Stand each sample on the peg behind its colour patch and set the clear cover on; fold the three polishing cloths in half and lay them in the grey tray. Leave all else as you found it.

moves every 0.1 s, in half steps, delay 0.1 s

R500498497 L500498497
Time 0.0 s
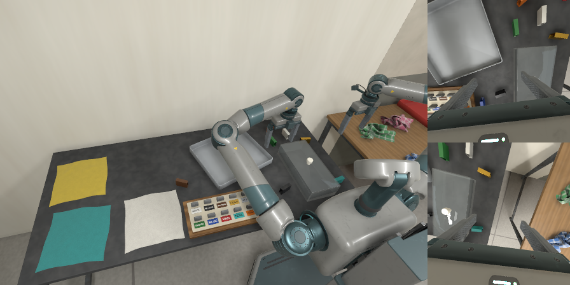C545 R683702477500600500594500534128e751633427 L587710458500600500594500535128e515660416

L489498489
L471496478
L444492460e448484455
L419488440e425474430
L400486425e411478414
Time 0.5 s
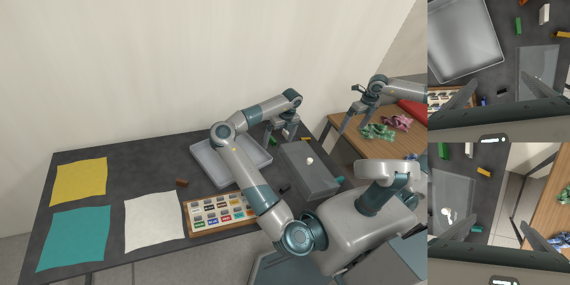C545 R683703478500600500594500534128e751633427 L584710456500600500594500535128e511660414

L393484418e405492408
L388486417
R499498499 L387486418
L387486418
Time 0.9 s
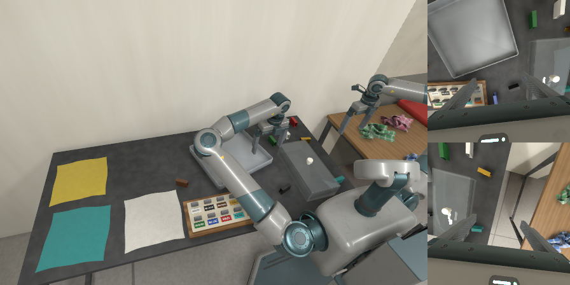C545 R683702477500600500594500534128e751633427 L567708444500600501594500535128e497657400

L388484417e418518395
L387484415e425504382
L387484415e432498372
L387486415e437506372
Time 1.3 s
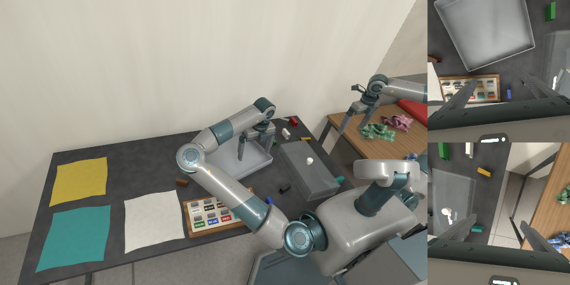C545 R682702477500600500594500534128e751633427 L550705432500600501594499535128e483660383

L388486417e443520378
L388486417e447532382
L388486417e456530382
L388486417e463524375
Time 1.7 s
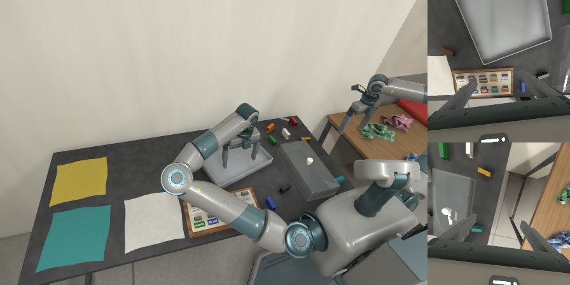C545 R682702477500600500594500534128e751633427 L532703419500600501594499535128e473662363

L388486417e470524376
L400488425
L417488436
L443492456
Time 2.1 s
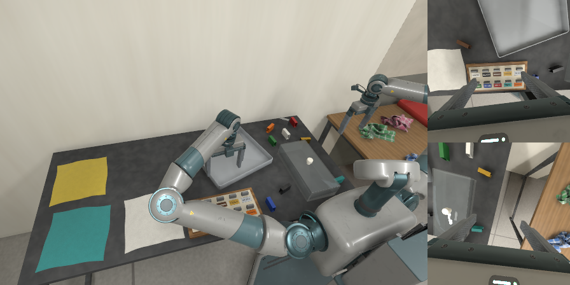C545 R682702477500600500594500534128e751633427 L514701407501600500594499535128e468666343

hold
hold
hold
L500498497
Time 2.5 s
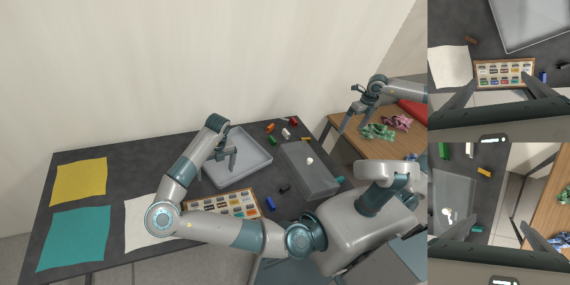C545 R682702477500600500594500534128e751633427 L507701401500600500594500535128e466669336

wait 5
L503496497
hold
hold
L500498497
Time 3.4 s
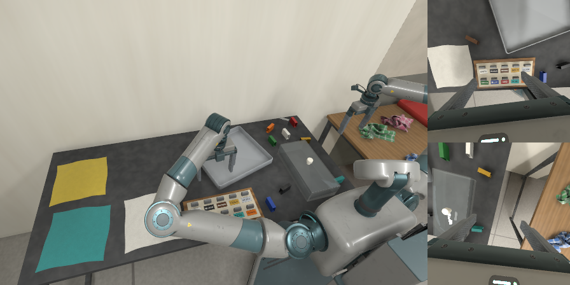C545 R682702477500600500594500534128e751633427 L507700401500600500594500535128e466669336

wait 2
L494506503504494501492
L489516509510488504485
L479528519516480507500
L471538524520472511477
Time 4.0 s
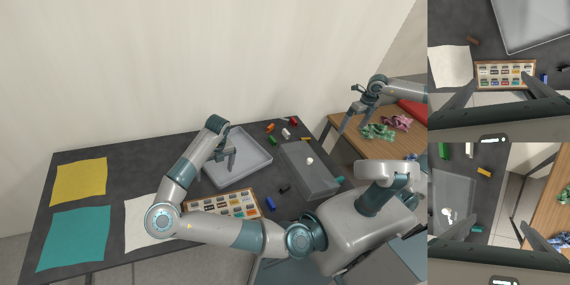C545 R682702477500600500594500534128e751633427 L506702402499600503592500538128e466670335

L466544529524468512500
L462548530526466514475
L462548530524466515500
L461548529523466517492
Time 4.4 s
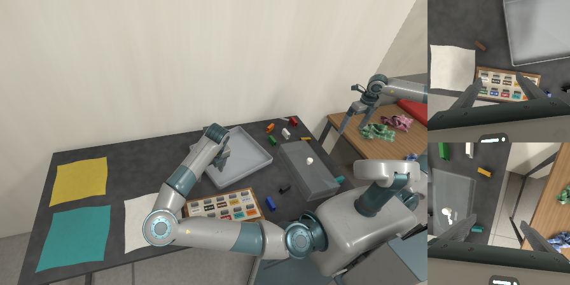C545 R682702477500600500594500534128e751633427 L500709407491599514585500553098e465674331

L461548529523466517500
L461548529523466519493e497516489
L459546527523466519500
L459546527522466521492
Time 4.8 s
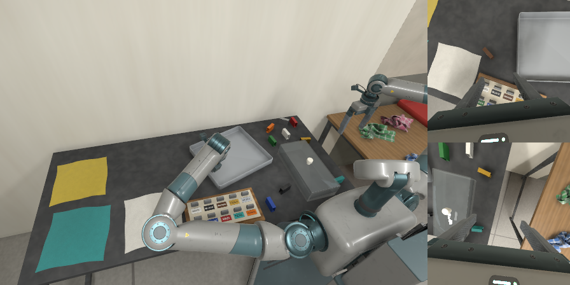C545 R682702477500600500594500534128e751633427 L494717412478595522573501568083e464678329

L459546527520464522500
L459546527519464524493
L459544525517466525500
L461544523516466524492
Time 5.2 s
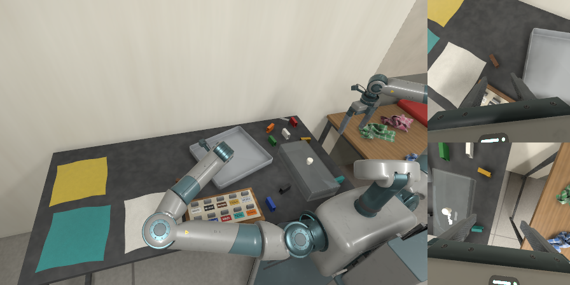C545 R682702477500600500594500534128e751633427 L487725416462589526558501581068e464680330

L459544522515466525500
L459544522515466525492
L459544522513466527500
L461544520512466525500
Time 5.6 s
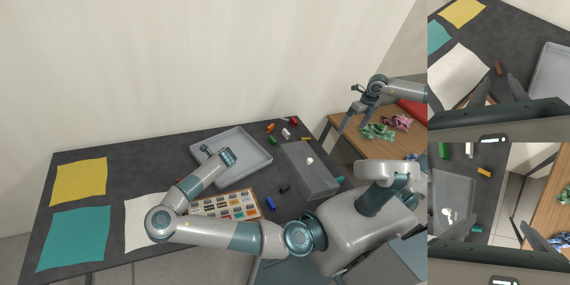C545 R682702477500600500594500534128e751633427 L481732420446581524541501591052e464682337

L466538517510470524500
L473528513507476518500
L485518507504486513500
hold
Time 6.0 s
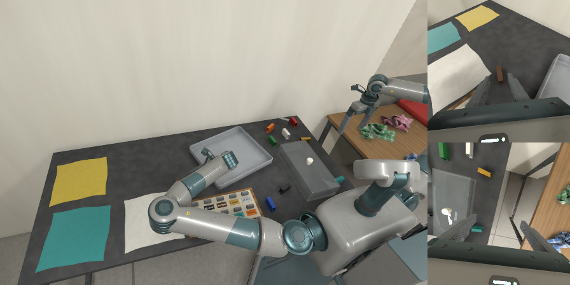C545 R682702477500600500594500534128e751633427 L475738423433572518526500596052e464684346

hold
hold
hold
L497508500e500494500
L490518502e501502501
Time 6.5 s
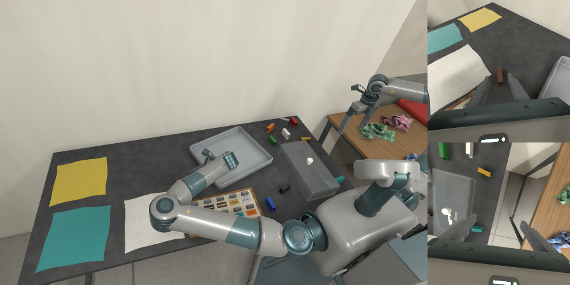C545 R682702477500600500594500534128e751633427 L475739423432571518525500597052e465685348

L485532504
L480544506
L477554506
L476556507
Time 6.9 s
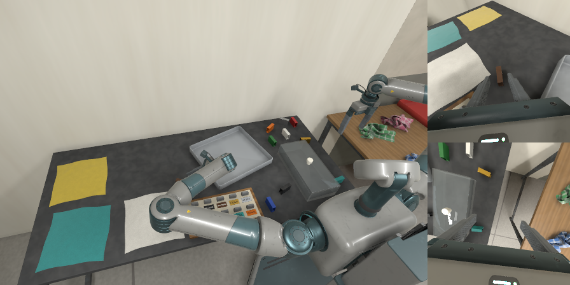C545 R682702477500600500594500534128e751633427 L473743424432571517525500597052e465686348

L477548506
L485538504
L490522502
hold
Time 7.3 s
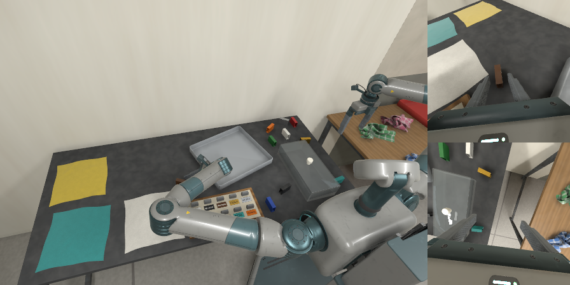C545 R682702477500600500594500534128e751633427 L469751425432571517525500597052e464690347

hold
L500500500500500500496
hold
L501498499500500500496
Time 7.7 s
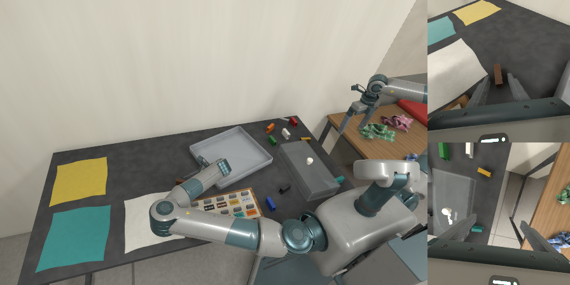C545 R682702477500600500594500534128e751633427 L468753426432571517525500597048e464690347

hold
L500498497501500501496
hold
L500498497500500500496
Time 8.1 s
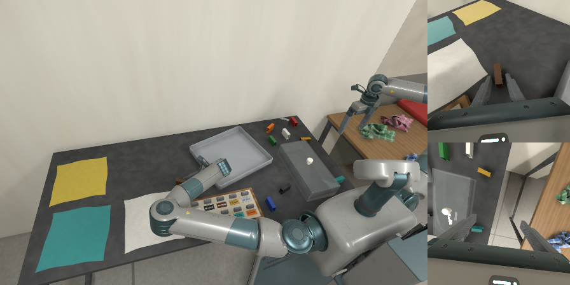C545 R682702477500600500594500534128e751633427 L469753426432571518525500597040e464690347

L501498499
L501498499500500500496
hold
L501498499500500500496
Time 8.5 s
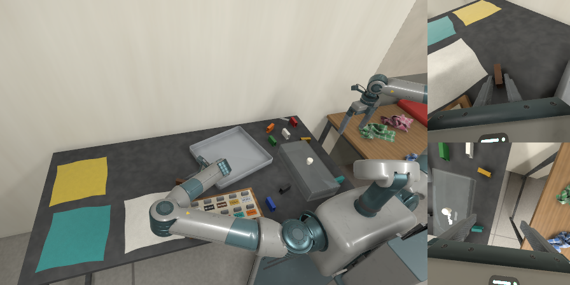C545 R682702477500600500594500534128e751633427 L468753426432571518525500597032e464691347

hold
L501498499500500500496
hold
L500498500500500500496
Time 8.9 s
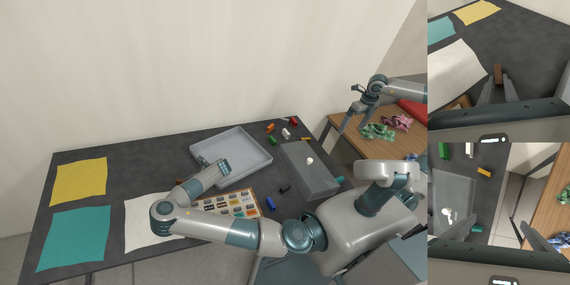C545 R682702477500600500594500534128e751633427 L469753426432571517525500597024e464691347

hold
L500498497500500500496
hold
L500498497500500500496
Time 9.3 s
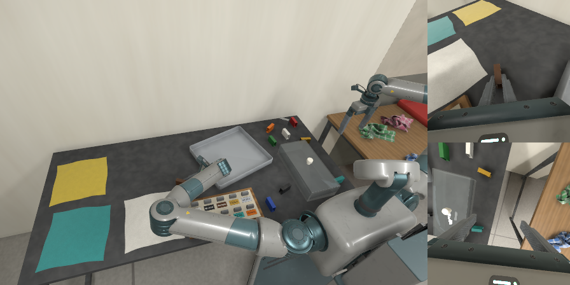C545 R682702477500600500594500534128e751633427 L468753426432571517525500597018e464691347

hold
L500498500500500500496
hold
L501498499501500501505
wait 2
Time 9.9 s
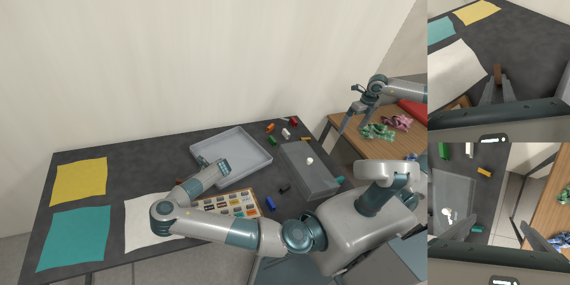C545 R682702477500600500594500534128e751633427 L468753426432571517525500597017e464691347

L501498499500500500500
hold
L501494499
L501478499
L501456499
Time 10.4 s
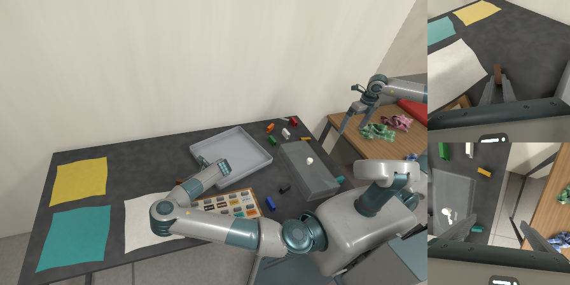C545 R682702477500600500594500534128e751633427 L469753426431571518525500597017e464691347

L507438496501498493500
L514430491500496486500
L524440484500494475500
L535456478500492466500
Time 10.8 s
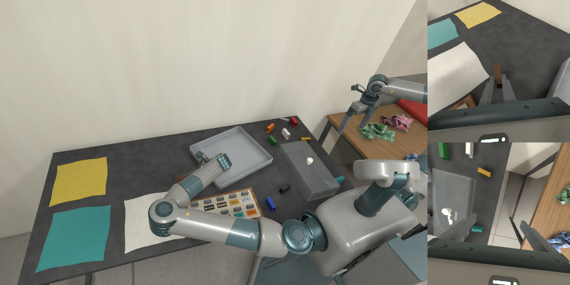C545 R682702477500600500594500534128e751633427 L470744425434573517524499597017e464688346

L541472475501490459500e501478473
L546484475501488456500
L548490474501488453500
L551496474501488453500
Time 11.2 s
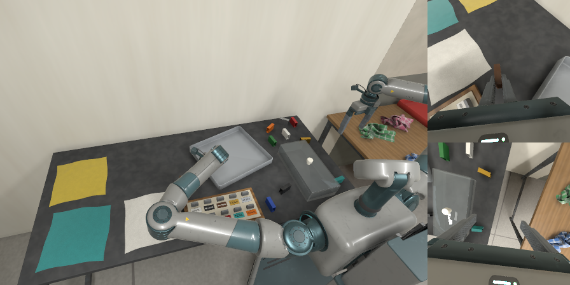C545 R682702477500600500594500534128e751633427 L476740422451586514518494598017e464684341

L551498474501488453500
L551498474499488455500
L551496474501488453500
L551494474501488453500
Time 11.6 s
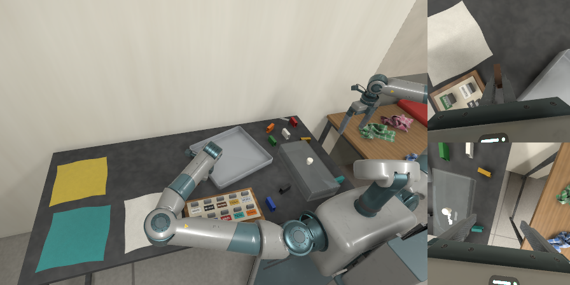C545 R682702477500600500594500534128e751633427 L484740418473596511509491599017e464684335

L551492474501488453500
L549490475501490453500
L551488477501490453500
L551486477501490453500
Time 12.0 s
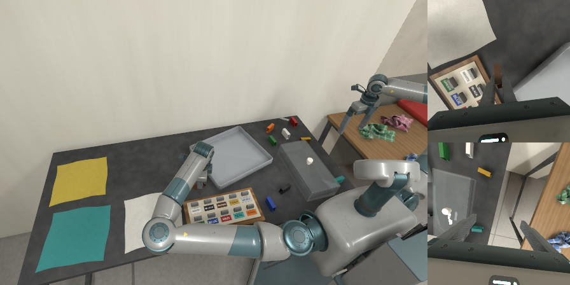C545 R682702477500600500594500534128e751633427 L491739414497599511501489599017e463686329

L552484475501488453500
L552482475501488453500
L551482477501488453500
L551482477499488452500
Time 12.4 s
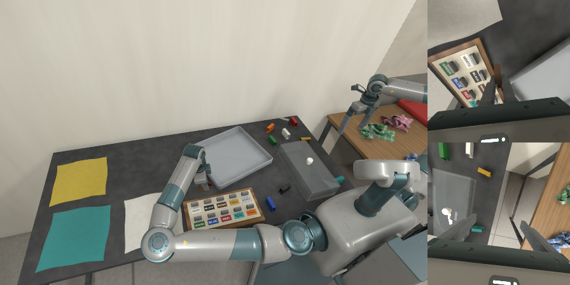C545 R682702477500600500594500534128e751633427 L499737410521597512492490599017e464688323

L549482475499488455500
L548480477501488453500
L549480475501490453500
L548480477501490453500
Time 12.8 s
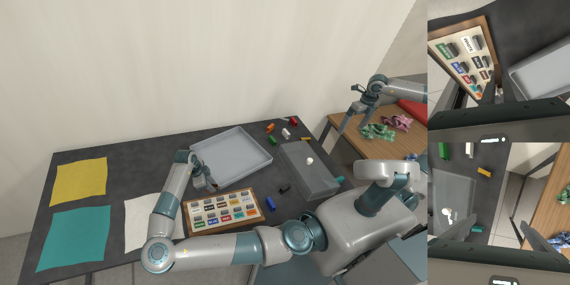C545 R682702477500600500594500534128e751633427 L507734407544589513483493598017e464691316

L546482478499488455500
L544486481499488458500
L534498485500492466500
L525510488501494476500
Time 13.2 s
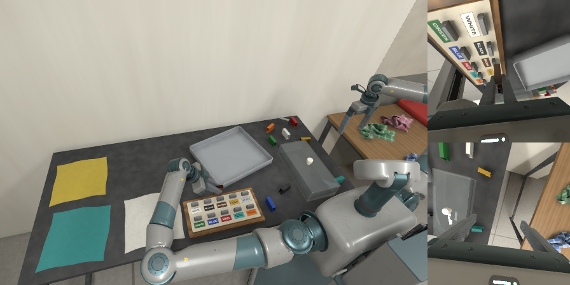C545 R682702477500600500594500534128e751633427 L514732403563576517476498597017e465693309

L513514493
hold
L503504497
hold
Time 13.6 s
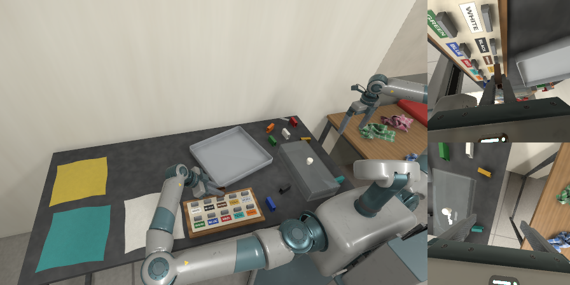C545 R682702477500600500594500534128e751633427 L516734402569571518474500597017e466694306

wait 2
L504502499
L504506499
L504510499
L504510499
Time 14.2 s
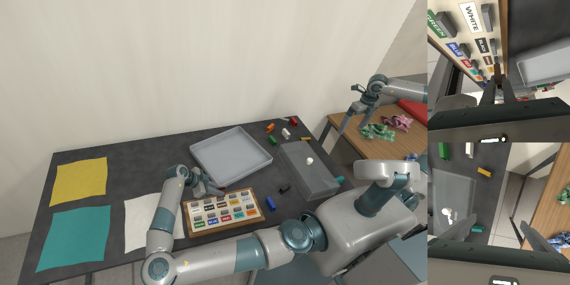C545 R682702477500600500594500534128e751633427 L516734402568571518474500597017e466694306

L501512499
L501512499
L501516499
L501518499
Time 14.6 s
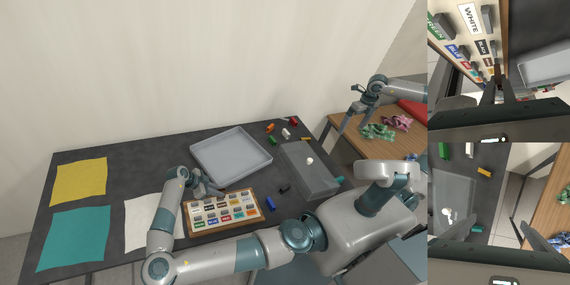C545 R682702477500600500594500534128e751633427 L516737402569571518475500597017e466695305

L501520499
L501520499
L501520499
L503520497
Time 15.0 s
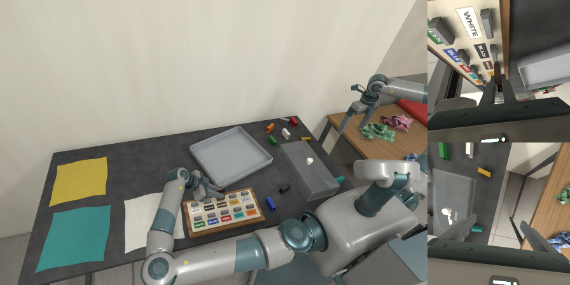C545 R682702477500600500594500534128e751633427 L516740402568571518474500597017e466695305

hold
L503508500
hold
hold
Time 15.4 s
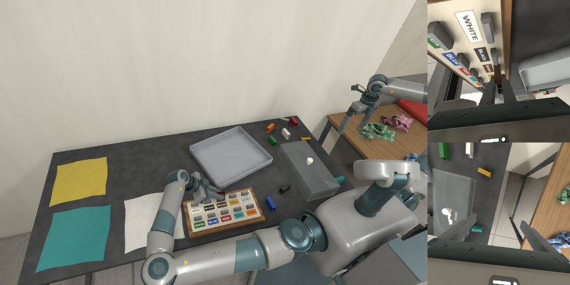C545 R682702477500600500594500534128e751633427 L516742402568571518474500597017e466695305

hold
L503504500500502500521
hold
hold
hold
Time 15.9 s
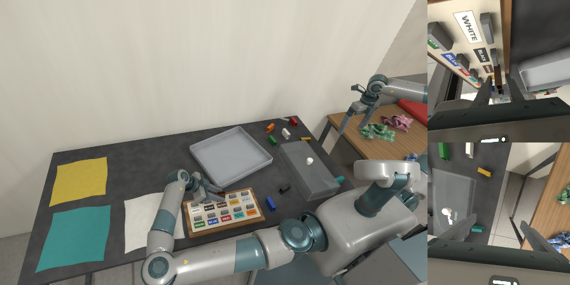C545 R682702477500600500594500534128e751633427 L517743402569571517475500597038e466695306

L496484496
L487462493
L479440493
L474428492
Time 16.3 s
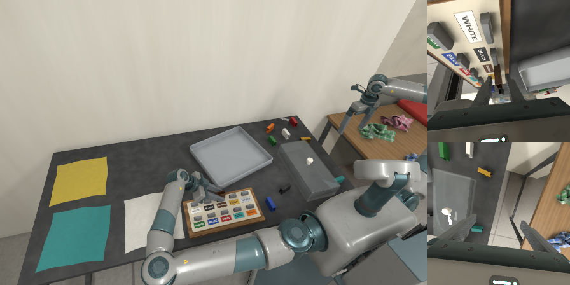C545 R682702477500600500594500534128e751633427 L516741402569571517475500597038e466695305

L477436492
L486458495
hold
L499492499500500500500
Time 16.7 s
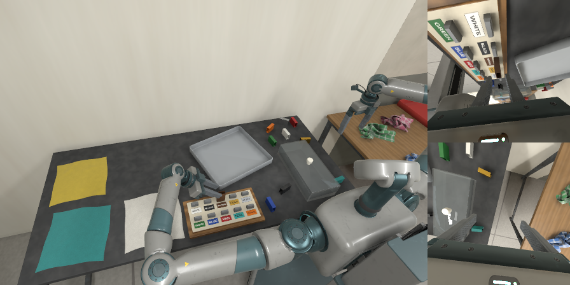C545 R682702477500600500594500534128e751633427 L512732401569571518475500597038e466694305

hold
hold
L517492503499498507504
L537484508495496514500
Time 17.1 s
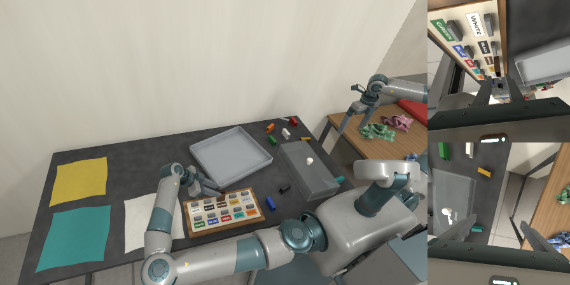C545 R682702477500600500594500534128e751633427 L512731401569571518475500597038e466694305

L564472515490494524500
L585466521486492531500e488468572
L599468524484492537500e484454596
L605474524484492540500e489438620
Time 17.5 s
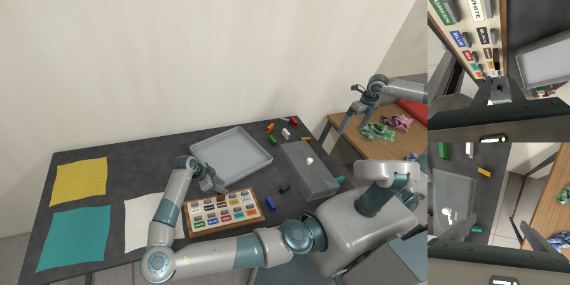C545 R682702477500600500594500534128e751633427 L521727404558580515472502596042e465692310

L608484524482490541500e495432643
L608492524482490541505e505424661
L609498525482490541500e518414677
L609500525484490540503e538404688
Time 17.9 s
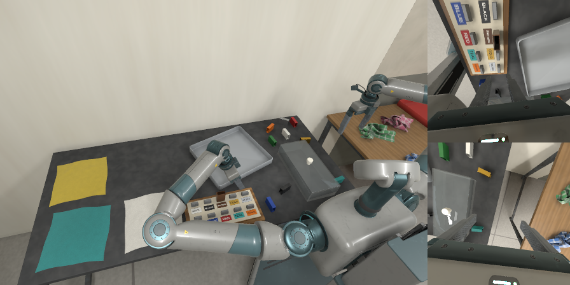C545 R682702477500600500594500534128e751633427 L538725408538592509466505594047e464682331

L609502525484490540500
L608502524484490540500
L609500522482490541500
L608500524482490541500e630396696
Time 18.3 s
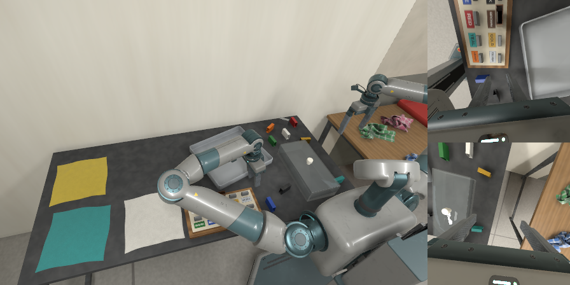C545 R682702477500600500594500534128e751633427 L555725412516599501460506592045e471667362

L609498522482490541500e651400683
L609498522482490541504e668412669
L608500521484490540500e680428653
L606506522484492540505e686444639
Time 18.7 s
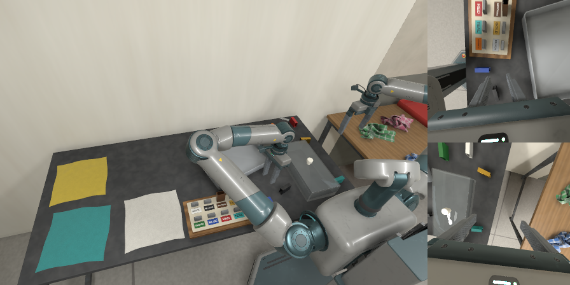C545 R682703477500600500594500534128e751633427 L573725416494599491454505589049e494650392

L602516521484492540500e689464625
L599530521484492537500e687486612
L596546518485492536500
L591558518486492534500
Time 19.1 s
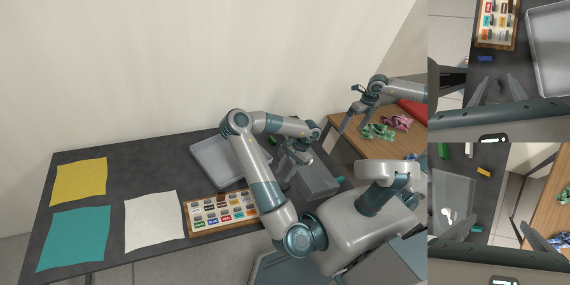C545 R683702477500600500594500534128e751633427 L589728420473594481449503586050e523643412

L577558513489494528500
L560550510492494523500
L537532505
hold
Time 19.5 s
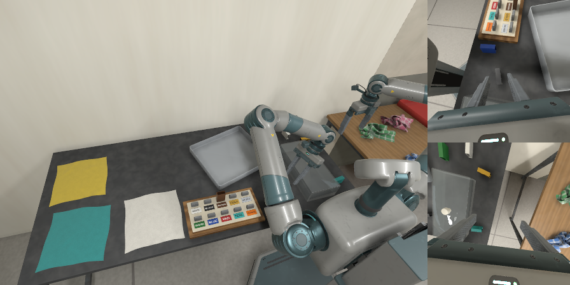C545 R683703478500600500594500534128e751632427 L601737423459587473446500584050e548647425

hold
L500500497500500500500
hold
hold
L497508497
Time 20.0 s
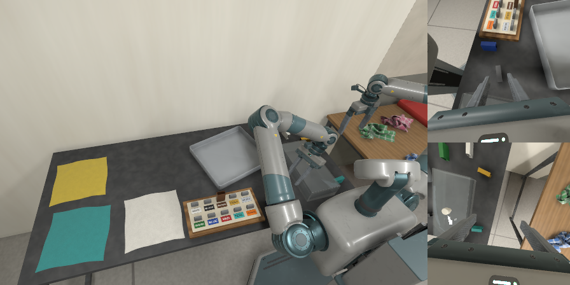C545 R682702477500600500594500534128e751632427 L602738423458586473445500584050e553649427

L494520494
L489536492
L486548492
L484558490
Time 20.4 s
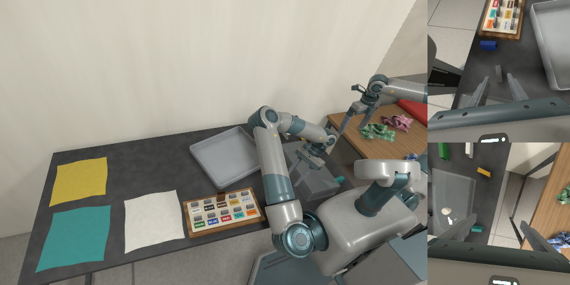C545 R683702477500600500594500534128e751632427 L602741422458586472445500584050e553650427

L484560488
L486552489
L487540490
L490526493
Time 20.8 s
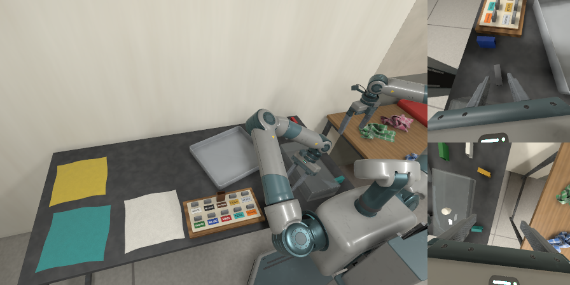C545 R683702477500600500594500534128e751632427 L600750421458586472445500584050e552656430

L496512496
hold
L500500497501500499496
hold
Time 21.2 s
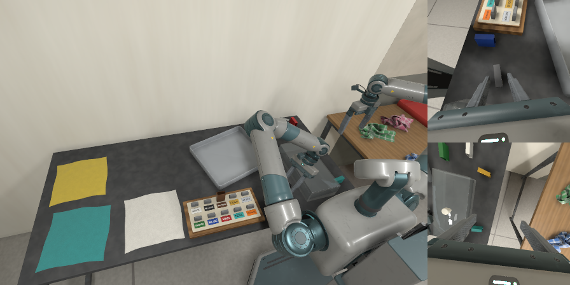C545 R683702477500600500594500534128e751632427 L599753421458586472445500584050e551658430

L499498499500500500496
L499498499
L499498499500500500496
hold
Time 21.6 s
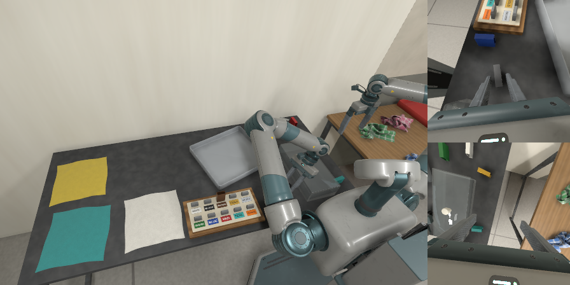C545 R683702477500600500594500534128e751632427 L599753421458587472445500584042e551658430

L500500497500500500496
hold
L500498497500500500496
hold
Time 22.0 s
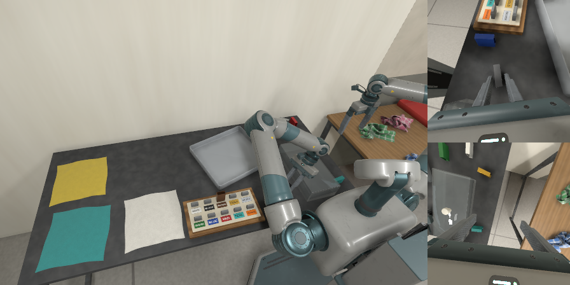C545 R683702477500600500594500534128e751632427 L599753421458586472445500584034e551658430

L499498499500500500496
hold
L499500499500500500496
hold
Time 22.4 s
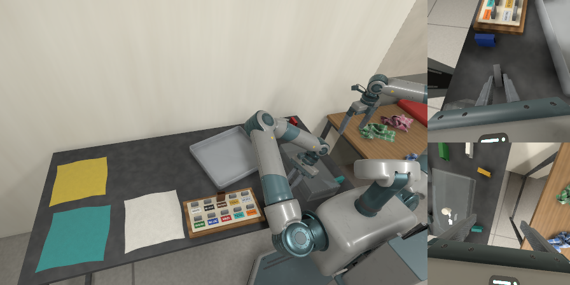C545 R683702477500600500594500534128e751632427 L599753421458586472445500584026e551658430

L500498497501500499496
hold
L499498499500500500496
hold
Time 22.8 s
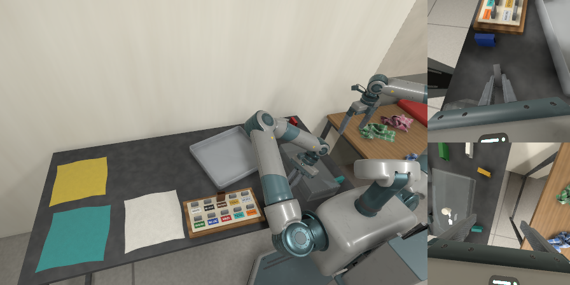C545 R683702477500600500594500534128e751632427 L599753421458587472445500584018e551658430

L499498499500500500496
hold
L499500496501500499505
hold
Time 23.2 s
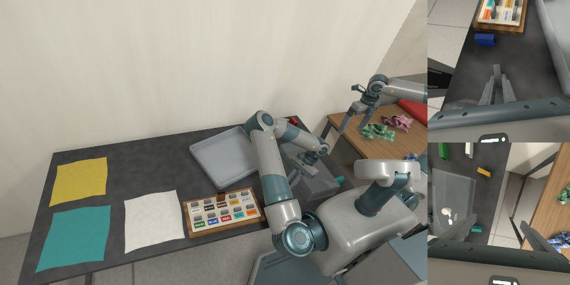C545 R683702477500600500594500534128e751632427 L599753421458587472445500584017e551658430

hold
hold
L500478497e503484494
L497454497e497468486
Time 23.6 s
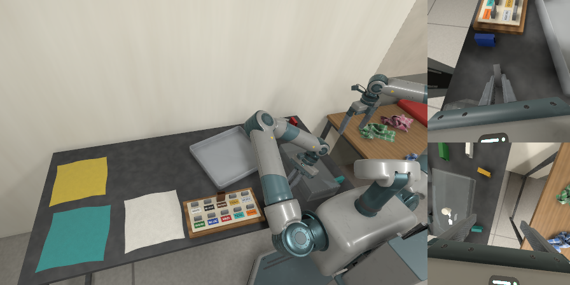C545 R683702477500600500594500534128e751632427 L599753421459587473445500584017e550658430

L491422497503502497500
L480402495504502493500
L460394489507504484500
L440396484510504476500
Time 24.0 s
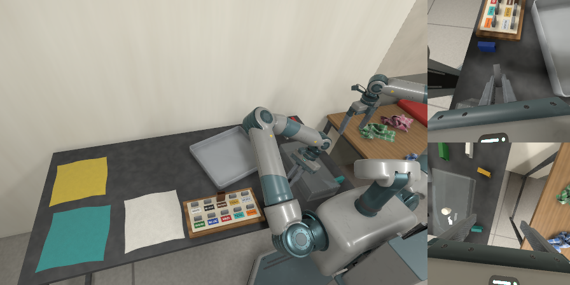C545 R683703477500600500594500534128e751633427 L597742420460588474446500584017e548651427

L426404481512504470500
L416416480514506466500
L411434477515506464500e329492389
L406454476516508463500e323514378
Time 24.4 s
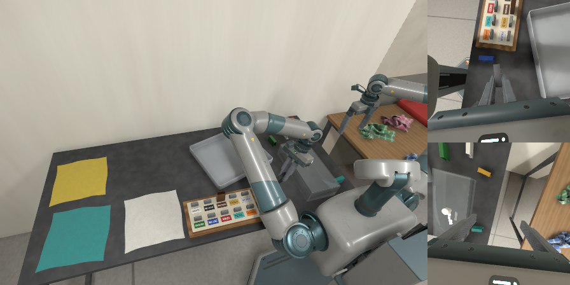C545 R682702477500600500594500534128e751633427 L586727418475595482449503586017e526643414

L403474476518508459500e323540367
L401488476518508459500
L399494475519506457500
L396498475519506457500
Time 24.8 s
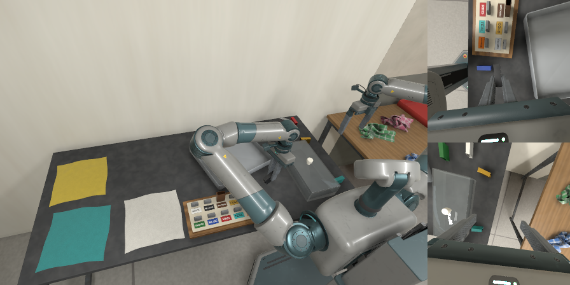C545 R683702477500600500594500534128e751633427 L571723415497600492454506588017e497647393

L398496473519506457500
L398496473519508457500
L398496473519508457500
L399496475519508457500e431606304
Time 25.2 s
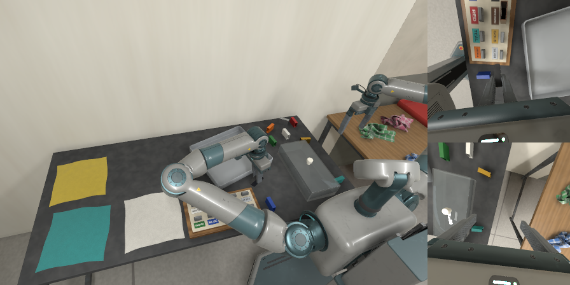C545 R682702477500600500594500534128e751633427 L555722411520598502459507591017e474663366

L396496475519508457500
L398494473521508459500
L396492475521506459500
L398492473521506459500
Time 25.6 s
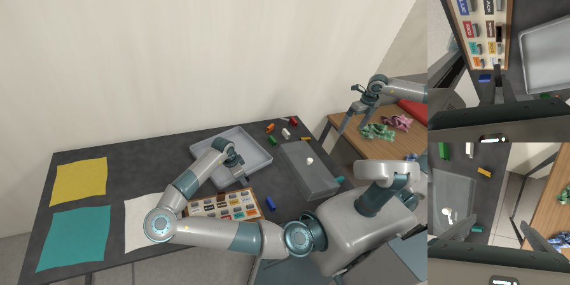C545 R682702477500600500594500534128e751633427 L538722408543589510464507593017e464680335

L398490473519506457500
L396490475519508457500
L396490475519508457500
L396492475521508459500
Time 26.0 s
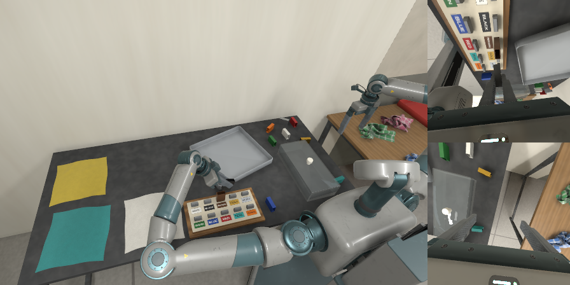C545 R682702477500600500594500534128e751633427 L522720404564575517469505595017e465690313

L401496473519506460500
L408506474518506462500
L426534478515506470500
L447560485510504479500
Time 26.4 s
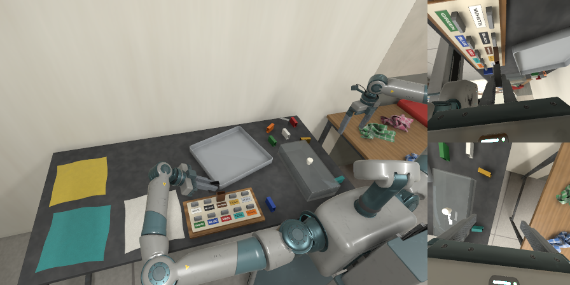C545 R682702477500600500594500534128e751633427 L506720400580557521474502596017e467694303

L470574491
L487570496
L497548497
hold
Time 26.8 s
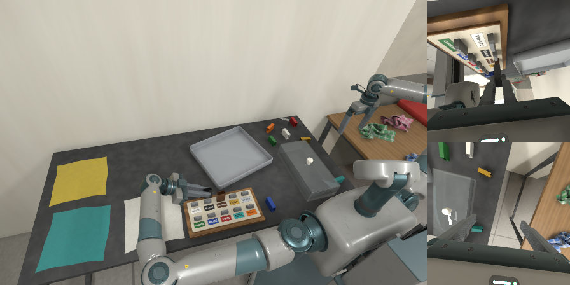C545 R682702477500600500594500534128e751633427 L501731399584550521475500597017e467696302

hold
hold
hold
L504504499501500499500
L507508498
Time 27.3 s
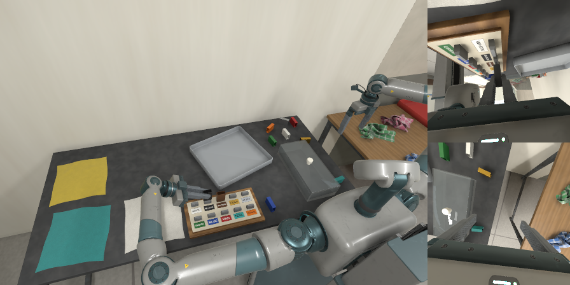C545 R682702477500600500594500534128e751633427 L501733398583551521475500597017e467696302

L508510497
L506510497
L504512499
L501514499
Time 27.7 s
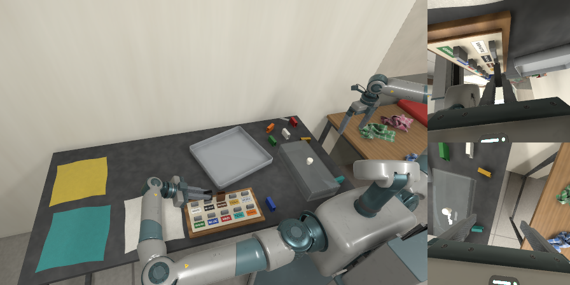C545 R682702477500600500594500534128e751633427 L502735398584550522475500597017e467696302

L501516499
L501518499
L501520499
L501520499
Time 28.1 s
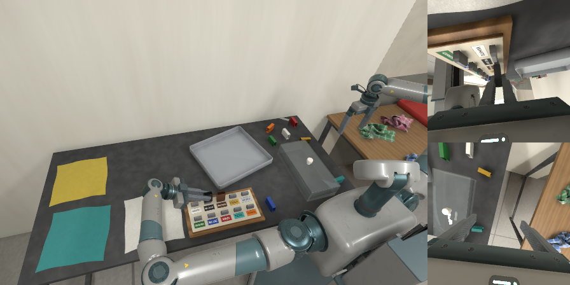C545 R682702477500600500594500534128e751633427 L502738398584550522475500597017e467697302

L501520499
L503518500
L503512500
hold
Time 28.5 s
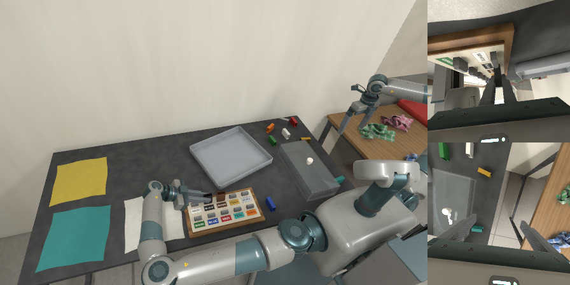C545 R682702477500600500594500534128e751633427 L502741398584550522475500597017e467697302

L501502499
hold
hold
L501502499500500500521
hold
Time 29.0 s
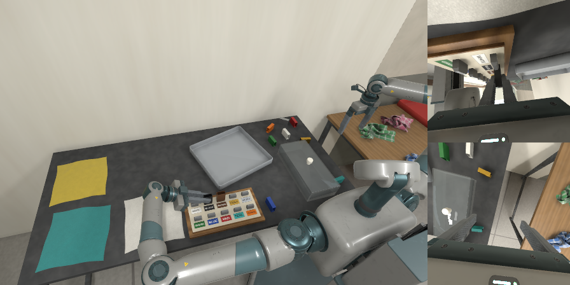C545 R682702477500600500594500534128e751633427 L502742398584550522475500597017e467697302

hold
hold
L501494499
L490474496
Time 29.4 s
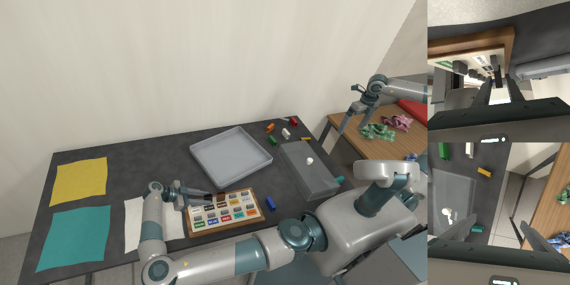C545 R682702477500600500594500534128e751633427 L502743398584550522475500597038e467697302

L477454492
L467436491
L466434489
L476450490
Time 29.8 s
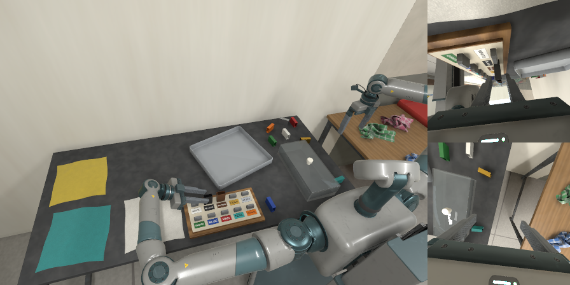C545 R682702477500600500594500534128e751633427 L498736397584550522475500597038e467696302

L487470493
hold
hold
hold
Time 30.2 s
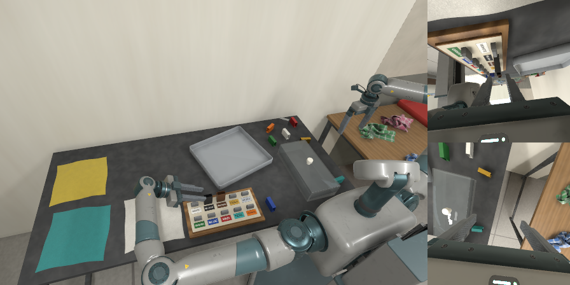C545 R682702477500600500594500534128e751633427 L495731397584550522475500597038e467696302

hold
L510492501496496504500
L520486503490492507504
L535476507479486513500
L547470506471480516500
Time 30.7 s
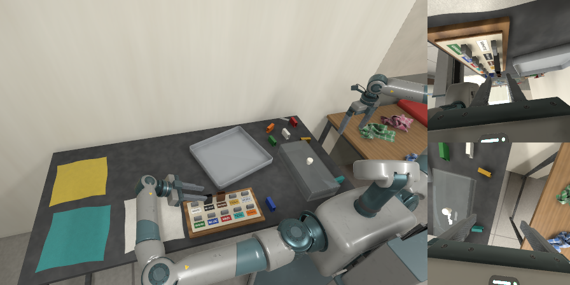C545 R682702477500600500594500534128e751633427 L497730397582552522473502596042e467696301

L554464508465476519500
L557466508465476519500
L557470508462476519500
L558478509462476519500
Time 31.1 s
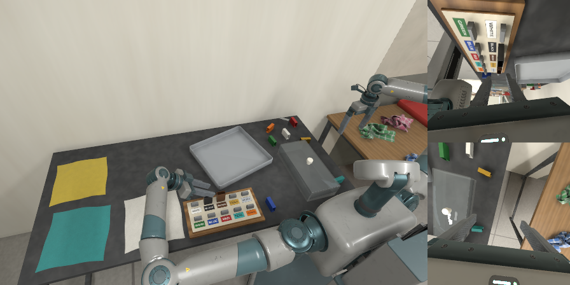C545 R682702477500600500594500534128e751633427 L505725398574564521460516590042e467695301

L557486508462476519500
L558494506464476520500
L558498506464476520500e491480550
L558502506462476519504e490476557
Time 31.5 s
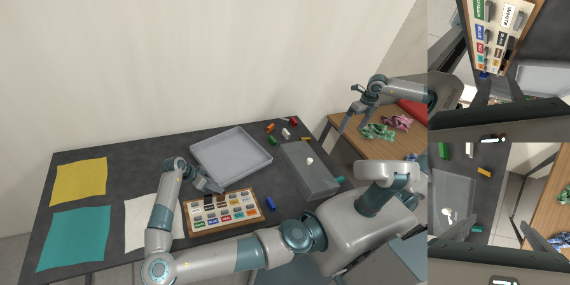C545 R682702477500600500594500534128e751633427 L514723400564575515447529579042e466693306

L557502505462474519500
L557504505462474519500
L558502503464476520500
L558502503464476520500
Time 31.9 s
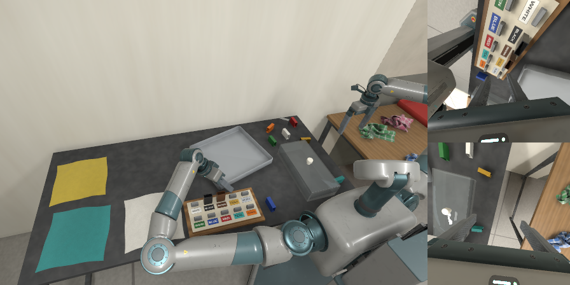C545 R682702477500600500594500534128e751633427 L523724401554584507433538564046e464689316

L558500503464476520500
L557500502462476519500
L557500502462476519500
L557500502462476519500
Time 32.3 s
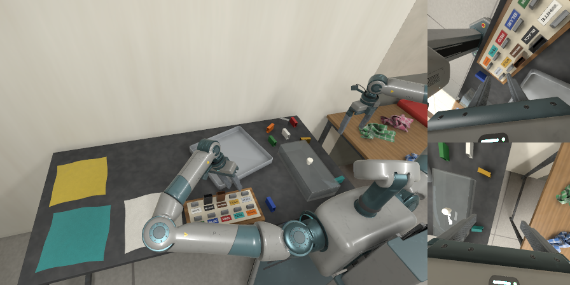C545 R682702477500600500594500534128e751633427 L532725402544590495421541546046e464684330

L559500502462476519500e516450604
L559498502464476520500e520452606
L559498502464476520500e526452606
L558498501464476520505
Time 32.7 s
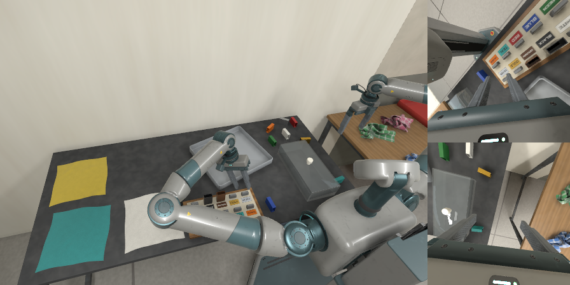C545 R682702477500600500594500534128e751633427 L541725402536592482412540527046e465677346

L557496502462476519500
L557496502462476519500
L559496502462476519497
L561500501462476519500
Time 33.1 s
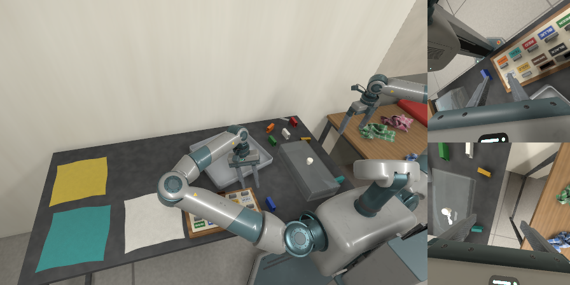C545 R682702477500600500594500534128e751633427 L550724403529590467406533507050e470671362

L561506501464476520500
L561516501464476520500
L559530502464476520500
L559544502462474519500e552504593
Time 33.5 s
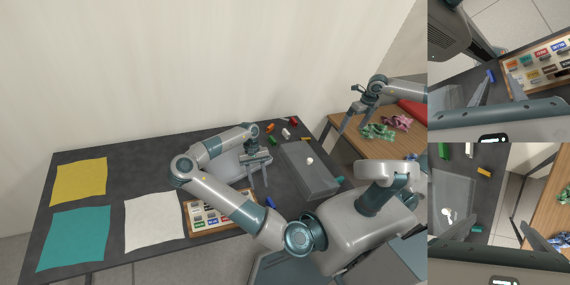C545 R682702477500600500594500534128e751633427 L559726403525584452403522489048e478667378

L561554503462476519505
L559558502465476519500
L552554501469480517500
L541544501476482513497
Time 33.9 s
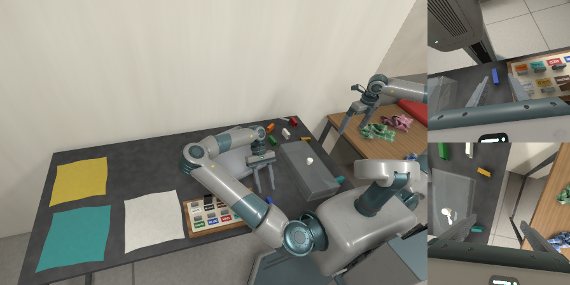C545 R682702477500600500594500534128e751633427 L569734404523575439404507473053e486668392

L525528500485488507500
L513512498493494504500
hold
hold
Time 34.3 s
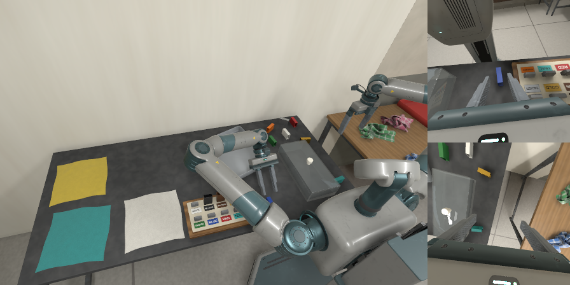C545 R682702477500600500594500534128e751633427 L573739404524571434406500467050e491671399

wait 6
L499500499
hold
hold
L498508493
L500518489
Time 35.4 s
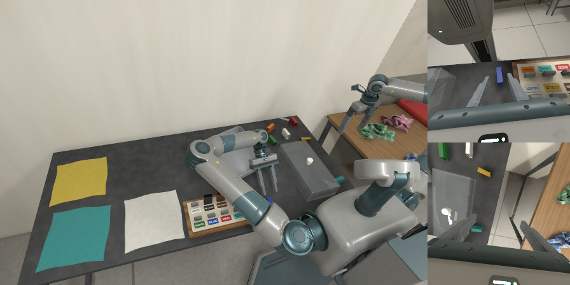C545 R683702477500600500594500534128e751633427 L573739404523571434406500467050e491671400

L503534483
L505548477
L505556474499500499500
L507556473
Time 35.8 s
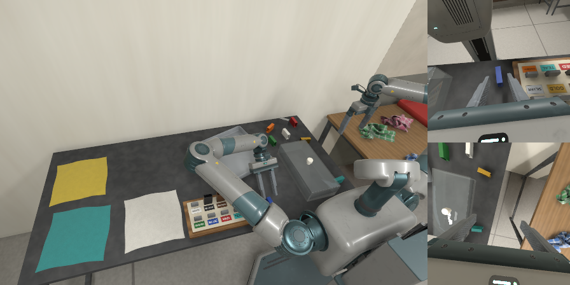C545 R683702477500600500594500534128e751633427 L574744402523571434406500467050e490674400

L505550477
L504540482
L501526487
hold
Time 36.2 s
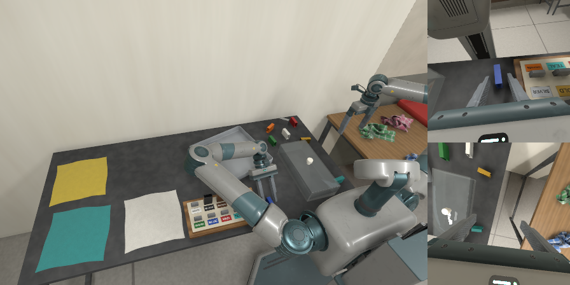C545 R682702477500600500594500534128e751633427 L574752399524570433406500467050e490679401

hold
L500500497501500501496
hold
L501498499500500500496
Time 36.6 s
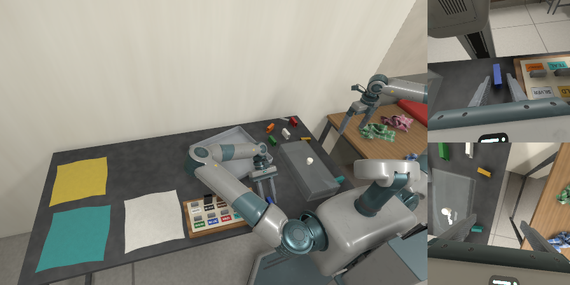C545 R682702477500600500594500534128e751633427 L574753398524570433406500467046e490680401

hold
L500498497500500500496
hold
L499500499500500500496
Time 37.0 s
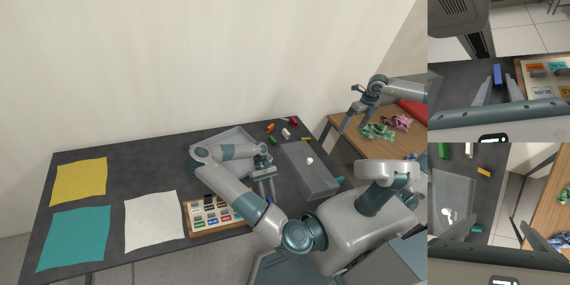C545 R682702477500600500594500534128e751633427 L575753398524570433406500467038e490680401

L499500499
L499500499500500500496
hold
L500498497500500500496
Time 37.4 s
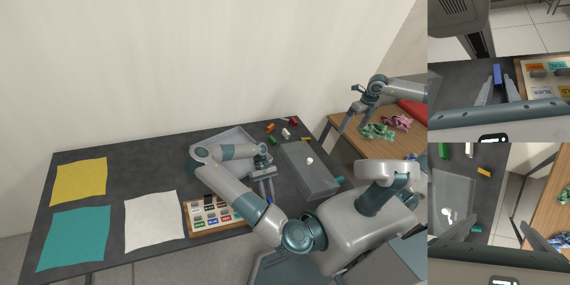C545 R682702477500600500594500534128e751633427 L575753398524570433406500467030e490680401

hold
L500498497500500500496
hold
L499500499501500499496
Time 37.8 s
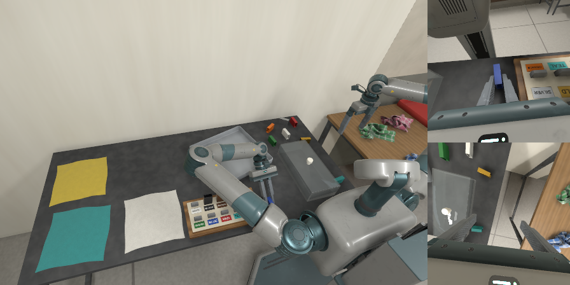C545 R683702477500600500594500534128e751633427 L575753398524570433406500467022e490680401

hold
L499500499500500500496
hold
L500498497500500500496
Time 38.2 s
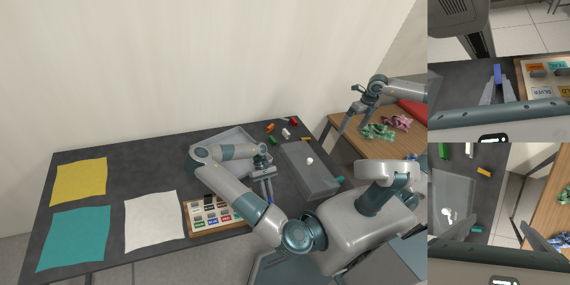C545 R682702477500600500594500534128e751633427 L575753398524570433406500467018e490680401

L500498497500500500505
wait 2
L499480499e501484499
L499456499e503468494
L494426497504504499500
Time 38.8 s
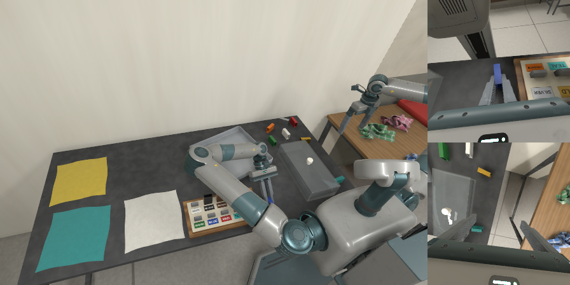C545 R682702477500600500594500534128e751633427 L575753398524570433406500467017e490680401

L489406495508506497500
L476400490515512493500
L462406488520518488500
L453412485525524485500
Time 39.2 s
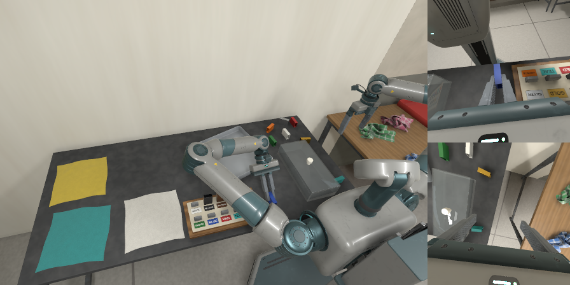C545 R683702477500600500594500534128e751633427 L573740398523573435405503469017e488671396

L447420485529526484500
L445432485532528484500
L443446484534528483500
L445464485532528481500
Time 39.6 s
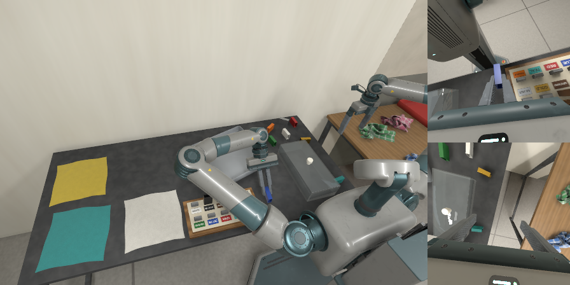C545 R682702477500600500594500534128e751633427 L565727396521580444402514483017e482665385

L445480485531528483500e458506417
L445492485532528484500
L445498485532528484500
L447500485534528483500
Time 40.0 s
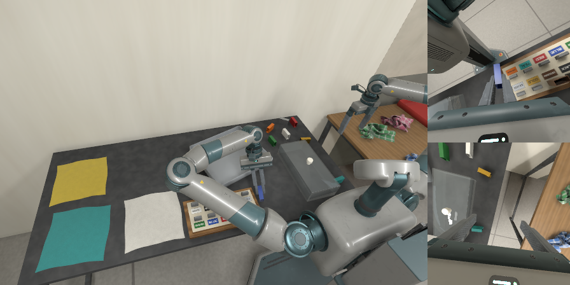C545 R682702477500600500594500534128e751633427 L557723394522587456403526502017e475665371

L447502485534528483500
L447502485534528483500
L447500485532528484500
L447500488532528484500
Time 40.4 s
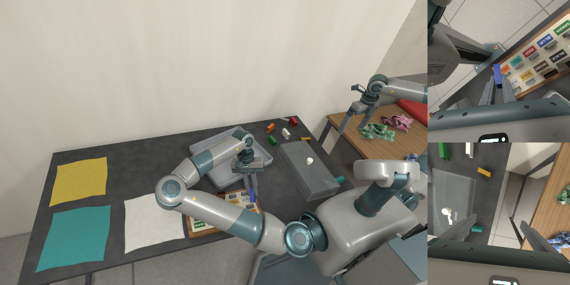C545 R682702477500600500594500534128e751633427 L548723392525592469408533522017e469671356

L449500487532528484500
L449500487534528483500
L447498485534528483500
L447498485534528483500
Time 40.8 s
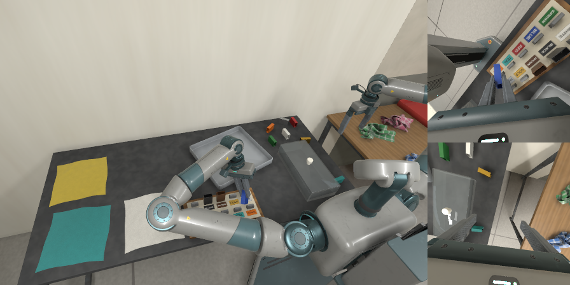C545 R682702477500600500594500534128e751633427 L540724391530594482416535542017e465678340

L447498485532528484500
L450498485532528484500
L450498485532528484500
L450496485534528483500
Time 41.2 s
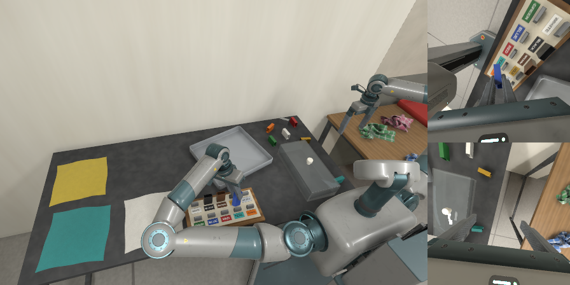C545 R682702477500600500594500534128e751633427 L532723389538592493428534560017e464685323

L450496485534528483500
L452496484535528484500
L452496484535528484500
L452496484535526484500
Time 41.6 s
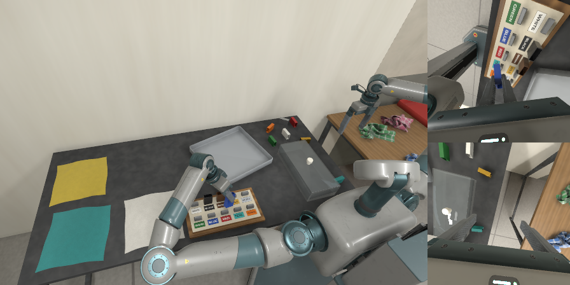C545 R682702477500600500594500534128e751633427 L524723386546589504441528576017e466691308

L452496484534526483500
L452496484534528483500
L452498484532528484500
L452500484532528484500
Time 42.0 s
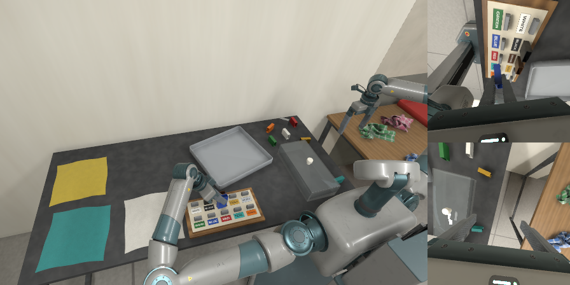C545 R682702477500600500594500534128e751633427 L516723384556582512456517588017e469695296

L453506482532526484500
L460524484527522487500
L469544486521518490500e514516474
L483558492e510514481
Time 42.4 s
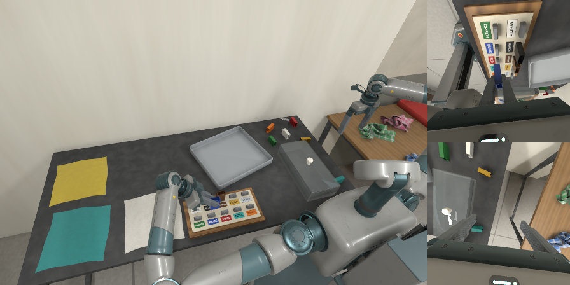C545 R682702477500600500594500534128e751633427 L508724382565574517470505595017e472697289

L491560497508506497500
L499542499
L500524497
hold
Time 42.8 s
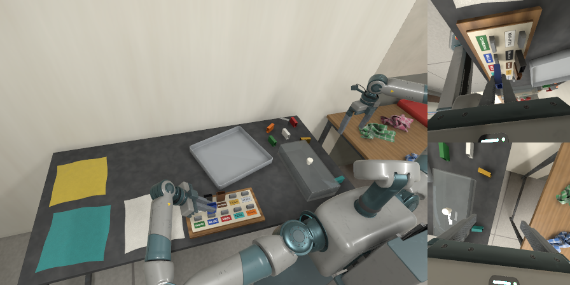C545 R682702477500600500594500534128e751633427 L506733381568571518475500597017e473699286

hold
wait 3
L503498500
L504498501
hold
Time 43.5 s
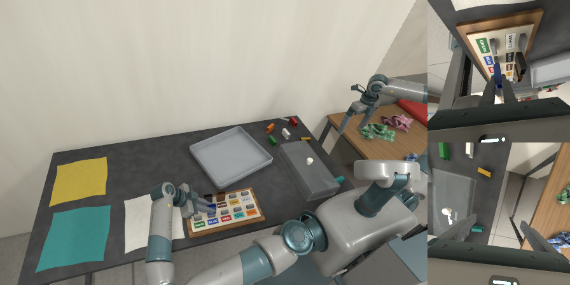C545 R682702477500600500594500534128e751633427 L506734381568571518475499597017e473699286

hold
hold
L503500500499500499500
L503502500
L503506500
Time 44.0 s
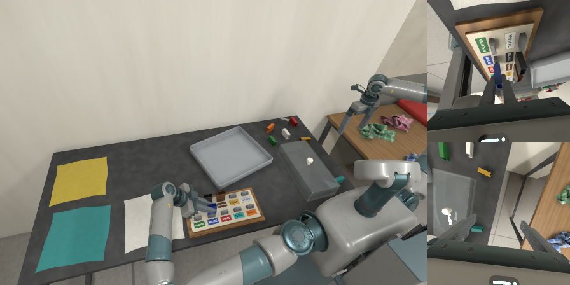C545 R682702477500600500594500534128e751633427 L506734381568571518475500597017e473699286

L503510500
L501512499
L503512497
L501514499
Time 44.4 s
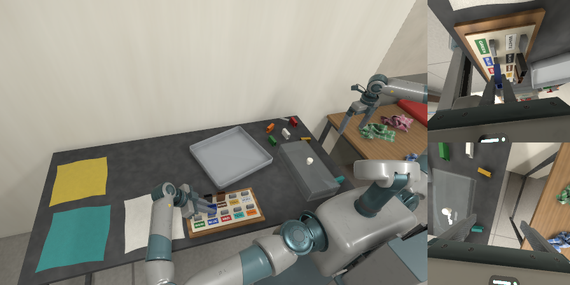C545 R682702477500600500594500534128e751633427 L506736381569571517475500597017e473699286

L501518499
L501520499
L501522499
L501522499
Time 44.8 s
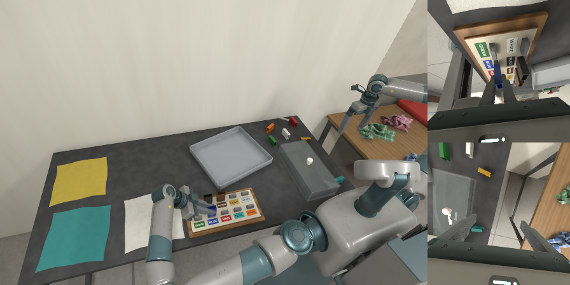C545 R682702477500600500594500534128e751633427 L506739381569571518475500597017e473699286

L501518499
L501512499
hold
L503502500
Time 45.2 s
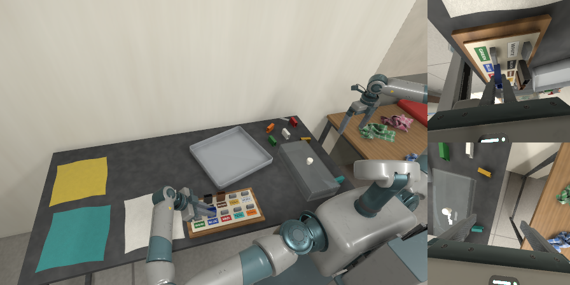C545 R682702477500600500594500534128e751633427 L506742381569571518475500597017e473699286

hold
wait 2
L501498499500500500521
hold
hold
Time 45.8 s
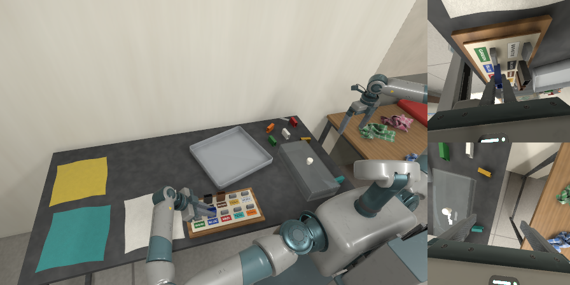C545 R682702477500600500594500534128e751633427 L506742381569571517475500597029e473699286

hold
L497486497
L489464495
L479442493
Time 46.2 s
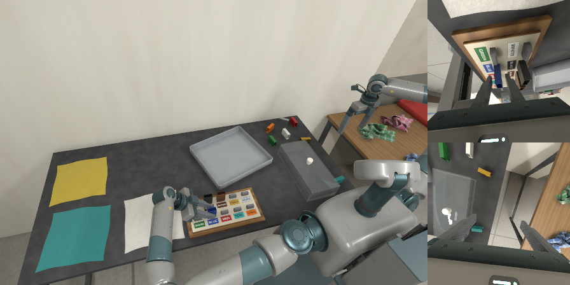C545 R682702477500600500594500534128e751633427 L506741381569571517475501597038e473699286

L474428492
L477436492
L486458495
hold
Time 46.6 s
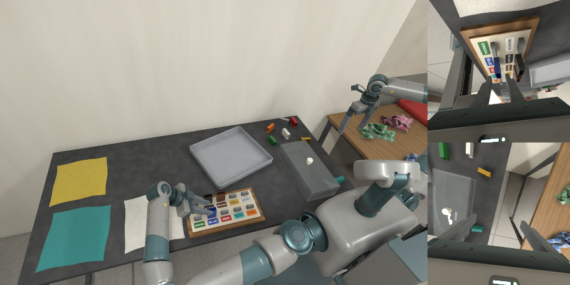C545 R682702477500600500594500534128e751633427 L502732380568571518475500597038e473698286

hold
L501496499
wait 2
L516492512504504504500
L530484529506508508504
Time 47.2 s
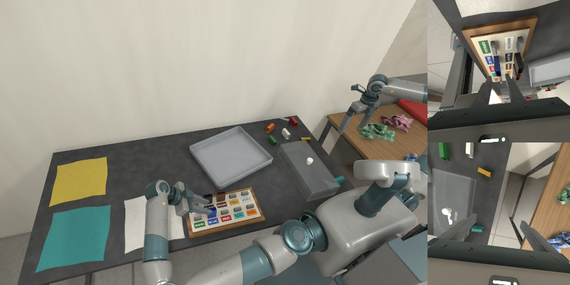C545 R682702477500600500594500534128e751633427 L501730380569571517475501597038e473698286

L550474552510514515500
L566464570510518521500
L579460582513522524500
L585458588515524525500
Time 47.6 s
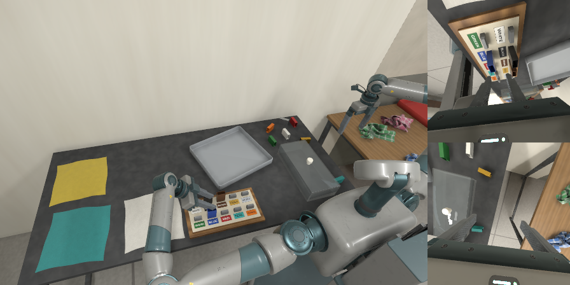C545 R682702477500600500594500534128e751633427 L507727387565574516481495598042e470696293

L586464589515524525500
L588470591516524527500e476450630
L588480593516524527500
L588488593516524527500
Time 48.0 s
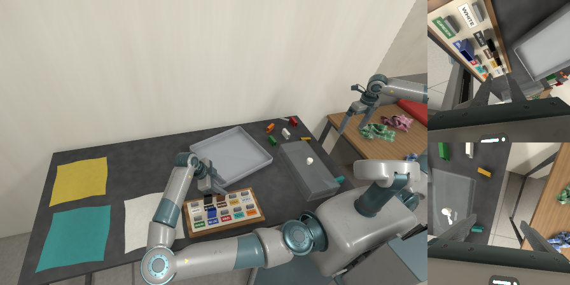C545 R682702477500600500594500534128e751633427 L520722401556582514496486599042e465690312

L589494595516524527500
L589498595516526527500
L591500596516526527500
L591502596516526527505e529444657
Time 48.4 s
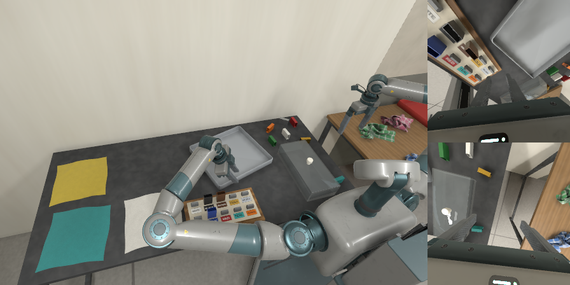C545 R682702477500600500594500534128e751633427 L534721416545588514512479597042e464682335

L591500596517524528500
L588500596517524528500
L588500596517524528497
L589500598516526527500
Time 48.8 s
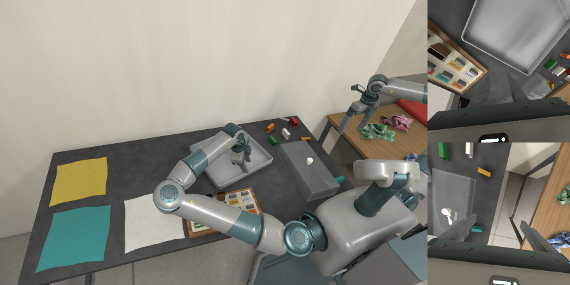C545 R682702477500600500594500534128e751633427 L548721431533593516529475592047e469673360

L588500599516526527500e578452643
L589498598517526528500e588452636
L588498599517526528500e595454629
L589498598517526528500e604458623
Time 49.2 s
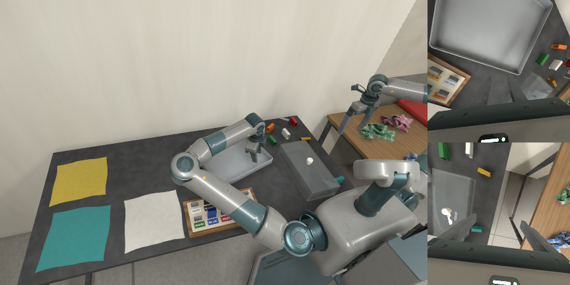C545 R682702477500600500594500534128e751633427 L562721447521596519545473585044e481665383

L588498599517526528505
L588498599517526528503
L586498598517524528500
L586498598517524528500
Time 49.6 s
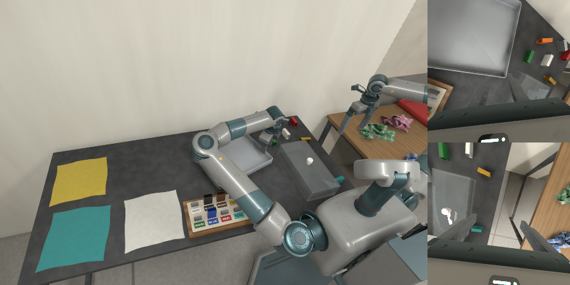C545 R683702477500600500594500534128e751633427 L576721463509596525561475575049e498659401

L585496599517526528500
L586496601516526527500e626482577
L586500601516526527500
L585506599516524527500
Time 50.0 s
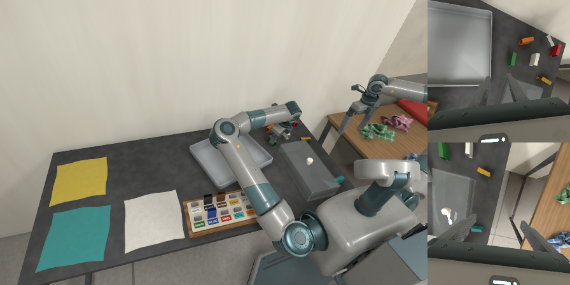C545 R683702477500600500594500534128e751633427 L590721479499595533574479564047e517656416

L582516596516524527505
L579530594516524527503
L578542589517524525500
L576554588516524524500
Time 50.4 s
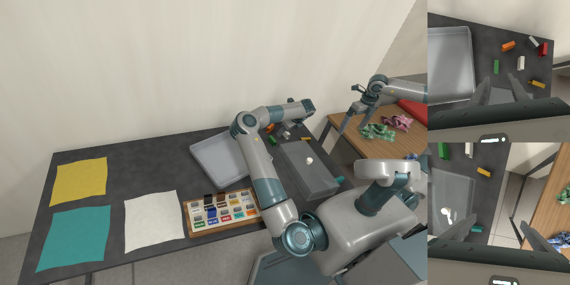C545 R683702477500600500594500534128e751632427 L604724495490591540585487552051e537655425

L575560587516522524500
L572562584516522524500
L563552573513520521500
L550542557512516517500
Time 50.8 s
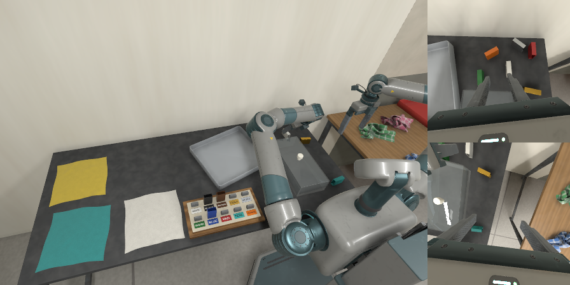C545 R683702477500600500594500534128e751632427 L616733509484586548591495540050e555662432

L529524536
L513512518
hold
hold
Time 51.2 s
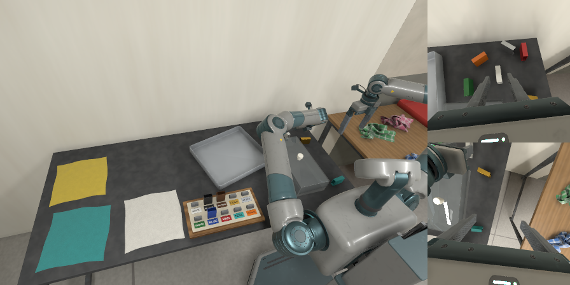C545 R683702477500600500594500534128e751632427 L623738516481582553594500534050e565666435

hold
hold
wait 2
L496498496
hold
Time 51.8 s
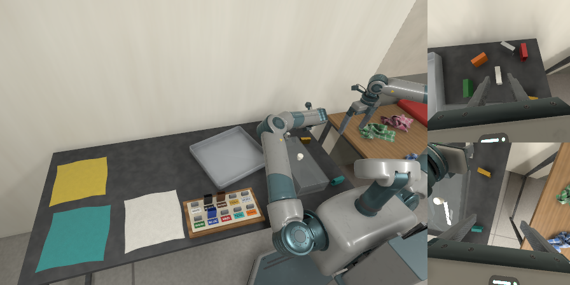C545 R683702477500600500594500534128e751632427 L623739517481582554594500533050e565667435

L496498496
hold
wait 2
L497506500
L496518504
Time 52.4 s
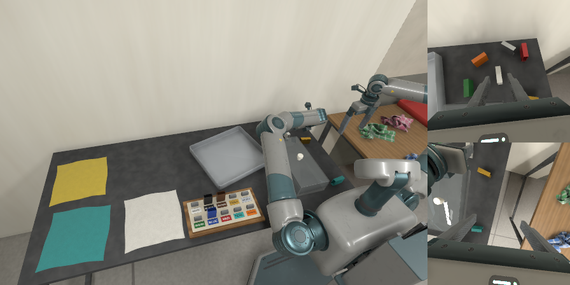C545 R683702477500600500594500534128e751632427 L623739516481582554594500533050e565666435

L494534509
L495546511
L495554514
L492556514
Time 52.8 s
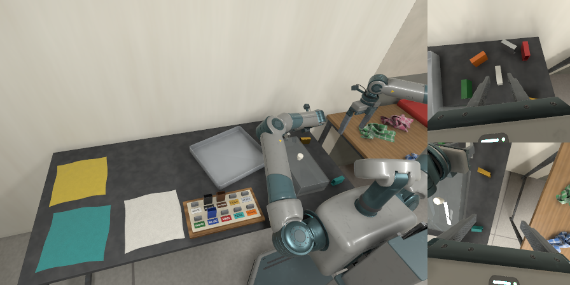C545 R683702477500600500594500534128e751632427 L622743518481582554594500533050e565669436

L493550513
L494538509
L496522504
hold
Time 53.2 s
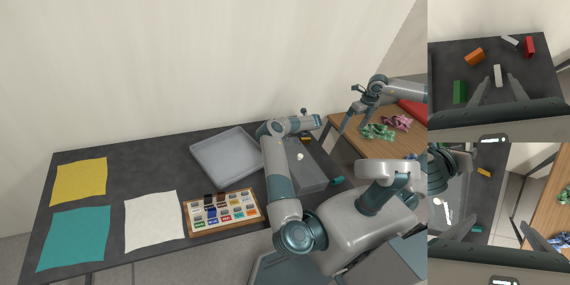C545 R683702477500600500594500534128e751632427 L621751520481582554594500533050e566675437

hold
L499500499501500501496
hold
L499498499500500500496
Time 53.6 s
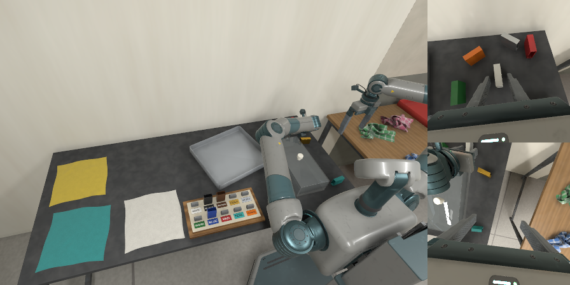C545 R683702477500600500594500534128e751632427 L621753520481582554594500533046e566676437

hold
L500496497500502500496
hold
L500498497500500500496
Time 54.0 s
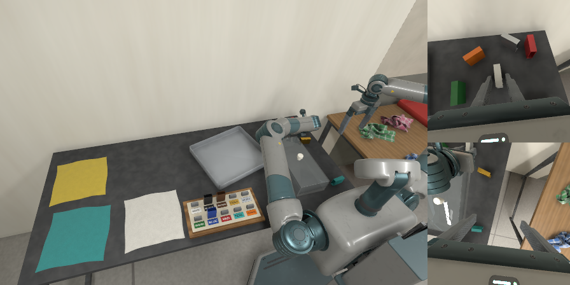C545 R683702477500600500594500534128e751632427 L621753521481582554594500533038e566676437

hold
L499498499500500500496
hold
L499496496500500500496
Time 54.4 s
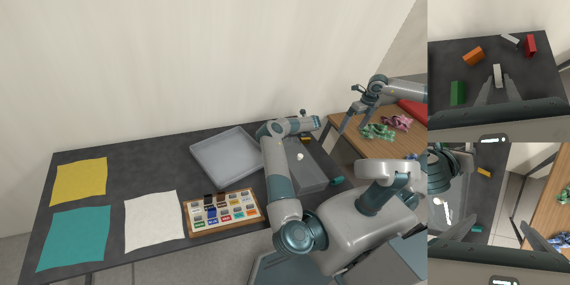C545 R683702477500600500594500534128e751632427 L621753521481582554594500533030e566676437

hold
L499496496501500499496
L499498499
L499498499500500500496
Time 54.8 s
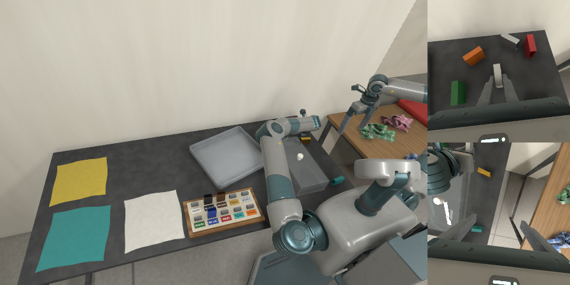C545 R683702477500600500594500534128e751632427 L621753520481582554594500533022e566676437

hold
L499498499500500500496
hold
L500498497500500500496
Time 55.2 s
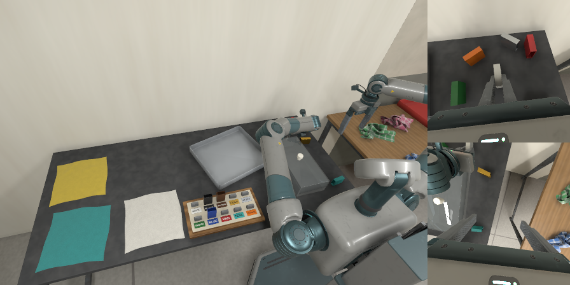C545 R683702477500600500594500534128e751632427 L621753521481582554594500533018e566676437

hold
L500498497500500500505
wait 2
L500478497
L497454497
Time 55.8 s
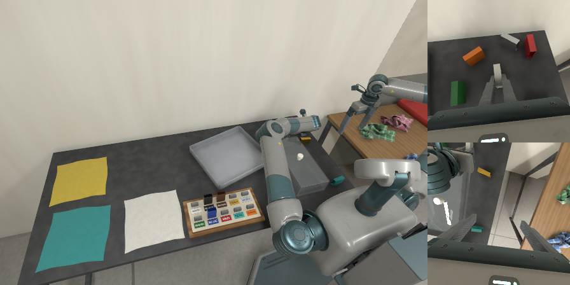C545 R683702477500600500594500534128e751632427 L621753521481582554594500533017e566676437

L496418496
L491396492500498497500
L478390479497494494500
L463400461494490489500
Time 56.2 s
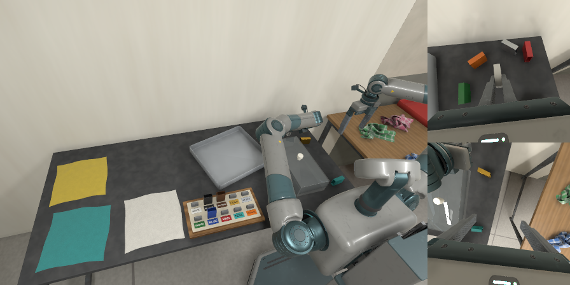C545 R683702477500600500594500534128e751632427 L621744520481582554594500533017e565670436

L440420441490486482500
L424436426487482476500
L412448415485480472500
L408454411484478471500
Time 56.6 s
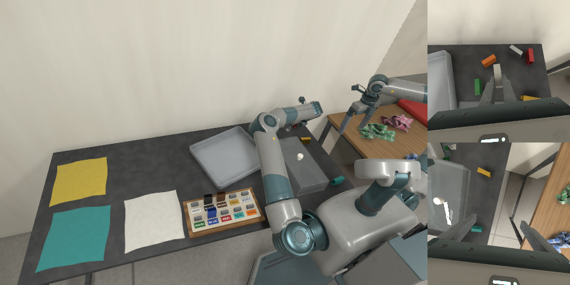C545 R683702477500600500594500534128e751632427 L613730513485586549592494539017e553661432

L407462407484478471500
L405470405481476471500
L404482404481476471500e369500440
L404492404483476469500e370508435
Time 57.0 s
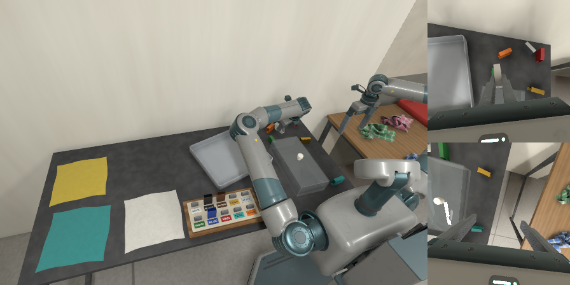C545 R683702477500600500594500534128e751632427 L599723500493591541585483550017e532658425

L402498402483476469500e369518428
L402500402481476468500e372524423
L402500402481476468500
L402500402481476468500
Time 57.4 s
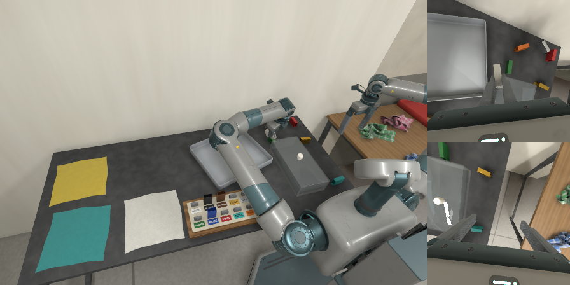C545 R683702477500600500594500534128e751633427 L584722485504594533574475563017e511659414

L402502402481476468500
L402502402481476468500
L402500405483476469500
L402500405483476469500e405544385
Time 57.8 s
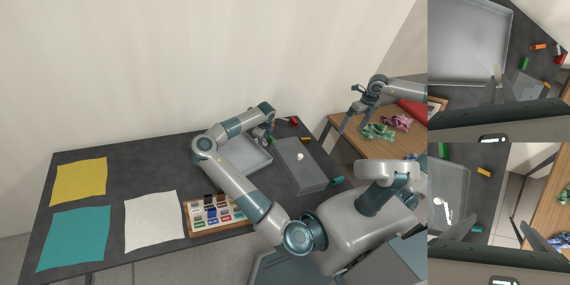C545 R683702477500600500594500534128e751633427 L569722470517595525560470574017e492665399

L404500404483476469500e412542378
L404500404481476468500e419542371
L404498404481476468500
L404498407483476469500
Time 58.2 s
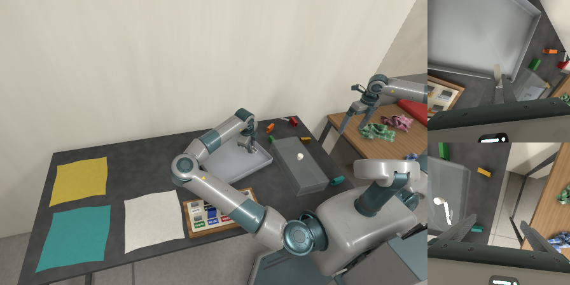C545 R682702477500600500594500534128e751633427 L553722456530593520544468584017e477672379

L404498407483476469500
L404496407483478469500
L404496407483478469500
L404496407483478469500
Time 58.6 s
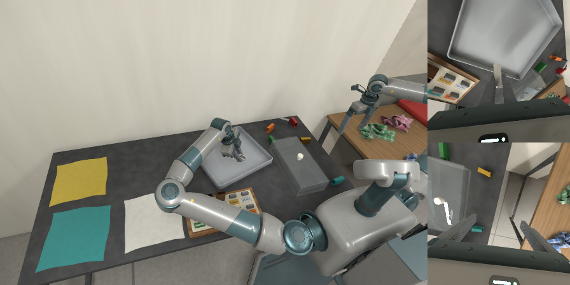C545 R682702477500600500594500534128e751633427 L538722441544589516527470591017e467679358

L405496408483476469500e481536376
L405494408483476469500e488532380
L407494409483476469500e494530383
L405494411483478469500e500528391
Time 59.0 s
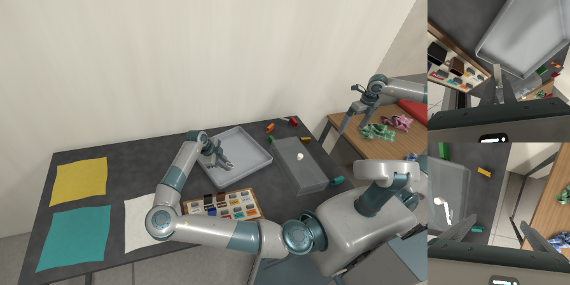C545 R682702477500600500594500534128e751633427 L523722427556581515510475596017e464686337

L405494411483478469500
L404494409483478469500
L404494409483476469500
L405496411484476471500
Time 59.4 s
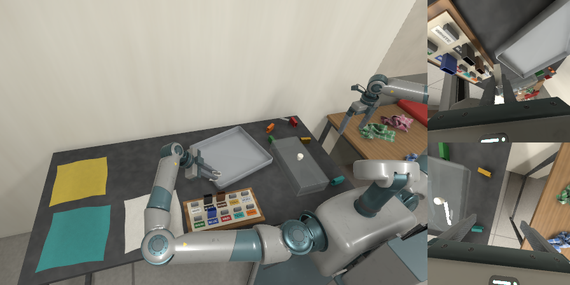C545 R682702477500600500594500534128e751633427 L507721413568572516494484599017e464690320

L408502414484478471500
L415510421484480473500
L433536437487484479500
L454560455491488486500
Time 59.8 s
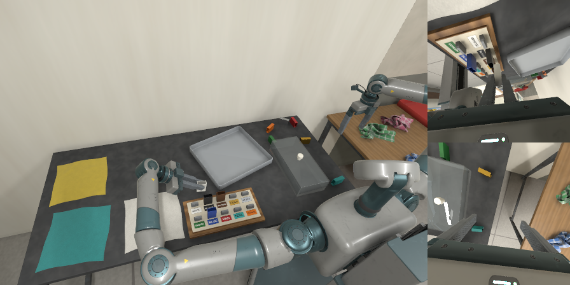C545 R682702477500600500594500534128e751633427 L492721400577561519480494598017e466694307

L476574473
L488570486
L497548494
L500526497
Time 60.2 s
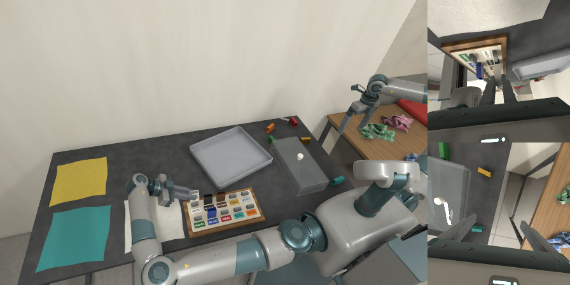C545 R682702477500600500594500534128e751633427 L486731394580557521475500597017e467696302

L501510499500500500500
hold
hold
hold
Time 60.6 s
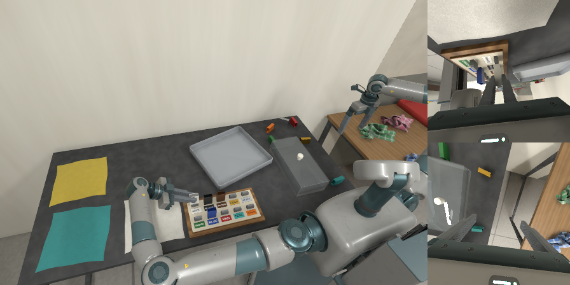C545 R682702477500600500594500534128e751633427 L486735394579557521475500597017e467696302

hold
hold
L503496500
L506496500
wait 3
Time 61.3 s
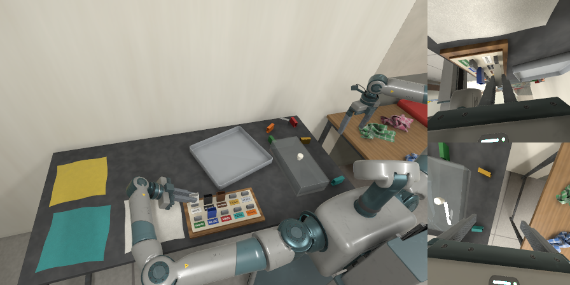C545 R682702477500600500594500534128e751633427 L486735394580557521475500597017e467696302

hold
L503498500
hold
L504500499
L504504499
L504510499
L503512500
L501516499
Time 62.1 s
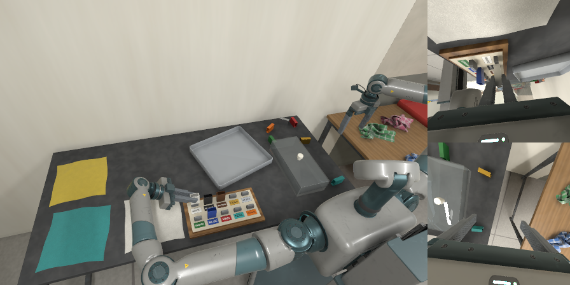C545 R682702477500600500594500534128e751633427 L487736395580557521475500597017e467696302

L501518499
L501520499
L504522499500500500500
L504520499
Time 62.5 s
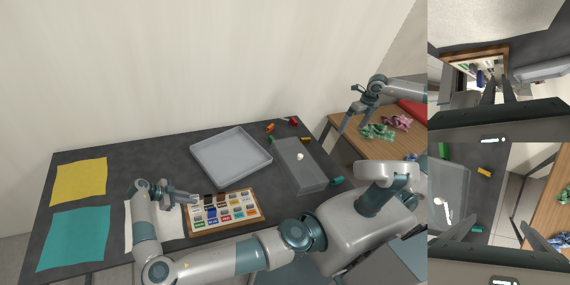C545 R682702477500600500594500534128e751633427 L486739394579557521475500597017e467696302

L504518499
L503512500
hold
hold
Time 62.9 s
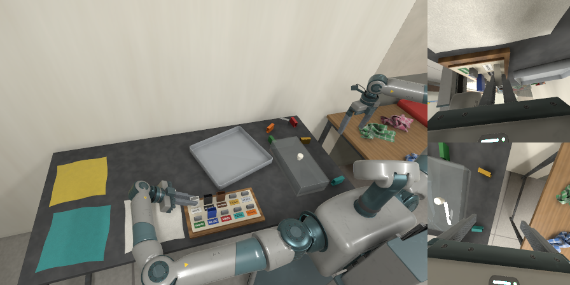C545 R682702477500600500594500534128e751633427 L486742394579557521475500597017e467697302

hold
L503500500500500500521
hold
hold
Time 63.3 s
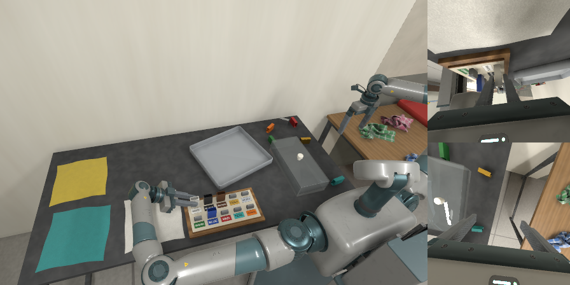C545 R682702477500600500594500534128e751633427 L487742395579557521475500597038e467697303

hold
L496486496
L486464495
L474444492
L470430491
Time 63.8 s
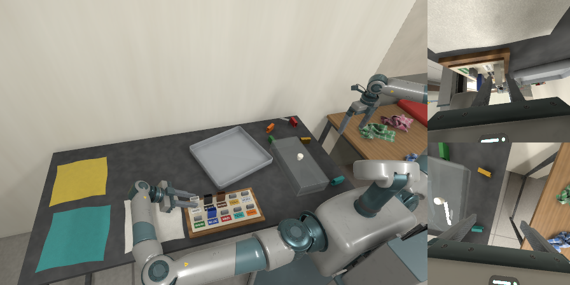C545 R682702477500600500594500534128e751633427 L486741394579557521475500597038e467697303

L473438490
L483458492
hold
hold
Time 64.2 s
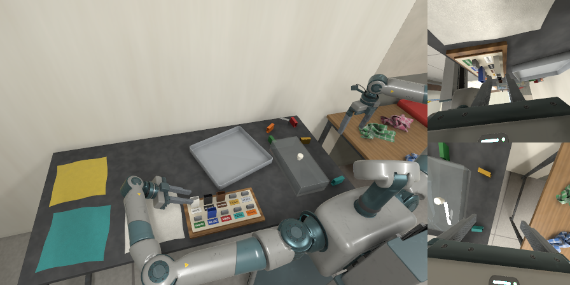C545 R682702477500600500594500534128e751633427 L481732393579557521475500597038e467696303

hold
hold
L514488511501504504500
L531478525504508510500
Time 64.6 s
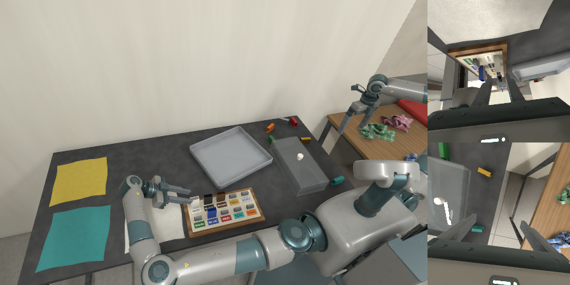C545 R682702477500600500594500534128e751633427 L481731393579557521475500597038e467696303

L553464546507516515500
L573454560510520521500
Re499498501 L584448571512524522500e485476570
L589446575513526524504
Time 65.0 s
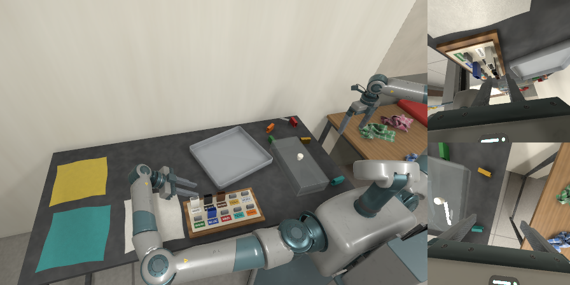C545 R682702477500600500594500534128e751633427 L489726400576563517483495598038e466695308

L590454576512526525500
L593464579513526527500
L593478582513526527500
L596488585513528527500
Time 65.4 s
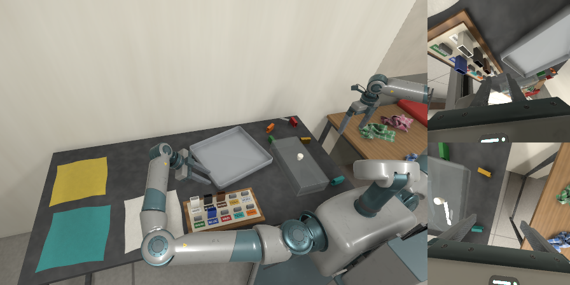C545 R682702477500600500594500534128e751633427 L503719413568572510499487599042e464690321

L597496586516528527500e503466615
L597500586516530527500e509464620
L597502586515528528503e516460624
L597502586515528528500e523462631
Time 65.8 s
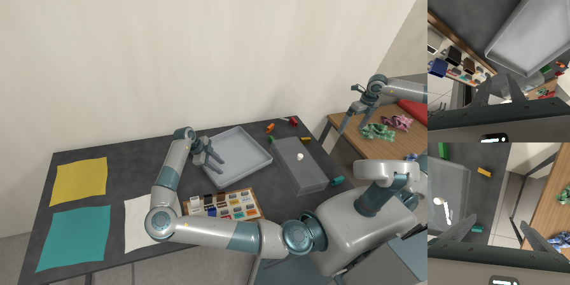C545 R682702477500600500594500534128e751633427 L518719426558581506517481597044e464685338

L596502588515528528496e530462633
L596502588515530528500e539462635
L596502588515530528500e547460635
L596502588515530528500e556460635
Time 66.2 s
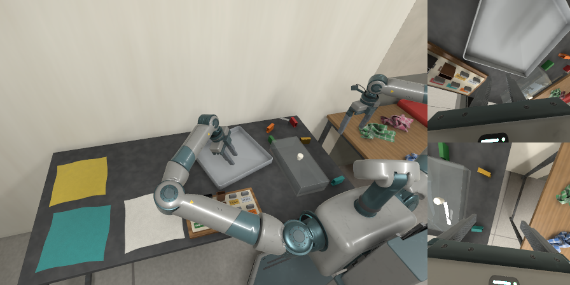C545 R682702477500600500594500534128e751633427 L533719440546589504535478591041e468679359

L597502589516528527500e564460632
L596502591516528527500e573460629
L596500591516528527500
L595500589515528528505
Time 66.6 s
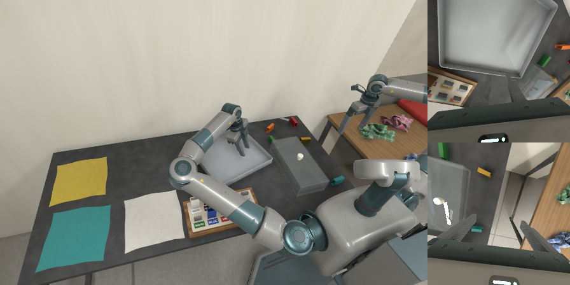C545 R682702477500600500594500534128e751632427 L548720455533594504553478582041e477672380

L595500589515528528500
L595500589515530528497
L593500591516530527500
L593502591516530527500e616468599
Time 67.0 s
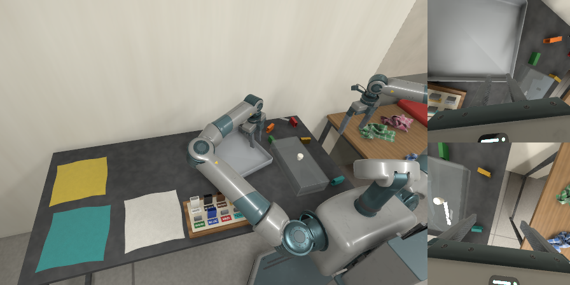C545 R682702477500600500594500534128e751632427 L563720469519598507568482571043e492667399

L592508589516528527500
L592516589515528528500
L589528586516526527500
L588540585516526527500
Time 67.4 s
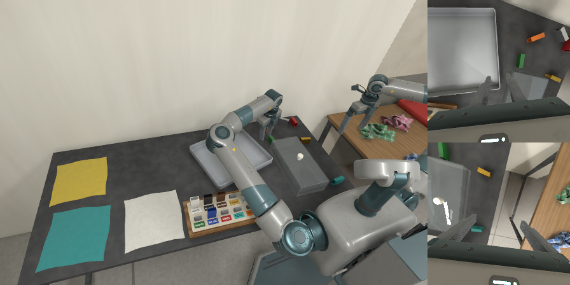C545 R683702477500600500594500534128e751633427 L578722484506599512581488558043e511662414

L585548582515526525500
L582554579515526525500
L572548570513522521500
L556538557512518517500
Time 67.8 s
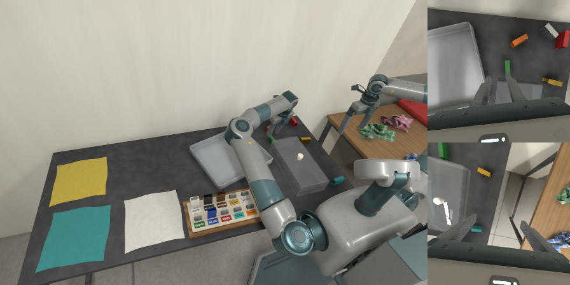C545 R683702477500600500594500534128e751632427 L592730497494598519589496545043e530664426

L533522535
L514510517506506506500
L504504504
hold
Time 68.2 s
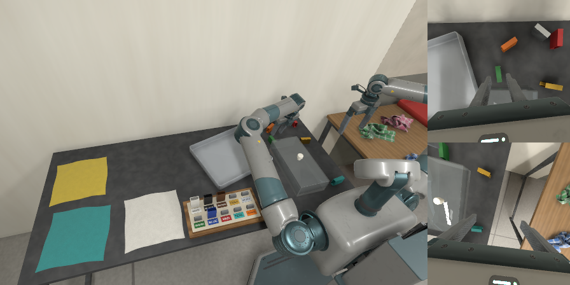C545 R683702477500600500594500534128e751632427 L597734503490597523592500539043e540666430

hold
hold
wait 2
L496498496
hold
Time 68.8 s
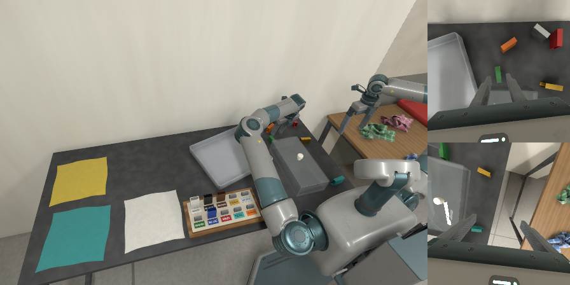C545 R683702477500600500594500534128e751632427 L598734503489597524592500539043e541666431

L496498496
hold
L497498497
hold
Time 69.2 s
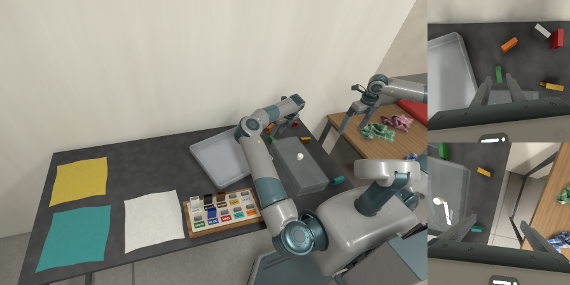C545 R683702477500600500594500534128e751632427 L597734503490597524592500539043e540666430

hold
L499508499
L497518500
L497534500
L497546503
L497554503
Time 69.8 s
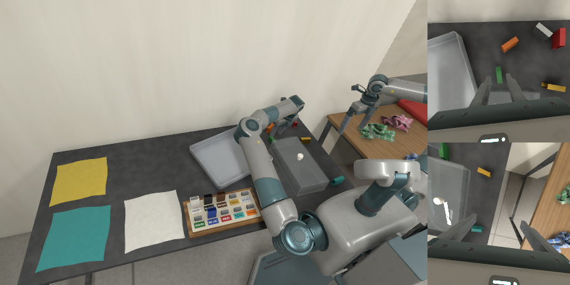C545 R683702477500600500594500534128e751632427 L597737503489597524592500539043e540668431

L496558504
L496560504
L496558504
L496550501
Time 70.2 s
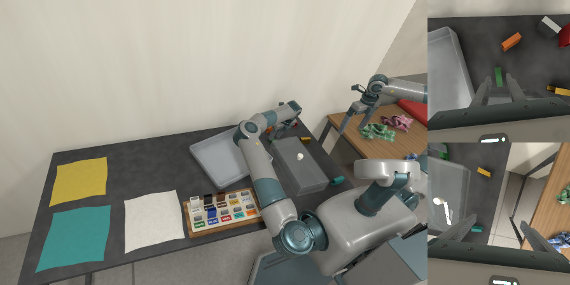C545 R683702477500600500594500534128e751632427 L596746504489597524592500539043e540673432

L496540501
L497524500
L499512499499500499500
L499502499
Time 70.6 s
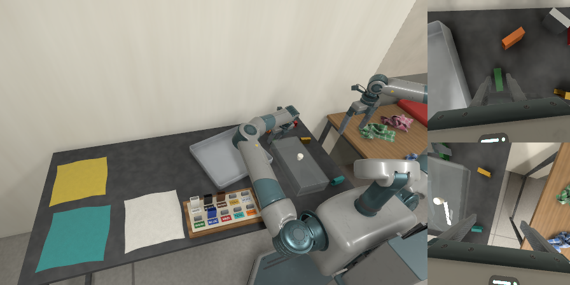C545 R683702477500600500594500534128e751632427 L596753505490597524592500539043e539677433

L499498499500500500496
hold
L499498499500500500496
hold
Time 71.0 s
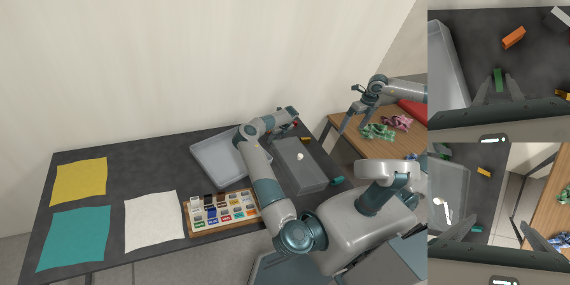C545 R683702477500600500594500534128e751632427 L596754505490597523592500539039e540678433

L500498497500500500496
hold
L499498496500500500496
hold
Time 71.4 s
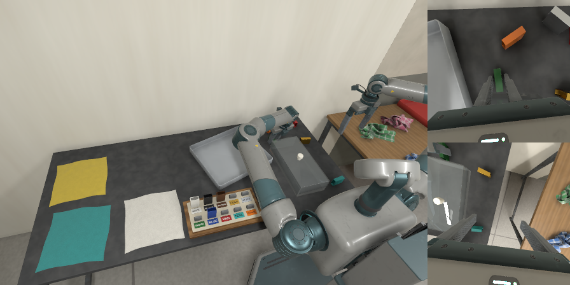C545 R683702477500600500594500534128e751632427 L596754505490597523592500539031e540678433

L497498497500500500496
hold
L499498499501500499496
hold
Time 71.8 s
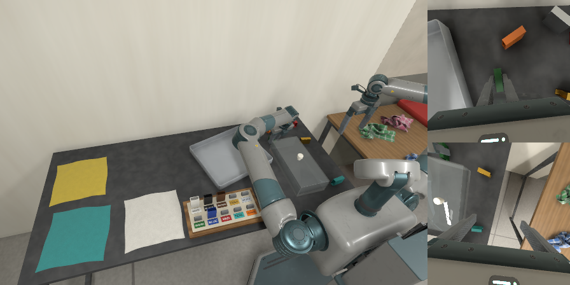C545 R683702477500600500594500534128e751632427 L596754505490597523592500539023e540678433

L500498497500500500496
L500498497500500500500
L500498497500500500496
hold
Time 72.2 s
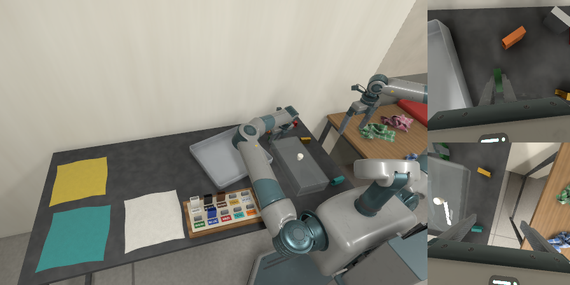C545 R683702477500600500594500534128e751632427 L596754505490597523592500539018e539678433

L500498497500500500496
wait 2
L499476499
L499452499
L499416499
L497394494
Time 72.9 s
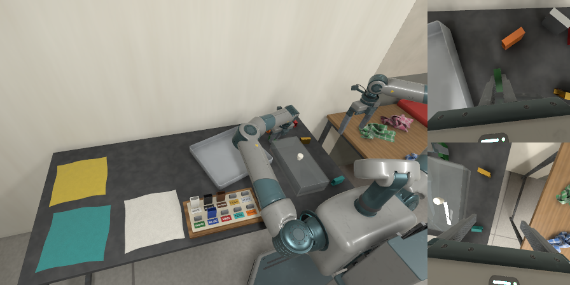C545 R683703478500600500594500534128e751632427 L596751505490597523592500539017e540676433

L491382489500498497500e498438484
L484388476497496494500e484436476
L467406454494490486500e451452470
L449428431490484479500
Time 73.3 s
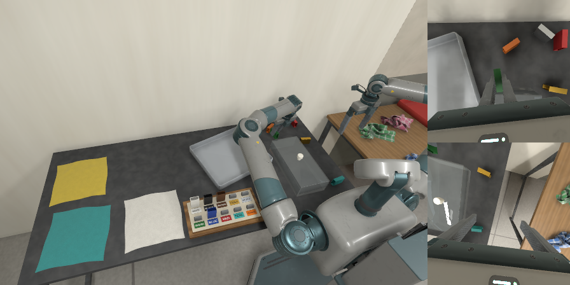C545 R683702477500600500594500534128e751632427 L595735504491597523592499540017e539667430

L434448413485480472500
L425458402484478468500
L422468396483476466500
L422474394483476466505
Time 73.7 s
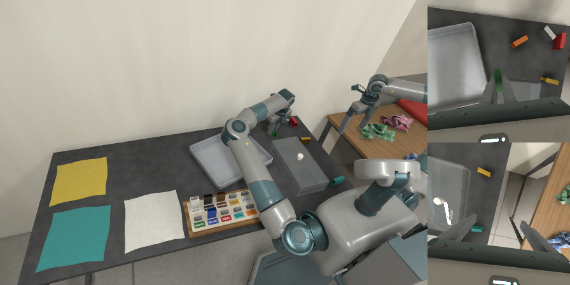C545 R682702477500600500594500534128e751632427 L586725493501598517587490549017e523663423

L421482392481476465500
L421490392481476465500e377534411
L419494391481476465500e380540403
L419498391481474465500e387540396
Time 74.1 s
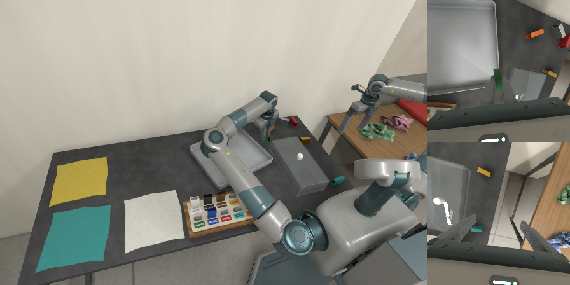C545 R683702477500600500594500534128e751633427 L574721477518598510577480561017e503666410

L419498391481474465500
L418498392481474465500
L418496392481476465500
L419496394481476465500
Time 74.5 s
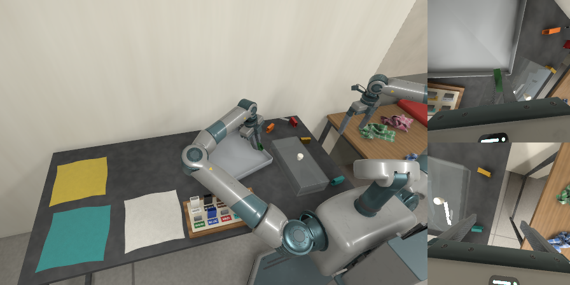C545 R682702477500600500594500534128e751633427 L561721460535594505563473573017e485673392

L419496394481476465500
L419494394481476465500e433544360
L418494395481476465500
L419494397481476465500
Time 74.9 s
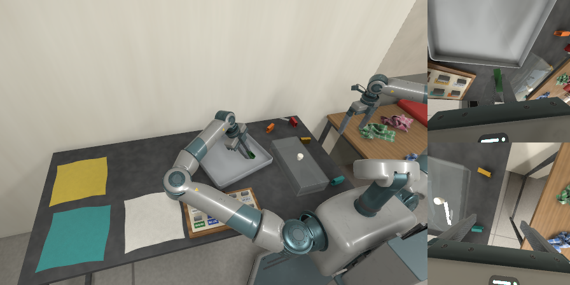C545 R682702477500600500594500534128e751633427 L548720444552586502547470583017e472681371

L419494397481474465500
L419492397483476466500
L419492397483476466500
L418492398483476466500
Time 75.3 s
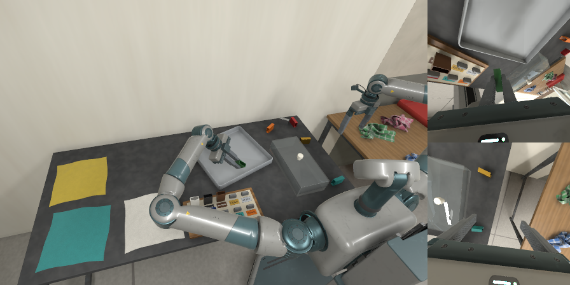C545 R682702477500600500594500534128e751633427 L535719428567574502529471591017e464688348

L419492399483476466500
L418490401484476465500
L418490401484476465500
L418492401483476466500
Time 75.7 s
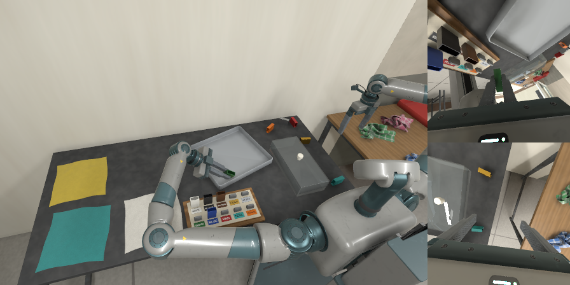C545 R682702477500600500594500534128e751633427 L522718412579561506512476596017e463693325

L418496401483476466500
L417500402483476466500
L417504402483476466500
L418508404483476466500
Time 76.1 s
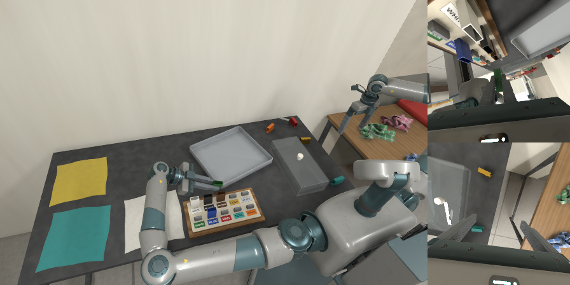C545 R682702477500600500594500534128e751633427 L509718397588546513494484599017e466695305

L422516408484478468500
Re497500503 L429528418485480472500e523506439
L445552436490484479500
L464574457491490486500
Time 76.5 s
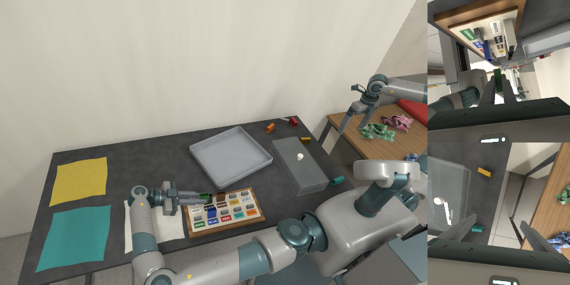C545 R682702477500600500594500534128e751633427 L496720383593531521480495598017e470695292

L480584475
L493576487497498497500
L500552494
hold
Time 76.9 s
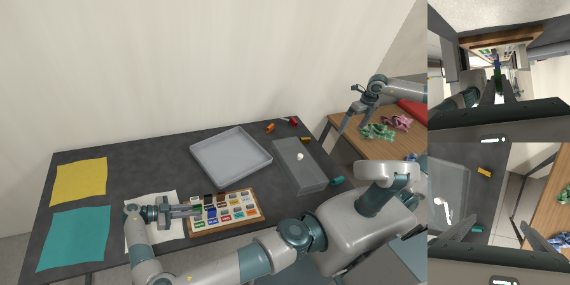C545 R682702477500600500594500534128e751633427 L491732377594525524475500597017e471696290

hold
hold
hold
hold
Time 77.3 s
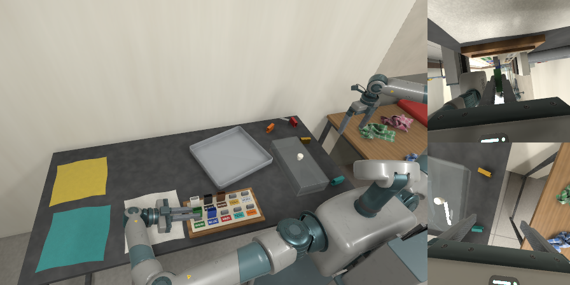C545 R682702477500600500594500534128e751633427 L491736377593526524475500597017e471696291

hold
hold
L504498501
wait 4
L504498499
L504500499
L504504499
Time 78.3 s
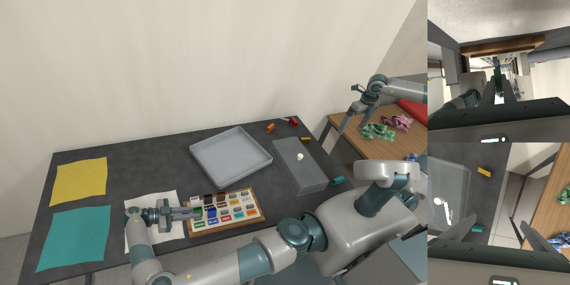C545 R682702477500600500594500534128e751633427 L491736377594526524475500597017e471696291

L503508500
L503510500
L503512500
L501514499
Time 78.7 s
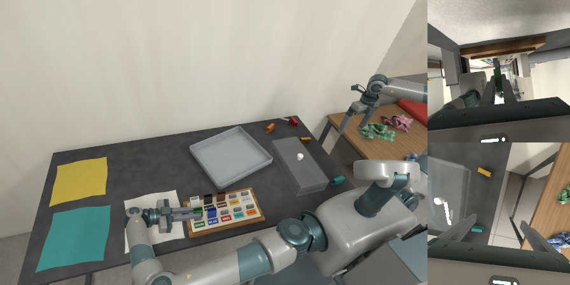C545 R682702477500600500594500534128e751633427 L492737378594526524475500597017e471696291

L501518499
L501520499
L501522499
L503520500
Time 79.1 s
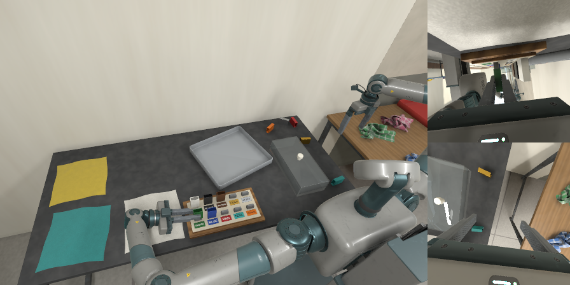C545 R682702477500600500594500534128e751633427 L491740377593526524475500597017e471697292

L503518500
L503512500
hold
hold
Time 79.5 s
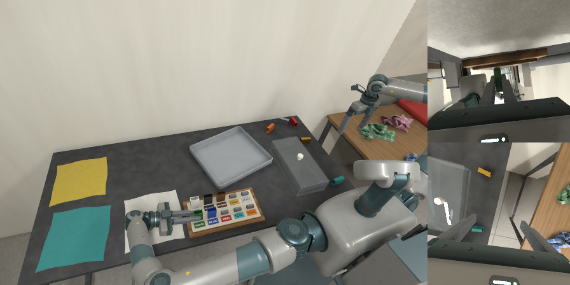C545 R682702477500600500594500534128e751633427 L491743377594526524475500597017e470697293

hold
hold
L503498500500500500521
hold
hold
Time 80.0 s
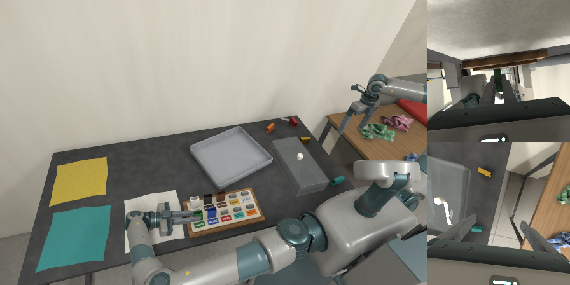C545 R682702477500600500594500534128e751633427 L491744377593526524475500597029e470697293

hold
hold
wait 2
Le499490501
hold
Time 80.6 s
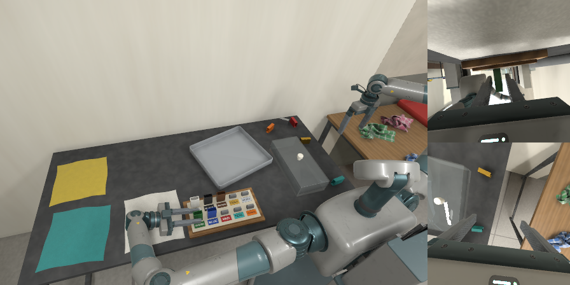C545 R682702477500600500594500534128e751633427 L492744378594526524475500597038e470697293

Re497500503 Le497486506
hold
hold
Le499488504
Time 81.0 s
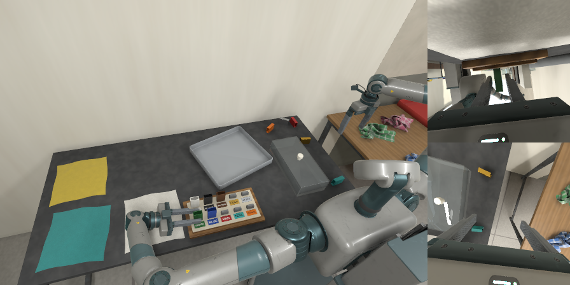C545 R682702477500600500594500534128e751633427 L492744377594526524475500597038e470695293

hold
Le499486504
Le499486504
Re497500503 Le497484509
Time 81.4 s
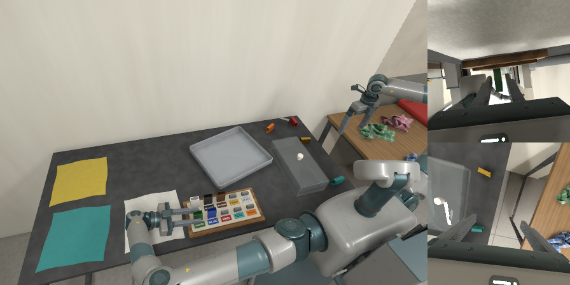C545 R682702477500600500594500534128e751633427 L492744378594526524475500597038e470694294

hold
hold
Le497480509
Le497484506
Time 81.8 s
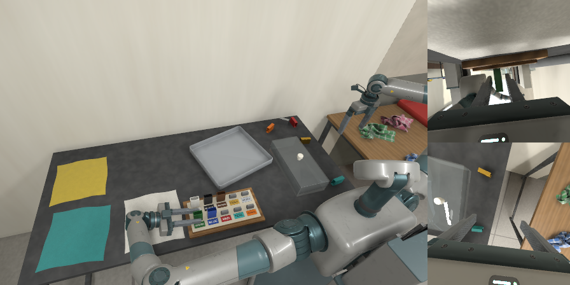C545 R682702477500600500594500534128e751633427 L492744377594526524475500597038e470693294

Le499482507
Le499482507
Le499482507
Le499482507
Le499482507
Le499482507
Le499482507
Le499482507
Re497500503 Le493446530
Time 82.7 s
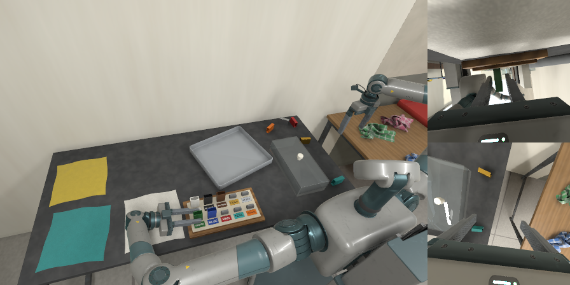C545 R682702477500600500594500534128e751633427 L492744378594526524475500597038e470692295

hold
Le492432540
L504498501501500501500
L504498504e491436547
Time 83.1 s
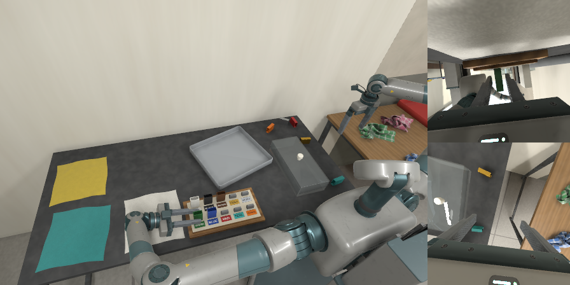C545 R682702477500600500594500534128e751633427 L491744377593526525474500597038e469689295

Le492442545
L503496506e494446544
L492482500e496454535
L477464495
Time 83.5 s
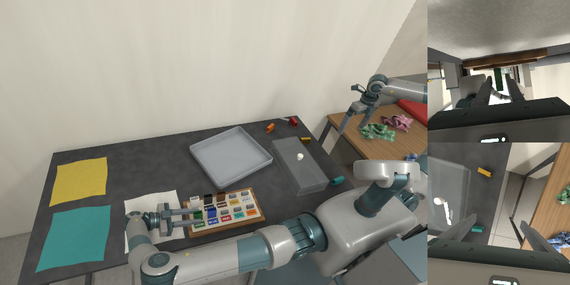C545 R682702477500600500594500534128e751633427 L491743377593526525474500597038e469680301

L456440488
L440424484499502504500
L428424486499504513500e504468510
L418436490498504523500e502472516
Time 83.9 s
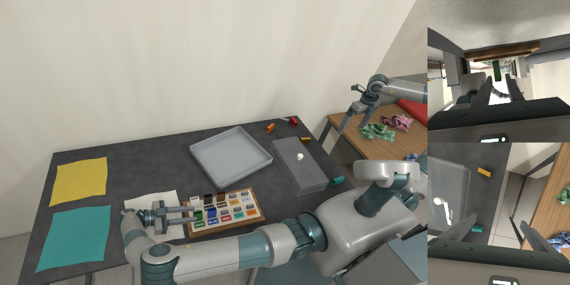C545 R682702477500600500594500534128e751633427 L485736376593526525474500597038e469674303

L414454494496506533500e499474524
L409464498495508540500e499472533
L410470501494508544500e499464541
L408472503492508545500e499460550
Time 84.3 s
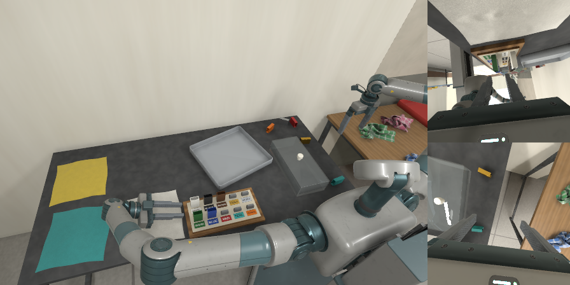C545 R682702477500600500594500534128e751633427 L472728375589541521478498597038e469669306

L407474504492508545500e502454555
L405474503494508547500e504450559
L404472504494510547500
L404472501494510547500
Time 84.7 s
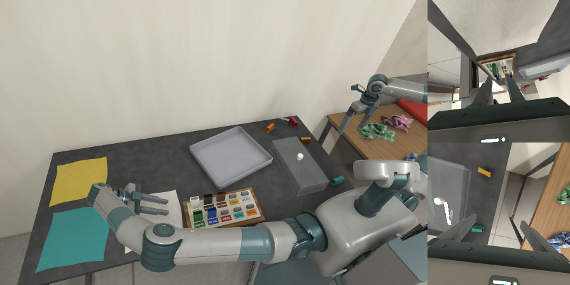C545 R682702477500600500594500534128e751633427 L457724376577562516483497598038e470663314

L402472503494510547500
L402472503494508547500
L402470503494508547500
L401468501494508547500
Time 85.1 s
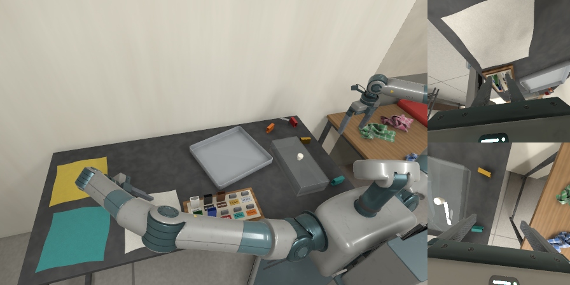C545 R682702477500600500594500534128e751633427 L441720376560579510489496599038e471656323

L400468503494510547500
L398468501494510547500
L400468503494510547500
L402468503494508547500
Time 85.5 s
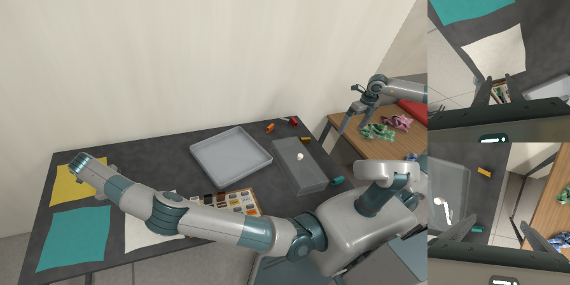C545 R682702477500600500594500534128e751633427 L425715377540592505494497600038e472652332

L415470501495508540500
L432476501496506533500
L458484501
hold
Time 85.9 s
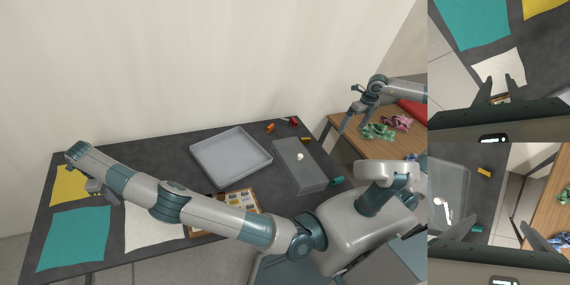C545 R682702477500600500594500534128e751633427 L411711378519598501499499600038e474649338

L493494499500500506500
hold
hold
hold
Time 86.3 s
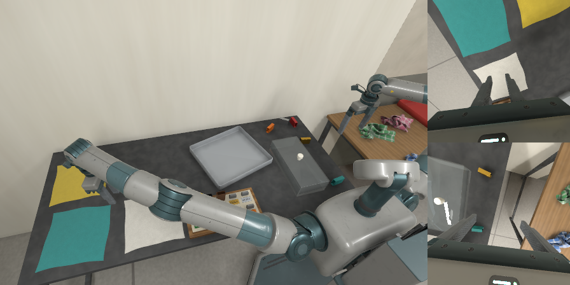C545 R682702477500600500594500534128e751633427 L408710378514599500499500600038e474649339

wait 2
R500500497499502504500
R496500496499502510500e506502494
R491502494499504516500
R487502493497506520500e514504486
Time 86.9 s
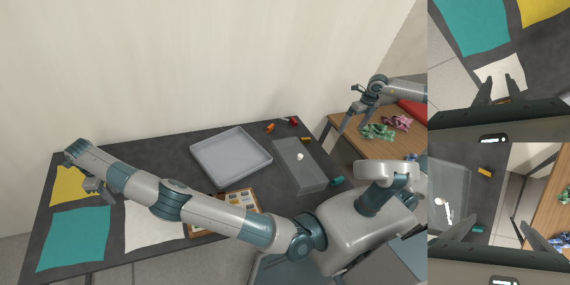C545 R682702477498600499594502534128e752633427 L408710378514599500499500600038e474648339

R483502492496508524500e520508483
R476500493495510531500e525510480
R470496493496512538500e531518477
R467492496496514544500e536524474
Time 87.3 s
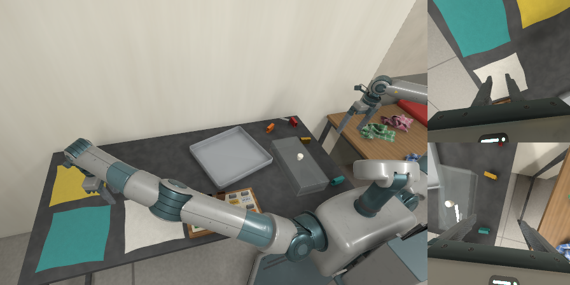C545 R679703476486599498594514530128e755634424 L408710378514599500499500600038e474648339

R463486501496516550500e541528470
R460478506495520554500e542532468
R456470513497524558500e545536468
R456460522497528564500e546544467
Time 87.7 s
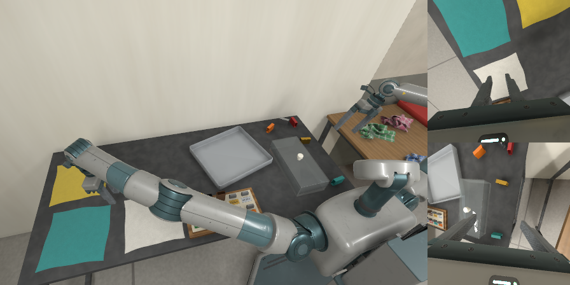C545 R673701476462592498590538522128e761638419 L408710378514599500499500600038e474649339

R459452530498532568500e549550467
R467442543497536572500e549556467
R477434556495540574500e549562470
R488428569495544576500e548570474
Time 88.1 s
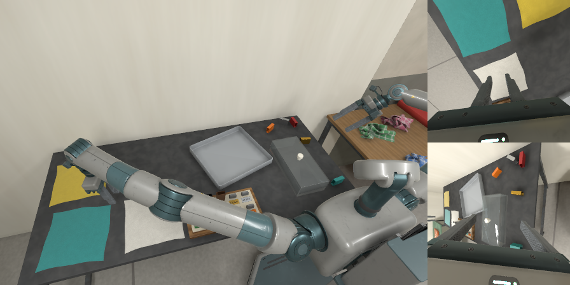C545 R666695480432573505573568507128e769646413 L408710378514599500499500600038e474649339

R503426583494548575500e546574475
R520430594493554576500e542580480
R537438606488558575500e539588485
R554452617484562574500e535594492
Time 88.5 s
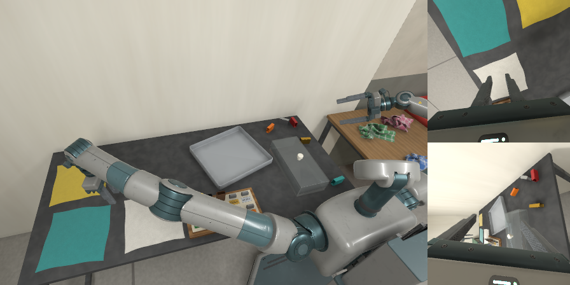C545 R665683493412541523540591490128e776657409 L408710378514599500499500600038e474649339

R570472623478564571500e530594498
R581498626471564567500e524592504
R587524626466564561500
R585550622458562557500
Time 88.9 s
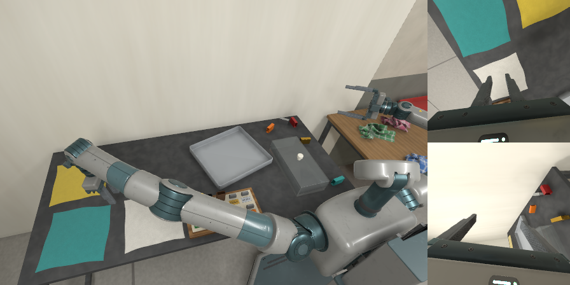C545 R674677512414510551496597474128e781671408 L408710378514599500499500600038e474649339

R577572613453560554500
R562590605450556552500
R544602593447550549500
R524610582444544546500
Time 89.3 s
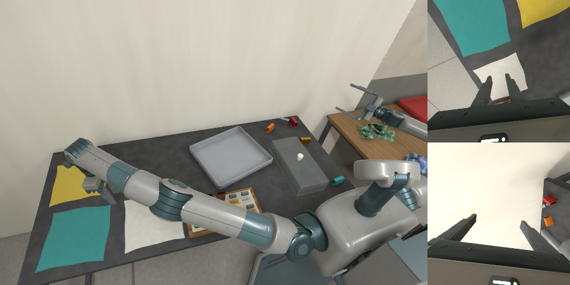C545 R687687531434501575457581460128e782686412 L408710378514599500499500600038e474649339

R504616571441540543500e471586567 Le499502504
R484620560440534539500e463580573
R463620550440532536500e453564583
R438624543435530535500e442560594
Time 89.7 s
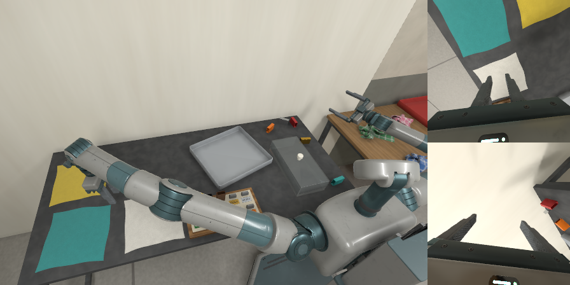C545 R690703542449511586432556453128e779698420 L408710378514599500499500600038e474649339

R421618532437526531500e435548599
R417602517442522522500e436530591
R414586506447518518500e435516587
R414570497451518513500e431508586
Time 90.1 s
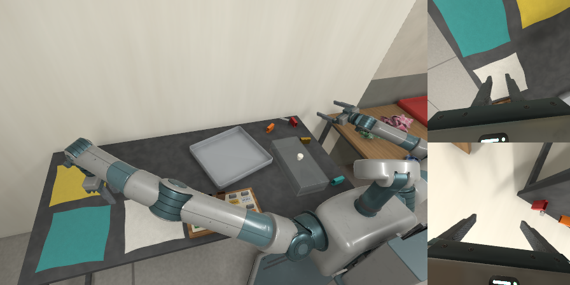C545 R679722549458532585417525450128e770707434 L408710378514599500499500600038e474648339

R414558491455516509500e428500583
R415546487459516508500e425494580
R419534486463516503500e428486575
R422524483467516502500e425478572
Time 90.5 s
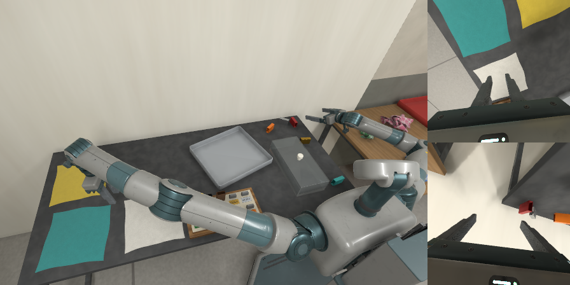C545 R665733548463550578411507454128e760707447 L408710378514599500499500600038e474648338

R429514481470514499500e427468566
R437506481475514498500e432464559
R446498481477514498500e436462552
R452494481482514496500e438466546
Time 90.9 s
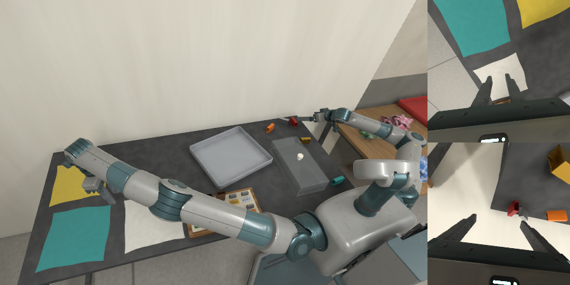C545 R653736546469562572408499461128e749703457 L408710378514599500499500600038e474648338

R459490482484514496500e444462540
R466488484486512495500e448464536
R473488485489512495500e452464529
R479486485491510494500e457466525
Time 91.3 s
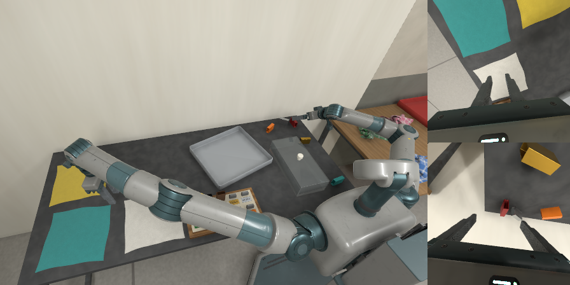C545 R646735543476570568405497469128e740697464 L408710378514599500499500600038e474649338

R483488486494510494500
R487488487494508494500
R491490492496506496500
R494492494497504497500
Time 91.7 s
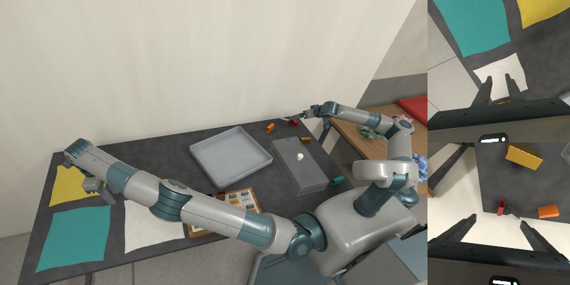C545 R643733541482573566403499474128e735693467 L408710378514599500499500600038e474649339

R499494496499504499500
Re490488504
hold
hold
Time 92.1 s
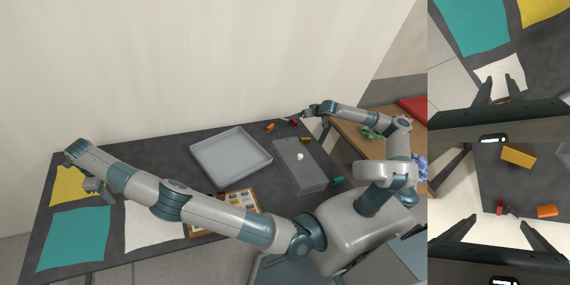C545 R642733541484574565403500476128e732691468 L408710378514599500499500600038e474649339

hold
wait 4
R504496499
hold
hold
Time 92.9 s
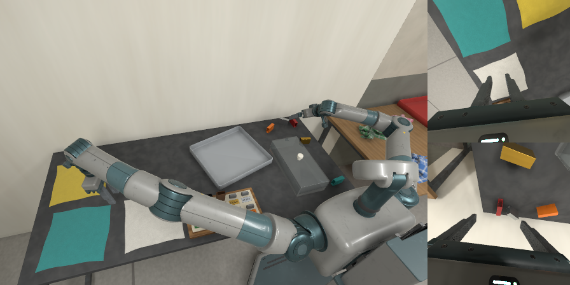C545 R642732541484574565403500476128e732690468 L408710378514599500499500600038e474649338

hold
R503504500500500500460
R501512501500498500460
R500522506500498500460
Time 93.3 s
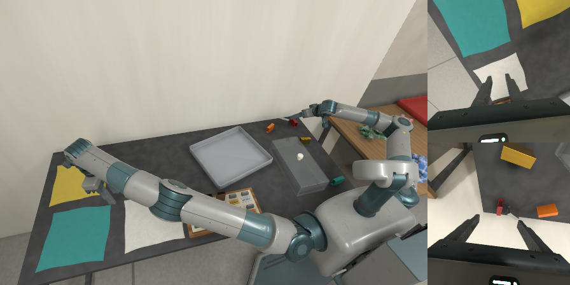C545 R642732541484574565403500476095e733690468 L408710378514599500499500600038e474649338

R500530508500498500460
R500534511500500500460
R500536511499500501481
R500530508
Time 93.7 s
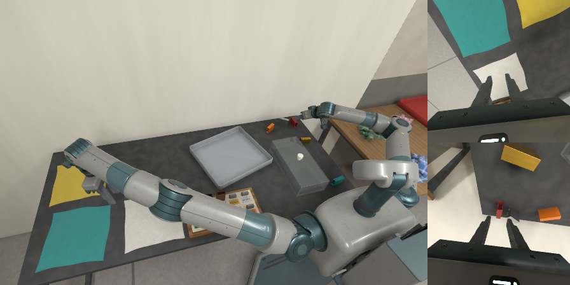C545 R642737542484574565403500476036e732692468 L408710378514599500499500600038e474649339

R500524506
R501514504500498500500
hold
hold
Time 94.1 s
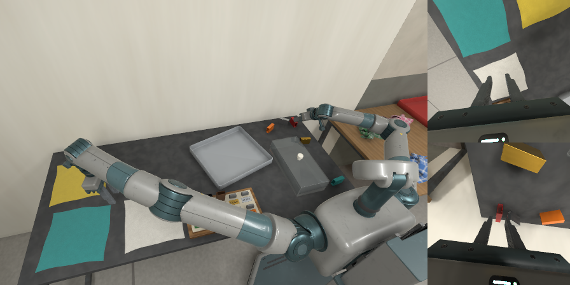C545 R641741543483575564403500475036e732694469 L408710378514599500499500600038e474649338

R501500499
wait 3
R501506501
R500514506
R500528511
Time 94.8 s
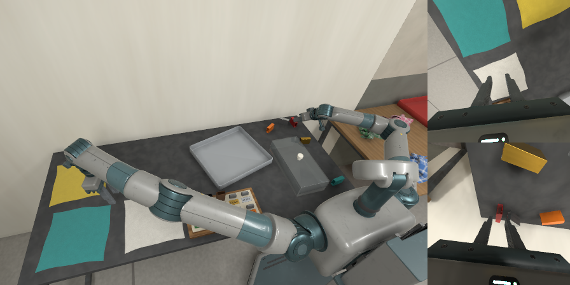C545 R641742544483575564403500475036e732695469 L408710378514599500499500600038e474649338

R499538516
R497546517501502501500
R497548517
R497540514
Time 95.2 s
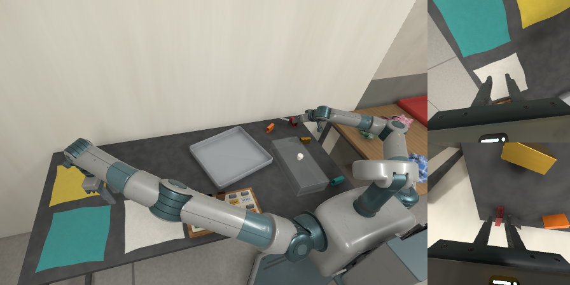C545 R641747546483575564403500475036e731697469 L408710378514599500499500600038e474649338

R499532513
R499520507
hold
hold
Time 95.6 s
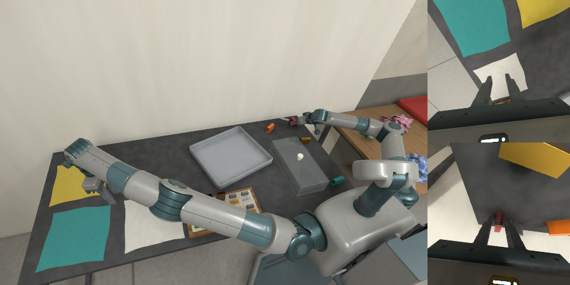C545 R640753548483574565403500476036e729700470 L408710378514599500499500600038e474649338

R501500499500500500496
hold
R503498500500500500496
hold
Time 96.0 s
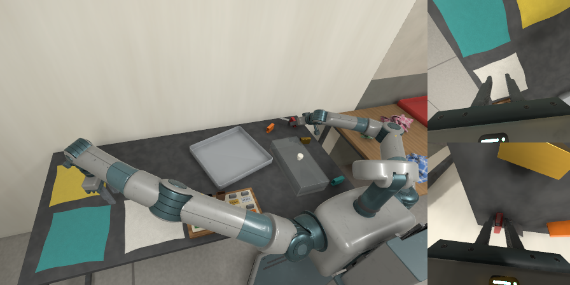C545 R640753548483574565403500475032e729701470 L408710378514599500499500600038e474649338

R503498500500500500496
hold
R503498497500500500496
hold
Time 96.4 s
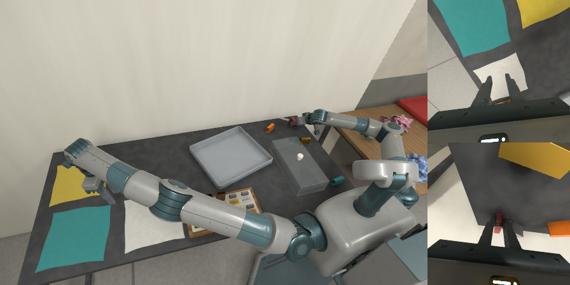C545 R640753548483574565403500476024e729701470 L408710378514599500499500600038e474649338

R501498499500500500496
hold
R501498499500500500496
hold
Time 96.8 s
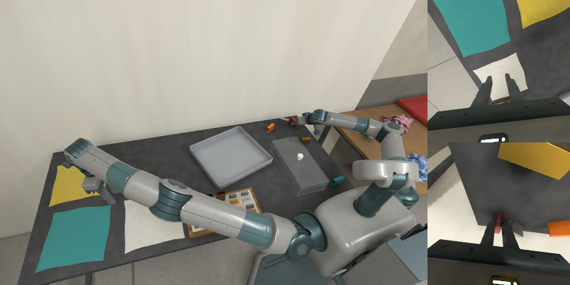C545 R640753548484574565403500476017e729701470 L408710378514599500499500600038e474649338

R501498499501500501496
hold
R503498500500500500505
R503498500500500500500
hold
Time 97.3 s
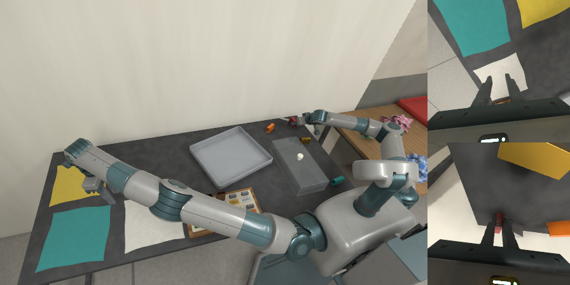C545 R640753548483574565403500476017e729701470 L408710378514599500499500600038e474649338

hold
R501478499
R503454497
R500422494
R496400487497502503500
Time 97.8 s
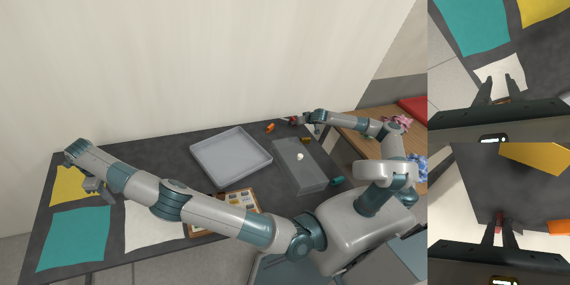C545 R640751548484574565403500476017e729700470 L408710378514599500499500600038e474649338

R483396469493506504500
R467402451487510507500
R452416429482514510500
R444426415478516512500e452452518
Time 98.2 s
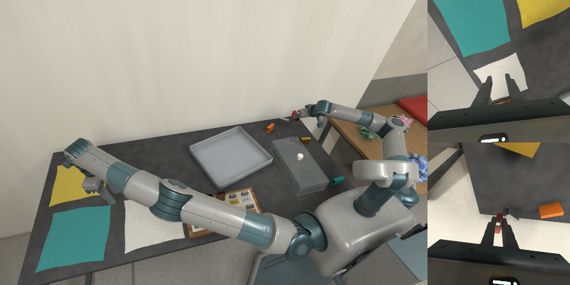C545 R638736545483576563402497478017e728693471 L408710378514599500499500600038e474649338

R438430406476518513500e447450518
R435434401475520515500
R432442398475520515500
R431452396472522515500
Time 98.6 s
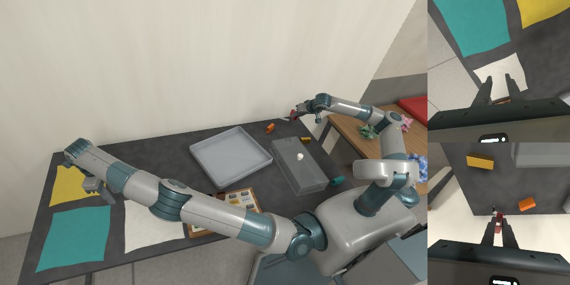C545 R628725531483582555401488488017e720685473 L408710378514599500499500600038e474648338

R429468392472522515500
R426480389471522516500
R423492387471522516500
R422498385471524516500
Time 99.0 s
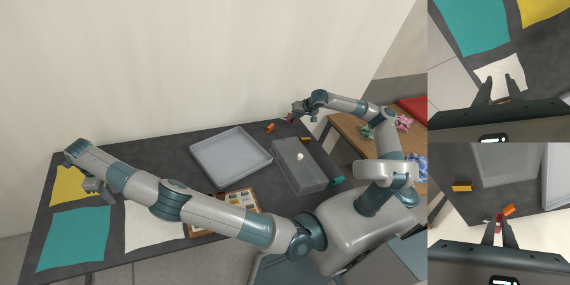C545 R616719515482588545402479503017e710680476 L408710378514599500499500600038e474648338

R422500385471524516500e429490512
R422500385471524519500
R422498385471522519500
R421500384471522519500
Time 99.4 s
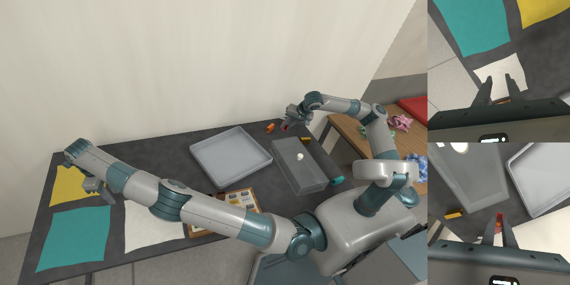C545 R603719497479592533406472519017e700679478 L408710378514599500499500600038e474648338

R421500384469522517500
R421500384471524516500
R421498384471524516500
R421498384471524516500
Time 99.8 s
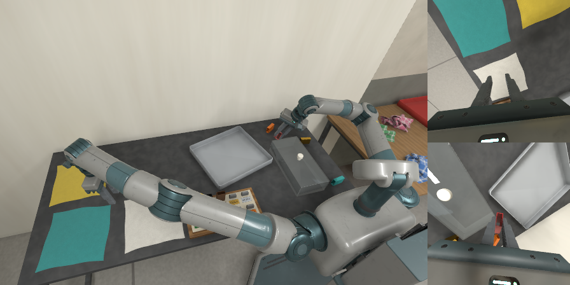C545 R590719479474594521412467535017e689679479 L408710378514599500499500600038e474648338

R421498384469522517500
R419498385471522519500
R419498385471522519500e428514497
R419496385471522519500e425514494
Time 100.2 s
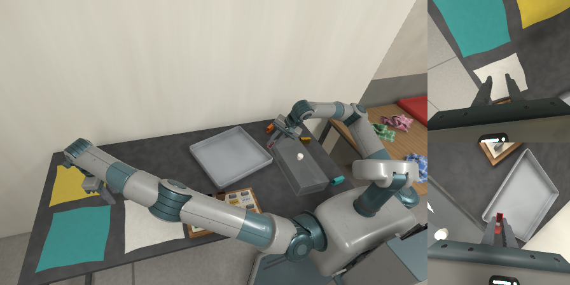C545 R577719461467594510421467552017e677681479 L408710378514599500499500600038e474648338

R419494385471524519500e425510491
R419494385469524517500
R421496387469524517500
R421496387471522519500
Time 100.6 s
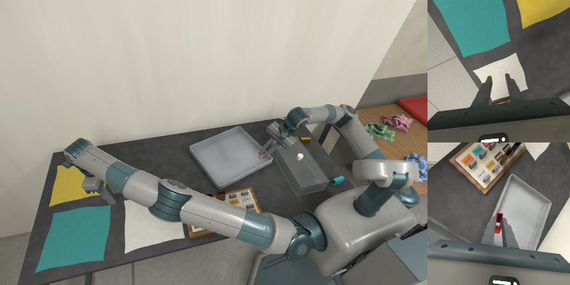C545 R564719443459591501432469566017e665682478 L408710378514599500499500600038e474648338

R419496385471522519500
R419494385471522519500
R418494387471522519500
R419496388471524519500
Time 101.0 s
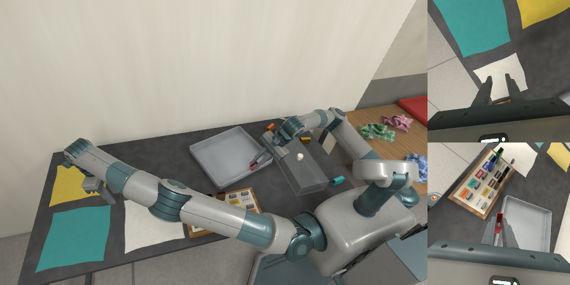C545 R551718425450586492444475579017e652685475 L408710378514599500499500600038e474648338

R419498388471524519500
R419500388471524519500
R419502388471522519500
R421506389471522519500
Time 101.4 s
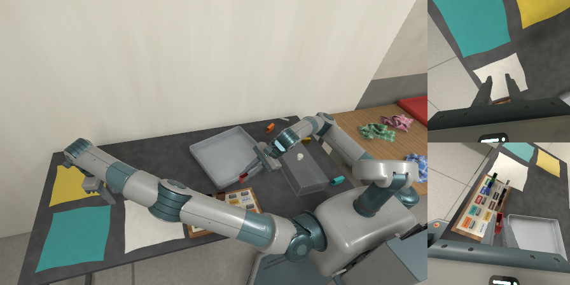C545 R537718408441579486457483589017e638690471 L408710378514599500499500600038e474648338

R423510392472522517500
R428518399473520516500
R442538419479516513500
R460562441485512510500
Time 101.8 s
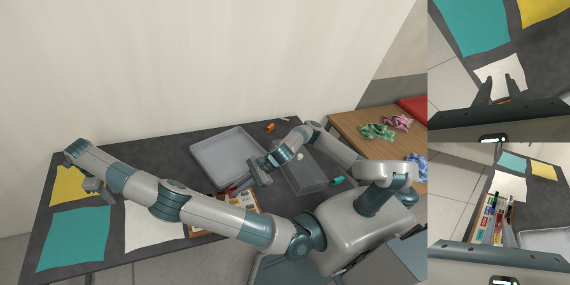C545 R525720391432571482469494595017e624697463 L408710378514599500499500600038e474648338

R478572465
R491568483
R498546493
R503526497
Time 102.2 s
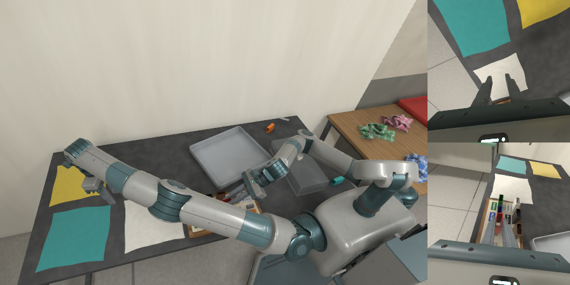C545 R519730384428567481474499597017e620708459 L408710378514599500499500600038e474648338

hold
hold
R503498500
hold
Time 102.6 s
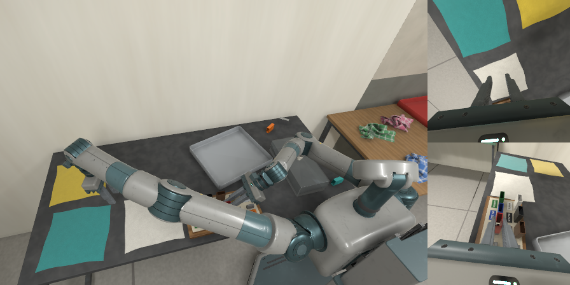C545 R519734384428567481474500597017e620711459 L408710378514599500499500600038e474648338

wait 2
Re503484506
Re506458511
Re506436511
Re509418514
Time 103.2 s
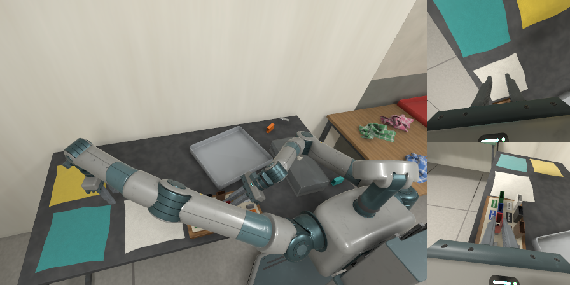C545 R519734384428567481474500597017e620708460 L408710378514599500499500600038e474648338

Re509416511
Re509418508
Re504434501
hold
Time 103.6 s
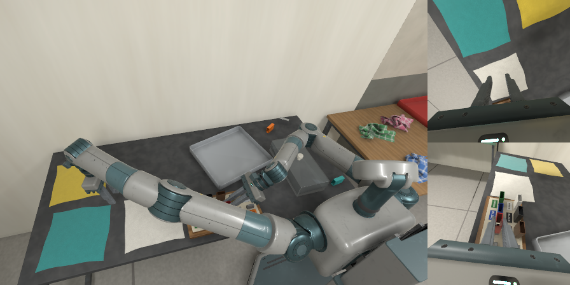C545 R519734384428567481474499597017e621696461 L408710378514599500499500600038e474648338

hold
hold
hold
hold
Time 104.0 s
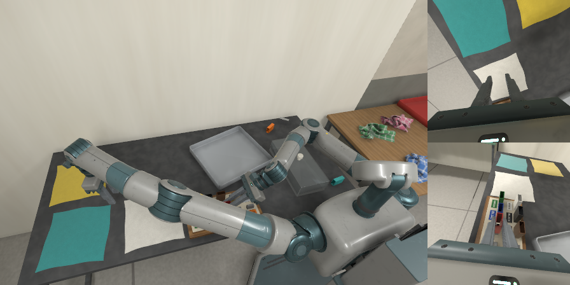C545 R519734384428567481474500597017e622691461 L408710378514599500499500600038e475649338

R500500500499500501500
R499502501
R499506501
R501508501
R503510500
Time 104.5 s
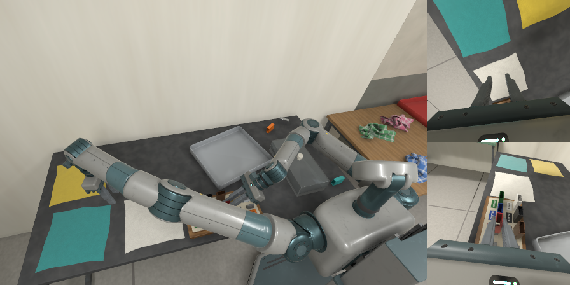C545 R518734384428567481474500597017e622691462 L408710378514599500499500600038e475649338

R503512500
R501514499
R501518499
R501520499
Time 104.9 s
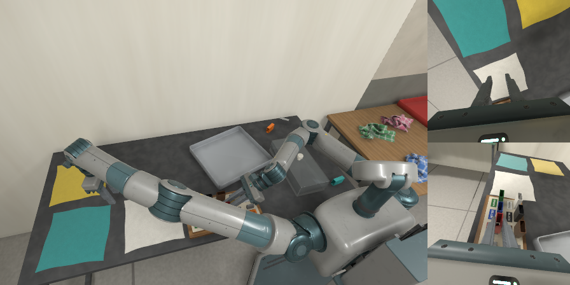C545 R518736384428567481474500597017e622693462 L408710378514599500499500600038e475649338

R503522497
R504520499
R504518499
R503512500
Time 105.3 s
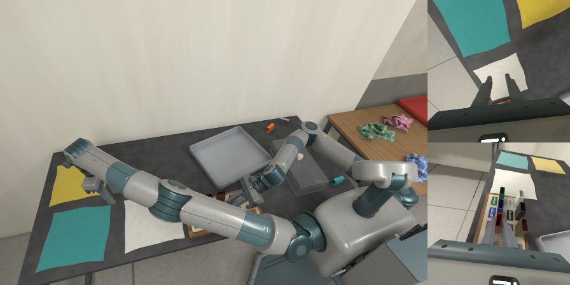C545 R518740384428567481474500597017e622696462 L408710378514599500499500600038e475649338

hold
R501502499
hold
hold
R501500499500502500521
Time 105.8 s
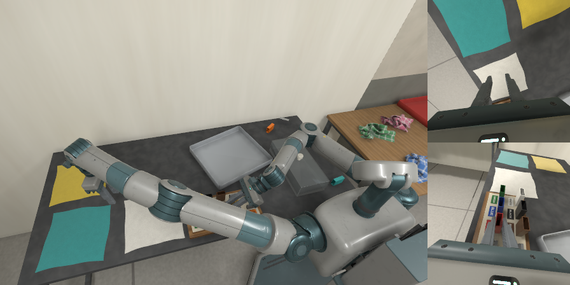C545 R518741384428567481474500597017e622697462 L408710378514599500499500600038e475649338

hold
hold
hold
R508484500
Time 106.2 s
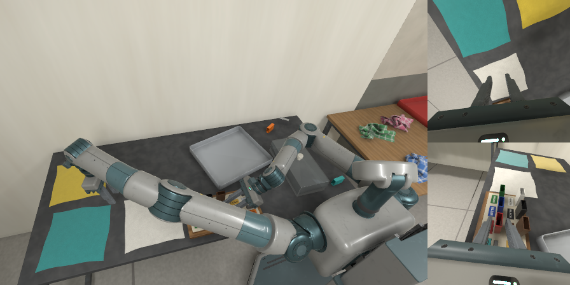C545 R518742384428567481475500597038e622698462 L408710378514599500499500600038e475649338

R518464504
R527442507
R533430507
R530436504
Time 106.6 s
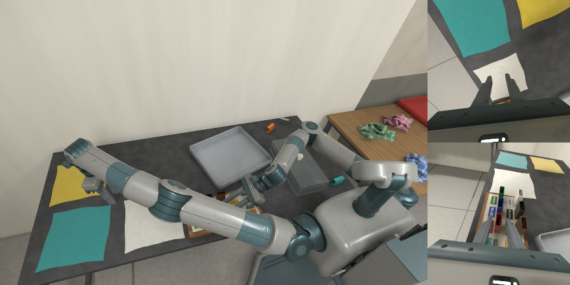C545 R520738385428567482475500597038e623695462 L408710378514599500499500600038e475649338

R520458503
hold
L504498499
hold
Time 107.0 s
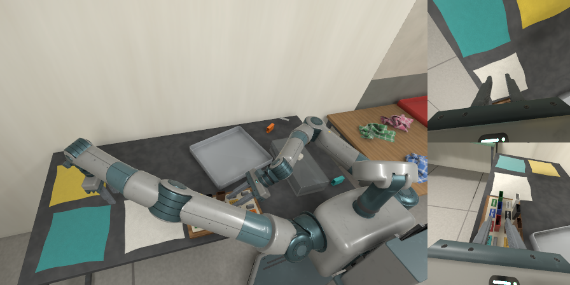C545 R523730386428567482475500597038e626689464 L408710378514599500499500600038e475649338

hold
R516488512e519486510
R530478529500498500504
R550464554
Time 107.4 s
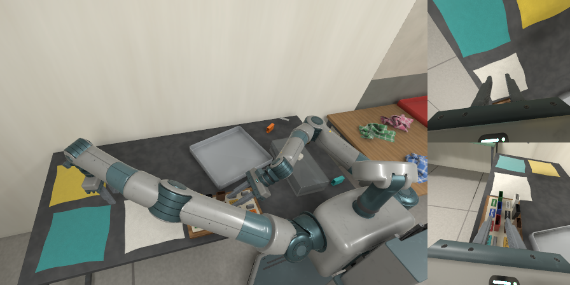C545 R524729386428567481475500597038e626689464 L408710378514599500499500600038e475649338

R566450573499498501500
R578444584499496501500
R585444588
R589448589
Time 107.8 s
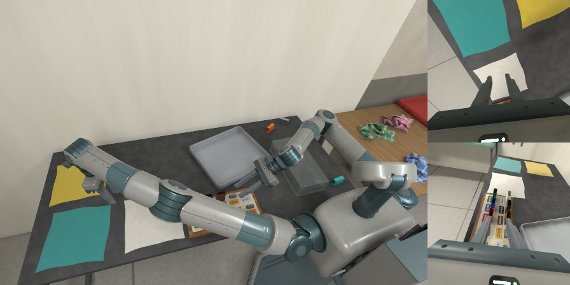C545 R534722398428566480474500597042e639684471 L408710378514599500499500600038e475649339

R593458588500496500500e636480538
R600470586
R604482585500496500500
R610492582
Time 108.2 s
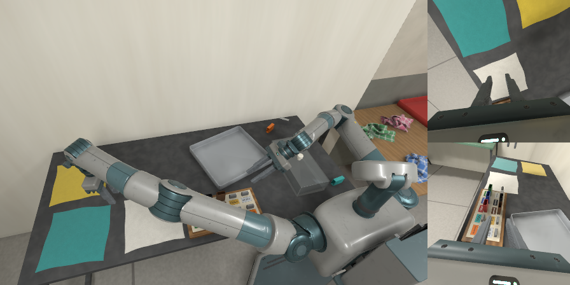C545 R549716412428566479472500596042e661681477 L408710378514599500499500600038e475649339

R610496579500496500504
R614498575
R617498569500496500500
R623500563e655526486
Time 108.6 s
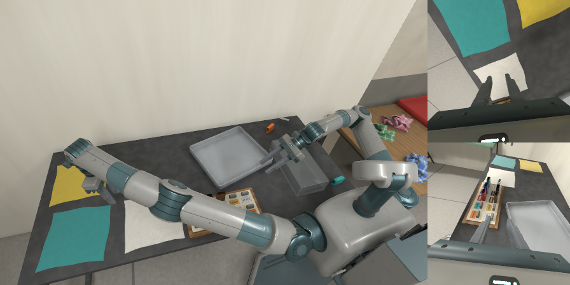C545 R566715425428566478471500596046e685684480 L408710378514599500499500600038e474649338

R625500558499496501500e657530476
R628500555e655530467
R631500549500496500500e649532458
R631500543500496500500e648526448
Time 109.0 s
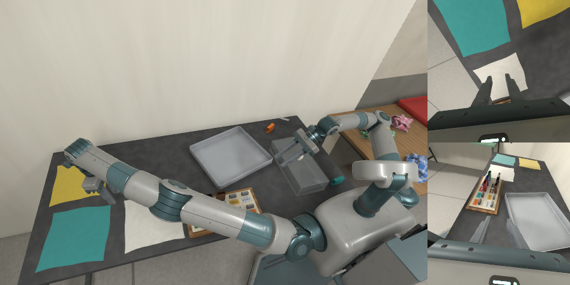C545 R585715434428565476469500595046e710689477 L408710378514599500499500600038e474649338

R633500535500496500500
R633498529500496500500
R635498525500496500500
R637500519500496500500
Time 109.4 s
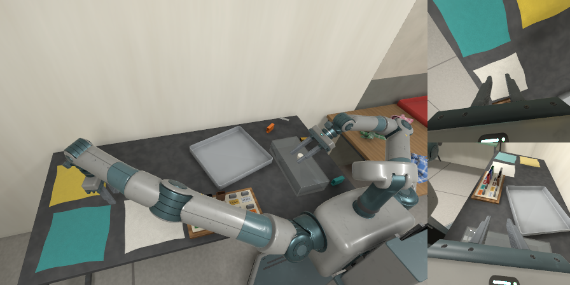C545 R606715440428565475467500594046e734693467 L408710378514599500499500600038e474650339

R639500515500496500505
R640500508500496500500e624510395
R640502502500496500500
R637508497500496500497
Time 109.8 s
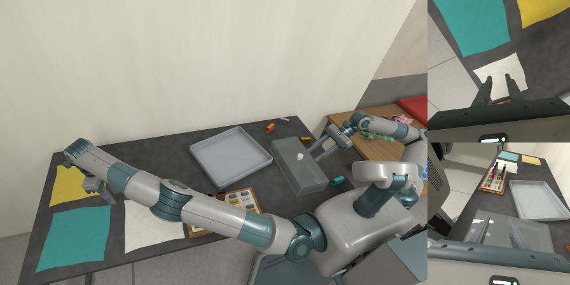C545 R628715443428564474466500594051e755696453 L408710378514599500499500600038e474650339

R633520492499496499500
R626536488499496499500
R620552486
R616568481500496500500
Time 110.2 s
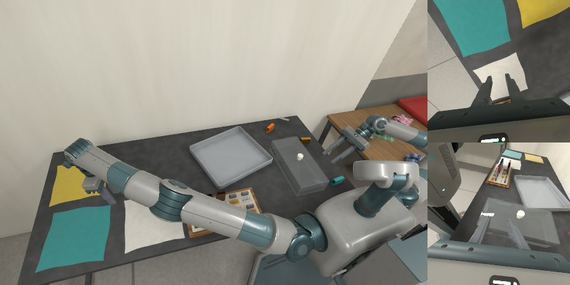C545 R648719442428564472464500593048e772696433 L408710378514599500499500600038e474649339

R613576479
R610580479500496500505
R607580479e541478389
R593570482499498499497
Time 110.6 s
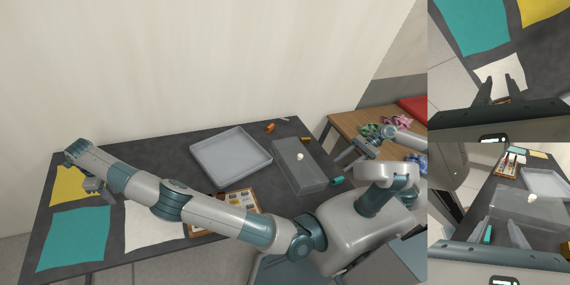C545 R666731439428564471463500593053e783694412 L408710378514599500499500600038e474649339

R573556485
R547536489
hold
R510506496501498499500
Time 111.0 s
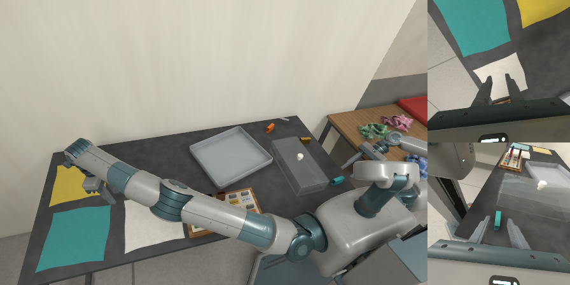C545 R677740437429563470462500593050e787691399 L408710378514599500499500600038e474649339

hold
hold
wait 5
R500500500
hold
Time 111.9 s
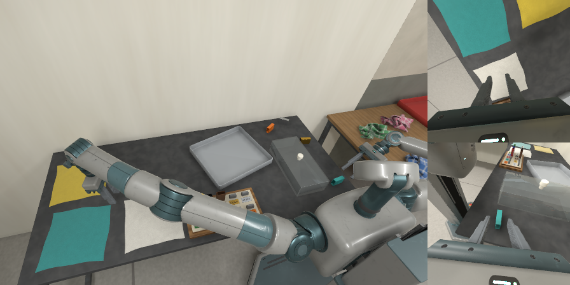C545 R677740436429564470461500592050e787691398 L408710378514599500499500600038e474649339

hold
R497508497
R493518496
R486530492
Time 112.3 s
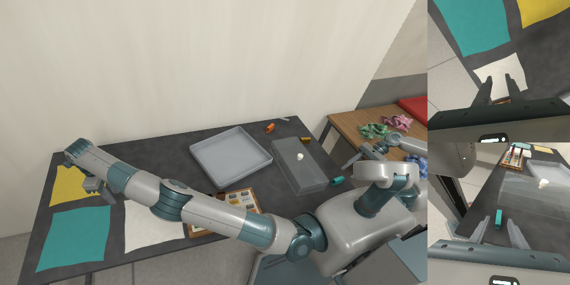C545 R677741436429564470461500592050e787691399 L408710378514599500499500600038e474649339

R480542492
R476548490
R476550490
R479544490
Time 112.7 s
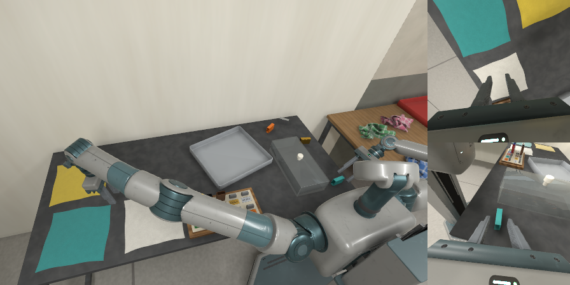C545 R673747435429564470461500592050e786692401 L408710378514599500499500600038e474649339

R483534492
R490520493
R496510496
hold
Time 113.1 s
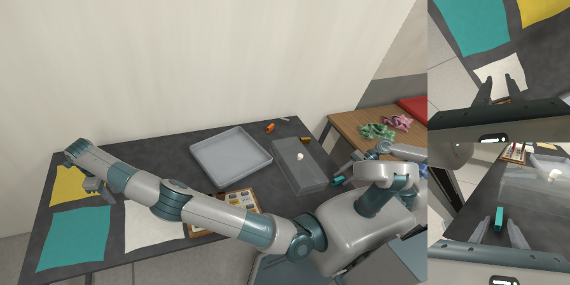C545 R671753434429564470461500592050e785693404 L408710378514599500499500600038e474649339

R501500499500500500496
hold
R501500499500500500496
hold
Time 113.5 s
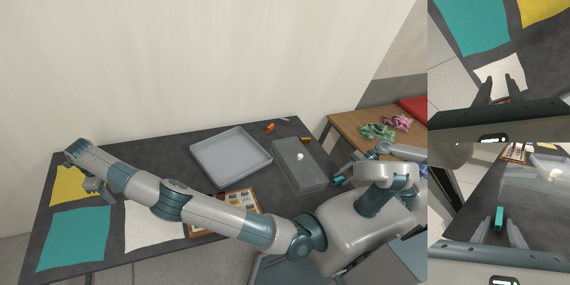C545 R671753434429564470461500592042e785693405 L408710378514599500499500600038e474649339

R501500499501500501496
R501498499
R501498499500500500496
hold
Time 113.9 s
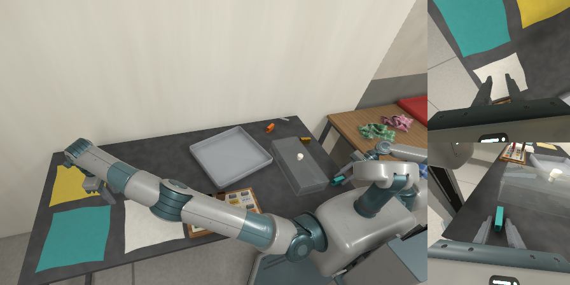C545 R671753434429564470461500592034e785693404 L408710378514599500499500600038e474649339

R501498499500500500496
hold
R501498499500500500496
hold
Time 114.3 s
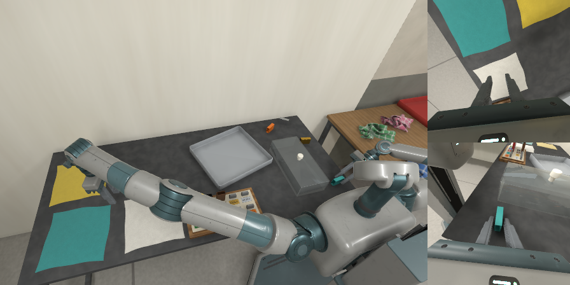C545 R671753434429564470461500592026e785693404 L408710378514599500499500600038e474649339

R501500499500500500496
hold
R501500499500500500496
hold
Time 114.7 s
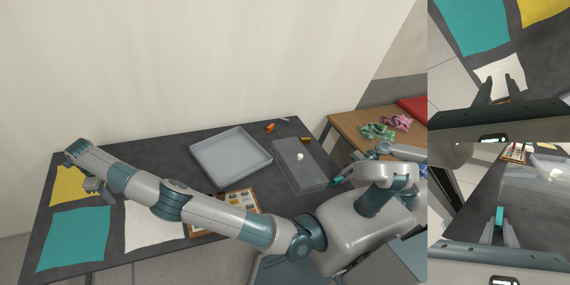C545 R671753434429564470461500592018e785693404 L408710378514599500499500600038e474649339

R501498499500500500496
hold
R500498500501500501496
hold
R501500499500500500505
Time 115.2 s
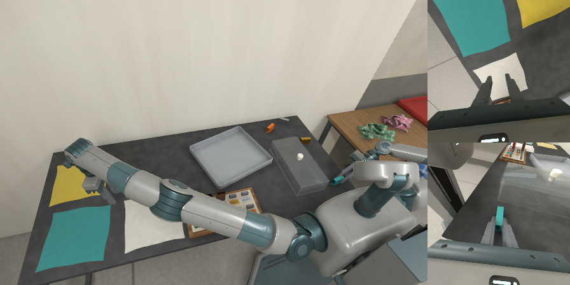C545 R671753434429564470461500592017e785693404 L408710378514599500499500600038e474649339

hold
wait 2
R501478499
R500454500
R496422501503498500500
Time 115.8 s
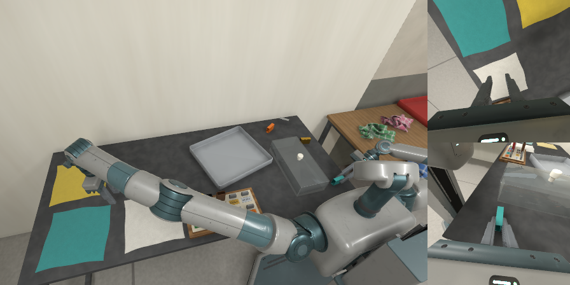C545 R671752434429564470461500592017e785693404 L408710378514599500499500600038e474649339

R489402500506496503500
R470396505511488505500
R451402508517480508500
R431410514523474511500
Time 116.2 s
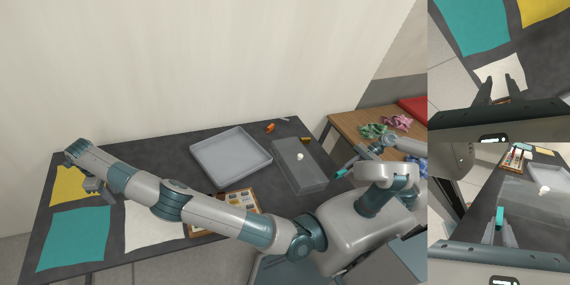C545 R668737435430565471458496591017e785692405 L408710378514599500499500600038e474649339

R420418517528470511500
R413420518530468512500
R411424517531466511500
R410428515530466512500e421504627 Le499502504
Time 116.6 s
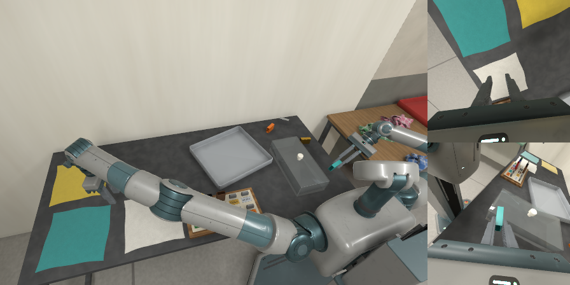C545 R656724438431566469445481581017e779696421 L408710378514599500499500600038e474649339

R411436514533466512500
R411454511533468512500
R412470507533468512500
R415484504531468514500
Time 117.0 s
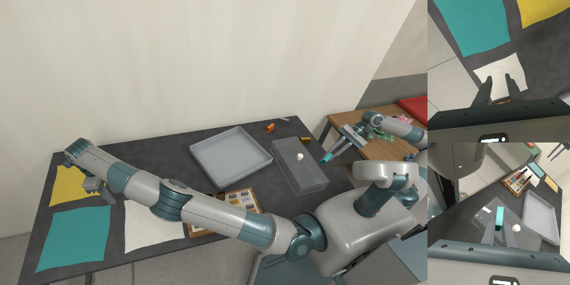C545 R641715440434567468433465565017e766696441 L408710378514599500499500600038e474649339

R415492501531466514500
R418496501533466512500
R417498500533466512500
R418498498533468512500e409500568
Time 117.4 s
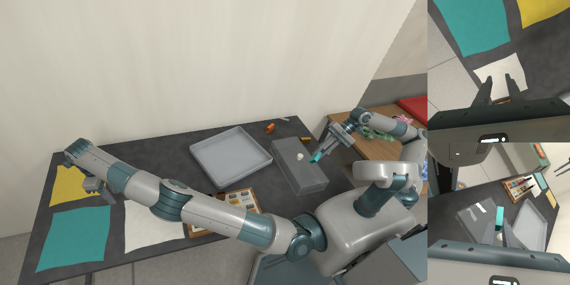C545 R628714441435569467425451544017e753697455 L408710378514599500499500600038e474649339

R419500497533468512500e410496561
R421500493533468512500e409496556
R422500488533468512500e407496552
R425498486533466512500e406496548
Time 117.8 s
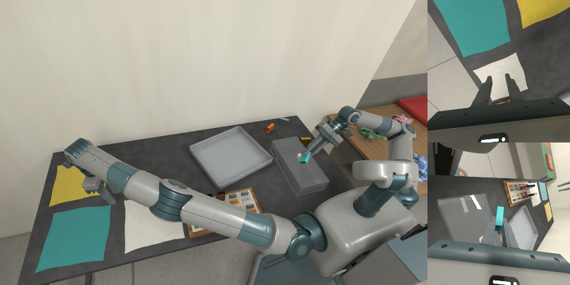C545 R615714441437571468422440520017e738696465 L408710378514599500499500600038e474649339

R425498483533466512500e407494544
R425498483533466512500
R425500483533468512500
R426500481533468512500
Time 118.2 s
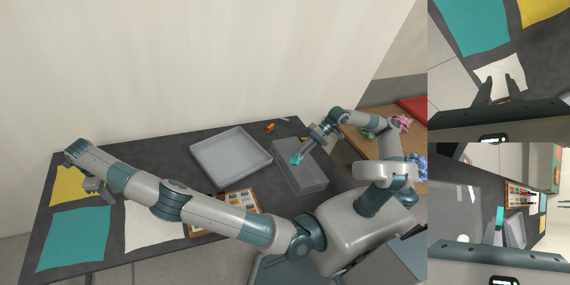C545 R602714438439573469425434494017e724695472 L408710378514599500499500600038e474649339

R426500478531468511500
R429498473531466511500
R430498468531466511500
R430498466533466512500e408484517
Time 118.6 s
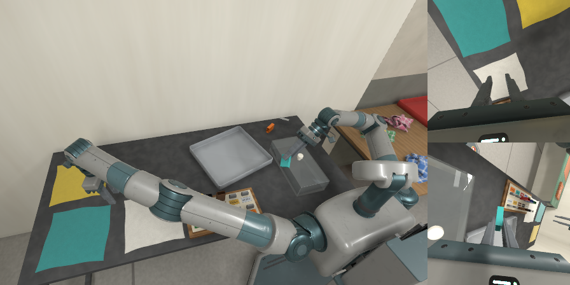C545 R590715435440574470432433470017e709694477 L408710378514599500499500600038e474649339

R430498466533468512500
R432498464533468512500
R432498464531466514500
R434500461533466512500
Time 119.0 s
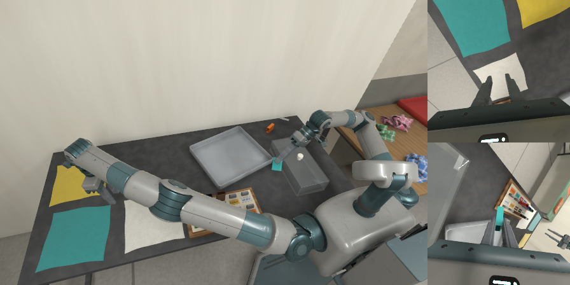C545 R579715430441576473443437447017e694692480 L408710378514599500499500600038e474649338

R434500459533466512500
R436498454533468512500
R437498450531468511500
R437498447531466511500
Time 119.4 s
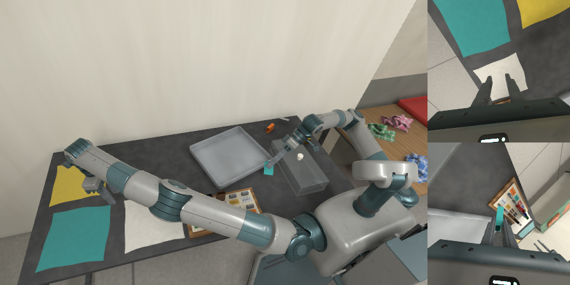C545 R568715423441577475459445427017e680689480 L408710378514599500499500600038e474649338

R438498446531466511500
R437498444533466512500
R437498444531466514500e415478481
R440502441531466514500
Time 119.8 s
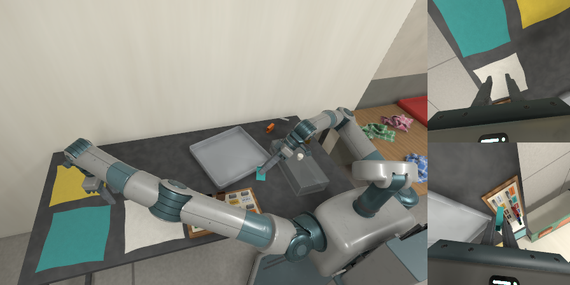C545 R558715415441578478477458412017e665686479 L408710378514599500499500600038e474649338

R441506440531466514500
R444510434533466512500
R444514432531468511500
R444516429531468511500
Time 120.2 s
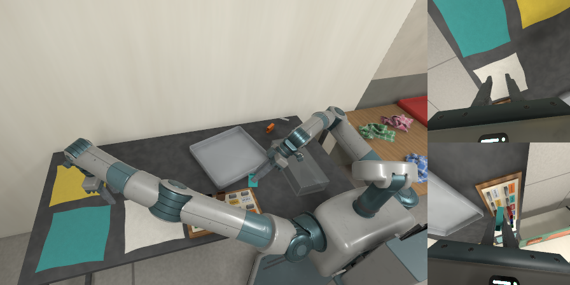C545 R548716406440578480496473404017e652683475 L408710378514599500499500600038e475649338

R445516427531468511500
R447520429531468511500
R451526433528468511500
R461548445524474510500
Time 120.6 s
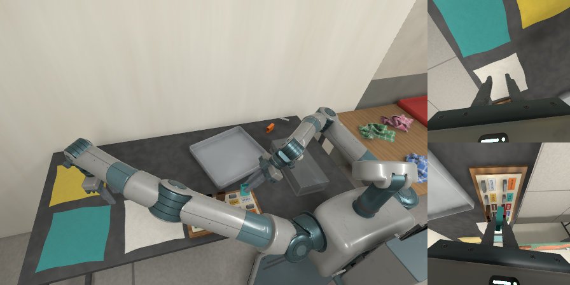C545 R539719395439577483515490402017e638679469 L408710378514599500499500600038e475649338

R471568461517482508500
R486576478
R494570489
R500548494501498501500
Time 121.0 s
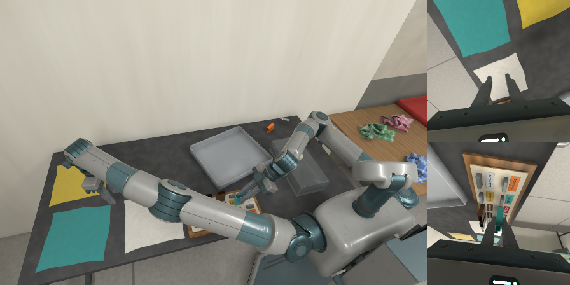C545 R534730389438577484524500403017e629683465 L408710378514599500499500600038e475649338

hold
hold
hold
hold
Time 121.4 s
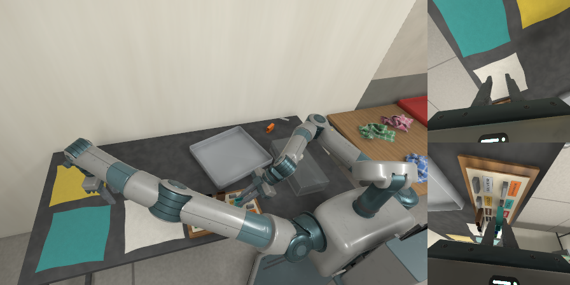C545 R533734388438577484525500403017e628687465 L408710378514599500499500600038e475649338

hold
hold
hold
R504496499
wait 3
R501502499
R501506499
R501508496
R503510497
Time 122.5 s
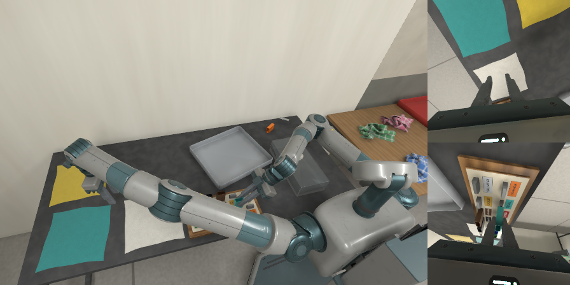C545 R534735388438577484525500403017e628687465 L408710378514599500499500600038e475649338

R503510497
R503512500
R503514500
R503518500
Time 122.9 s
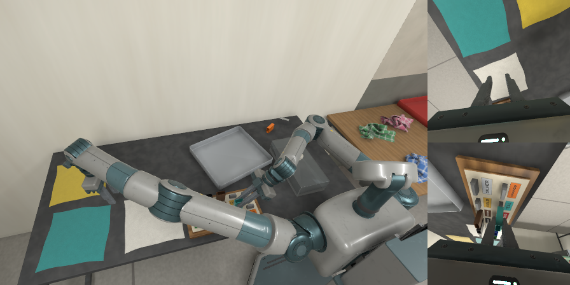C545 R534737388438577484525500403017e628688465 L408710378514599500499500600038e475649338

R501522499
R501522499
R501520499
R503518500
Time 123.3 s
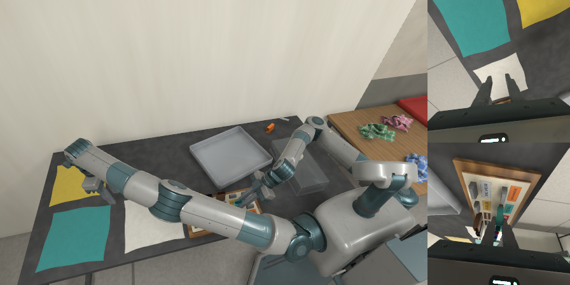C545 R534740388438577484525500403017e628691465 L408710378514599500499500600038e475649338

R503512500
hold
R503502500
hold
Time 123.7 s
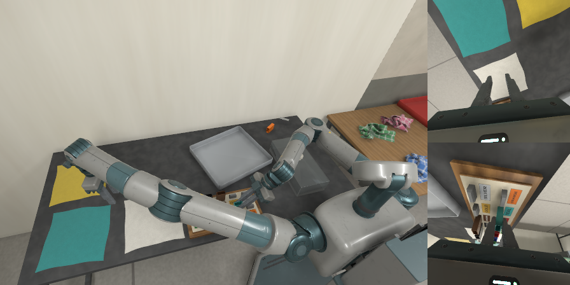C545 R534742388438576484525500403017e628693466 L408710378514599500499500600038e475649338

hold
R501502499500500500521
hold
hold
hold
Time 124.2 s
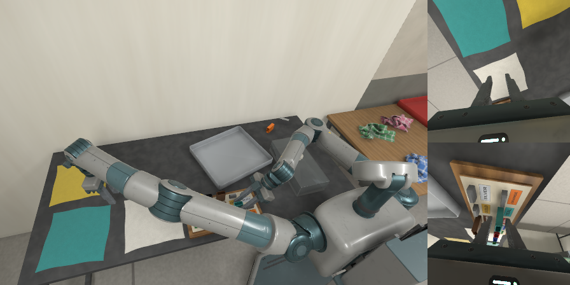C545 R533743388438576484525500403038e628693466 L408710378514599500499500600038e475649338

R508486500
R516462501
R524440504
R528426505
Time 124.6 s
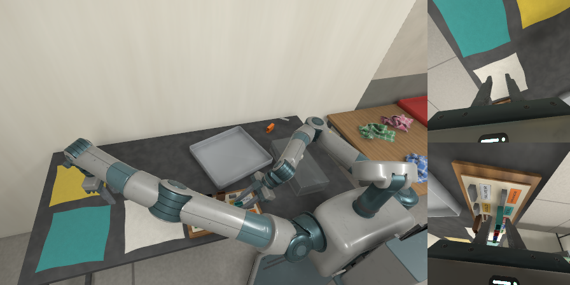C545 R534740389438576484525500403038e629692466 L408710378514599500499500600038e475649338

R524434504e518460507
R517458503
hold
hold
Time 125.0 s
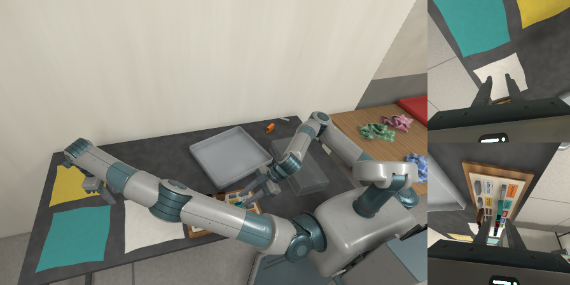C545 R538731389438576484525500403038e632685467 L408710378514599500499500600038e475649338

hold
hold
R511492508500506497500
R522484521501514493500
R537476536500526489500
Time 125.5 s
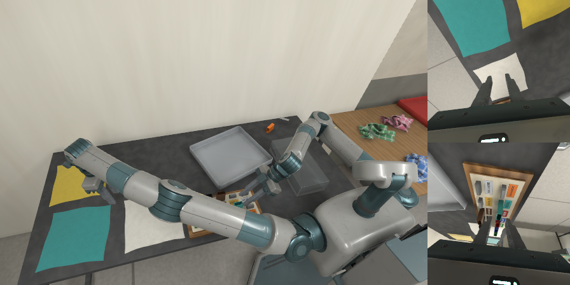C545 R538730390438577485524500403038e632684467 L408710378514599500499500600038e475649338

R549468547500534483500
R557464556500540480500
R560460561500542480505
R560462561500544480500
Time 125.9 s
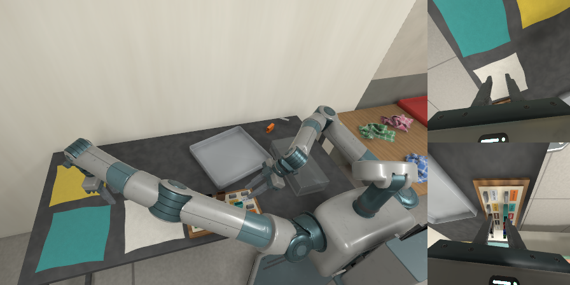C545 R545726398443582495506498400038e635676467 L408710378514599500499500600038e475649338

R562462560500544480500
R562464560500544480497
R563466558498544479500
R565474560497544480500
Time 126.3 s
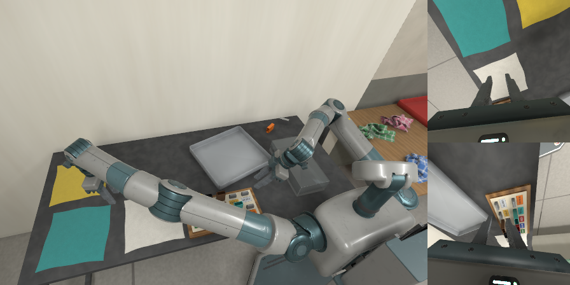C545 R555720407452588507482498402040e641666467 L408710378514599500499500600038e475649338

R564482557494544480500
R564490557493544482500
R564496557491546480500
R563498556491546480505
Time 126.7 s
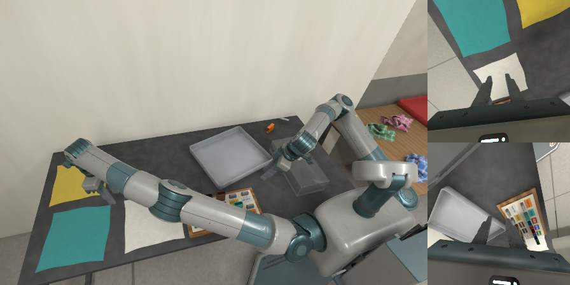C545 R564718417464592514459498409040e647660468 L408710378514599500499500600038e475649338

R563500556490544482500
R564500554490544482500
R564500554488544483500
R566500553488544483500
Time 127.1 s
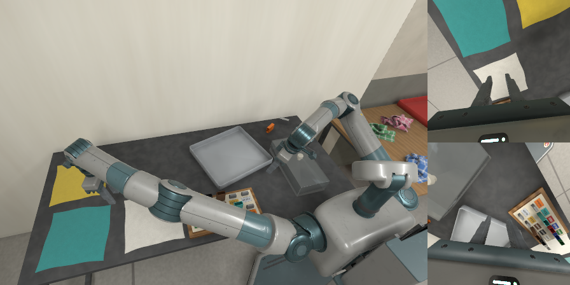C545 R574718426477596516438498422045e654658469 L408710378514599500499500600038e475649338

R564500551487544485500
R562500551486544486500
R562500551484544488503
R562500551483544489500
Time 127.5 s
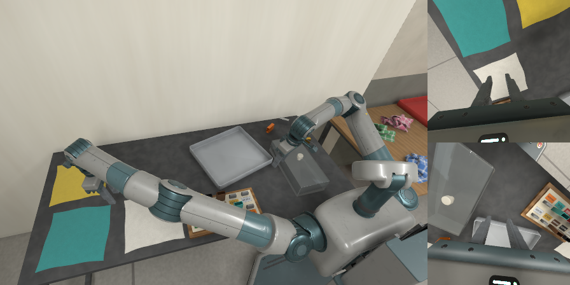C545 R584718434489599512421499439045e661659471 L408710378514599500499500600038e474649338

R560498550483544492500
R562498549483544492495
R562498549483544492496e562512510
R560498550481544490500e564510509
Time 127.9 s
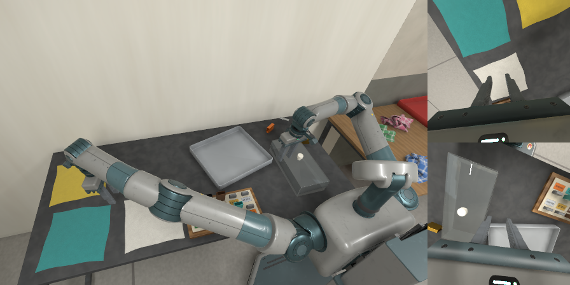C545 R593718442496600504408498460043e671661474 L408710378514599500499500600038e474649338

R559498549481544490500
R559498549482544493500
R557498547482544496500
R556498549480544500500
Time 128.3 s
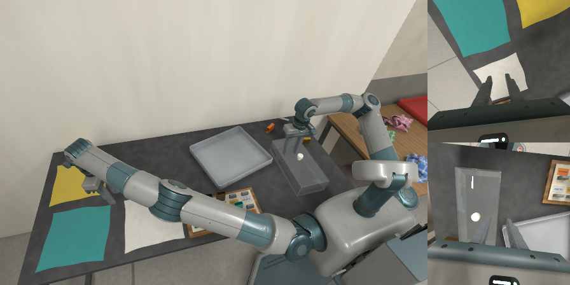C545 R602718450500600494401499484044e682663475 L408710378514599500499500600038e474649338

R556500549480544500500
R556500549482544502500
R556498549482544502500
R554496550482546502505e575524495
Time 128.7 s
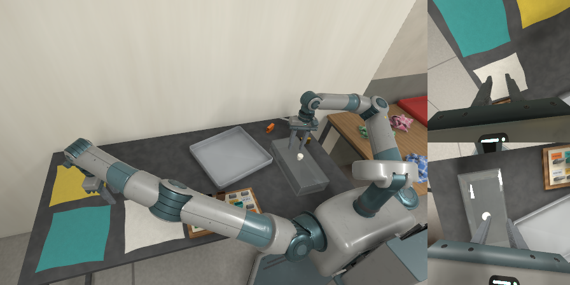C545 R610718458497599484400498508044e694667476 L408710378514599500499500600038e474649338

R554498550480544503500e572520492
R553498549480544503497
R552498550480544506500
R552496550482544507500
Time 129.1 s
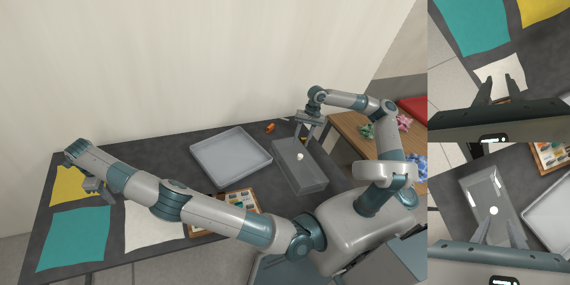C545 R618718466490596475405499532046e707671475 L408710378514599500499500600038e474649338

R550496552483544509500
R550496552485544510500
R550496552483544512500
R549496553485544513505
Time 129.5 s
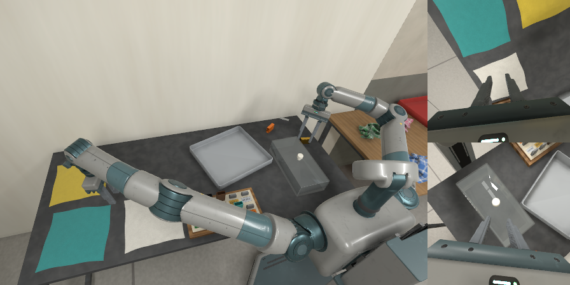C545 R626717474479593469416499554046e718675472 L408710378514599500499500600038e474649338

R550498554485544513500e566522475
R550502554485544513500
R549508556486544514500
R549520556488544516500
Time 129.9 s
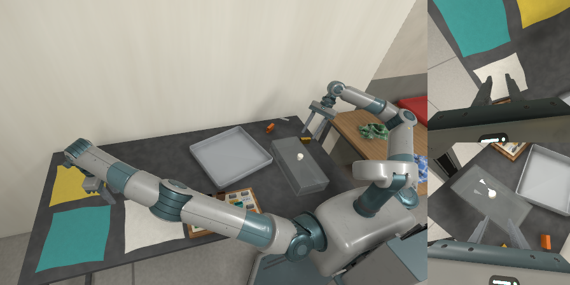C545 R634717483465588468431499573051e730679468 L408710378514599500499500600038e474649339

R550532557489544517500
R549544559490546516500
R549554559492546517503
R549558559493544518500
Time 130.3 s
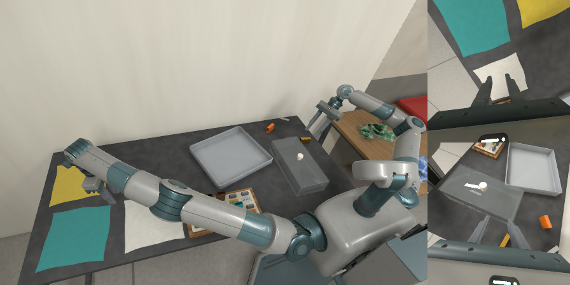C545 R641723492450582473451499587052e741685463 L408710378514599500499500600038e474649339

R550562560493544518496e563540455
R552562561493544518500
R550560560493544518500
R545552552495538517500
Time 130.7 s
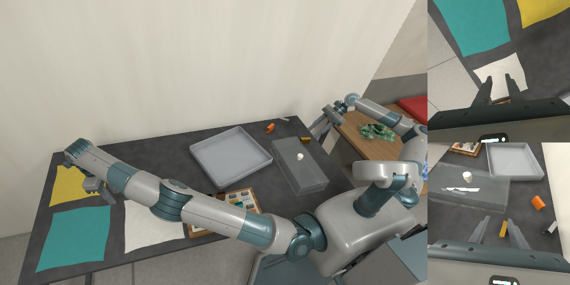C545 R648732502437576483474499596050e751692456 L408710378514599500499500600038e474649339

R536540540496530513500
R523524525497520509500
hold
hold
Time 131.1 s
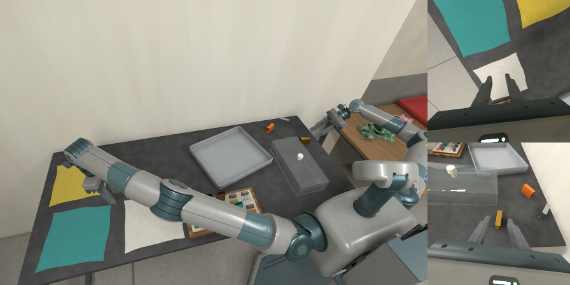C545 R654739508430571492489500599050e758696450 L408710378514599500499500600038e474649339

hold
R503498500
hold
R501500499
R497508497
R491518497
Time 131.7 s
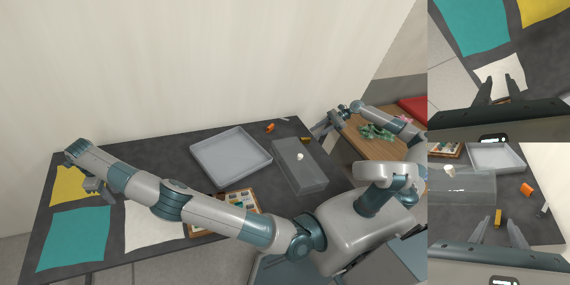C545 R654739508430571493490500600050e758697449 L408710378514599500499500600038e474649339

R487532496
R482544496
R480552495
R477554495503500500500
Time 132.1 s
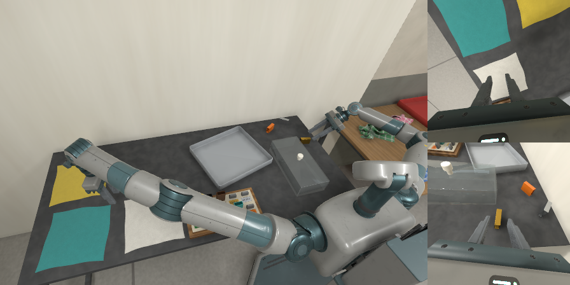C545 R652743508430571493490501600050e757698450 L408710378514599500499500600038e474649339

R480548495e492508509
R484538496e492506509 Le500500506
R491522497
hold
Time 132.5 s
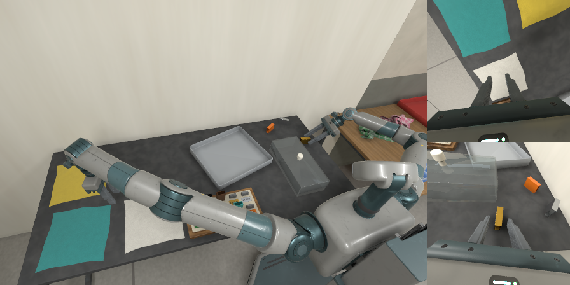C545 R649751508430571493490499600050e756700451 L408710378514599500499500600038e474650339

hold
R501500499500500500496
hold
R501498499500500500496
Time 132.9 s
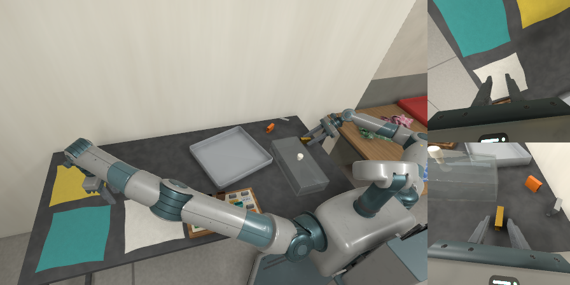C545 R648753507430571494490499600048e756701452 L408710378514599500499500600038e474649339

R501498499500500500496
R501498499500500500496
R501498499500500500496
R501498499500500500496
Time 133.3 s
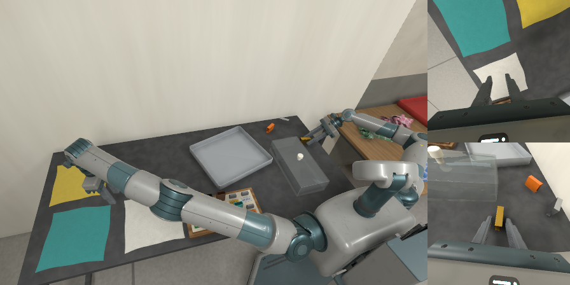C545 R648753507430571493490500600040e756701452 L408710378514599500499500600038e474649339

R501498499500500500496
R501498499500500500496
R501498499500500500496
R501500499500500500496
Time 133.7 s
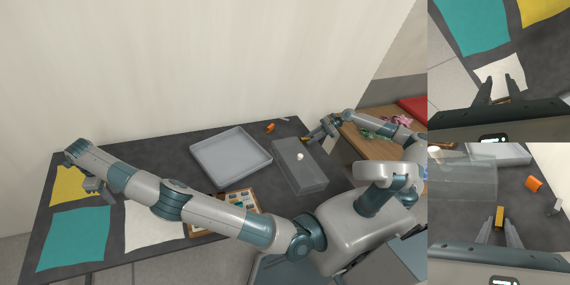C545 R648753507430571493490500600032e756701452 L408710378514599500499500600038e474649339

R501500499500500500496
R501500499500500500496
R501498499500500500496
R501498499500500500496
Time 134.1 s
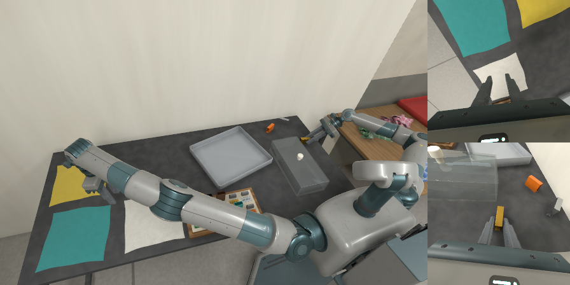C545 R648753507430571493490500600024e756701452 L408710378514599500499500600038e474649339

R501498499500500500496
R501498499501500501496
R501498499501500501496
hold
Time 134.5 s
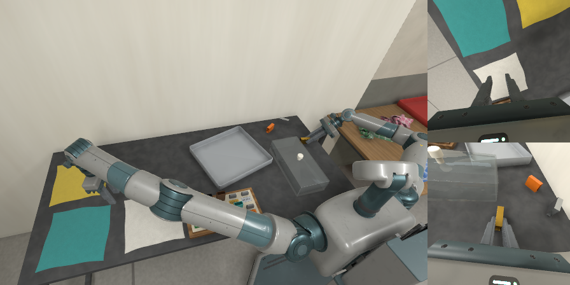C545 R648753507430571493490500600018e756701452 L408710378514599500499500600038e474649339

R501498499500500500496
R501498499500500500505
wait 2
R501478499
R501454499
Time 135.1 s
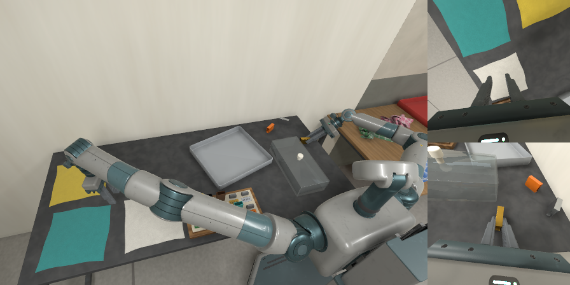C545 R648753507430571493490499600017e756701452 L408710378514599500499500600038e474649339

R501418499
R500394497
R493386493504496501500
R484390485510490501500e487462510
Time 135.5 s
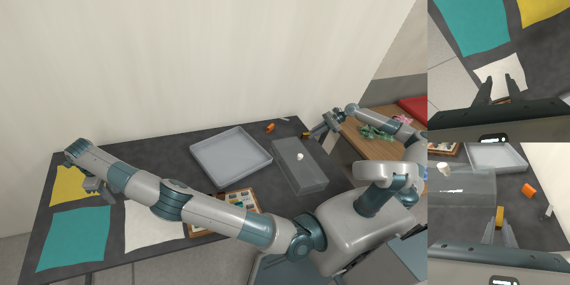C545 R648741507430571494490499600017e756698451 L408710378514599500499500600038e474649339

R468408472517482503500
R456424460524474504500
R447436451528470505500
R443442447531468508500
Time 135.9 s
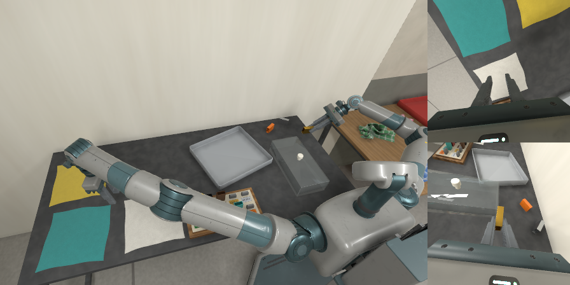C545 R643727503430571494481490598017e755693453 L408710378514599500499500600038e474650339

R440446447533466507500
R441448446533466507500
R441454446533466507500
R440460447534466508500e476486519
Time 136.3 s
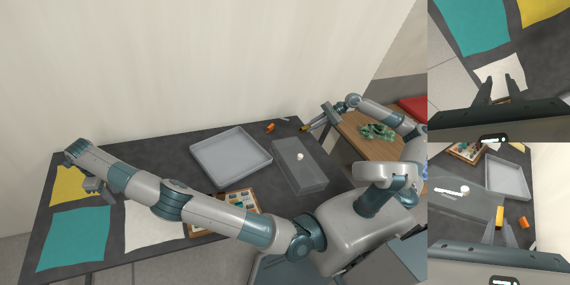C545 R633718495429570493464472589017e752691455 L408710378514599500499500600038e475650339

R440472447534466508500e471488522
R438480446534466508500e471490522
R440490444533466507500
R441494446533466507500
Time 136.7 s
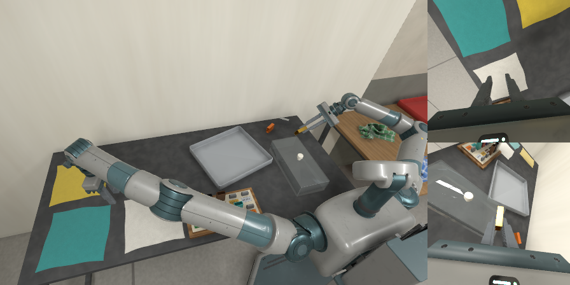C545 R623714487427568493450455574017e748689458 L408710378514599500499500600038e474649339

R441498446533466507500
R441498446533466507500
R441498446533466507500
R441498446533466507500e457498528
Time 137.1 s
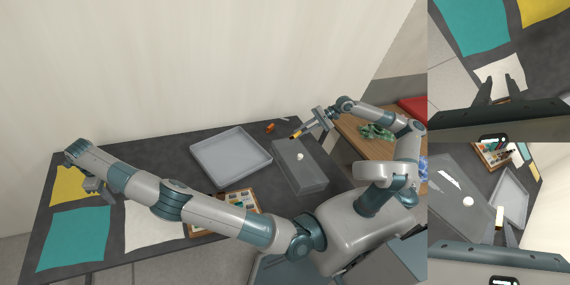C545 R614714479427568491440442555017e743689461 L408710378514599500499500600038e474649339

R441498446534466508500e455494526
R441498446534466508500
R441498446534466508500
R441498446533466507500
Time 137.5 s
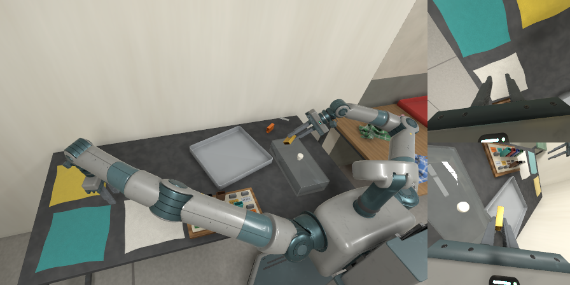C545 R604714470426567490434432531017e737688466 L408710378514599500499500600038e474649339

R441498446533466507500
R441498446533466507500
R441498446533466507500e438490526
R443498444533466507500
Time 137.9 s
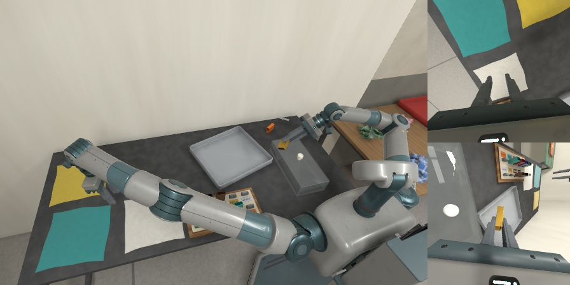C545 R594714462426566488433426505017e728688470 L408710378514599500499500600038e474649339

R443496444534466508500
R441496446534466508500
R441496446535466507500
R441498446534466505500
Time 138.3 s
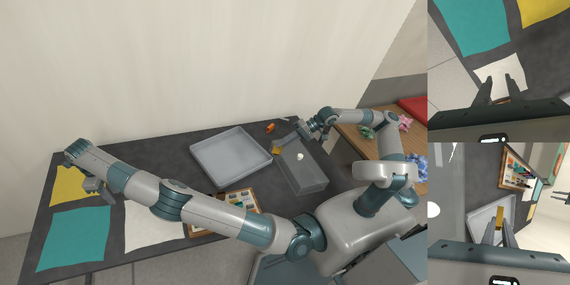C545 R584714454426566487437425479017e718686474 L408710378514599500499500600038e474649339

R441498446533466507500
R443498447533466507500
R443498447534466508500e421482512
R441498446534466508500e420482511
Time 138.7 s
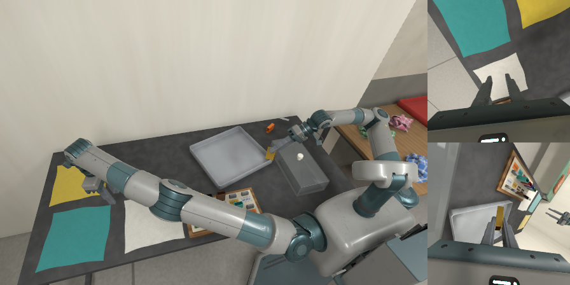C545 R575714446427567485445430455017e706685477 L408710378514599500499500600038e475649339

R441498446533466507500
R443498444533466507500
R443498447533466507500
R443498447534466508500
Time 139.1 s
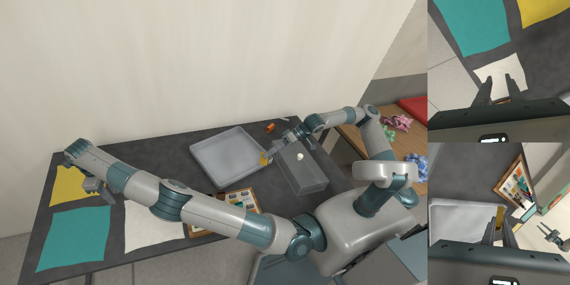C545 R565714437428567484458439433017e694681479 L408710378514599500499500600038e475649339

R443498447534466508500
R443498444534468508500
R443498444533468507500
R441500446533468507500
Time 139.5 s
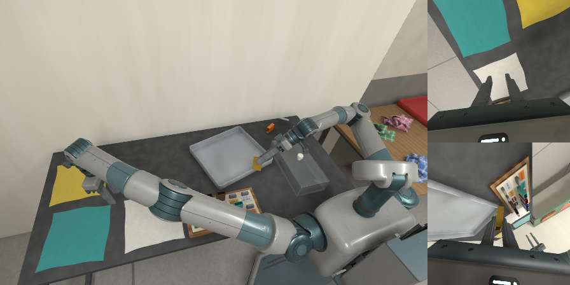C545 R555714429428568483474451417017e681679479 L408710378514599500499500600038e475649339

R443504447534466505500
R443508447534466505500
R443512447534466508500
R441514446534466508500e415486479
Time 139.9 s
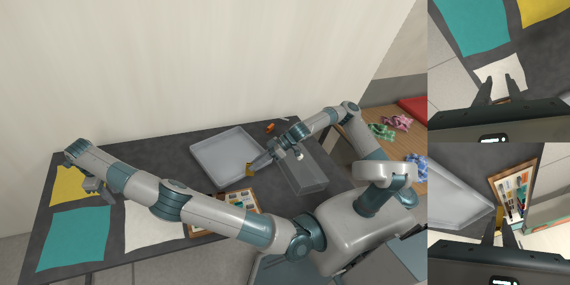C545 R546715421430569483491467406017e667676477 L408710378514599500499500600038e475649339

R443516444533466507500e419482477
R443516447533466507500e418484473
R444520448533468507500
R447528451530470507500
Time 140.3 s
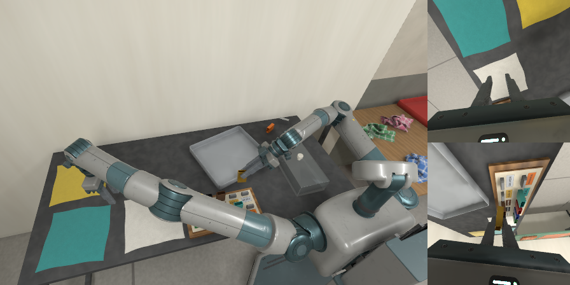C545 R536718413431570482510485402017e654673474 L408710378514599500499500600038e475649339

R458548460526476505500
R471568472518482504500
R486576483
R494572492
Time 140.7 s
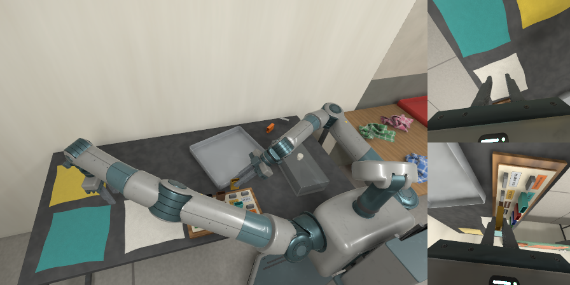C545 R529726407432571482523498403017e644674471 L408710378514599500499500600038e475649339

R500548494501498501500
hold
R503508497
hold
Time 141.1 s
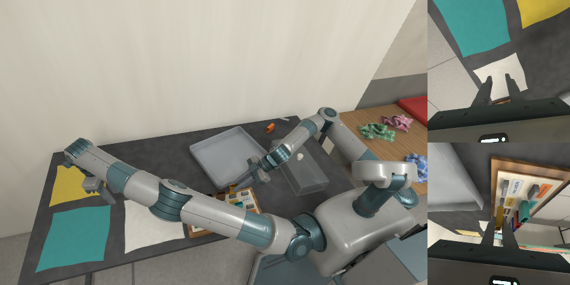C545 R529734406431570482525500403017e641681471 L408710378514599500499500600038e475649339

hold
hold
R504502496
R506508494501498499500
R506510494
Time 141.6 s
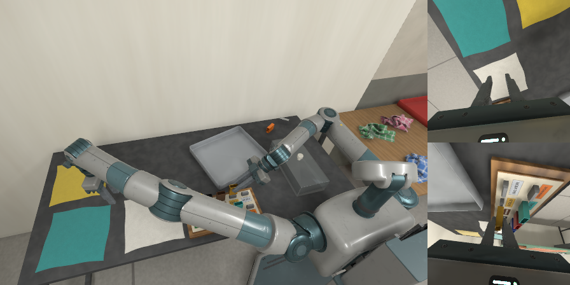C545 R529734406431570482525500403017e641681471 L408710378514599500499500600038e475649339

R504512496
R503512497
R503512497
R503514497
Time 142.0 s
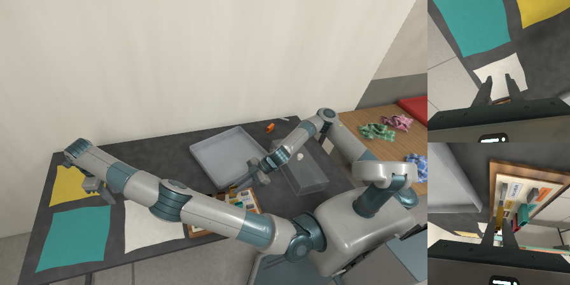C545 R529736405432571482526500403017e641682471 L408710378514599500499500600038e475649339

R503516497
R503520500
R503522500
R503522500
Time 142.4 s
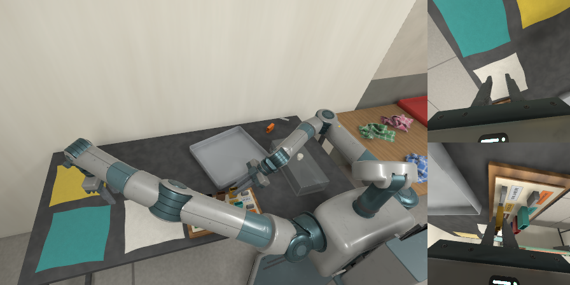C545 R529739405432571482526500403017e640684471 L408710378514599500499500600038e475649339

R503518500
R501512499
R503506497
hold
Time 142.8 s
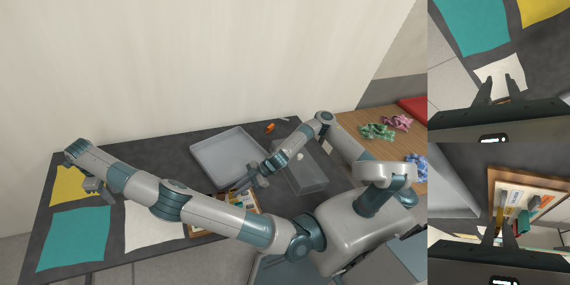C545 R529742406432571482526500403017e640687471 L408710378514599500499500600038e475649339

R503504497500500500500
hold
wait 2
R503504497500500500521
hold
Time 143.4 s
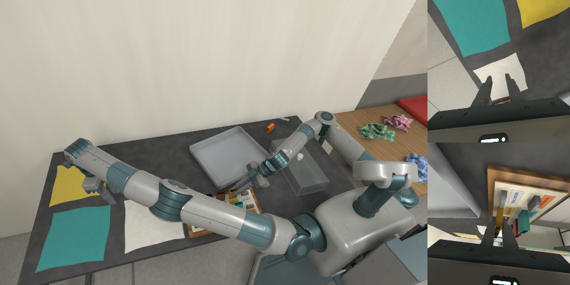C545 R529742405431570482525500403017e640687471 L408710378514599500499500600038e475649339

hold
hold
R504492501
R511474503
R521452504
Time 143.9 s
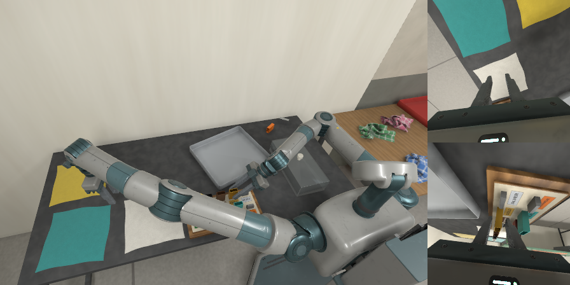C545 R529743405431571482525500403038e640688471 L408710378514599500499500600038e475649339

R528434505
R531430505
R523446505
hold
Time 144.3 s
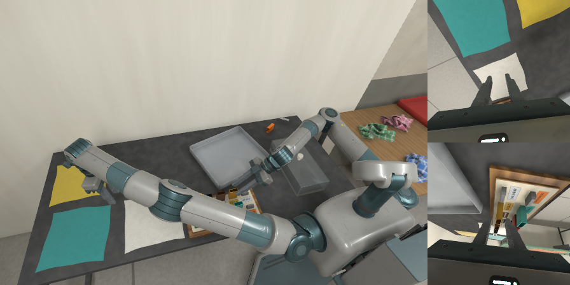C545 R532735406431571482525500403038e644681472 L408710378514599500499500600038e475649339

R507486498
hold
hold
hold
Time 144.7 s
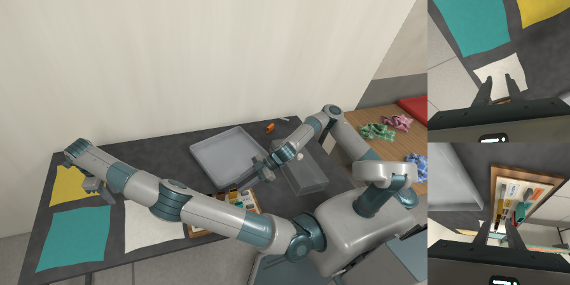C545 R534731407431571482525500403038e646678472 L408710378514599500499500600038e475649339

R507490513500508500500
R512480528500516500504
R521466551500528500500
R528454569499538499500
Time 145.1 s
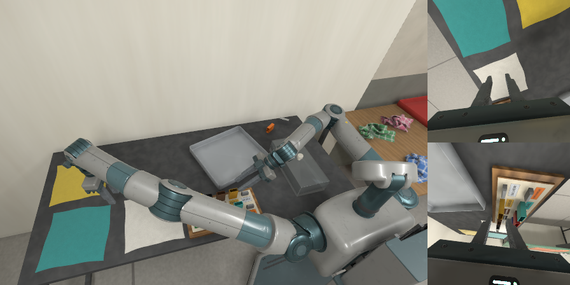C545 R535729409431571485521500402042e647677472 L408710378514599500499500600038e475649339

R532448579499544499500
R535446584499548499500
R537450586500550500500
R537458586500550500500
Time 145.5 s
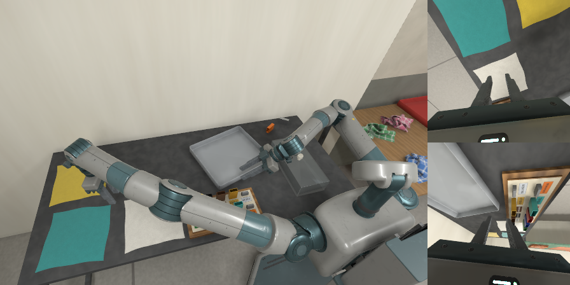C545 R539722421430571501498499400042e653671473 L408710378514599500499500600038e475649339

R538470587500550500500
R538480587500548500500
R538490587499550499500
R538494587499550499500
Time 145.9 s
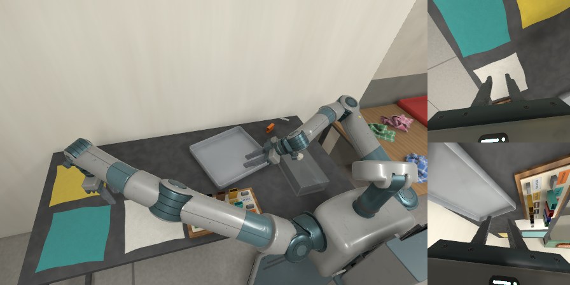C545 R545717435432571519471499404042e658665473 L408710378514599500499500600038e475649339

R539496586500550500500
R541496587501550499504
R542498586501548499500
R542498586499548499497
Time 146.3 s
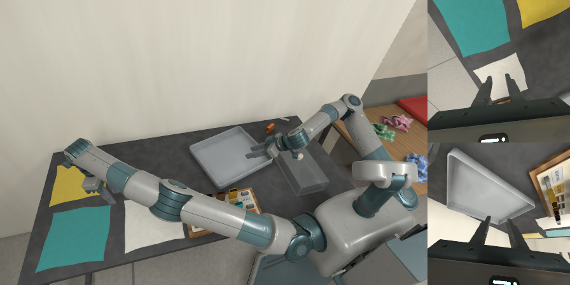C545 R551717449440572536447498416046e661663473 L408710378514599500499500600038e475649339

R544498584500550500500
R544498584500550500500
R544498581500550500500
R544498581499550499500
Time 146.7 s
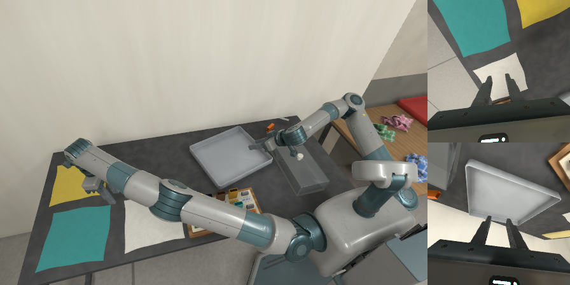C545 R557717463452572550426498433043e662661472 L408710378514599500499500600038e475649339

R544498581499550499500
R545498580499548499503
R545498580501548499500
R545498580501548499500
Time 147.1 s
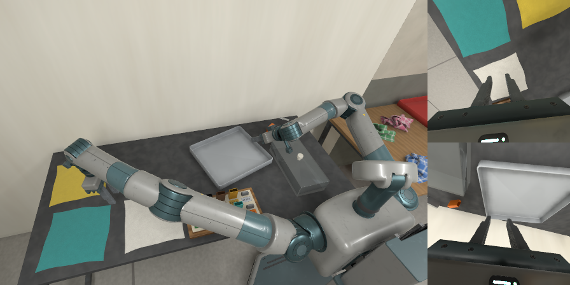C545 R564717476467573560411498455046e662660472 L408710378514599500499500600038e475649339

R545498580501550499500
R546498579500550500500
R546498579500550500500
R548498577500550500505
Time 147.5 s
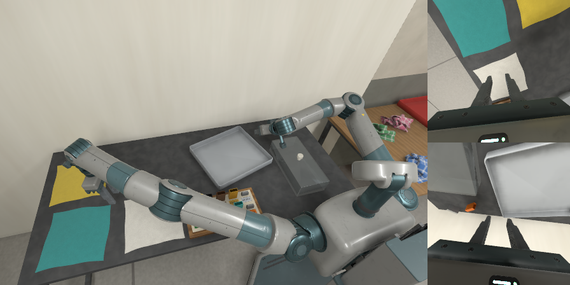C545 R570717488485573566402498480046e661660472 L408710378514599500499500600038e475649339

R548498577500548500500
R546498576499548499500
R546502576499548499500
R545506574499550499500e472506495
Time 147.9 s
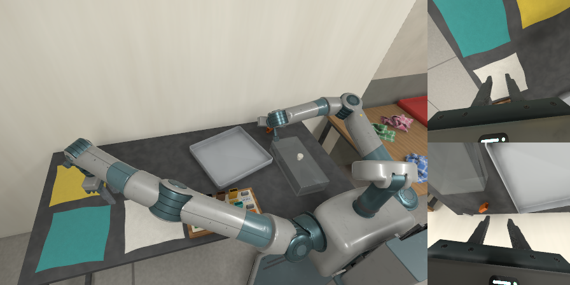C545 R577717501503574567400499506051e659661472 L408710378514599500499500600038e475649339

R545518574501550499500e470512496
R545532574501550499503e469520498
R546552573501548499500
R546568573500548500496
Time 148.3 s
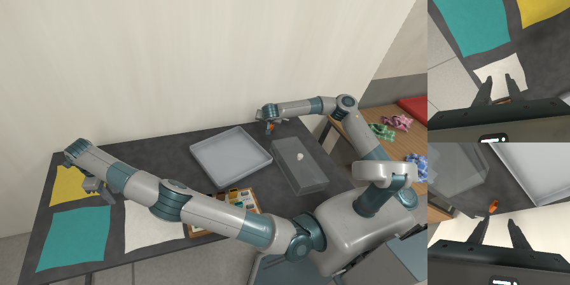C545 R584721513522574563406500533054e655663471 L408710378514599500499500600038e475649338

R545578571500548500500
R543580570500546500500
R538570559500540500500
R532556545501532499500
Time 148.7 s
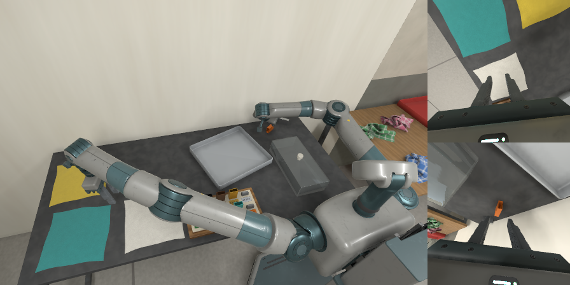C545 R591733524538575555418500557050e650672472 L408710378514599500499500600038e475649338

R520534528503520500500
hold
hold
hold
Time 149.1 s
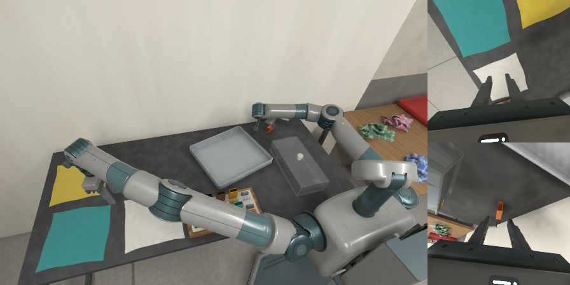C545 R594739529544574551425500566050e646678472 L408710378514599500499500600038e475648338

R504500499500500500500
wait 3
R504506501
R507518504
R510534510
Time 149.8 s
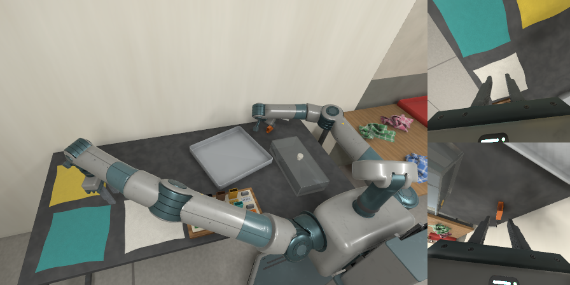C545 R594739529544574551425500566050e646678472 L408710378514599500499500600038e475649338

R513546513
R516554515
R516556515
R516550512
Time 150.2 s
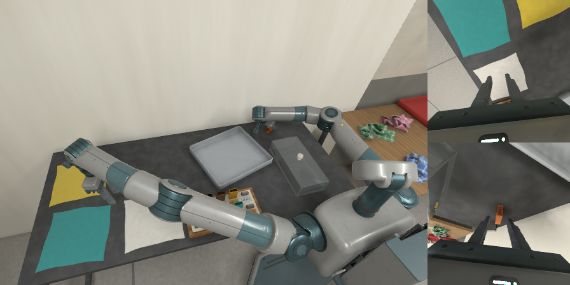C545 R595745531544574550425500566050e647682473 L408710378514599500499500600038e475649338

R513538510
R507524504
hold
R503502500499500501500
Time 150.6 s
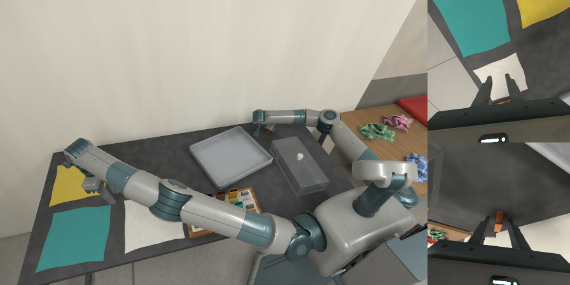C545 R597753533544574550425500566050e648687474 L408710378514599500499500600038e475649338

R503498500499500501496
hold
R501498499501500501496
hold
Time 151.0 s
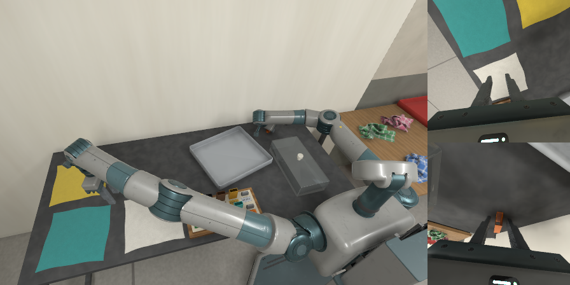C545 R597753533544575550425500566046e648687474 L408710378514599500499500600038e475649338

R503498497500500500496
hold
R504498499500500500496
hold
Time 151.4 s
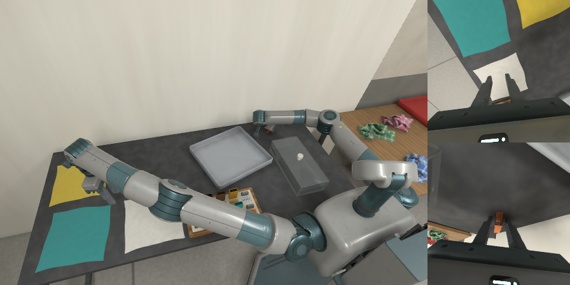C545 R597753533544574550425500566038e648687474 L408710378514599500499500600038e475649338

R501498499500500500496
Re490498496
R501498499500500500496
hold
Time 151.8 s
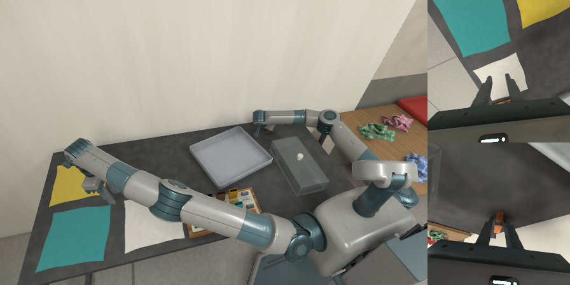C545 R597753533544574550425500566030e648687474 L408710378514599500499500600038e475649338

R503498500500500500496
hold
R501498499500500500496
R503498497
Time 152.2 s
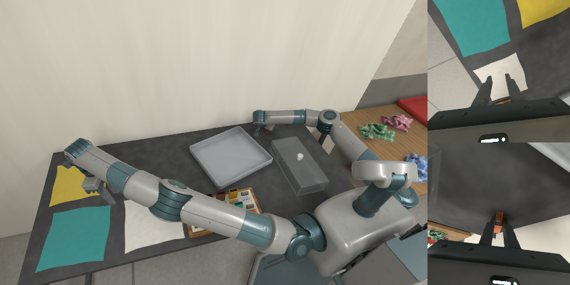C545 R597753533544574550425500566022e648687474 L408710378514599500499500600038e475649338

R503498497501500501496
hold
R503498500500500500496
R503498500500500500505
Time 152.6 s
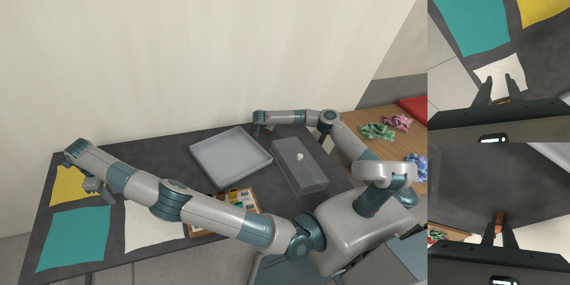C545 R597753533544574550425500566017e648686474 L408710378514599500499500600038e475649338

hold
hold
R503478497
R503454497
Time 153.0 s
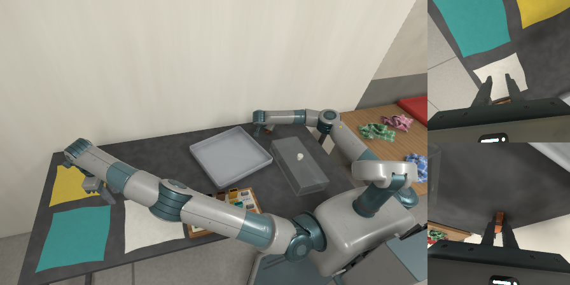C545 R597753533544574550425500566017e648687474 L408710378514599500499500600038e475649338

R501420493499500501500
R498398484496500504500
R488392463492504511500e507436490
R479398441488506519500e507426487
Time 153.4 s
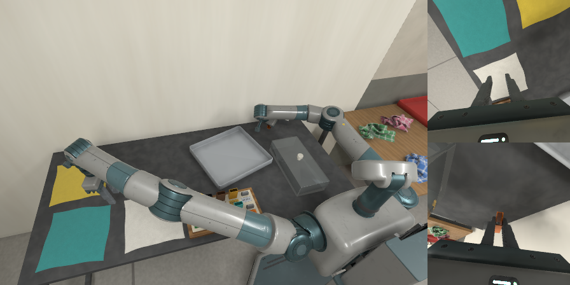C545 R597741532543575550425500566017e649681474 L408710378514599500499500600038e475649338

R469412417485510524500e507424484
R463424397482510530500e512422484
R457440383478512534500e517430486
R456456376475514537500e520450491
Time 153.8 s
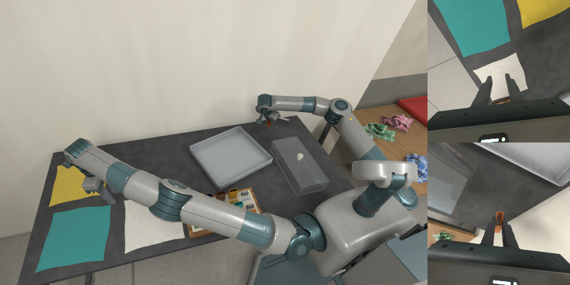C545 R592728520534584542428495569017e651669472 L408710378514599500499500600038e475649338

R453474371474514539500e524474498
R453488365474514539500e526494505
R451496361474514539500e528504508
R450498359474514539500
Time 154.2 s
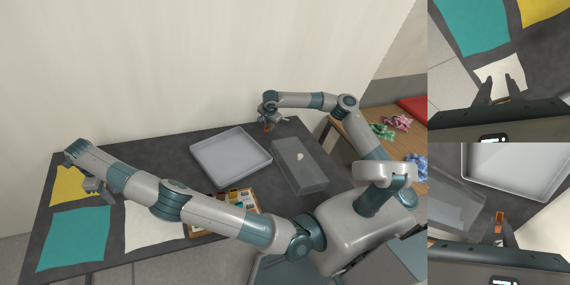C545 R584724500518594529435490575017e656662471 L408710378514599500499500600038e475649338

R451500358472514540500
R453500359472514540500
R453500359472514540500
R454500358474514539500
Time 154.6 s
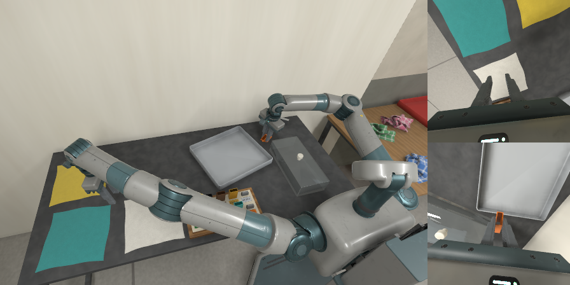C545 R576724478499599515443487581017e661664473 L408710378514599500499500600038e475649338

R454498358474512539500
R454496358474512539500
R456496359474512539500
R457496358474512539500
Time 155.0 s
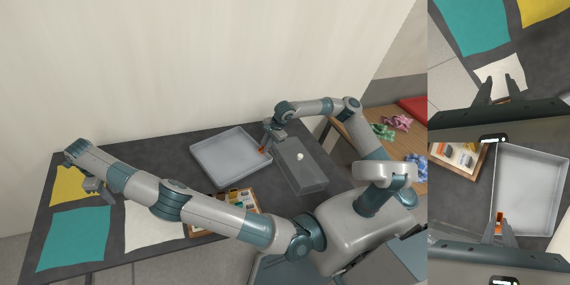C545 R568724456480598503451487586017e664668475 L408710378514599500499500600038e475649339

R457496358475512537500
R460494358475512537500
R460494358475512537500
R460494358475512537500
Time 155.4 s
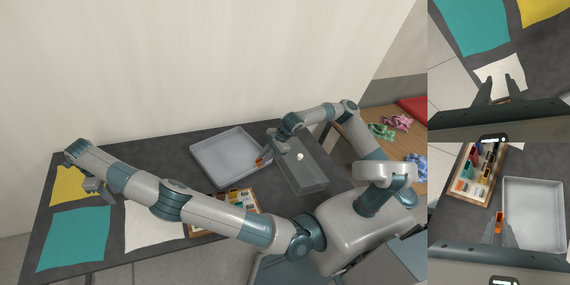C545 R561723434461592494460489591017e663673476 L408710378514599500499500600038e475649339

R461496359475512537500
R463498358475510537500
R464502359476510536500
R467508365478510534500
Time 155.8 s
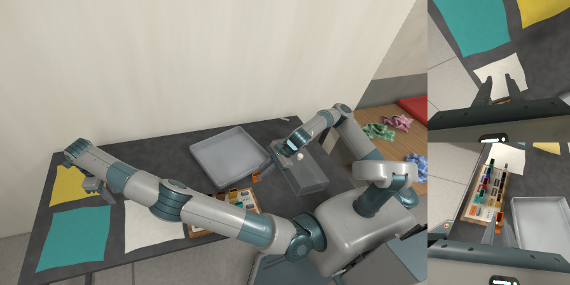C545 R554723413443581486468493595017e658679476 L408710378514599500499500600038e475649339

R471522380479510530500
R477538400483508526500
R488552432488504519500
R495554462
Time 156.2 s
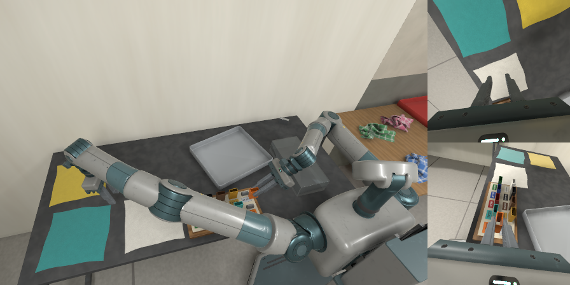C545 R549727395430569482474499597017e648689474 L408710378514599500499500600038e475649339

R500542483
R501522493499500501500
R503508497
hold
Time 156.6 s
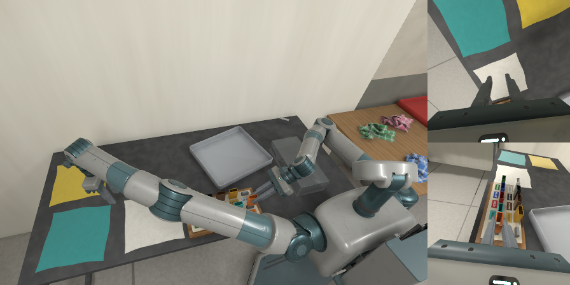C545 R549734392428566481474500597017e645699474 L408710378514599500499500600038e475649339

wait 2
R500502503
R497506503
R497510503
R499512501
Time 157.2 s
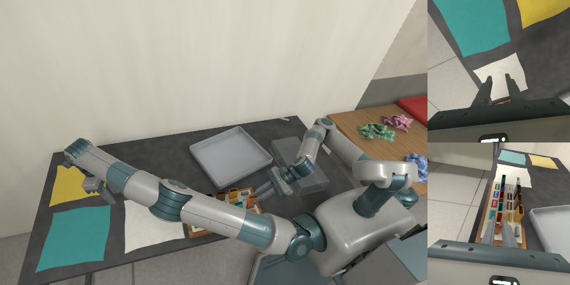C545 R549734392428567481474500597017e645700474 L408710378514599500499500600038e475649339

R501512501
R503514500
R503516500
R503518497
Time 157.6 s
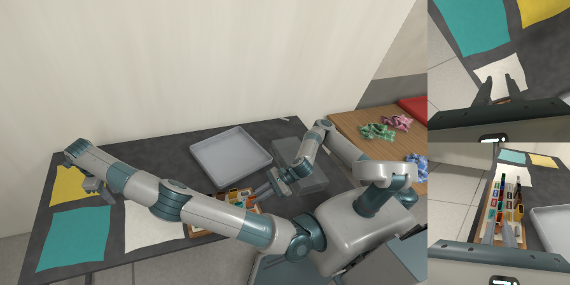C545 R548736392428567481474500597017e645702474 L408710378514599500499500600038e475649339

R503520497
R501522499
R503520500
R503518500
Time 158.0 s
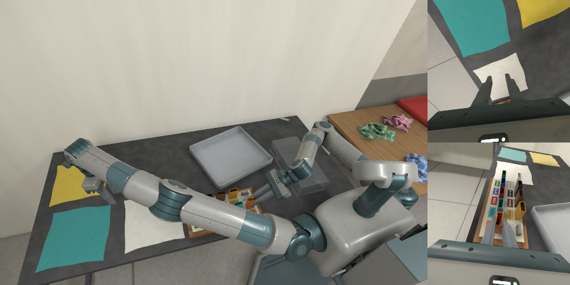C545 R548740392428567481474500597017e645705474 L408710378514599500499500600038e475649339

R503512500
hold
hold
hold
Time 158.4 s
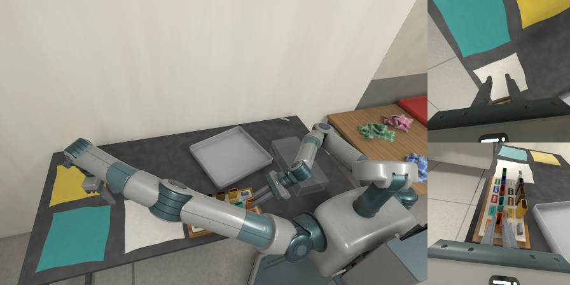C545 R548742392428566481474500597017e646707474 L408710378514599500499500600038e475649339

R501500499501500499521
hold
hold
hold
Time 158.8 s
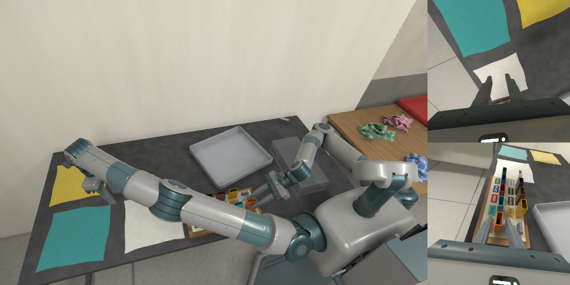C545 R548742392428567481474500597038e646707473 L408710378514599500499500600038e475649339

R508486500
R517464503
R526442505
R533430507
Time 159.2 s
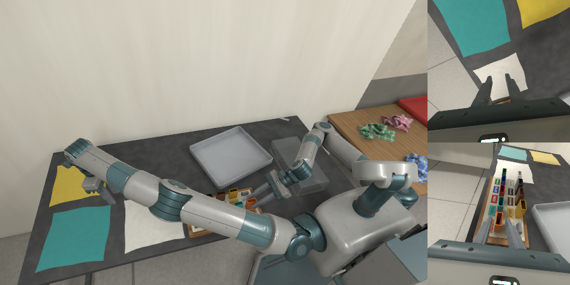C545 R549740393428567481474500597038e646705474 L408710378514599500499500600038e475649339

R528436505
R520458503
hold
hold
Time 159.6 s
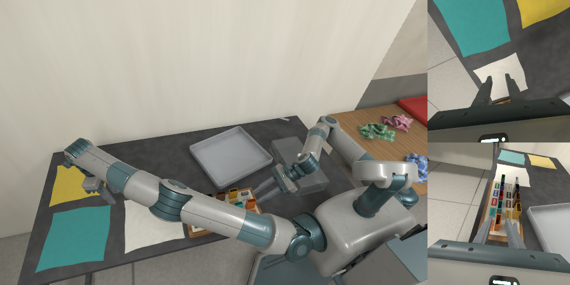C545 R553731393428567481474500597038e649697475 L408710378514599500499500600038e475649339

hold
hold
R510488515500502500500
R519476535500506500504
R533460563500508500500
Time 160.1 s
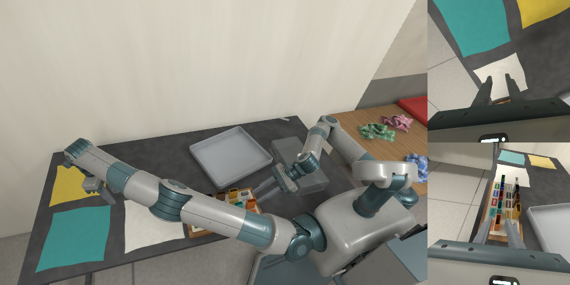C545 R553730394428567481474500597038e650696475 L408710378514599500499500600038e475649339

R545448586499512499500
R551440600499512499500
R555440607500514497500
R555446610500514497500
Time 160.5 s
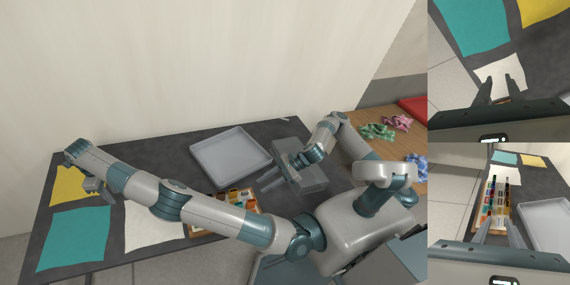C545 R559724406428567485480500598042e663691479 L408710378514599500499500600038e475649339

R558456612501514499500e626470505
R560470617501516499500e624486501
R561482621500516497500
R563490622500516497500
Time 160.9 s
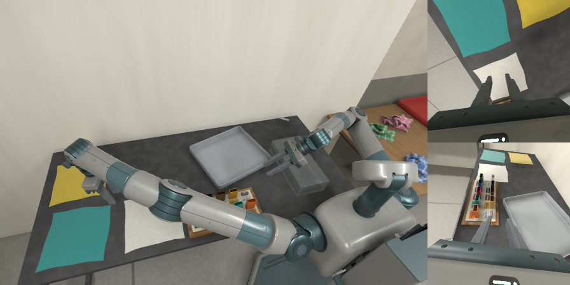C545 R568716424428568491487500599042e683686480 L408710378514599500499500600038e475649339

R561496624500516497504
R561498624500516497500
R563500622500516497500
R564500624500516497500
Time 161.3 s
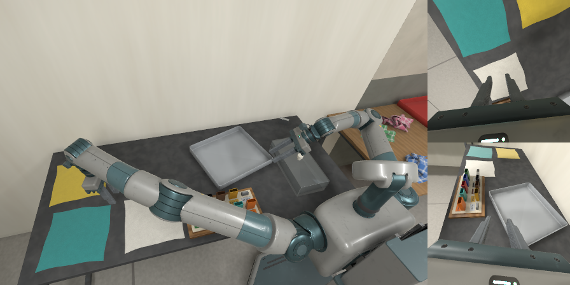C545 R577715443428569496496501600046e701688478 L408710378514599500499500600038e475649339

R564500624501516499500
R564498624501516499500
R564498624501516499500
R564498624500518497500e559508479
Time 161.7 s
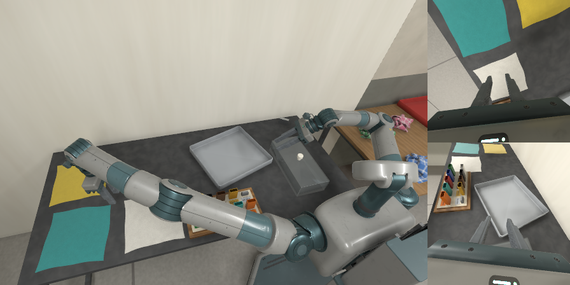C545 R587715463429570502504501600046e716691475 L408710378514599500499500600038e474649339

R563500625500518497500e556504479
R563500625500518497500
R564500624500516497500
R564498624500516497500
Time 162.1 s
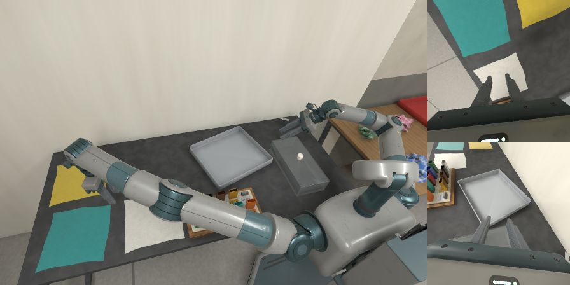C545 R596716482430571508513501599046e725692472 L408710378514599500499500600038e474649339

R564498624500516497505
R564498624501516499500
R564500624501518499500
R564506621501518499497
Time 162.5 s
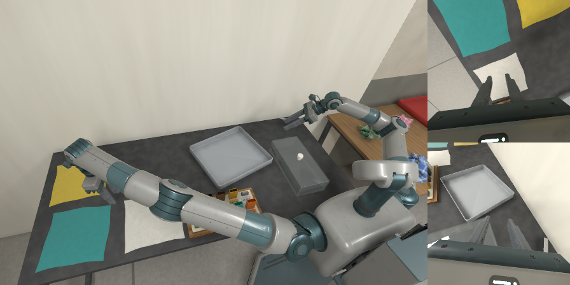C545 R606716502432572514521501598051e730693470 L408710378514599500499500600038e474649339

R563512619501516496500e506504497
R560528614501516496500e500506500
R558542609500514497500
R555560604501514499500
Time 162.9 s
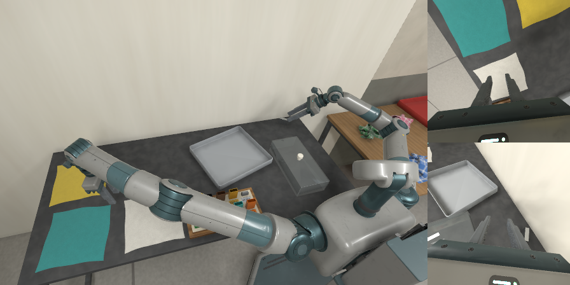C545 R615717521435573519530501596048e731694469 L408710378514599500499500600038e474649339

R552572601501514499500
R551580597501514499500
R549582593501514499505
R544572581501512499500
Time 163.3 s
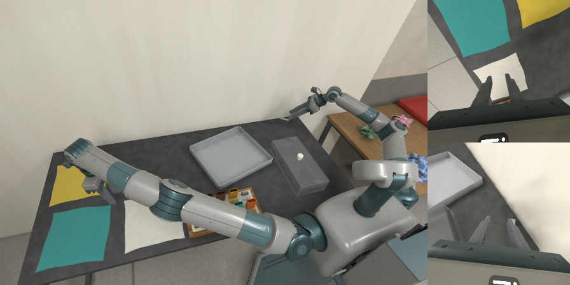C545 R624728537437574524536501593048e731699469 L408710378514599500499500600038e474649339

R536556563501510499500
R523536539501506499497
hold
hold
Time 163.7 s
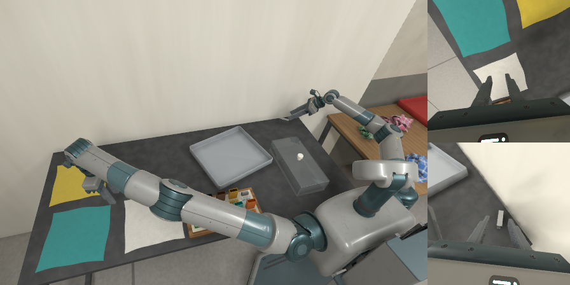C545 R629738549439574527541501591050e729703470 L408710378514599500499500600038e474649339

hold
hold
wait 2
R499506501
R494518503
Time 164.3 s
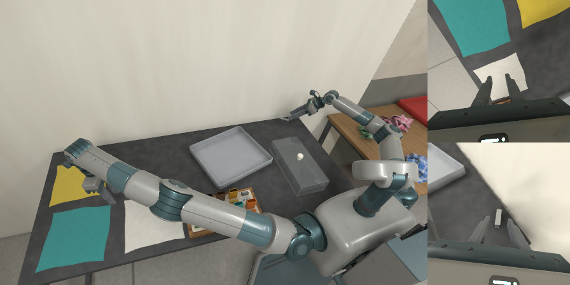C545 R630739550439574528542500591050e729704470 L408710378514599500499500600038e474649339

R487534504e487508504
R483546506e482514507
R482552507
R482554507
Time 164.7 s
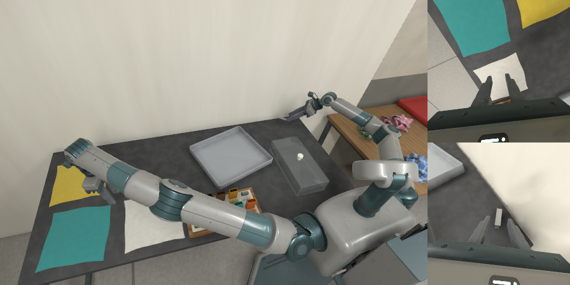C545 R628743550439574528542500591050e728705470 L408710378514599500499500600038e474649339

R483548506
R487540504
hold
R497510500
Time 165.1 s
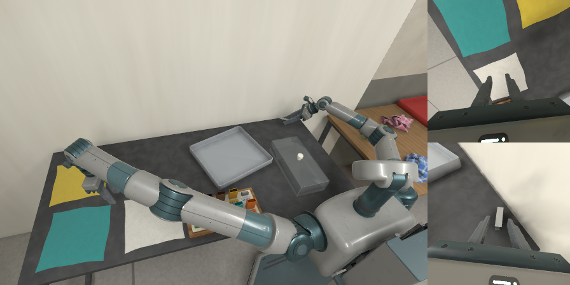C545 R625751552439574528542500591050e725708471 L408710378514599500499500600038e474649339

hold
R501500499500502500496
hold
R501498499500500500496
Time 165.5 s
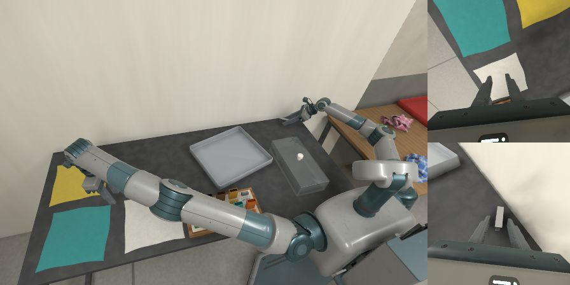C545 R624753552439574528542500591046e724709471 L408710378514599500499500600038e474649339

R501498499
R501498499500500500496
hold
R501498499500500500496
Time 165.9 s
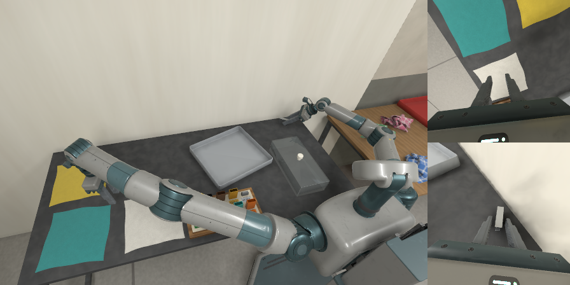C545 R624753552439574528542500591038e724709471 L408710378514599500499500600038e474649339

hold
R501498499500500500496
hold
R503498500500500500496
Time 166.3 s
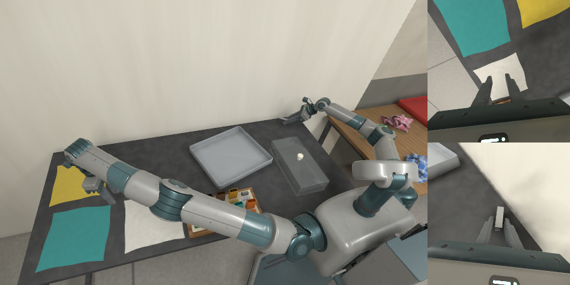C545 R624753552439574528542500591030e724709471 L408710378514599500499500600038e474649339

hold
R503498500500500500496
hold
R501498499501500501496
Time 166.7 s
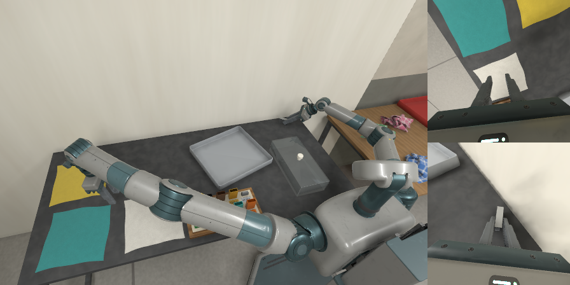C545 R624753552439575528542500591022e724709471 L408710378514599500499500600038e474649339

hold
R503500497500500500496
hold
R503500497500500500496
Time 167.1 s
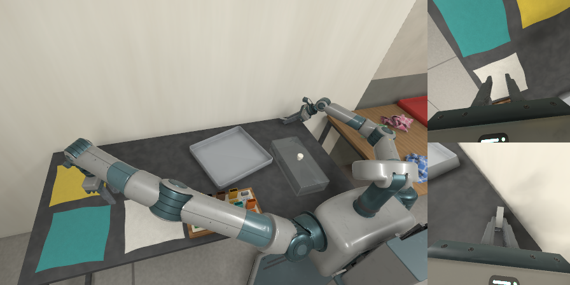C545 R624753552439574528542500591017e724709471 L408710378514599500499500600038e474649339

hold
R501498499500500500505
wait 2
R501478499
R501454499
R500420497503498500500
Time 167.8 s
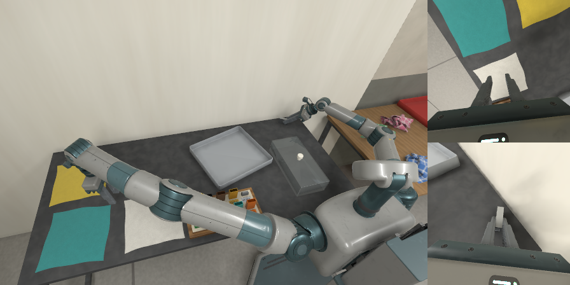C545 R624752552439574528542500591017e724709471 L408710378514599500499500600038e474649339

R497398492504496499500
R491396480510490498500
R483404466517484500500e506464500
R475420454525476500500e515470496 Le499504507
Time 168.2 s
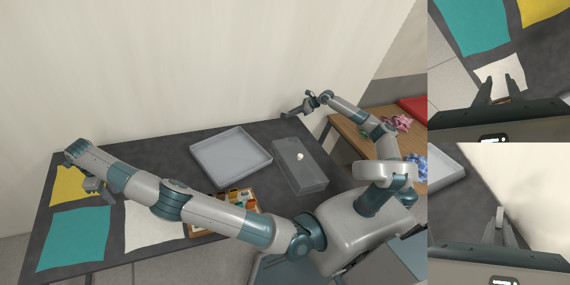C545 R623737550439574529540497592017e724704472 L408710378514599500499500600038e474649339

R469430442530470498500
R467438437533468498500
R462438435534466497500
R462440435535466498500
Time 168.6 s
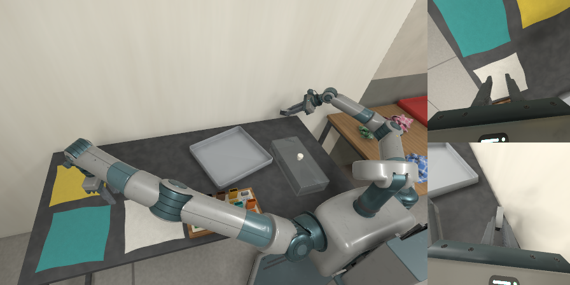C545 R618727542436570531525481595017e727699471 L408710378514599500499500600038e474649339

R464442434535466498500
R464448434535466498500
R464454434535466498500
R462468433534466497500
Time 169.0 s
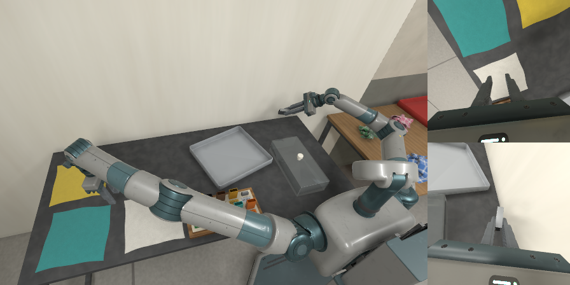C545 R612718532431565532507463592017e730698470 L408710378514599500499500600038e474649339

R464478434534466497500
R462488433533466498500
R464492434534466500500
R465496433534466500500e506506497
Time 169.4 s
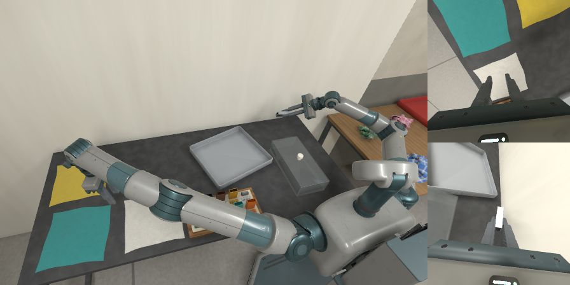C545 R606715522427561530490446584017e731698469 L408710378514599500499500600038e474649339

R465496433535466498500
R464496431535468498500
R464496431534468497500
R464496431535466498500
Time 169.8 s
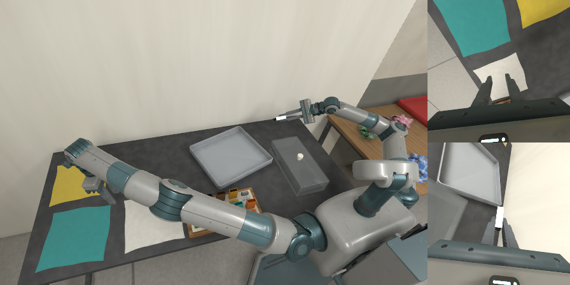C545 R600714511422556528475431568017e731699469 L408710378514599500499500600038e474649339

R464496431534466497500
R464496431535466498500
R464496431535466498500
R464498431535466498500
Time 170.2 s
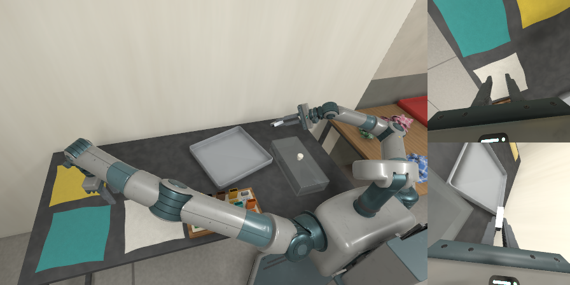C545 R594714501418552524463421549017e730700469 L408710378514599500499500600038e474649338

R464496431535466498500
R465498430533466498500
R466498431534466497500
R465498430534466497500
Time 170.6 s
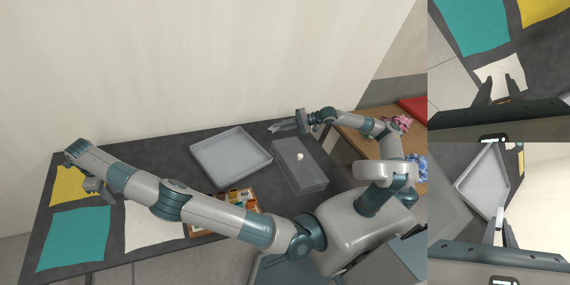C545 R587714490415550518455414525017e727701471 L408710378514599500499500600038e474649338

R464496431535466498500
R465498430535466498500
R466498431535468498500e469488512
R465498430535466498500e468488513 Le499506507
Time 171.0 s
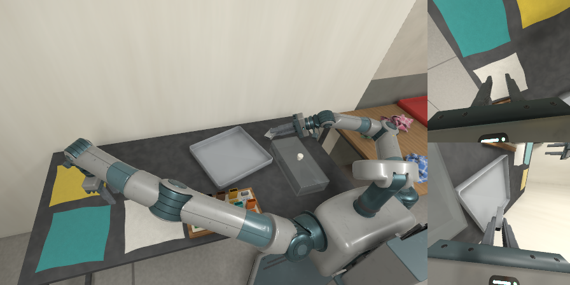C545 R582714480413548512451413500017e723701472 L408710378514599500499500600038e474649338

R465496430535466498500
R465498430534466497500
R465498430534466497500
R466498431534468497500
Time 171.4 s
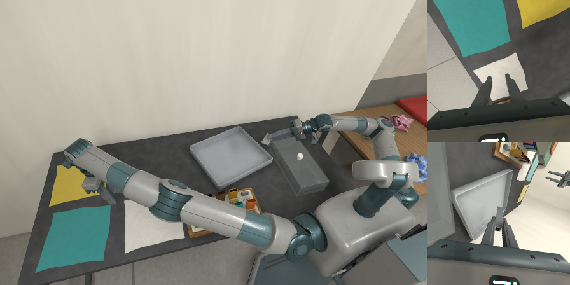C545 R575714469413548505452416474017e718698474 L408710378514599500499500600038e474649338

R468498430535468498500
R468498430535468498500
R468498430535466498500
R466498431534466497500
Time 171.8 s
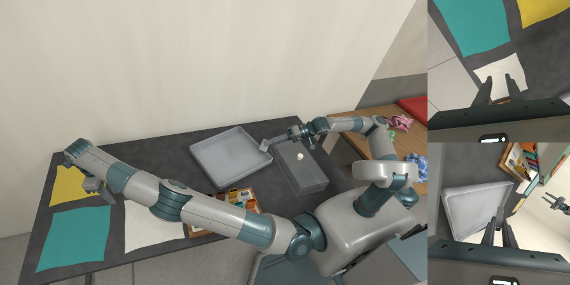C545 R570714458413549499457424451017e711696477 L408710378514599500499500600038e474649338

R466500431534466497500
R466500431534466497500
R468500433535466498500
R468500430535466498500
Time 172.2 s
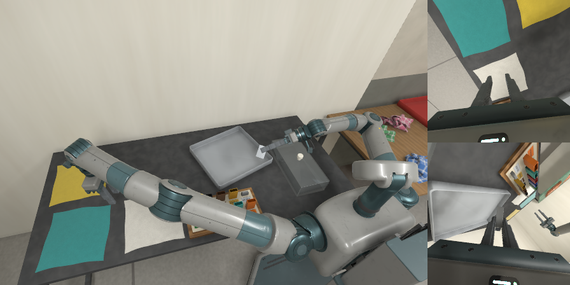C545 R564714448415552493467436430017e703693479 L408710378514599500499500600038e474649338

R468500430535466498500
R469502431534468497500
R469504431534468497500
R469508431534468497500
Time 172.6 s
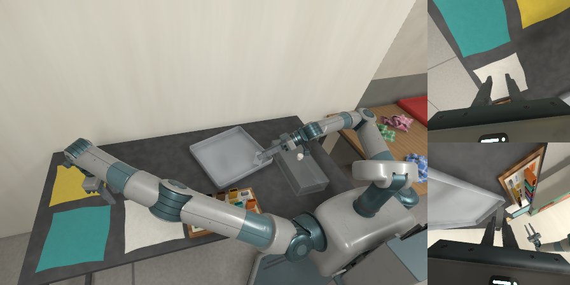C545 R559714437417555487481451415017e693688480 L408710378514599500499500600038e474649338

R468514433535466498500
R468518433535466498500
R468520433535466498500
R468522433535466498500
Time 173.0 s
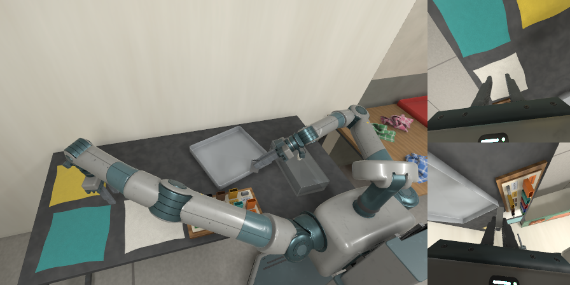C545 R553717426421559484496469405017e681683480 L408710378514599500499500600038e474649338

R469522434534468497500
R469522434534468497500
R472526437534470497500
R475542445530472498500
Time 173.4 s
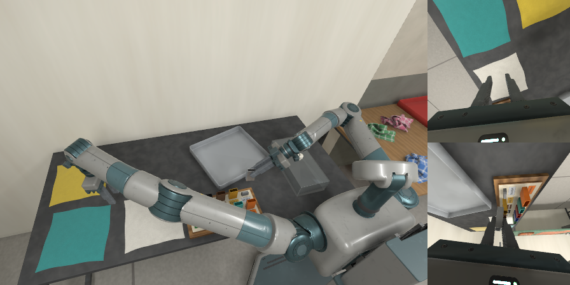C545 R548721416425564481514487402017e669678478 L408710378514599500499500600038e474649338

R481558456523478500500
R488568472514486500500
R496566485
R501546493
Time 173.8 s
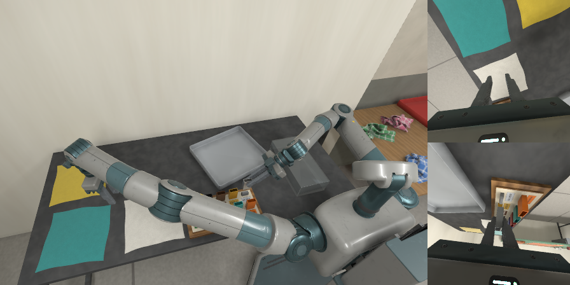C545 R544730410428567481525499403017e659679476 L408710378514599500499500600038e474649338

hold
hold
hold
hold
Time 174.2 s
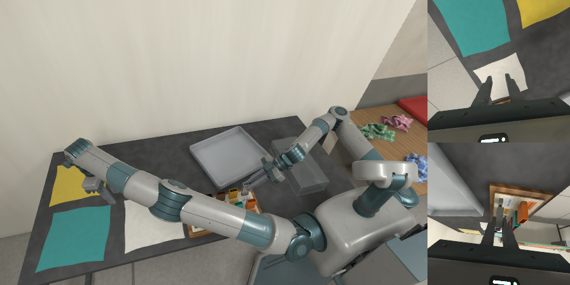C545 R544734409428567481525500403017e657683477 L408710378514599500499500600038e475649338

hold
R500502500
R500504500
R500508500
R501510499
R501512499
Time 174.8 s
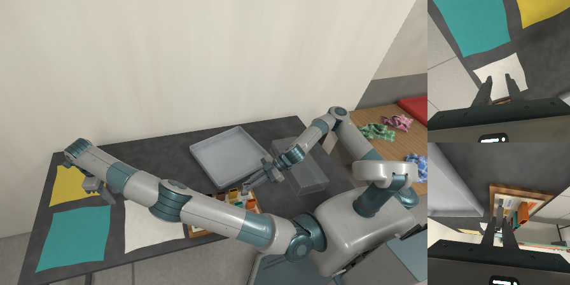C545 R544735409428567481525500403017e657684477 L408710378514599500499500600038e474649338

R501512499
R501514499
R501518499
R504520499
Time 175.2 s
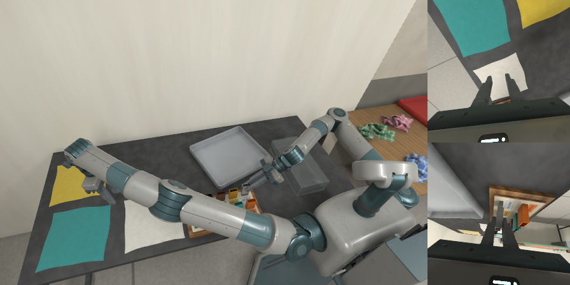C545 R544737409428567481525500403017e657686477 L408710378514599500499500600038e474649338

R501524499
R501522499
R501518499
hold
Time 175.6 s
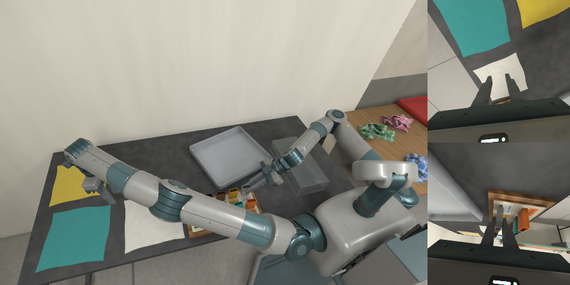C545 R544741409428567481525500403017e657689477 L408710378514599500499500600038e474649338

hold
hold
R501500499
hold
hold
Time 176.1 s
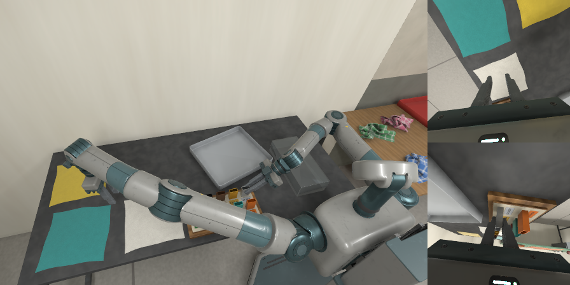C545 R544742409428567481525500403017e656690477 L408710378514599500499500600038e474649338

R501500499501500501521
hold
hold
hold
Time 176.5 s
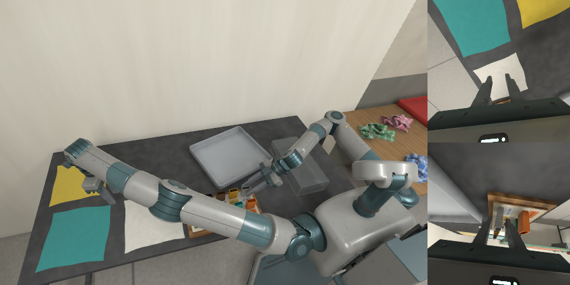C545 R544743409428567481525500403038e656690477 L408710378514599500499500600038e474649338

R508484500
R517462503
R526442505
R533430507
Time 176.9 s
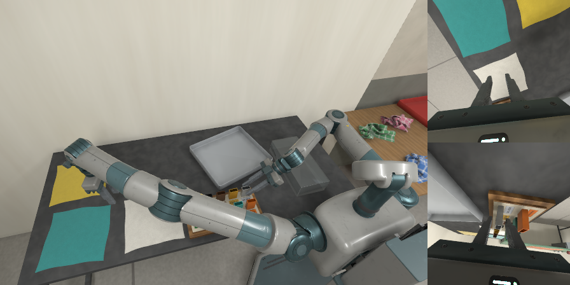C545 R545740410428567482525500403038e657689477 L408710378514599500499500600038e474649338

R528436505
R520458503
R511478500
hold
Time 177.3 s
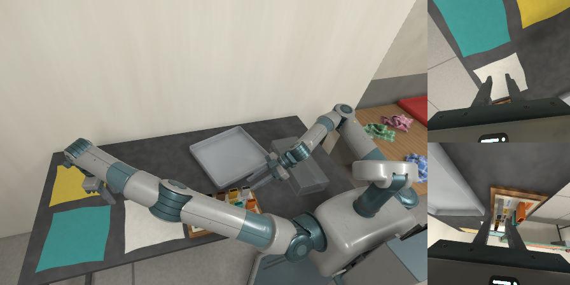C545 R549731411428567482525501403038e662680477 L408710378514599500499500600038e474649338

hold
hold
R511484511497506497504
R520468525496512493508
R533444546493524487500
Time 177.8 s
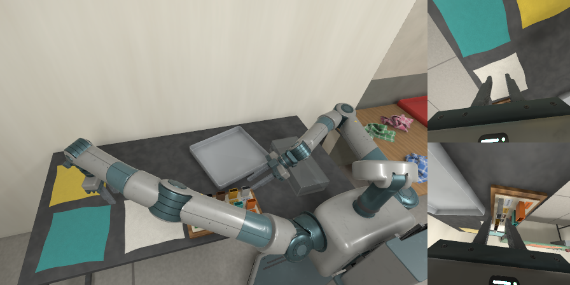C545 R549730411428567482525500403041e663679477 L408710378514599500499500600038e474649338

R545430560490532482504
R553426569487538479500
R559434571487540479504
R560454573488540478500
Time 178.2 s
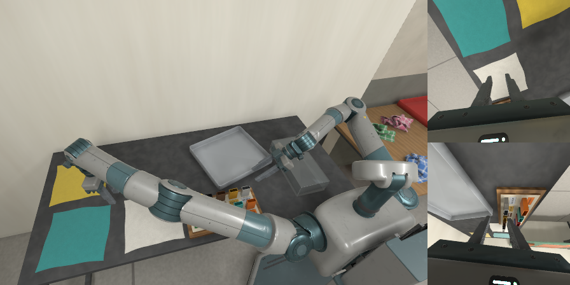C545 R555721419432572489510494401050e670668476 L408710378514599500499500600038e474649338

R562472568488540478504
R565488566487540476500
R565496563487542476504
R567500560487542476500
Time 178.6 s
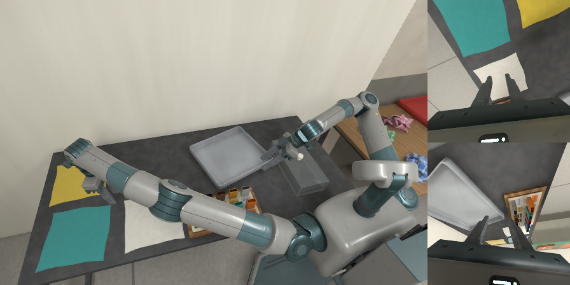C545 R564715431439579498487487402058e679660474 L408710378514599500499500600038e474649338

R567500557488542478500
R569500553488540478500
R570500548488540478500e532474487
R571502547487540476500e530474487
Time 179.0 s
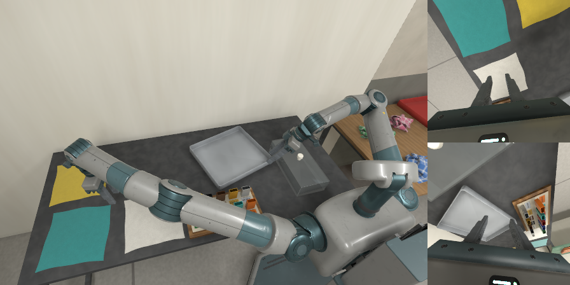C545 R574716440450586504463483409062e686656473 L408710378514599500499500600038e474649338

R573502543487542476500
R574502541487542476500
R576502537488542478500
R577502533488540478500
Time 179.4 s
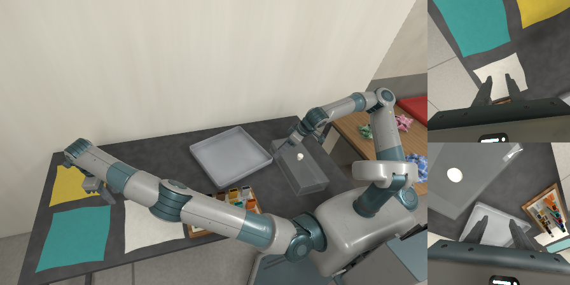C545 R585716447462592507442482421062e691652471 L408710378514599500499500600038e474649338

R578500529488540478500e525482488
R580500527487540476500e525482488
R580502524487542476500e525482488
R581504520487542476500
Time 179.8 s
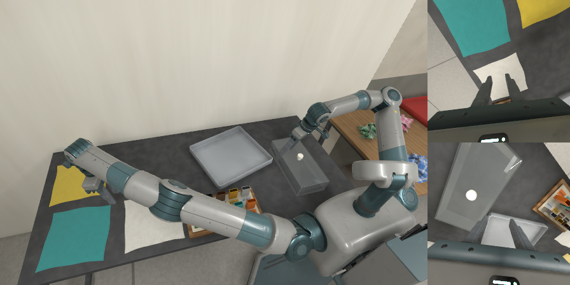C545 R597717452475597508424486437062e696650469 L408710378514599500499500600038e474649338

R582508519487542476500
R582512516488540478500
R582516513488540478500
R572514509490534479500e521498495
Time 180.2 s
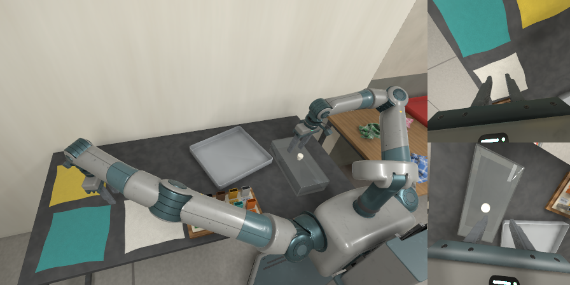C545 R610718456489599505410492457062e701649467 L408710378514599500499500600038e474649338

R557512505491528483500
R537506502
hold
hold
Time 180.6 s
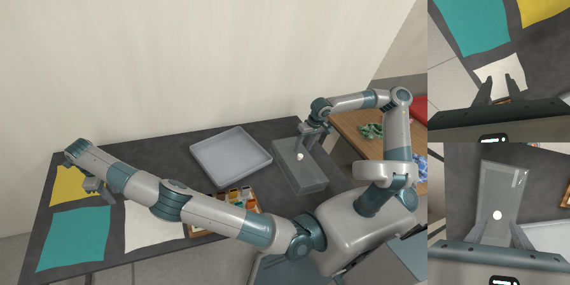C545 R619720457499600500404499472062e705648467 L408710378514599500499500600038e474649338

hold
hold
R503508497
R503520497
R503538497
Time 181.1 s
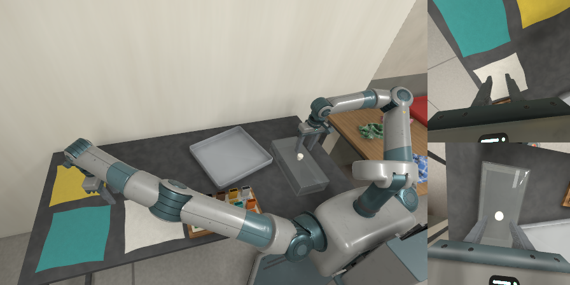C545 R620720457500600500404500474062e705649467 L408710378514599500499500600038e474649338

R501550499500502500500
R503560497e489526514
R501562496
R501554496
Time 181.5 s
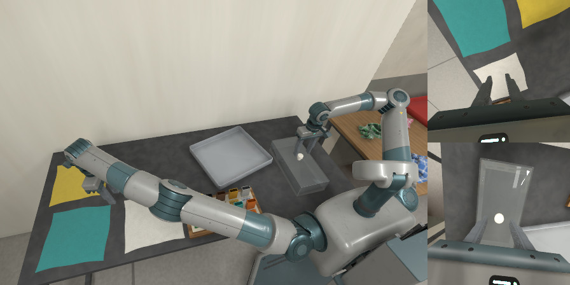C545 R620728457500600500403500474062e704652468 L408710378514599500499500600038e474649338

R501542496
R503526497
hold
hold
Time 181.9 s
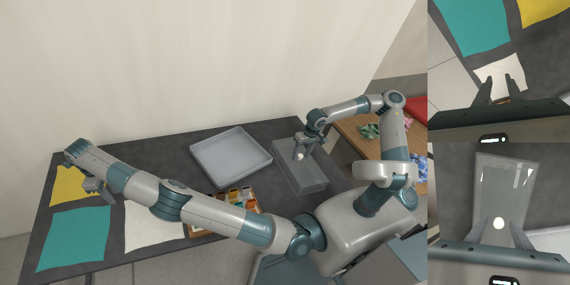C545 R620735456500600500403500474062e703655470 L408710378514599500499500600038e474649338

R501500499500500500460
R501498499500500500460
R501498499500500500460
R503498500500500500490
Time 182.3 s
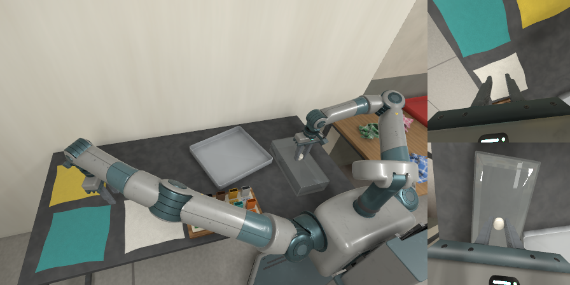C545 R620736456500600500403500474029e703656470 L408710378514599500499500600038e474649338

R503498500500500500490
R503498500500500500490
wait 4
R501486499
R501470499
R501446499
R503428497e505464483
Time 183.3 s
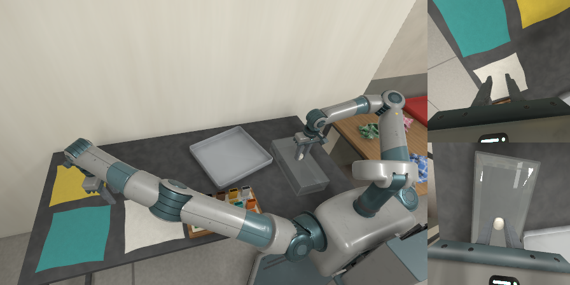C545 R620735457500600500403500474029e703655470 L408710378514599500499500600038e474649338

R503414497e507458479
R503408500501500501500e505458477
R503408500e505460477
R503412500e503464480
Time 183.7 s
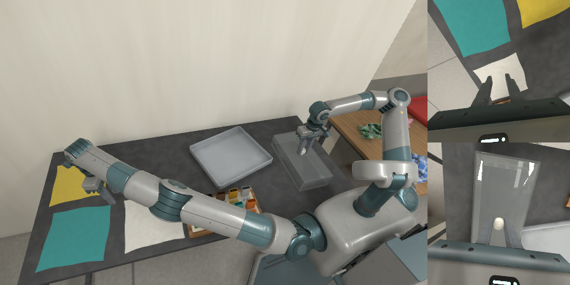C545 R620723456500600500403500474029e704649467 L408710378514599500499500600038e474649338

R501424499e501468482
R503440497e498476487
R503460497e497484492
Re499492496
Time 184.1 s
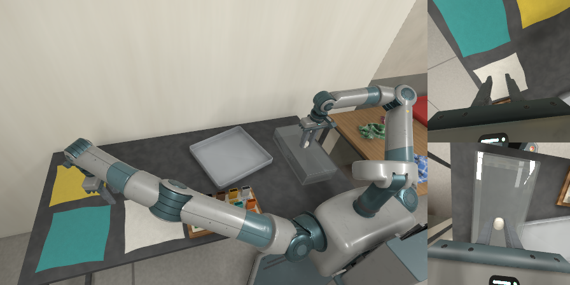C545 R620711457500600500403500474029e705644464 L408710378514599500499500600038e474649339

hold
hold
hold
R501496499
B500505500
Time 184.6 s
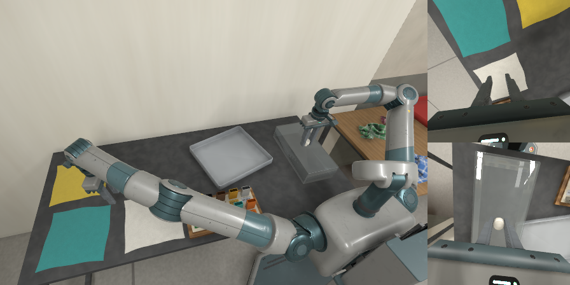C545 R620709456500600500403500474029e705643463 L408710378514599500499500600038e474649339

B500513500
B500523500
B500533500
B500542500
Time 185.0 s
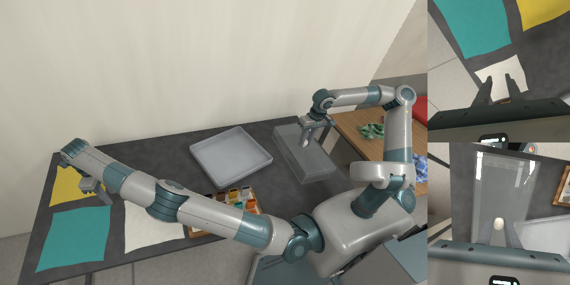C545 R616709455500600500403500474029e700643462 L404709376514599500499500600038e470649337

B500549500
B500555500
B500561500
B500565500
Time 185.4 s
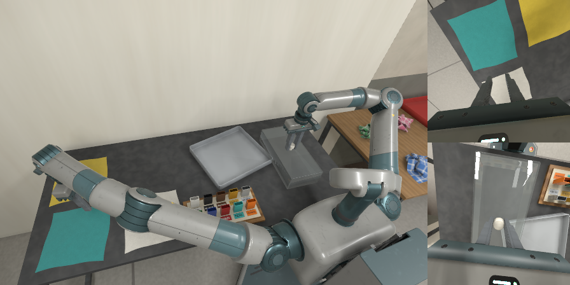C545 R597709448500600500403500474029e681643455 L385710369514599500499500600038e451649330

B500567500
B500568500
B500569500
B500567501
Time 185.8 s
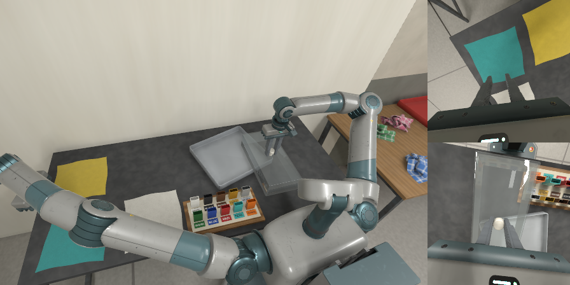C545 R570709438500600500403500474029e655643445 L358710359514599500499500600038e424649320

B500564501
B500559500
B500554500
B500547500
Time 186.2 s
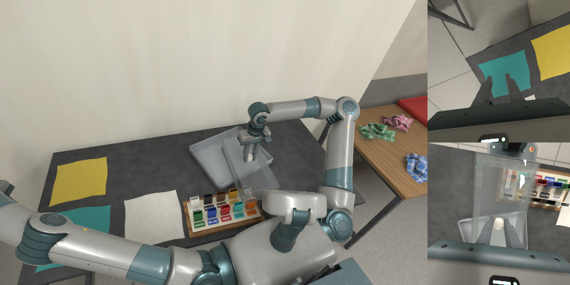C545 R544709428500600500403500474029e629643435 L332710350514599501499500600038e399649310

B500539500
B500530500
B500521500
B500512500
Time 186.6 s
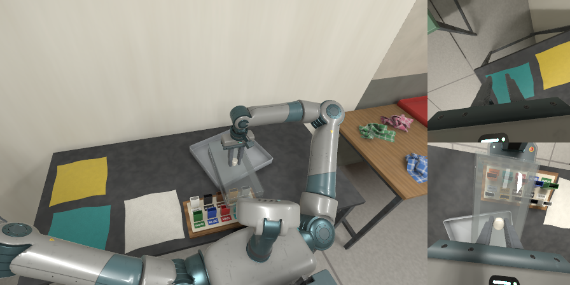C545 R528709422500600500403500474029e614643429 L316710344514599500499500600038e383649304

hold
hold
hold
hold
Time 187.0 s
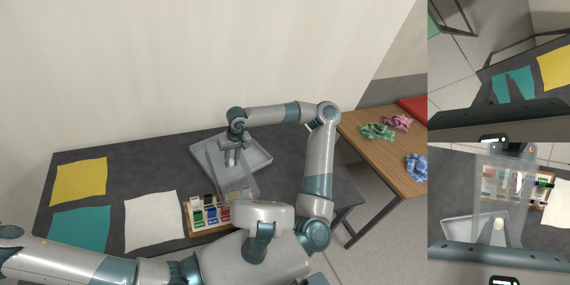C545 R526709422500600500403500474029e611643428 L313710343514599500499500600038e380649303

hold
hold
hold
hold
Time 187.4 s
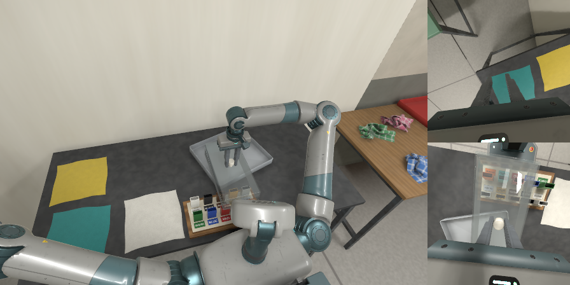C545 R525709421500600500403500474029e610643428 L313710343514599500499500600038e380649303

R503496494500506500500
R500496489500514500500
R498496479500526500500
R497498472500534500500
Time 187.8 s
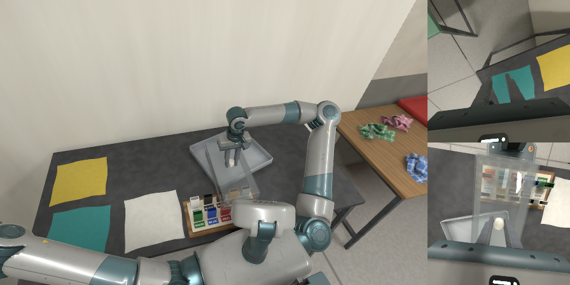C545 R525709421500600500403500477029e610643428 L313710343514599500499500600038e380649303

R497498469500540500500
R497498466500542500500e488474486
R497498466500542500500e487472485
R497498466500542500500e487472485
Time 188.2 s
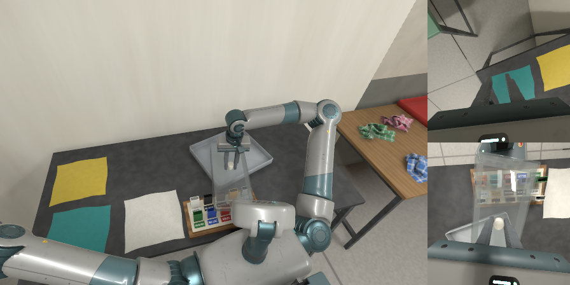C545 R524709417500600500400500497029e609640427 L313710343514599500499500600038e380649303

R497498466500542500500e487474485
R497496466500544500500e487474485
R497498466500544500500e486474483
R495496468500544500500e486472483
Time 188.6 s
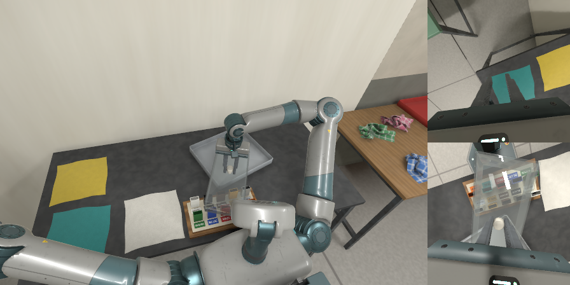C545 R523710411500600500402500521029e607635424 L313710343514599500499500600038e380649303

R497498466500542500500e484472482
R497498466500542500500e486472480
R497498466500542500500e486472480
R495498468500544500500e484472479
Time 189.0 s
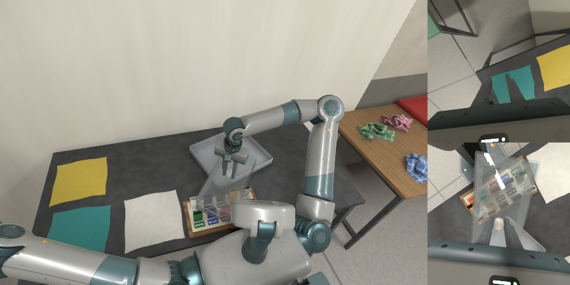C545 R522710406500600500410500544029e605631421 L313710343514599500499500600038e380649303

R497498466500544500500e484472479
R497498466500544500500e484472479
R497496466500542500500e484470476
R497496466500542500500e483470475
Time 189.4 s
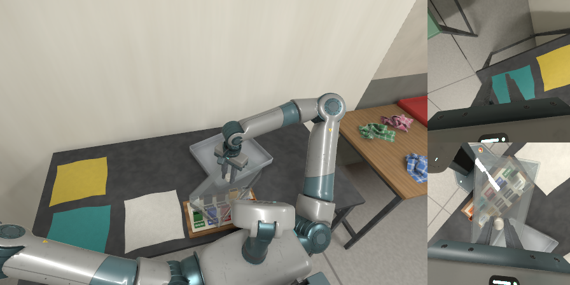C545 R521710401500600500424500565029e603626417 L313710343514599500499500600038e380649303

R495498468500542500500e483470475
R495498468500544500500e481470473
R495498468500544500500e483470472
R497498466500544500500e481470471
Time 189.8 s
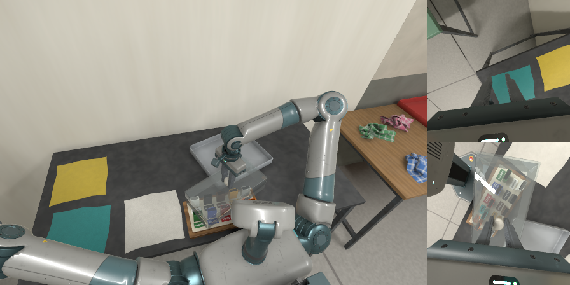C545 R520710396500600500442500581029e601621413 L313710343514599500499500600038e380649303

R497498466500542500500e483470469
R498498467500542500500e481470471
R497498472500536500500e483474472
R500496477500528500500e487480479
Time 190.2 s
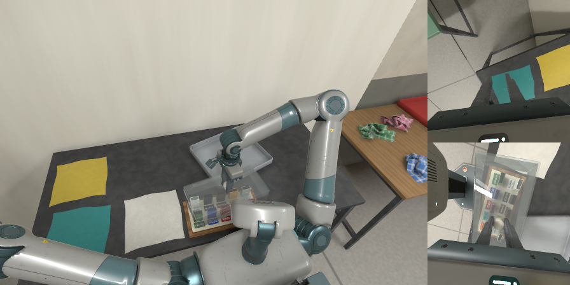C545 R519711391500600500463500593029e598616408 L313710343514599500499500600038e380649304

R500496486500518500500
hold
hold
hold
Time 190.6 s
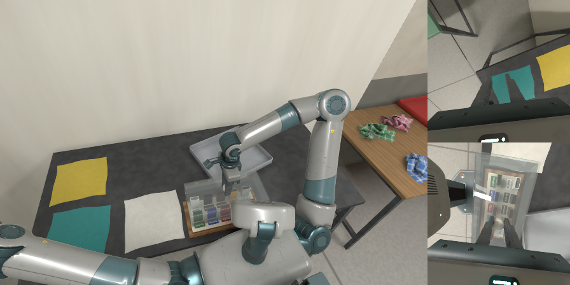C545 R519711389500600500475500597029e597613405 L313710343514599500499500600038e380649304

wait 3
R503496497
hold
hold
R501502499
R501508501501498501500
R501516501
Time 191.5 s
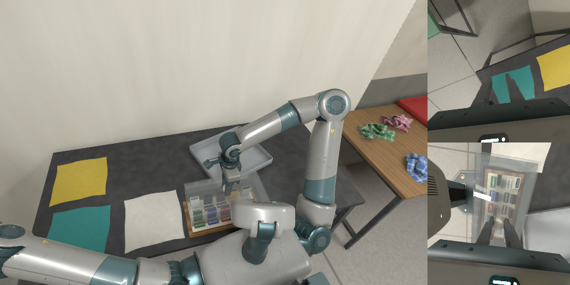C545 R519711388500600500476500597029e597613405 L313710343514599500499500600038e380649303

R501522501
R503532500
R503542500e478510514
R501550499e475510515
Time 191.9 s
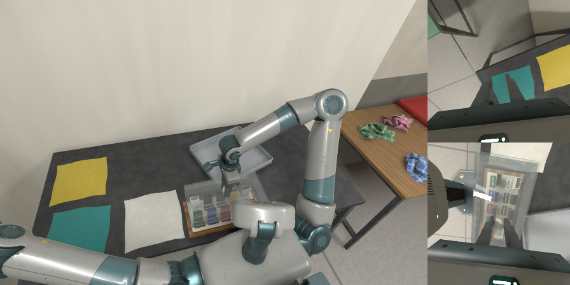C545 R518715389500600500475500597029e595614406 L313710343514599500499500600038e380649303

R503550497e472510515
R501546499e472510515
R504540499e476510513
R503530500e482508510
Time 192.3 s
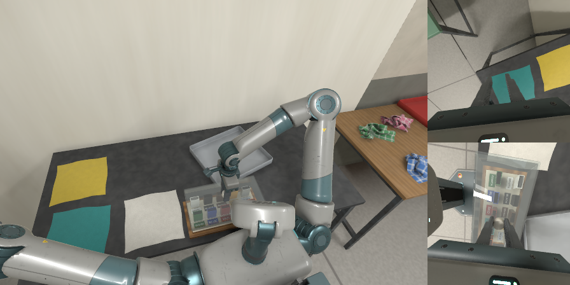C545 R518723389500600500475500597029e591616408 L313710343514599500499500600038e380649303

R503520500e485506507
R501510499
hold
R503498497
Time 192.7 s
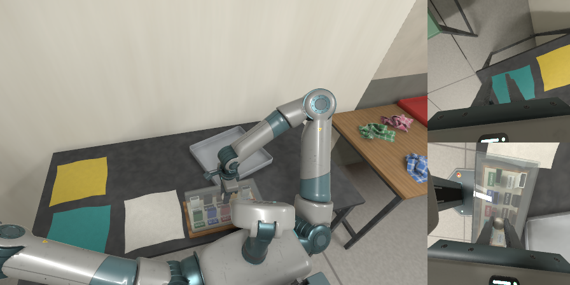C545 R518728389500600500475500597029e589617410 L313710343514599500499500600038e380649303

hold
hold
R503500500
R503502500
R503506500
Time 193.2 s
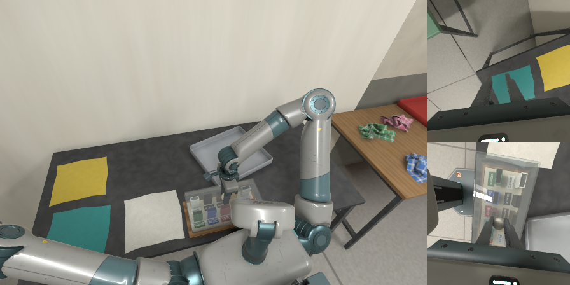C545 R518728389500600500475500597029e589617410 L313710343514599500499500600038e380649303

R503508500
R503508500
R503508500
R503508500
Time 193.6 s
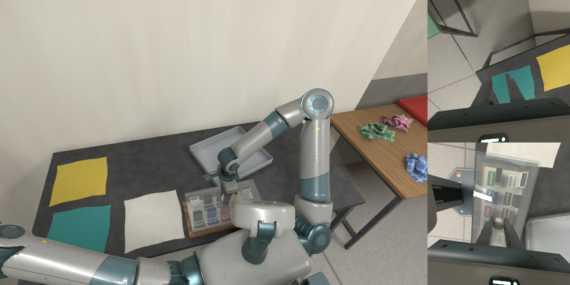C545 R518730389500600500475500597029e588617410 L313710343514599500499500600038e380649303

R501508499
R501508499
R503506497
R504504499
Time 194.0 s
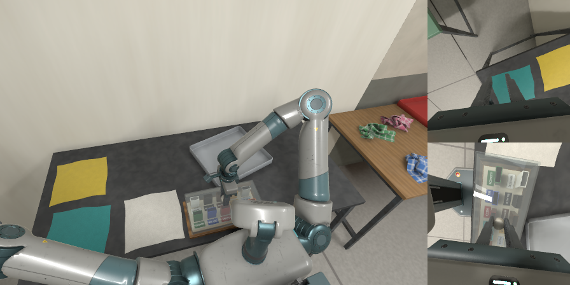C545 R518732389500600500475500597029e587618411 L313710343514599500499500600038e380649303

R504504499
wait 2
R504504499499500501519
R504500499
hold
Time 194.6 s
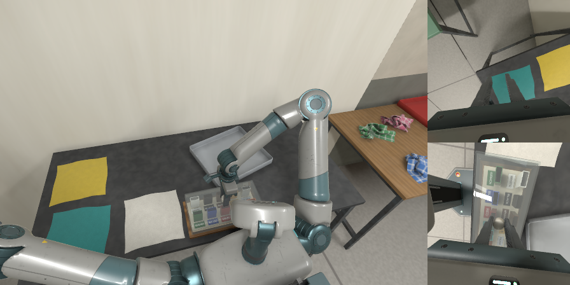C545 R518732389500600500475500597046e587618411 L313710343514599500499500600038e380649303

hold
hold
hold
R501498499
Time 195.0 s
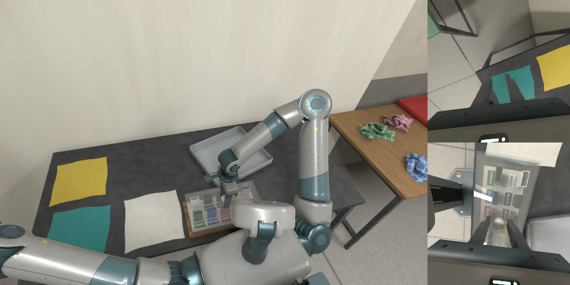C545 R518732389499600499475500597048e587618412 L313710343514599500499500600038e380649303

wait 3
R503494500e493492496 L504494499
R503484500e493480496 L504482499e499490507
R503466500e494464497 L503464497e499472507
R501446499e497452500 L503446497e499458510
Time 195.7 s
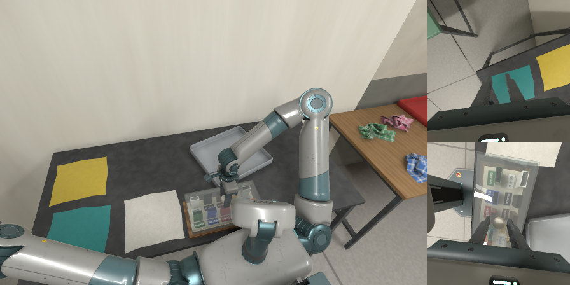C545 R518731389499600499475501597048e587617411 L313709343514599500499500600038e380648303

R501430499e503444500 L504430499e500448511
R501430499e503442500 L504428499e500446511
R504434499e500444500 L504432499e499446510
R504440499e496444501 L504438499e499448507
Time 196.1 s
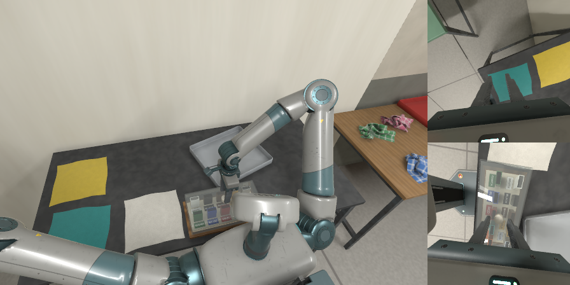C545 R518721389499600499475500597048e588609411 L313699343514599500499500600038e380640304

R501442499e494444503 L504442499e499448507
R501446499e493446504 L504444499e497448506
R501456499e486448506 L504454499e497450503
R504472499e489466506 L504470499
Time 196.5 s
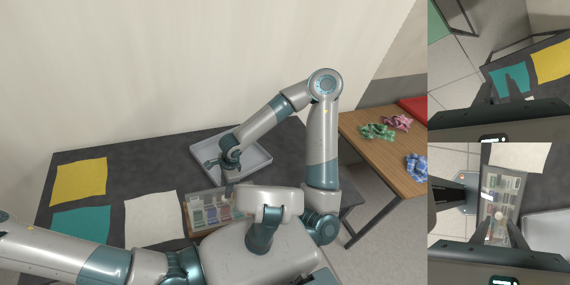C545 R518712389499600499475500597048e588600410 L313690343514599500499500600038e380631304

Re490482504
hold
hold
hold
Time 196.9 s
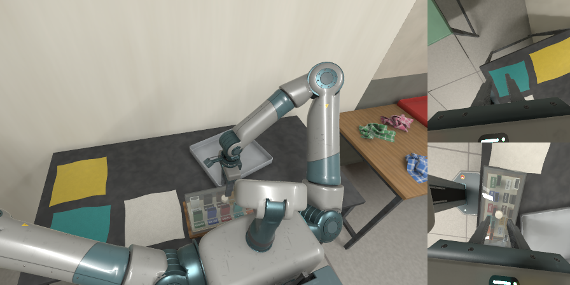C545 R518710389499600499475501597048e587595411 L313688343514599500499500600038e380626303

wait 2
L503496494500498500500
L504498490
L505500483499496499500
R501498499 L505500477499494499500
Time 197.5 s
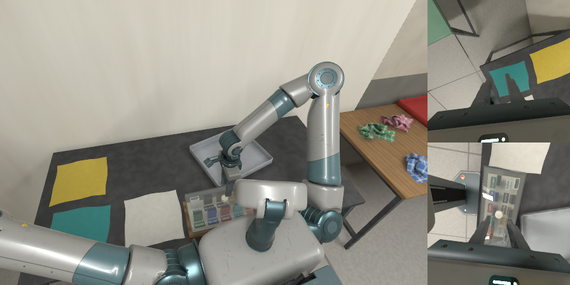C545 R518710389499600499475501597048e587595411 L313688342514599500498500600038e380626303

L507502470499490499500
L508504466499490499500
L509508462500488497500
L511510457499486496500
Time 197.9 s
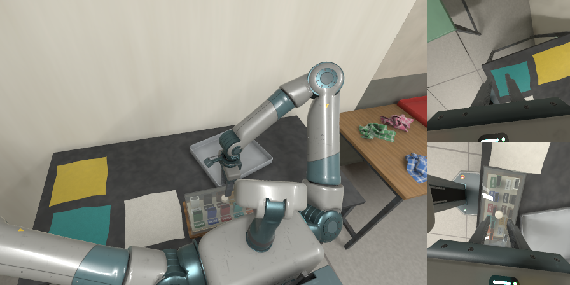C545 R518709389499600499475501597048e587595411 L314689338515599500494501600038e380626299

L513512455499484496500
L515516450497484494500
L518522447497484494500
L520526445496482493500
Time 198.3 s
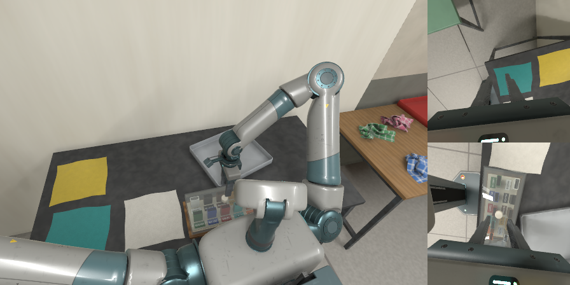C545 R518709389499600499475501597048e587595411 L315691331517598501485502599038e380626292

L523530447496482493500e498518448
L528536449497480492500e496524443
L532542450497480492500e496526441
L536548454496480490500e496532441
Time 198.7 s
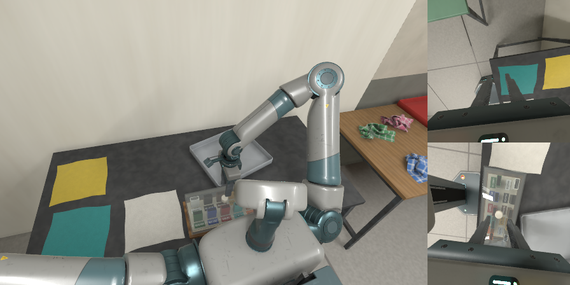C545 R518709389499600499475501597048e587595411 L318697323521598501475504597038e380628283

L540552458497482489500
L545556465497484489500
L548560471497484489500e496542446
L552564481497484489500e495548448
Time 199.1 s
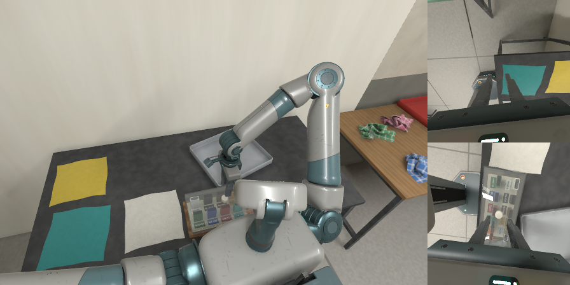C545 R518709389499600499475501597048e587595411 L324705316527596502466508594038e380632273

L556566488497486489500e492554451
L561568498498488487500e492558456
L565568508497490489500e492558462
L568568516497492489500e491566466
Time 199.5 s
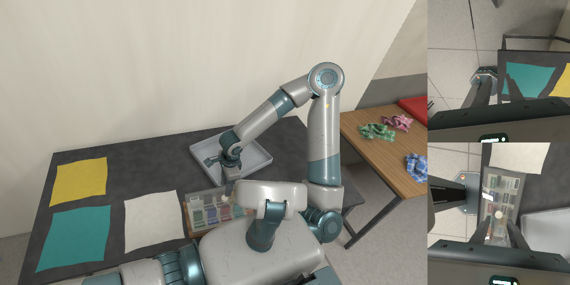C545 R518709389499600499475501597048e587595411 L332716314532595503460511591038e379640264

L571566527497494489500e491568472
L574562536498494490500e488572478
L577560544498496490500e488570486
L579554551500498492500e489568492
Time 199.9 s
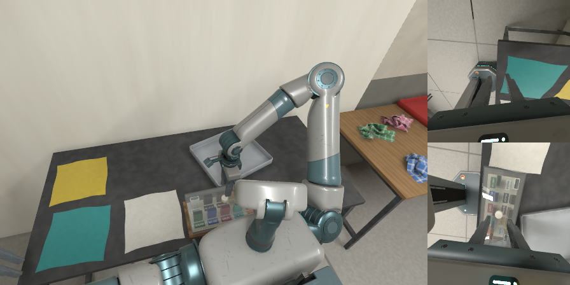C545 R518709389499600499475501597048e587595411 L343727319538593503457515589038e378649259

L583548558e487568499
L583542564500502494500e487568504
L584536568500504497500e486566512
L584528571501506499500e486558517
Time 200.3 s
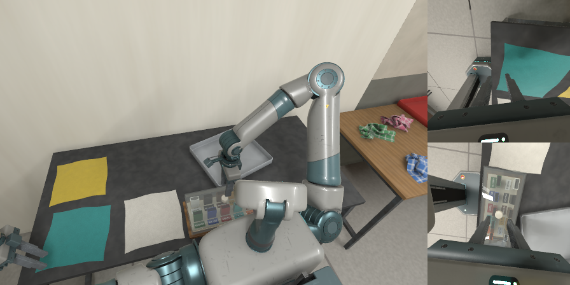C545 R518709389499600499475501597048e587595411 L355735328541591502457517589038e377659257

L585522574503506500500e485554524
L585514574503506500500e483552529
L583508575503508503500e485548533
L580502572504508504500e486542537
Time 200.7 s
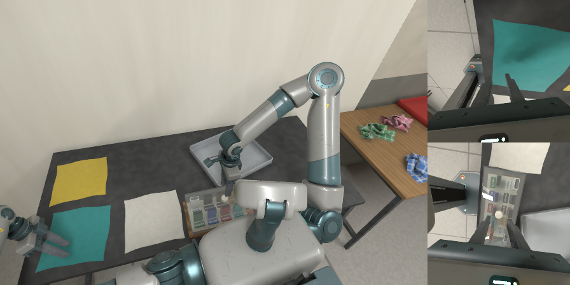C545 R518709389499600499475501597048e587595411 L368739339541591501460517590038e375668260

L579498571506508506500
L577494567506508506500
L576490563504508507500
Re497500503 L572486558504508507500e488522541
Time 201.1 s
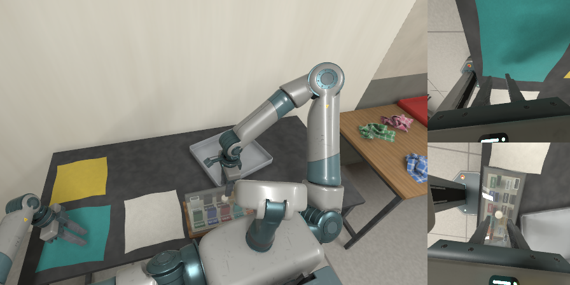C545 R518709389499600499475501597048e587595411 L380739351538592502464513592038e373674266

L567484554506508508500e488516544
L564480551506508508500e489510540
L564480549507508510500e489508540
L557480542506506508500e489504537
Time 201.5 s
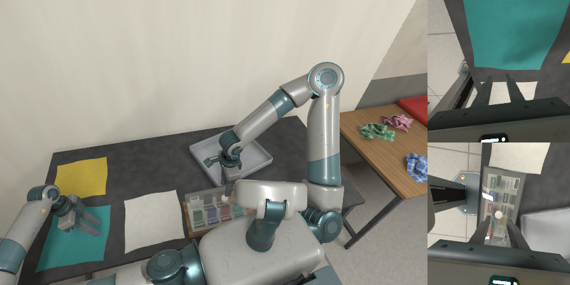C545 R518709389499600499475500597048e587595411 L390737359534594502467509594038e371677272

L551480536506506508500e492502534
L547480532507504507500e493500533
L543480528507504507500e495498528
L539482523506504506500e495498526
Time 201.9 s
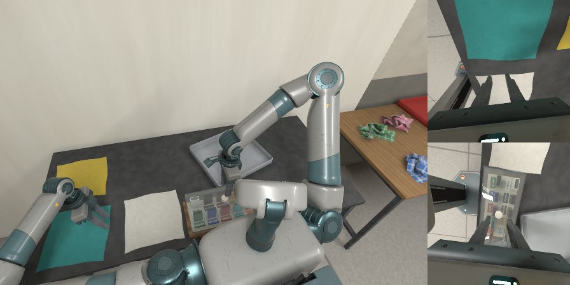C545 R518709389499600499475501597048e587595411 L398735365529595504470505595038e370677277

L533484521504504507500e495496526
L529486517503504506500
L523488514503504506500
L519490510
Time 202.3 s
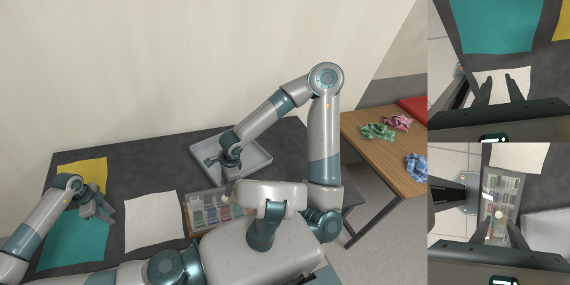C545 R518709389499600499475500597048e587595411 L403732369526596506472502596038e370677281

L514492505
L509494503501500501500
hold
hold
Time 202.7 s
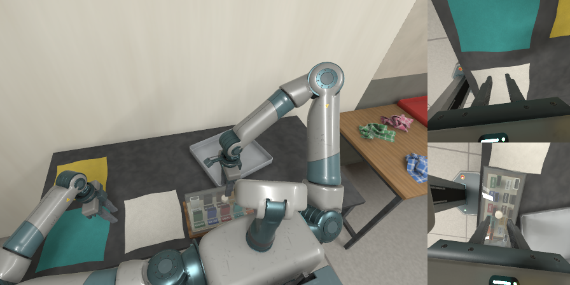C545 R518709389499600499475501597048e587595411 L405732370525597507473501596038e369676283

L504496499
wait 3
R483502497 L506502500500500503510
R462506496 L509506503500500506500
R429512495 L513512504497502509500
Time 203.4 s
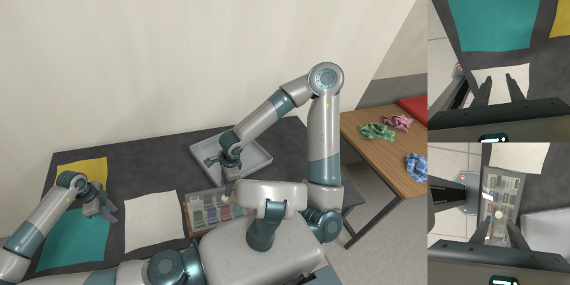C545 R518709389499600499475500597048e586595411 L405731370525597507473500596048e369676283

R404516496501500499500e394514500 L516516507497502511500
R385518495e378518496 L520518508496500513500
R378518493e377524492 L520520508497500514500
R378518490e381530493 L523520508497500514500
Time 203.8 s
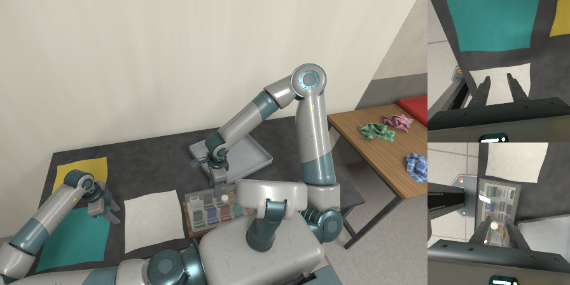C545 R505712389500600500475500597048e572597411 L407734371520598505473500596048e369677286

R377520492e385536492 L521520507497500514500
R377520492e388540489 L523518508496502516500
R377522492e391544486 L521520510496502516500
R381524493 L521520510497502514500
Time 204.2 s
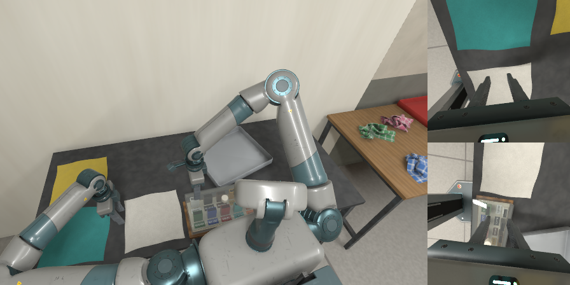C545 R485715388501600500475500597048e553602410 L410737372512599504473500596048e369679292

R390530493 L520522508497500514500
R408544494 L518522507497500511500
R432564495501498501500e422554491 L517524505496500510500
R460588498e433554497 L513528504497500509500
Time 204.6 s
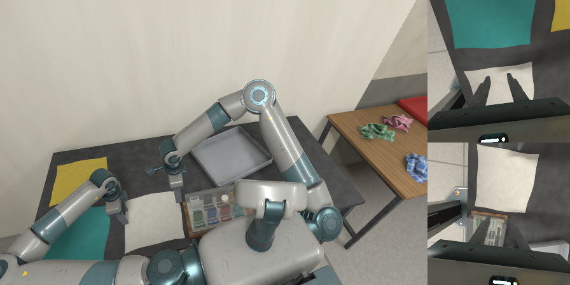C545 R467720387501600500475501597048e538610408 L413741374504600502474500597048e369681299

R483606500e448568513 L511532503
R497618500e464596543 L508534500499500504500
R504620501e473610554 L506536500
R506606500e482606553 L504532501
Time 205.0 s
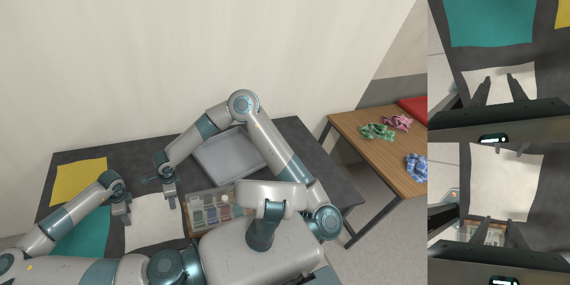C545 R461735387501600500474500597048e528620409 L414746374501600500474500596048e369683303

R506584500e489590543 L503526500
R504552499e495562528
Re497536517 L503506497
hold
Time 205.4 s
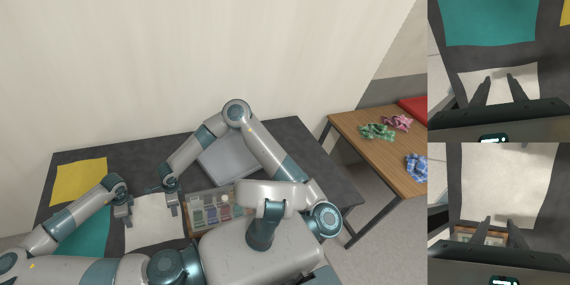C545 R462750387501600500474500597048e526635417 L415751374500600500474500597048e369685303

R501500499501500501500
hold
hold
R503508497 L501506499
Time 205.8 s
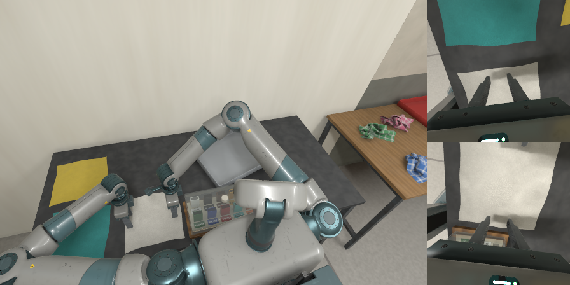C545 R462751387500600500474500597048e526636417 L415752374500600500474500597048e369685303

R504518496499500501500 L501514499
R504524496 L501520499
R503524497e499532513 L501522499
R503520500e500540517 L501518499
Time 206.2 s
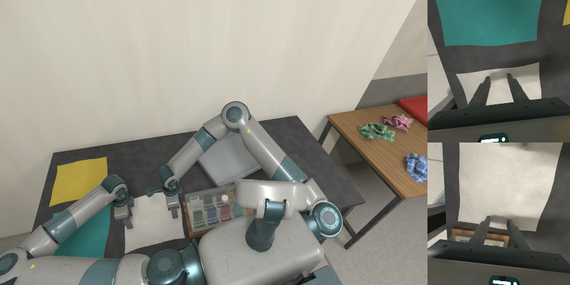C545 R462753387500600500474500597048e526638418 L415753374500600500474500597048e369685303

R503516500e500542517 L501514499
R501512499e502530513 L501510499501500501500
R501506499e499520507 L503508500
hold
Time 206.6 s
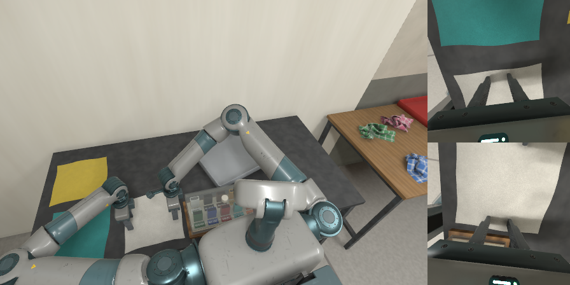C545 R462757387500600500474500597048e526643420 L415756374500600500474500597048e369686303

hold
R501502499
hold
hold
R501502499500500500490 L501502499500500500496
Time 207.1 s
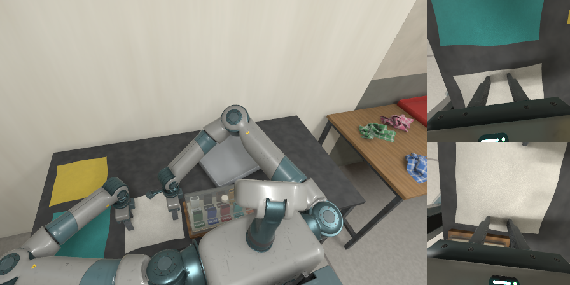C545 R462757387500600500474500597048e526644420 L415757374499600500474500597048e369686303

R501502499500500500490
L503502500500500500496
hold
hold
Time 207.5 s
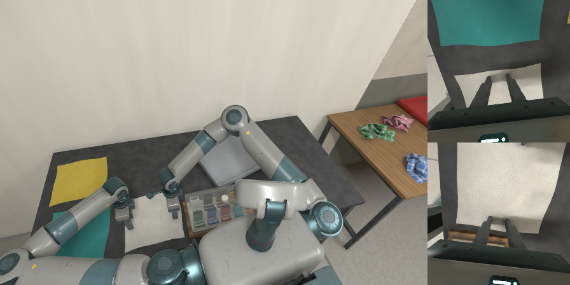C545 R462757387500600500474500597039e526644420 L415757374499600500474500597042e369686303

hold
R501502499500500500493 L501502499500500500496
hold
R501502499500500500490 L501502499500500500496
hold
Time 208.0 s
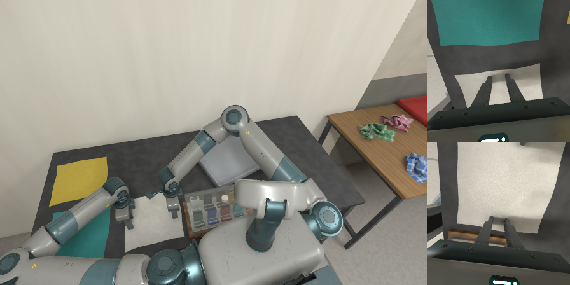C545 R462757387500600500474500597032e526644420 L415757374499600500474500597038e369686303

R503502500500500503509
hold
hold
R504502499500500500500
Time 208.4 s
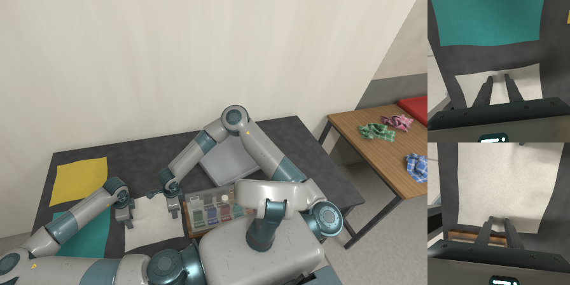C545 R462757387500600500474500597033e526644420 L415757374499600500474500597035e369686303

hold
R504502499500500500490 L501502499500500500496
R504502499500500500490
R503502500 L501502499500500500496
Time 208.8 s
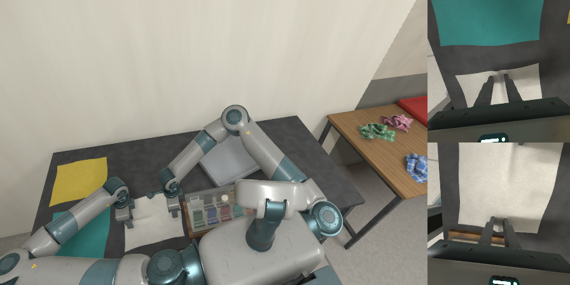C545 R462757387499600500474500597024e526644420 L415757374499600500474500597031e369686303

R503502500500500500503
L501502499500500500497
hold
R503502500500500500490 L503502497500500500496
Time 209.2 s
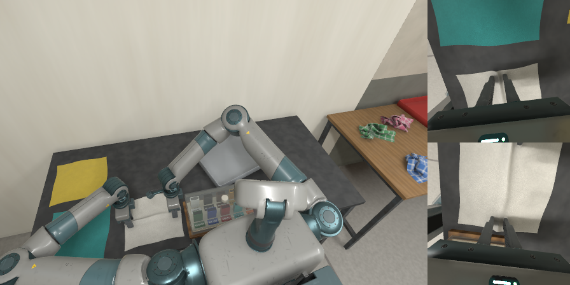C545 R462757387500600500474500597026e526644420 L414757374499600500474500597026e369686303

R503502500500500500490
L503502497500500500497
R503502500500500500503
L503502500
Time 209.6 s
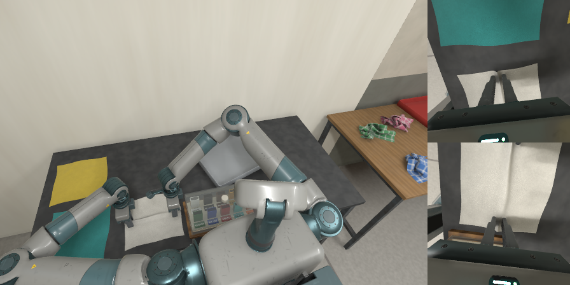C545 R462757387500600500474500597019e526644420 L415757374499600500474500597020e369686303

hold
R501502499500500500490 L503502500500500500496
R501502499500500500490
R503502500500500500503 L501502499500500500496
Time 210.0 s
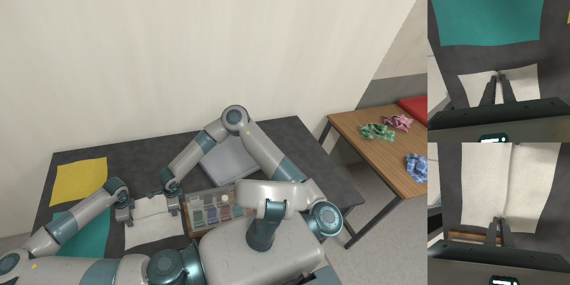C545 R462757387500600500475500597010e526644420 L415757374499600500474500597016e369686303

hold
hold
hold
R504502499500498500494 L501502499500500500497
L501502499500500500497
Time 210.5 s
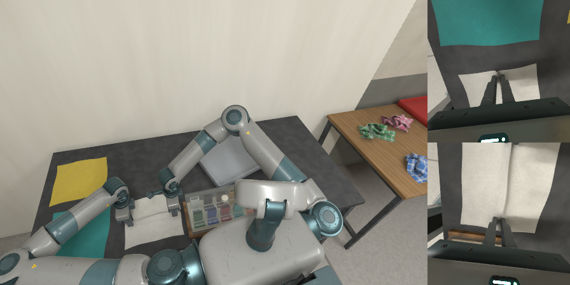C545 R462757387500600500475500597010e526644420 L415757374499600500474500597010e369686303

R504502499500500500504 L501502499500500500497
hold
L501502499500500500504
hold
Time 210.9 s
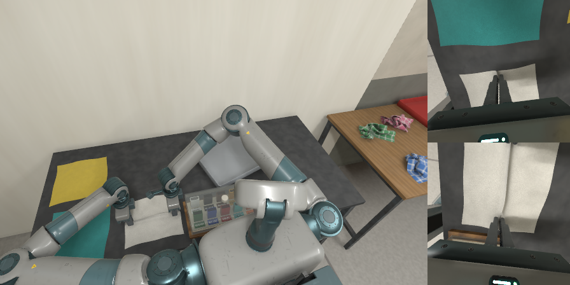C545 R462757387500600500474500597006e526644421 L415757374500600500474500597005e369686303

hold
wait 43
R503502500500500500495 L501502499500500500497
hold
hold
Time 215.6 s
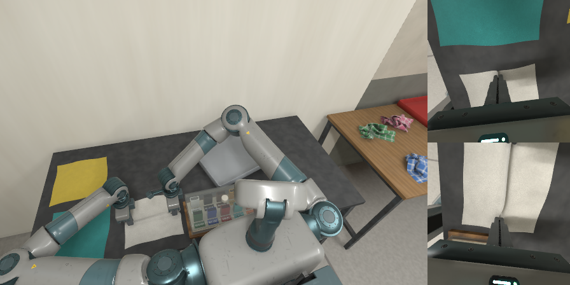C545 R462757387500600500474500597002e526644420 L415757374500600500474500597002e369686303

hold
hold
L503502497500500500505
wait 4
R501492499 L501492499
R503478497 L503478497
R504458499 L501458499
R504440499 L503440497
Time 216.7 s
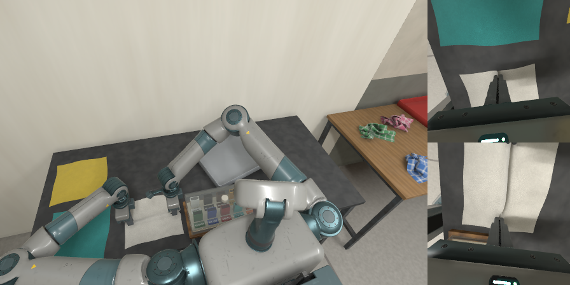C545 R462756387500600500474500597002e526643420 L415756374500600500474500597002e369686303

R504430499e514462494 L504430499
R503428500e515458493 L504426499e499470507
R501426499 L503426500
R501426499 L501424499
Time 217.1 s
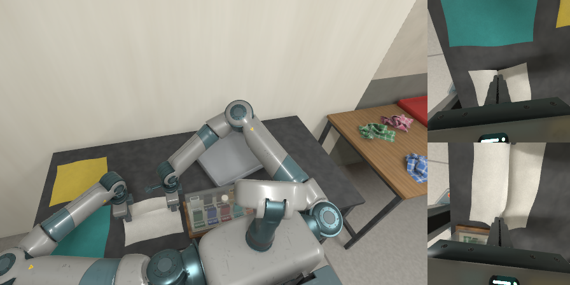C545 R462746387499600500474500597002e529637420 L415746374500600501474499597002e369683303

R501426499 L503426500
R503426500 L503426500
R504426499 L504426499
R504426499e517464491 L503426497
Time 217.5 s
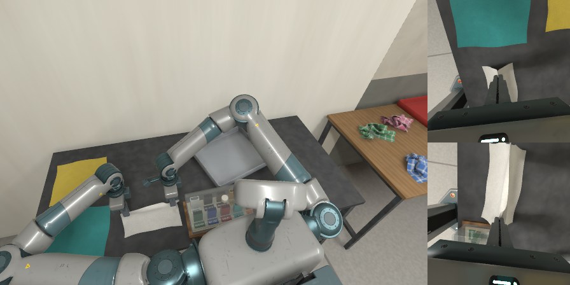C545 R462735387500600500475500597002e532631419 L415735374500600501474499597002e369678304

R503424497 L503424497
R501428499 L501426499
R501436499 L503436500
R503450500 L503450500
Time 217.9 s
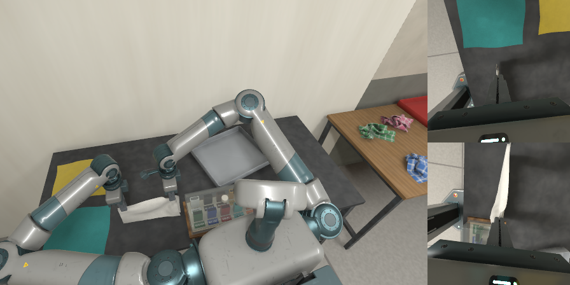C545 R462723387499600500475500597002e536625418 L415723374500600501474499597002e369675305

R503468497 L504468499
hold
hold
hold
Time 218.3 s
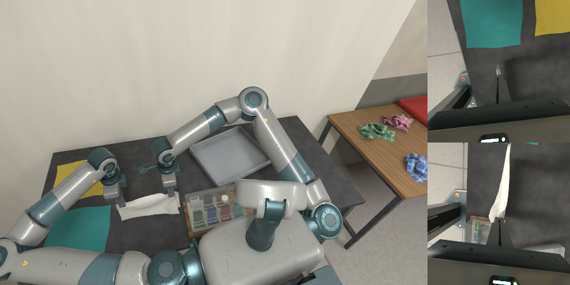C545 R462717387500600500474500597002e537622417 L415717374500600500474500597002e369672307

R503498500
L503498500
hold
hold
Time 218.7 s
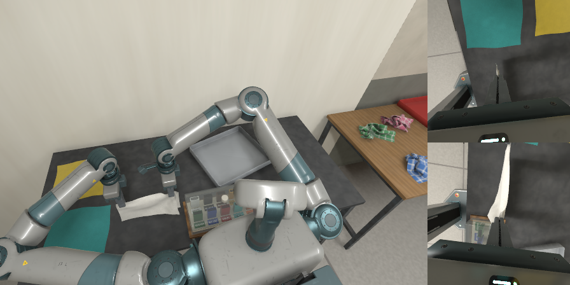C545 R462717387500600500474500597002e537622417 L415717374500600500474500597002e369672307

hold
hold
hold
hold
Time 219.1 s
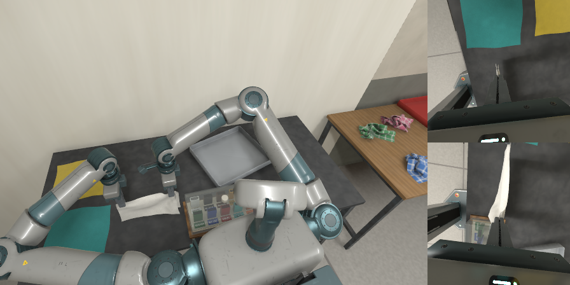C545 R462717387500600500474500597002e537622417 L415717374500600500474500597002e369672307

hold
hold
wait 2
R506496517500498500500 L504496515
R509494539 L510494535500498500500
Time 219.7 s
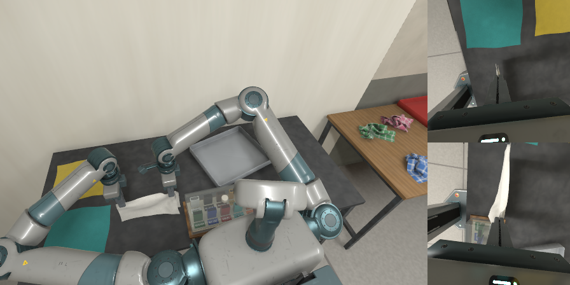C545 R462717387500600500474500597002e537622417 L415717374500600500474500597002e369672307

R512492571500496500500e530510524 L515490565500496500500e509494568
R518490596500494500500 L521488587500494500500e514492586
R520488611 L523486600501494501500e521484599
R521486616501494501500 L524484607501494501500e526472600
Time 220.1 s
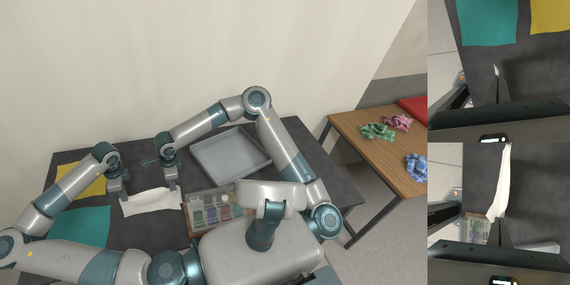C545 R463716396500600499473500596002e541624421 L416716382500600500473500596002e370672316

R524486616503494500500 L527486607501494501500e528472597
R529488614503492500500 L531486606501492501500
R537488611503492500500 L540488600504492501500e535478593
R547490607 L549490595504492501500e538466587
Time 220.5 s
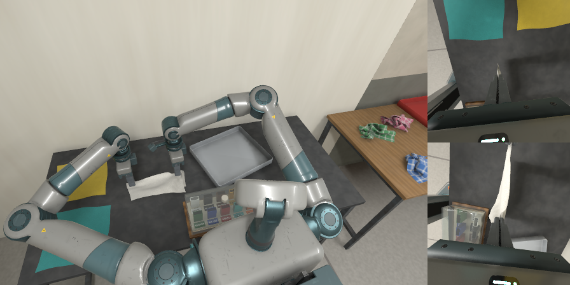C545 R466714414500600500469500595002e549627426 L420714399500600499469501595002e374668331

R559494600504494501500 L562492588506494503500e544468590
R569496595504494501500 L573492582506494503500e548476591
R578496589506492503500 L580494578506494503500e552486593
R582498588504492501500 L585496577504492501500e555488590
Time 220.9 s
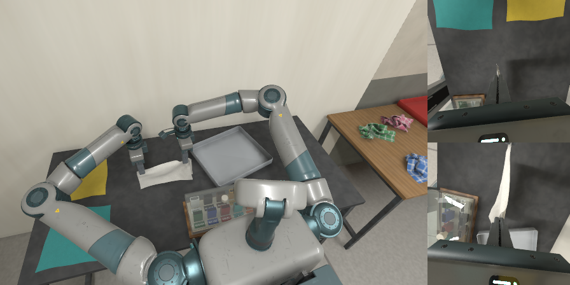C545 R474713430499600501466499594002e559629431 L429713414499600501466499594002e381663346

R583498586504492501500 L586498575504492501500
R583498586504494501500 L587498574504492501500
R583498586506494500500 L587498574506494503500
R583498584506494500500e575514514 L589498575507494501500
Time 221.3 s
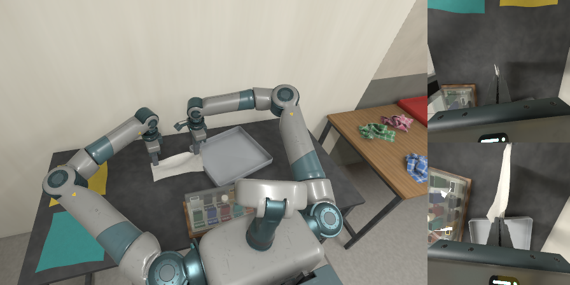C545 R487713445498600503462497592002e572631435 L442713426498600503462497592002e390661360

R583500584506492500500e575514512 L589498575507494501500
R583498584504492501500e574516510 L587498574507492501500
R582498585504492501500e571520510 L587498574506492503500
R583498586504494501500e567522509 L587498574506492503500
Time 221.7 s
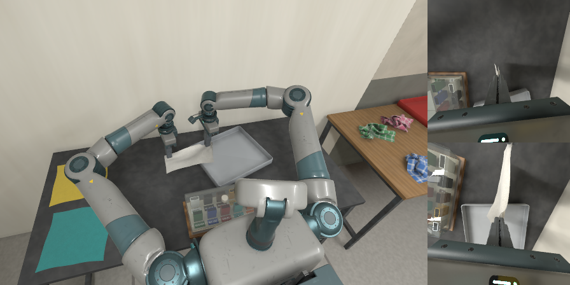C545 R500713458497600505458494591002e584633437 L455713438497600505459494591002e401660372

R582500585506494503500e562522508 L587498574504492501500
R582500585506494503500e559522505 L587498574504494501500
R582498585506492503500e557524505 L587498574506494503500
R582498585504492501500e550524504 L587498574506494503500
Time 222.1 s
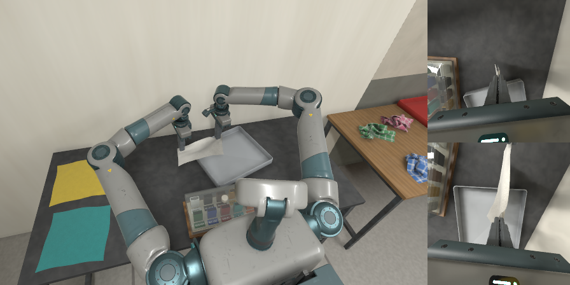C545 R513714472496600507455492589002e595636438 L469713450496600507455492589002e415659384

R582498585504492501500e547526504 L586498572506492503500
R580498584506494500500e542526502 L586498572507492501500
R580498584506494500500e540528502 L585498574507492501500
R579500582507494501500e534526502 L583500572507494501500
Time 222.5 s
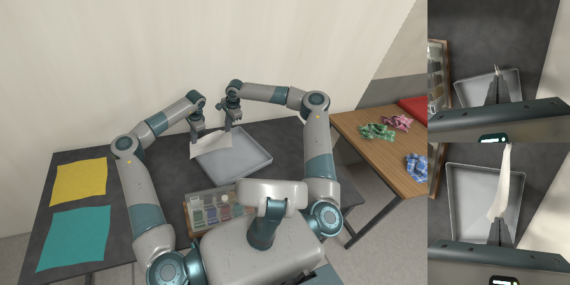C545 R525714486494599509452489587002e604639438 L483713462494599508451490587002e431658393

R572508575506494503500e528524502 L577508567507494504500
R565520568507494504500 L570520560507496504500
R552538553510494504500 L554538547511496505500
R539554540511496505500 L542554535511496505500
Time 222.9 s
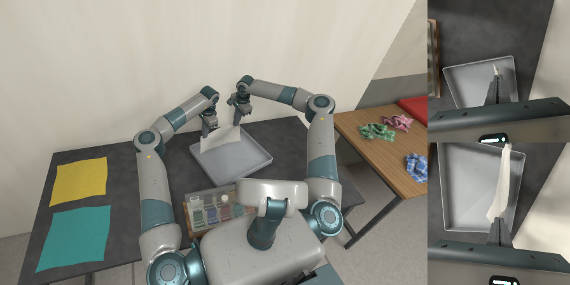C545 R537715498492599511449486585002e610643438 L496714473492599511449487585002e448658399

R523560522511498505500 L524560521511498505500
R510556510 L511558508510498504500
R503540503506500503500 L504542501
L500522497504500501500
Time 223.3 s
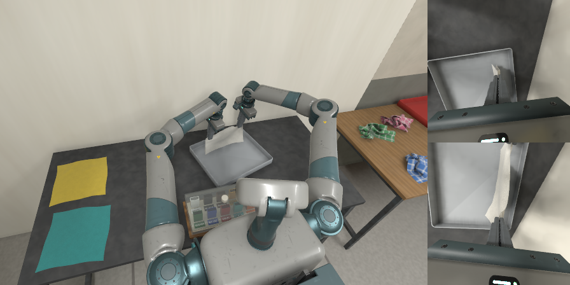C545 R542724504490598516448481583002e615648439 L501723478489598516448480583002e454662401

hold
R499500496501500501500
hold
hold
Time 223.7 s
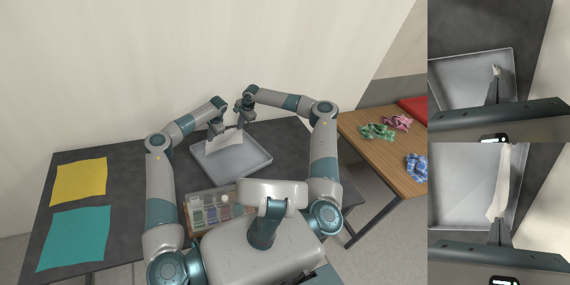C545 R543727504489598518448479583002e616650439 L501726478488598518448479583002e454664401

hold
hold
L496498496
R497496497 L494498494
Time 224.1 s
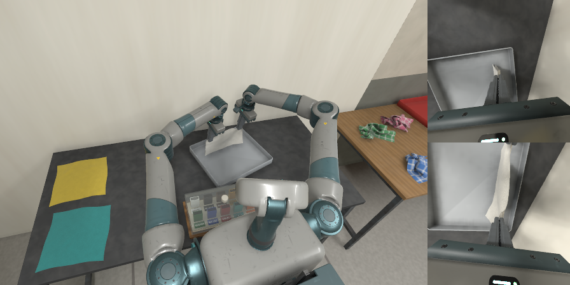C545 R542727504488598518448479583002e617650439 L501726478488598518448479583002e454664401

R494496497
hold
hold
hold
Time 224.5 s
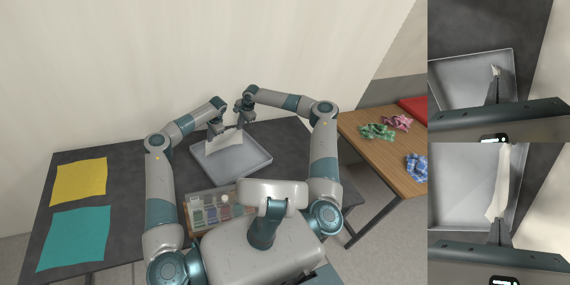C545 R542727504488598518448479583002e616650439 L501726478488598518448479583002e453664401

hold
hold
R503502491 L503502491
R507508487 L505508486
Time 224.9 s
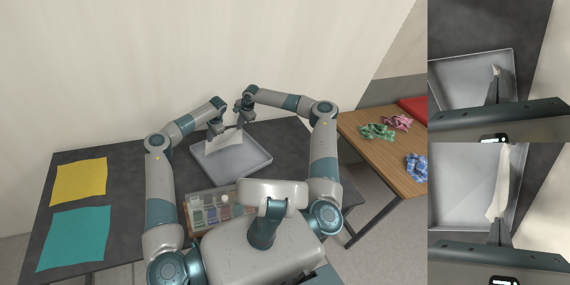C545 R542727504488598518448479583002e616650439 L501726478488598518448479583002e453664401

R511514480 L510516479
R514518474e518504495 L512518476
R517516469e524502493 L517518469501500501500
R521514464503500503500e531500491 L518514464
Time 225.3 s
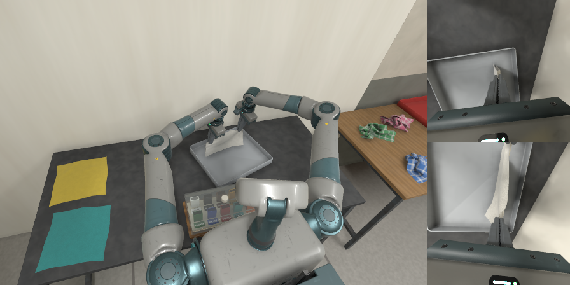C545 R543729502488598518448479583002e619651438 L502729476488598518448479583002e452665401

R523510459e541504487 L522510460504500501500
R525508457504500504500e546504484 L525508457506500503500
R526508456506498503500 L526508456506500503500
R525510454506498503500 L525510454506500503500
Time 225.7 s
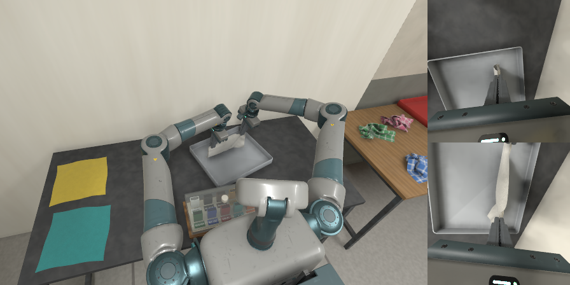C545 R547731496487597520449477583002e625650436 L506731470487597520448476582002e450666400

R525512454506500503500 L523512456
R525514457504500504500 L522514457504500504500
R522516460504500504500 L522518460504500504500
R519518466504500504500 L521518464504500504500
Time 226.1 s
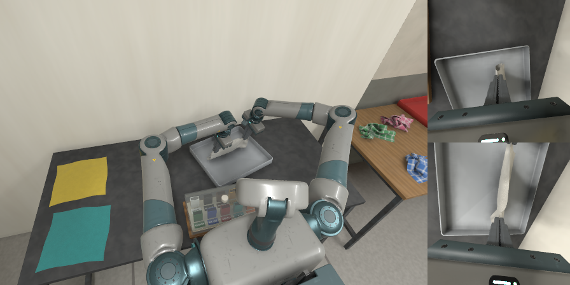C545 R551733490485596523449473582002e633651433 L510733464486596523449473582002e449666400

R514512474 L514514474
R507506484 L507506484
hold
hold
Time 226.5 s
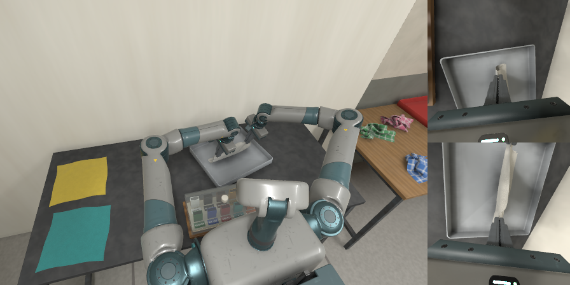C545 R554736485484596524449471581002e638653431 L512736460484596525449471581002e449667400

hold
R503502491 L503502491503500500500
R505508486503500500500 L507508487
R510516479504500501500 L511516477504500501500
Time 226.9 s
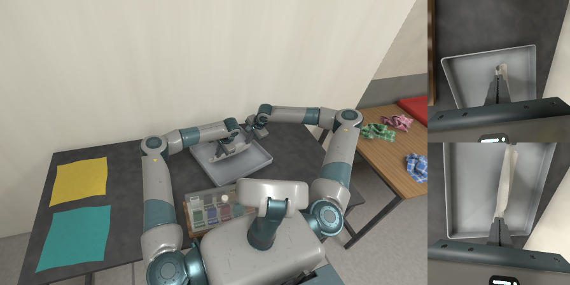C545 R554736485484596524449471581002e639653430 L513736459484596525449470581002e449667400

R515522473506500503500 L515522473504500504500
R518526470506500503500 L518526467504500504500
R521528467506500503500e527514487 L518528467504500504500
R519528466506500503500 L518528467506500503500
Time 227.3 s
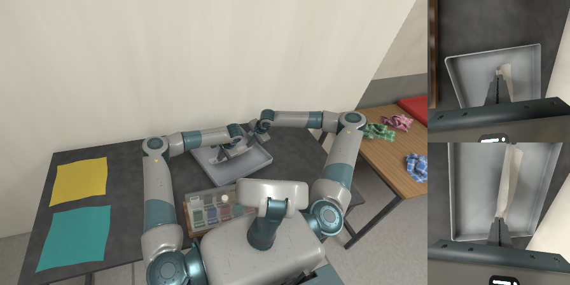C545 R556740481483595527450468580002e643655429 L515740455482595527450468580002e450668401

R516528466506500503500 L518530467506500503500
R516528466504500504500 L516530466506500503500
R518530467504500504500 L518530467506500503500
R518530467504500504500 L518530467506500503500
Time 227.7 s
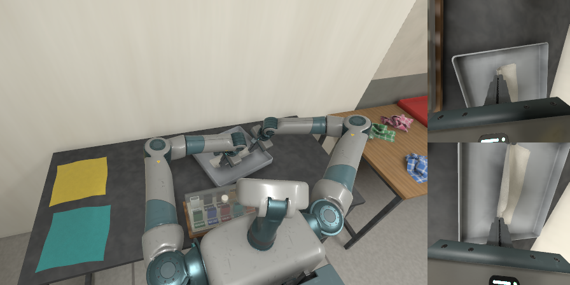C545 R559745476481594530450465579002e647657426 L518745450481593530450464579002e451671401

R518530467506500503500 L518532467506500503500
R518530467506500503500 L518532467504500504500
R517530469506500503500 L517530469504500504500
R515526473506500503500 L515526473504500504500
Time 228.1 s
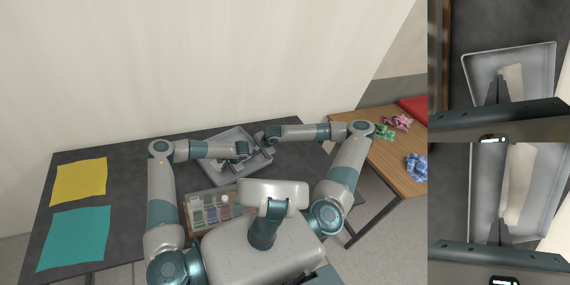C545 R562750472479592532451462578002e652661423 L521750446479592533451461578002e454674402

R512522479 L511522477
R507512484
L503506491
hold
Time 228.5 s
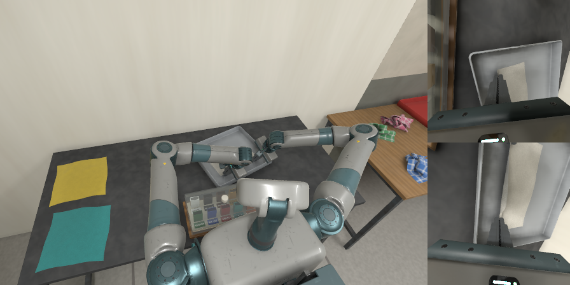C545 R564754469478591534452459578002e655664421 L523753443478591534452459577002e456676402

hold
hold
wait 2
R499496499501500501514 L500496497501500499514
R499496499501500501522 L500494497501500499522
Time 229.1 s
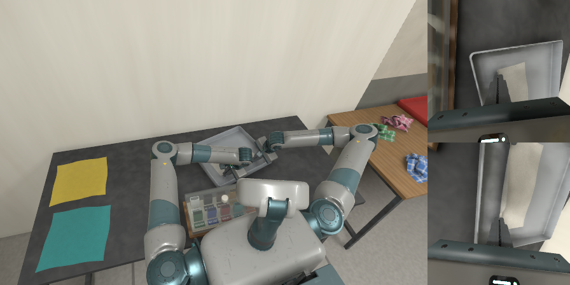C545 R564754468478591534452460578005e655664421 L523754442478591534452459578002e456676402

R500494497 L500492497
R500492497 L500492497
R500490497 L500492497
R500490497 L499490496
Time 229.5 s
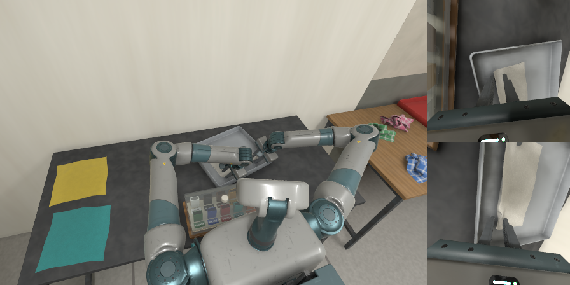C545 R564753468478591535452459577024e656664421 L523753442478591535451459577024e456676402

R500486494 L500486494
R501482493499500499505 L501482493500500500505
R503474491 L503476491
R503468494497500497497 L503468491496500499497
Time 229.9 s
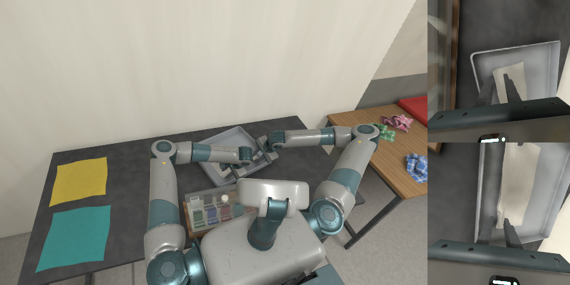C545 R565751468478591534452459578029e656664420 L523751442478591534451459577029e456675402

R501458493496500496500e494472500 L503458494494500497500
R500446494491500494500 L501448496491500494500
R500434497489500492504 L500436497489500492504
R499426499486500492508 L497428497487500490508
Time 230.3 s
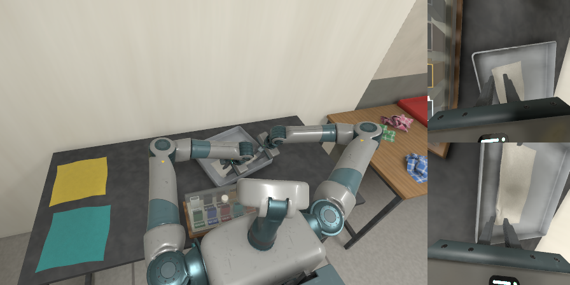C545 R565745467480593532451463579026e656660420 L524745441480593531451463579028e455672402

R499428499486500492500 L497428500487500490500
R499438499489500492500 L497438500487500493500
R499458499491500494500 L499458499
hold
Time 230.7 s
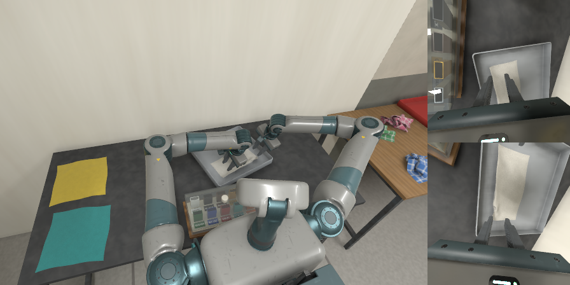C545 R565735467484596525450470581034e654654421 L524734441484596525449471581034e453666401

hold
hold
hold
R493508502499500499486
R486522509497500497473
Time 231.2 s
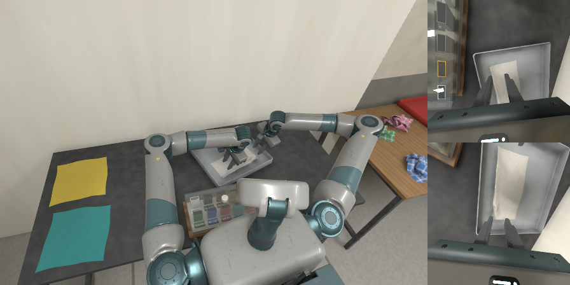C545 R565733468485596523449472582034e653653421 L524733441485596523449472581034e453665401

R476542519496500496500
R471558527496500496500e448512539 L499498499
R471568527493500496500e443516542
R473570524493500496500
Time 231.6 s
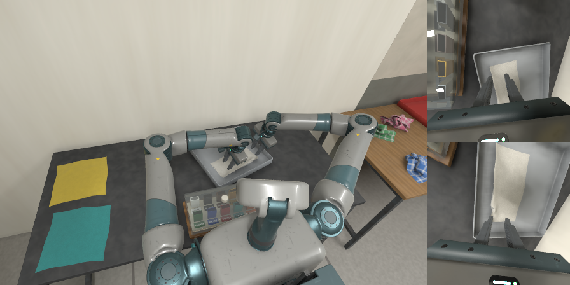C545 R562738470486597521449475582034e648654425 L524733441485596523449472581034e453665401

R480564514
R489554506497500497500
R497542494
R507530484
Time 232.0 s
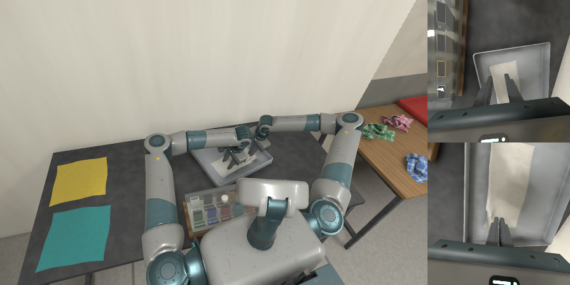C545 R559749474488598517448479583004e641657430 L524733442485596523449472581034e453665401

R512520476
R517514471
R517510469
R517506469
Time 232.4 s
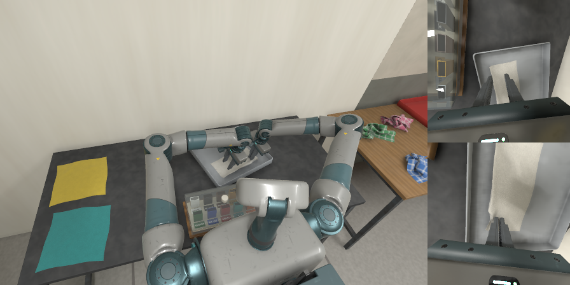C545 R560754471489598517448479583004e643659430 L524733441485596523449472581034e453665401

R517504471
R517502474
R514500480
R511500483
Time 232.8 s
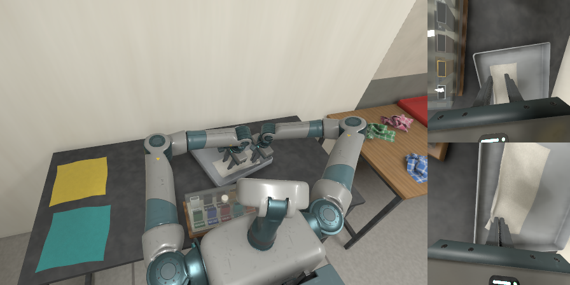C545 R563755467489598518448479583004e646660428 L524733441485596523449472581034e453665401

R505498489
hold
hold
hold
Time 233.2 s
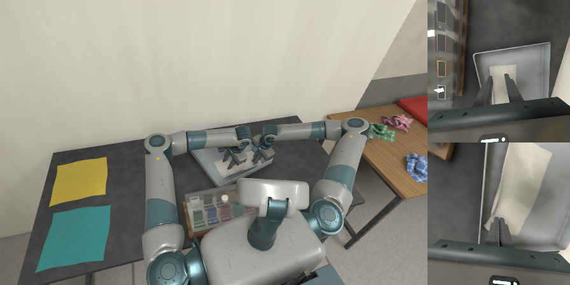C545 R564755465489598518448479583004e648661426 L524733441485596523449472581034e453665401

R500494497e496492501
R500488497
R501472499501500501500
R500454500504500501512
R501428504507500504500
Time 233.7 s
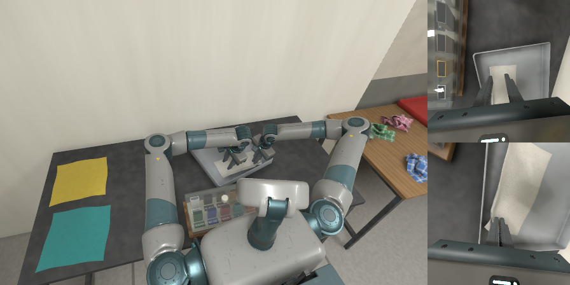C545 R565754465489598518448479583004e648659426 L524733441485596523449472581034e453665401

R502410507509498506530
R500400511509500506500
R500404511507500504500e517466480
R497428509
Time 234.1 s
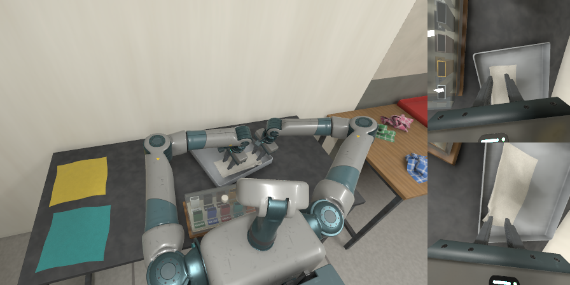C545 R565742466486597521449474582034e652656423 L524733441485596523449472581034e453665401

hold
hold
hold
hold
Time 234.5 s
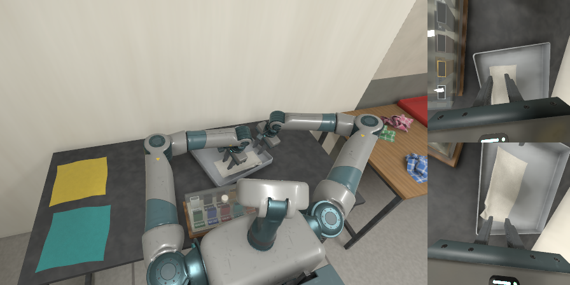C545 R565733468485596523449472581034e653652421 L524733441485596523449472581034e453665401

hold
B500505500
B500513500
B501523500
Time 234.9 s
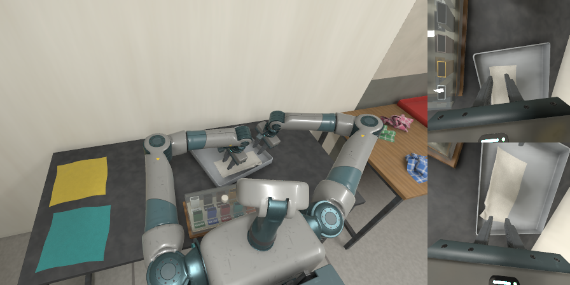C545 R564733467485596523449472582034e652652421 L523733441484596523449472581034e452665401

B501532500
B501541500
B501548500
B501554500
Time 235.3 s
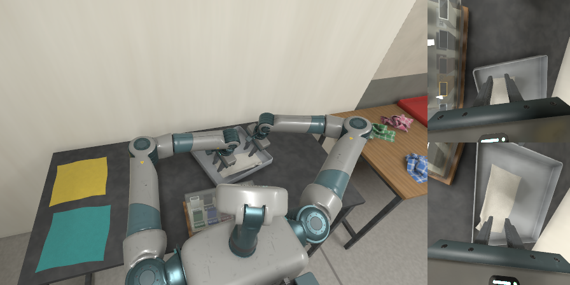C545 R550733462485596523449472581034e640652417 L509733436485596523449472581034e440665397

B502560500
R500498497 B502565500
B502569500
B501571500
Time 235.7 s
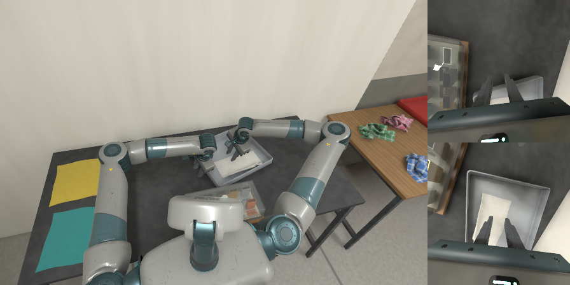C545 R525733454485596523449472582034e616652409 L484733428485596523449472581034e416665389

B502571500
B502570500
B502569500
B501566500
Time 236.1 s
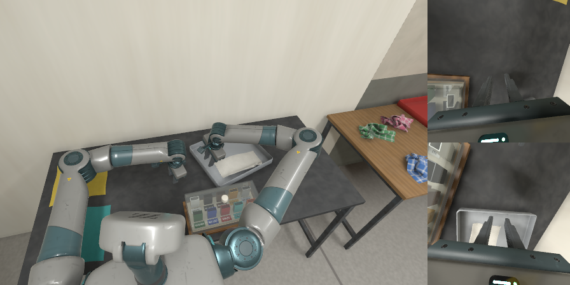C545 R497733444485596523449472581034e588652399 L456733418485596523449472581034e388665379

B501561500
B501556500
B502549500
B501541500
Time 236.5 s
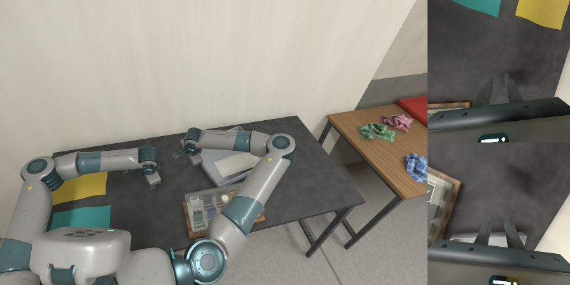C545 R473733436485596523449472582034e563652390 L431732410485596524449472581034e363665370

B501533500
B501525500
B501515500
hold
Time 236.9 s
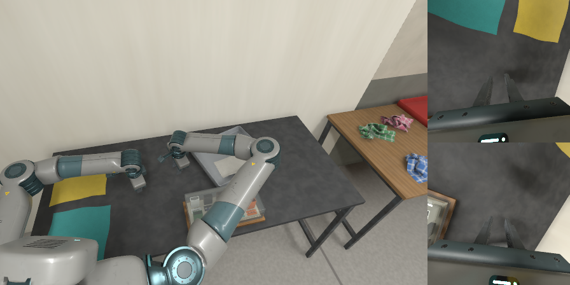C545 R460733432485596523449472582034e549652385 L419733406485596524449472581034e349665366

hold
R500498497500500500505 L500498497500500500505 B500500500
R484498485 L484498488499500499500
R466498469499502499503 L460500475497502497500
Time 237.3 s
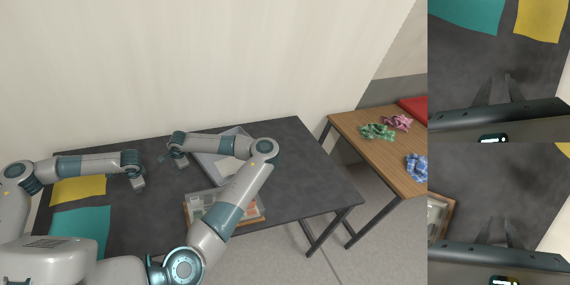C545 R460733432485596523449472582039e548652385 L419733406485596523449472582039e348665365

R444500448496506496500 L436502460496506496500
R430502432493510496500 L419504449493510496500
R420502422491512494500e417472545 L407504441491512494500
R412502415491514494500e407468547 L400504436490514496500
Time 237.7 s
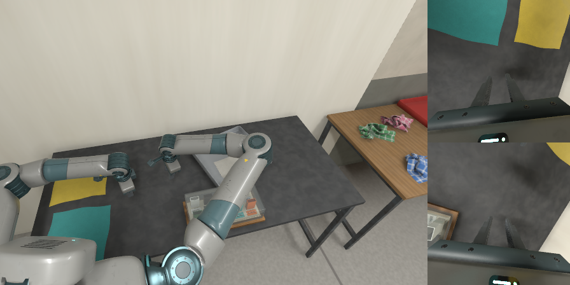C545 R451733424487597521452475584037e542650389 L409733400487597522451475584039e338666363

R411502414490514496500e397468545 L399504435490514496500
R411504414490514496503 L400504434490514496504
R411504414489514495500 L401504435489514495500
R411504414490514496500 L401504435489514495500
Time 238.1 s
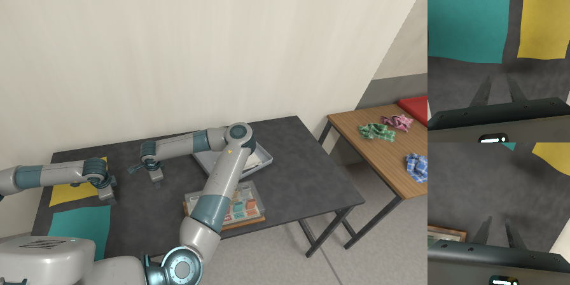C545 R438734411491598517458481589040e527645396 L393734390492598518458480588043e320667355

R410504412490514496500 L400504434489514495500
R410504412490514496500e380484529 L399504435489514497500
R410504412489514497500e376484522 L399504435489514497500
R410502412489514497504 L401504435489514497500
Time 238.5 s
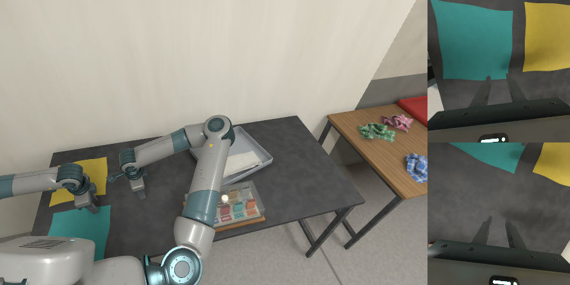C545 R424735398495599513464486592040e509642401 L378735381495599513464486592043e303669344

R410504412489514497500 L401504435489514497500
R410504412489514497500 L403504436489514497505
R408504414489514497500 L403504436489514497500
R410506415489512497500e378502499 L404506438489514497500e429506403
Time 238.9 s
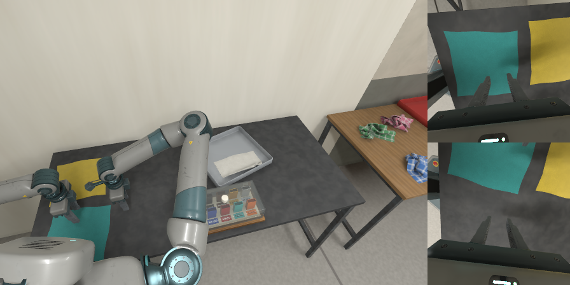C545 R409736385498600507472492596044e489640404 L362736371498600507472492596048e289671331

R414514416490512499500 L409514439490512499500
R420526422492512500503 L411524442492512500500
R427542429493510499500 L421542446493510499500
R435556437494510500504 L430556452494508500500
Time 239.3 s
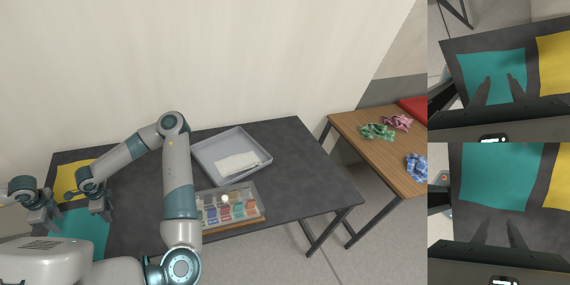C545 R395738372500600502478498598047e470640403 L347738362500600502478498598048e278672315

R448562450 L446562461494506500500
R463558464 L463558472
R481540479499502501500 L480540483
R493522490 L491520492501502501500
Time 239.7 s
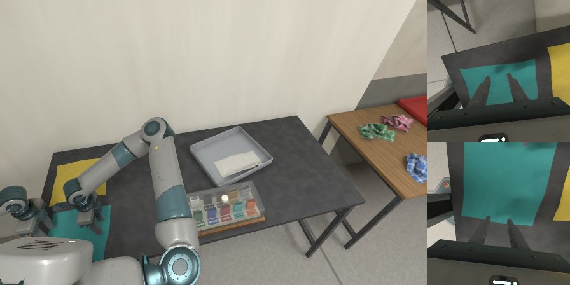C545 R387748365500600500482500598048e456647403 L338748356500600500482500598048e272678304

hold
hold
L501498499500500500500
hold
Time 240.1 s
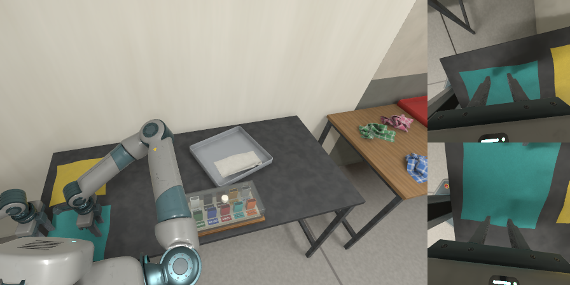C545 R386750364500600500482500598048e454649403 L338750355500600500482500598048e272680302

hold
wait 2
R504498499 L504498501
R506500500 L507498501
hold
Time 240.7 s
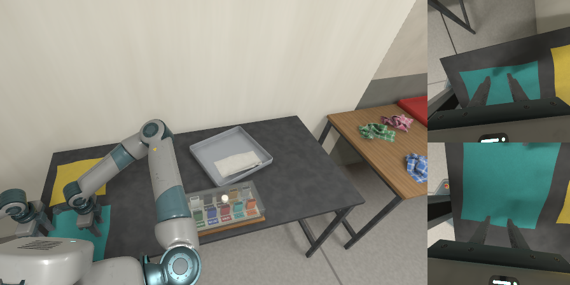C545 R386750364500600500482500598048e454649403 L338750355500600500482500598048e272680302

hold
hold
L503498500
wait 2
R499506501e491502497 L499506499
R496514501500498500500 L496514499500498500500
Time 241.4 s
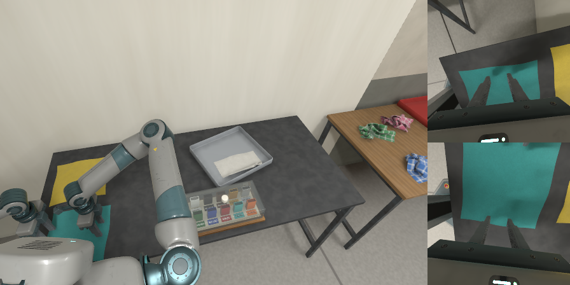C545 R386750364500600500482500598048e455649403 L338750356500600500482500598048e272680303

R494522503 L494522497
R497526500 L496526499
R500526500 L499524499
R501522499 L501520499
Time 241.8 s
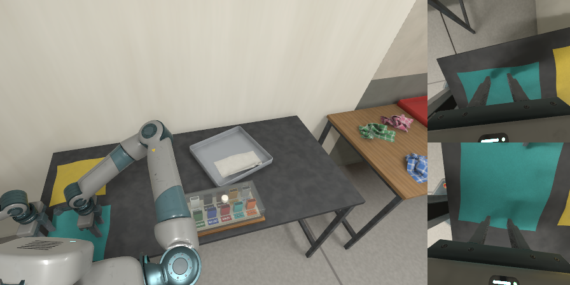C545 R385753364500600500481500598048e453651403 L337753356500600500481500598048e272681302

R501516499 L503516500
R501510499 L503512500
R501508499 L501508499
R501506499 L501506499
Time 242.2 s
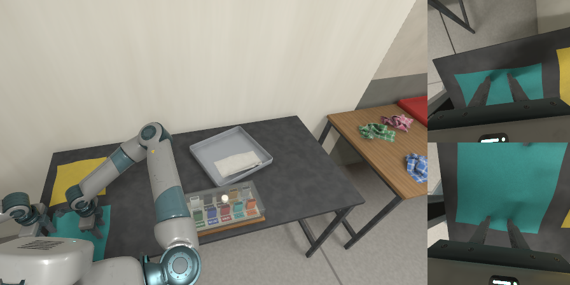C545 R385756364500600500481500598048e452653403 L337756356500600500481500598048e272683302

hold
hold
hold
R503502497500500500490 L501502499500500500496
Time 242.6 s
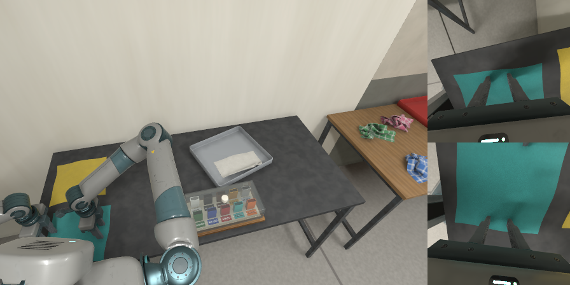C545 R385757364500600500481500598048e452654403 L337757356500600500481500598048e272683302

R503502497500500500490
L501502499500500500496
R503502500
hold
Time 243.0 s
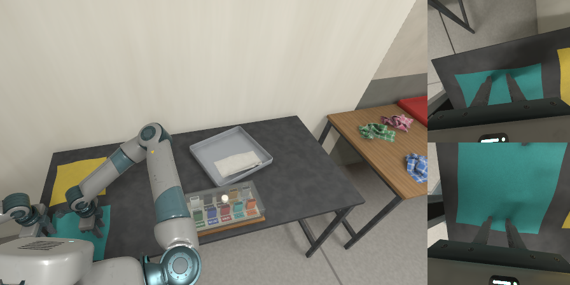C545 R385757364500600500481500598038e452654403 L337757356500600500481500598041e272683302

hold
R503502500500500500493 L501502499500500500496
hold
L501502499500500500496
hold
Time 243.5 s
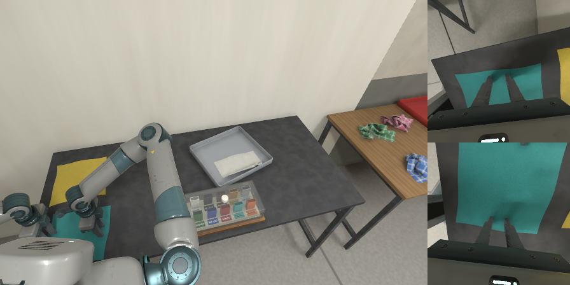C545 R385757365500600500481500598032e452654403 L337757356500600500481500598035e272683302

hold
hold
R503502497500500500493 L501502499500500500496
hold
L501502499500500500496
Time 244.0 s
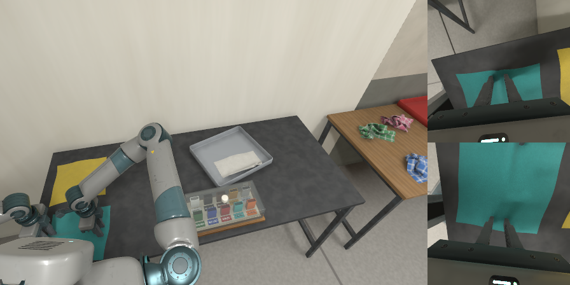C545 R385757364500600500481500598025e452654403 L337757356500600500481500598031e272683302

hold
hold
hold
R503502500500500500492 L504502499500500500496
Le501496504
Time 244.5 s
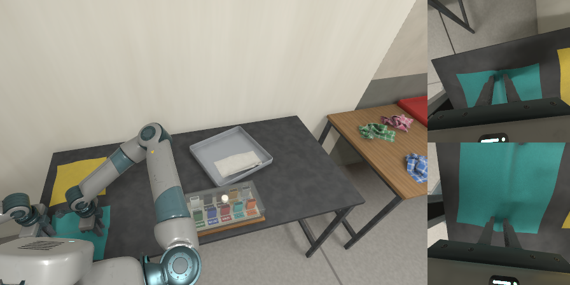C545 R385757364500600500481500598025e452654403 L337757356500600500481500598024e272683302

L503502497500500500496
hold
L501502499500500500497
L501502499500500500490
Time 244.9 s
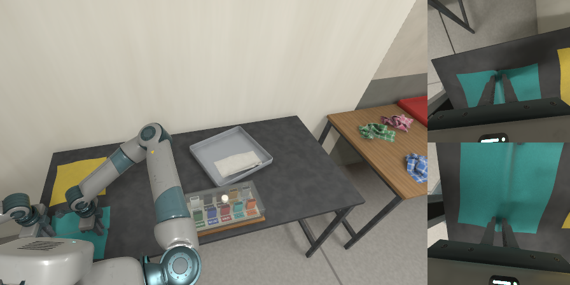C545 R385757364500600500481500598018e452654403 L337757356500600500481500598018e272683302

R503502500500500500493 L503502500500500500496
hold
L501502499500500500497
hold
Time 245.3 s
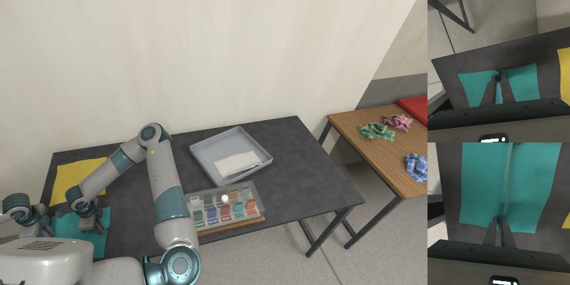C545 R385757364500600500481500598011e452654403 L337757356500600500481500598013e272683302

R503502500500500500495 L501502499500500500497
hold
R504502499500500500504 L501502499500500500497
hold
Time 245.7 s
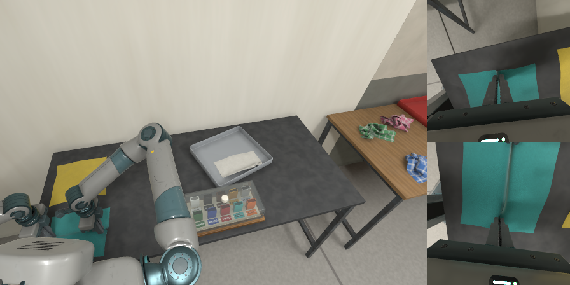C545 R385757365500600500481500598004e452654403 L337757356500600500481500598002e272683302

R504502499500500500495
hold
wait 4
R504496499 L501494499
R504488499 L501486499
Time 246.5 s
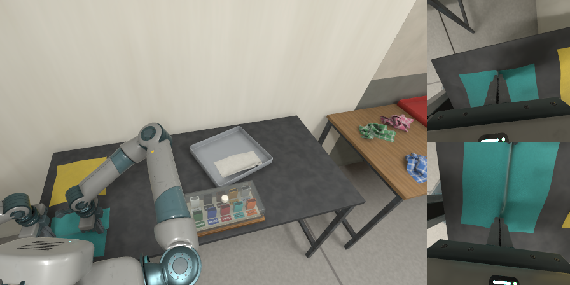C545 R385757364500600500481500598002e452654403 L337757356500600500481500598002e272683302

R504474499 L501472499
R503458497 L501458499
R501444499 L501446499
R501436499 L501438499
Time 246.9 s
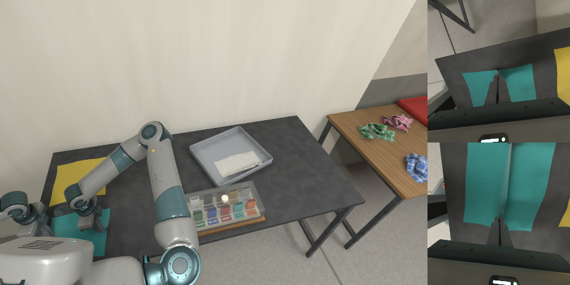C545 R385753364500600500481500598002e453652403 L337753356500600500481500598002e272681302

R503430500e515454493 L503430500
R503426500e517450491 L503426500
R504424499 L504424499
R503424497 L503422497499500501500
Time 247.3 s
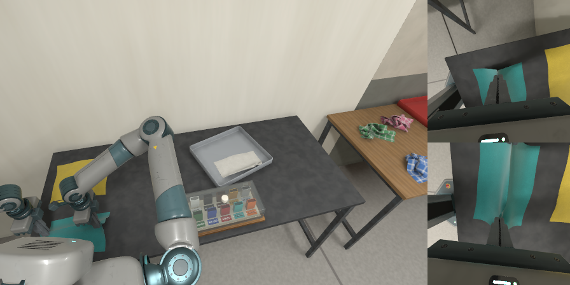C545 R385742365500600500481500598002e455645402 L337742356500600501481500598002e271676302

R503426497 L501424499
R504426504 L504426504
R515424537503498500500 L516422529501496501500e516456532
R525420569504494501500 L526420556504492501500e529450553
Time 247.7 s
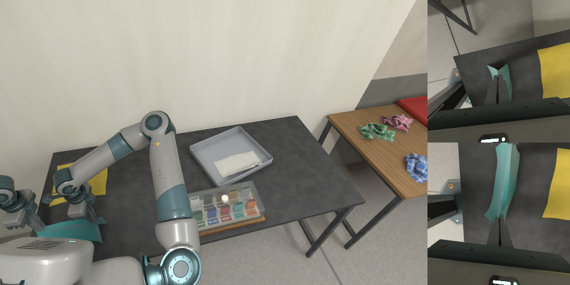C545 R385730365500600500481500598002e458638400 L337730356500600500481500598002e272670302

R535434590504492501500 L538432576506490503500
R540452594504490501500 L544450579506490503500
R544472593507490501500e569500509 L546470579506490503500
R544484593507490501500e567504509 L546484576506492503500
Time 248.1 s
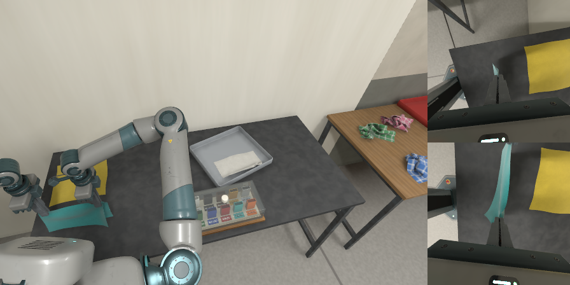C545 R390721378499600502477498597002e469634401 L343720367499600503476497597002e277663312

R547490593507490501500 L549490576507490501500
R548492594507490501500 L551494577507490501500
R548494594507490501500 L552494578507490501500
R548494594507490501500 L552494578506490503500
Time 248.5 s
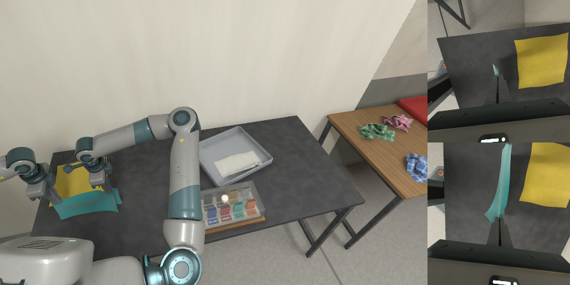C545 R397719393498600505471494596002e480635402 L350719379498600505471494596002e284661323

R548494594507490501500 L552494578506490503500
R547494595507490501500 L552494578507490501500
R547494595507490501500e551516502 L552494578507490501500
R545494594507490501500e547516501 L551494577507490501500
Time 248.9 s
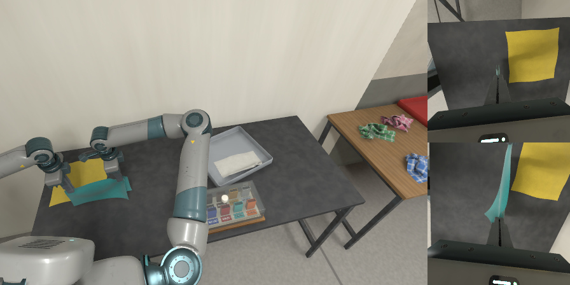C545 R404718408497600508466491594002e490638403 L358718392497600508466492594002e293660334

R547494593506492503500e545516499 L551494577507490501500
R547494593506492503500 L551494577506490503500
R545494594506490503500 L552494578507490504500
R545494594507490501500 L552494578507490504500
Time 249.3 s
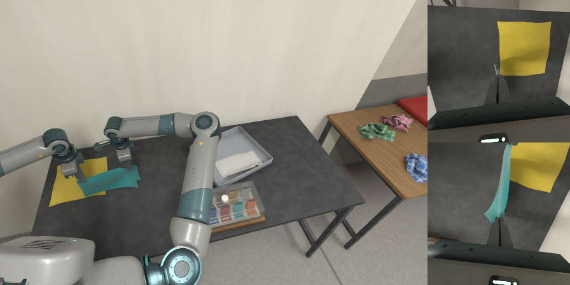C545 R411718423495599510462488592002e498640403 L366718405495599510461489591002e303659343

R545494594507490501500 L551494577509492503500
R544494593507490501500 L551492577507492501500
R544494593507490501500e521516501 L551492577507490501500
R544494593507490501500e518516501 L551494577506490503500
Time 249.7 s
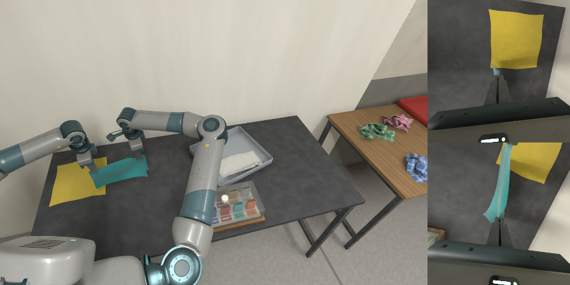C545 R418717438493599513457486589002e503643403 L375717417493599513457486589002e314658351

R544494593506490503500e516516501 L551494577507490504500
R544494593506490503500 L551494577507490504500
R544494593506490503500 L551492577509490503500
R541492590509492503500 L549492576507490501500
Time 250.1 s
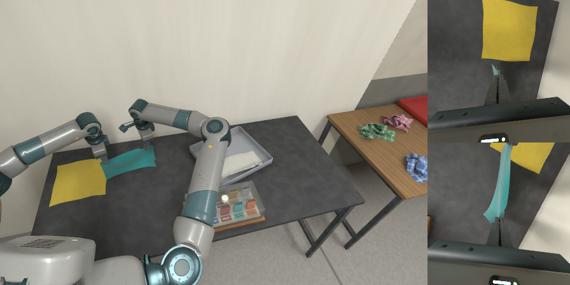C545 R425717453491599514452483586002e507646403 L383716430491598515452483586002e328658358

R536494577507492501500 L542494566506492503500
R529494562506494503500 L533496552506494503500
R518496537504496501500 L520496531
R507496518
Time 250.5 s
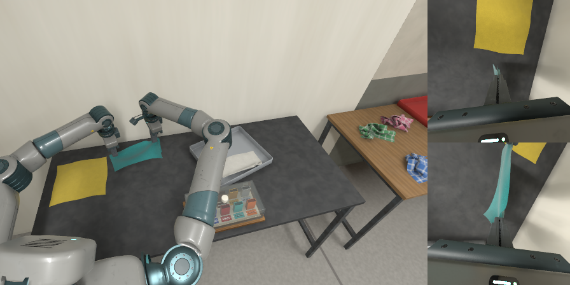C545 R431716466489598517449480584002e508649404 L390716440489598516449480583002e342657363

hold
hold
hold
hold
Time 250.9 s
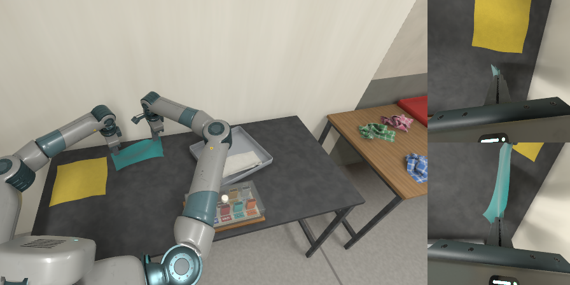C545 R432716467489598518448479583002e508649404 L390716442489598518448479583002e344657363

hold
hold
R499496496 L496498496
R497496494
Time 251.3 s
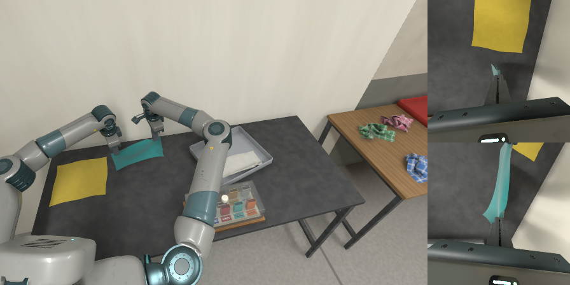C545 R432716467489598518448479583002e508649404 L390716442489598518448479583002e344657363

L496498496
hold
R497496497
hold
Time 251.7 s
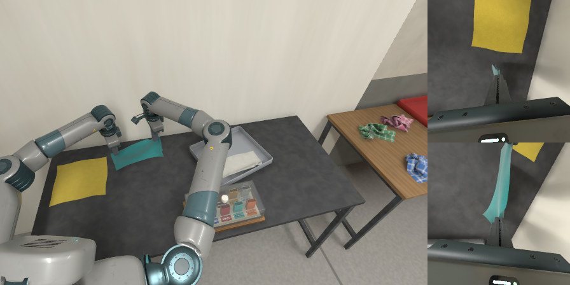C545 R432716467489598518448479583002e508649404 L390716442489598518448479583002e344657363

hold
hold
L499498496
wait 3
B500498500
B500492500
B501484500
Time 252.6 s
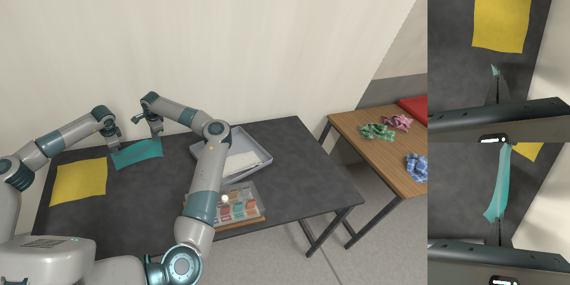C545 R432716467489598518448479583002e508649404 L390716442489598518448479583002e344657363

B502475500
B502466500
B502458500
B502451500
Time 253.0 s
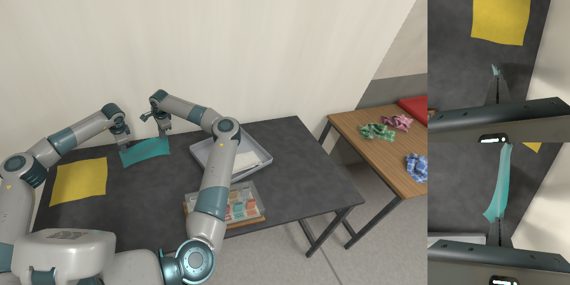C545 R442716472489598518448479583002e517649408 L401716446489598518448479583002e353657367

B503445500
B503440500
B503436499
B503433499
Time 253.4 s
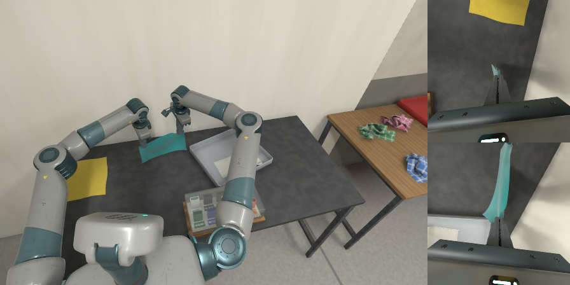C545 R465716481489598518448479583002e538649417 L423716456489598518448479583002e374657376

B503431500
B504430500
B504430500
L497498497 B503431500
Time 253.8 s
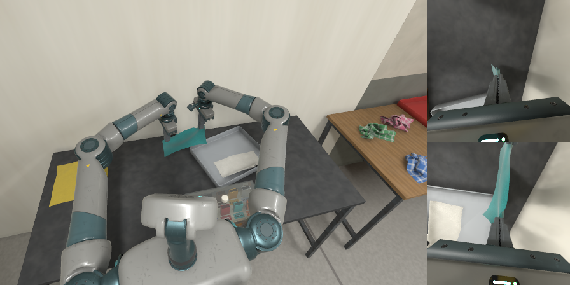C545 R492716493489598518449479583002e565649428 L451716467489598518449479583002e401657388

B503434500
B503438499
B503443499
B503449500
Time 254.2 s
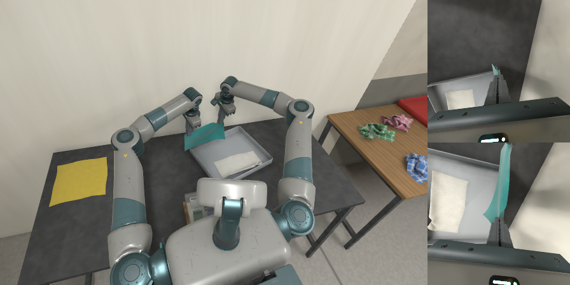C545 R518716504489598518449479583002e591649439 L476716478489598518449479583002e427657399

B503455500
B502462500
B501471500
B501479500
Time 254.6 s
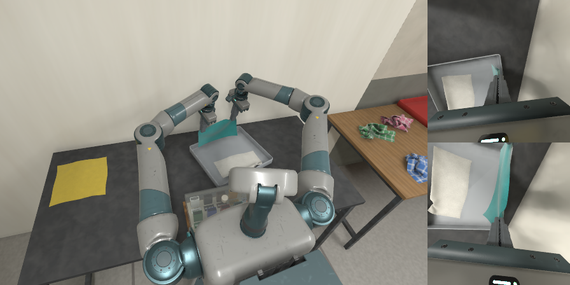C545 R534716511489598518449479583002e609649447 L493716486489598518449479583002e445657407

B501488500
hold
hold
hold
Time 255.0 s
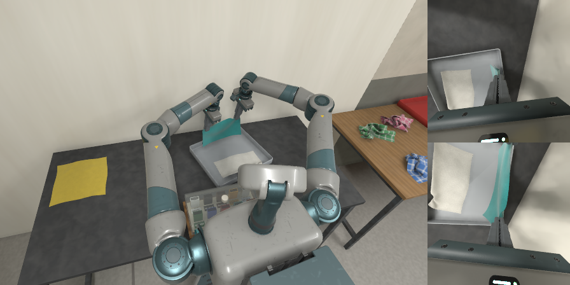C545 R538716513489598518449479583002e614649449 L497716487489598518449479583002e450657409

hold
hold
hold
hold
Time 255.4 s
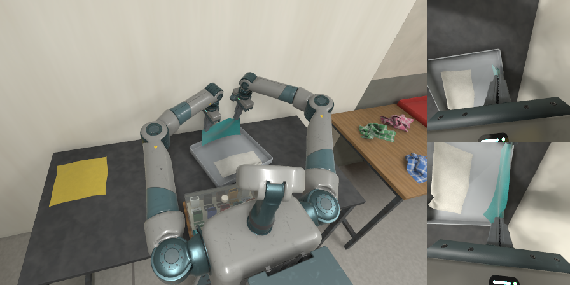C545 R538716513489598518449479583002e614649449 L497716487489598518449479583002e450657409

hold
hold
hold
hold
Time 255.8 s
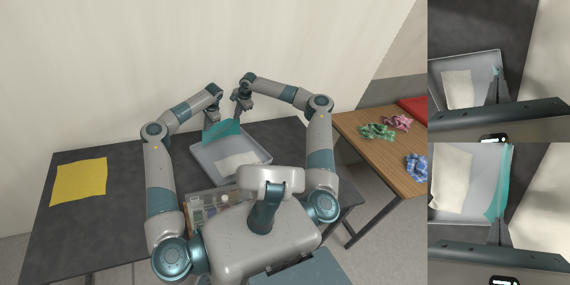C545 R538716513489598518449479583002e614649449 L496716487489598518449479583002e450657409

hold
hold
hold
R500498497
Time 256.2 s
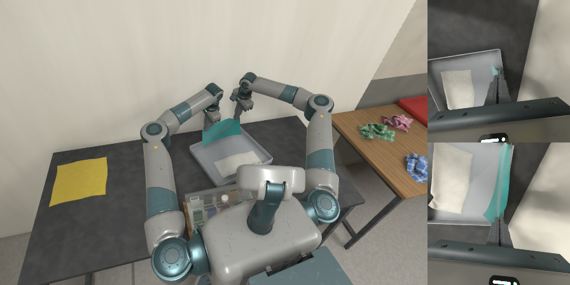C545 R538716513489598518449479583002e614649449 L497716487489598518449479583002e450657409

R501504499506502503500 L499506499506500503500
R500514500511502505500 L497514503511502505500
R499526501519502510500 L496528504517502511500
R497536503521500512500 L496538504521502512500
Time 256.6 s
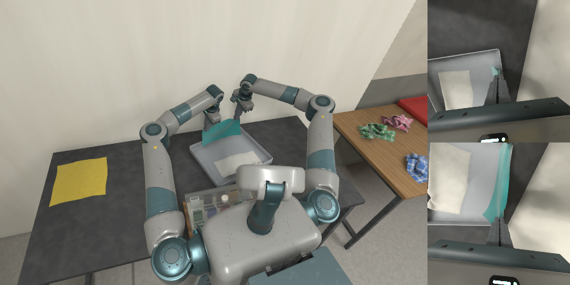C545 R538717513487597521450476583002e616650449 L496717488487597521449475583002e450657409

R497542503524500515500 L496544501523500514500
R497544500523500514500 L499544499523500514500
R500542494519500512500 L501540493520500511500
R504536487516500510500 L505536489516500510500
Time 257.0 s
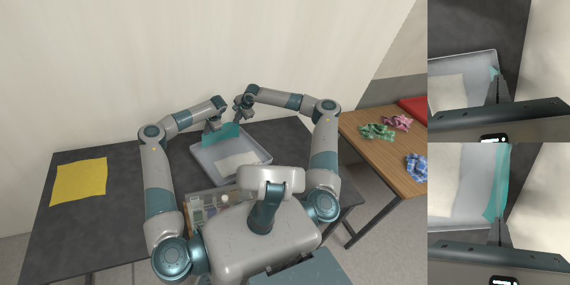C545 R538724514481593533452462579002e623654448 L496724488480592532452462579002e447660409

R508530480511500508500 L507532482511500505500
R512524473509500506500e532514490 L512526473507500504500
R516518466e531506488 L516520466
R521514462 L521514462
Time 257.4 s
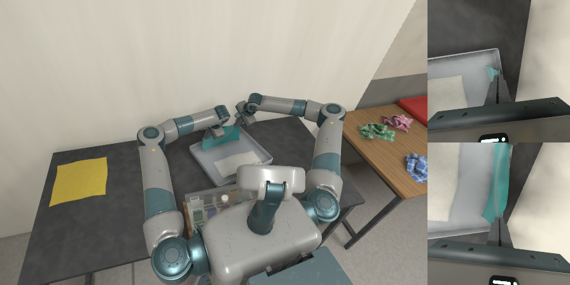C545 R539729511477589538454455577002e629658446 L498729486477589538453455576002e445662408

R523510456503500500500 L523510456501500501500
R526510453504500501500 L525508454503500503500
R526510453 L526510453
R526510453 L526510453
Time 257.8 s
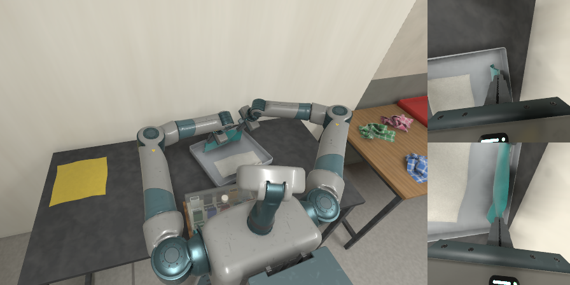C545 R543731505476588540454453576002e635658443 L501731480476589539454454576002e445663408

R525512454501498501500 L523512456501500501500
R523514459501500501500 L522514457504500501500
R522516460 L521518462
R521516464501500501500 L519518463
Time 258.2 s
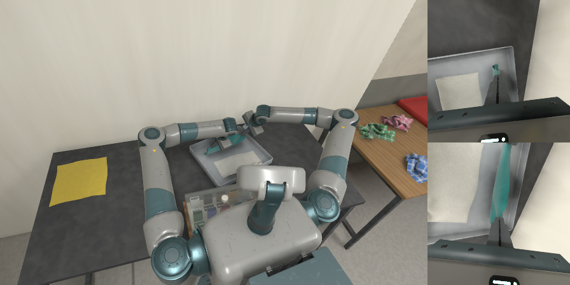C545 R547734498475588541455452575002e642660440 L505734473475588541455452575002e446663409

R514512474 L514514474
hold
hold
hold
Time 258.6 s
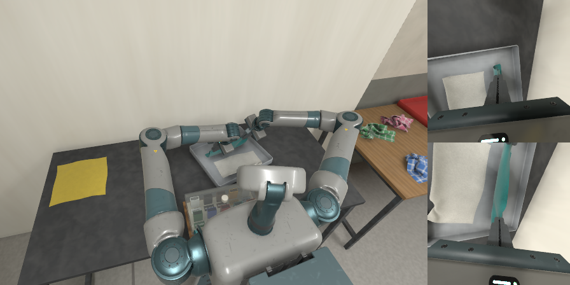C545 R550736494475587541455451575002e645662438 L508736469475587542455451575002e447664409

L499498496
hold
R500498494
R504500490 L503500491
R508504483 L507504484
R514510474 L514510474501500501500
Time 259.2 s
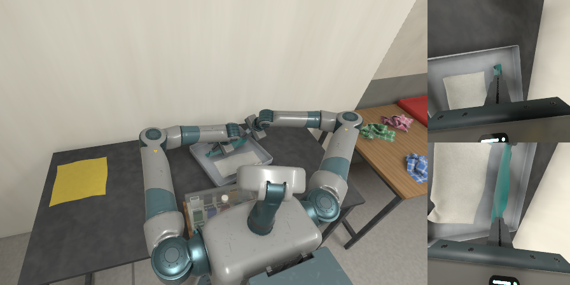C545 R550736494475587541455451575002e646662438 L508736469475587542455452575002e447665409

R518514467503500500500 L519516466
R521520464e525510485 L521520462
R521526462e525512485 L522526460501500501500
R521530462501500501500e522512486 L521530462
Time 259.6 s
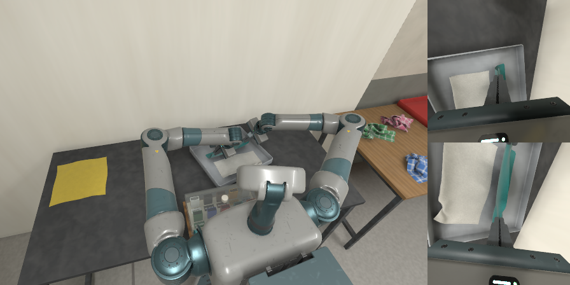C545 R552738490475587542455451574002e649663436 L510738465475587542455451575002e448666409

R519534463e525520485 L519534463501500501500
R519536466e521522487 L518536464
R518536467 L516538466
R517536469 L517538469
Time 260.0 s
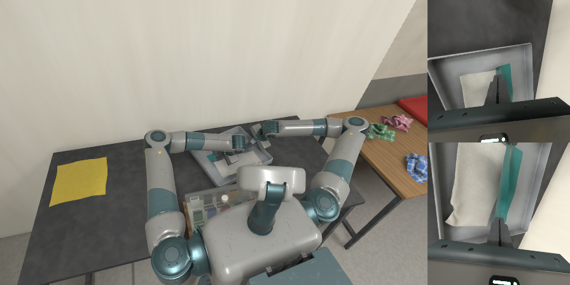C545 R555744484474587543455450574002e653666434 L514744459474587543455450574002e450669410

R515536470 L514536472
R512532476 L512530476
R511526480 L510526479
R507518484 L507518484
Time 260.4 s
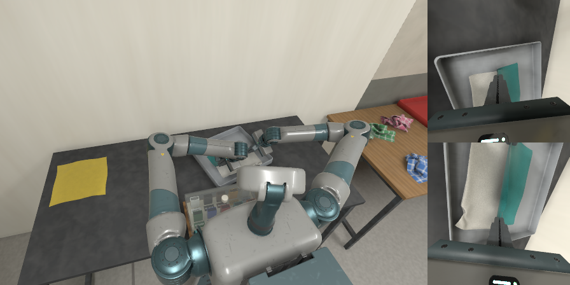C545 R558750480474587543455450574002e655669432 L516750455474587543455450574002e452673411

R504512490 L504512490
R501506493 L501506493
hold
hold
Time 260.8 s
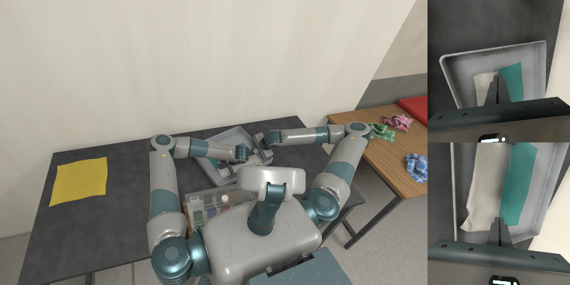C545 R559752478474587543455450574002e656670432 L517752453474587543455450574002e453675411

hold
R500494497500500500514 L500496497500500500512
R500492497500500500522 L501494496500500500522
R501488496 L501490496
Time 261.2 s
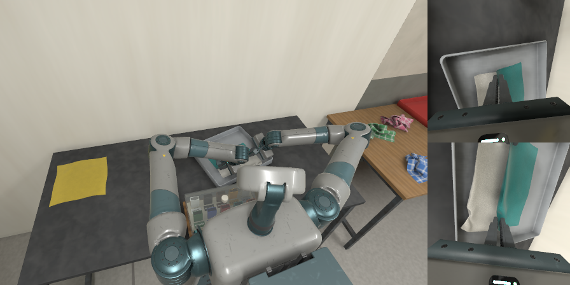C545 R559753478474587542455450574016e656671431 L517753453474587543455450574014e453675411

R500488494 L500488494
R501488493 L500488494
R501488493 L501488493
R503484491 L503486491
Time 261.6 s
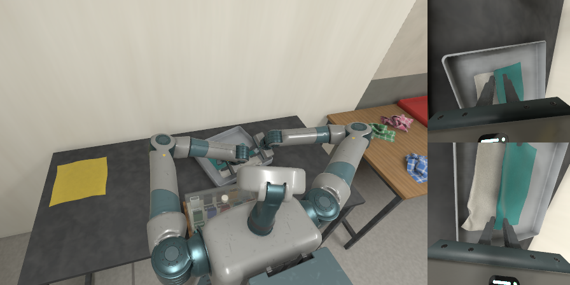C545 R560751478474587542455450574024e657670431 L518751453474587543455450574024e453674411

R503480491501500499505 L504482490500500500505
R503474491497500497500 L504474490497500497500
R504468490494500494500 L504468490494500494500
R503458491490500493500 L503458491490500493497
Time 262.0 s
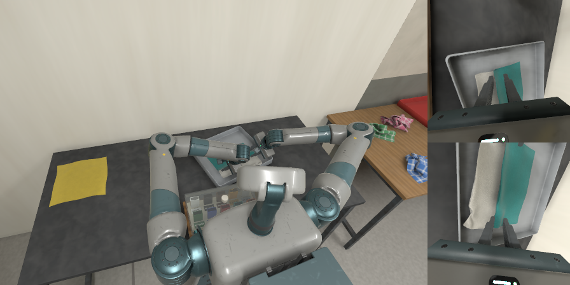C545 R560749477474587542455450574024e658669430 L518749452474587542455450574029e453673411

R501448493486500492506 L501448493486500492500
R500438494481500488500e475450515 L500436494483500489500
R500430497477500486504 L499430496477500486508
R499434496476500485500 L499434499476500485500
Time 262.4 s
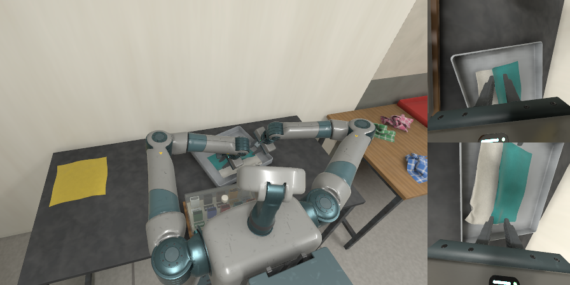C545 R561742476478591536453457577030e656664431 L519742451478590536453457577026e451669410

R499444496477500486500 L499444499477500486500
R499462496484500490500 L500462497484500490500
hold
hold
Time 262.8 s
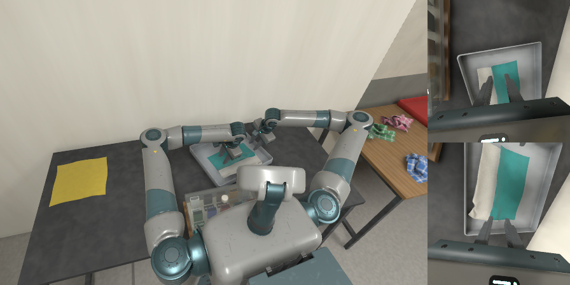C545 R561733476485596525450471582034e651657434 L519733451485596525450471582034e448665409

R500494497 L500496497
hold
hold
hold
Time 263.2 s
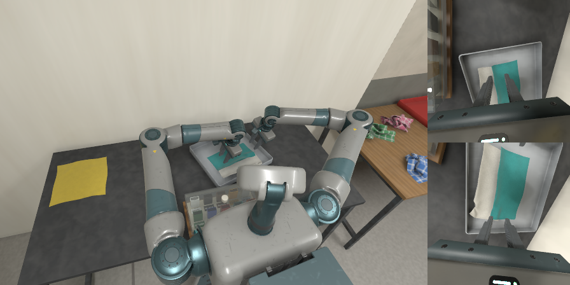C545 R561732476486596524450472582034e651656434 L519732451486596524450472582034e447665409

hold
B500502500
B501509500
B502518500
B503528500
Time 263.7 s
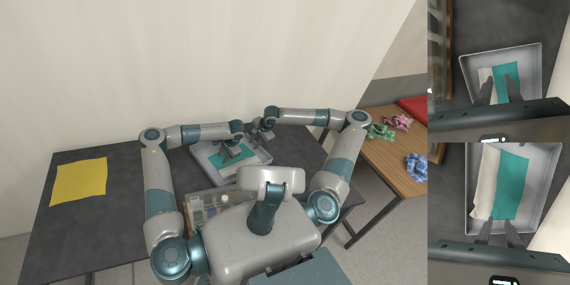C545 R559732475485596524450472582034e649656434 L517732450485596524450472582034e446665409

B504538500
B505547500
B506553500
B506559500
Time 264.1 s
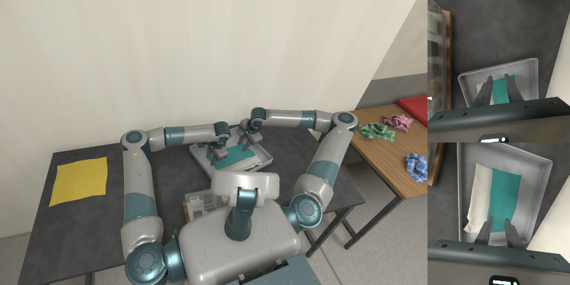C545 R542732471486596524450472582034e634656430 L500732446486596524450472582034e431665405

B507564500
B507568500
B507569500
B507570500
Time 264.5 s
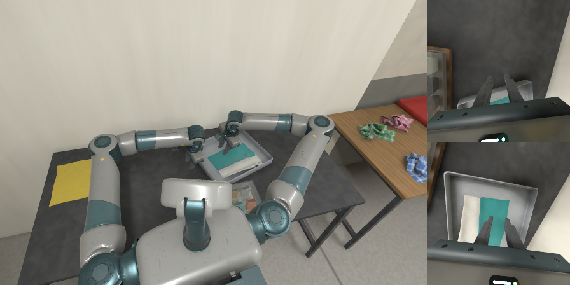C545 R515732464486596524450472582034e608656423 L473732439486596524450472582034e405665399

B507569500
B507567500
B507563500
B506558500
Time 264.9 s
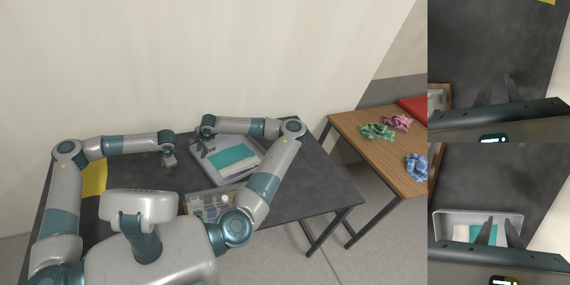C545 R487732457486596524450472582034e580656416 L445732432486596524450472582034e377665391

B505551500
B505544500
B504536500
B503526500
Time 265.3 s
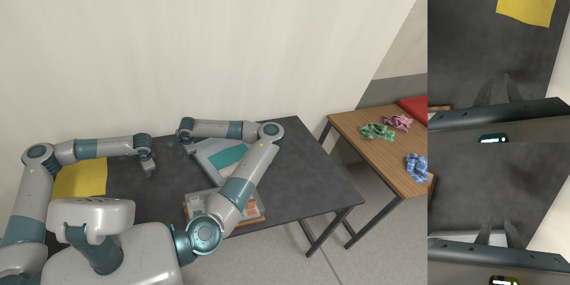C545 R466732452486596524450472582034e558656410 L424732427486596524450472582034e355665386

B502516500
B501507500
hold
hold
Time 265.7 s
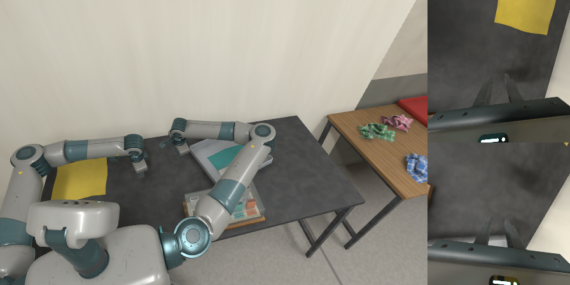C545 R460732450486596524450472582034e551656409 L419732426486596524450472582034e347665384

hold
hold
hold
hold
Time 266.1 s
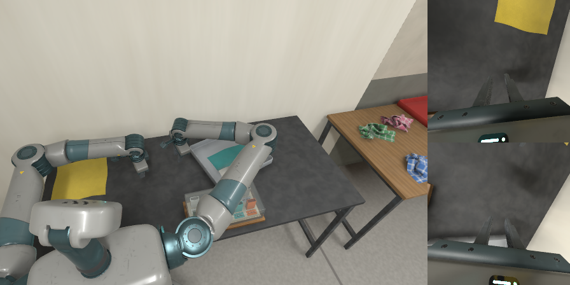C545 R461732451486596524450472582034e551656409 L419732426486596524450472582034e348665384

hold
hold
R480498495499502499505 L479498496499502499505
R457500492497504497503 L455500498497502497503
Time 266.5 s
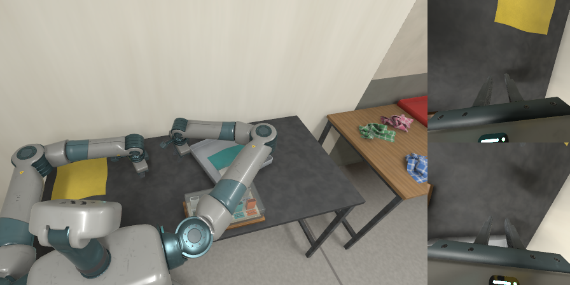C545 R461732451486596524450472582037e551656409 L419732426486596524450472582034e347665384

R425502488494506497500 L419502497494504497500
R399502486493506496500 L394504497493506496500
R385504486493508496500e379482558 L377504498491508494500
R380504483491508494500e371482556 L371504498491510494500
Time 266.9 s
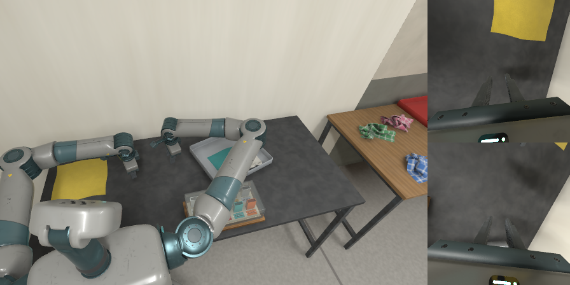C545 R450732449488597521452476585037e542655414 L407732426488597521452475584037e338666381

R377504483491510494500e365482550 L370504496491510494500
R377504483490510496503 L368506495490510496503
R375504482491510497500 L370506496490510496500
R375504482491508497500 L370506496490508496500
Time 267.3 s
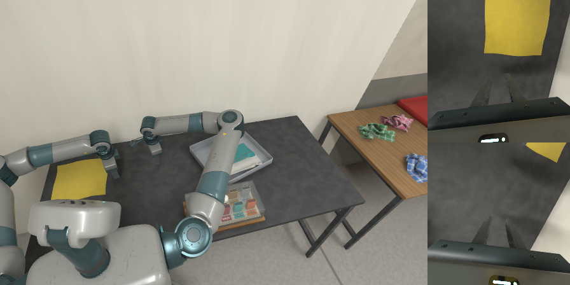C545 R430733447492598516456482588040e521652422 L387733426492598517456481588040e321668372

R375504482491508497500 L370504496490508496500
R375504482490508496500e360504518 L370504496490508496500
R375504482490510496500e362504511 L368504498490510496500
R375506482491510497504 L370504496491510497503
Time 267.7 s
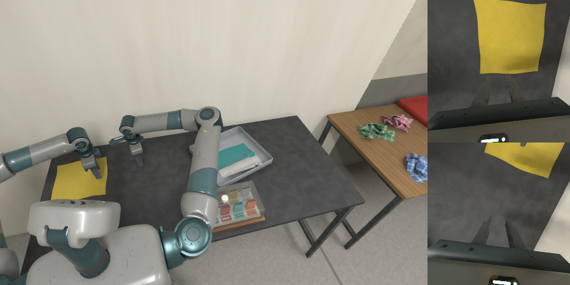C545 R411734445495599511460488591040e500652427 L366735426495599512460487591040e307669363

R377506483491510497500 L368504498491508497500
R378504482491508497500 L370504496491508497500
R378504482491508497500 L371504498490508496500
R378506482491508497500e361524479 L371506498491510497503
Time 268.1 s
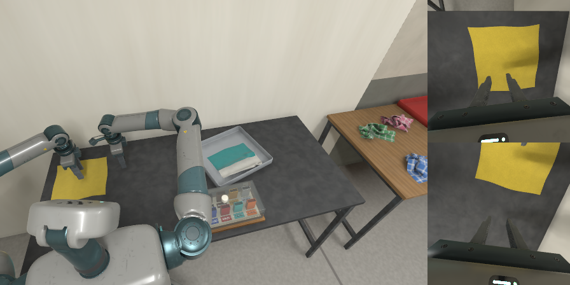C545 R391735443498600506465493593044e479653427 L345736426498600507465493593043e297671353

R382514483491508497500e367530474 L377514498491510497500
R388524486493508499503e371536469 L384524499493508499500
R399542486496508499500e384548468 L394542497493506499500
R411556489497508500500e393552466 L408556500494506500500
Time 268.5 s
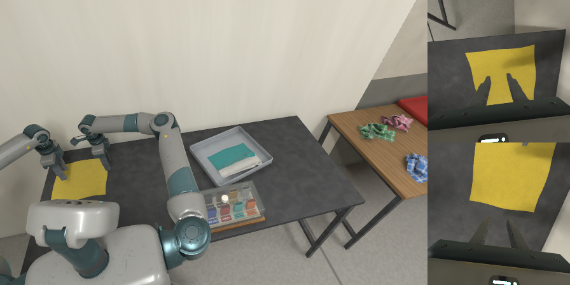C545 R372738441500600501469499595047e458657424 L326738426500600502469498595046e292672347

R432562490 L428562500
R453560494 L449558501499504501505
R475542498501502501500 L472540500
R489522497501502501504 L487522499501502501497
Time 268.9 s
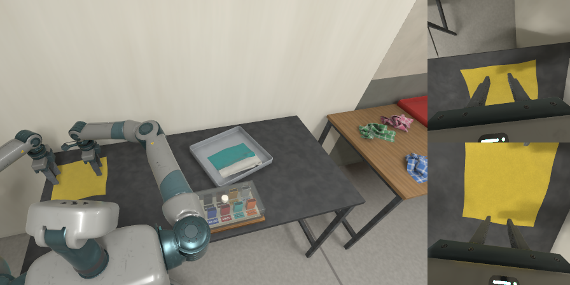C545 R361748439501600500472500596047e444665419 L314748426501600500472500596051e290677344

hold
hold
R501498499500500500497
hold
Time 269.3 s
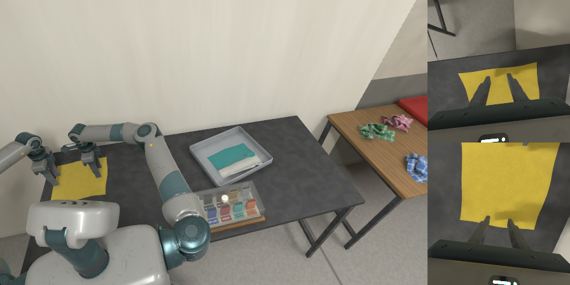C545 R360750439500600500473500596051e442667419 L313750426500600500472500596048e289679343

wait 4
R504498499 L504496499
R506498500 L506496500
L507496501
R506498500
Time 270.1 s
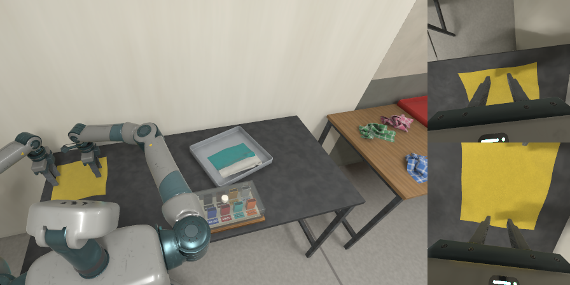C545 R360750439500600500472500596048e442667419 L313750426500600500472500596048e289679343

hold
hold
hold
R504506499 L504504499
R506514500 L504512499
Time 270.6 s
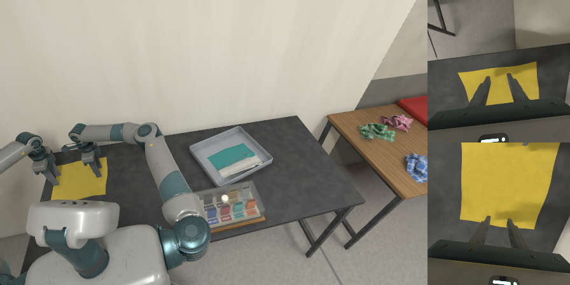C545 R361750440500600500472500596048e442667419 L313750426500600500472500596048e290679344

R506522500 L504522499
R504524499 L504526499
R503524500 L504526499
R501520499 L503520500
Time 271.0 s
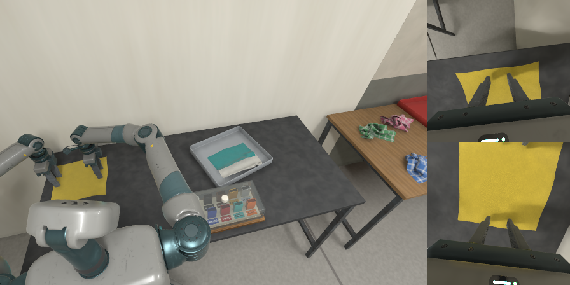C545 R361753440500600500472500596048e442669419 L314753426500600500472500596048e290680344

R503516497 L501514499
R503512497 L501510499
R503508497 L503508497
R503506500 L503506497
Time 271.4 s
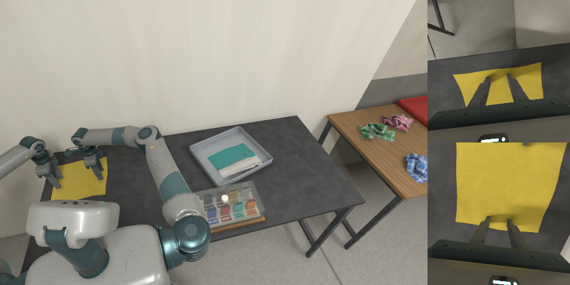C545 R361756440500600500472500596048e442671419 L314756426500600500472500596048e290682344

hold
hold
hold
R503502500500498500490 L503502500500500500496
R503502500500498500490
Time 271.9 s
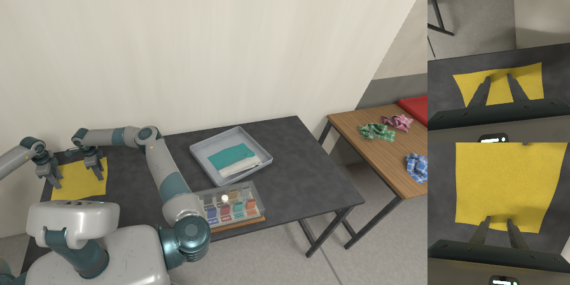C545 R361757440500600500472500596048e442672419 L314757426500600501472500596048e290682344

L501502499500500500496
R501502499500500500503 L501502499500500500496
hold
hold
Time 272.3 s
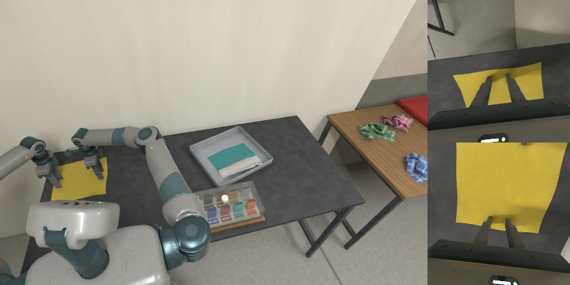C545 R361757440500600500472500596041e442672419 L314757426500600500472500596041e290682344

R501502499500500500490 L503502500500500500496
R501502499501500501490
L503502500500500500496
R504502499499500501503
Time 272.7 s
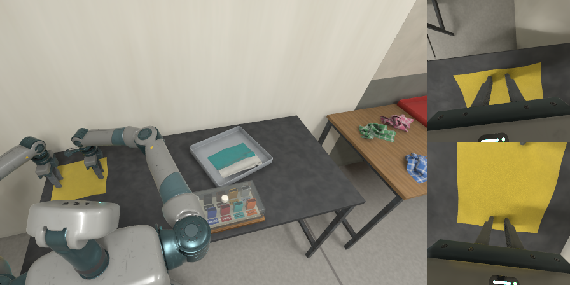C545 R361757440501600500472500596031e442672419 L314757426500600500472500596037e290682344

hold
R503502497
R503502497500500500500
R501502499500500500490 L501502499500500500496
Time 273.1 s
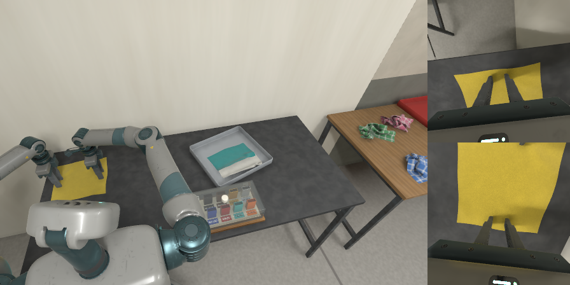C545 R361757440500600500472500596034e442672419 L314757426500600500472500596034e290682344

R501502499500500500490
L503502497500500500496
hold
R503502500500500500493 L503502497500500500496
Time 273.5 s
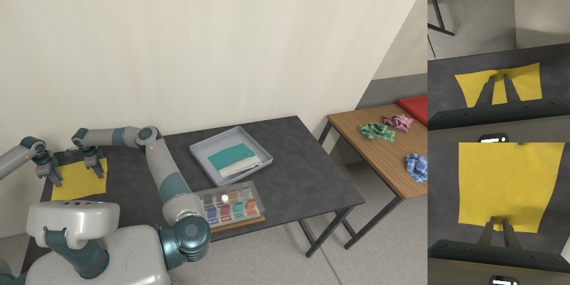C545 R361757440500600500472500596025e442672419 L314757426500600500472500596027e290682344

hold
L501502499500500500496
hold
R503502497500500500492 L501502499500500500496
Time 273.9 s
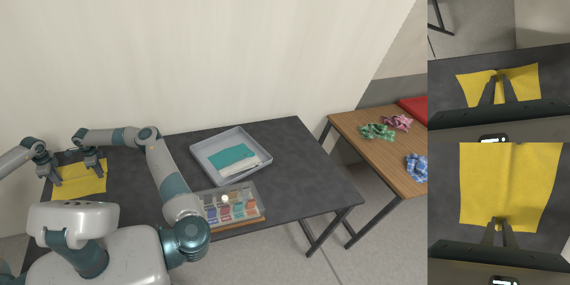C545 R361757440500600500472500596018e442672419 L314757426500600500472500596020e290682344

hold
L503502497500500500496
hold
R504502499500500500496 L503502497499500501497
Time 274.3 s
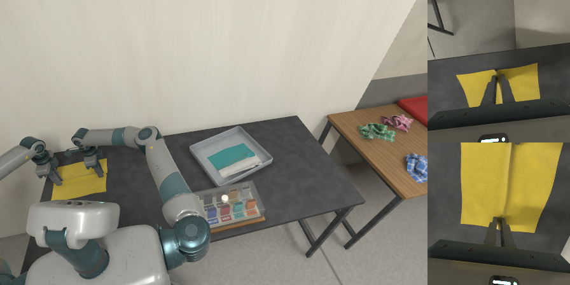C545 R361757440500600500472500596011e442672419 L314756426500600501472499596013e290682344

hold
R503502500500500500503 L503502497497500500497
hold
L500502497500500500504
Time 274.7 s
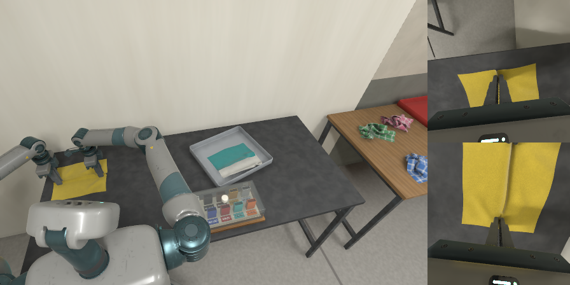C545 R361757440500600500472500596005e442672419 L314757426500600501472499596004e290682344

hold
R503502500501500501495 L500502497500500500497
hold
L501502499
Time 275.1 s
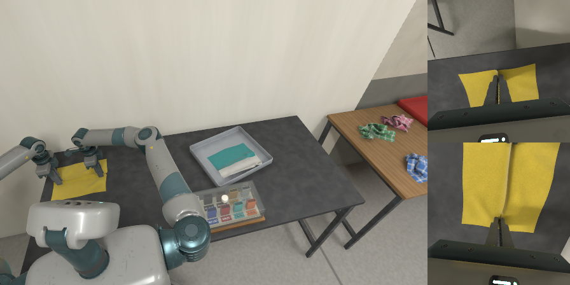C545 R361757440500600500472500596002e442672419 L314757426500600501472499596002e290682344

hold
hold
L501502499499500501505
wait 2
L501502499500500500500
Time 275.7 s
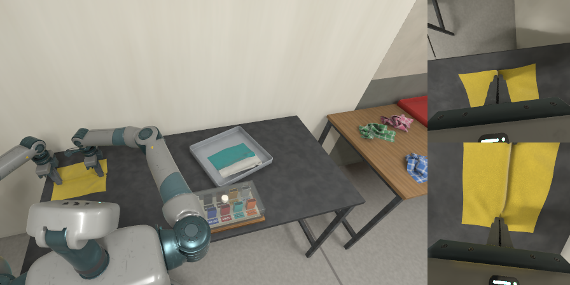C545 R361757440500600500472500596002e442672419 L314757426500600500472500596002e290682344

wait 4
R504494499 L501494499
R504486499 L501486499
R503472500 L501472499
R504458499e494474497 L503458497
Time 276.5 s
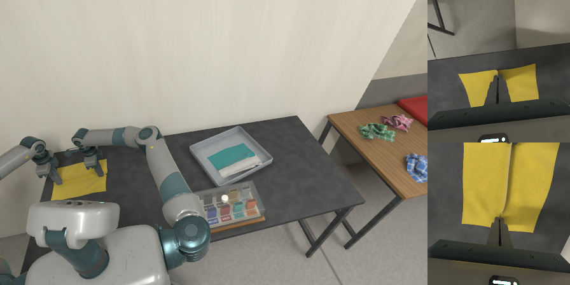C545 R361756440500600500472500596002e442671419 L314756426500600500472500596002e290682344

R504444499 L503444497
R504436499 L503434497e501464504
R501430499 L501428499
R501426499 L501424499
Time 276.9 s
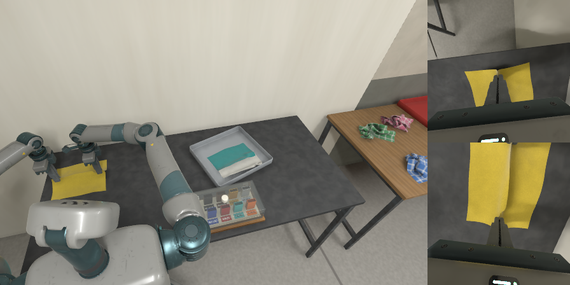C545 R361749440500600501472499596002e443666419 L314749426500600500472500596002e290678344

R503424497 L501424499
R504422499 L503422497
R504424499 L504424499
R506426500e494462492 L506426500
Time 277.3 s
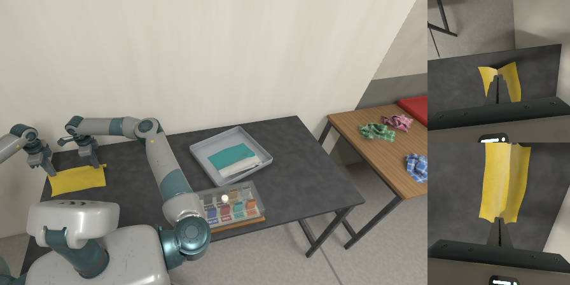C545 R361738440500600500472500596002e444660419 L314738426500600500472500596002e290672344

R517434505500498500500 L517434505
R531440514 L531440511501498501500
R544448521504496501500 L544448515506496503500
R550452526507494501500 L551452519507494504500
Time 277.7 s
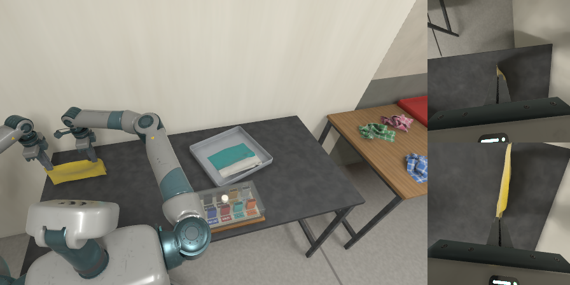C545 R362727440500600501472499596002e445654418 L315727427500600500472500596002e291667345

R560460533509494503500 L563458522510494504500
R570468537510492501500e570476517 L575468526510492504500
R580478544511492503500e582482521 L585476530511492503500
R588486547511492503500e588486521 L592484534511492503500
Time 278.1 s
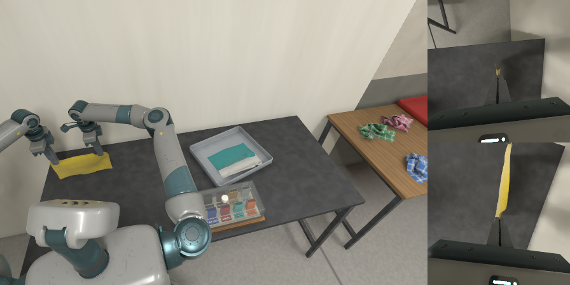C545 R371720445498600505469495595002e455649421 L324720430498600505469495595002e294663349

R591490550510492504500e594494521 L594488535511492503500
R591490550510492504500e592492517 L595492537511492505500
R590492548510490504500 L595492534511492505500
R590492548511490503500 L598494534511492505500
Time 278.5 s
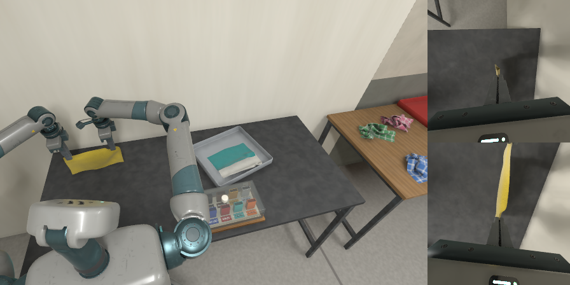C545 R384719453496599511465489593002e470647424 L338718436496599511464489593002e300662355

R590494548510492504500 L595492534513490504500
R590494548511492505500 L595492534513490504500
R590494548511492505500 L594492535513490504500
R590492548513490504500e592504500 L595492534511492505500
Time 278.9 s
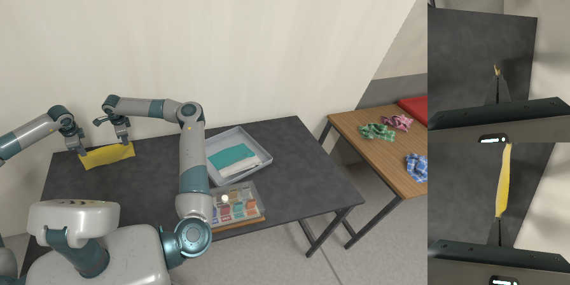C545 R398718461493598516461483590002e485646426 L353718442492598516460482590002e308660362

R590492548513490504500e589506497 L597492535511492505500
R590492548511492505500e589508494 L595492534511492505500
R588492547511492505500e586510492 L594492535511492505500
R588492547511492505500e585512490 L594492535511492505500
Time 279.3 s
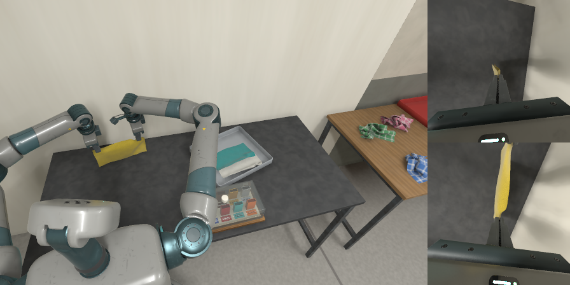C545 R412717469489597522457475587002e500647426 L369717447489597522457476587002e319659370

R587492548510492504500e582514487 L594492535511492505500
R586492547510492504500e578514486 L592492534511492505500
R573494540510492504500 L581494529510492504500
R558494532 L563496522509494503500
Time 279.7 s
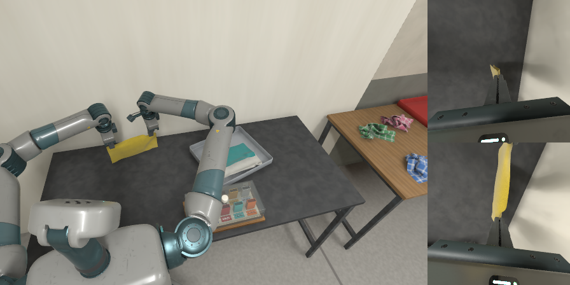C545 R426716477485595527454470583002e514648424 L383716453485595526454470583002e332657377

R536496518506496503500 L538496512
R517496508
hold
hold
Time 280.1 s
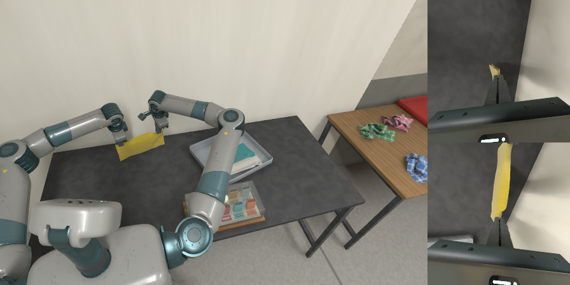C545 R434716481482594529452466581002e521650422 L392715457483594529452466581002e339657380

hold
L500498497
hold
R496498496 L496500496
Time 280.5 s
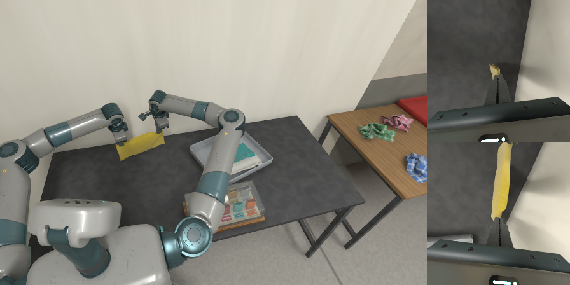C545 R434716481482594530452466581002e522650422 L392715457483594529452466581002e340657380

hold
hold
hold
hold
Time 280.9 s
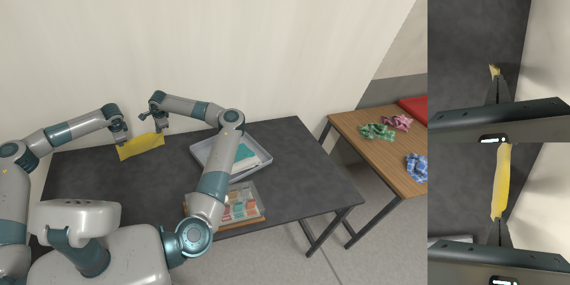C545 R434716481482594530452466581002e521650422 L392716457483594529452466581002e339657380

hold
B500498500
B500492500
B499483500
B499473500
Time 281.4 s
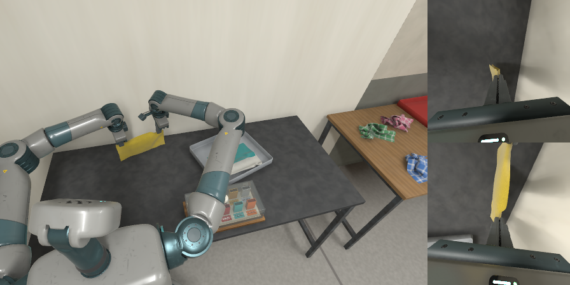C545 R434716481483594530452466581002e523650422 L392716457483594529452466581002e340657381

B499464500
B498456500
B498450500
B498444501
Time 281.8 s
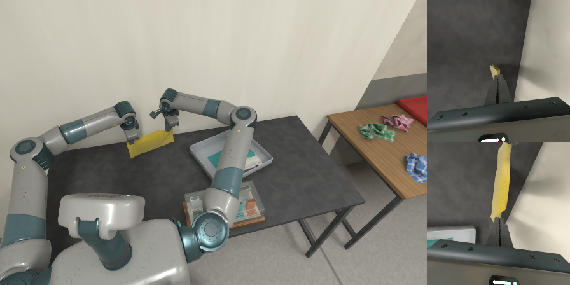C545 R448716486483594530452466581002e536650427 L406716461483594529452466581002e354657385

B498438501
B497434500
B497432500
B497430500
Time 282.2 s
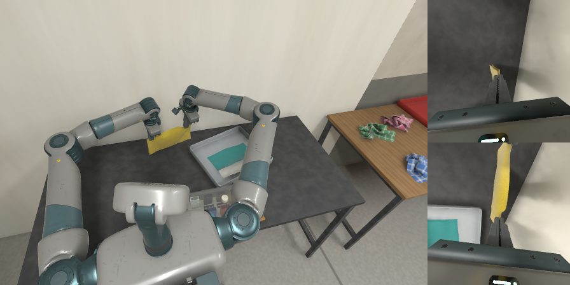C545 R472716494482594529452466581002e560650435 L430716469483594529452466581002e378657393

B498429500
B498431500
B498433500
B497437500
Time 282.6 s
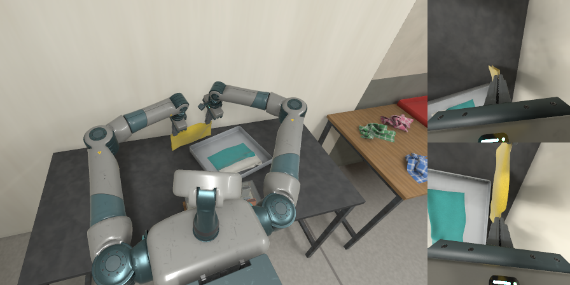C545 R501716503482594529452466581002e588650444 L459716479483594529452466581002e407657402

B498441500
B498447500
R497496497 B498454500
L497498497 B498462500
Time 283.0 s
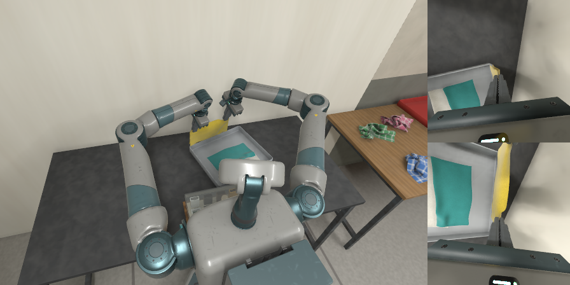C545 R525716511482594530452465581002e612650452 L483716486483594529452466581002e430657410

B499470500
B499479500
B500489500
hold
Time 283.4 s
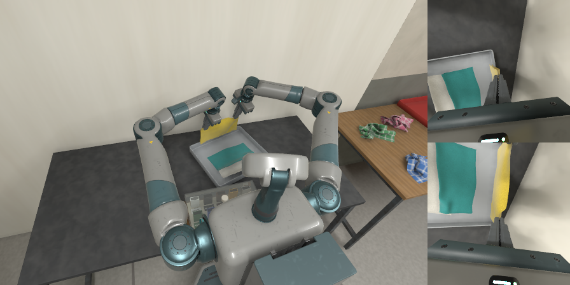C545 R538716515482594529452466581002e625650456 L496716491482594529452466581002e443657414

hold
hold
hold
hold
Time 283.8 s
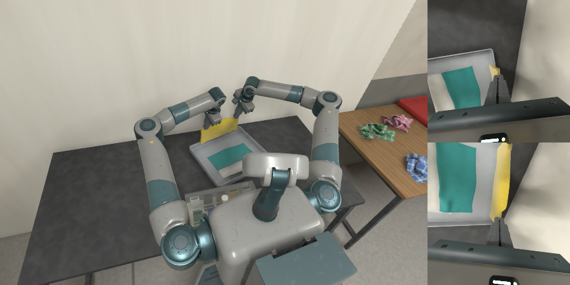C545 R537716515483594530452466581002e626650457 L495716491483594529452466581002e444657414

R500498497 L500498497
hold
hold
hold
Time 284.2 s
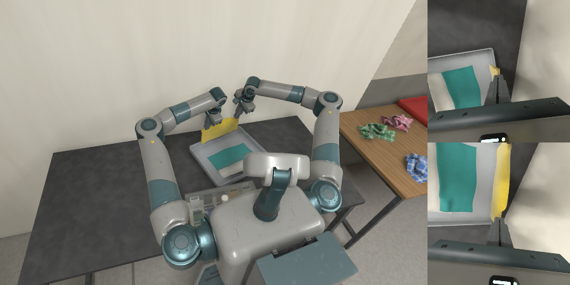C545 R538716516482594529452466581002e626650457 L496716491483594529452466581002e444657414

hold
hold
hold
hold
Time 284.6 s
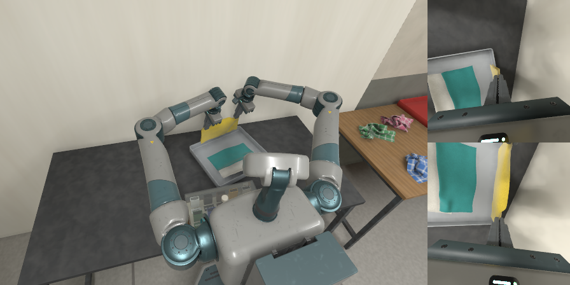C545 R538716516482594529452466581002e626650457 L496716491483594529452466581002e444657414

hold
hold
R497506497501500501500 L497506497501500501500
R496514496504500501500 L497514497504500504500
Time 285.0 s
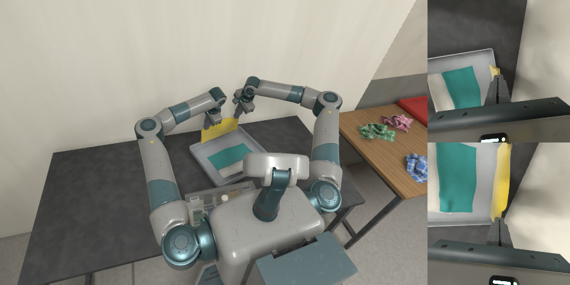C545 R538716516482594529452466581002e626650457 L496716491483594529452466581002e444657414

R497528494509500506500 L499528496509500506500
R498536493513500507500 L500538494513500507500
R501544493514500508500 L501544493513500507500
R504546490513498507500 L504546490513500507500
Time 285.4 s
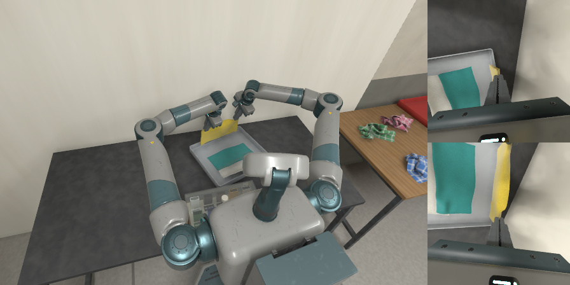C545 R538719515480592533453462579002e628652456 L496719491480593532453462579002e443658414

R505544486510498507500 L505544486510500507500
R507540482 L507540482509500506500
R511534477506500506500 L510534476507500504500
R514528472 L514528472
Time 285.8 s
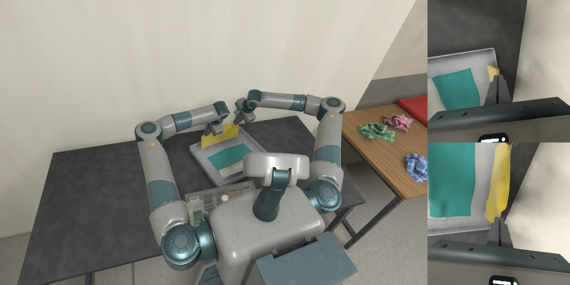C545 R539727514477590538454455577002e632657456 L497727489477590538454455577002e442662415

R518522467504500501500e525510491 L518522467504500501500
R519518463 L519518463
R522516460503500500500 L522518460
R522516460504500501500 L522518460503500503500
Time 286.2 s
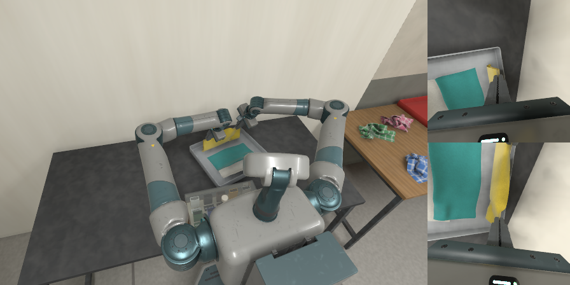C545 R541731509476588540455453576002e637659454 L499731485476588540455453576002e442664415

R522518460 L522520460
R521520462 L521520462
R519520466501500501500 L518520464
R514518472 L514518472
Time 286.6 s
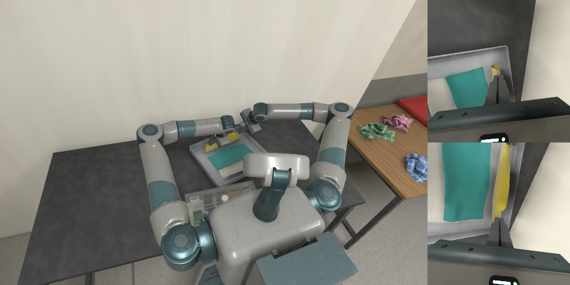C545 R545734504475587542455451575002e642661452 L503734479475587542455451575002e443666415

R508512480 L508512480
hold
L501500493503500500500
hold
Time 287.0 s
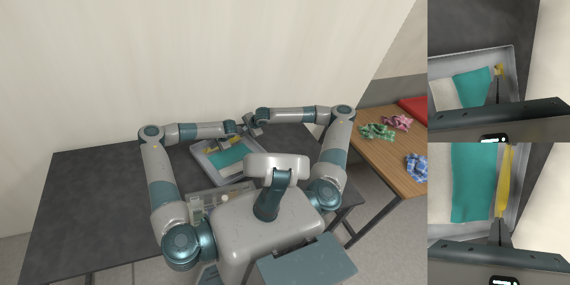C545 R547737500475587542455451575002e645663451 L505737475475587542455451575002e444667416

hold
L499498499
R500498497
R503502494501500501500 L500502494
R505506489504500501500 L504508490501500501500
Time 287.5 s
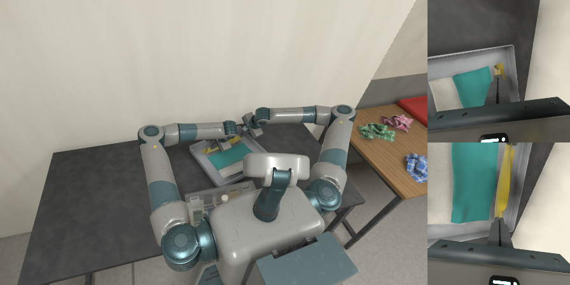C545 R547737500475587542455451575002e645663451 L505737475475587543455450575002e444667415

R510514481 L510516481503500503500
R512522476506500503500 L512522476504500504500
R515530473506500503500 L515528470506500503500
R515534470506500503500 L517534469506500503500
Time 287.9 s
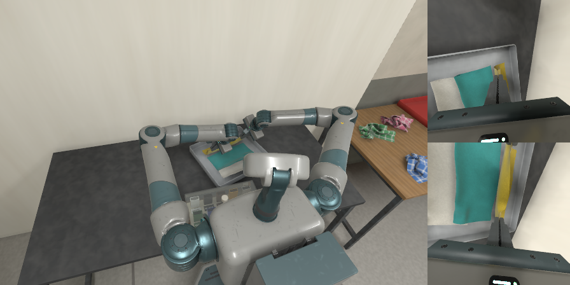C545 R548739498474586543456449574002e647664450 L506739474474586544456449574002e445668416

R515536470506500503500 L515538470506500503500
R514538472504500504500e521524490 L514538472506500503500
R514536474504500504500e514522491 L514536474506500503500
R511534477506500503500 L512534476
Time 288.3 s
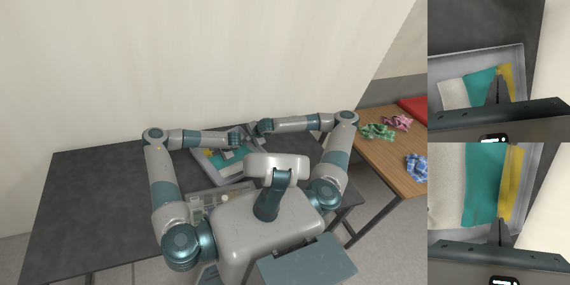C545 R550745494472584546457446572002e650668448 L509745469472584546457446572002e447672417

R511530480 L508530480503500503500
R508524483 L507524484
R505518486501500501500 L505518486
R504514490 L504514490
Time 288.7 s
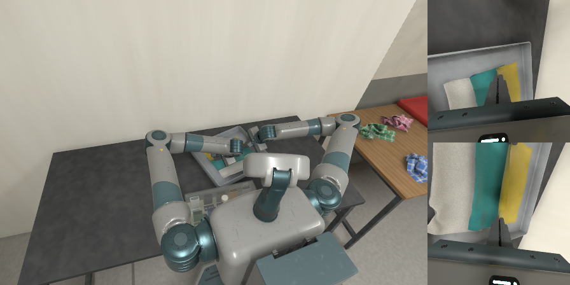C545 R552750491471583548457444571002e653671447 L510750466471583548458444571002e448675418

L503508491
hold
hold
hold
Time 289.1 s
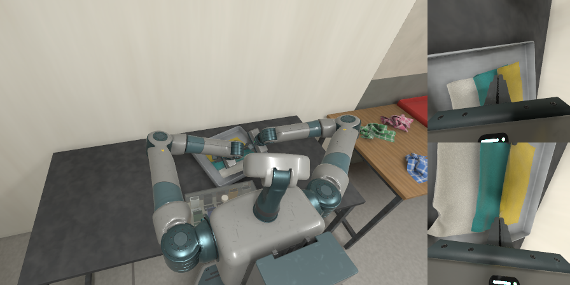C545 R553752490471583548458444571002e653673447 L511752465471583548458444571002e449677418

R499494496500500500515 L500494497500500500514
R500490494500500500522 L500492497500500500522
R500488494 L500488497
R500486494 L500488494
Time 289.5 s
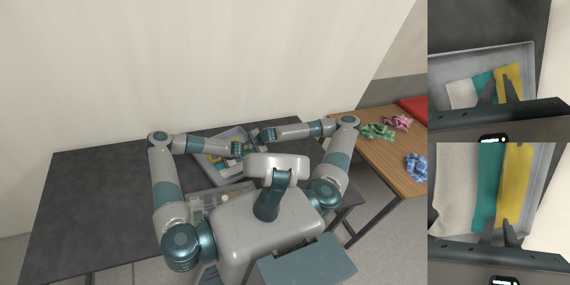C545 R553752490471583548458444571024e653673446 L511752465471583548458444571024e449677418

R500486494 L500488494
R501486493 L501488493
R503484491 L503486491
R506482491500500500505 L504482490501500499505
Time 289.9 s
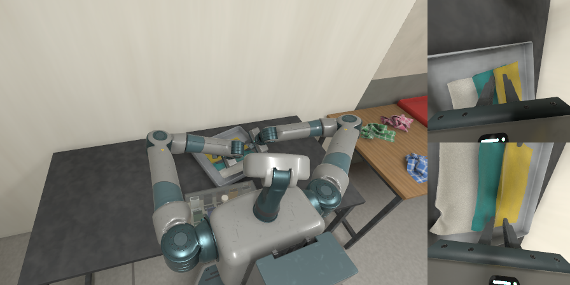C545 R553750489471583548458444571024e654672446 L511750464471583548458444571024e449676418

R506476491497500497500 L505474489497500497500
R505470489494500494497 L504468487493500496497
R504458487489500492500 L505456486487500493500
R505446486483500489503 L505448486483500489503
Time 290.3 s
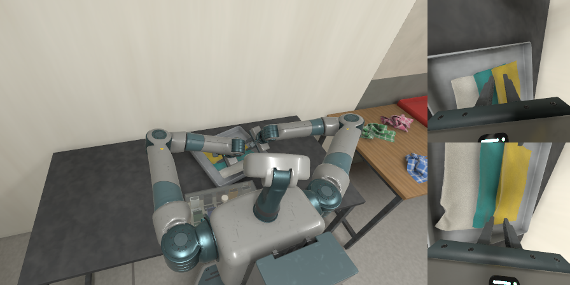C545 R554747488472584546457446572026e655670445 L512746463472584546457446573026e449674418

R508438483476500485500 L508438483477500486500
R510432479471500483505 L510434479474500483505
R510436476470500482500e470440510 L510436479471500483500
R508444477471500483500 L510444481473500482500
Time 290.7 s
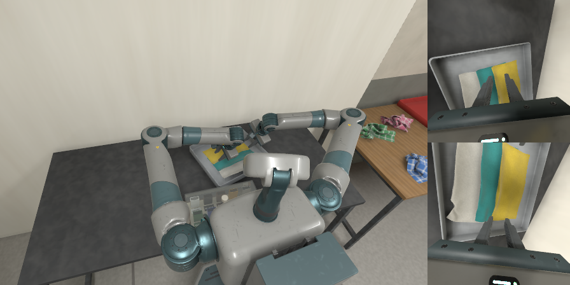C545 R556737486479591535453459578034e653663446 L514737461479591535453459578035e446669417

R507460484 L508462486479500488500
R504478490489500492500
R500490494
hold
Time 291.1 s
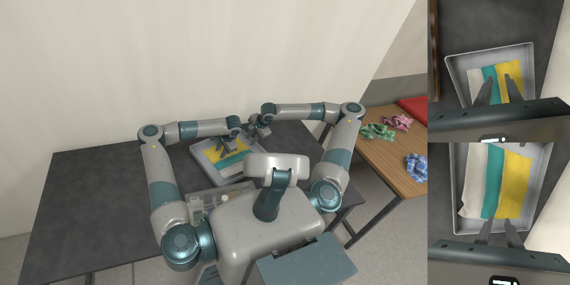C545 R557732483484595525451470582034e650656447 L515732459485596525451471582035e444666416

R499496499500500500500
hold
R500498497
hold
L497498497
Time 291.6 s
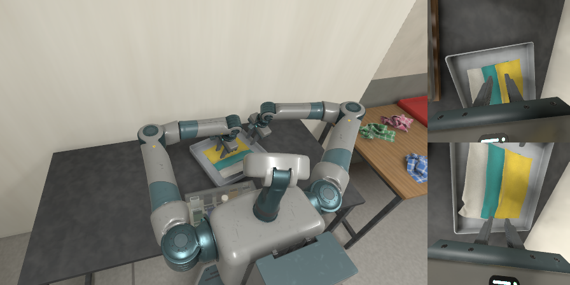C545 R557731483485596525451471582034e649656447 L515731459485596525451471582035e444666416

hold
L497500497
hold
hold
R500482494499500499510 L497482494499500499509
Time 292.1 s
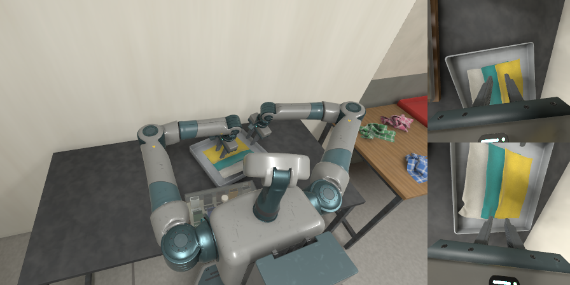C545 R557732483485596525451471582034e649656447 L515732459485596525451471582035e444666416

R500462492497502497527 L497464492497500497526
R500436486494502497500 L496436487496502496500
R501416482493504496516 L496416485493504496517
R502404475491504494500 L493404479491504494500
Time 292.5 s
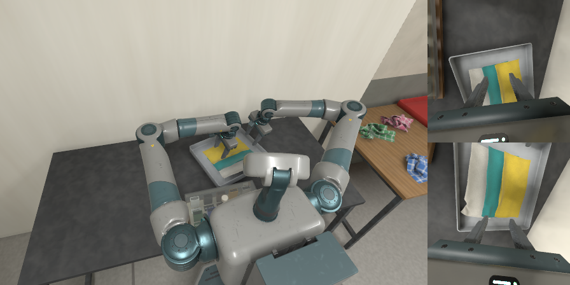C545 R557726482486596523451473583075e649654447 L514726458486596523451473583075e443664415

R504402467490506493517e486450495 L494402472491506494516
R502408458490506493500e486446492 L490408462490506493500e481440482
R503414448490506493516 L485416452489508495517e476426473
R502424435489508495500 L479424441489508495500e471428469
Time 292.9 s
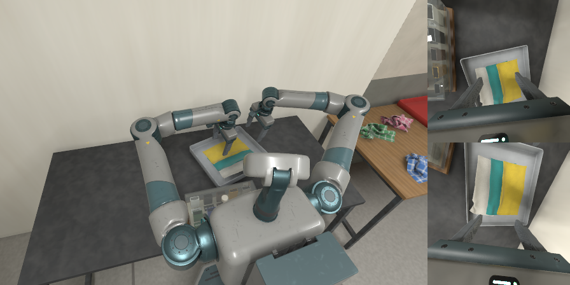C545 R558711478489598519453478586108e648647446 L513711454490598519453479586108e441656413

R503430425489510495517 L478430431489508495516
R503436417489510495500 L476436424489508495500
R503438414489510495500 L476438421489510495500
R503440414489510495500 L475440420489510495500e458464465
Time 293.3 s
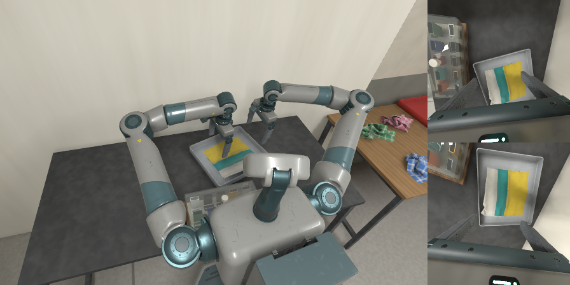C545 R558700466493599514457484589127e647639444 L510700443493599514457485589127e435646408

R503442414489510495500 L475442423490510496500e463446458
R502450424489508495500 L478448431490508496500e468448461
R502460438491506494500 L482460444491506497500e477462469
R499474460 L488474463
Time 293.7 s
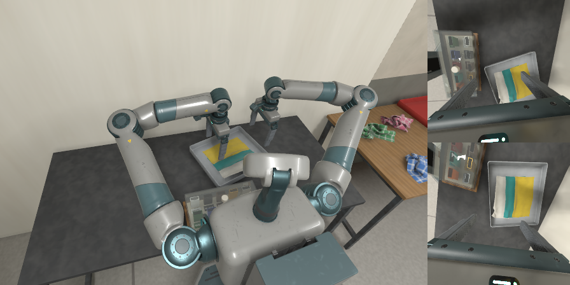C545 R559692454496600508462491592127e646633442 L506692432497600509461491592127e429638402

hold
R500494492
hold
hold
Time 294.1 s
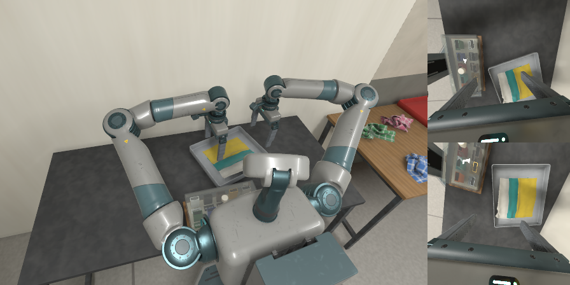C545 R559690450497600507462493592127e645631441 L505690429497600507462493592127e427636399

hold
hold
hold
hold
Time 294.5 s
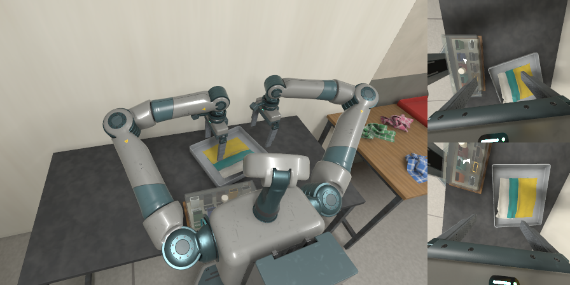C545 R559690450497600507462493592127e645631441 L505689429497600507462493592127e427635399

hold
hold
hold
hold
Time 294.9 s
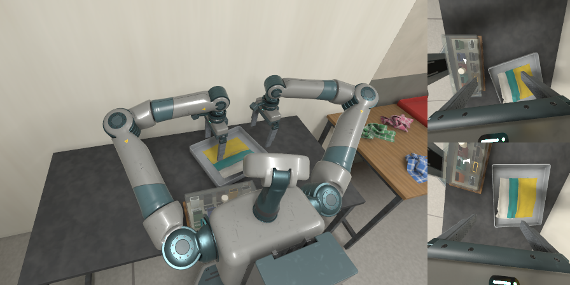C545 R559690450497600507462493592127e645631441 L505690429497600507462493592127e427635399

done
